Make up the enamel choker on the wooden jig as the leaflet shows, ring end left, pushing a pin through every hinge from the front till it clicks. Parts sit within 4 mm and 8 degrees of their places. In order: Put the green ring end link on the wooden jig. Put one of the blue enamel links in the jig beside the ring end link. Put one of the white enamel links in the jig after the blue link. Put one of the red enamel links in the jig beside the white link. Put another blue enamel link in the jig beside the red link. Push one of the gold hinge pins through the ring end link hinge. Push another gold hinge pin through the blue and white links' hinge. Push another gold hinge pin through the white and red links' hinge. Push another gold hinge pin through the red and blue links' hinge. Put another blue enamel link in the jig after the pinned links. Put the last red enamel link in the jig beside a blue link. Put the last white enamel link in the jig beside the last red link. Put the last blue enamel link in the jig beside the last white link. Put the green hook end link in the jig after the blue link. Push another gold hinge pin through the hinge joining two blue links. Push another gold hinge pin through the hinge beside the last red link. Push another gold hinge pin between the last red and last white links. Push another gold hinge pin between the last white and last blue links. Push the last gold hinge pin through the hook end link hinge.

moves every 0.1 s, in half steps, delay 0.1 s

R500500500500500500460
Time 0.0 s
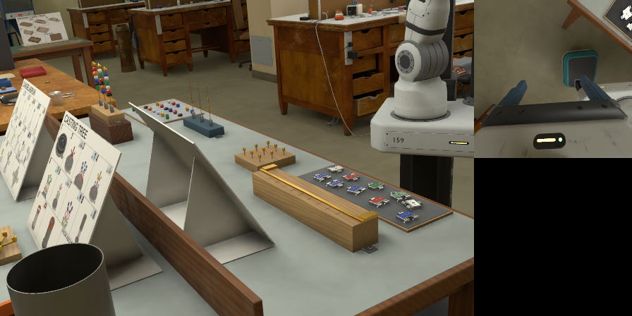C520 R671574529500600500409500542110e633476604

R492498500500500500460
R478496503500498500460
R450490507500492500460
R422486510500484500460
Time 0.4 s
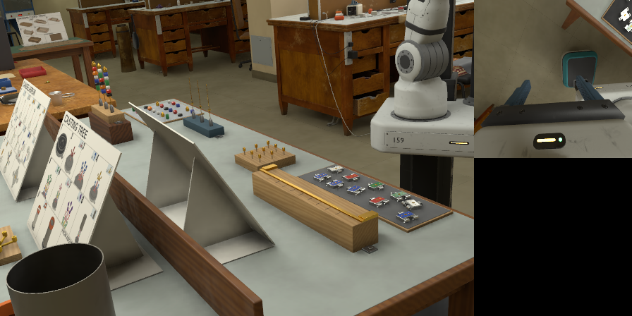C520 R664573530500600500408500538080e631475607

R401484512500476500462
R391482512500468500500
R385480515500464500500
R385480515500464502500
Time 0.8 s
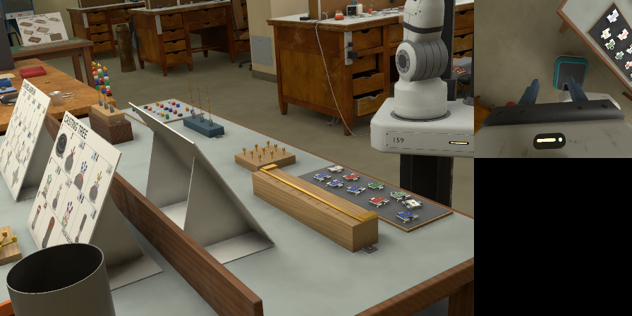C520 R645569532501600500402501519048e624474615

R383480515500464502500
R383480513500464502500
R383480513500464502500
R385480513498462502500
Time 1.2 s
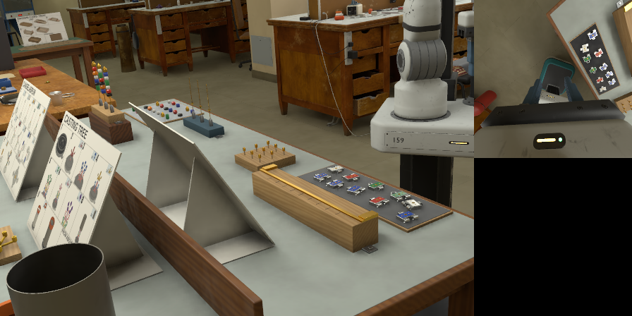C520 R620565535501600500400501494046e621473622

R385480513498462502500
R383480515500464502500
R387482512500468502500
R393482512500472504500
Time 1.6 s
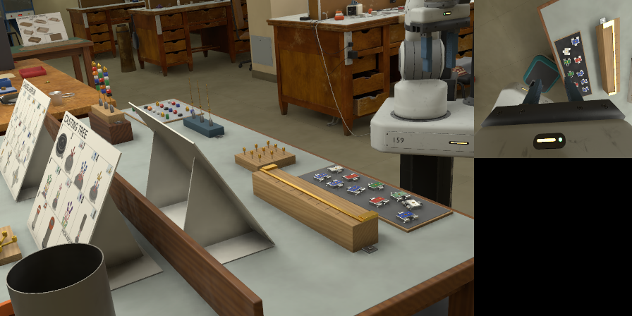C520 R597561538501600500405501469046e620473623

R414486509500480504500
R440490507500488502500
R468494502
R486498501
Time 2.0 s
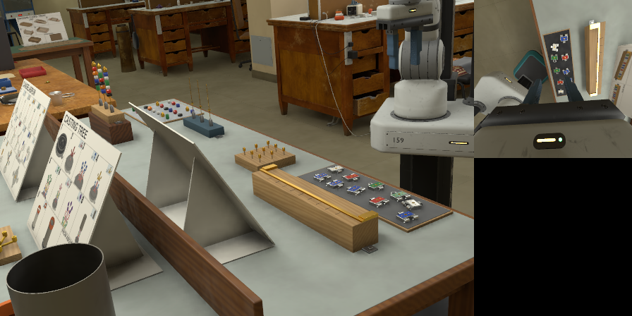C520 R584559540501600499409501459046e619473622

hold
hold
hold
R500502500
R500508500e500508500
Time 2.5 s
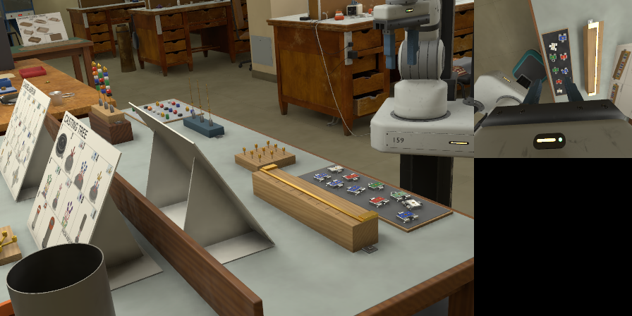C520 R583559540500600500409500459046e619473621

R500518500e500520500
R500526500e500530500
R500534500e500536500
R500542500e500540500
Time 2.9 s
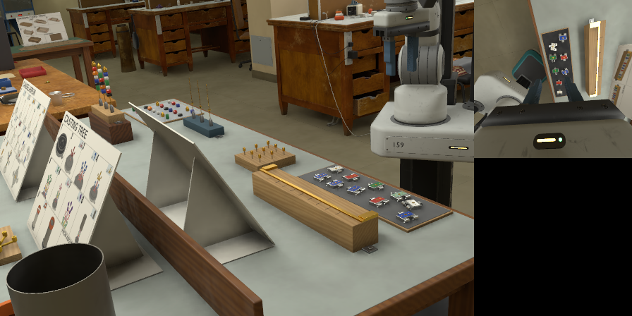C520 R583565540500600500409500459046e619478621

R500550500e500544498
R500554500e498544496
R500548500e500544498
R500542500e500544500
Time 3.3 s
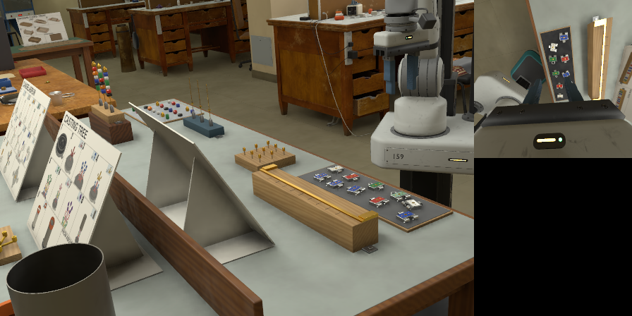C520 R583575540500600500409500459046e618487621

R500544500e500544500
R500542500e500544500
R500544500e500544500
R500544500e500544500
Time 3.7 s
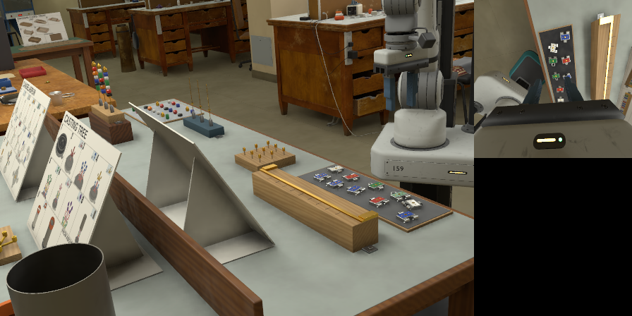C520 R583584540500600500409500459046e618497621

R500542502e500544500
R500542500e500544500
R500542500e500544500
R500546500e500544498
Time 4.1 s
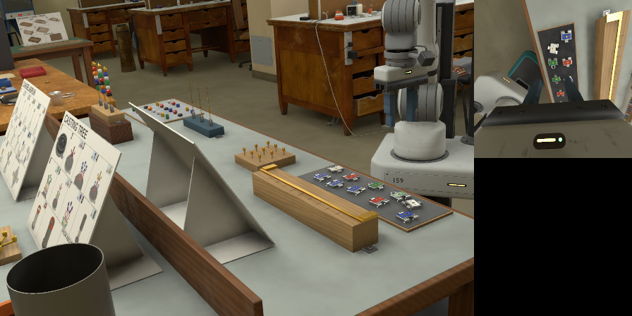C520 R583594540500600500409500459046e618506621

R500542500e500544500
R500544500e500544500
R500542500e500544500
R500542500e500544500
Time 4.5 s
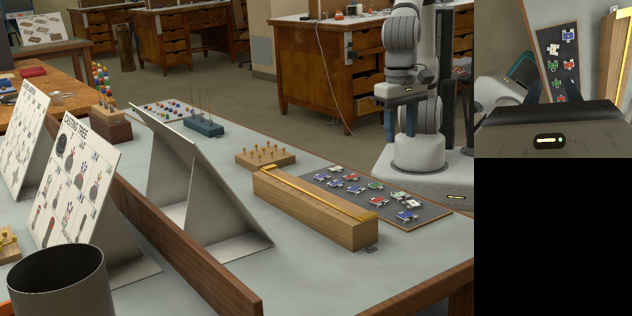C520 R583603540500600500409500459046e618515621

R500542500e500544500
R500544500e500544500
R500542500e500544500
R500544500e500544500
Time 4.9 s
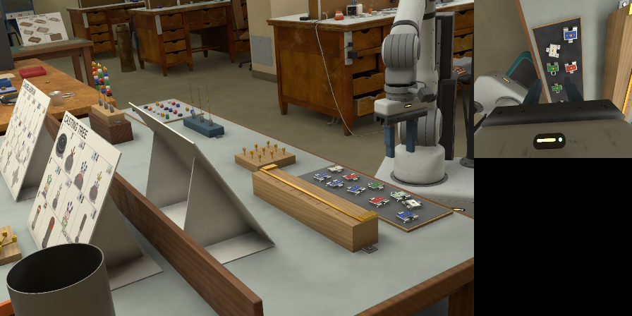C520 R583612540500600500409500459046e618524621

R500544500e500544500
R500544500e500544500
R500542500e500544500
R500544502e500544500
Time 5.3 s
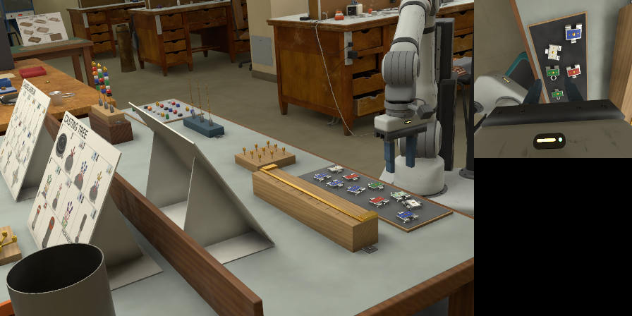C520 R583621540500600500409500459046e618533621

R500540500e500544500
R500534500e500544502
R500524500e502538504
R500516502e500522502
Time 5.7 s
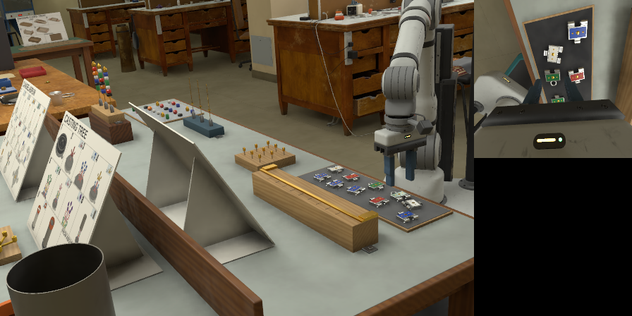C520 R583628540500600500409500459046e619542621

Re500508500
hold
hold
R500506500
R500514502
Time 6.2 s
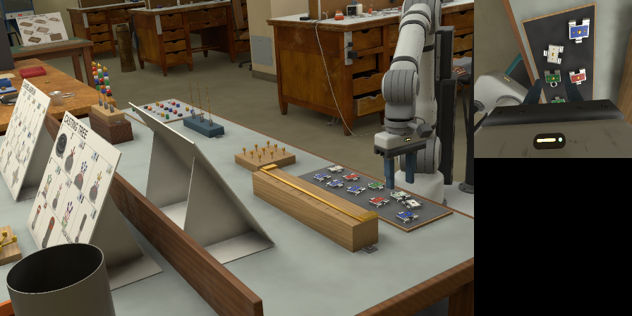C520 R583629540500600500409500459046e619543621

R500524504
R498530506500498500500
R498530504
R498524502
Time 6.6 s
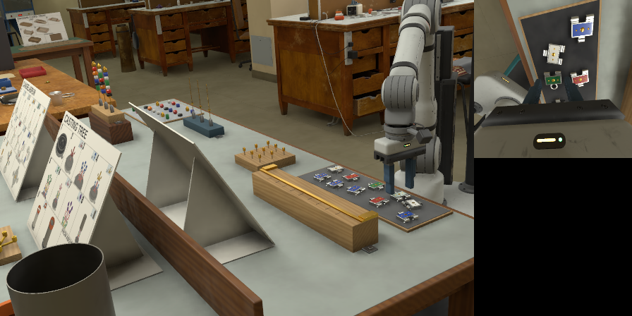C520 R583634541500600500409500459046e618543620

R500516500
R500510500
hold
hold
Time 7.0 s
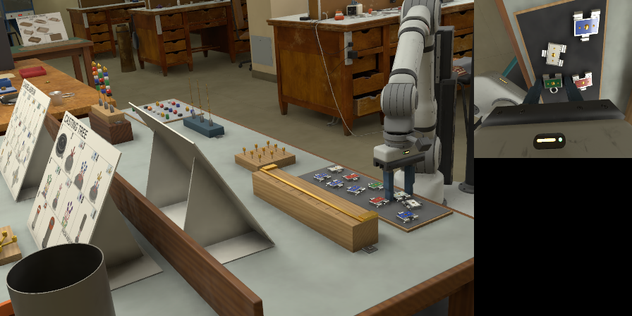C520 R583637541500600500409500459046e618543620

R500500500500500500460
R500500500500500500460
R500500500500500500460
R500500500500500500460
hold
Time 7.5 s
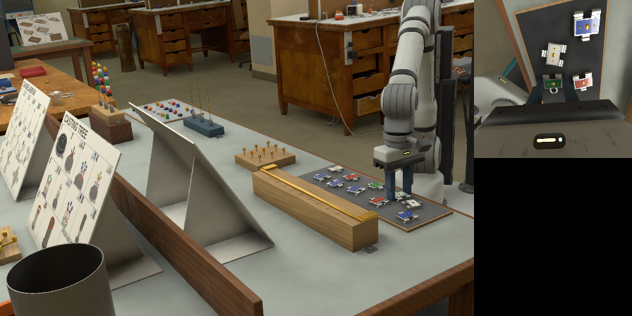C520 R583637541500600500409500459035e618543620

hold
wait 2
R500484498
R496468496500504500500
R489452487500528500500
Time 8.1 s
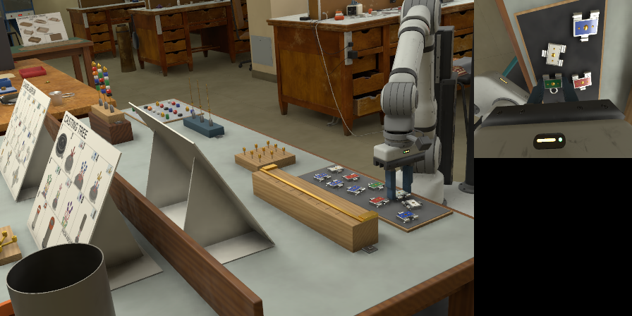C520 R583634540500600499409500459035e618543620

R481444479500556500500
R476448471500578500500
R472458470500590500500
R470466466500596500500
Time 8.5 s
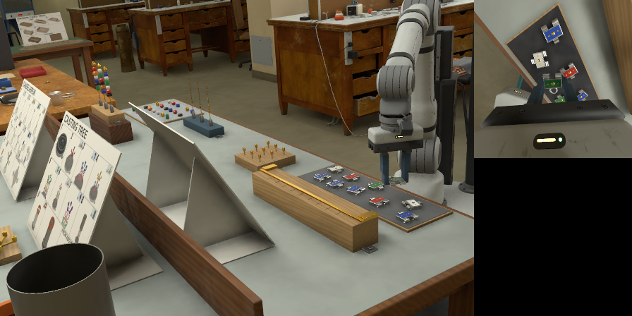C520 R578624535500600500400500509035e616544617

R468470464500596498500
R468474462500596498500
R466478460500596500500
R466482460500596500500
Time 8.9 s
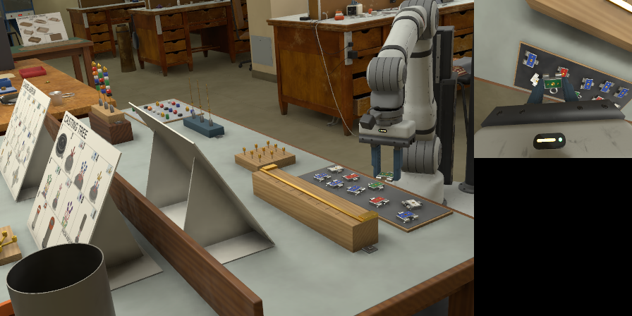C520 R571618527500600500429500571035e612545609

R464484458498596500500
R462486458498596500500
R462490458500596500500
R464494458500596500500
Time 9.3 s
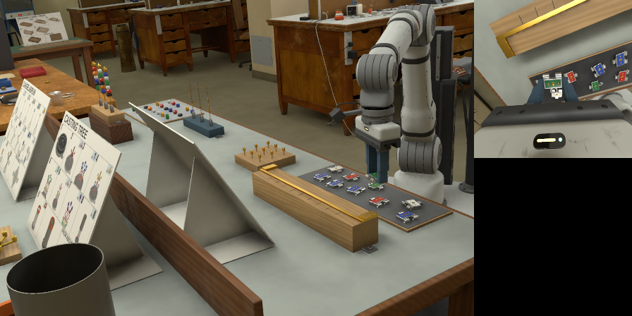C520 R563615518500600500491500600035e607548600

R463496456500596500500
R464496458500596500500
R462500458500596500500
R464506460500590500500
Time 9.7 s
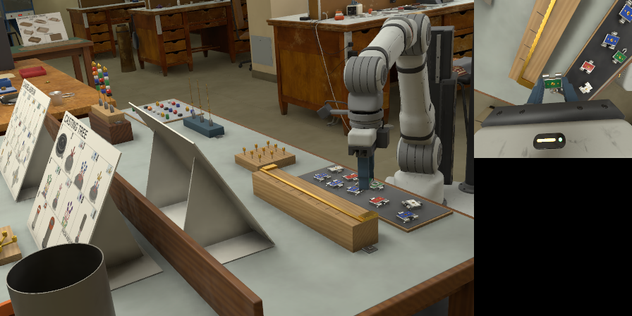C520 R556614509500600501557499582035e601552591

R466510464498578500500
R474514471498556500500
R483514479500532500500
R491512486500514500500
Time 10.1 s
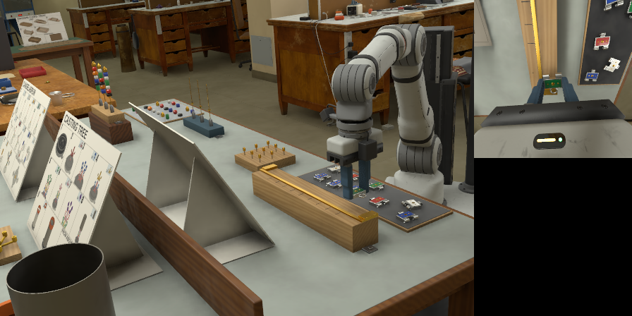C520 R550617503500600500586500552035e596556584

R494510494500506502500
R498506500
R500504500
hold
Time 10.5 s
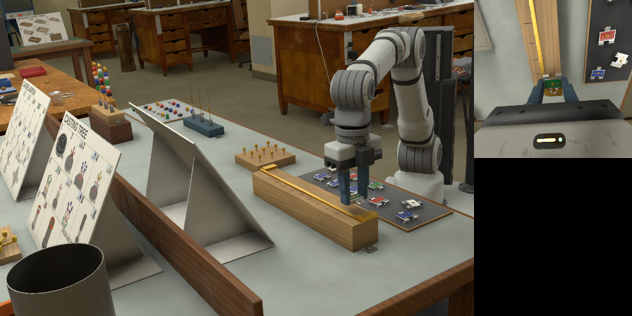C520 R549619502499600501587500549035e595557583

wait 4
R498504494
R495510488500498500500
R497514490
R500512498
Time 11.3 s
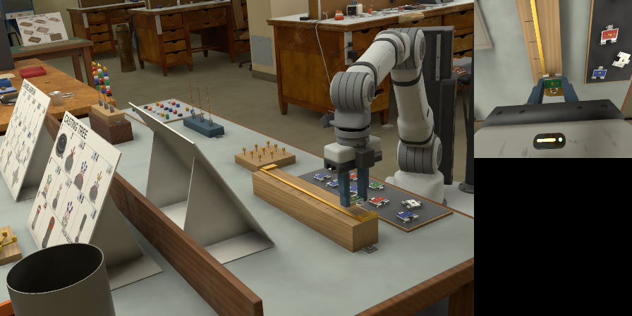C520 R549620501499600501586500550035e595558581

R500510500
R500510500
R500512500
R500510502
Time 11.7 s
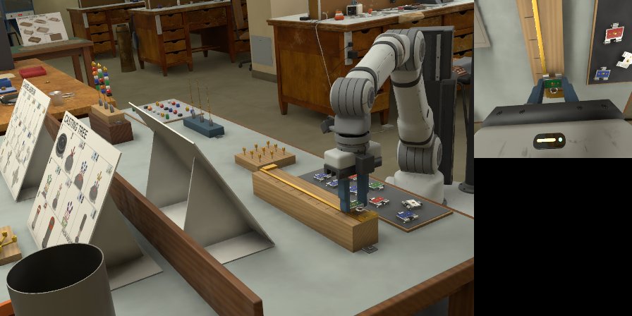C520 R549623501499600501586500550035e595558581

R500508500
R500508500500500500511
hold
hold
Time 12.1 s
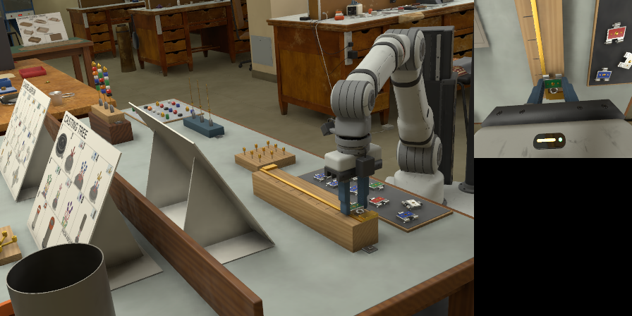C520 R549623501499600500586501550037e595558582

R498508500500500498500
hold
R500500500
hold
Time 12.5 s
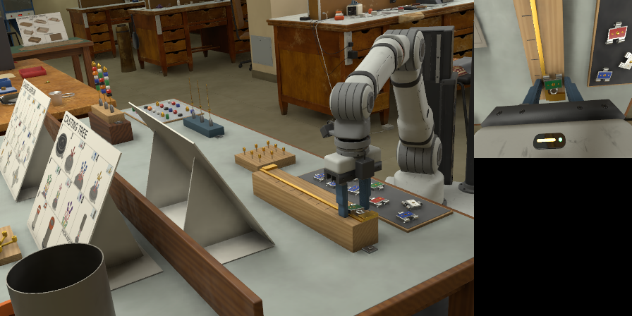C520 R549624501500600500586500550046e594558581

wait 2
R500498500500502500500
R500498502500506500500
R500496502500508500500
R500496502500508500500
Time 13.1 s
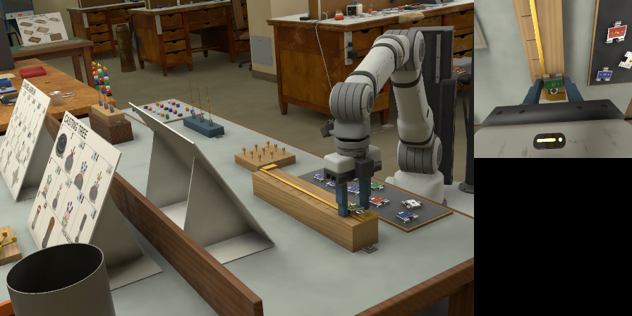C520 R549624501500600500588500548046e595558581

R500496500500506500500
R500496502
R500496502500502500500
R500498500500502500460
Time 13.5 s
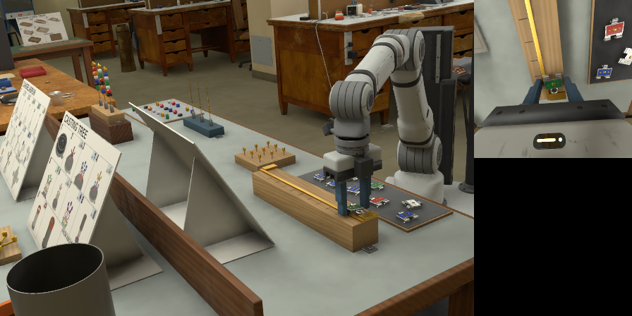C520 R549623501500600500589500545046e595558582

R500500500500500500460
R500500500500500500460
hold
R500500500500500500463
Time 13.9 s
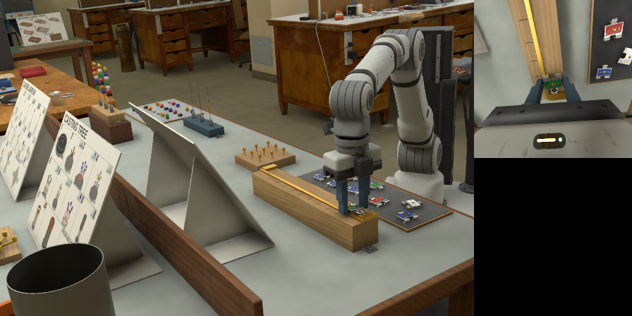C520 R549623501500600500590500544036e595558582

hold
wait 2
R502494500500498500500
R502488500500494500500
R500486500500492500500
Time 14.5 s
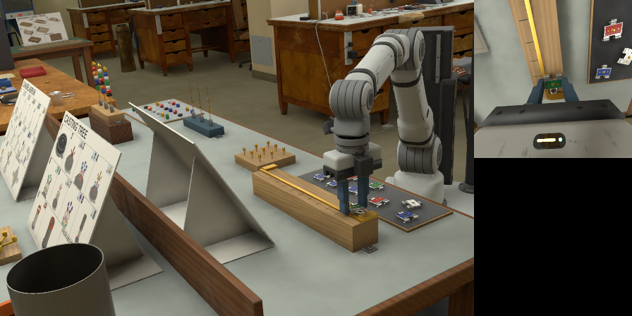C520 R549622501500600501589500546036e595558582

R500488500500490500500
hold
R500496500500496500500
hold
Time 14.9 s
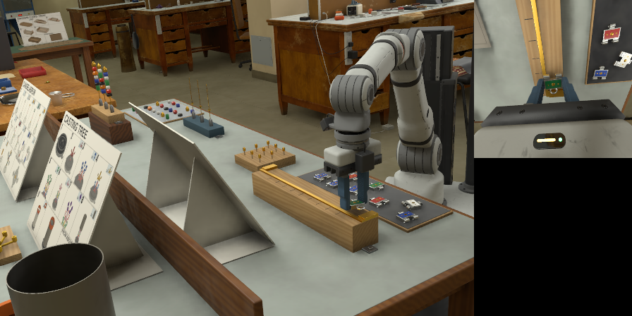C520 R549621501500600501586500550036e595558582

hold
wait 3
R500500502505498488500
R498502502511498477500
R494504500509498479500
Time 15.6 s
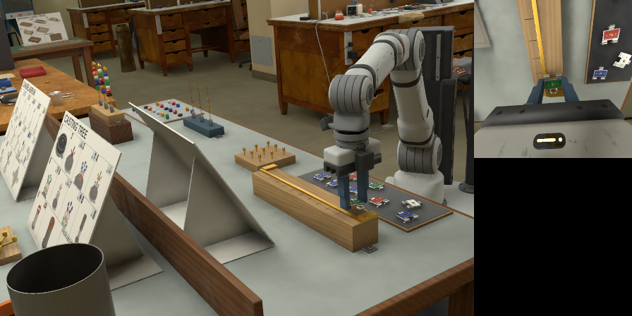C520 R549621501505600503586494551036e592560579

R498504502
R502504502
R502508500
R500512500
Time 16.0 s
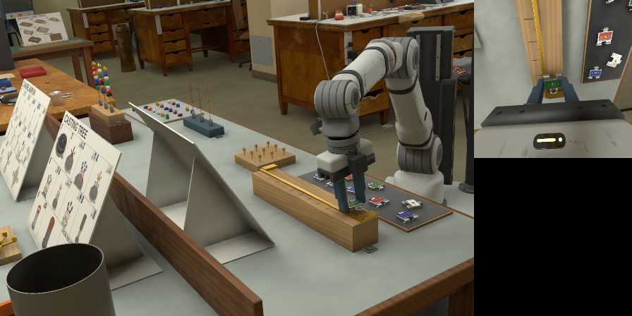C520 R549622501512599506585487551036e590562578

R500512500
R500508500
R500510500500500500510
hold
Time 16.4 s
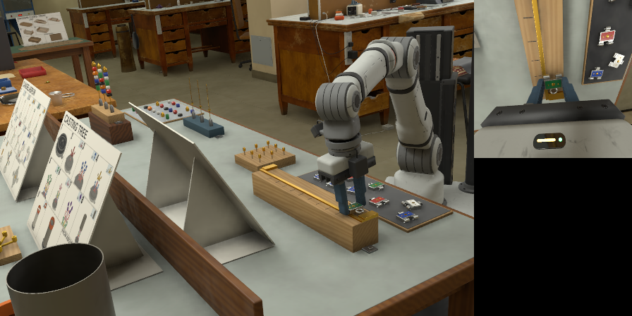C520 R548623501511599505585488551036e590561578

hold
hold
R496512498
hold
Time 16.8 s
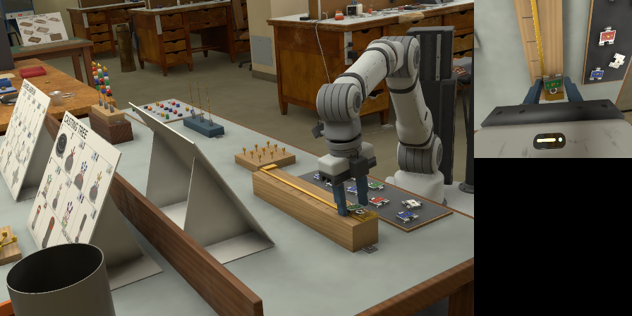C520 R549623501511599505585488551045e590561578

hold
hold
R500506500502504498500
R500506500502506498500
R502506500500508500500
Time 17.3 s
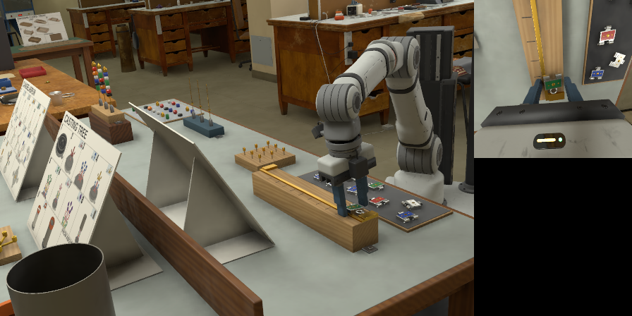C520 R549623501511599505586488549045e590562578

R502506502500508500500
R504506504502508498500
R506504504502506498500
R506504504502504498460
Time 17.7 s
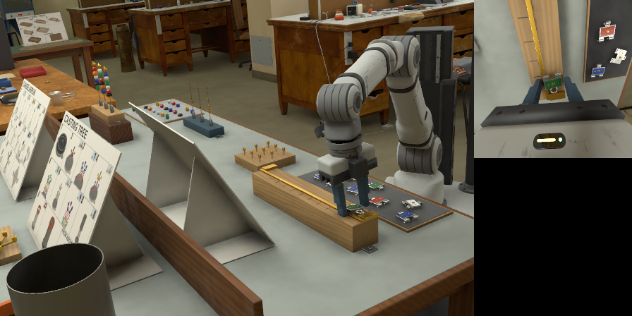C520 R549623501511599504588489546046e591561578

R504506504502502498460
R502506504502500498460
R504504504502500498460
R510504507502500496463
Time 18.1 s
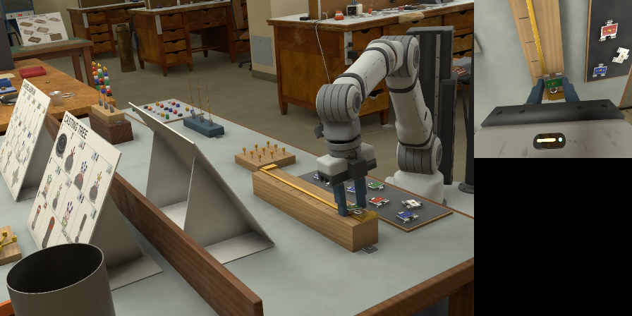C520 R548624501510599503588490546036e591561579

R510504507504502496500
hold
hold
R512494507
R512484507502500498500
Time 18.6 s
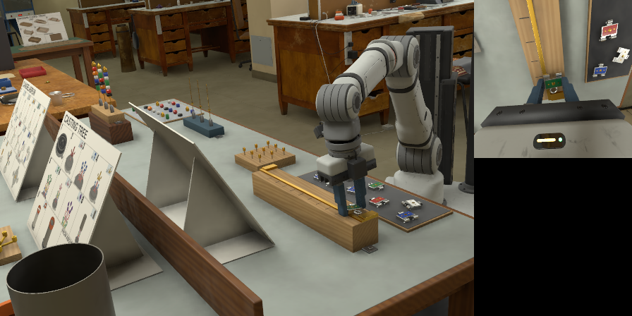C520 R548624501510599503588489545036e591561578

R512478507498496506500
R514476507495492514500
R506486504495492516500
R502496502497494512500
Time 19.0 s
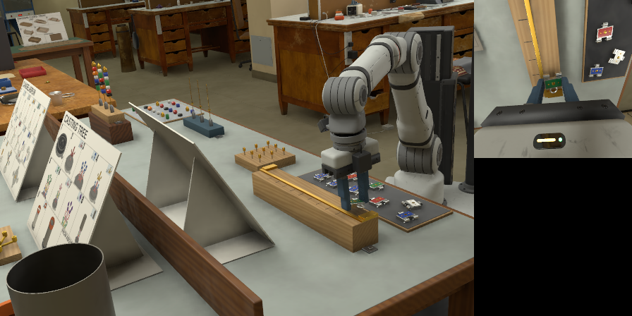C520 R550620502504600502587496549036e595558582

R504498502
hold
hold
hold
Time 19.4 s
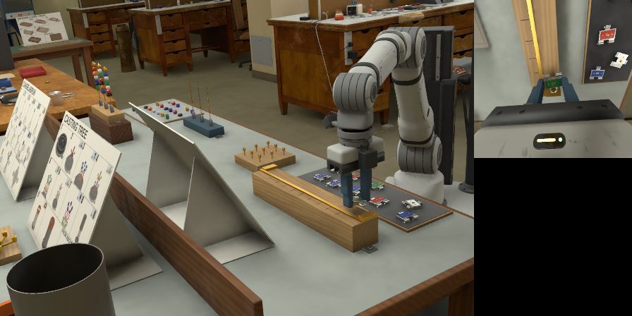C520 R551620502500600501586500550036e596557583

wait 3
R500500498511500475500
R500502496519500453500
R496508496516500461500
R500506500
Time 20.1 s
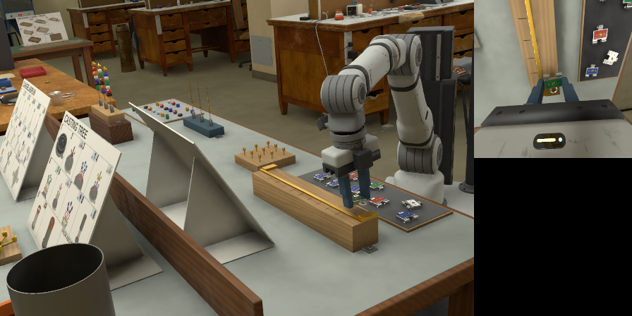C520 R550620501520598509584479549036e587565575

R504502502
R500512500
R498512500
R500510502
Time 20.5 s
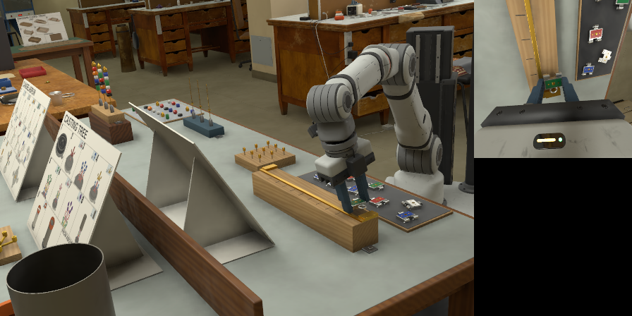C520 R551622501522597510584476549036e587565575

R500512502502500498500
R500514500502500498510
hold
hold
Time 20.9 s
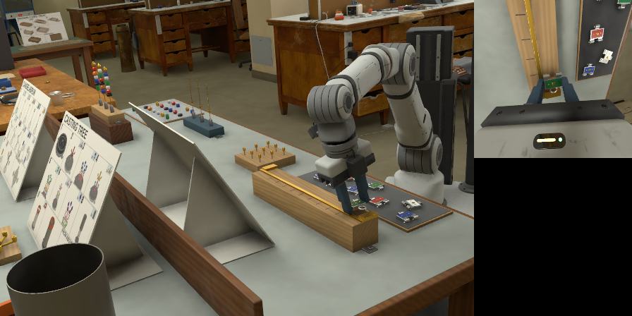C520 R551622501521597509584477549036e587565575

hold
R496516498
hold
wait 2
R498508500496500506505
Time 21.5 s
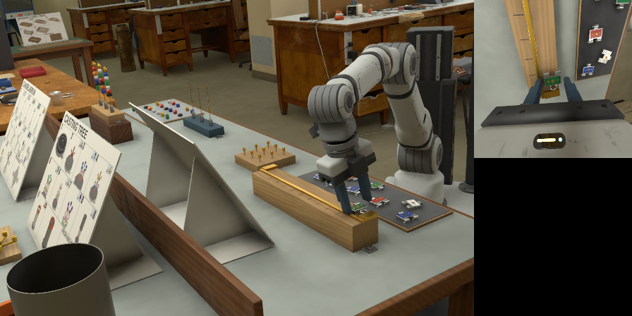C520 R551622502522597509584476549044e587565575

R500502500493500516500
R500500502491500523500
R498498500491500525500
R498498500491500523500
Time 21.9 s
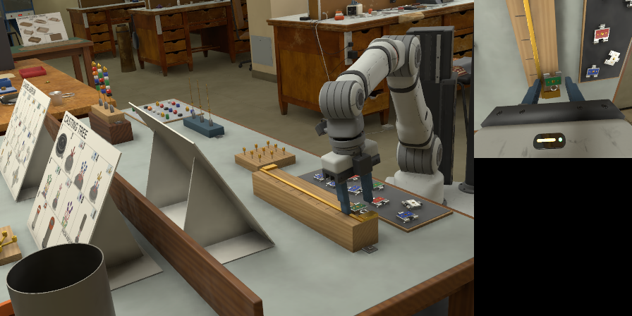C520 R551622502508600504586491550049e593559580

R498500500491500517500
R500500500495500510500
hold
hold
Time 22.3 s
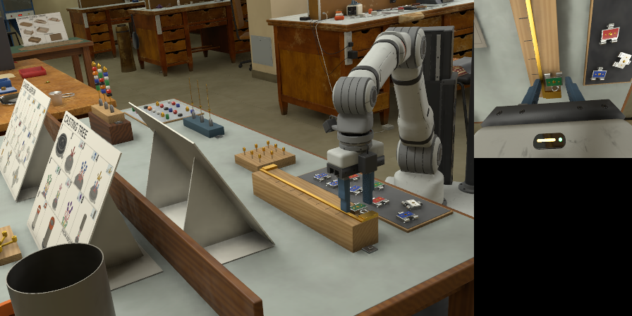C520 R551622502499600500586500550049e596557583

hold
R498502500
R498506500
R498508500
hold
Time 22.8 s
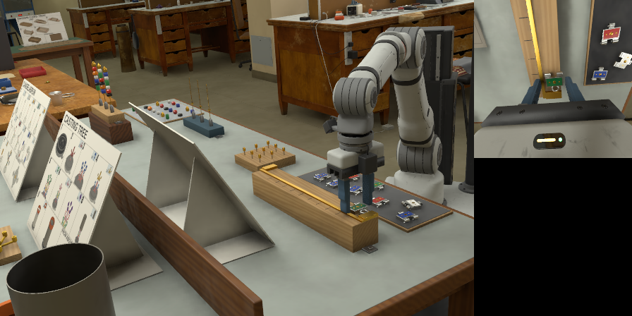C520 R550623502500600500586500550049e596557583

R500502500
R500500500500500500460
R500500500500500500460
R500500502500500500460
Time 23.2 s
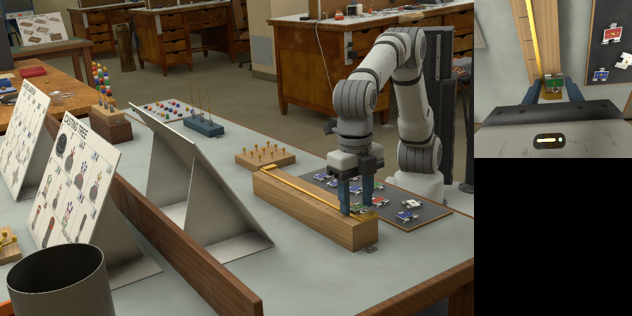C520 R550623502500600500586500550046e596557583

R500500502500500500460
hold
hold
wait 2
R500500500500500500511
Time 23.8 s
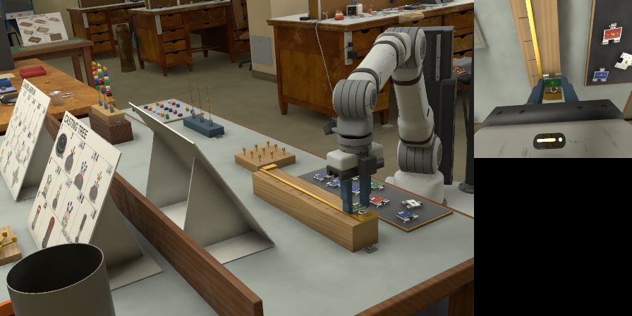C520 R550623502500600500586500550035e596557583

hold
hold
hold
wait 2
R504486502
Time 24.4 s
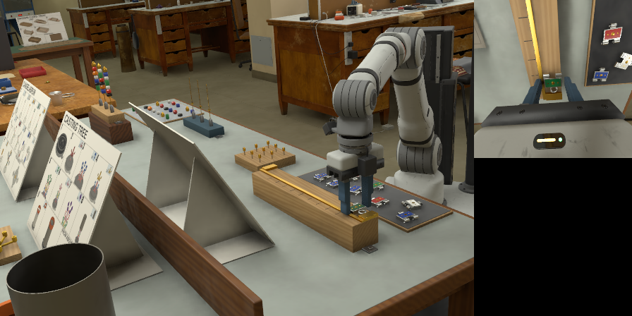C520 R550623502500600500586500550046e596557583

R512474505
R541470518500502500500
R572480530500506500500
R592504539500508500500
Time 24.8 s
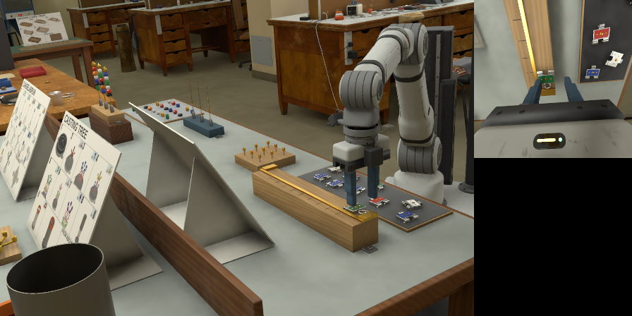C520 R558619505499600500587500549046e601553588

R596530541500510500500
R584548537500510498500
R568552530500508498500
R543546520
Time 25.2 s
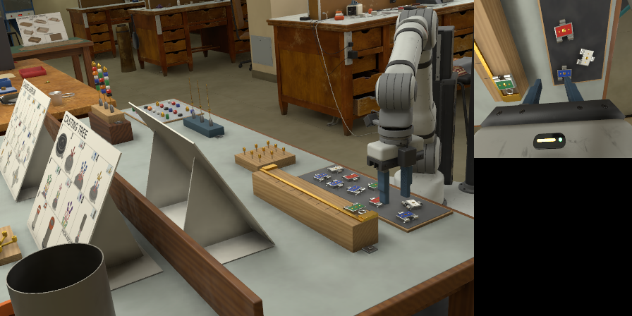C520 R575627513500600500590500543046e609548597

R525534509
R508522504500502500500
R502514502
hold
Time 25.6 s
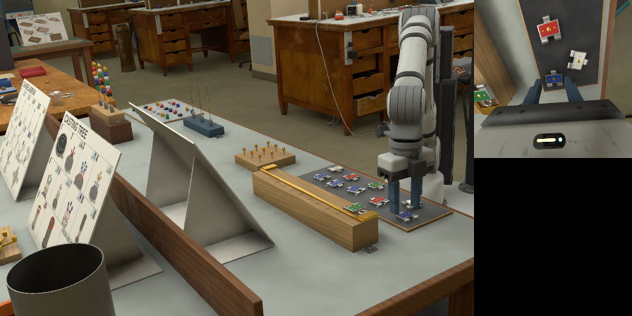C520 R579632514499600500591500541046e610548598

R500502500
R500502500
hold
hold
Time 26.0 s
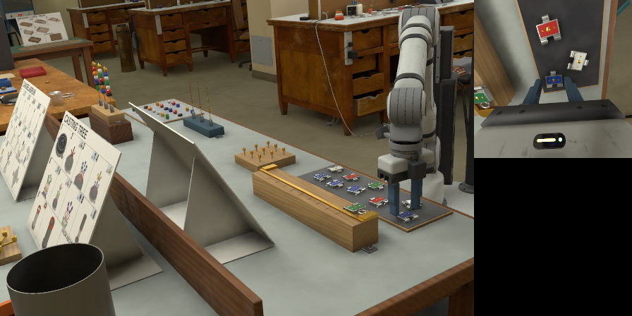C520 R579633514500600500591500541046e610548598

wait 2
R502504502500498500500
R504508502
R502512502500496500500
R500514500
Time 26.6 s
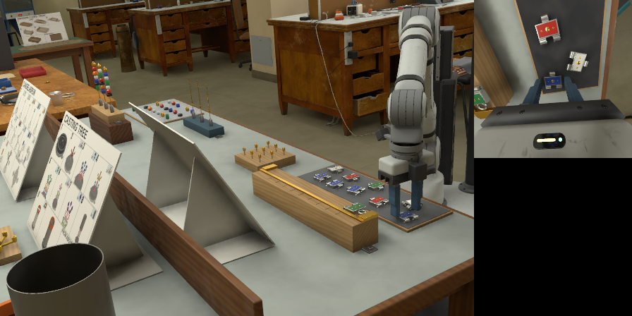C520 R579634514500600500590500543046e610548598

R500514500
R500510500
hold
hold
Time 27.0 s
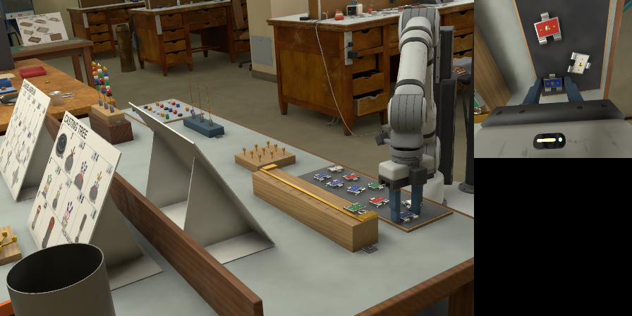C520 R579637514500600500590500543046e610548597

R500500500500500500460
R500500500500500500460
R500500500500500500460
R502500500500500500462
hold
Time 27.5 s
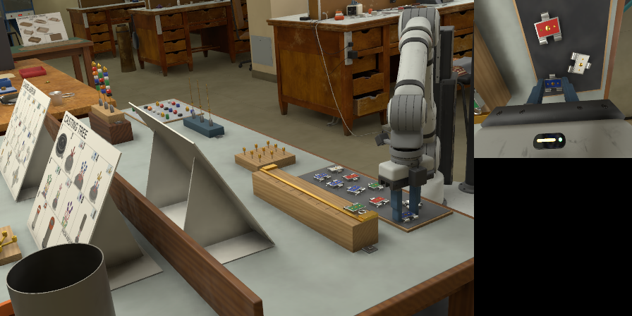C520 R579637514500600500590500543035e610548597

hold
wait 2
R498484500
R496466500500494500500
R490454501500466500500
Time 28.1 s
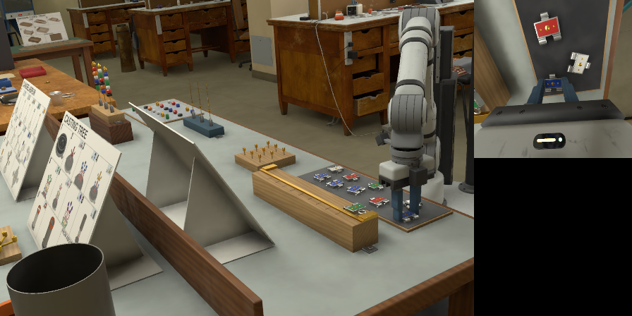C520 R579634514500600500589500545035e610548598

R486452499500434500500
R482456497500414500500
R480462495500406500500
R476468495502402500500
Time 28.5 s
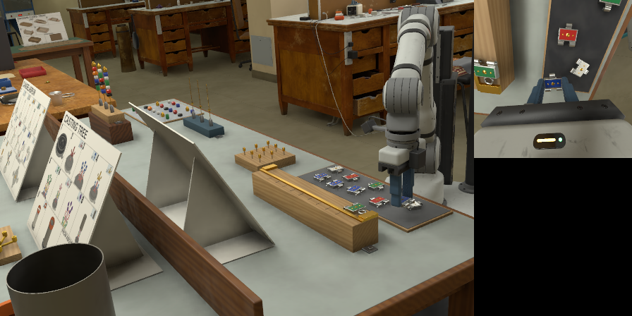C520 R576625514500600500559500580035e609548599

R472470496502402500500
R470474496500402500500
R468478494500402500500
R464480494500402502500
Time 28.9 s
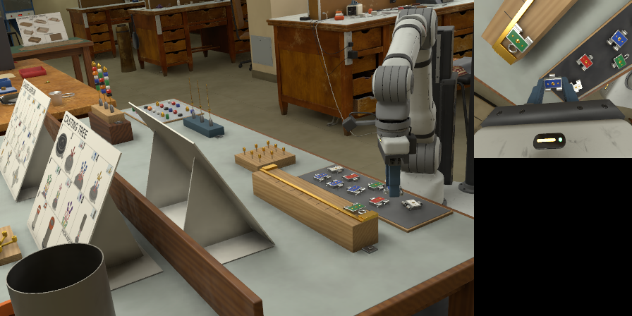C520 R570619513500600500493500600035e607549597

R464482494500402502500
R464484494500402500500
R462490494500402500500
R460494494500402500500
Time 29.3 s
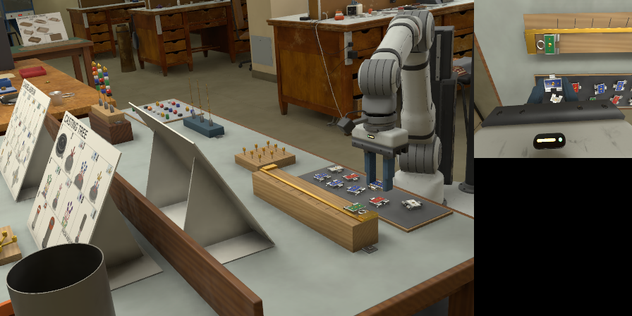C520 R562616511500600500430500571035e604550594

R460494494500402502500
R459498492500402502500
R461502492500402500500
R462506494500406500500
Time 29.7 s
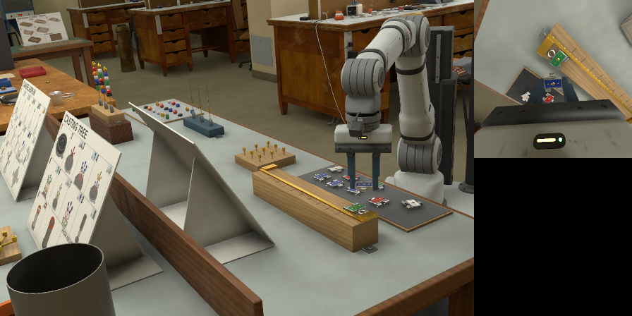C520 R554615510500600500400500509035e599552590

R466512494500414502500
R472514496500436502500
R480516497500458500500
R490512499500478500500
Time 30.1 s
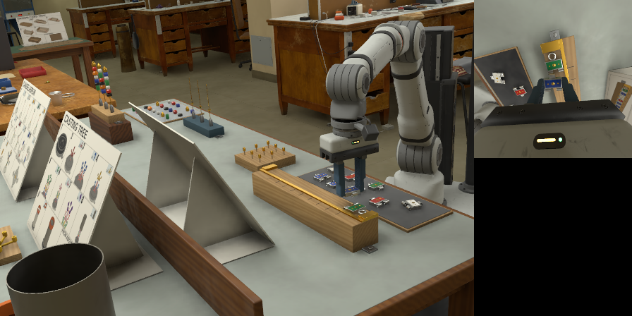C520 R547618509500600500410500456035e596554588

R496510500500490500500
R498506500
R500504500
R500502500
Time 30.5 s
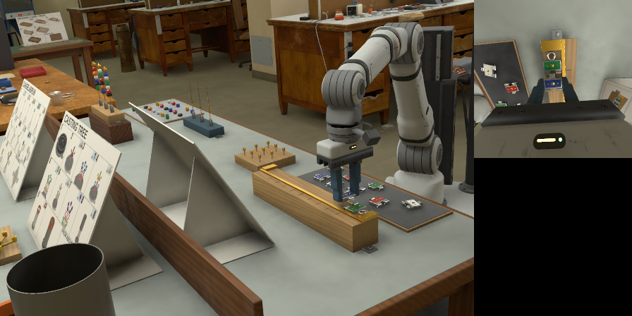C520 R546620509500600500414500450035e596555587

hold
hold
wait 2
R500502500
R498506500500498500500
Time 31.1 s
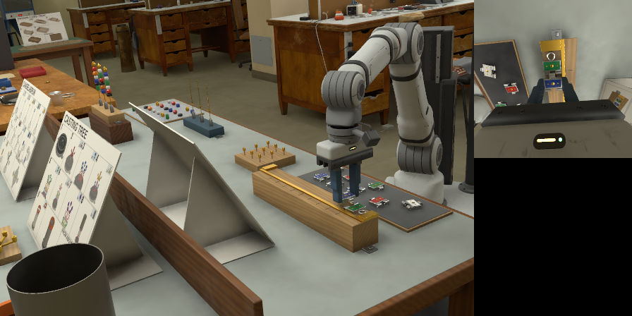C520 R546620509500600500413500450035e596555587

R498508500
R498510502
R500510502
R500510500
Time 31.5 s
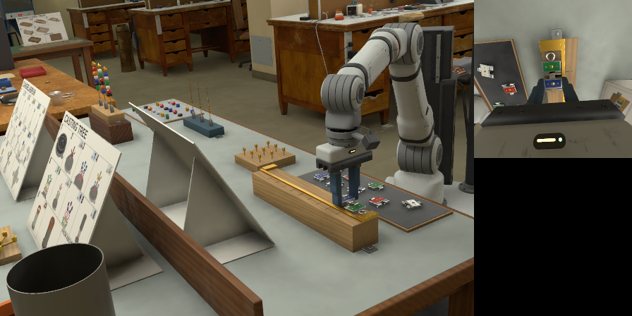C520 R546622509500600500414500449035e595555587

R500508500
R500506500500500500511
hold
hold
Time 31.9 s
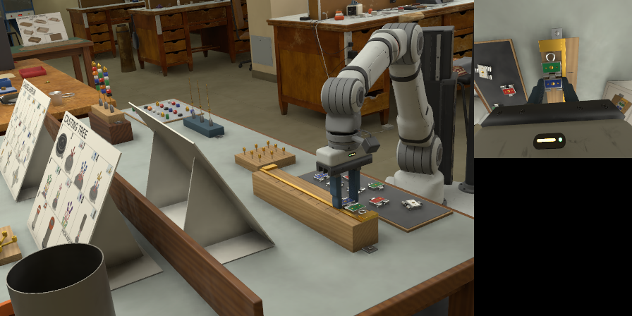C520 R546623509500600500414500449044e595555587

hold
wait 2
R506486502
R516472507500494500500
R545466521500472500500
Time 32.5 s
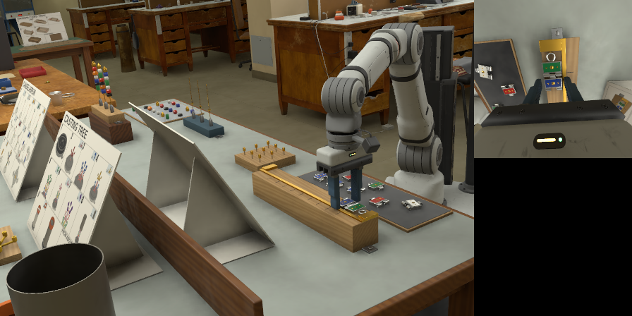C520 R547622509500600500414500449046e596554588

R574474534500446500500
R594488541500426500500
R599504544500418500500
R599522544500414500500
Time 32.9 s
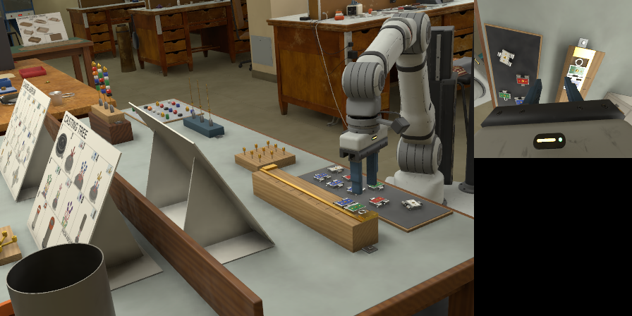C520 R562618516500600500442500419046e607548600

R599532544500414500500
R588540541502420500500
R572544534502428500500
R549544523500450498500
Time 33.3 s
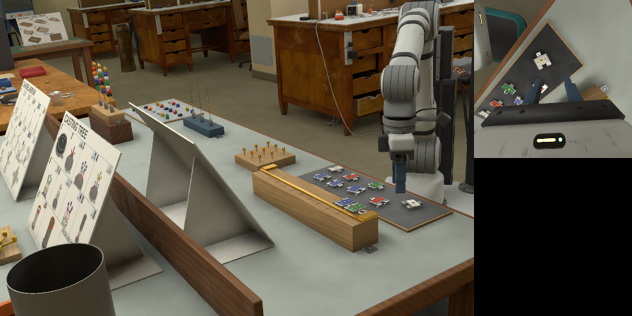C520 R582625525499600500497500400046e615545610

R529536514500470498500
R514524507
R506516502500496500500
R502508500
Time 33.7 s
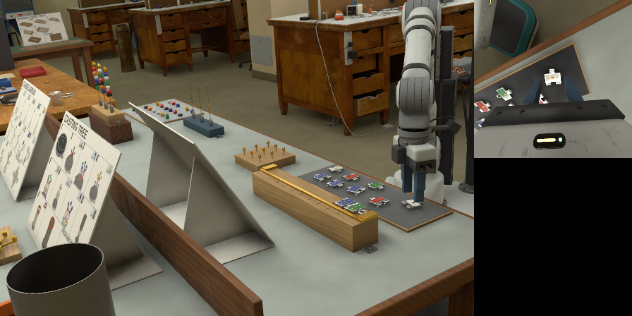C520 R587632527500600500517500401046e616544611

R500504500
R500502500
hold
hold
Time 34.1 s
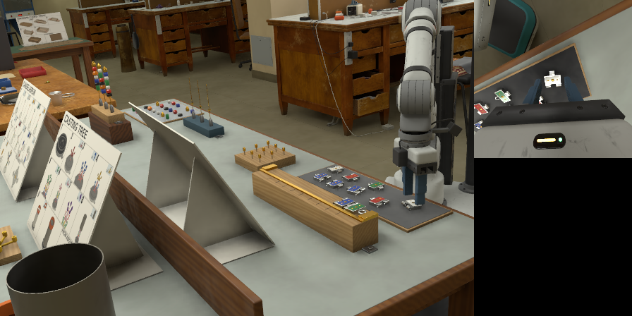C520 R587633528500600500517500401046e616544611

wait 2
R500504500500498500500
R500510502500496500500
R500516502
R500516500500498500500
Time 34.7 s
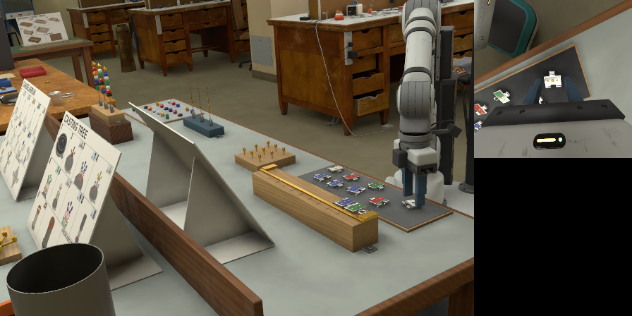C520 R587634528500600500519500402046e615544611

R500514500500498500500
R500510500
hold
hold
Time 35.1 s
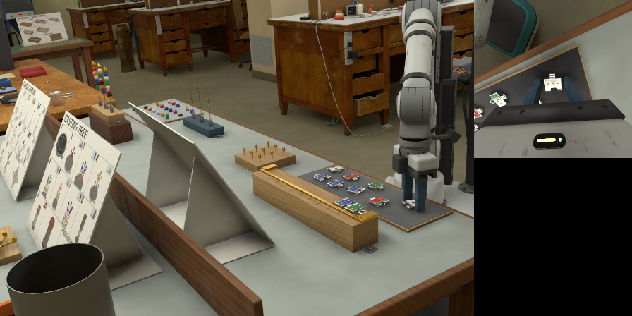C520 R587637528500600500520500402046e615545610

R500500500500500500460
R500500500500500500460
R500500500500500500460
R500500500500500500460
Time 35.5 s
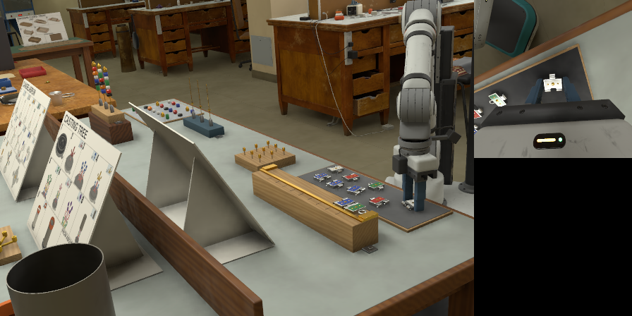C520 R587637528500600500520500402036e615545610

hold
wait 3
R500484500
R496468498500504500500
R480444495500518500500
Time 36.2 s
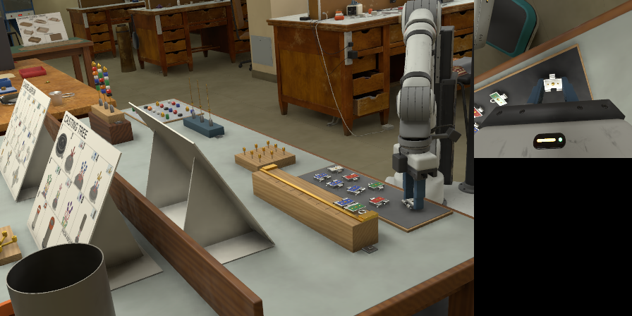C520 R587634528500600500519500402035e615544611

R461432490500538500500
R439430483500558500500
R421440478500570500500
R406454473500576500500
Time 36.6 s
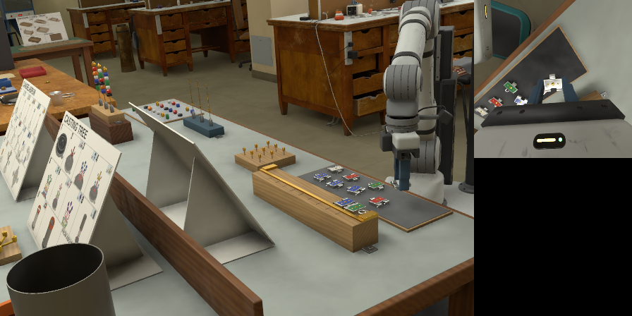C520 R575620524500600500482500402035e613545608

R402468473500578500500
R398480474500578500500
R398492474500576500500
R411502477500568502500
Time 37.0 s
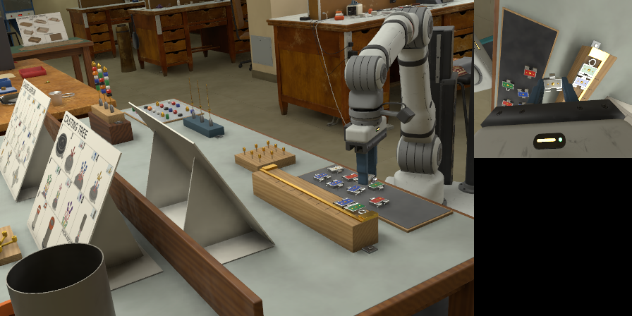C520 R555615519501600500432500427035e603549598

R427512480500554502500
R449514487500534502500
R467516492500518500500
R484514497500508500500
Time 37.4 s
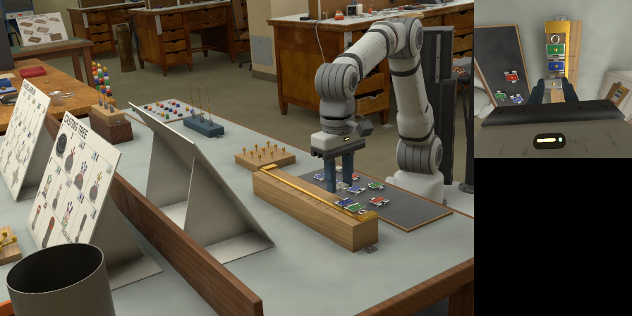C520 R543618516500600501414500448035e596553592

R494510498
R498508498
hold
hold
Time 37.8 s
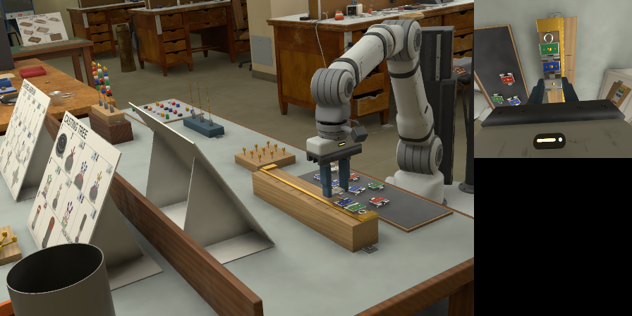C520 R542620515500600501414500449035e595553591

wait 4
R500502504
R500506506
R500508504
R502510500
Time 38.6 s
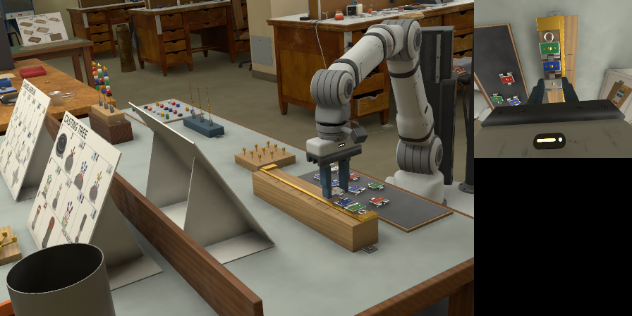C520 R542621516500600500414500449035e595553591

R502512500
R500512500
R498508500
R500504500500500500511
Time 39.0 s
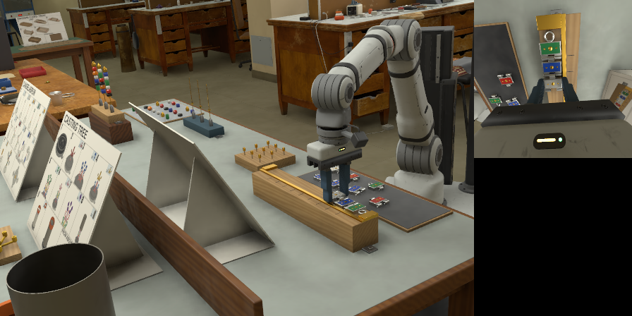C520 R542623516500600501414500449035e595553591

hold
R500502500
R500502500
hold
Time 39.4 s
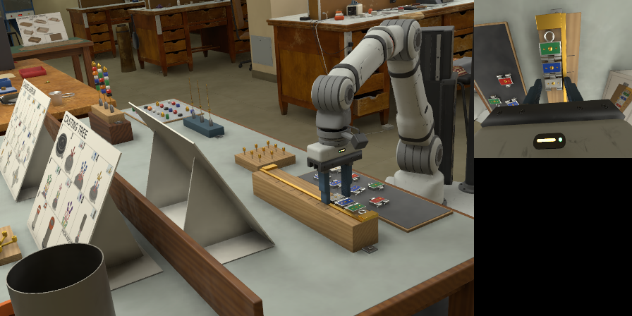C520 R542623516500600500414500449046e595553591

hold
R500486506
R505468516
R517452547500504500500
R529450581500506500500
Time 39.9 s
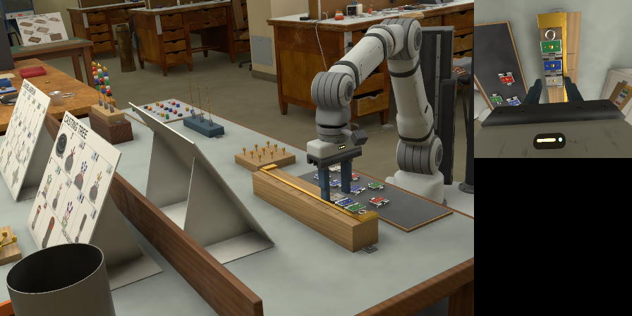C520 R543618520500600501413500450046e598551595

R538460608500508500500
R541478616500508500500
R543496620500508500500
R543510622500508500500
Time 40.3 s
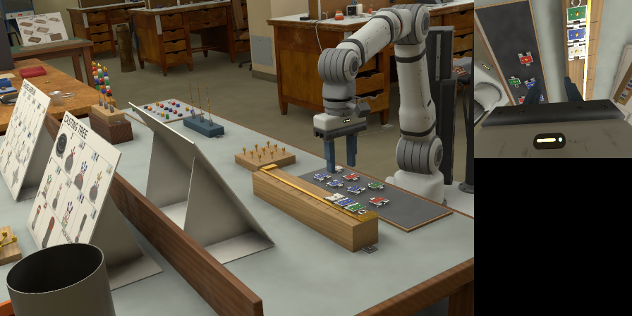C520 R551613540500600500411500454046e611544615

R543524620502508500500
R541538614502508500500
R534556600502508500500
R527568583502508500500
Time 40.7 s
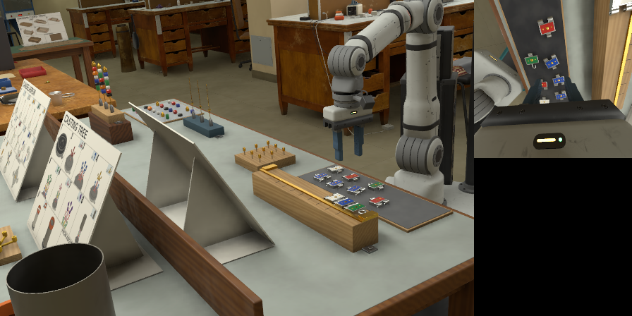C520 R559619564500600500409499460046e625543631

R517564551502506500500
R509548526
R503530510
R500518504
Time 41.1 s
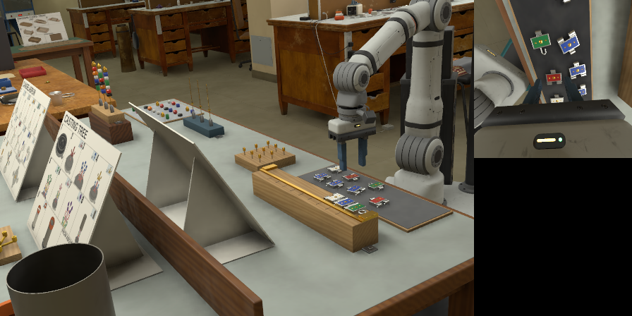C520 R562631574500600500407500463046e628543633

R500510500
hold
hold
R500500500
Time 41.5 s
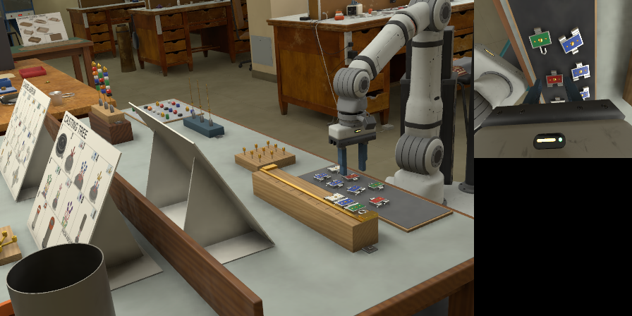C520 R562633574500600500407500463046e628543633

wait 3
R498504500
R496508498
R496514498500498500500
R498518498
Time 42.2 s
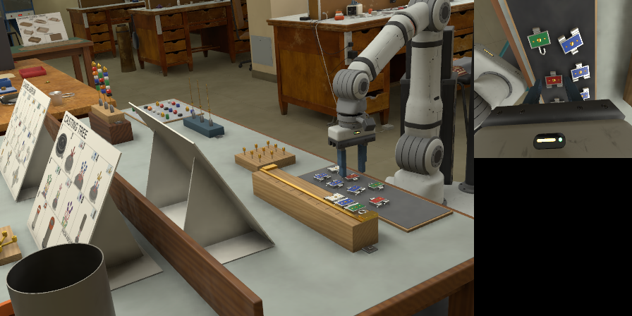C520 R562634574500600501407500462046e627543632

R498516498
R500510500
R500504500
hold
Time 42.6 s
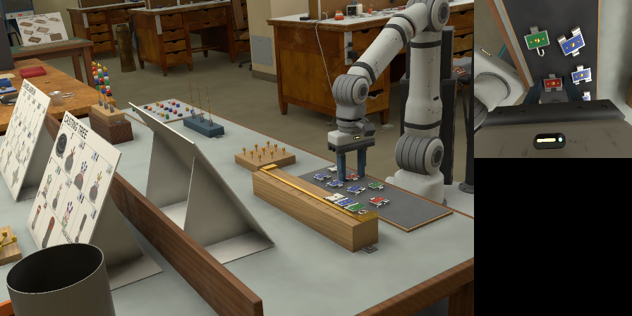C520 R561637574500600501408500462046e626543631

R500500500500500500460
R500500500500500500460
R500500500500500500460
R500500500500500500461
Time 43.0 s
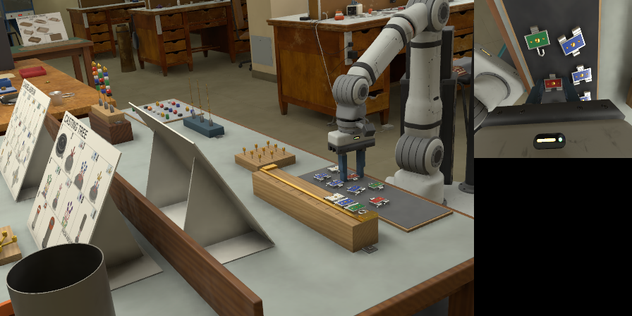C520 R561637574500600501408500462035e626543631

hold
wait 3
R498484498
R496466492
R489442475500498500500
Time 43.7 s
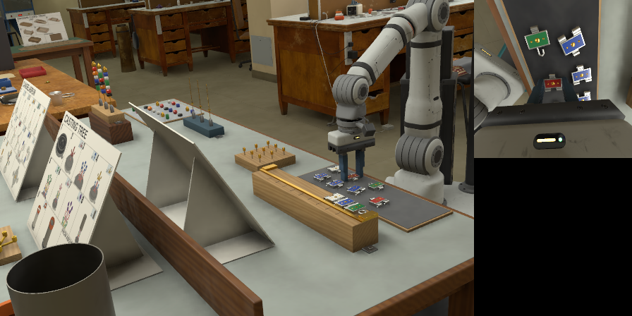C520 R561635573500600500408500462035e626543632

R479428451500496500500
R468430428500494500500
R459442410500492498500
R452458399500492498500
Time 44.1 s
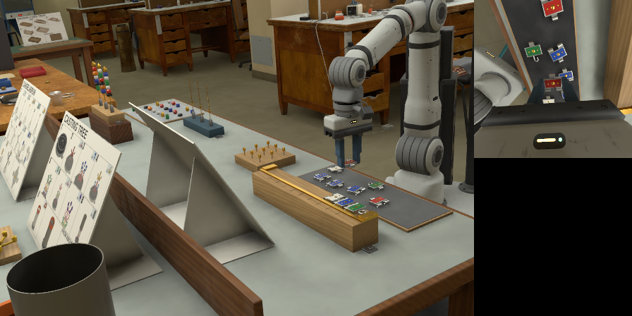C520 R556621562499600501409500459035e619543625

R450472393498492500500
R450484391498492500500
R452492393498492500500
R454504398500492500500
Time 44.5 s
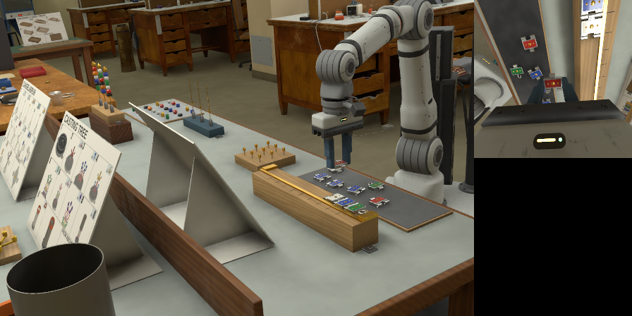C520 R545615537500600501412501453035e604546608

R461510412498492502500
R470516438
R484516463498498500500
R491514482
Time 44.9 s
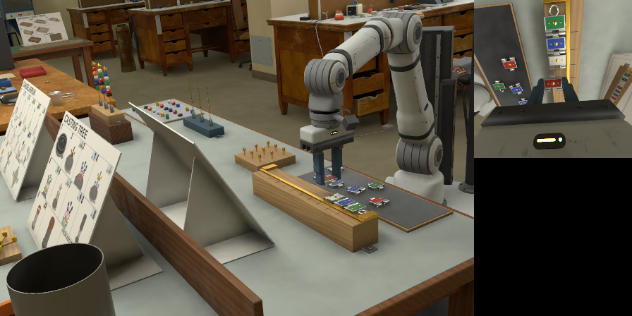C520 R539618524500600500414500450035e596551596

R496512494
R500506500
R500504500
hold
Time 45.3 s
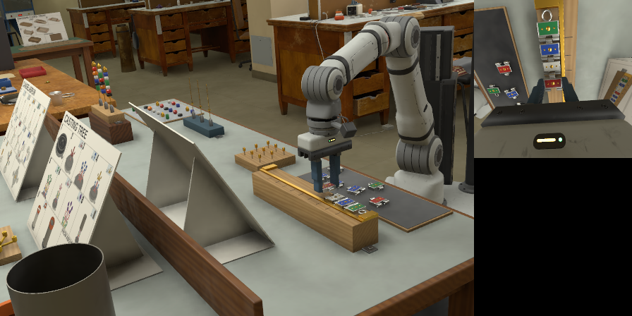C520 R538620522500600500414500450035e595552595

hold
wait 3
R500502502
R498506504
R498508504
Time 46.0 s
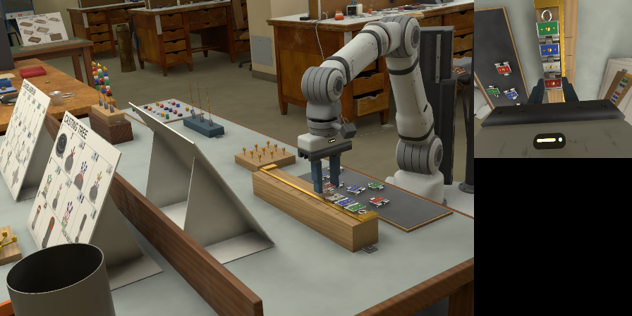C520 R538621523500600500414500450035e595552595

R500510502
R502510500
R500510500
R500508500
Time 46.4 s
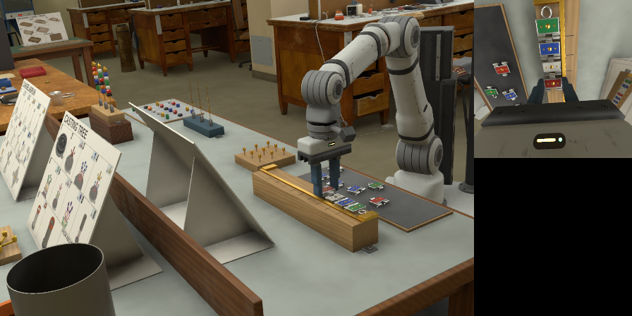C520 R538622523500600500414500450035e595552595

R500506500500500500511
hold
R500502500
hold
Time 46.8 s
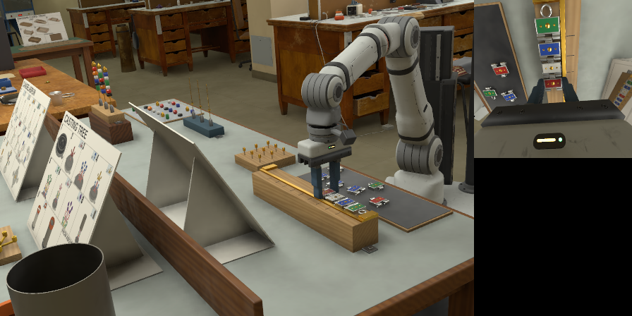C520 R538623523500600500414500450039e595552595

hold
hold
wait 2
R500488504
R503472514
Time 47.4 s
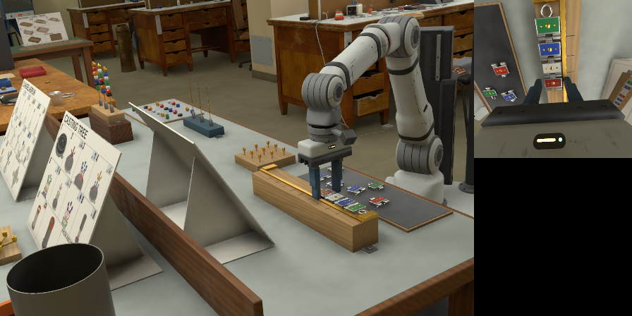C520 R538623523500600500414500450046e595552595

R513462545500498500500
R522464577
R530480602500496500500
R532500610
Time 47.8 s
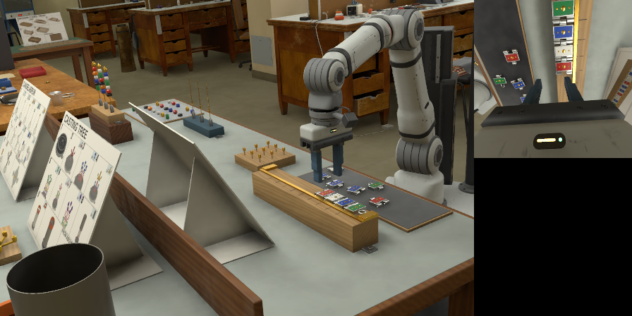C520 R542617537500600500414500448046e603547607

R534520612502496500500
R532534608
R527548593500498500500
R520554575500498500500
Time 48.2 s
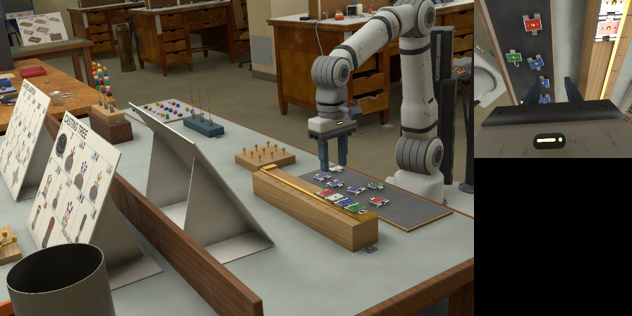C520 R549625561500600499416499446046e615543621

R513548547
R507536524
R502524508
R500514504
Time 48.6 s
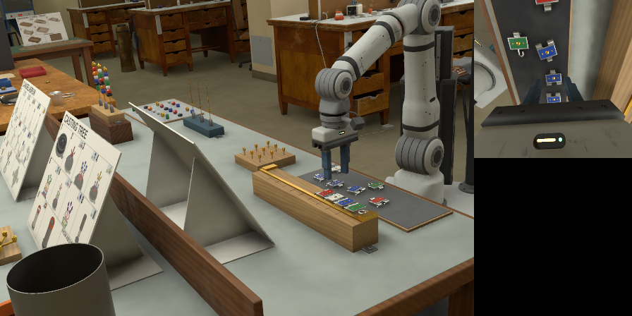C520 R550631566500600500416500446046e617543624

R498508502
R500504500
hold
hold
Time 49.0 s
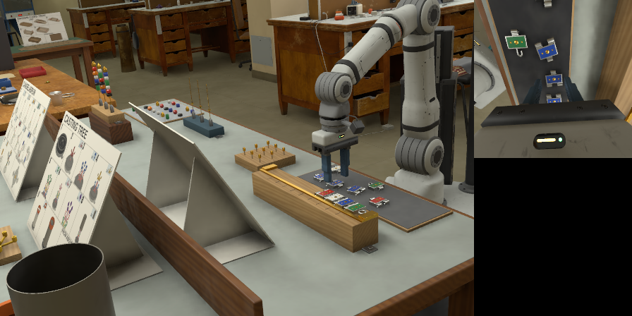C520 R550632566500600500416500446046e617543623

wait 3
R498504498500498500500
R498510496
R498516498500496500500
R500516500
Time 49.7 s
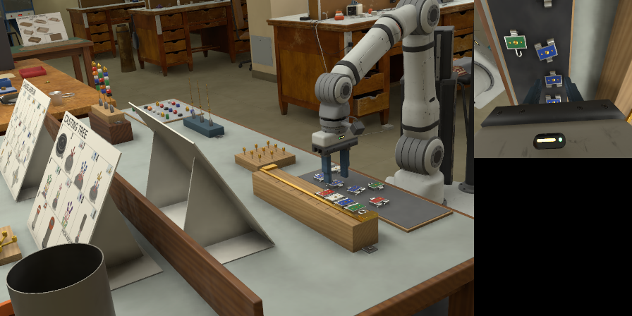C520 R550634565500600500417500445046e616543623

R500514500
R500510498
hold
hold
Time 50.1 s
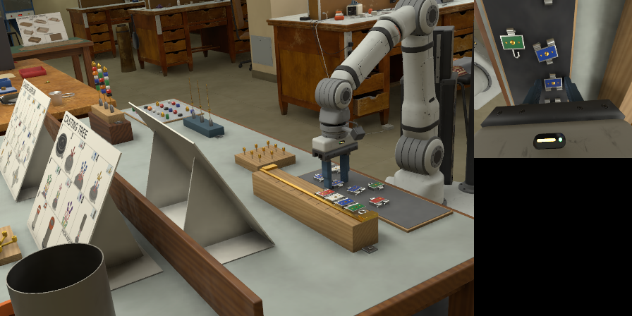C520 R550637565500600500417500444046e615543622

R500500500500500500460
R498500500500500500460
R498500500500500500460
R500500500500500500460
R500500500500500500464
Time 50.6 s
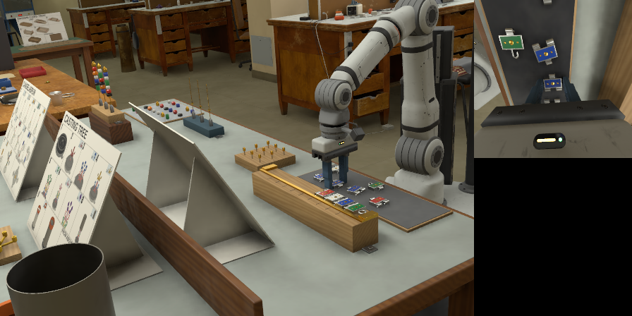C520 R550637565500600500417500444035e615543622

hold
hold
hold
R500486500
R498468496
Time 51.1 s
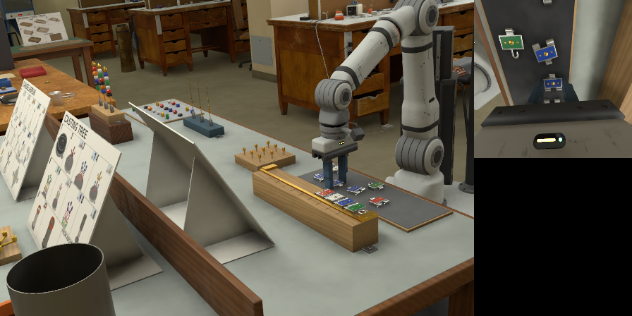C520 R550636565500600500417500444035e615543622

R493442480
R484424463500502500500
R472424437500504500500
R465436418500506500500
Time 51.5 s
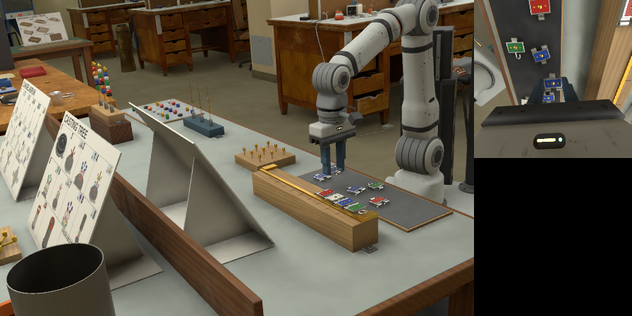C520 R547622558500600500416500445035e613543620

R458456402500506500500
R456472398500504500500
R459492406500504500500
R463508418500504500500
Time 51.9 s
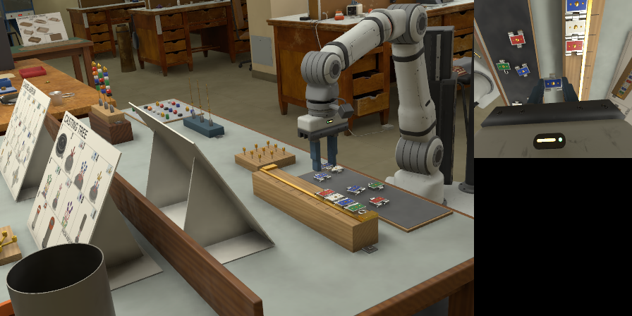C520 R538615538500600501414500448035e601547606

R475516443
R484520467498502500500
R493514486
R498510494
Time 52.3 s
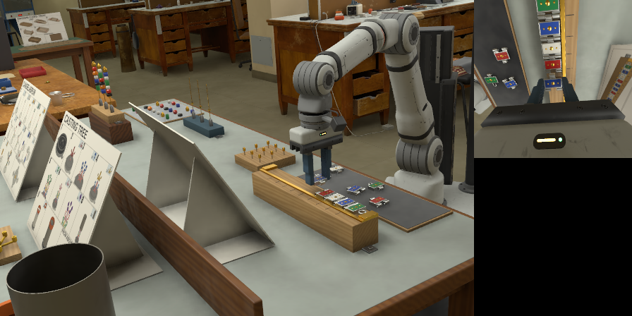C520 R534619530500600500414500450035e596550599

R500508498
hold
hold
hold
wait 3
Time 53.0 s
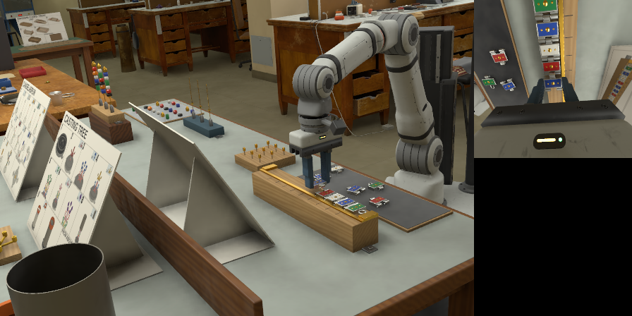C520 R534620529500600500414500450035e595551599

R500504502500498500500
R498508502
R498510502
R500510500
R500510500
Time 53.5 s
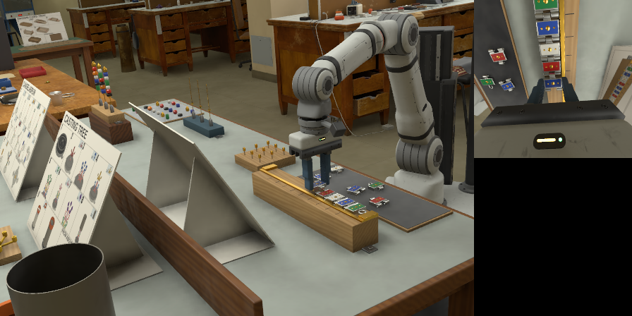C520 R534622530500600500414500449035e595551599

R500510500
R500508500
R500506500500500500511
hold
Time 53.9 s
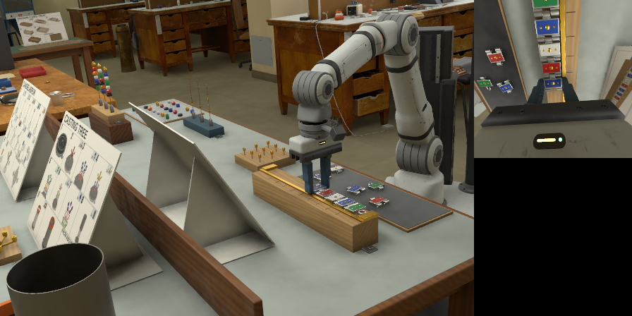C520 R534623529500600500414500449035e595551598

hold
hold
hold
hold
R498486506500500500474
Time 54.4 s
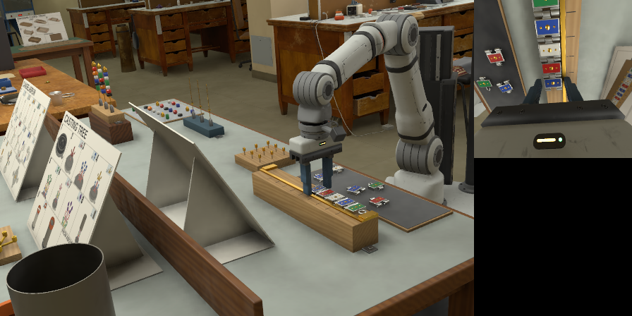C520 R534623530500600500414500449046e595551598

R495470516502500500500
R485454545508504502500
R472450574516510501500
R464454598526514505500
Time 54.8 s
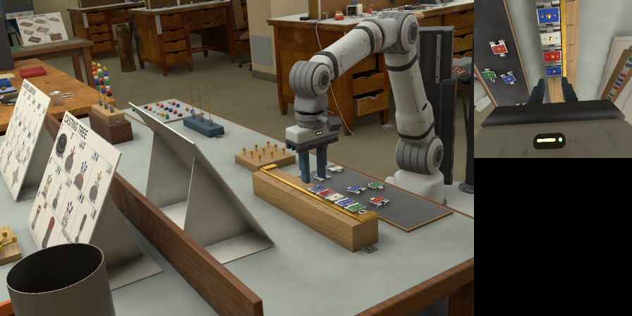C520 R531615538499600506412502452024e596550601

R460464610534516506500
R458476615539518508500
R459484617541520508500
R459492617541520510500
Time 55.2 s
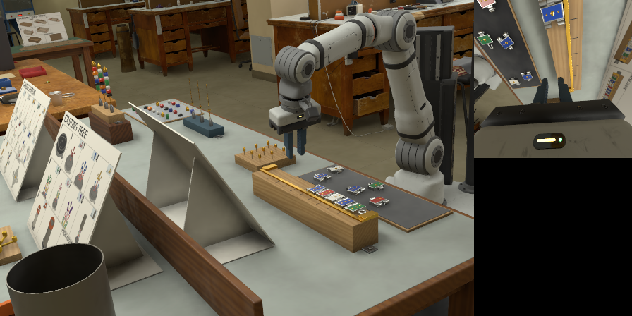C520 R522610561497595531407508465020e594549604

R457496617539518512500
R457500617539516512500
R457504617539516514500
R457512617539516516500
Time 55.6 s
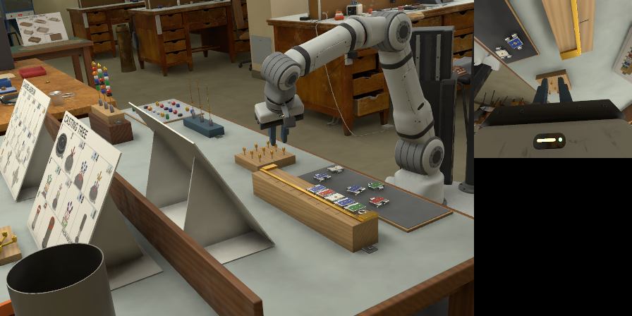C520 R513609585495583555403508479020e592549607

R458520615539516516500
R462528602535512514500
R467532586529508512500
R479532561519506509500
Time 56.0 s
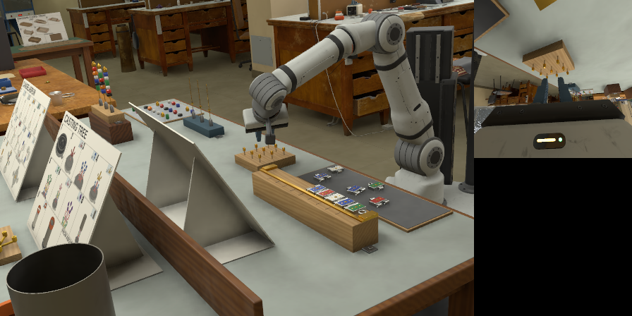C520 R506614606493567574401502489020e588551608

R488530535
R493522514504500502500
R496514506
R500508502
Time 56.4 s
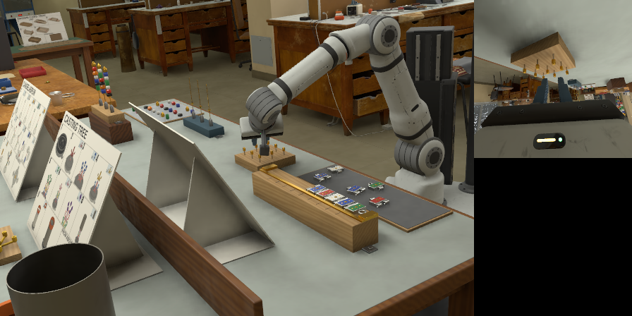C520 R504619611493564577400500491020e585551608

R500504502
R500502500
hold
hold
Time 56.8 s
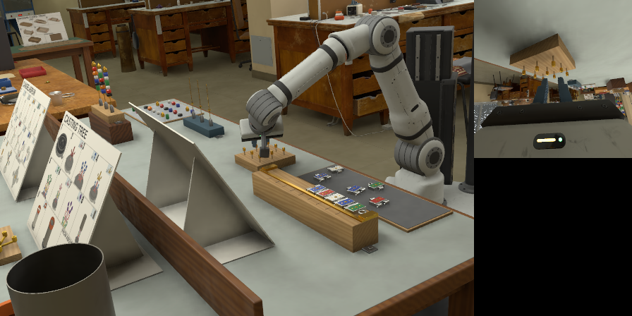C520 R504620611493564577400500491020e585551608

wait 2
R498506496
R495514490
R495526490
R498532494
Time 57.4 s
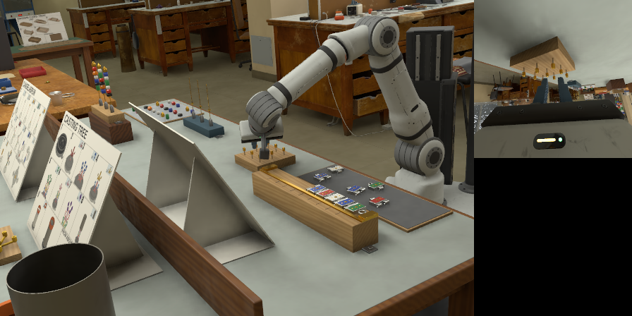C520 R503622610493564577400500491020e584552607

R498526498
R500516498
R500508500
hold
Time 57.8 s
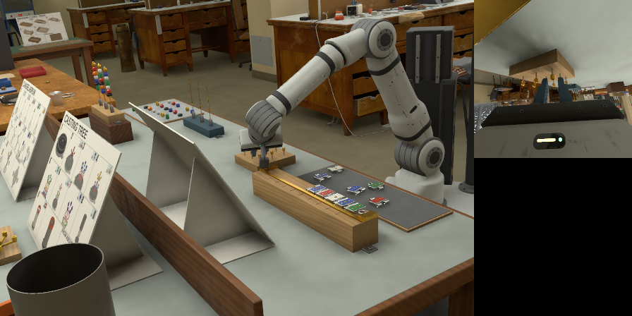C520 R503627610493564577400500491020e582553606

hold
R500498500500500500480
hold
R500500500
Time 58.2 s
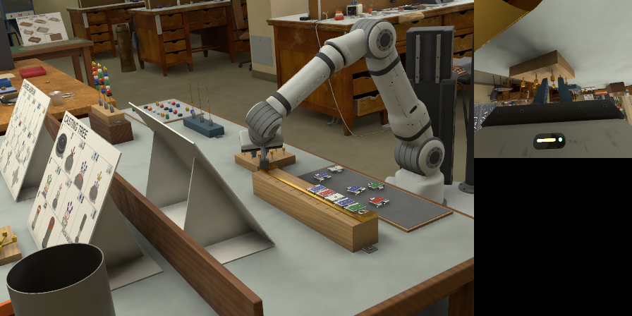C520 R503627610493564577400500491012e582553606

hold
hold
hold
hold
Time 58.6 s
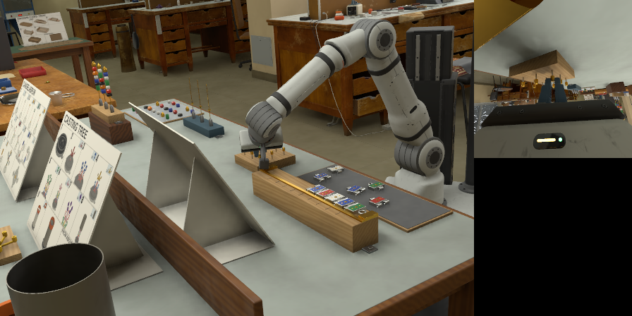C520 R503627610493564577400500491007e582553606

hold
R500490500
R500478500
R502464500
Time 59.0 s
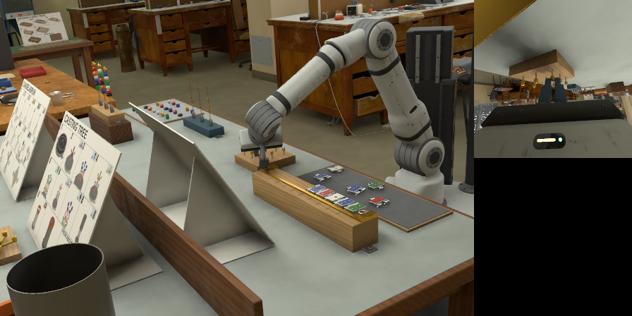C520 R503624610493564577400500491007e583553606

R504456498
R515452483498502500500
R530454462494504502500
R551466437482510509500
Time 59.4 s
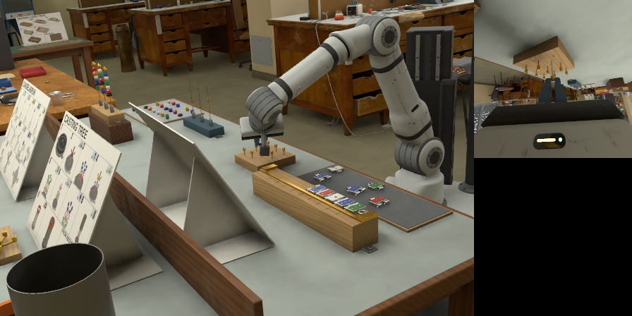C520 R507615604493566575400498492008e587551607

R566478422469518516500
R573488414459526520500
R573496410453528523500
R573502408451530525500
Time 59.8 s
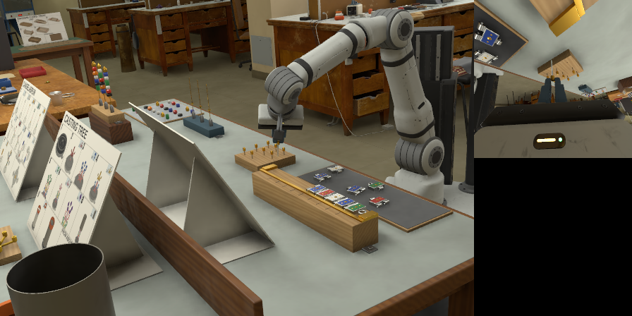C520 R520613589493582557402485509007e598547610

R573504408449530525500
R573506408449530525500
R573508406449530525500
R571512404449530523500
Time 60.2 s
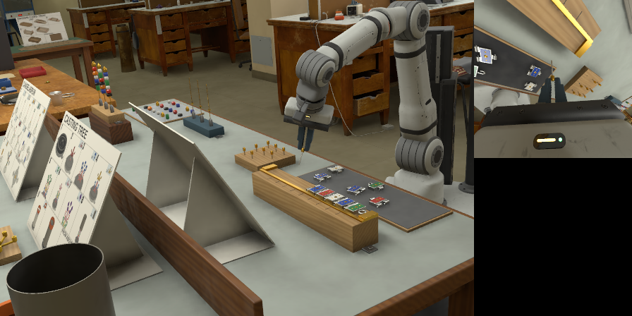C520 R535614570485595529410475536007e610544617

R569514404447530523500
R569514402447530525500
R569516402449528525500
R566518400449528525500
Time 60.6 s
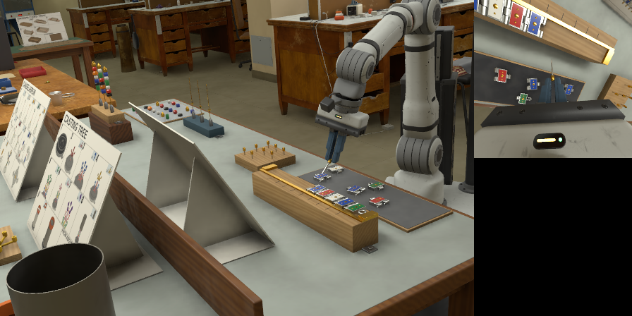C520 R549617549471596499425478562007e619543625

R562520400449530525500
R558522399449528523500
R552524399451526523500
R545524407461520518500
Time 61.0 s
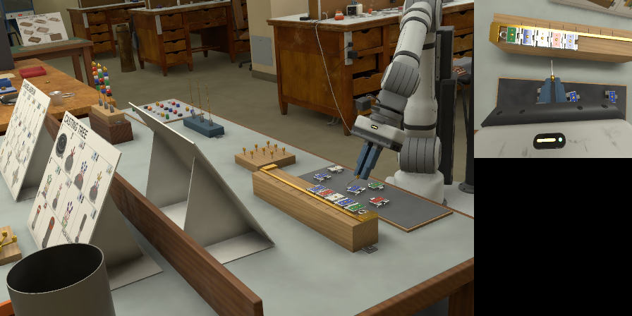C520 R561621529452584476443491582007e621543626

R534524420471514512500
R515522441482508507500
R504518462
R497512478
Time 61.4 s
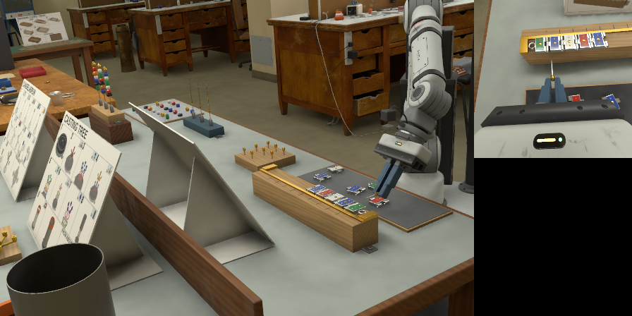C520 R565625516444577468449499586007e619543618

R495508488498500500500
hold
R498502498
hold
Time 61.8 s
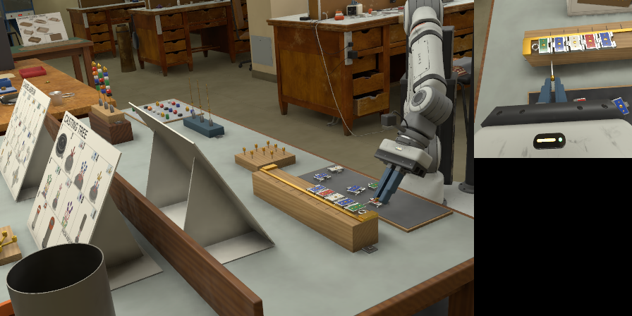C520 R565626515444576467449500586007e618544616

hold
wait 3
R492494500500500502500
R486490497498500502500
R486490495498500502500
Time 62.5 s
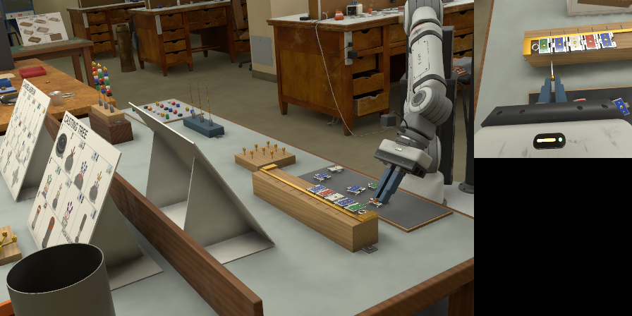C520 R564626514444576467449499586007e618544616

R490496495
R490498495
R488500495
R486500493
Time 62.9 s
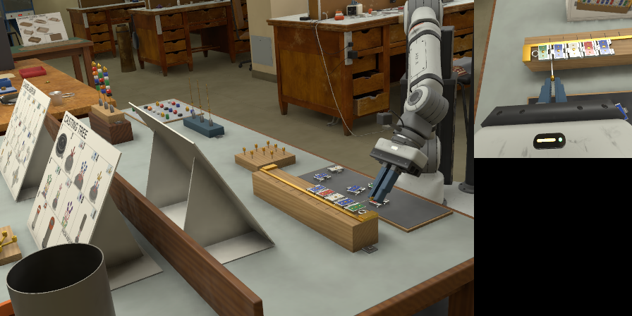C520 R561625513443575467449500586007e618544615

R483500489
R481500489
R479500489
R479500489
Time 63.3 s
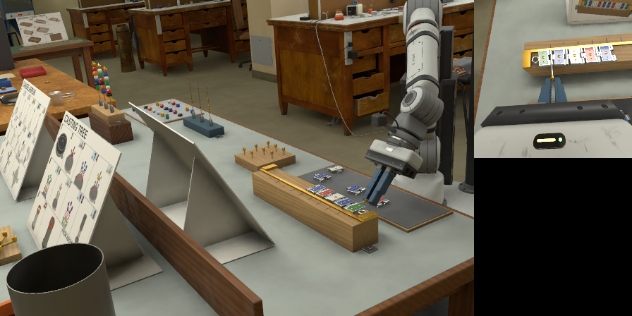C520 R558625511444576467449500586007e616544612

R479500489
R479500489
R479500487
R481500489
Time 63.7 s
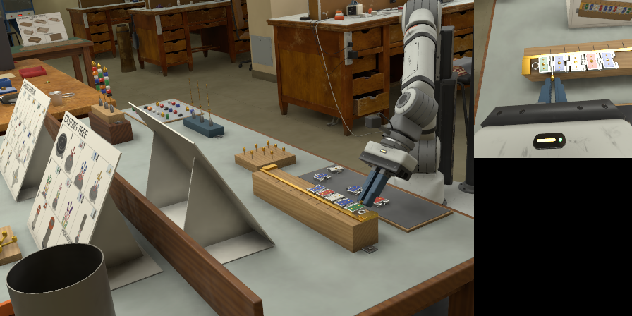C520 R554625509444576467449500586007e615545610

R486500493
hold
hold
hold
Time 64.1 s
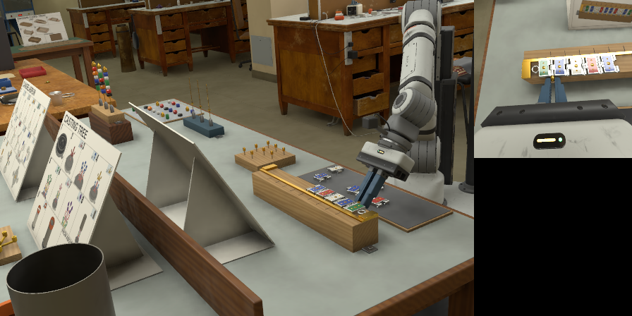C520 R554625509444576467449500586007e615545609

R494500496
R498500498498500502513
R498500500
hold
R500500500
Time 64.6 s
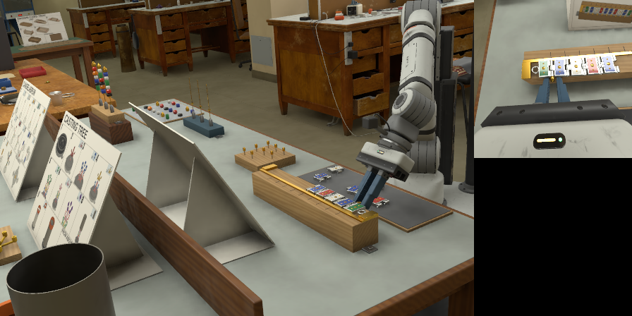C520 R553625509443575467449500586020e615545609

hold
R502500500
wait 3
R507492512
R512484529502500498500
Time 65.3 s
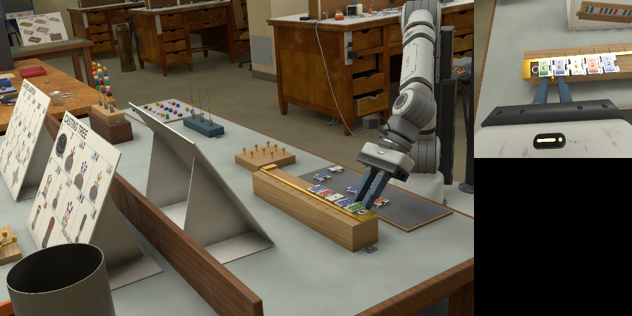C520 R554625509443575467449500586020e615544610

R508476564512494495500
R493474593522488491500
R478474611535480482500
R471478616545474477500
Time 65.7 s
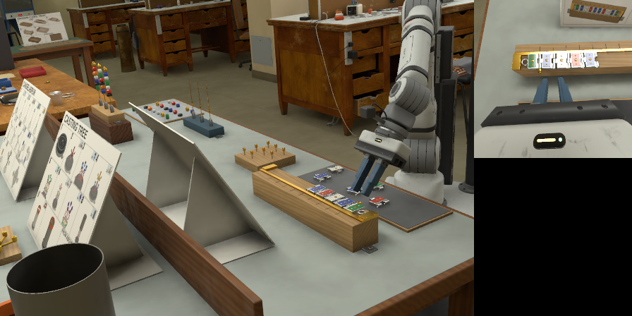C520 R554620524449581472444494583020e619543623

R462482614551472475500
R458484615551472473500
R454488615553470473500
R452490615553470473500
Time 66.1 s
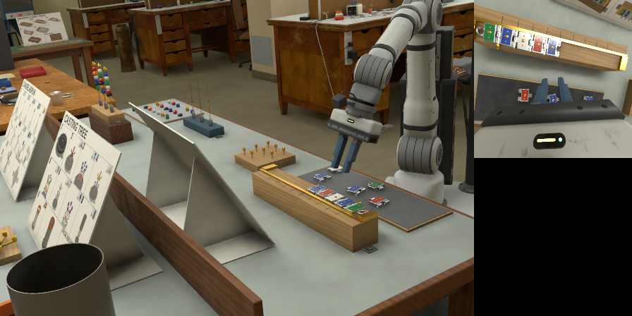C520 R546616547469595494426480564020e619543624

R448492613553472475500
R446494611553472475500
R444496611553470475500
R444496611553470475500
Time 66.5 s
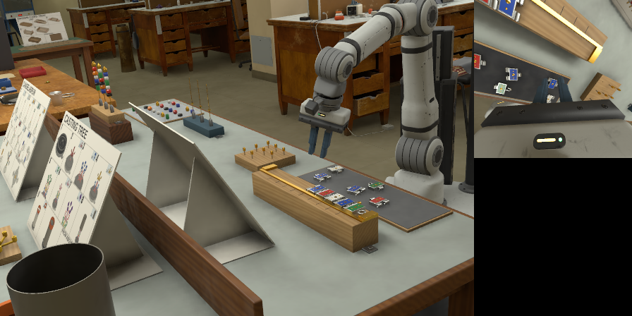C520 R536615570485596524411477538020e611544618

R444498609555470475500
R442500609555472475500
R442506607553472475500
R442510605551472477500
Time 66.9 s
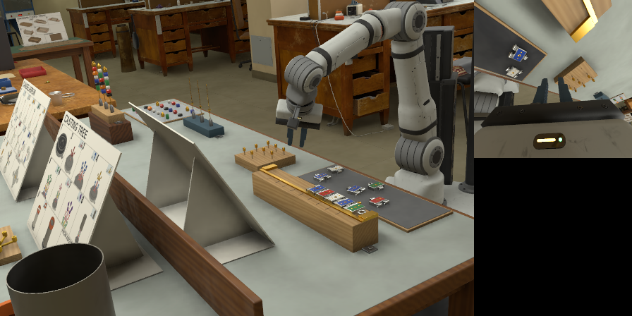C520 R524614593494584555402485511020e601546613

R445516595545474479500
R453520583535480484500
R465522560524488491500
R478522537512492497500
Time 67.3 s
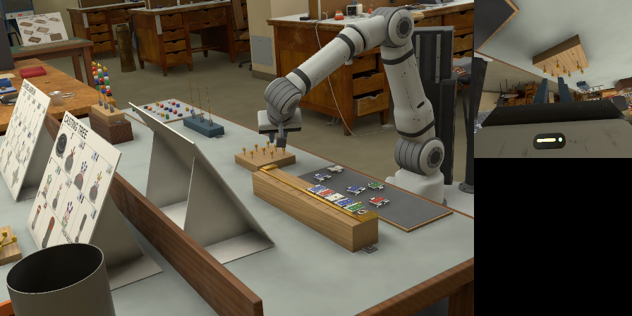C520 R514618611494567574400499493020e593548612

R489518519
R494512508502498500500
R498508502
R498506500
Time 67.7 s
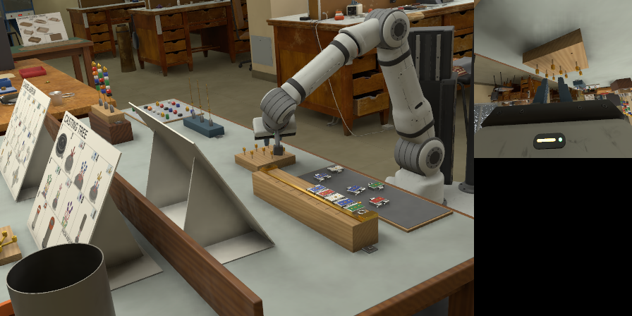C520 R512621615493564576400500490020e592548612

hold
hold
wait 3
R500506500
R498512500
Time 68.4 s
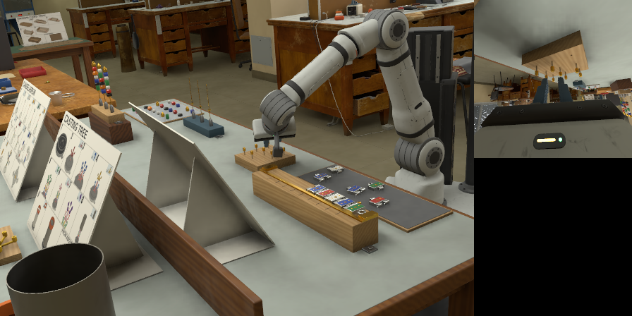C520 R512622615493564576400500490020e592549611

R498518500
R500520500
R500518500
R500512500
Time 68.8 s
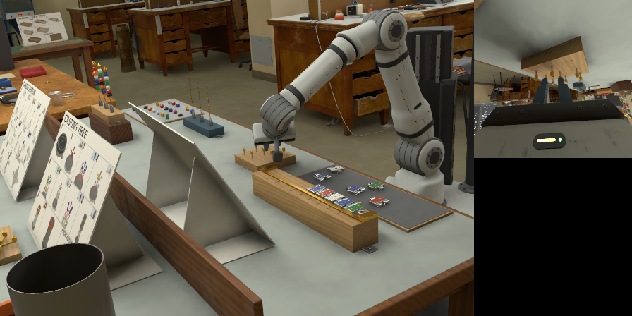C520 R512626615493564576400500490020e590549611

hold
hold
R500500500500500500480
hold
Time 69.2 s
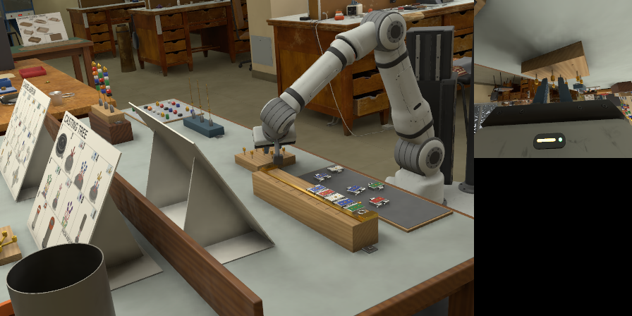C520 R512627615493564576400500490020e590549611

hold
hold
hold
hold
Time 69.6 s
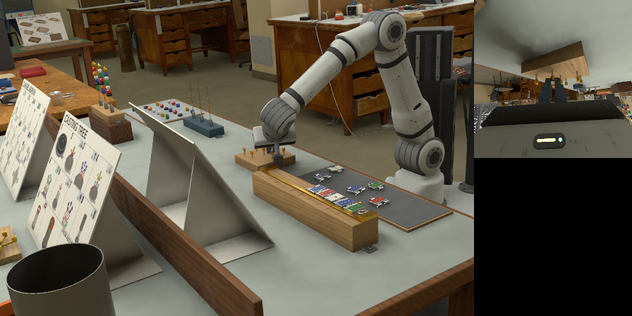C520 R512627615492564576400500490007e590549611

hold
hold
R500490500
R500478500
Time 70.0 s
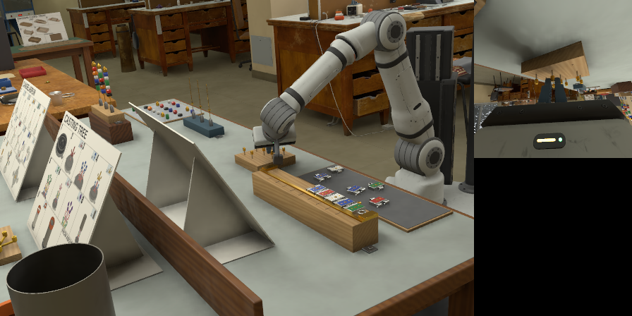C520 R512626615493564577400500490007e590549611

R500464500
R502456498
R515452479498502502500
R530452458494506504500
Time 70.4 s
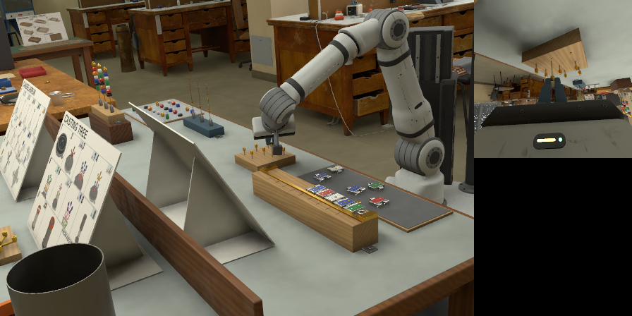C520 R513618613493565576400499491007e593548612

R546464431481512511500
R557478415463522518500
R565490404451528523500
R567498402447532525500
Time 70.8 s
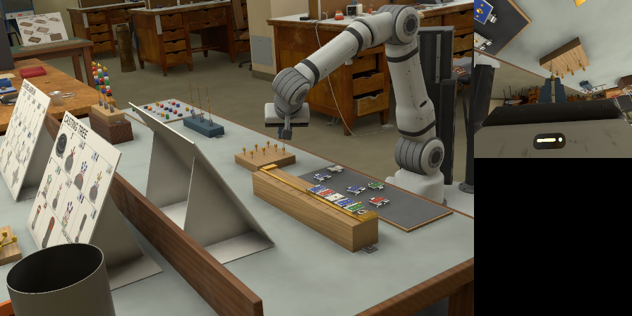C520 R524612597493579561401487506007e602546614

R566502400445532527500
R564506398445532527500
R564510398443532525500
R562512396443534525500
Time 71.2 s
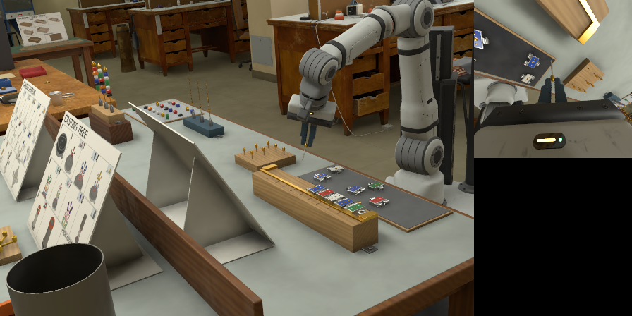C520 R537614576486594530409476534007e614543620

R562514394443534527500
R560516392443532527500
R558518393443532527500
R556520393445532527500
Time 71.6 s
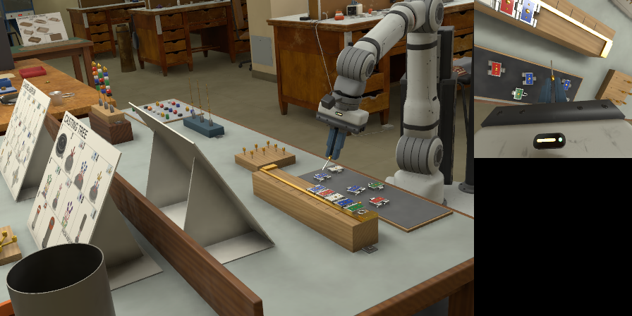C520 R550617555470595498426478563007e623543629

R552524391445532527500
R548524391445530525500
R538526400453524521500
R529526410463518516500
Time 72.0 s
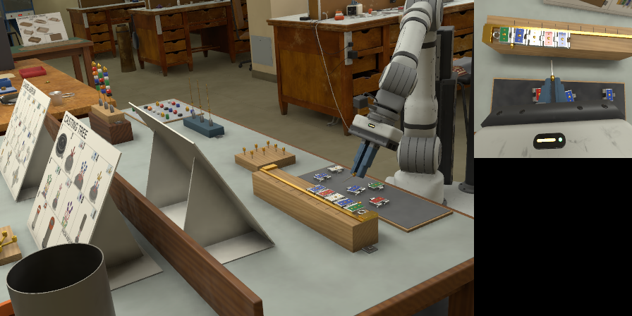C520 R559621533450583474445493583007e622543630

R514524431477510511500
R503520454488504505500
R497514474494502502500
R495508486
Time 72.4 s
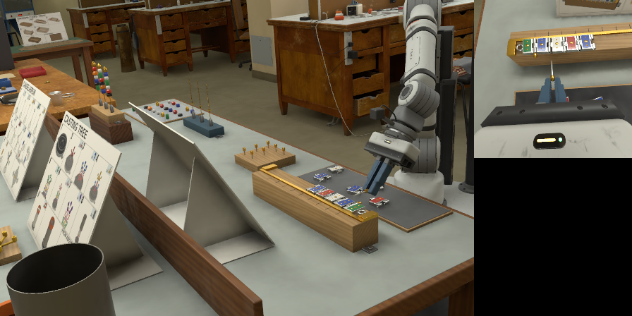C520 R561625522444577468449499586007e620543622

R496504494
R496502498
hold
R500500500
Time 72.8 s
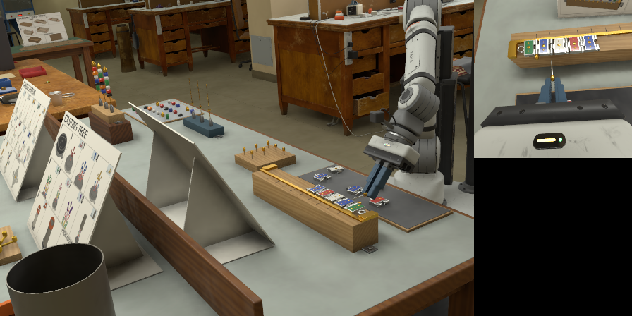C520 R560626521444576468449500586007e619543621

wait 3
R494496498
R490494495498500502500
R488496493
R490498495
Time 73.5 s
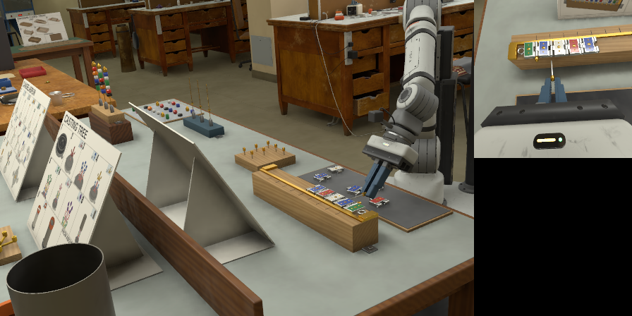C520 R559625521444576467449500586007e619543621

R490500495
R490500495
R486500493
R481500491
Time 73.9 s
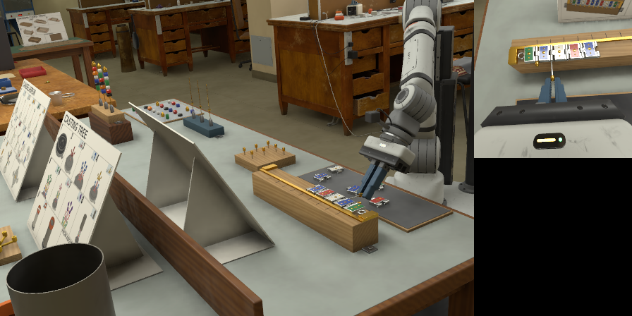C520 R557625519443576467449500586007e618543619

R479500489
R479500489
R479500489
R481500487
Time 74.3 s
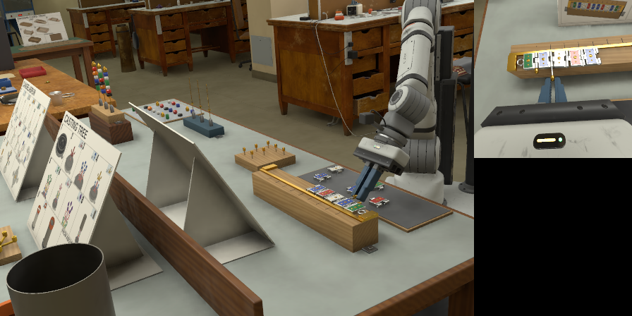C520 R553625517444576467449500586007e617544616

R479500487
R479500489
R483500491
R488500493
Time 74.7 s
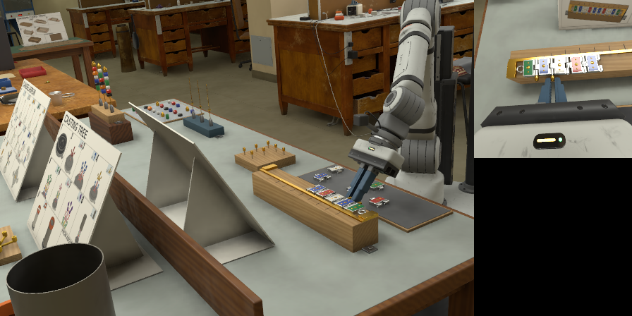C520 R550625516444576467449500586007e615544614

hold
hold
hold
R494500496
R498500498498500502513
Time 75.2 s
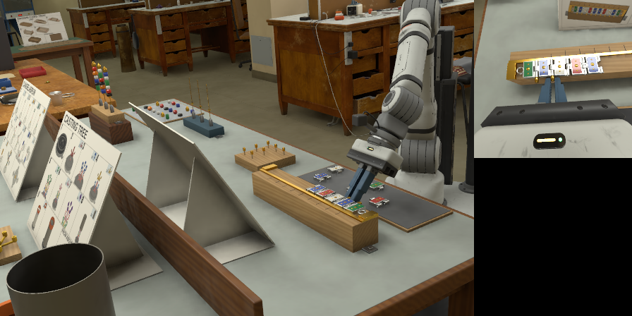C520 R550625516444576467449500586007e615544614

hold
R498500500
hold
R502500502
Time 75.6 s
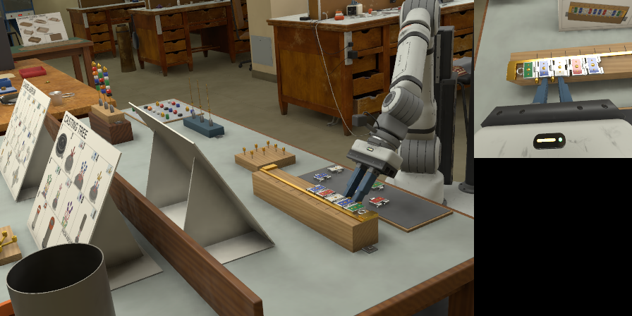C520 R549625515443576467449500586020e616544614

R502500500
hold
hold
R507492512
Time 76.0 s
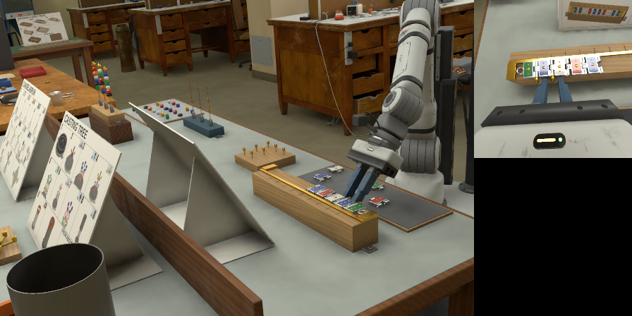C520 R550625516443575467449500586020e616544614

R514486527502498500500
R513476559510494495500
R505474588521488489500
R492474609535482482500
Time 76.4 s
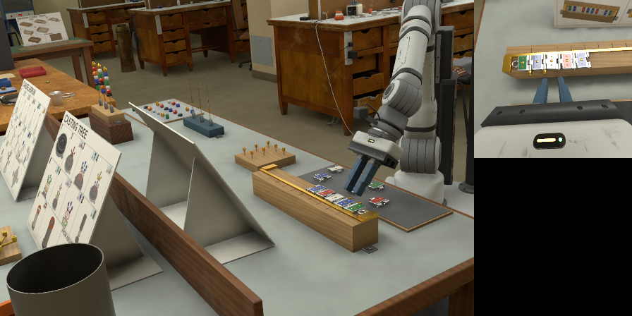C520 R552621527447580470446496584020e620543624

R482478613547474477500
R476482614551470473500
R472484614551470473500
R468486614553470473500
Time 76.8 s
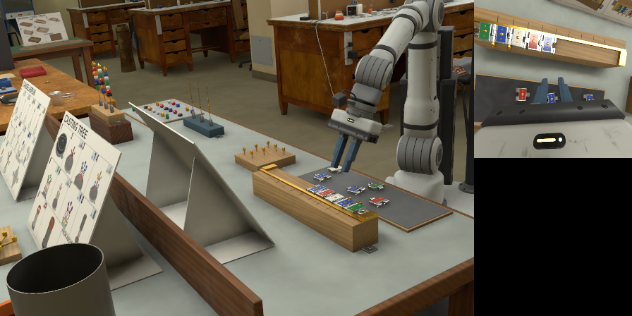C520 R547617550466594490428481567020e622543628

R464490614553470475500
R462492614553472475500
R462492612553472475500
R458494611555470473500
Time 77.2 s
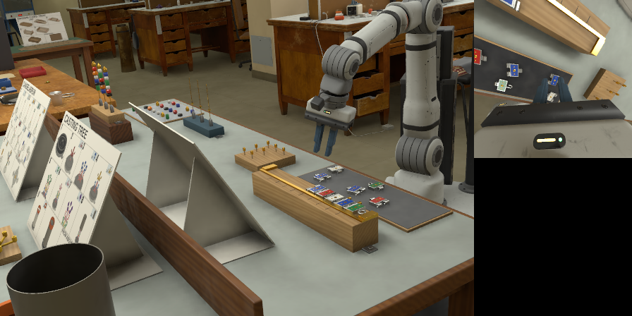C520 R540615573483597520412476542020e618543624

R458496611555470475500
R456498611555470475500
R456502611553472475500
R454506609553472475500
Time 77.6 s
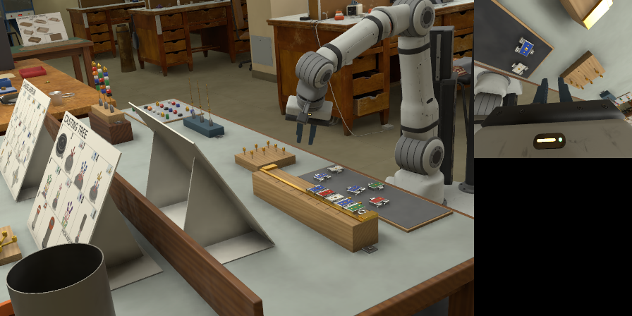C520 R532615596493586551402484514020e610544619

R456510605553470475500
R459514594545474479500
R464520580533480486500
R475522557522488493500
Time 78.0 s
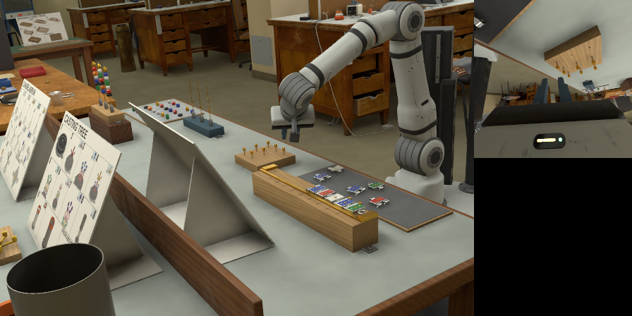C520 R523617616493568573400498493020e603545617

R484522535512494495500
R491518517
R494512506
R498508502
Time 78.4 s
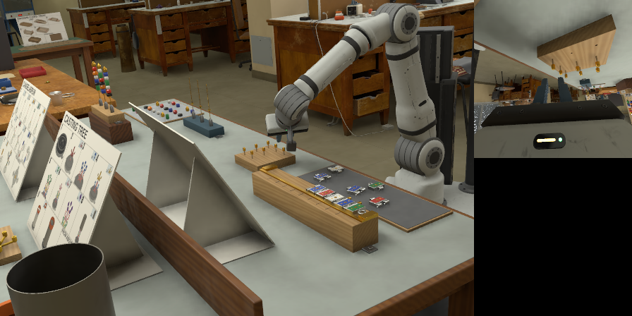C520 R521621620493564576400500491020e600546616

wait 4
R500500500
hold
hold
R498506500
R498514498
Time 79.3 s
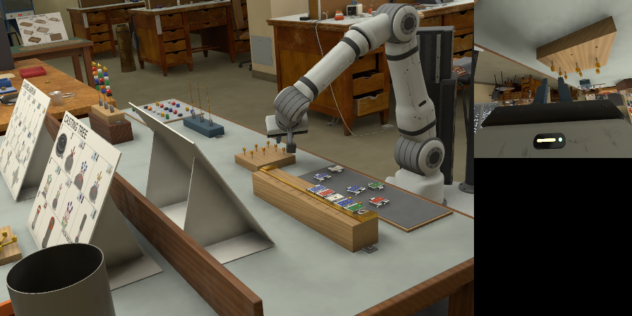C520 R521622620493564576400500491020e600546616

R498520498
R498520500
R498516500
R500512500
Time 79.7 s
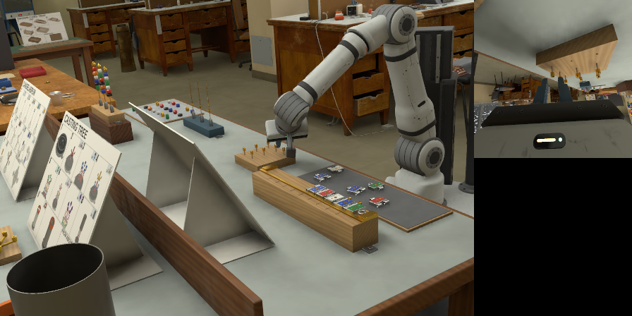C520 R521626620493564576400500491020e598546615

hold
hold
R500500500500500500480
hold
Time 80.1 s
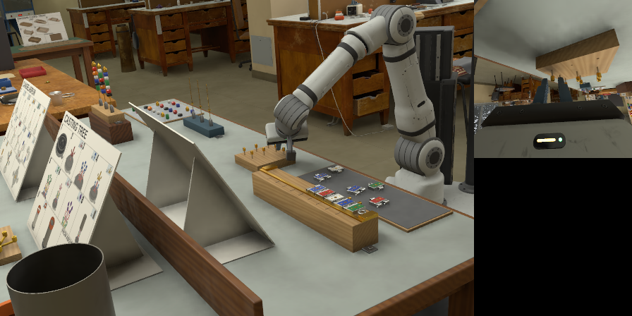C520 R521627620493564576400500491020e598546615

hold
hold
hold
hold
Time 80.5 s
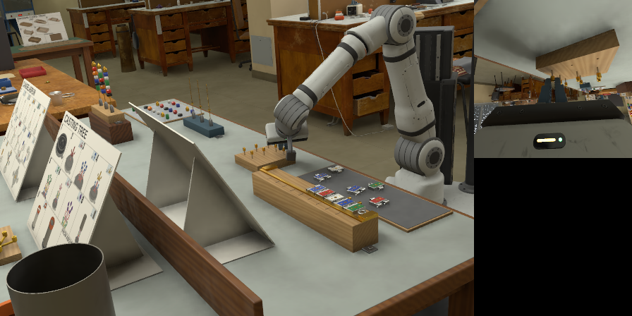C520 R521627620493564576400500491007e598546615

hold
hold
R500490500
R500478500
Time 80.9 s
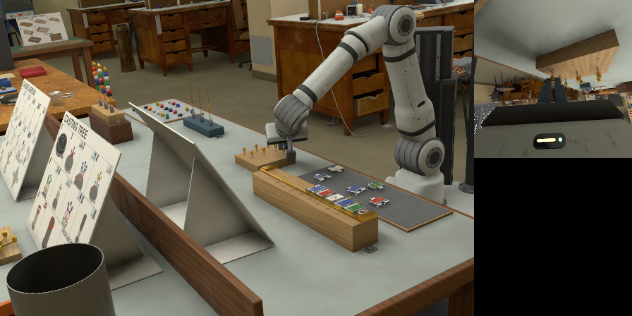C520 R521626620493564576400500490007e598546615

R500464500
R502456498
R511452481498502502500
R522454459494504504500
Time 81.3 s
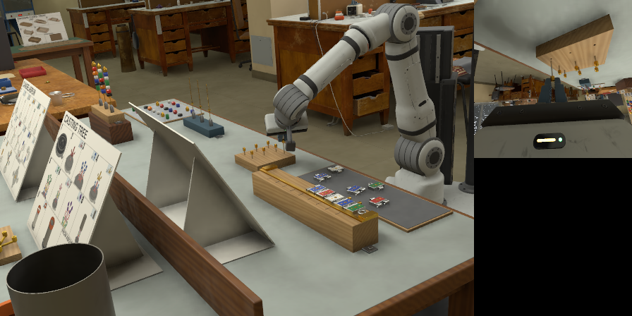C520 R522618619493565576400499491007e601545616

R536464432481512511500
R547478413463522518500
R553490405451530523500
R552496401447532525500
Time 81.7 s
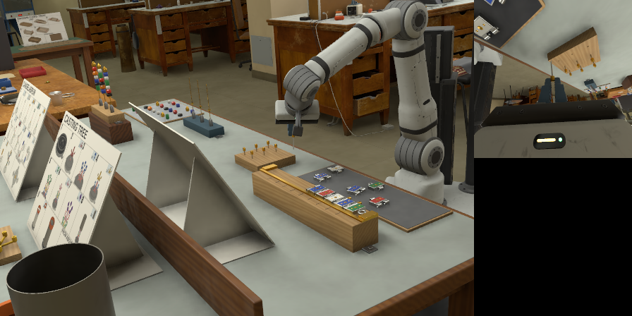C520 R530613602493579561401487506007e608544618

R550502399445532527500
R550508397443534527500
R550512397443534527500
R550512397443532527500
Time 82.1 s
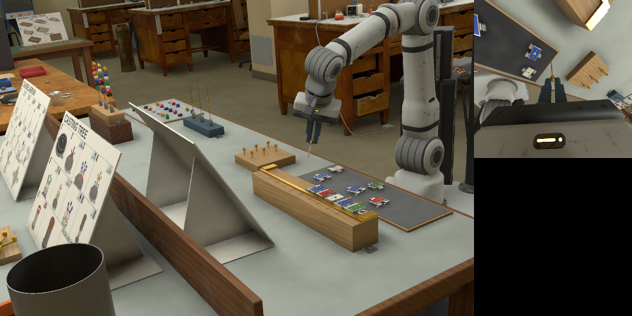C520 R541614581486595530410476535007e618543624

R548514395443532527500
R546516393443532527500
R544520391443532527500
R542520391443532527500
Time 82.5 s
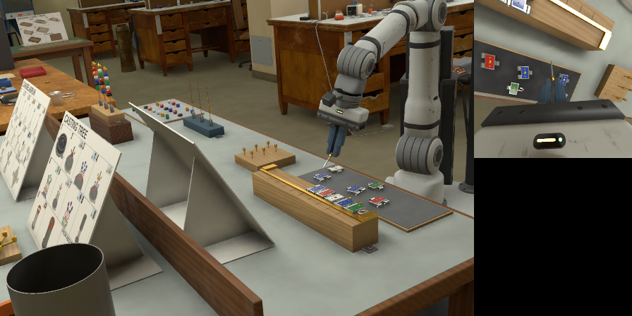C520 R552618557467594494428480567007e626543632

R536524392443532527500
R530526394445530525500
R525526404453526521500
R515524417465518516500
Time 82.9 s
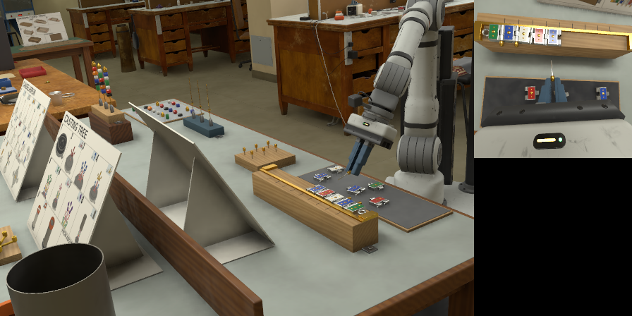C520 R557622539450582473445493583007e624543633

R504522438478510509500
R498518458488504505500
R495512478
R493508488
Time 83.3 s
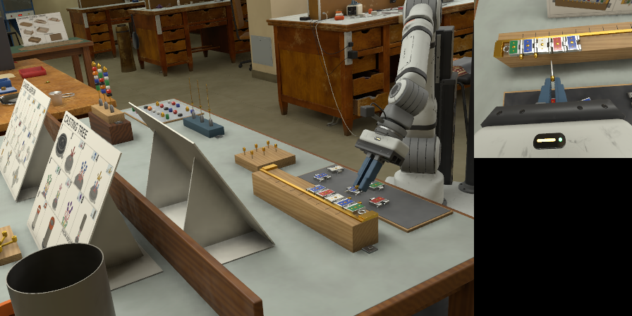C520 R557625529445577468449499586007e621543627

R494504494
hold
hold
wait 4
R496496498500502500500
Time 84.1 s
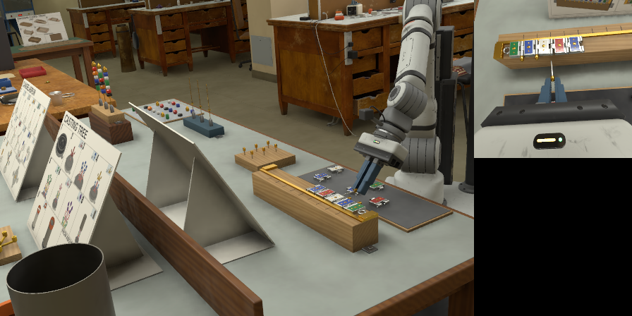C520 R556626528445577468449500586007e621543626

R490494497498502502500
R488494495498502502500
R490498495
R490500493
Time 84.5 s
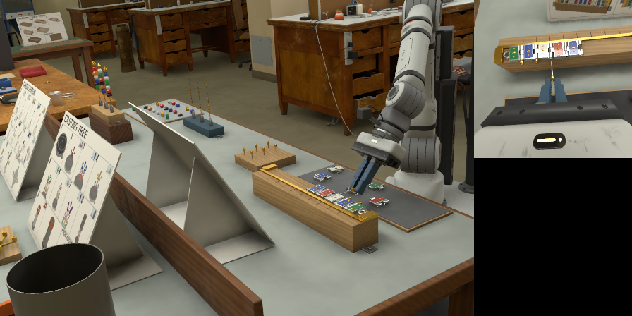C520 R554625527444576468450500587007e620543625

R490500493
R486498493
R482498493
R479500491
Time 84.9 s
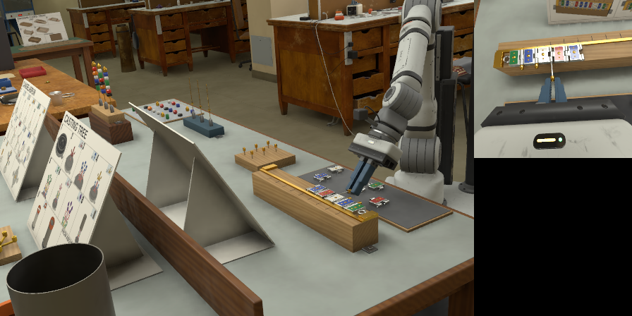C520 R551625526444576468450500587007e619543623

R479500489
R479498487
R479500487
R481500489
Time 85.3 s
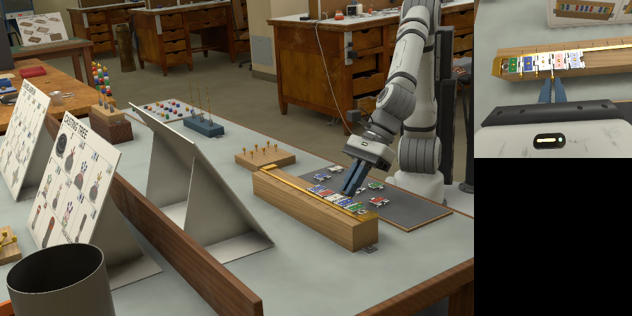C520 R548625524444576468450500587007e617543619

R479500489
R483500491
R488500493
hold
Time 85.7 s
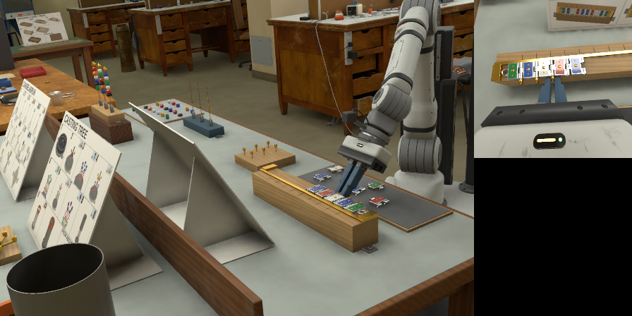C520 R546625523444577468450500587007e616543618

hold
R494500496
R498500498500500502513
R500500500
hold
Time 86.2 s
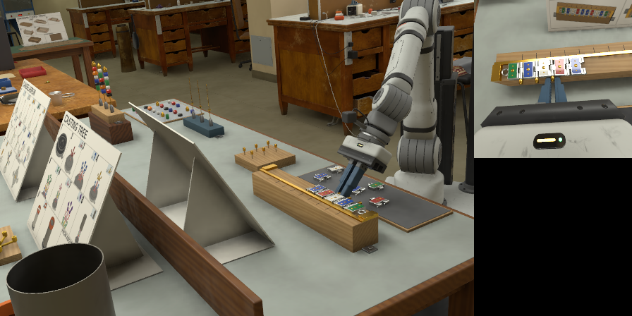C520 R546625522444576468450499587012e617543618

hold
hold
hold
R507492512
R512484527502500498500
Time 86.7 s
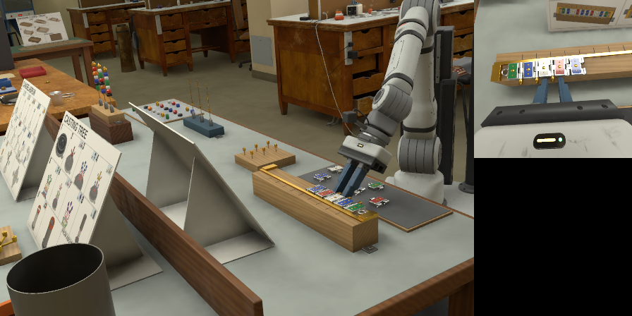C520 R546625523443576468450499587020e617543619

R505476560510494493500
R489474587519488489500
R472474604533480484500
R462478606545474477500
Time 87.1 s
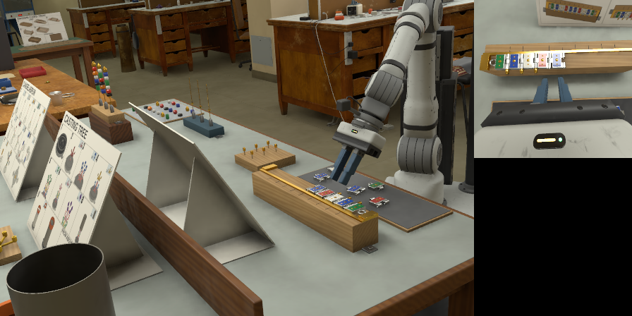C520 R544620539451584475443492582020e622543628

R454482605551470473500
R450484607553470473500
R446488605553470473500
R444490605553470475500
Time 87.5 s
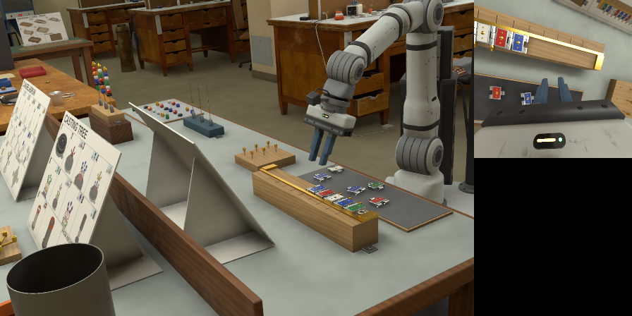C520 R535616561472596498424479561020e618543624

R442492603553470475500
R440492604553472475500
R438494602553472475500
R436496602553470475500
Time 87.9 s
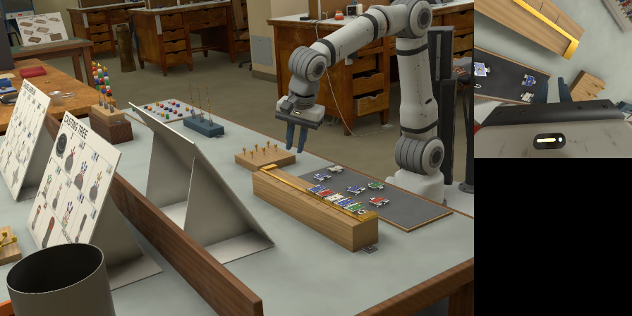C520 R522614582487595529409477535020e606544617

R436500600553470475500
R433502598555470475500
R435506596555470475500
R435510594553470475500
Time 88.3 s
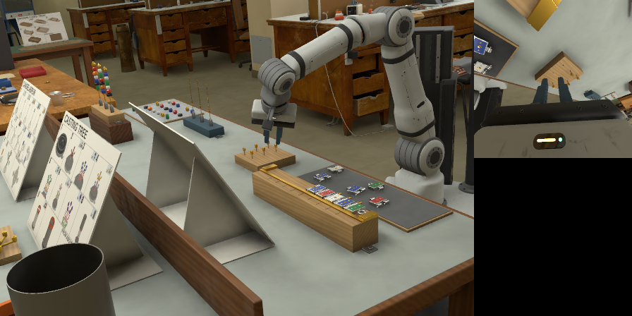C520 R509615602494581559401487507020e593548612

R441516585543474480500
R448520573533480484500
R465522552522488493500
R478522529512494497500
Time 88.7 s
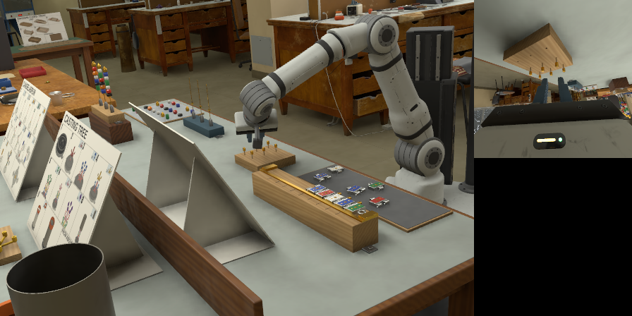C520 R499619617493566575400500491020e584552610

R489516515
R494512506
R498508502
R500504500
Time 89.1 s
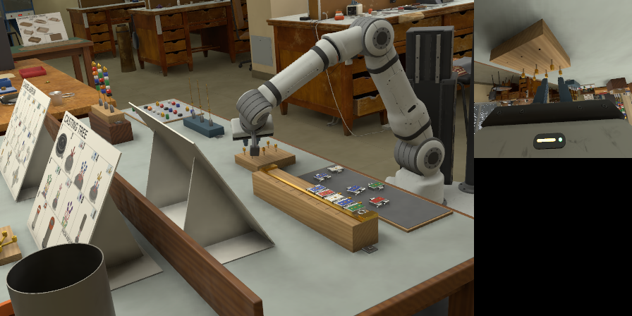C520 R498621619493564577400500491020e582552610

hold
hold
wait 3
R500506498
R500514498
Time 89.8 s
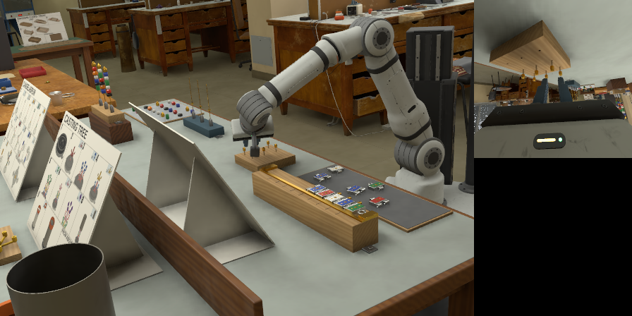C520 R498622619492564577400500491020e582553610

R498520498
R498520500
R500518500
R500512500
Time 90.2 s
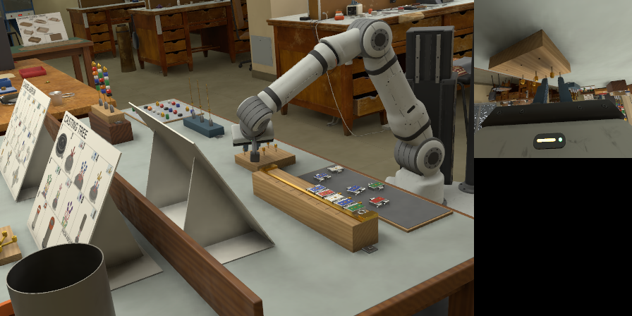C520 R497626619493564577400500491020e580553609

hold
R500502500
R502500500500500500480
hold
R500500500
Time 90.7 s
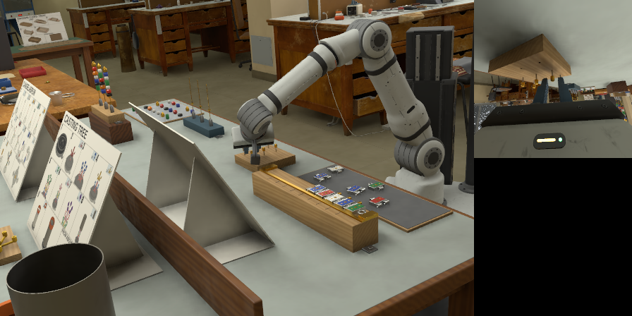C520 R498627619492564577400500490020e580553609

hold
hold
hold
hold
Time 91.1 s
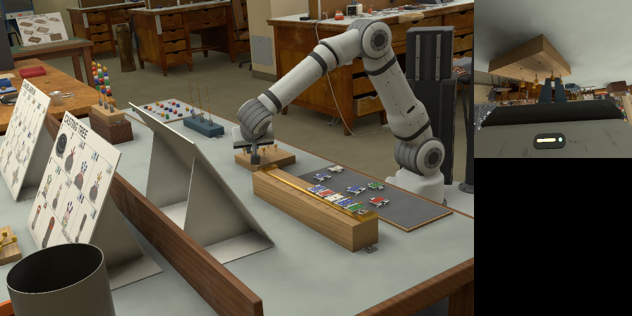C520 R498627619492564577400500490007e580553609

hold
R500490500
R500476500
R502464500
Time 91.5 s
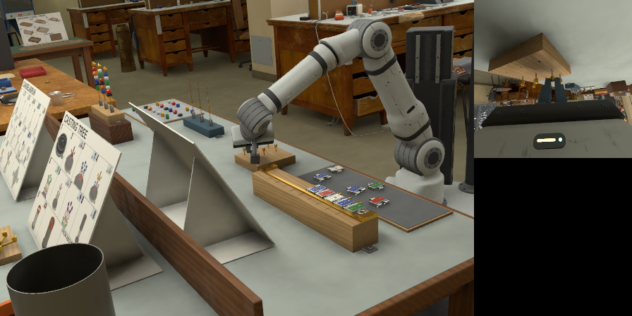C520 R497625619492564577400500491007e581553609

R504456498
R515452483498502500500
R530454462492504502500
R551464439479514511500
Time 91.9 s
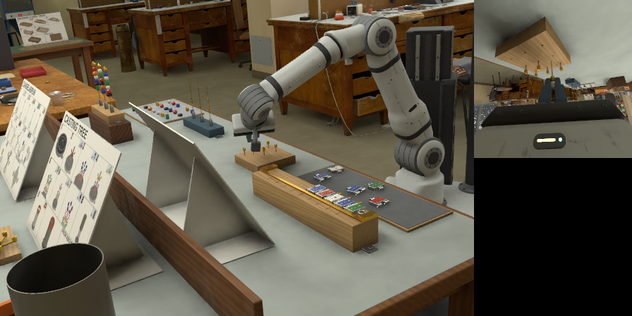C520 R501616615493566575400499492007e585551610

R566476424465522520500
R573488418453528525500
R573498414447532525500
R573504412443534525500
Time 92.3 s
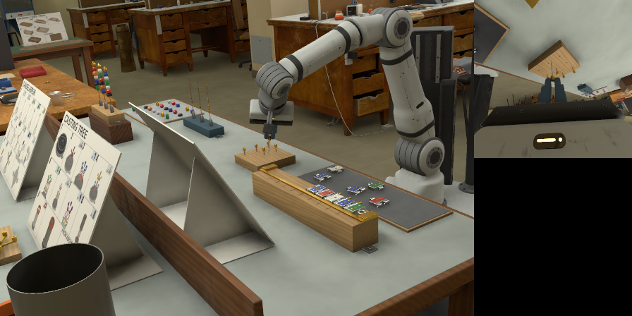C520 R515612598492584554402483513007e598547614

R573506410443534527500
R573508408443532527500
R571512408443532527500
R569516406443532527500
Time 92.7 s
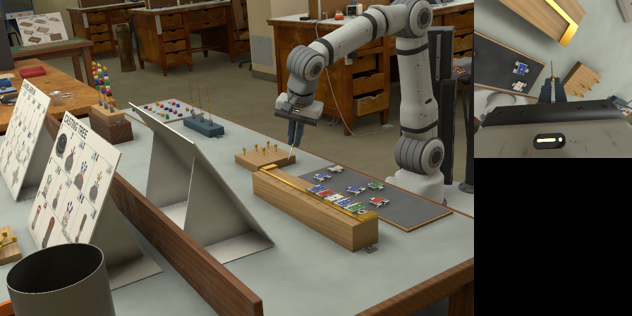C520 R531615577481597517415475546007e614543622

R567516406443532527500
R565518402443532527500
R563520402443532525500
R560522400445532525500
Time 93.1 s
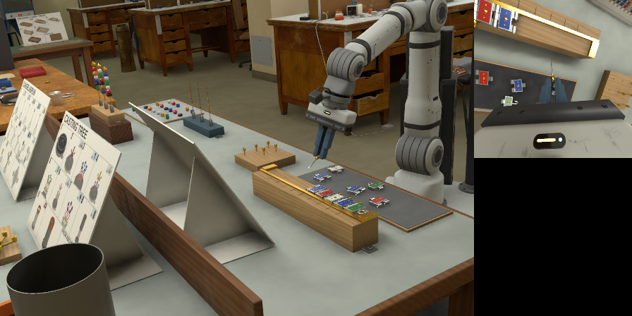C520 R543618560465593490431481570007e626543632

R555524403447532525500
R545526409455526523500
R534526420463518516500
R517522439476510509500
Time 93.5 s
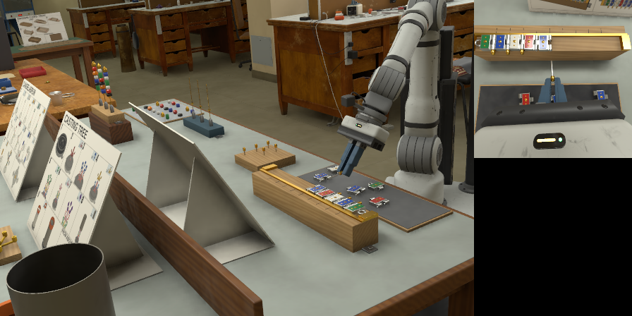C520 R552623542447580471448496585007e626543635

R504518458488504505500
R497514476
R495508486
R496504494
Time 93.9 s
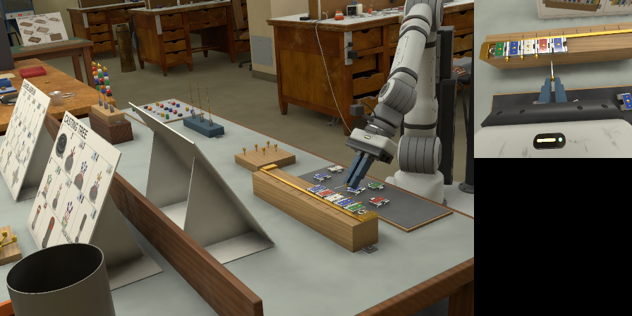C520 R552626535444577468449499586007e623543630

hold
hold
R500500500
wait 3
R494496498
R490492497500500498500
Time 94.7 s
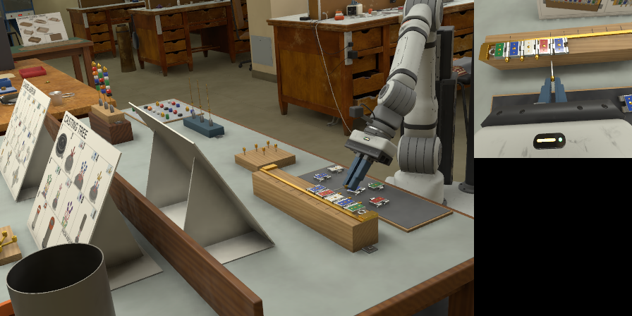C520 R552626535445577468449499586007e623543630

R488492495
R490496497
R490500495
R490500495
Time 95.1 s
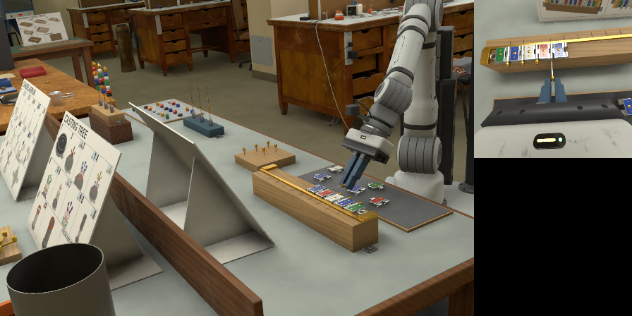C520 R550625534445577468449500586007e622543628

R486500493
R481500491
R479500489
R479500489
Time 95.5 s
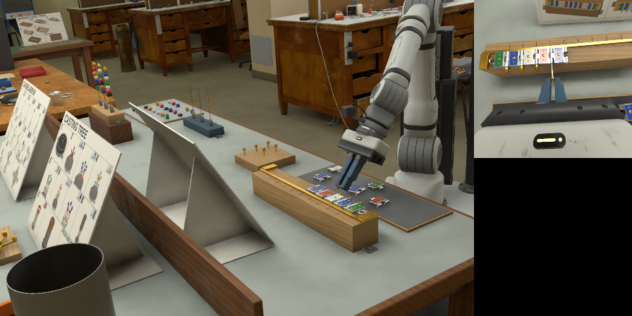C520 R547625532445577468449500586007e620543625

R479500489
R479500487
R479500487
R479500487
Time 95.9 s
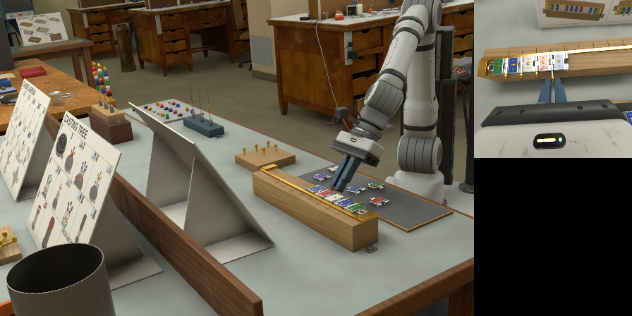C520 R543625530446578468449500586007e618543622

R483500491
R488500493
hold
hold
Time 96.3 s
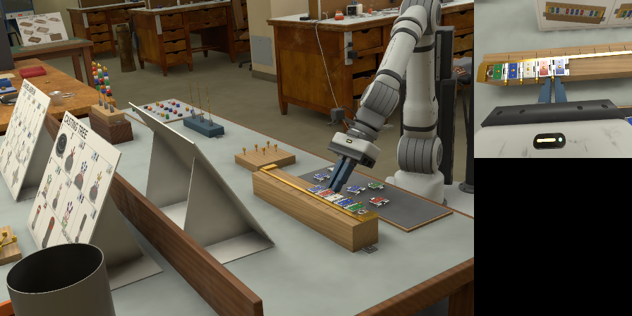C520 R542625529446578468449500586007e618543621

R494500496
R498500500500500502513
R500500500
hold
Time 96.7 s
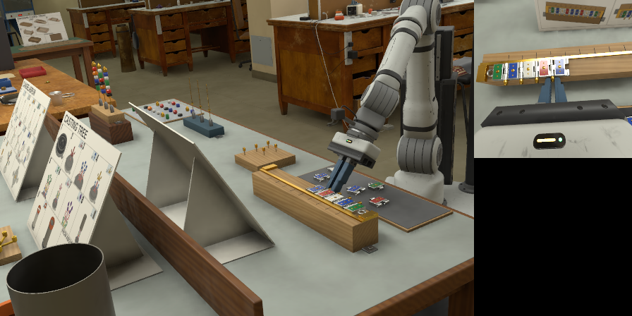C520 R541625529445578469449499586011e618543621

hold
hold
hold
R510494507500500500526
R523488517498504498500
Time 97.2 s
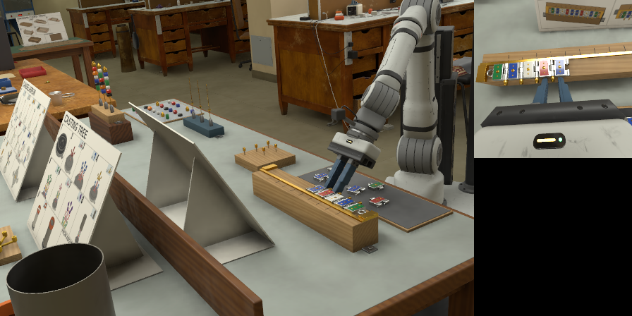C520 R542625529445578468449499586024e618543622

R538482530491524490500
R544484538485546481500
R545488544482562473500
R539496546482570465500
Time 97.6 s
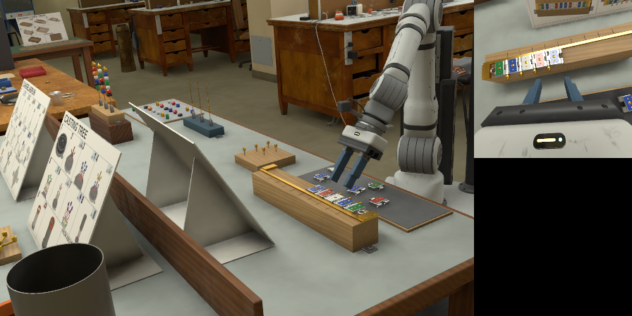C520 R549622536446580474470510595046e622543629

R533502546486574461500
R529508548490572457500
R525518549493570452500
R521524545495568450500
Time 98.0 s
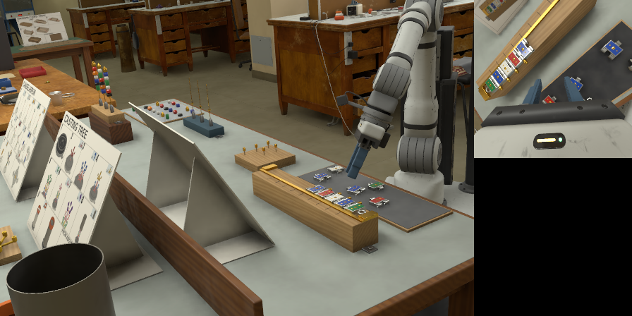C520 R556622546462592491525520595046e622543629

R516530537497562450500
R512532529499552454500
R505530520502536466500
R503524510503522478500
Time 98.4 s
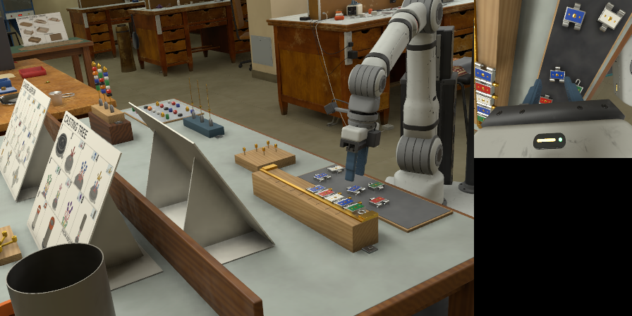C520 R559629553492600499566506575046e618543623

R502518504501510490500
R500512502500504496500
R500508502
hold
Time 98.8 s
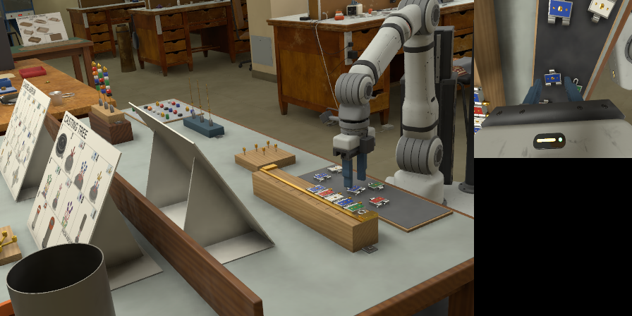C520 R560632554500600500571500570046e616543622

R500502500
hold
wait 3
R498504500
R496510500500498500500
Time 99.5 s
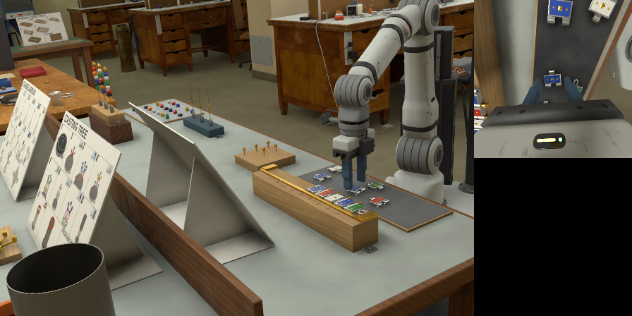C520 R560633554500600500571500571046e616543621

R498514500
R500516500500496500500
R500514500
R500510502
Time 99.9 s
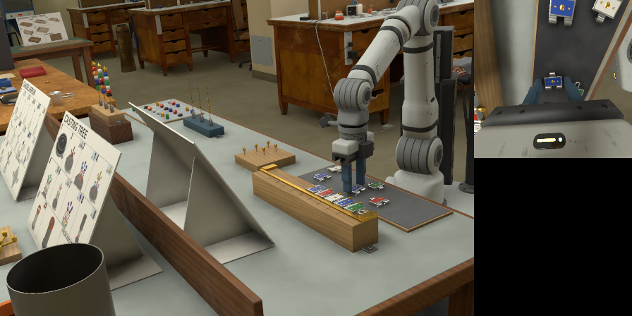C520 R559636554500600500569500572046e615543620

R500504502
R500500500
hold
R500500500500500500460
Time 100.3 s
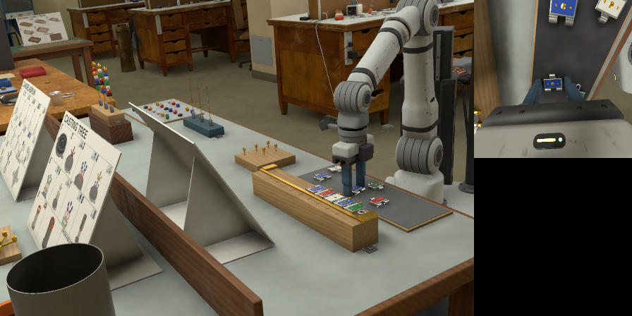C520 R559636554500600500569500572046e615543620

R500500500500500500460
R500500500500500500460
R500500500500500500460
hold
hold
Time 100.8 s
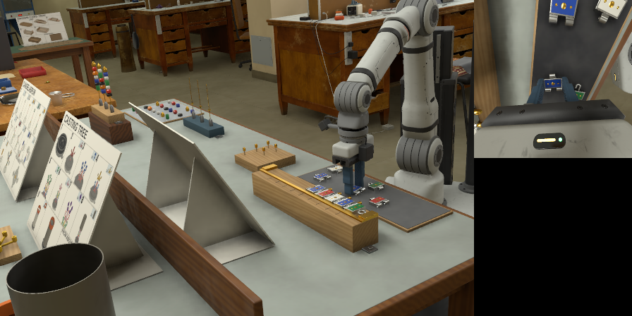C520 R559637554500600500569500572035e615543620

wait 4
R498484498
R496466498500494500500
R492452494500466500500
R485448491500436500500
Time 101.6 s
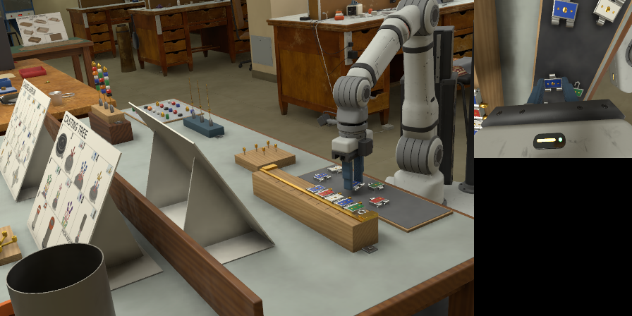C520 R558631554500600500562500578035e616543621

R481454487502416500500
R477460487502406500500
R473466484500402500500
R471468482500402500500
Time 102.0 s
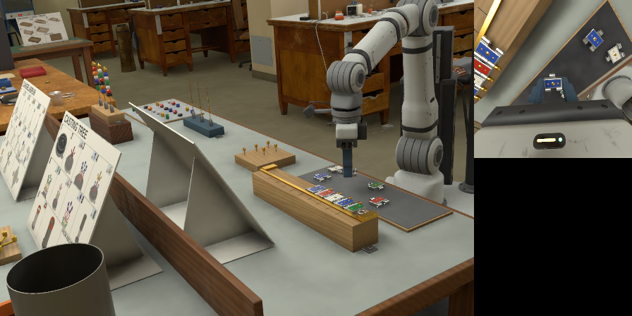C520 R554622551500600500502500600035e614543619

R469474480500402500500
R465478478500402500500
R463480478500402502500
R463484476500400502500
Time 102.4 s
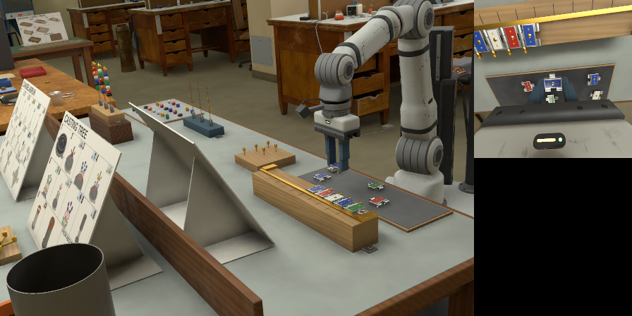C520 R547617546500600500437500577035e609544614

R463488476500400500500
R461492476500402500500
R461496476500402502500
R461500476500402502500
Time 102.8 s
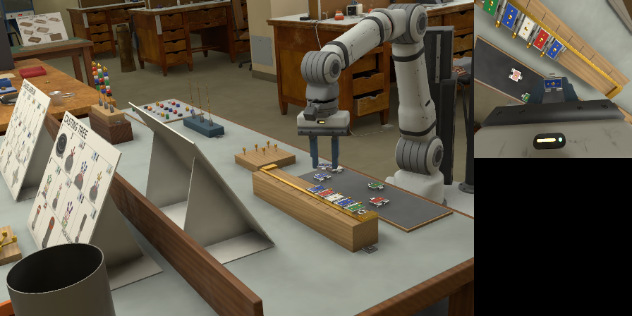C520 R539615542500600500401500517035e603546608

R463506476500406502500
R465510478500414500500
R473514484500436500500
R481516489500458500500
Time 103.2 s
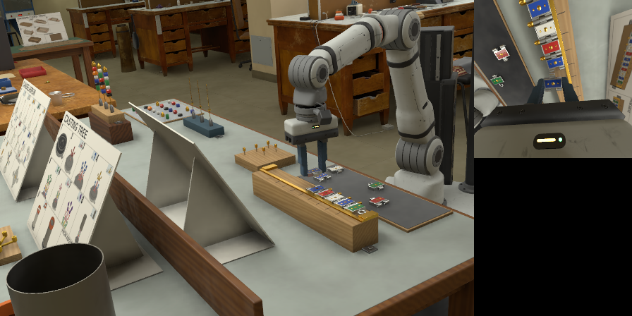C520 R531617537500600500409500459035e597549603

R490514495500478502500
R496510498
R498508500500498500500
R500504500
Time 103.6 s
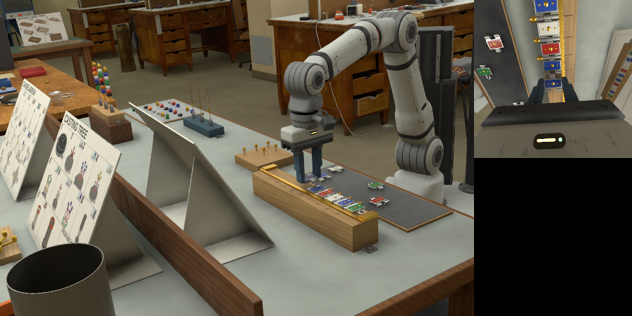C520 R530619536500600500414500450035e595550602

hold
hold
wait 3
R500504500
R500508500500498500500
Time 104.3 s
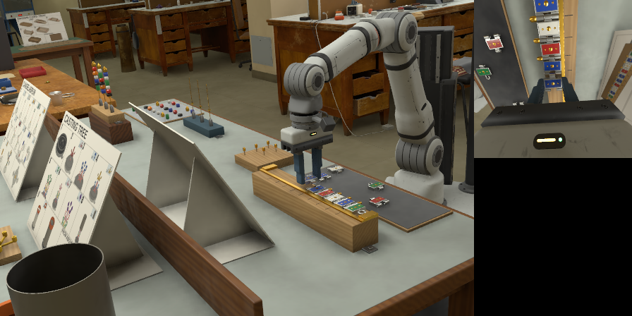C520 R530620536500600500414500450035e595550602

R500510500
R500508500
R500510500
R500510500
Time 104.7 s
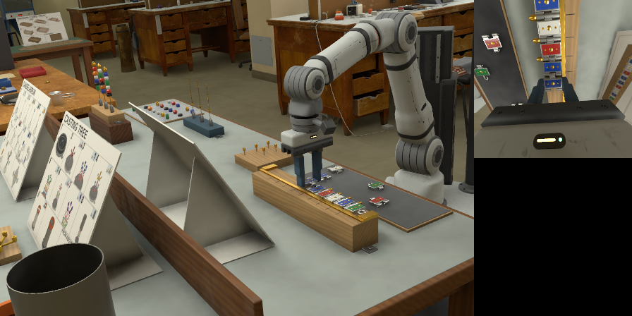C520 R530622536500600500414500449035e595550601

R500508500
R500506500500500500511
hold
hold
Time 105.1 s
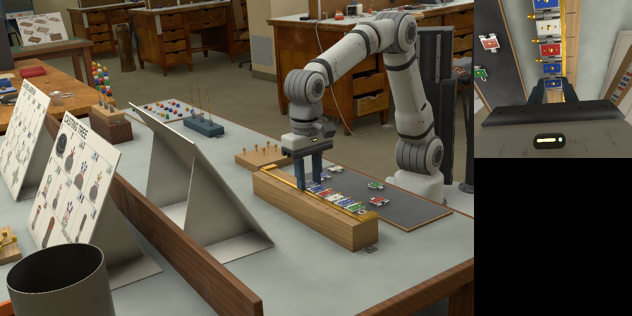C520 R530623536500600500414500449035e595550601

hold
hold
hold
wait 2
R506484502
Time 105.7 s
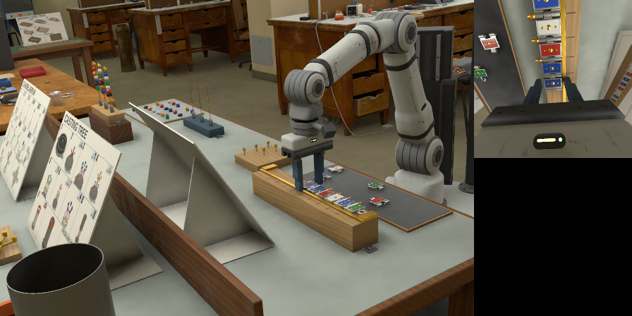C520 R530623536500600500414500449046e595550601

R518468501
R554462499
R592470497500498500500
R618492497500496500500
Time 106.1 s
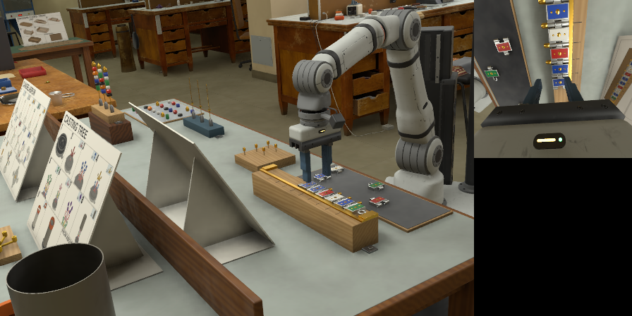C520 R540617536499600500414500449046e602547605

R622516497500496500500
R614544496500496498500
R600558496500496498500
R568558498
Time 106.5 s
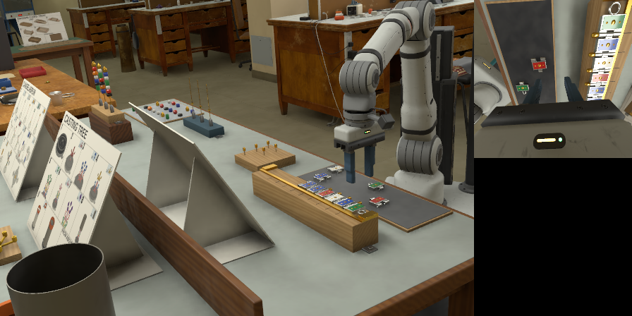C520 R564624535499600500416500446046e612544612

R536548500
R514532501
R506520500
R502510500
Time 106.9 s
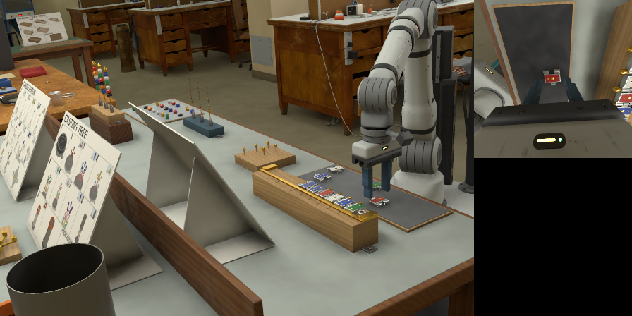C520 R569632535500600500416500446046e613544612

hold
hold
R500500500
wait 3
R498506500500498500500
R498510500500496500500
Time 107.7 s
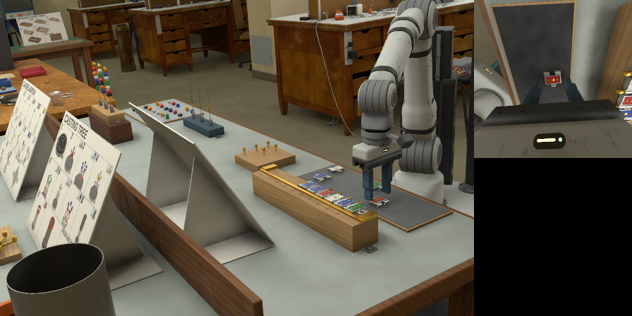C520 R569633535500600500416500446046e612544612

R500516500500496500500
R502516500
R500514500
R500508500
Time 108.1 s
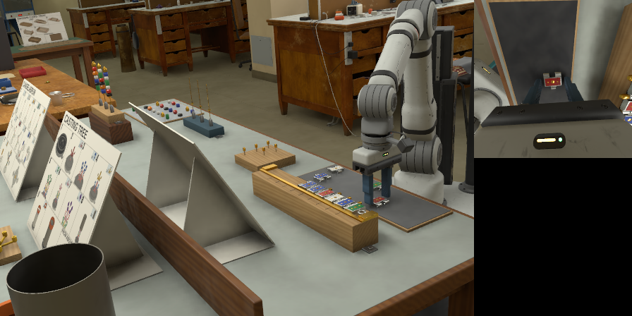C520 R569636535500600500417500444046e612545611

R500504500
hold
hold
R500500500500498500460
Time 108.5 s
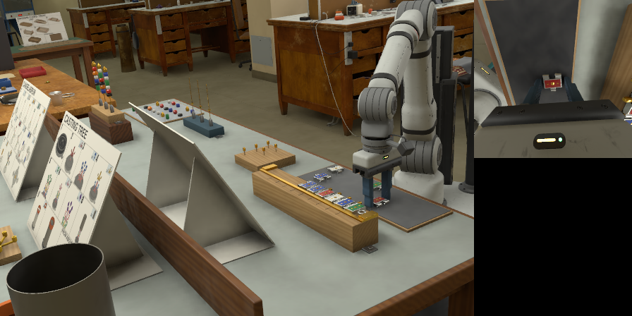C520 R569637535500600500417500444046e612545611

R500500500500498500460
R500500500500500500460
R500500500500500500462
hold
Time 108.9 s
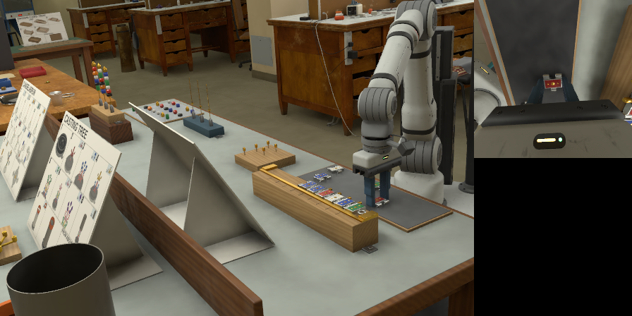C520 R569637535500600500418500443035e612545611

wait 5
R498482502
R494466502500506500500
R486450503500534500500
R478448503500564500500
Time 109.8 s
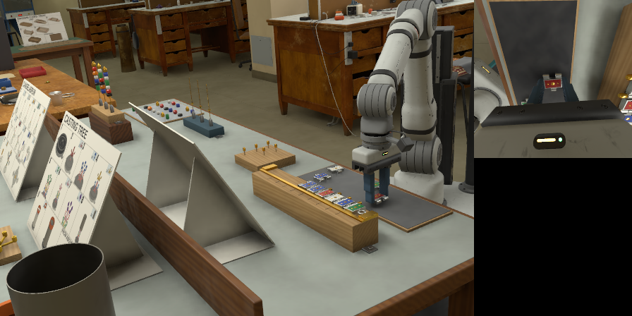C520 R568632536500600500416500446035e612544612

R472452506500584500500
R468460506500594500500
R464468506500598500500
R460472508500598500500
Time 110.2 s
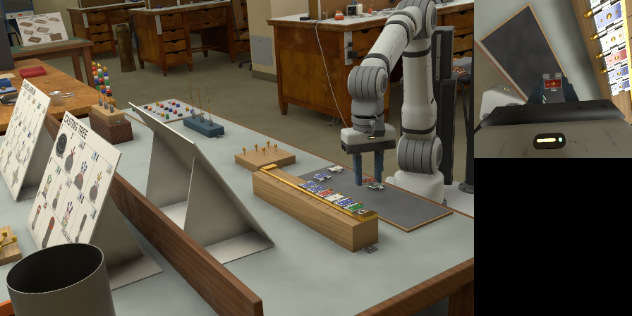C520 R562623536500600500400500505035e612544613

R458476508500598500500
R456478508500600500500
R454482509500600500500
R454484509500598500500
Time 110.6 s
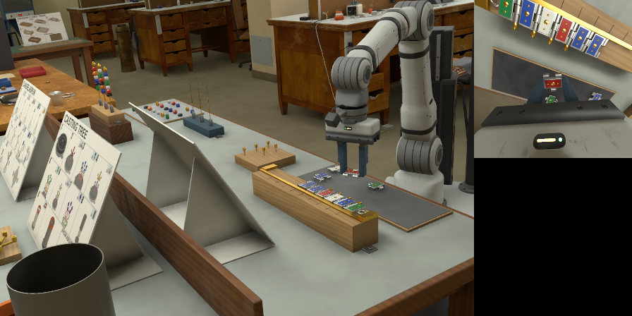C520 R553618538500600500428500570035e609545611

R454488509500598500500
R452490509500598500500
R453494511500598500500
R452496509500598500500
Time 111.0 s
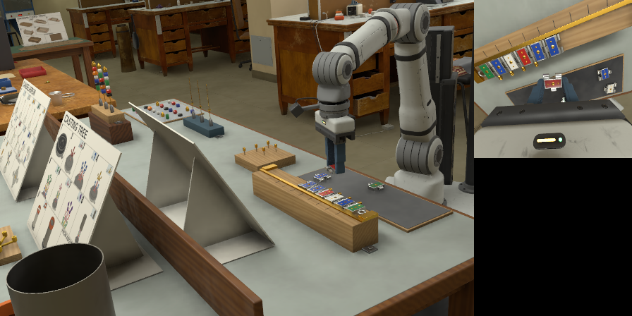C520 R543615540500600500491500600035e604546609

R452498509500600502500
R450502509500598502500
R453508511498594500500
R457510510498586500500
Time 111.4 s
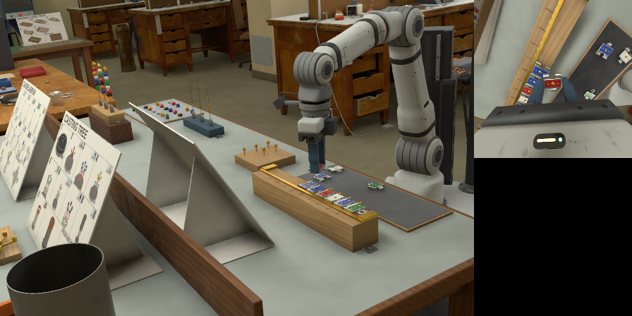C520 R533615542500600501558499582035e599548606

R466512508500564502500
R474514503500540502500
R486516503500520500500
R494512502
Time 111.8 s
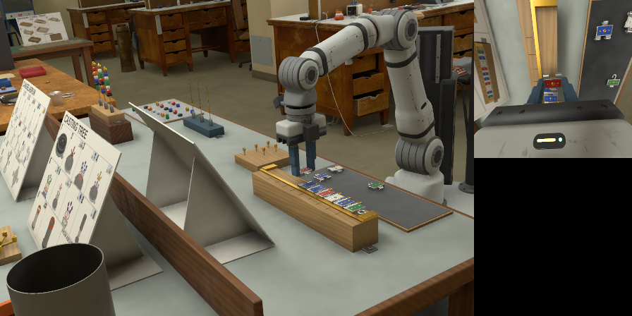C520 R527618543500600500586500552035e596549605

R498506500
R498504500
R500502500
hold
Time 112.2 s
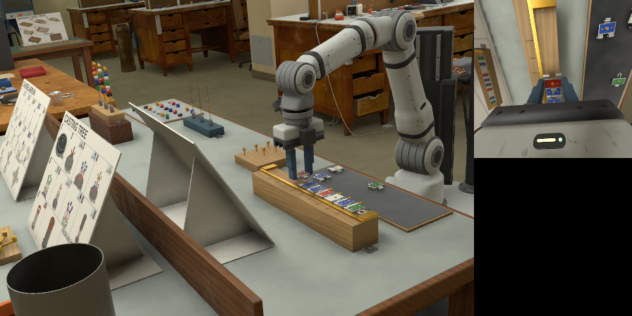C520 R526620543500600500586500551035e595549605

hold
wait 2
R498502500500502500500
R498506498
R498508498
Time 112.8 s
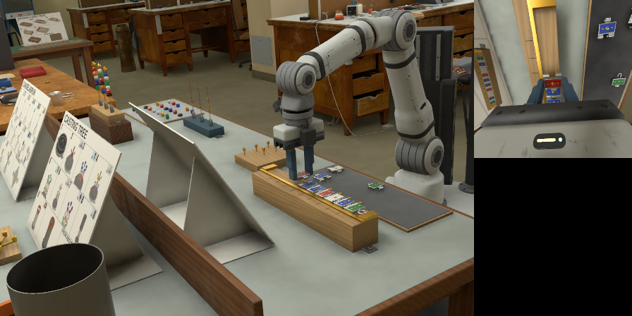C520 R526620543500600500587500550035e595549604

R500510500
R500510500
R500510500
R500508500
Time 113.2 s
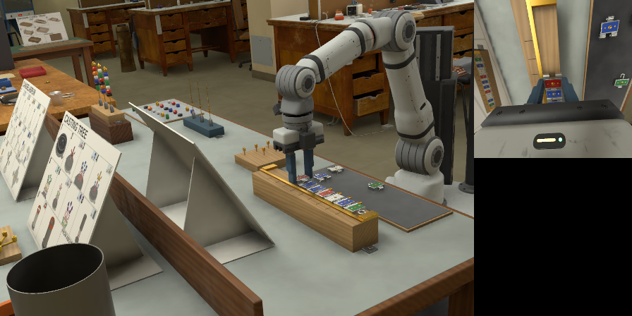C520 R526622543500600500587500550035e595549604

R500506500500500500511
R500504500
hold
hold
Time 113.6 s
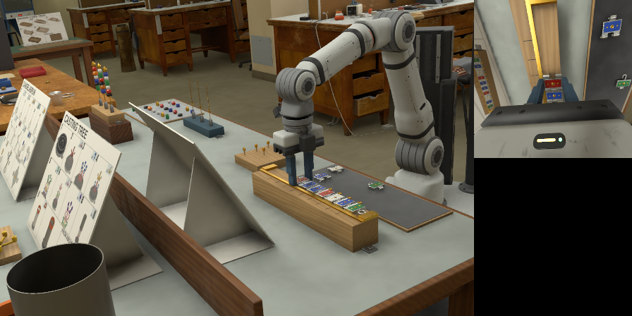C520 R526623543500600500587500550046e595549604

hold
hold
R502488504
R507474514
R524464539500502500500
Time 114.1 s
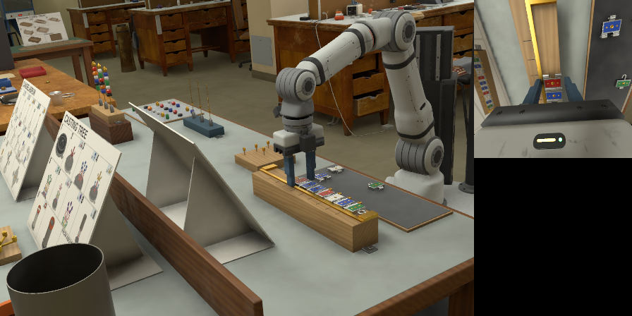C520 R527621544500600500587500550046e596549605

R542464566500506500500
R555476587500508500500
R559490595500508500500
R560506599500510500500
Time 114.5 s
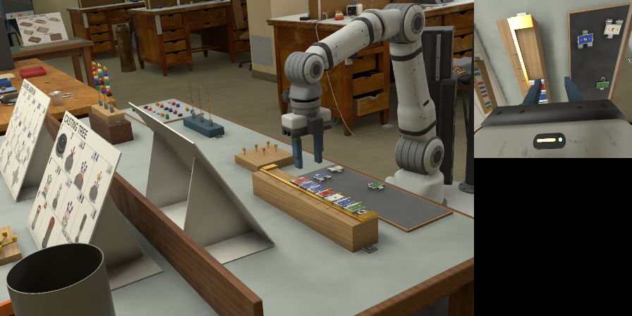C520 R537616560500600500589500546046e609544618

R562516599500510500500
R560528597502510500500
R557536593502510500500
R549544579502508500500
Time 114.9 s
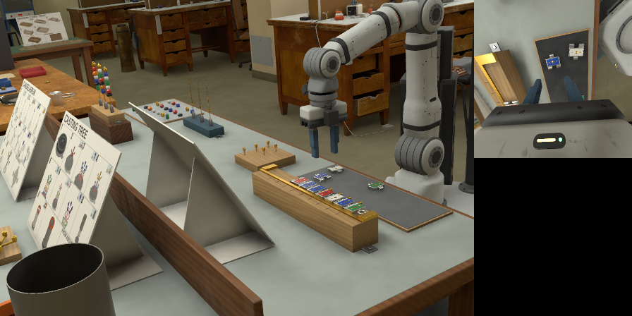C520 R548620578499600500592501540046e626543630

R540548562502508498500
R524544539
R511532519500502500500
R504520508
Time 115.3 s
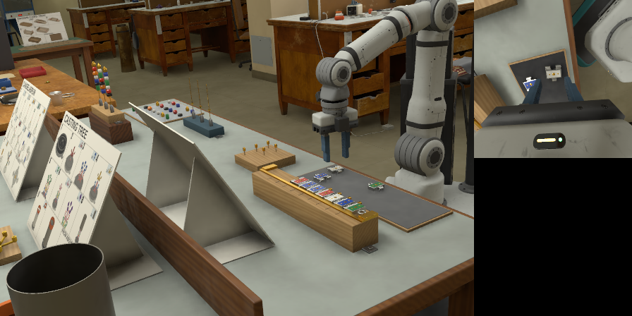C520 R555630589500600500593500536046e632544633

R502512502
R500508500
hold
hold
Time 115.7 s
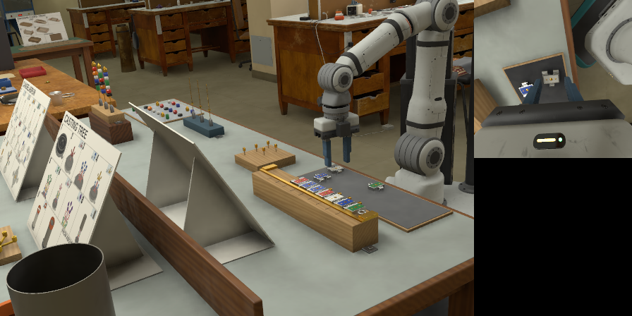C520 R555632590500600500593500536046e632544633

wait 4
R496504500
R494510500500498500500
R494516500
R498518500500498500500
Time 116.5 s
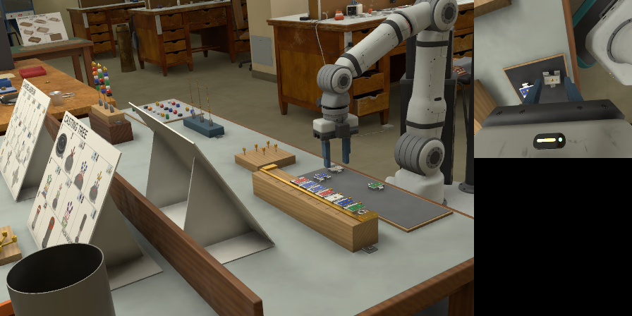C520 R554634590500600500593500537046e631544632

R498516500500498500500
R500512500
hold
hold
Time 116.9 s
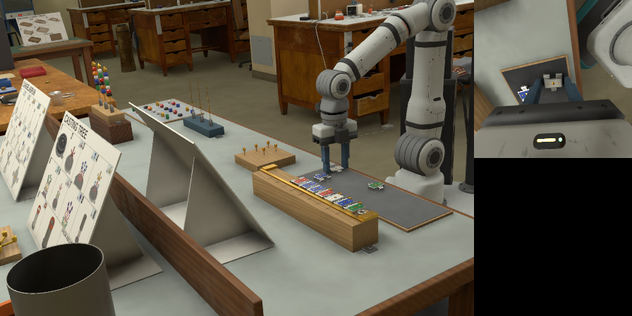C520 R554637590500600500593500537046e630543632

hold
R500500500500500500460
R500500500500500500460
R500500500500500500460
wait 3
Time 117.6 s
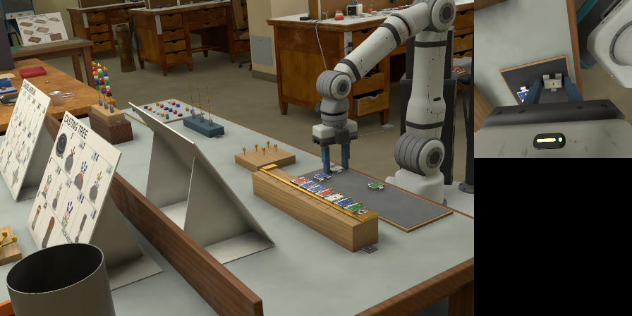C520 R554637590500600500593500537036e630543632

R500500500500500500462
hold
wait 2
R498482498
R494462492
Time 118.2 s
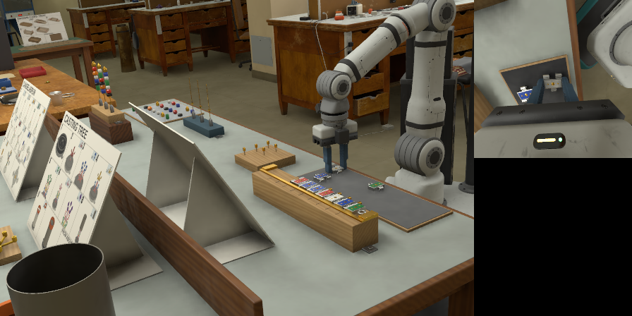C520 R554636590500600500593500537035e630543632

R481436475500498500500
R463422452500494500500
R444426429500490500500
R431442414500490500500
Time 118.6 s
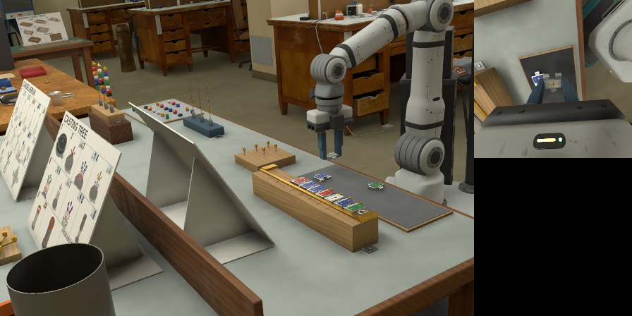C520 R547621581499600500591501541035e624543629

R422460404500490500500
R422476400500490500500
R422492404500490500500
R429506410500490500500
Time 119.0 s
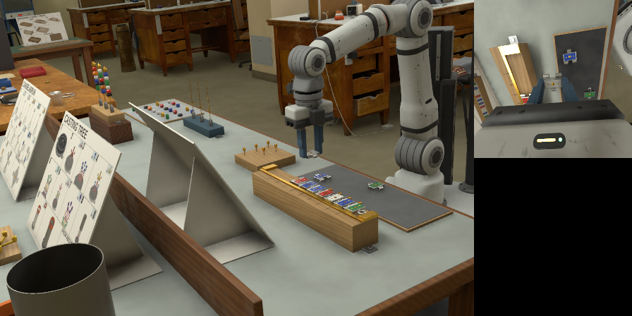C520 R531615561500600501588500547035e605545616

R446514433
R465520456498496500500
R481516479
R491514490
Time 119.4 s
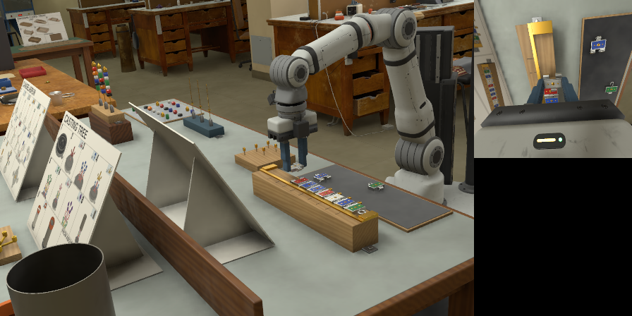C520 R523618551500600501586500550035e596548607

R498508496
hold
R500502500
hold
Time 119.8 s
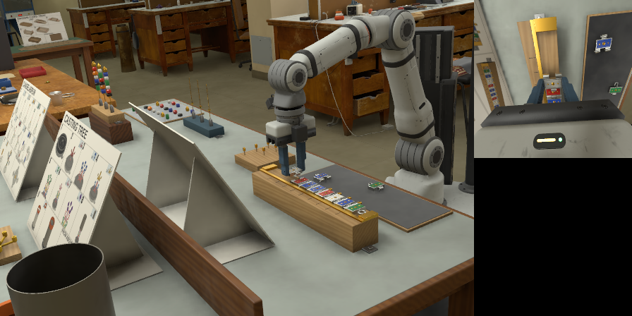C520 R522620550500600500586500550035e595548607

hold
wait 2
R498504500
R496508500
R496510500
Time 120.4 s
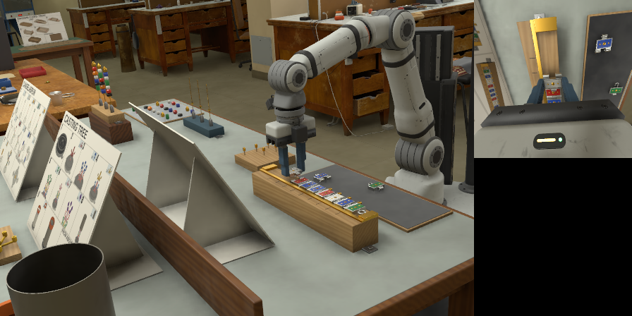C520 R522621550500600500586500550035e595549607

R498510500
R500510500
R500510500
R500508500
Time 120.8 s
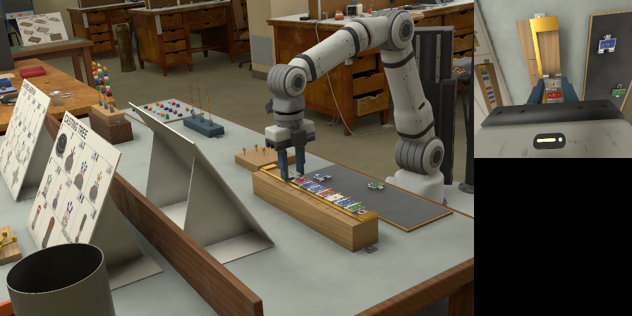C520 R522623550500600500586500550035e594549607

R500506500500500500511
hold
hold
hold
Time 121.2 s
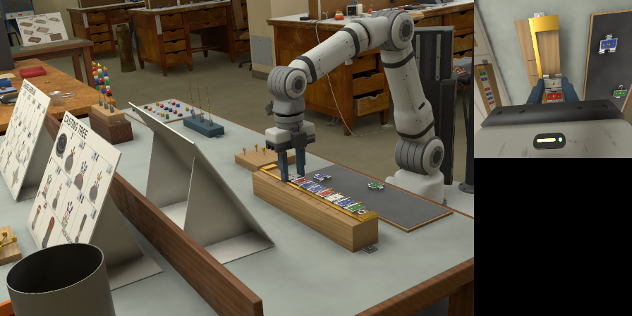C520 R522623550500600500586500550046e594549607

hold
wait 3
R502486504
R509472514
R530466540
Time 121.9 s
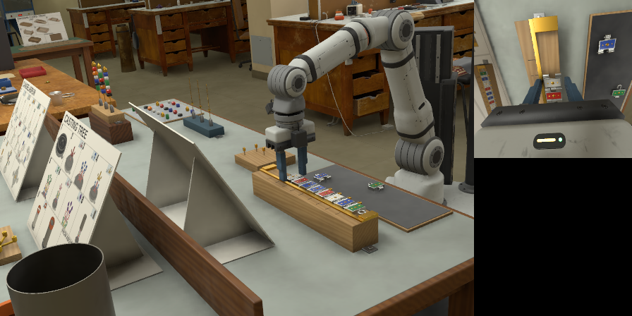C520 R523621551500600500586500550046e595548608

R550476571500498500500
R565498590500496500500
R567522594500496500500
R563542585500496500500
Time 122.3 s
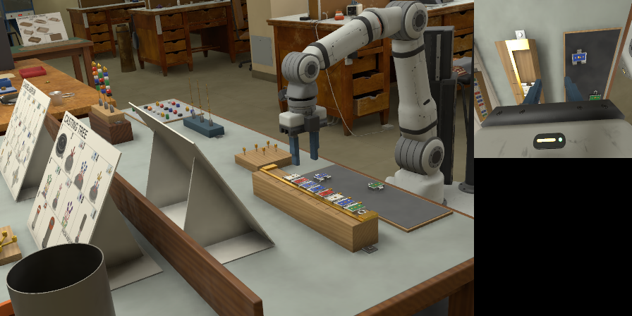C520 R536621570500600500585501552046e610544620

R552552573
R535550548502498500500
R520538527
R507526510
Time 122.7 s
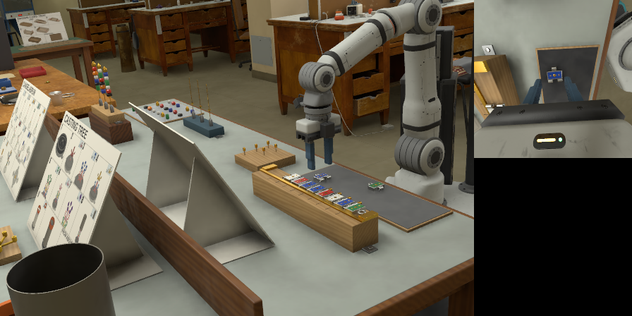C520 R542630579499600500584500553046e618543625

R502516504
R500508502
R500504500
hold
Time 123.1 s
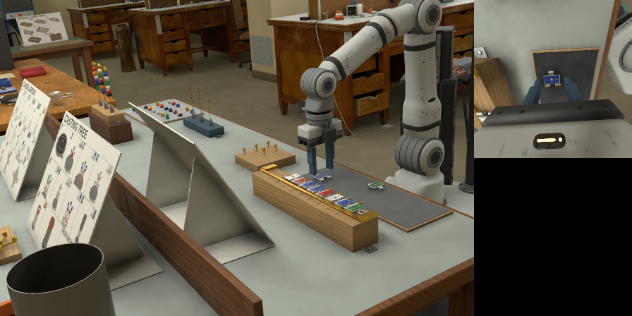C520 R543632580499600500585500553046e618543625

hold
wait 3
R500504500500498500500
R498510500500496500500
R498516500
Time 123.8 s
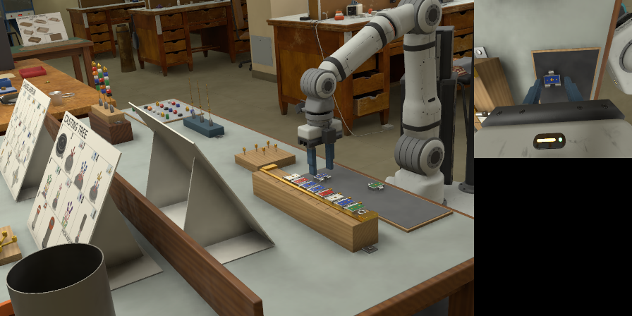C520 R543633579500600500584500554046e618543625

R498518500500498500500
R500514500500498500500
R500510500
hold
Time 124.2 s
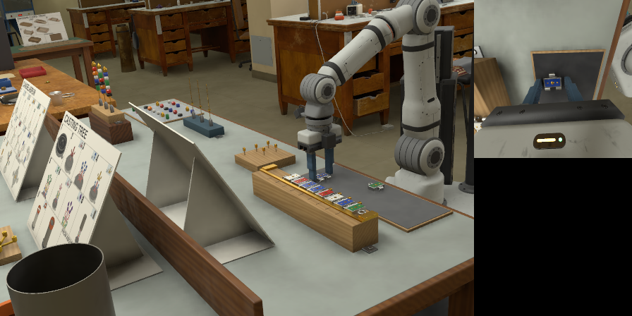C520 R542636579500600500583500556046e616543624

hold
R500500500500500500460
R500500500500500500460
R500500500500500500460
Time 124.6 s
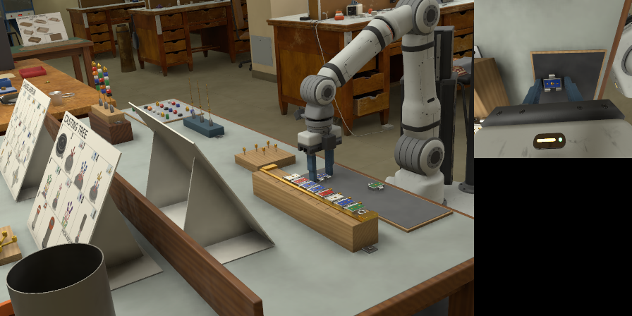C520 R542637579500600500583500556040e616543624

R500500500500500500464
hold
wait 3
R498484498
R496468496500494500500
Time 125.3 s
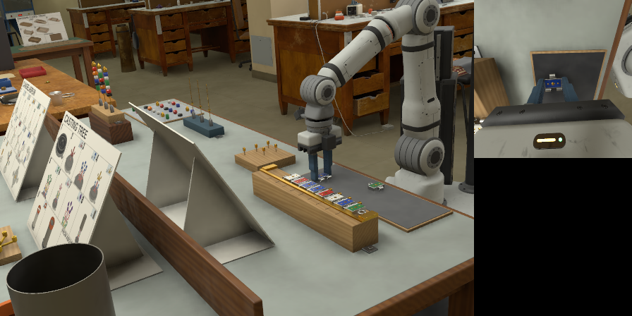C520 R542636579500600500583500556035e616543624

R494456494500468500500
R491452490500440500500
R487456487500420500500
R483462485500410500500
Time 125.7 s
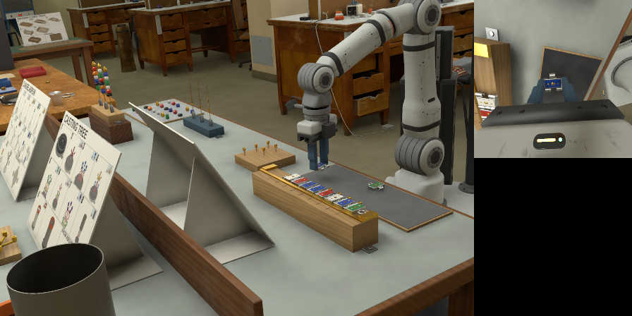C520 R540626577499600500557500582035e617543625

R481468483502406500500
R479470481502404500500
R477472479500404500500
R475476477500404500500
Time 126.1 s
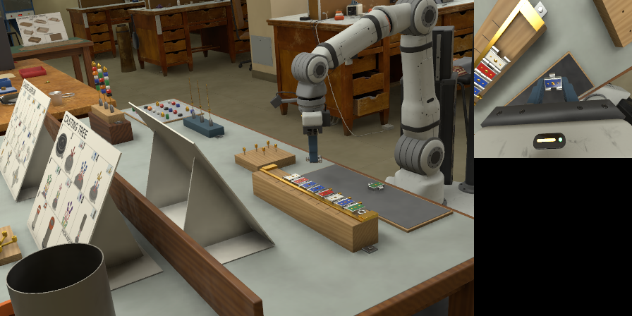C520 R535619573500600500484500599035e613543622

R475480475500406500500
R473484476500406500500
R470486474500404500500
R470488474500404500500
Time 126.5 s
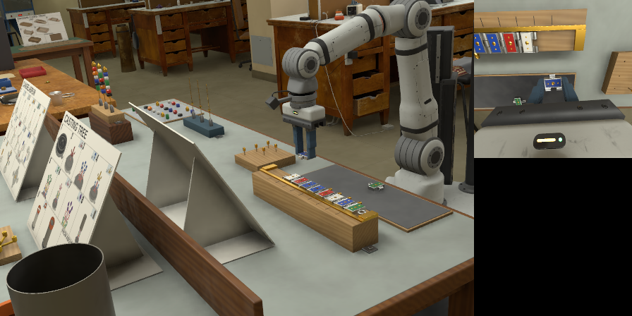C520 R530616568500600500431500572035e608544619

R470492474500406502500
R470496474500406502500
R470498472500404500500
R470502472502406500500
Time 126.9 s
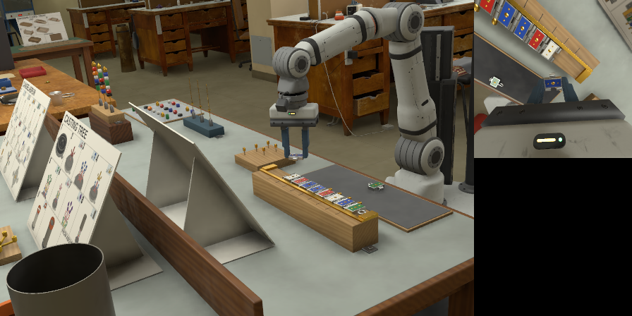C520 R524615563500600500401500512035e601546614

R473508476500412500500
R475510477500420502500
R479514483500440502500
R487516487500462500500
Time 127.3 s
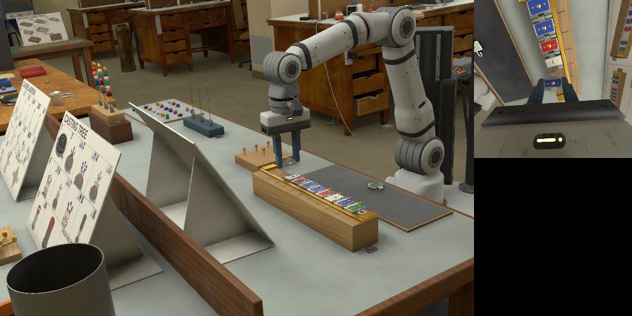C520 R519617558500600501410500457035e596548610

R494514494500482500500
R496510498500492500500
R500506498
R500504500
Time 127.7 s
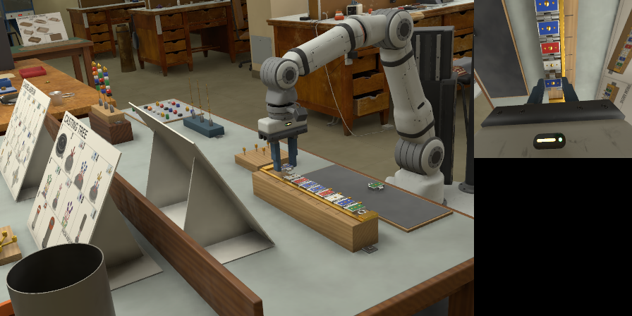C520 R518619557500600501414500449035e594548609

hold
hold
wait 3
R500502498
R500506496
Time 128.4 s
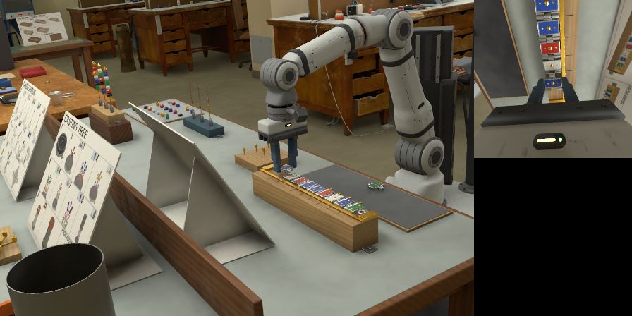C520 R518620557500600500414500450035e594548609

R500510498
R500510500
R500510500
R500510500
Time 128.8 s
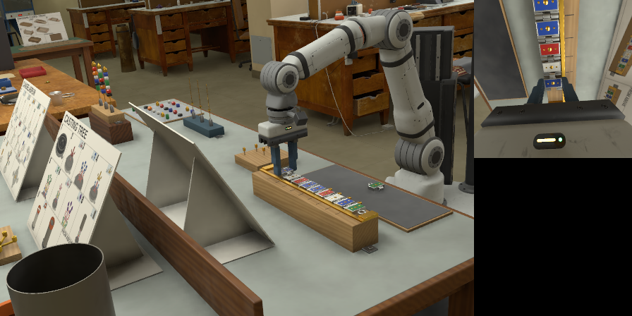C520 R518622557500600501414500450035e594549609

R500508500
R500506500500500500511
hold
hold
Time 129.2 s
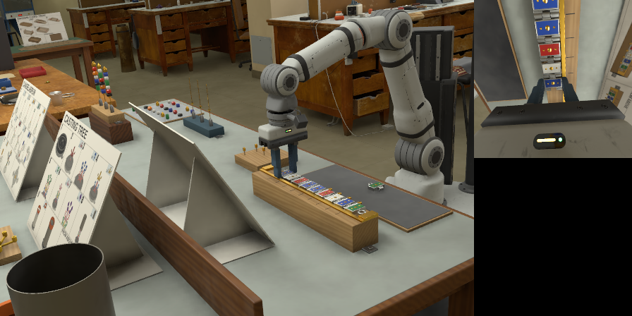C520 R518623557500600501414500450042e593549608

hold
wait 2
R508486500
R522470501
R560464501
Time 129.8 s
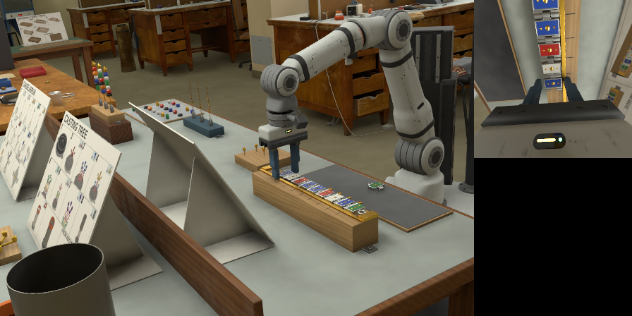C520 R519622556500600501414500450046e595548609

R596474501
R620488499
R626504501500502500500
R628518501
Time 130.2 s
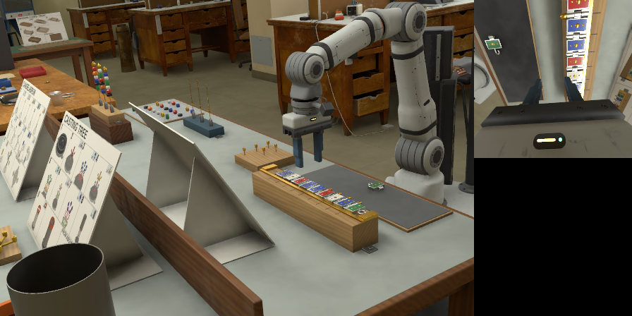C520 R539617556499600501414500450046e611544618

R628528501
R620540501
R606548500500502498500
R576546500
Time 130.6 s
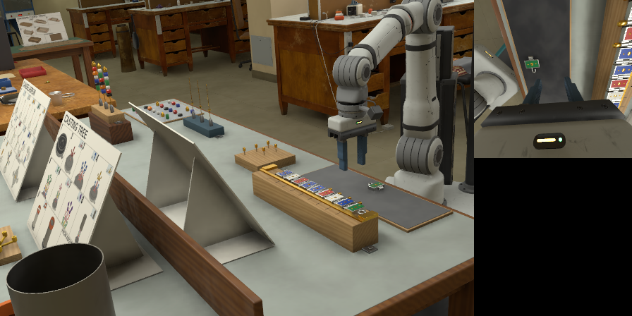C520 R565624557499600501413499450046e622543628

R546538499
R522528501
R508518500
R502510500
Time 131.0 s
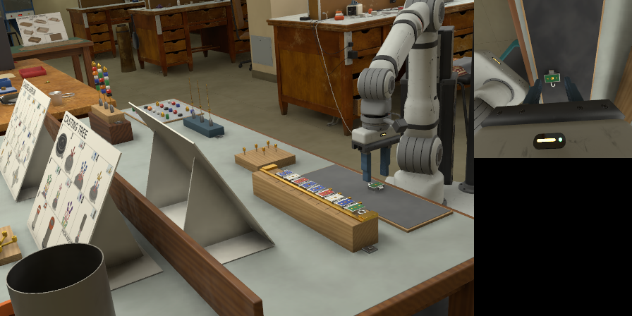C520 R573631557499600501413500451046e623543630

hold
hold
R500500500
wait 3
R498506500
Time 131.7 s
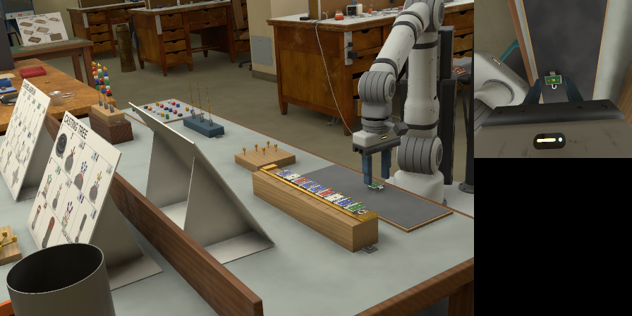C520 R573632557500600501413500451046e623543629

R498510502500498500500
R498516502500496500500
R500516502
R500514500
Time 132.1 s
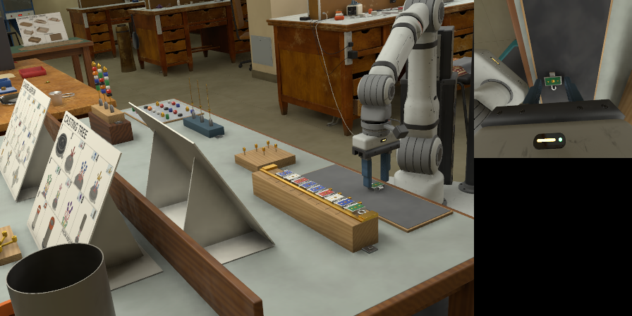C520 R573635557500600501414500449046e622543629

R500510500
hold
hold
R500500500500500500460
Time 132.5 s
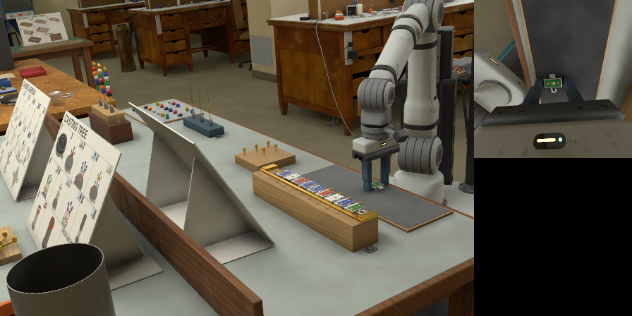C520 R573637557500600501414500449046e622543628

R500500500500500500460
R500500500500500500460
R500500500500500500461
hold
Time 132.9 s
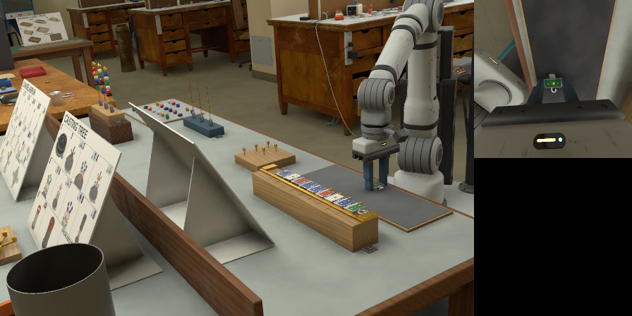C520 R573637557500600501414500449035e622543628

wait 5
R498484500
R490466501
R468442504
R442428507
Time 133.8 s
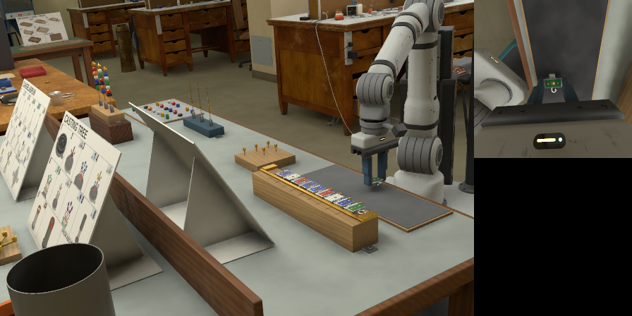C520 R570630557500600500414500449035e622543629

R416428509
R399442512
R385460513
R381472515
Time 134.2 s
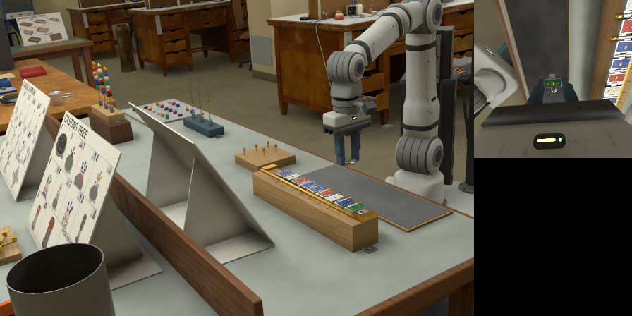C520 R551617560500600500414501449035e617543623

R377482515
R379490515
R385502513
R399512512
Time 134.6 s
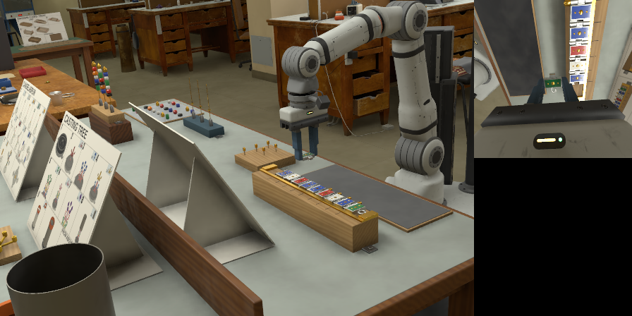C520 R526615563501600500414501449035e602546614

R424518508
R452518505
R478514501
R490512501
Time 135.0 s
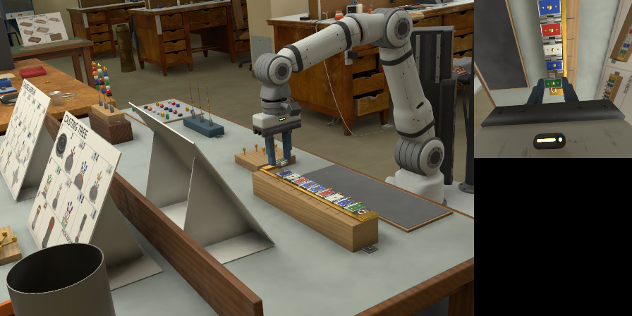C520 R514619564500600501414500449035e594548611

R498508500
hold
R500502500
hold
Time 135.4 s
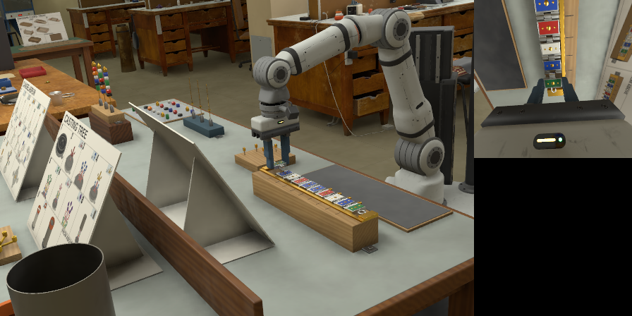C520 R514620564500600501414500449035e593548611

hold
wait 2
R500504500
R498508500500502500500
R498510500
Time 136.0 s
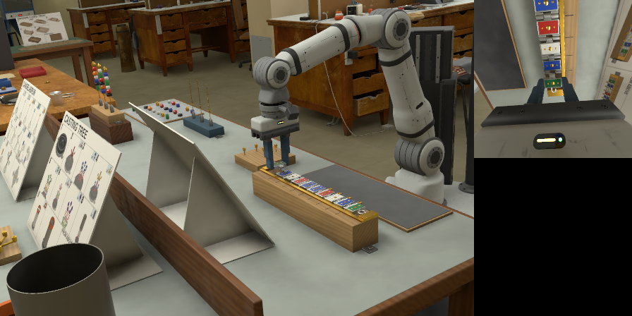C520 R514620564500600501414500450035e593548611

R498510500
R500510500
R500510500
R500508500
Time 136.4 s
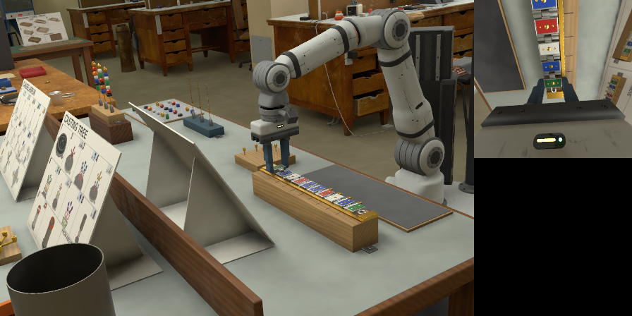C520 R514623564500600501413500450035e593549610

R500506500500500500511
hold
hold
hold
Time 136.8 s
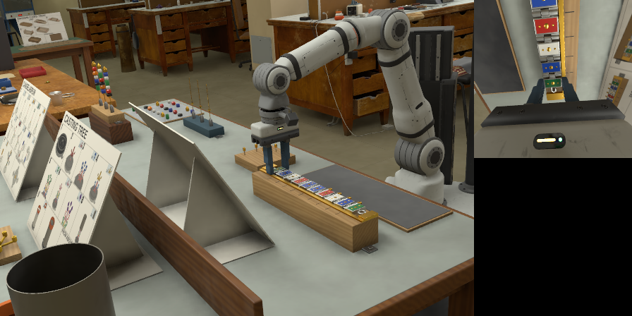C520 R514623564500600501413500450044e593549610

hold
hold
R500486504500500500474
R499468514502502500500
R495450544514508503500
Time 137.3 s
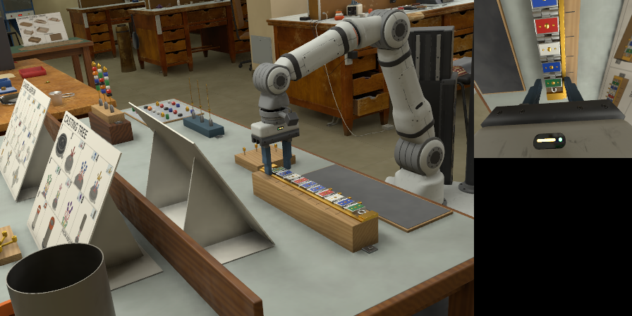C520 R514622564500600501413500450040e593548611

R490444575528514504500
R488452601540520506500
R487466617549524509500
R487484625553524511500
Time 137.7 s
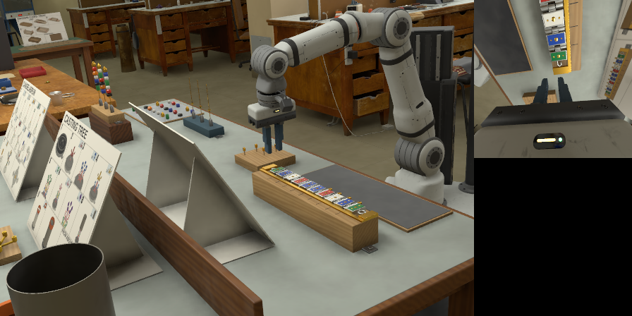C520 R511611584497596526407507463020e594548613

R487494625553524513500
R487508623553524517500
R487516621553522519500
R488528609549520519500
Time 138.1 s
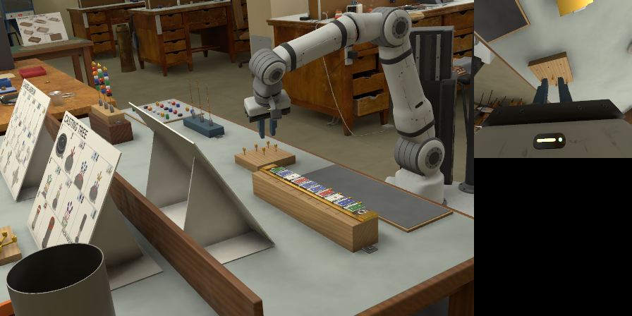C520 R509611606495583556402507480020e594548614

R489538591541516518500
R494538562529510512500
R496534536516504507500
R499526516
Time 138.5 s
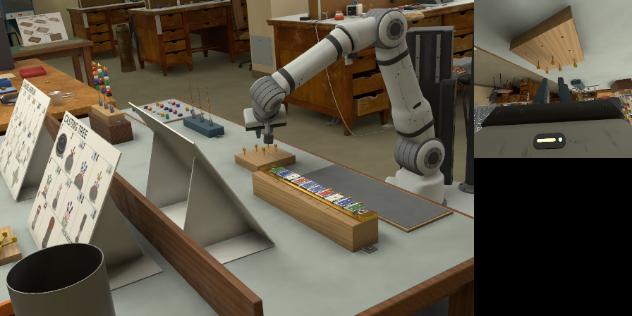C520 R507618623493566575400500491020e591549614

R500516506
R500508502
R500504500
R500502500
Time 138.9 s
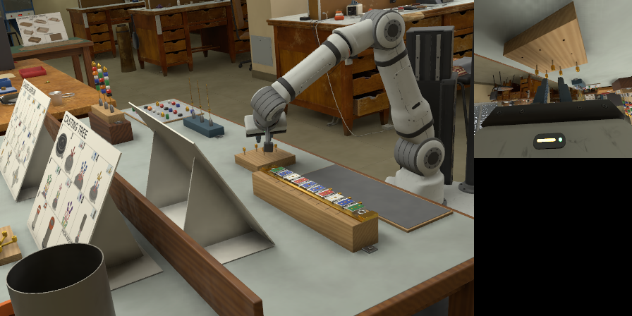C520 R507621624493564576400500491020e590549614

hold
R500500500
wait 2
R498506500
R496514500
R498520500
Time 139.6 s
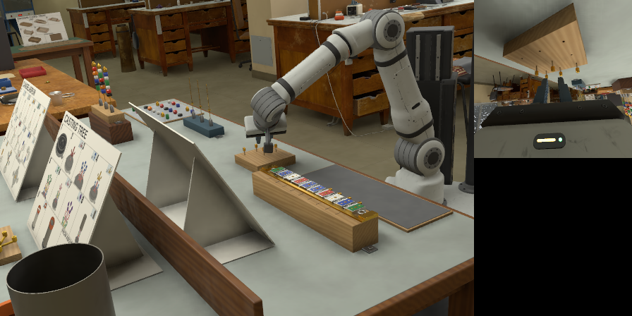C520 R506623624493564576400500491020e589549614

R500522500
R500518500
R498512500
hold
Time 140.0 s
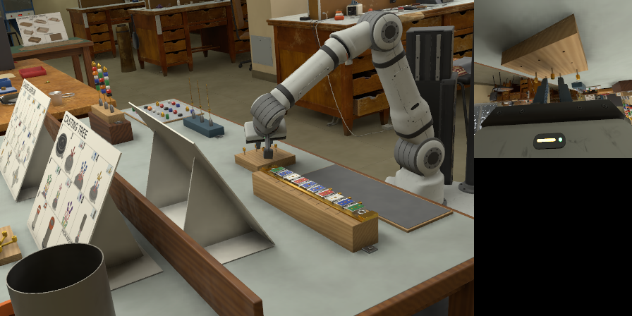C520 R506626624493564576400500491020e588550613

R500502500
R500500500500502500480
hold
R500500500
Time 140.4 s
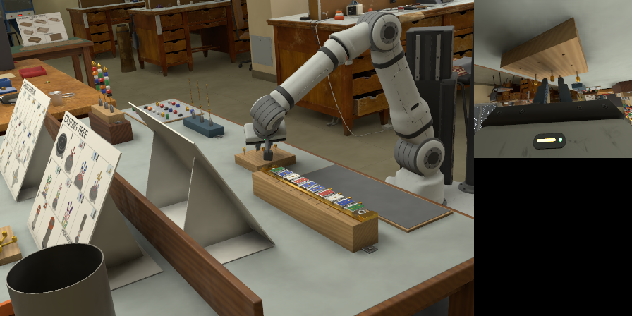C520 R506627624494564576400500492014e587550613

hold
hold
hold
hold
hold
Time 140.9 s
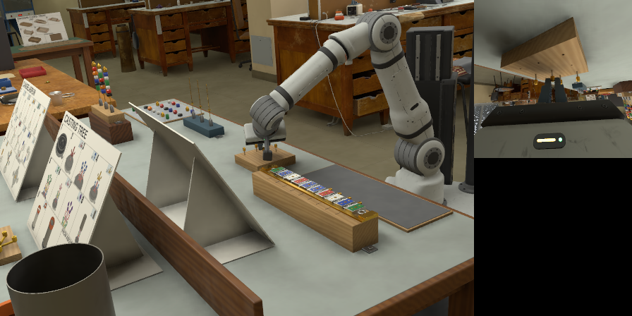C520 R506627624494564576400500492007e587550613

R500490500
R500478500
R500464500
R502456496
R515450479498502502500
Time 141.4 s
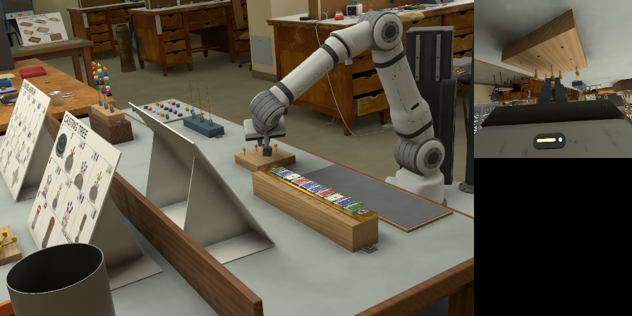C520 R506622624494564576400500492007e590549614

R530452458492504504500
R546462433475514513500
R557478417457526522500
R565492406445534527500
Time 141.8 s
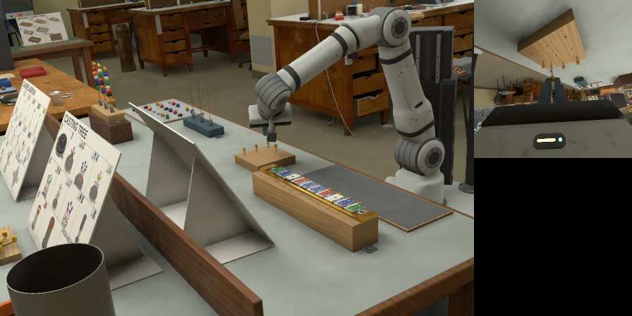C520 R513613614494573569400492499007e599546615

R565500402442536529500
R565506402440536529500
R564508400438536532500
R562512398438536532500
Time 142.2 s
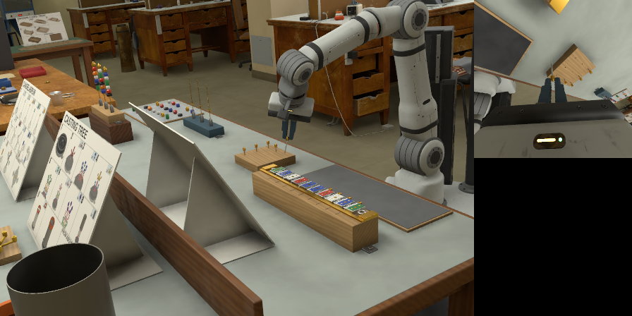C520 R527613594489592537407477530007e613543622

R560516396438536530500
R558520395438536530500
R556520395438536530500
R552522393440536531500
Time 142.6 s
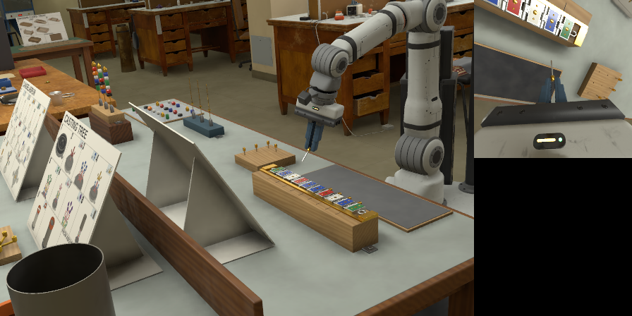C520 R539617572472596500425478562007e627543632

R546526393440534531500
R538528400445530527500
R529526412455524521500
R516526429469514512500
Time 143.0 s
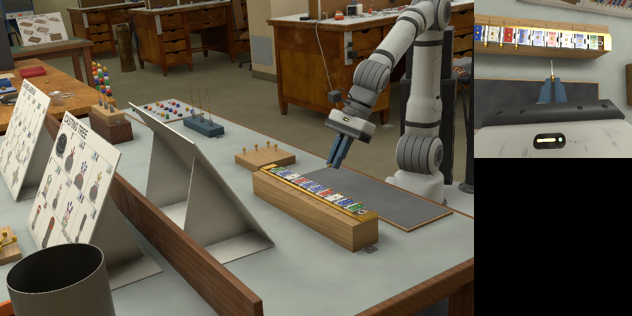C520 R548622550448581473447494585007e629544638

R505522448482506507500
R496516470492502502500
R493510484
R494506494
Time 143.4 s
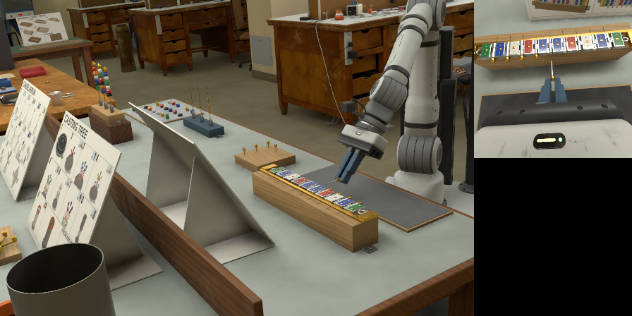C520 R548626542444577468450500586007e625543634

hold
hold
hold
hold
R498500500
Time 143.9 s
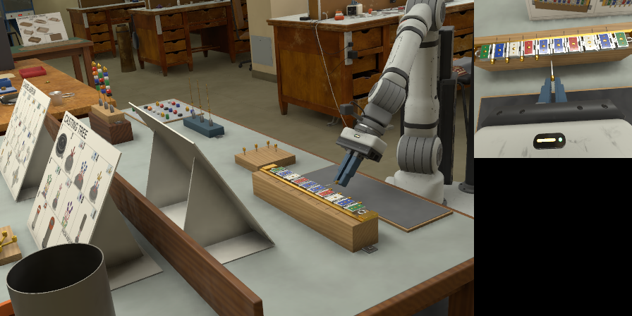C520 R548626542444577468450500586007e625543633

hold
hold
hold
R496496498498502502500
R492492496498502504500
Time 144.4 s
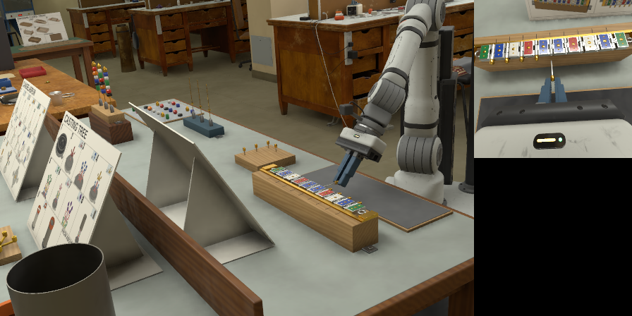C520 R547626542444576468450500587007e625543633

R490494495
R490498495
R488500495
R488500495
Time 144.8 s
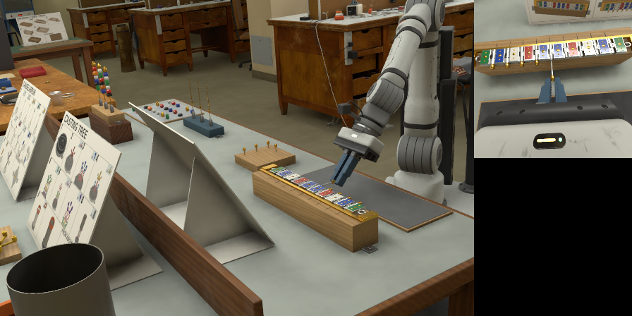C520 R545625541443575468450499587007e624543631

R486500493
R483500491
R481500489
R479498487
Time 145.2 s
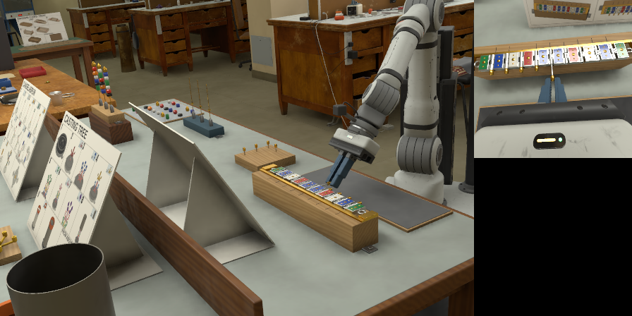C520 R542625539443576468450499587007e622543629

R479500487
R479500489498500502500
R479500489
R479500489
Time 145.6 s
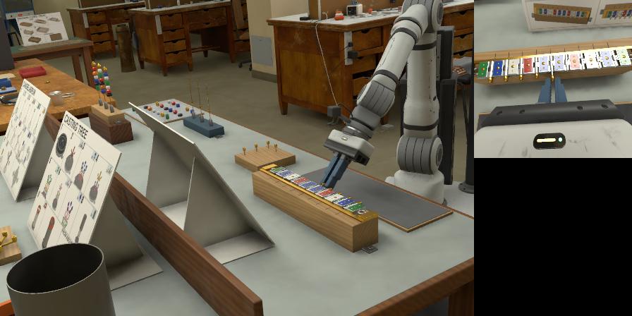C520 R539625537443575468450500587007e620543626

R483500491
R488500493
hold
hold
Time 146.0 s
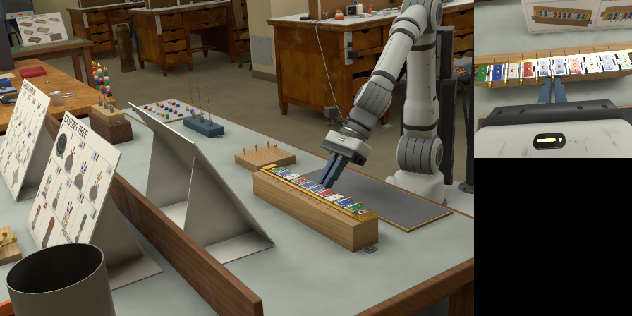C520 R537625536443576468451500587007e619543625

R494500496
R500500498500500502513
R500500500
hold
R500500500498500500500
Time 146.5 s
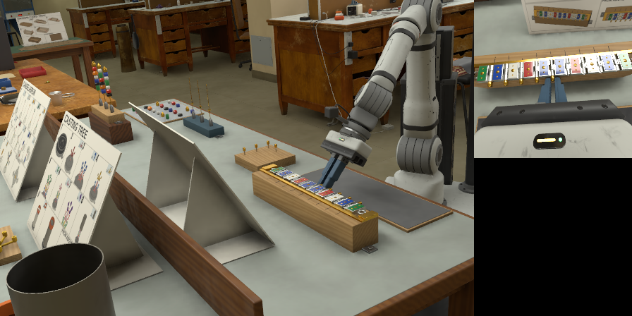C520 R537625536442575468451499587016e620543625

hold
hold
hold
R509492514
R516484529504498498500
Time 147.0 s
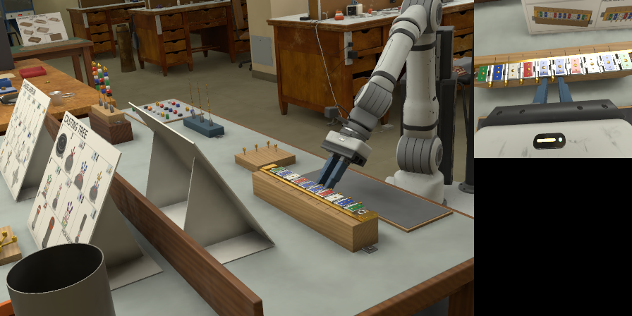C520 R538625536442575468451500587020e620543626

R515474561514492493500
R507472588527486486500
R496472606541478480500
R488478611551470473500
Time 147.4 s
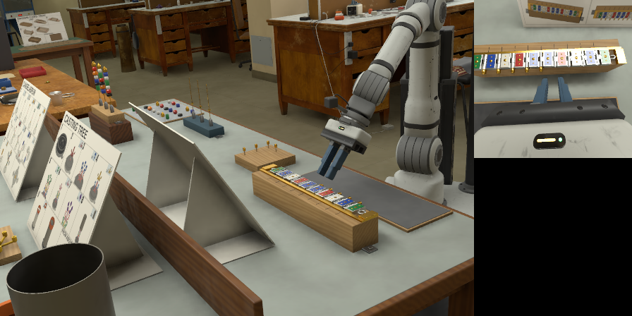C520 R540619554452585477442490581020e627543634

R480482611554466469500
R476484614556466469500
R470486612558468471500
R466488612558468471500
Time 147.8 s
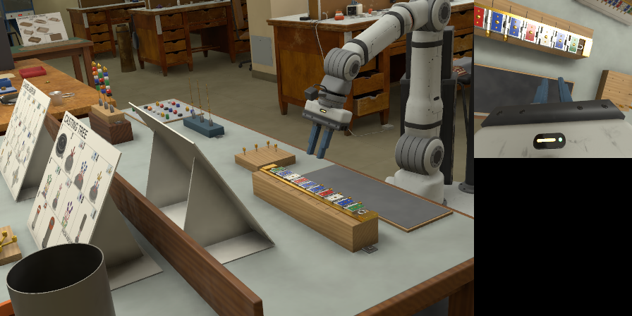C520 R535616577474597503421477557020e624543629

R464492612558468471500
R462494610558468471500
R462496608558466471500
R460500608558466471500
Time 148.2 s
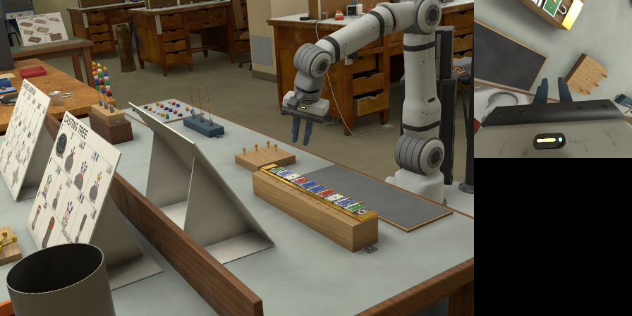C520 R529614596488594533408478531020e613543623

R458504609561468473500
R458508605559468473500
R461514594551470475500
R467520582541476480500
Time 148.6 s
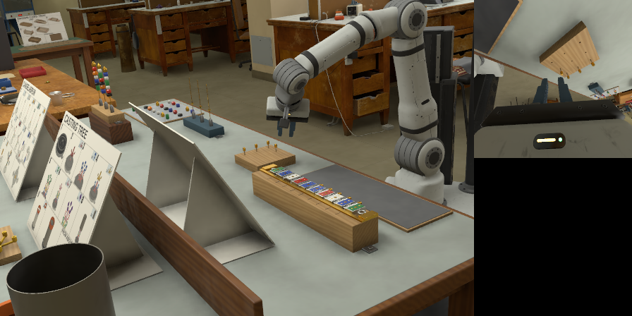C520 R521616618495576565400491502020e603545619

R473522560527484488500
R482524537516492495500
R491518519
R496514508
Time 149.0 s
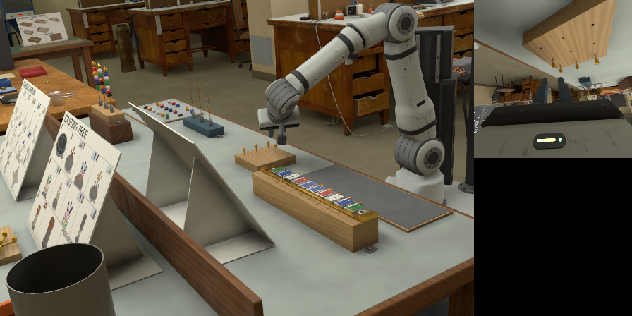C520 R516620629493565576400500492020e599546618

hold
R500504500
hold
hold
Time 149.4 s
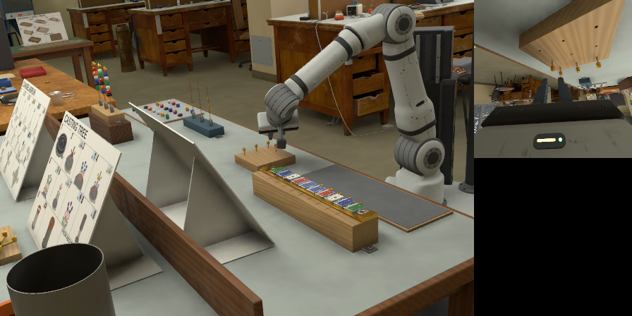C520 R516622629493564576400499492020e598546618

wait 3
R498506502
R496514502
R496520500
R498520500
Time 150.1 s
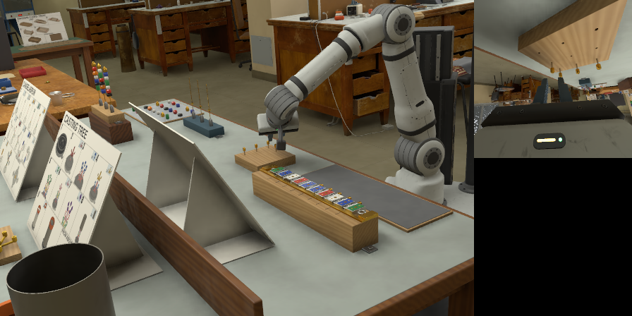C520 R515624630493564576400499492020e597546617

R500516500
R500512500
R500506500
hold
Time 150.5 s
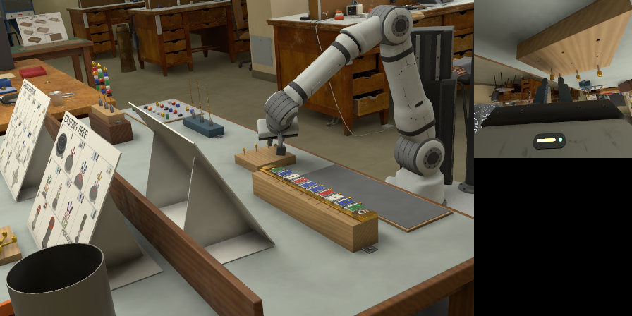C520 R515627630493564576400499492020e596547617

hold
R500500500500500500480
hold
hold
hold
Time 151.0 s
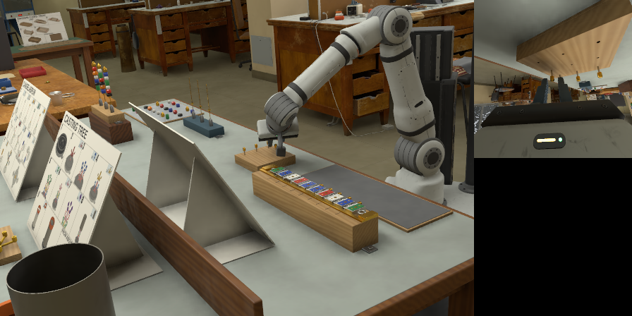C520 R515627630493564576400499492013e596547617

hold
hold
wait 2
R500488500
R500476500
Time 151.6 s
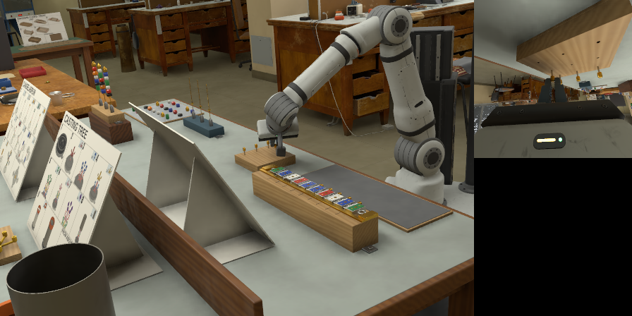C520 R515627630493564576400499492007e596547617

R502464500
R502458496
R511452479498502500500
R522452459492506504500
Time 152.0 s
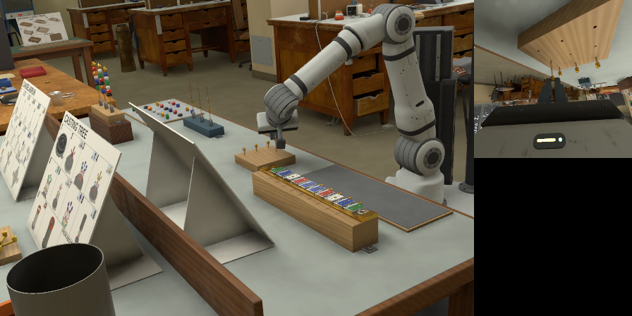C520 R516619629493564576400499492007e600546618

R534464434475516513500
R545478415457526522500
R549492407445532527500
R551500403440536529500
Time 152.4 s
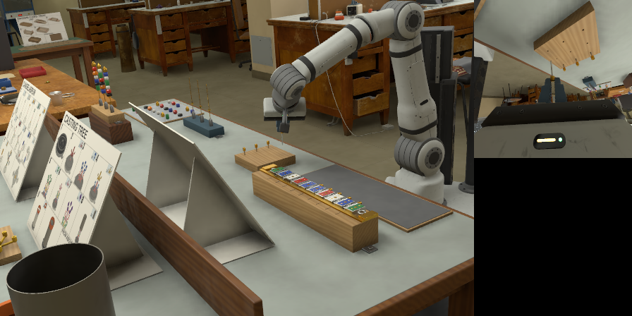C520 R523612614494578562401487506007e609544621

R548506401438536530500
R548510399438536532500
R546514397438536532500
R544516395438538532500
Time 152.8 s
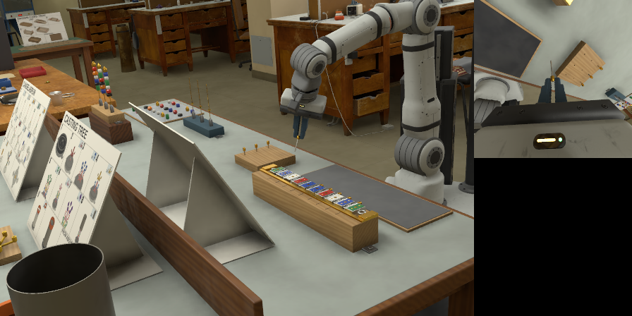C520 R533614594485595527411475538007e622543628

R542518395438536530500
R540520394438536530500
R534524394438536532500
R528528396440536531500
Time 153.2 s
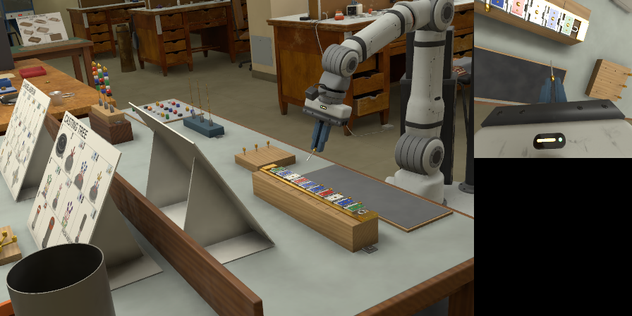C520 R543618570463592488433482572007e632544637

R521528405447530527500
R513526415457522520500
R504524434471514512500
R498522456482508507500
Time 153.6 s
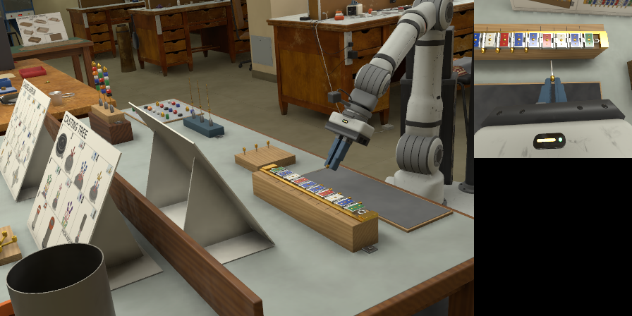C520 R545623554446579471448496585007e630544639

R495514474
R493508486
R494504494
hold
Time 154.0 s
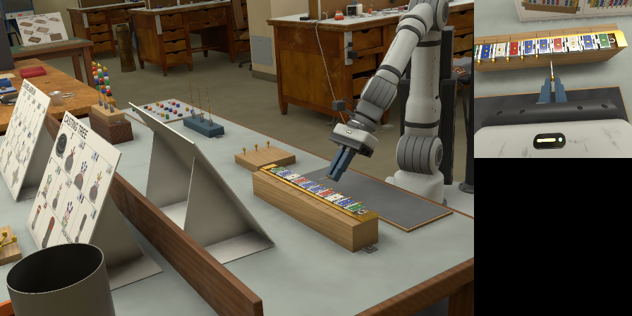C520 R544626549444577469450499587007e628544636

hold
R500500500
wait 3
R494498498498502500500
R490496497498502502500
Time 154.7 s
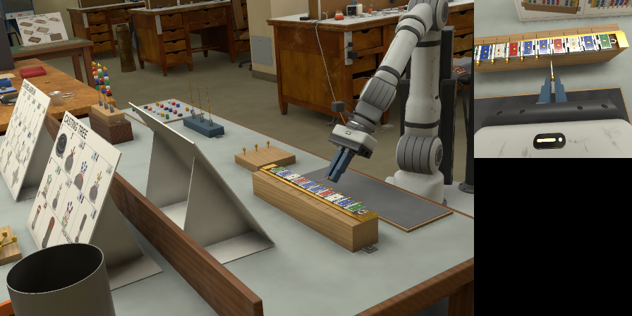C520 R543626549444576468451500587007e627543635

R490496495
R490498495
R490500495
R488500493
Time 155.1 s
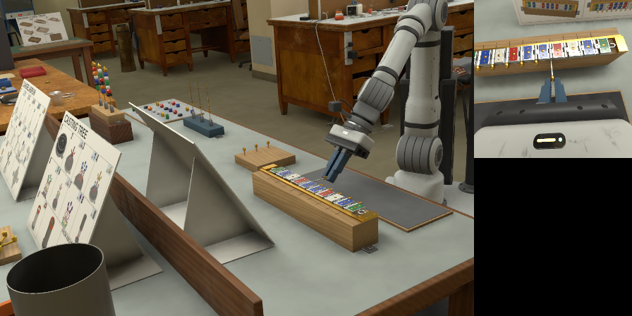C520 R541626548443576468451500587007e626543634

R485500491
R481500491
R481500489
R479498489
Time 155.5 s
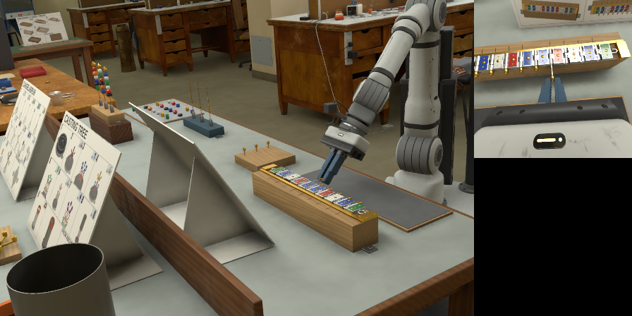C520 R538626546443576469451499587007e624543631

R479498489
R479500489
R479500487
R479500489
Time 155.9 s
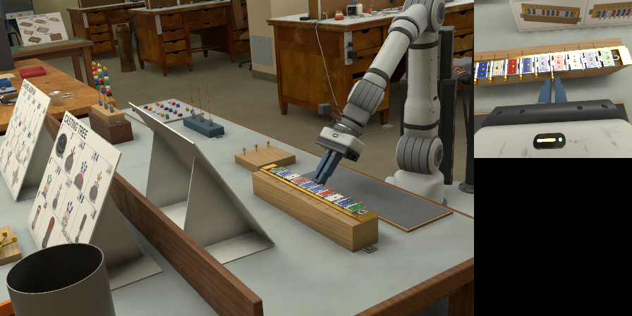C520 R535626544443576469451500587007e622543628

R483500491
R488500493
hold
R490500495
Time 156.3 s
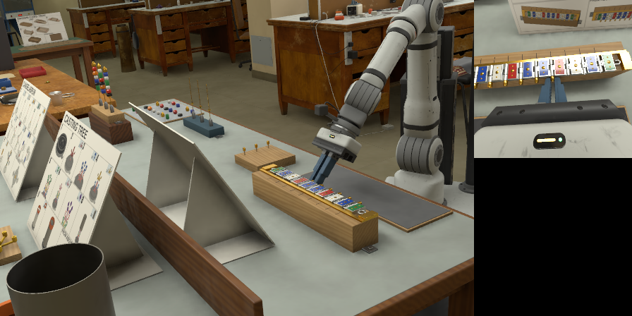C520 R533625543444577469451499587007e621543627

hold
hold
R494500496
R498500498498500502513
R498500500
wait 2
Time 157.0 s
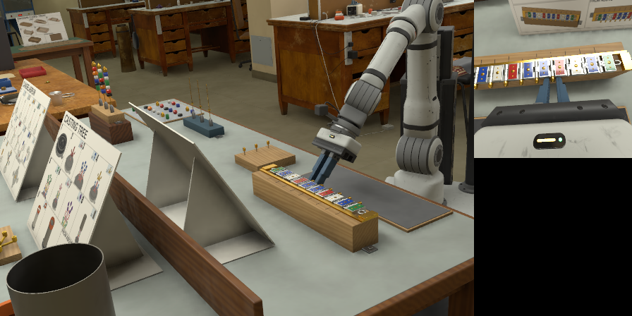C520 R533625543443576468451500587020e621543627

hold
R502500500
hold
hold
hold
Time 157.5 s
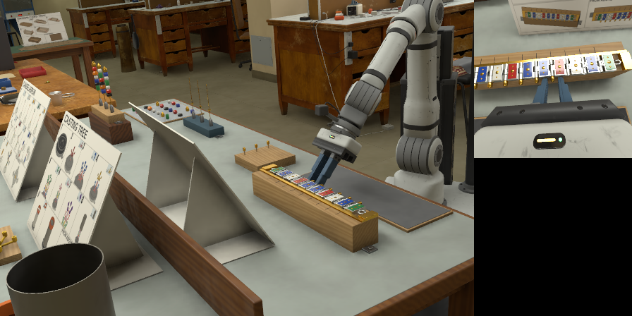C520 R533626543443576468451500587020e621543627

R507492512
R512484529504500498500
R505474560514494493500
R491472585527486486500
R474472602541476480500
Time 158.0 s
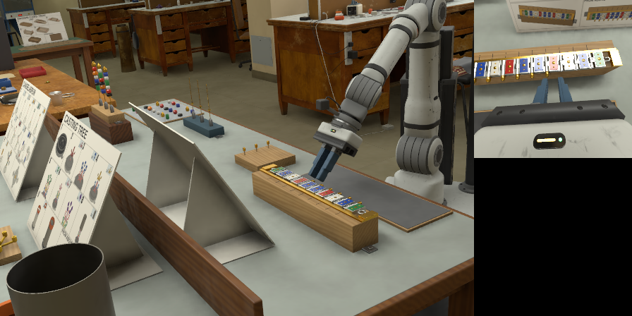C520 R534622552446580472448496586020e626543632

R464476604549470473500
R456482605554466469500
R452484605556466469500
R446488603558466471500
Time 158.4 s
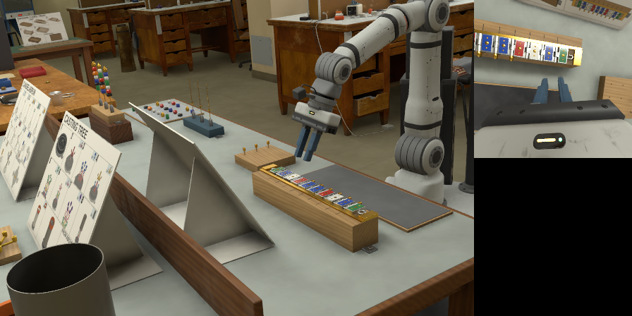C520 R527617573467594492429481567020e621543627

R444490601558468471500
R442492601558468471500
R440494600558468471500
R437498598558466471500
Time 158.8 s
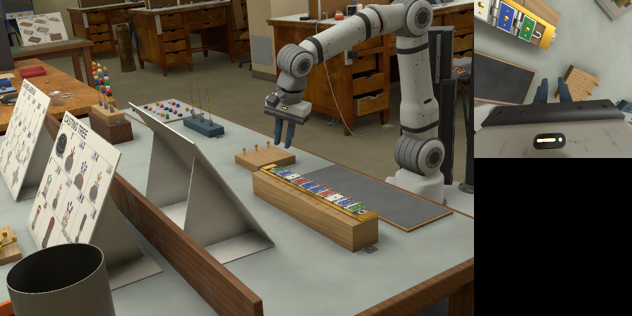C520 R516615594486596525411477539020e604545619

R435500596558466471500
R435504596559466473500
R437508594557468473500
R441514585551472475500
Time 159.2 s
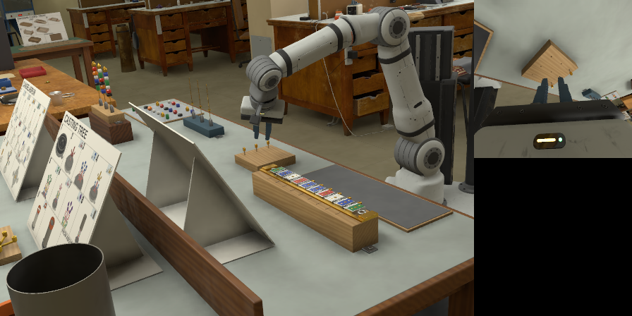C520 R503615613494581558401487508020e588549614

R448520571541476482500
R463524550527484488500
R476522531514492495500
R487518517506496500500
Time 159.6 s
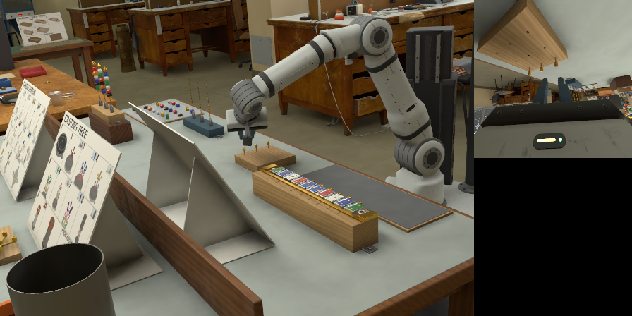C520 R494619627494565575400500493020e580553613

R494512508
R498508502
hold
R500502500
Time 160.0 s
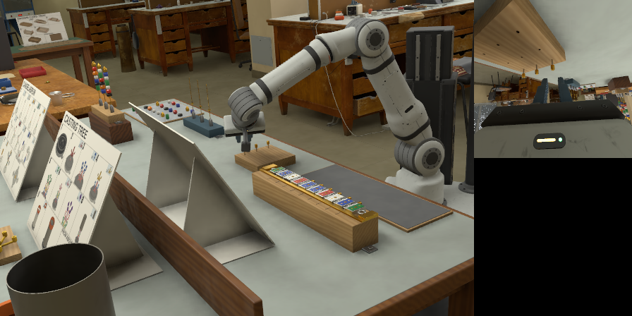C520 R492622628493564576400500492020e579553613

hold
hold
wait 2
R498506498
R498514498
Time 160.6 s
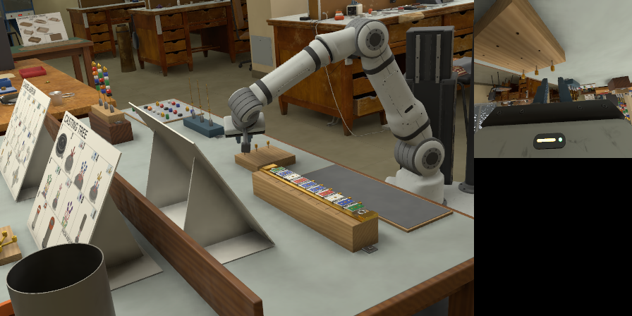C520 R492622628493564576400499492020e579553613

R498520498
R500520498
R500516500
R500512500
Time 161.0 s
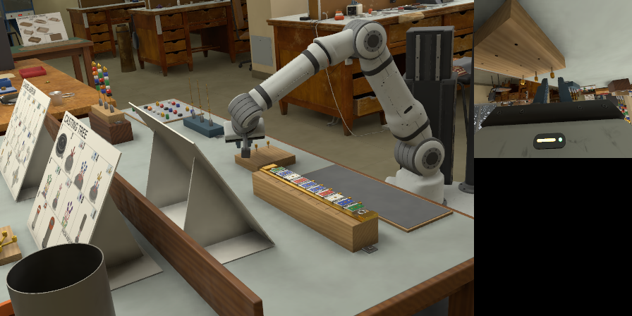C520 R492626628493564576400499492020e578554612

hold
hold
R500500500500500500480
hold
hold
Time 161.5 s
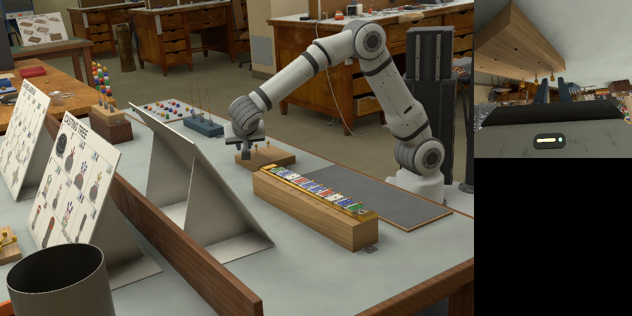C520 R492627628493564576400499492019e577554612

hold
hold
hold
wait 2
R500490500
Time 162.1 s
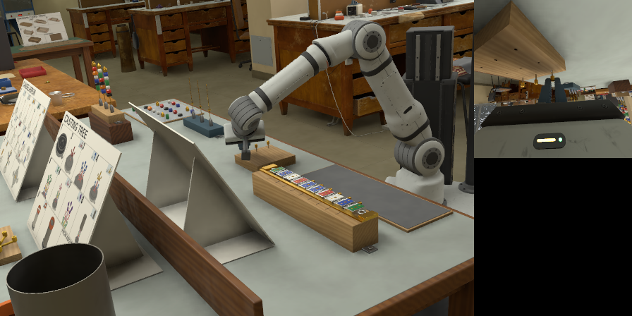C520 R492627628493564576400499492007e577554612

R500478500
R500464500
R504454498
R515450483498502500500
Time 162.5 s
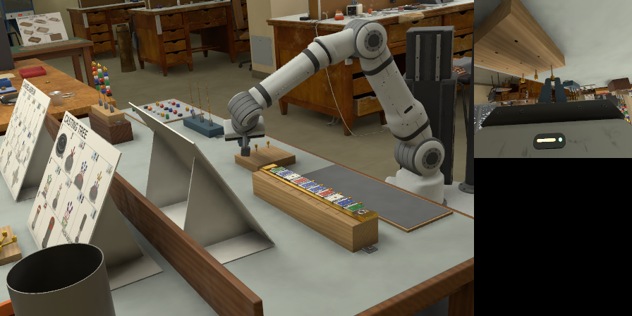C520 R492622628493564576400499492007e579553613

R532452464492506504500
R551464441475516513500
R566478428457526522500
R574492420445532527500
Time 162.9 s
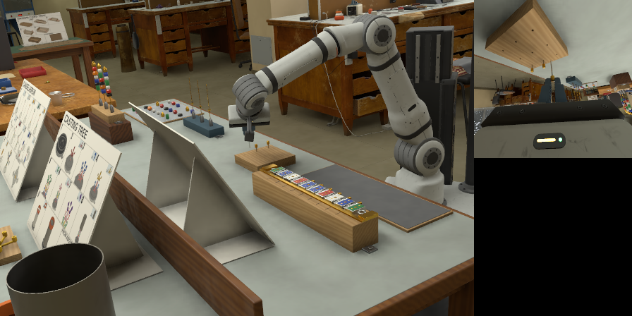C520 R500613619494573569400492500007e589549614

R573500416440534529500
R573504414438536530500
R573508412438538530500
R571512410438538532500
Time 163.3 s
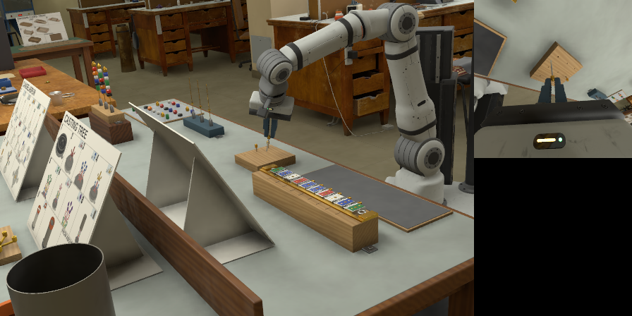C520 R517613599487594531409476534007e607544621

R569516410438536532500
R567518408438536532500
R565520406438536530500
R563524404438536530500
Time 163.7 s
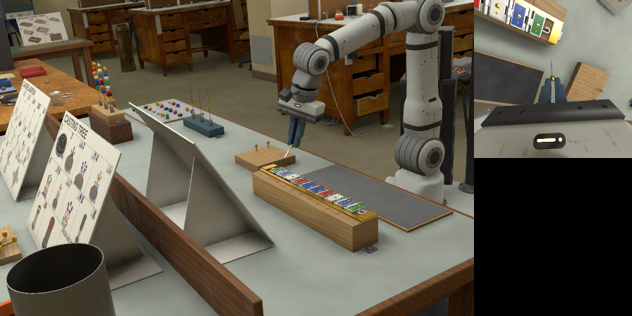C520 R529617583471596500425478562007e627543631

R557526405440534529500
R545528411447530527500
R534528420457524520500
R518524437471514514500
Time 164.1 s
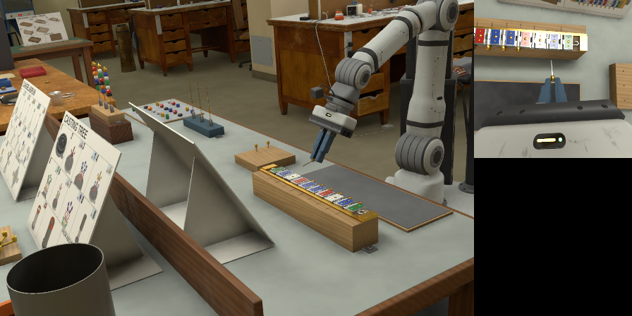C520 R540622564449582474445493584007e634545639

R505520456484506507500
R499516474492502502500
R495510486
R496504494
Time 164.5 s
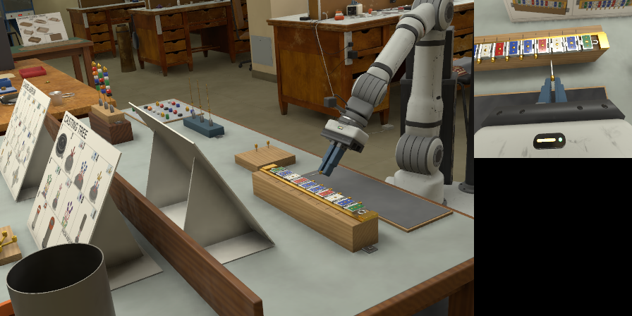C520 R541626556444577468450500587007e631544638

R496502496
R498502498
hold
hold
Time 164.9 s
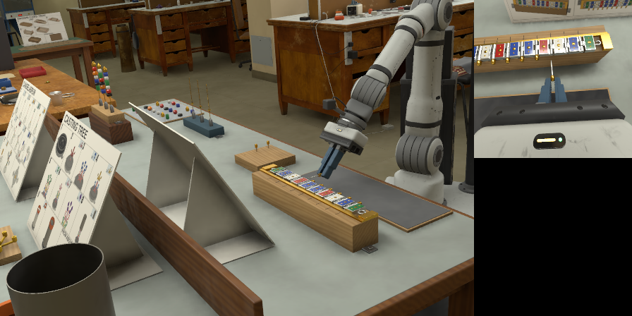C520 R540626556444576468450500586007e631544637

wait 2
R496496498500502498500
R490492497502504498500
R488494495
R490498495
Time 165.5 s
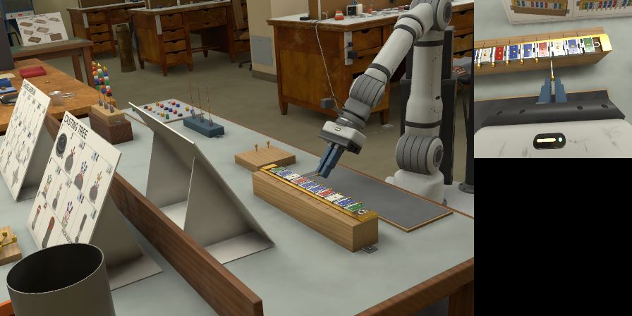C520 R538625555444577470451499587007e629544636

R490498495
R488500493
R486500493
R481500491
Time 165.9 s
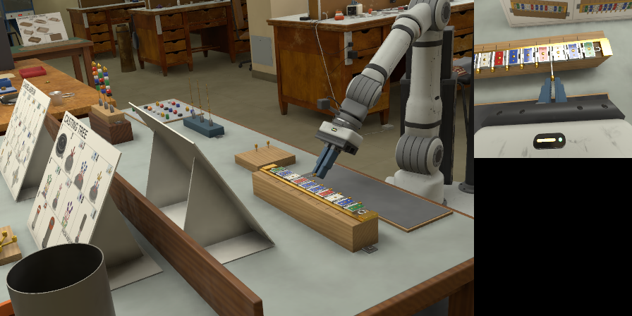C520 R536625553444577470451499587007e627543634

R479500491
R479500489
R477500487
R479500489
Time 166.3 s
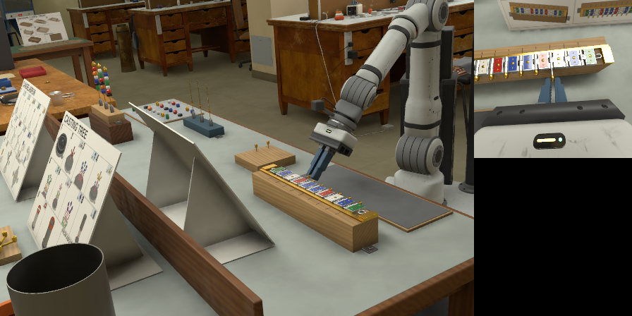C520 R532625552445578470451499587007e625543631

R477500487
R479500489
R483500491
R488500493
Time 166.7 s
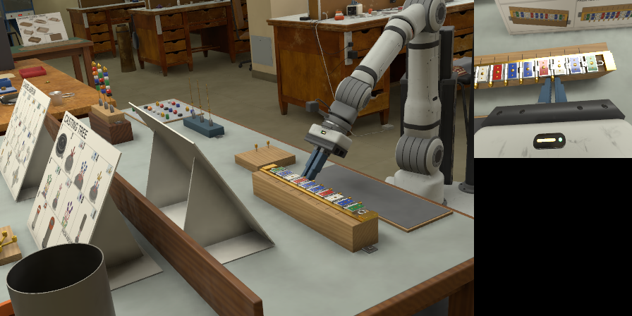C520 R530625550445578470451499587007e622543628

hold
hold
R494500496
R498500500498500502513
hold
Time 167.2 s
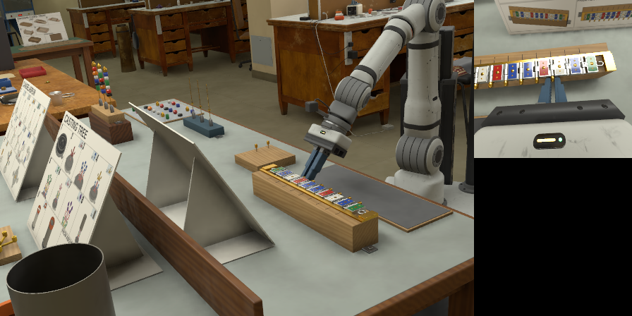C520 R530625550445578470451499587007e623543628

hold
R500500500
hold
hold
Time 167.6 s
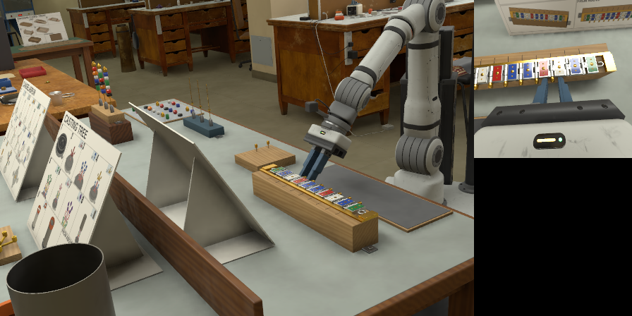C520 R529625550444577469451500587020e623543628

hold
hold
R509494512
R514486527502498498500
R511476555514494493500
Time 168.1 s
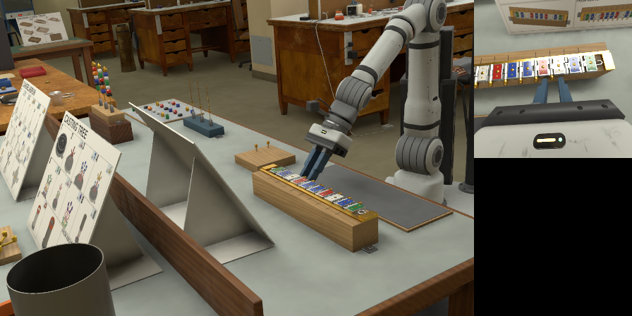C520 R531624552445578469451499587020e625543631

R503472580525486487500
R491472597539476480500
R482476603551468473500
R470482604556466471500
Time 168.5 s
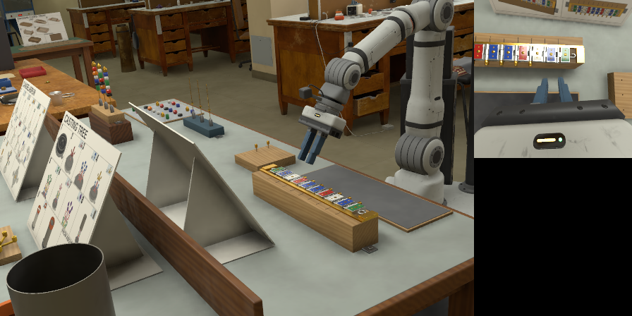C520 R530618571460590483437486576020e628543632

R466484604556466469500
R462486604556466471500
R458488601558466471500
R456492601558466471500
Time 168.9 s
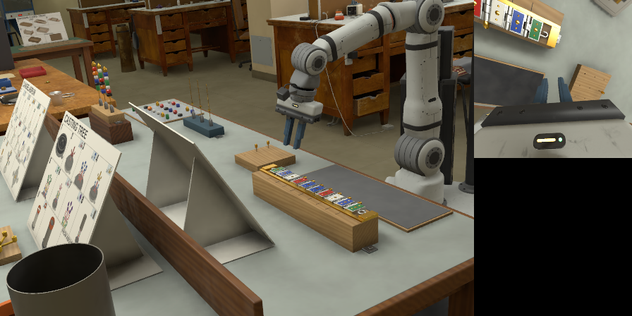C520 R522615592480597513417476550020e616543625

R454494601558466471500
R454498599558466471500
R451500597558466471500
R449504595558466471500
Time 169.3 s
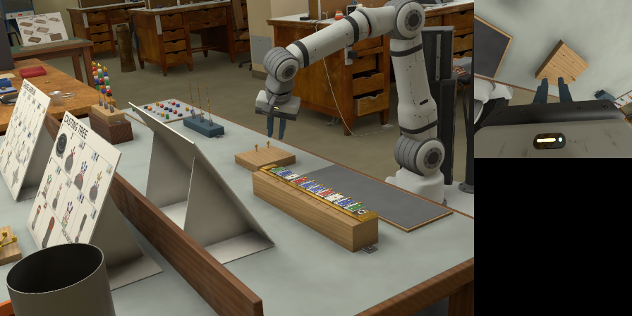C520 R513615612493588547403482519020e602545619

R451508593557468473500
R457516583549472477500
R462522568539476482500
R473522548525484489500
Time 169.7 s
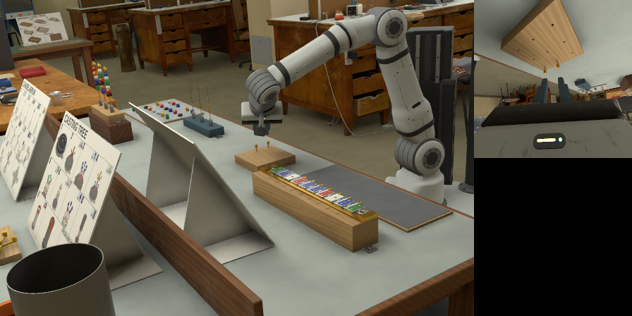C520 R504617629494569573400497495020e591548617

R482522529514492495500
R493518514
R496512506
R498506500
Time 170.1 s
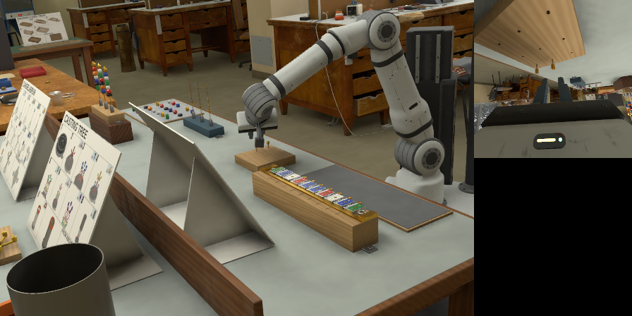C520 R502621633493564576400500492020e588549616

R498504500
hold
hold
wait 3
R500506498
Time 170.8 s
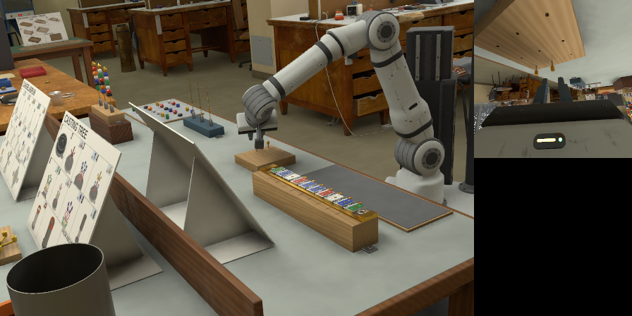C520 R501622633493564576400500491020e587549616

R498514498
R498520498
R500522500
R500518500
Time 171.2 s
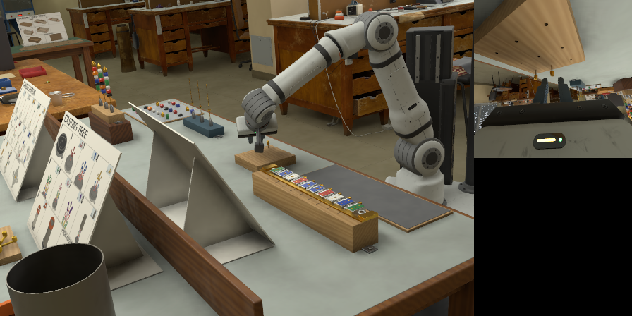C520 R501625633493564576400500492020e586550616

R500512500
hold
hold
R500500500500500500480
hold
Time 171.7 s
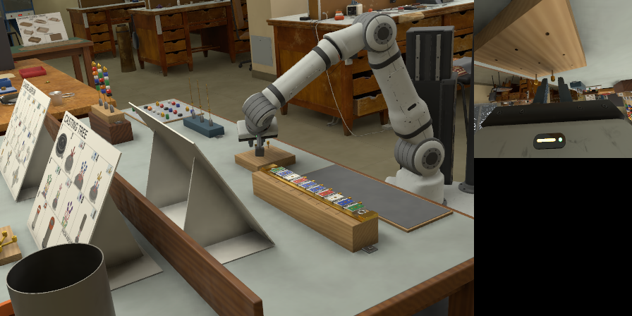C520 R501627633493564576400500491020e585550615

hold
hold
hold
hold
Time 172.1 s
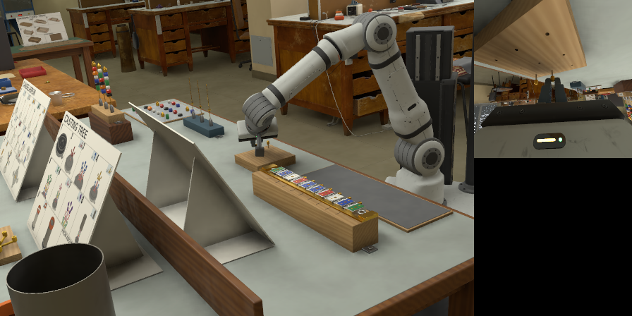C520 R501627633493564576400500491007e585550615

hold
hold
R500490500
R500478500
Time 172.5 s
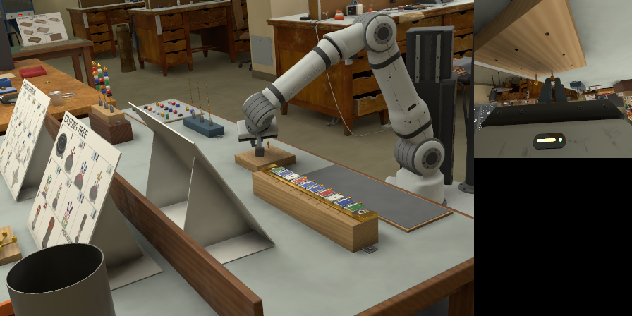C520 R501626633493564576400500491007e585550615

R500464500
R502456498
R513450483498502502500
R526452464492506504500
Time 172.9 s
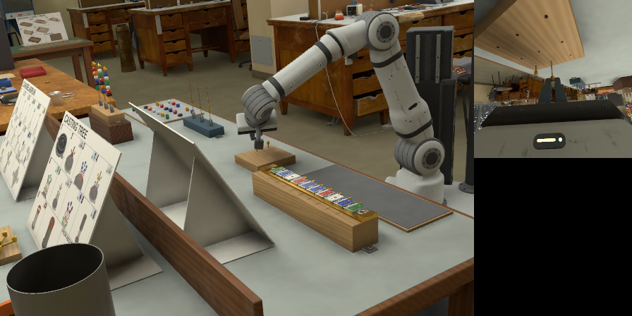C520 R501619632493564576400499492007e589549616

R541464444475516513500
R550478429457526522500
R557490419446532529500
R559500415440536529500
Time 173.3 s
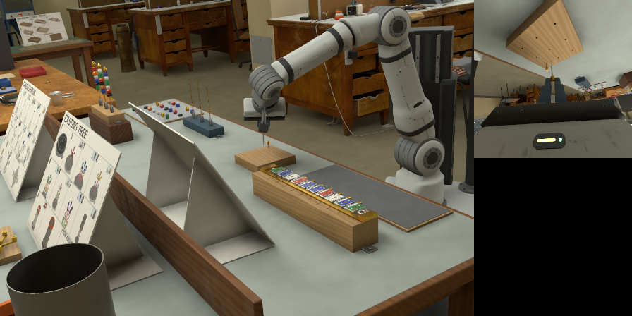C520 R512613618493581558402485509007e600546619

R557506415438538530500
R557510413436538532500
R555514411436536532500
R555516409438536532500
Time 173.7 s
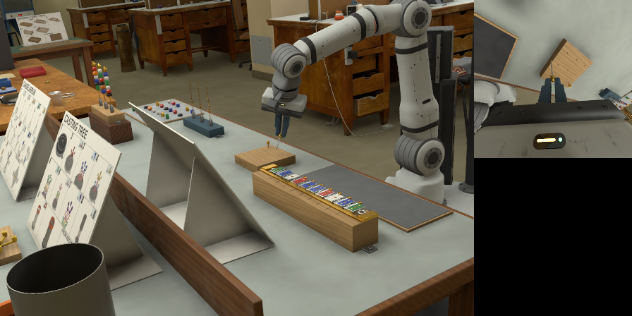C520 R522614602485595526411475539007e617543625

R551520407438536532500
R549522407438536532500
R543524407438536532500
R537526408440536529500
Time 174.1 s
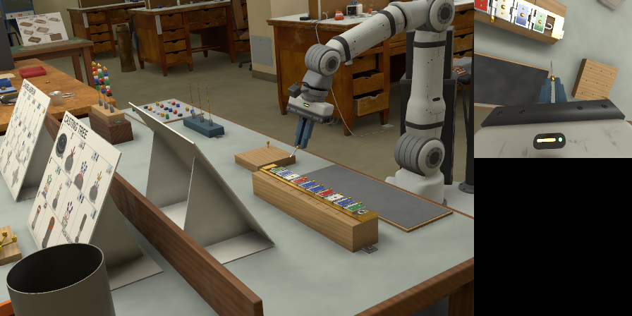C520 R533619581462592487434483573007e634544634

R527526416447530525500
R518526427459522520500
R505524444473514514500
R498520462484506507500
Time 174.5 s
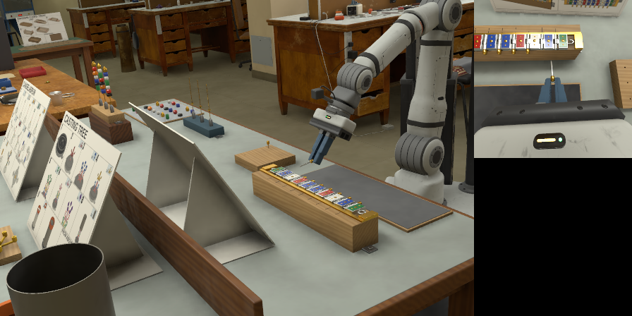C520 R537624566445578470449497586007e636545639

R495514478
R495508488
R496504494
R496502498
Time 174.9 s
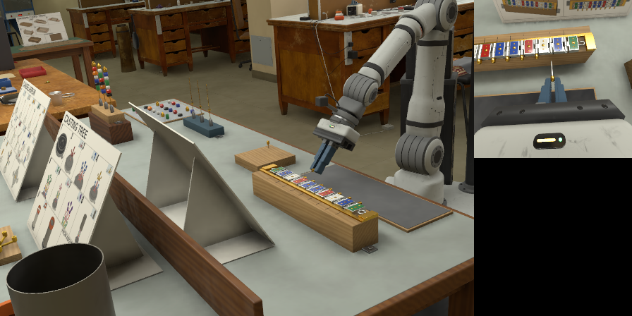C520 R536626563444577468450499586007e633544638

R498500500498502500500
hold
R500500500500500500500
hold
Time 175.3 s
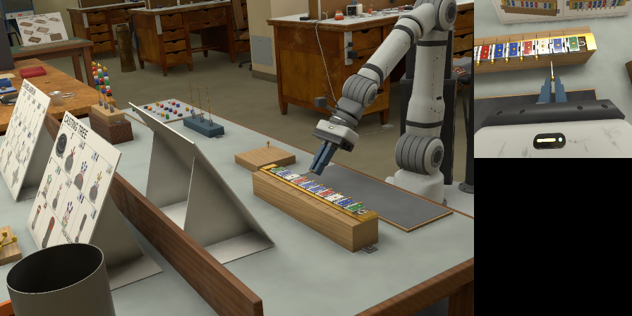C520 R536626563444577468450500587007e633544637

hold
R494496498
R490492495500502502500
R488494495
R490498495
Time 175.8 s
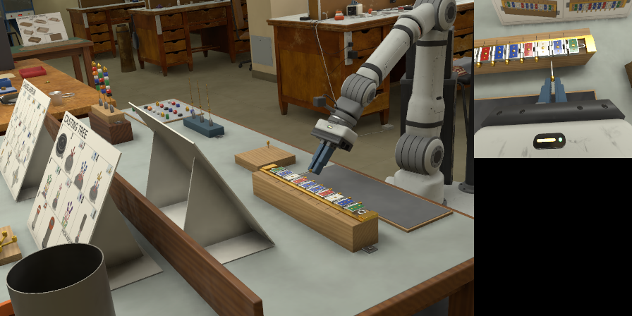C520 R535625562443576469451499587007e632544637

R490500495
R490500493
R486500493
R481500491
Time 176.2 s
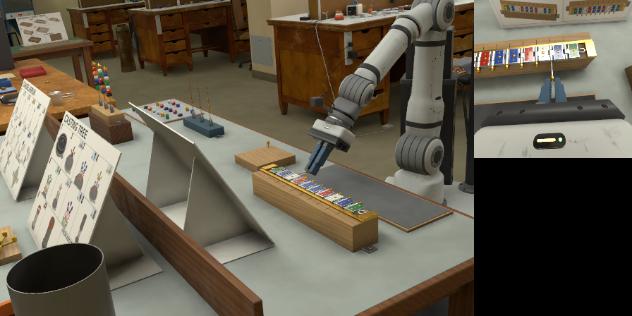C520 R532625561443576469451499587007e630544635

R479500489
R479500489
R479498487
R479500487
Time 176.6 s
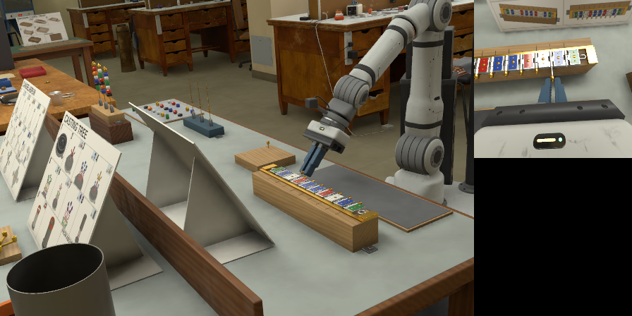C520 R528625559444577469451499587007e627543632

R477500487
R479500489
R483500491
R488500493
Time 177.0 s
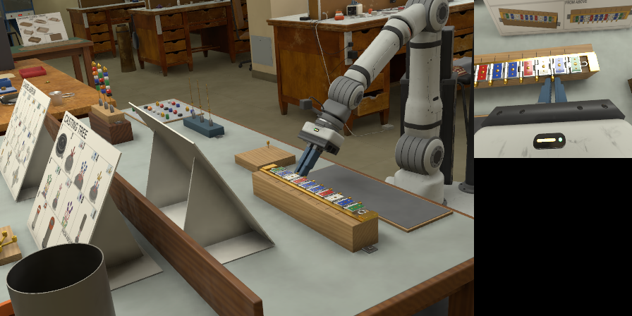C520 R525625557444576469451499587007e624543629

R490500495
hold
hold
R494500496
R498500498498500502513
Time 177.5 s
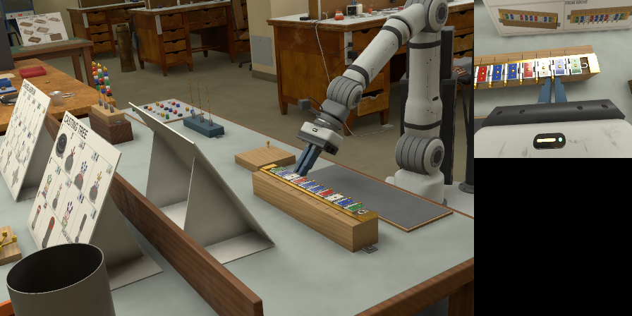C520 R525625557444577469451499587007e624543629

R498500500
hold
hold
hold
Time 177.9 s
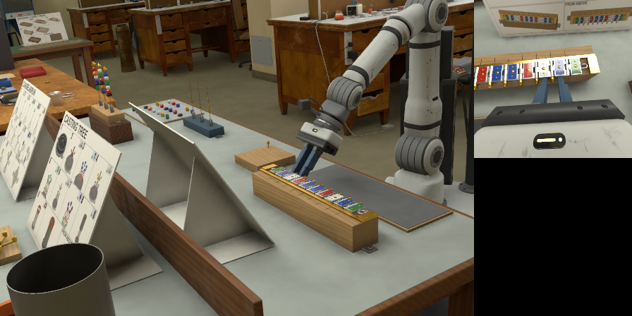C520 R525625557443576468451499587020e624543629

R502500500
hold
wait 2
R509492512
R518482529504498498500
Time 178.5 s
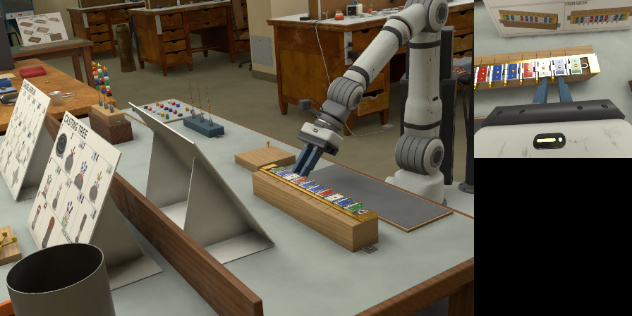C520 R525625557443576468451499587020e625543630

R517474561518490491500
R511472588533480482500
R502472602547472475500
R494476609556466469500
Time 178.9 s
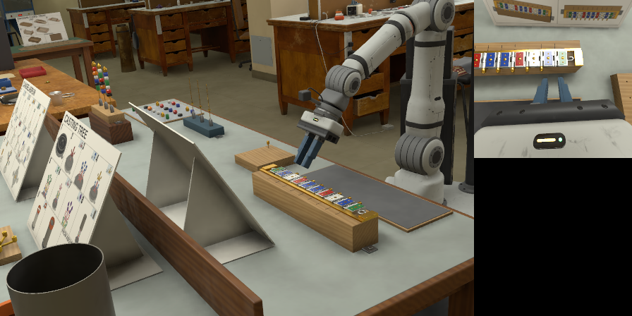C520 R529620571453585476442491581020e631544633

R484482611562464466500
R478484613564462466500
R474486612564462466500
R470490612564464466500
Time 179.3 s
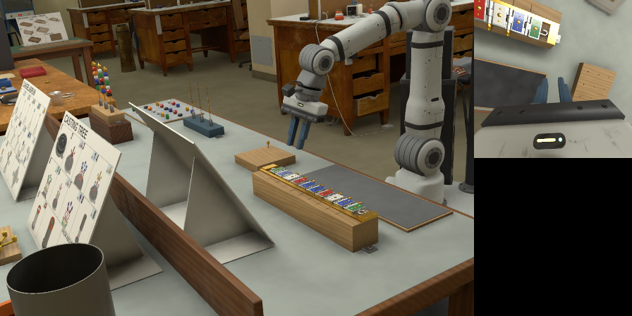C520 R525616594476597506420477555020e621543627

R468494610564464468500
R466496608564464468500
R464500606566462468500
R462506604564464468500
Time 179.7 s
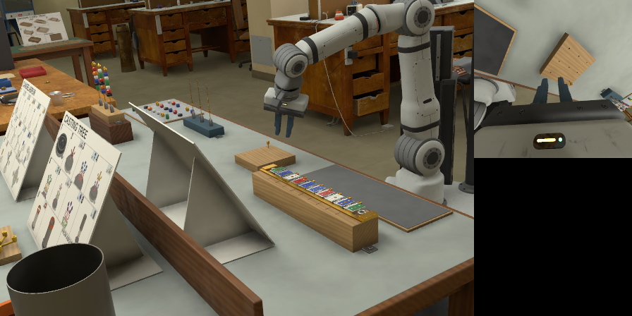C520 R519614616492589544404480522020e608544622

R465512596558466471500
R469518584551470475500
R475524561535480484500
R484526539520490491500
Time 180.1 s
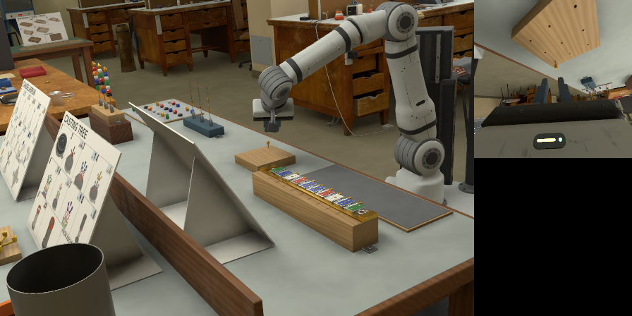C520 R512617635494568573400497495020e598546620

R491520521
R497514510504498500500
R498508504
R498506500
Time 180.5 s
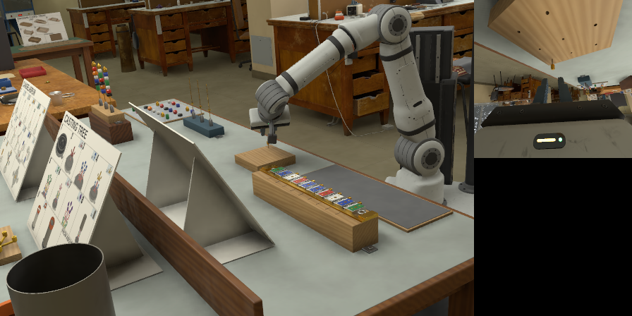C520 R511621639494564576400500492020e596546619

hold
hold
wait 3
R500506500
R498514498
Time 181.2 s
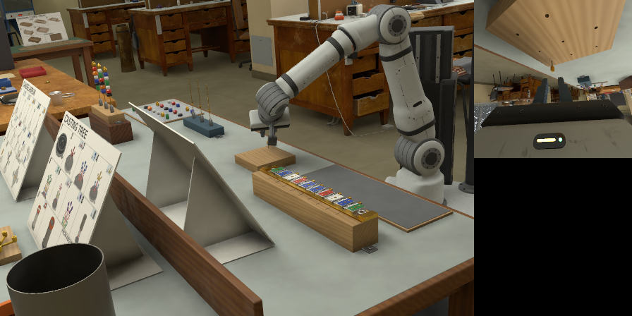C520 R510622638493564576400500492020e595547619

R498520498
R500520500
R502516500
R500512500
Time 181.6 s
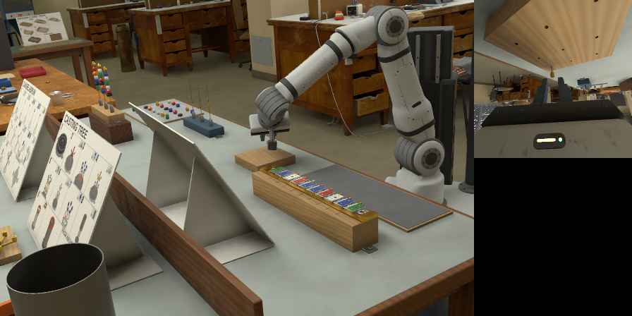C520 R510626638493564577400500492020e594547619

hold
hold
R500500500500500500480
hold
hold
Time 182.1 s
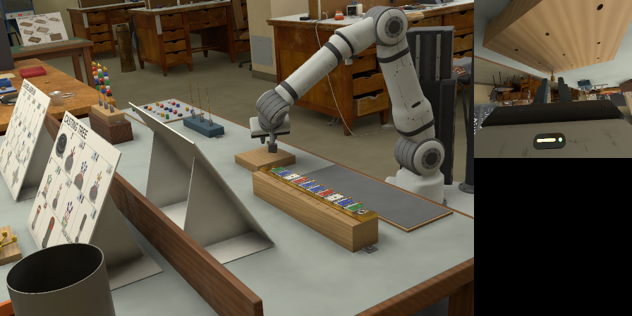C520 R510627638493564577400500492020e593547619

hold
hold
hold
hold
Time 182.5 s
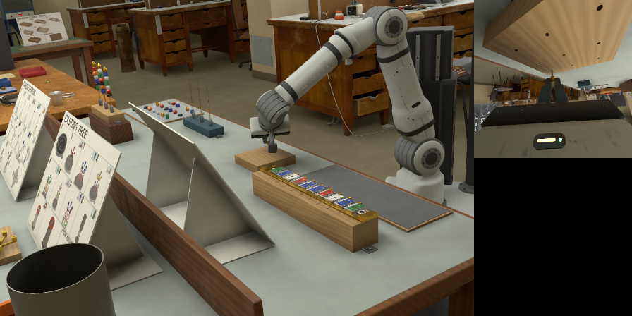C520 R510627638493564577400500492007e593547619

hold
R500490500
R500478500
R500464500
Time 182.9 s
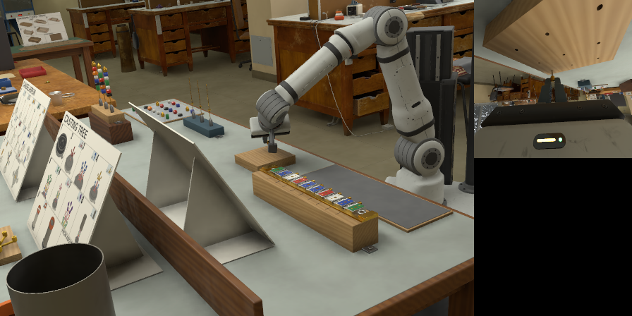C520 R510626638493564577400500492007e594547619

R502454498
R511448481496502502500
R522450459488506507500
R534464434469518516500
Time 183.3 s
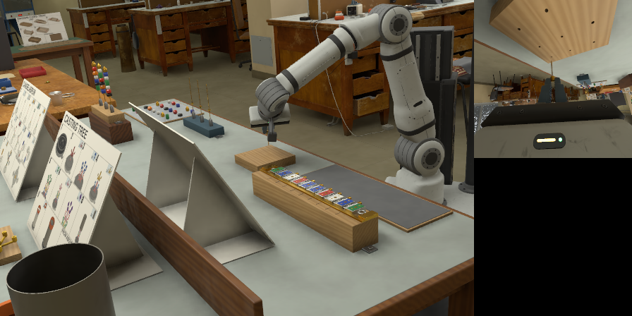C520 R512616636493566575400498493007e600546620

R541480418449532527500
R545494409436538532500
R545504405432540534500
R545510403430542534500
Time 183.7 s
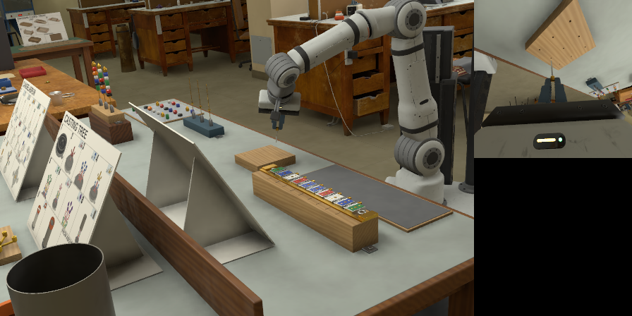C520 R520613619492587549403481518007e612543624

R542514401430542536500
R540518402430540536500
R538522400430540536500
R534524396430540534500
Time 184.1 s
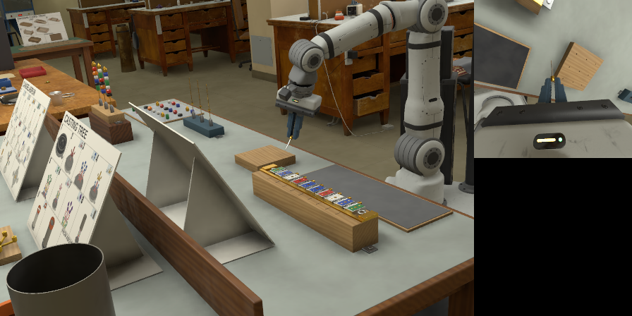C520 R529616599476597508420476555007e630543631

R528526398432540534500
R519530407438536532500
R511530417447530527500
R500526436463520518500
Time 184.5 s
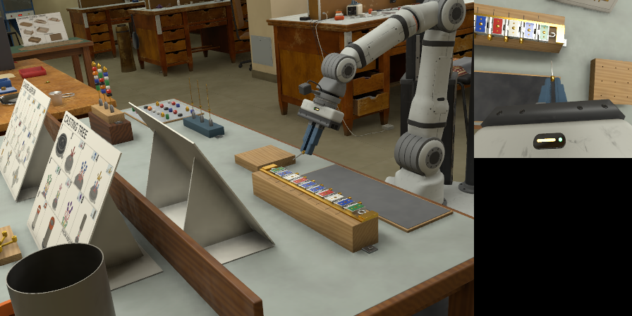C520 R534622577450582474445493583007e639545638

R493522452476512509500
R490516472488506505500
R493510486
R496504494
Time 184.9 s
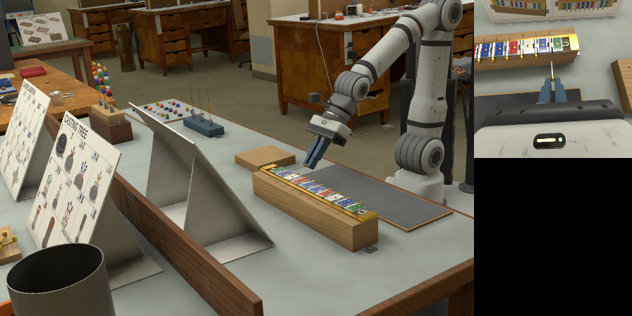C520 R533626570444577469450499587007e636545637

R496504496
hold
hold
hold
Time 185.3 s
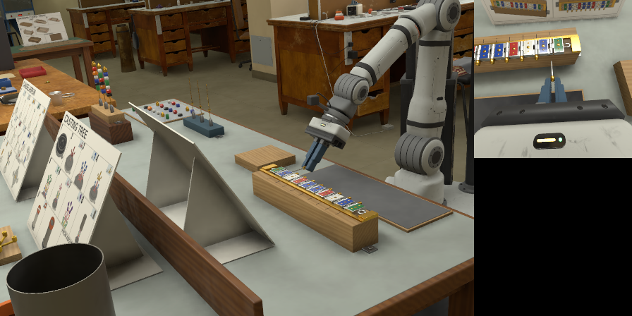C520 R532626569444577468450499587007e635544637

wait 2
R494496498498500502500
R490492495
R488492495498500502500
R490496495
R490500495
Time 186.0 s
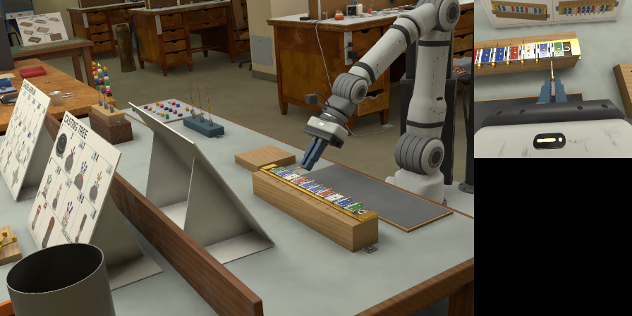C520 R530625569443576468450500587007e634544636

R488500493
R486500493
R483500491
R479500489
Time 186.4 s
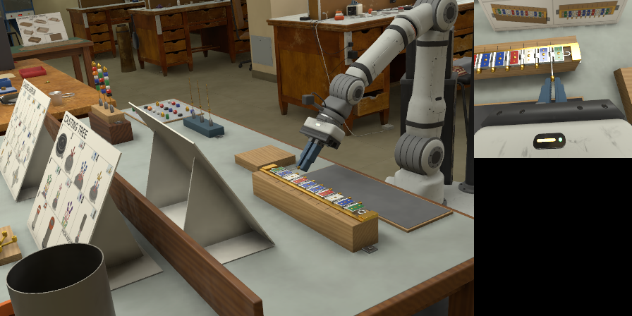C520 R527625567443576467450500587007e631544634

R479500489
R479500489
R479500489
R479500489
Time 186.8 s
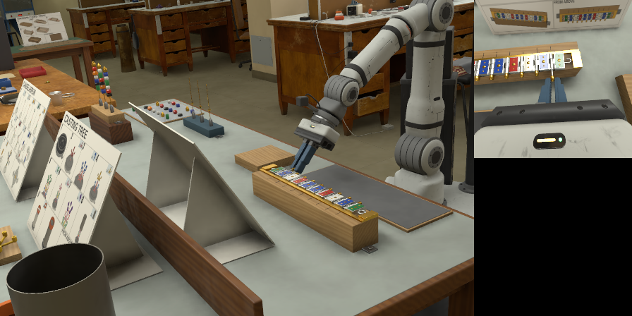C520 R523625565443576468450500587007e627543631

R479500489
R484500493
R488500495
R490500495
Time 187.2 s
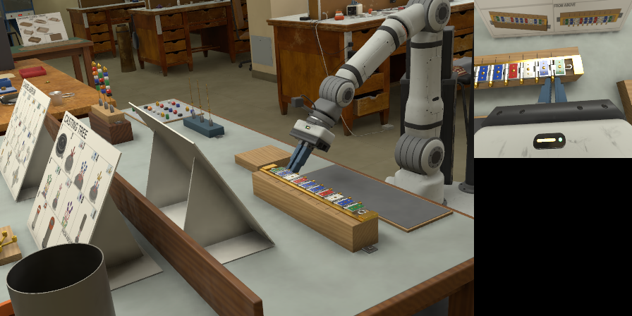C520 R521625564444576468450500587007e625543630

hold
hold
R494500496
R498500500498500502513
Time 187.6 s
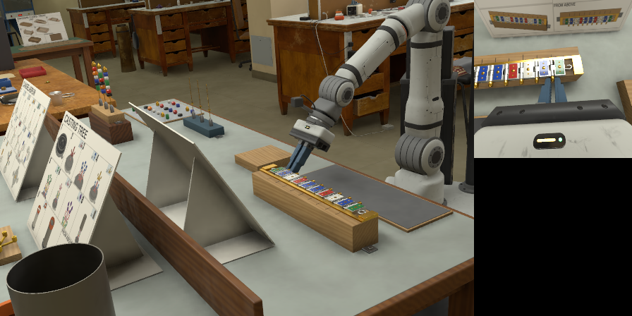C520 R521625564444576468450500587007e625543630

hold
hold
hold
hold
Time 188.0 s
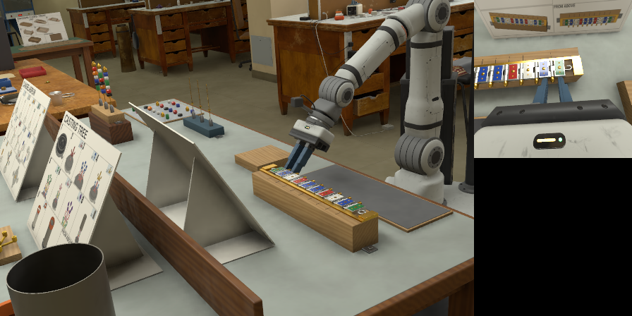C520 R521625564443575467450500587020e625543630

hold
R514490507
R531480516
R550462527
R558448535500500500540
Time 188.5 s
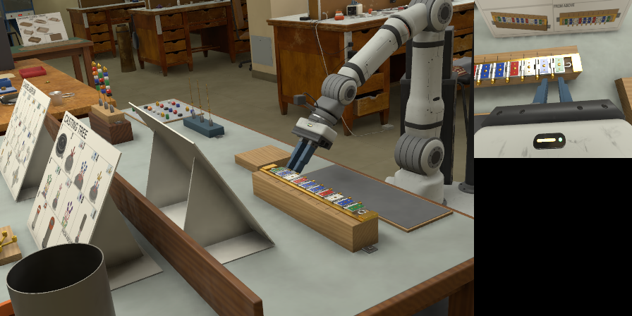C520 R525622566443575467450500587020e633544635

R564438536502500500540
R554444531502500500540
R529466516500500500540
R508488504500500498540
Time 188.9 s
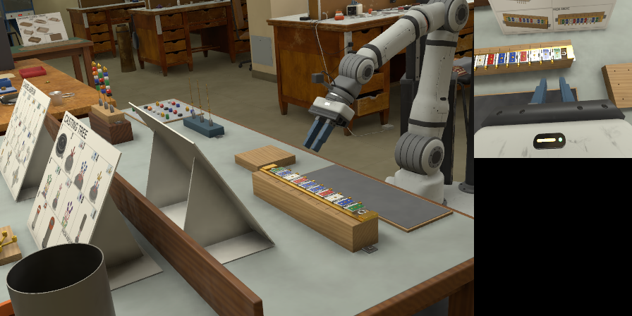C520 R537611573443575468450499587034e646547644

hold
hold
hold
hold
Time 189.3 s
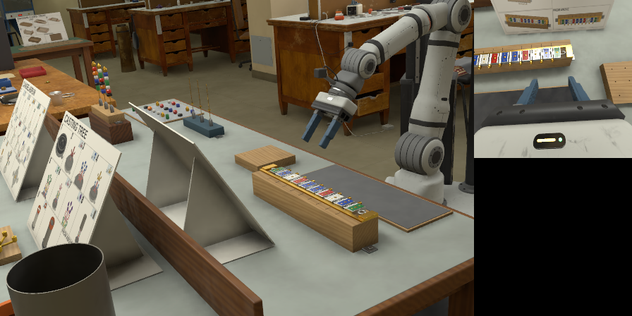C520 R537610573443576468450500587070e645547644

hold
hold
hold
hold
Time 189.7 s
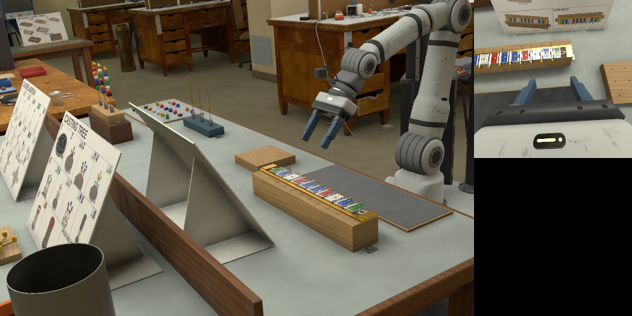C520 R537610573443576468450500587070e645547644

hold
hold
hold
hold
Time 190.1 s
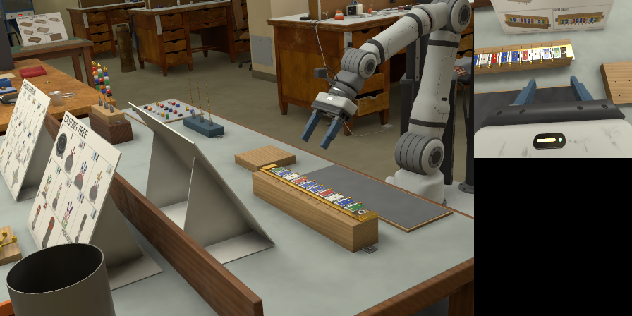C520 R537610573443576468450500587070e645547644

done
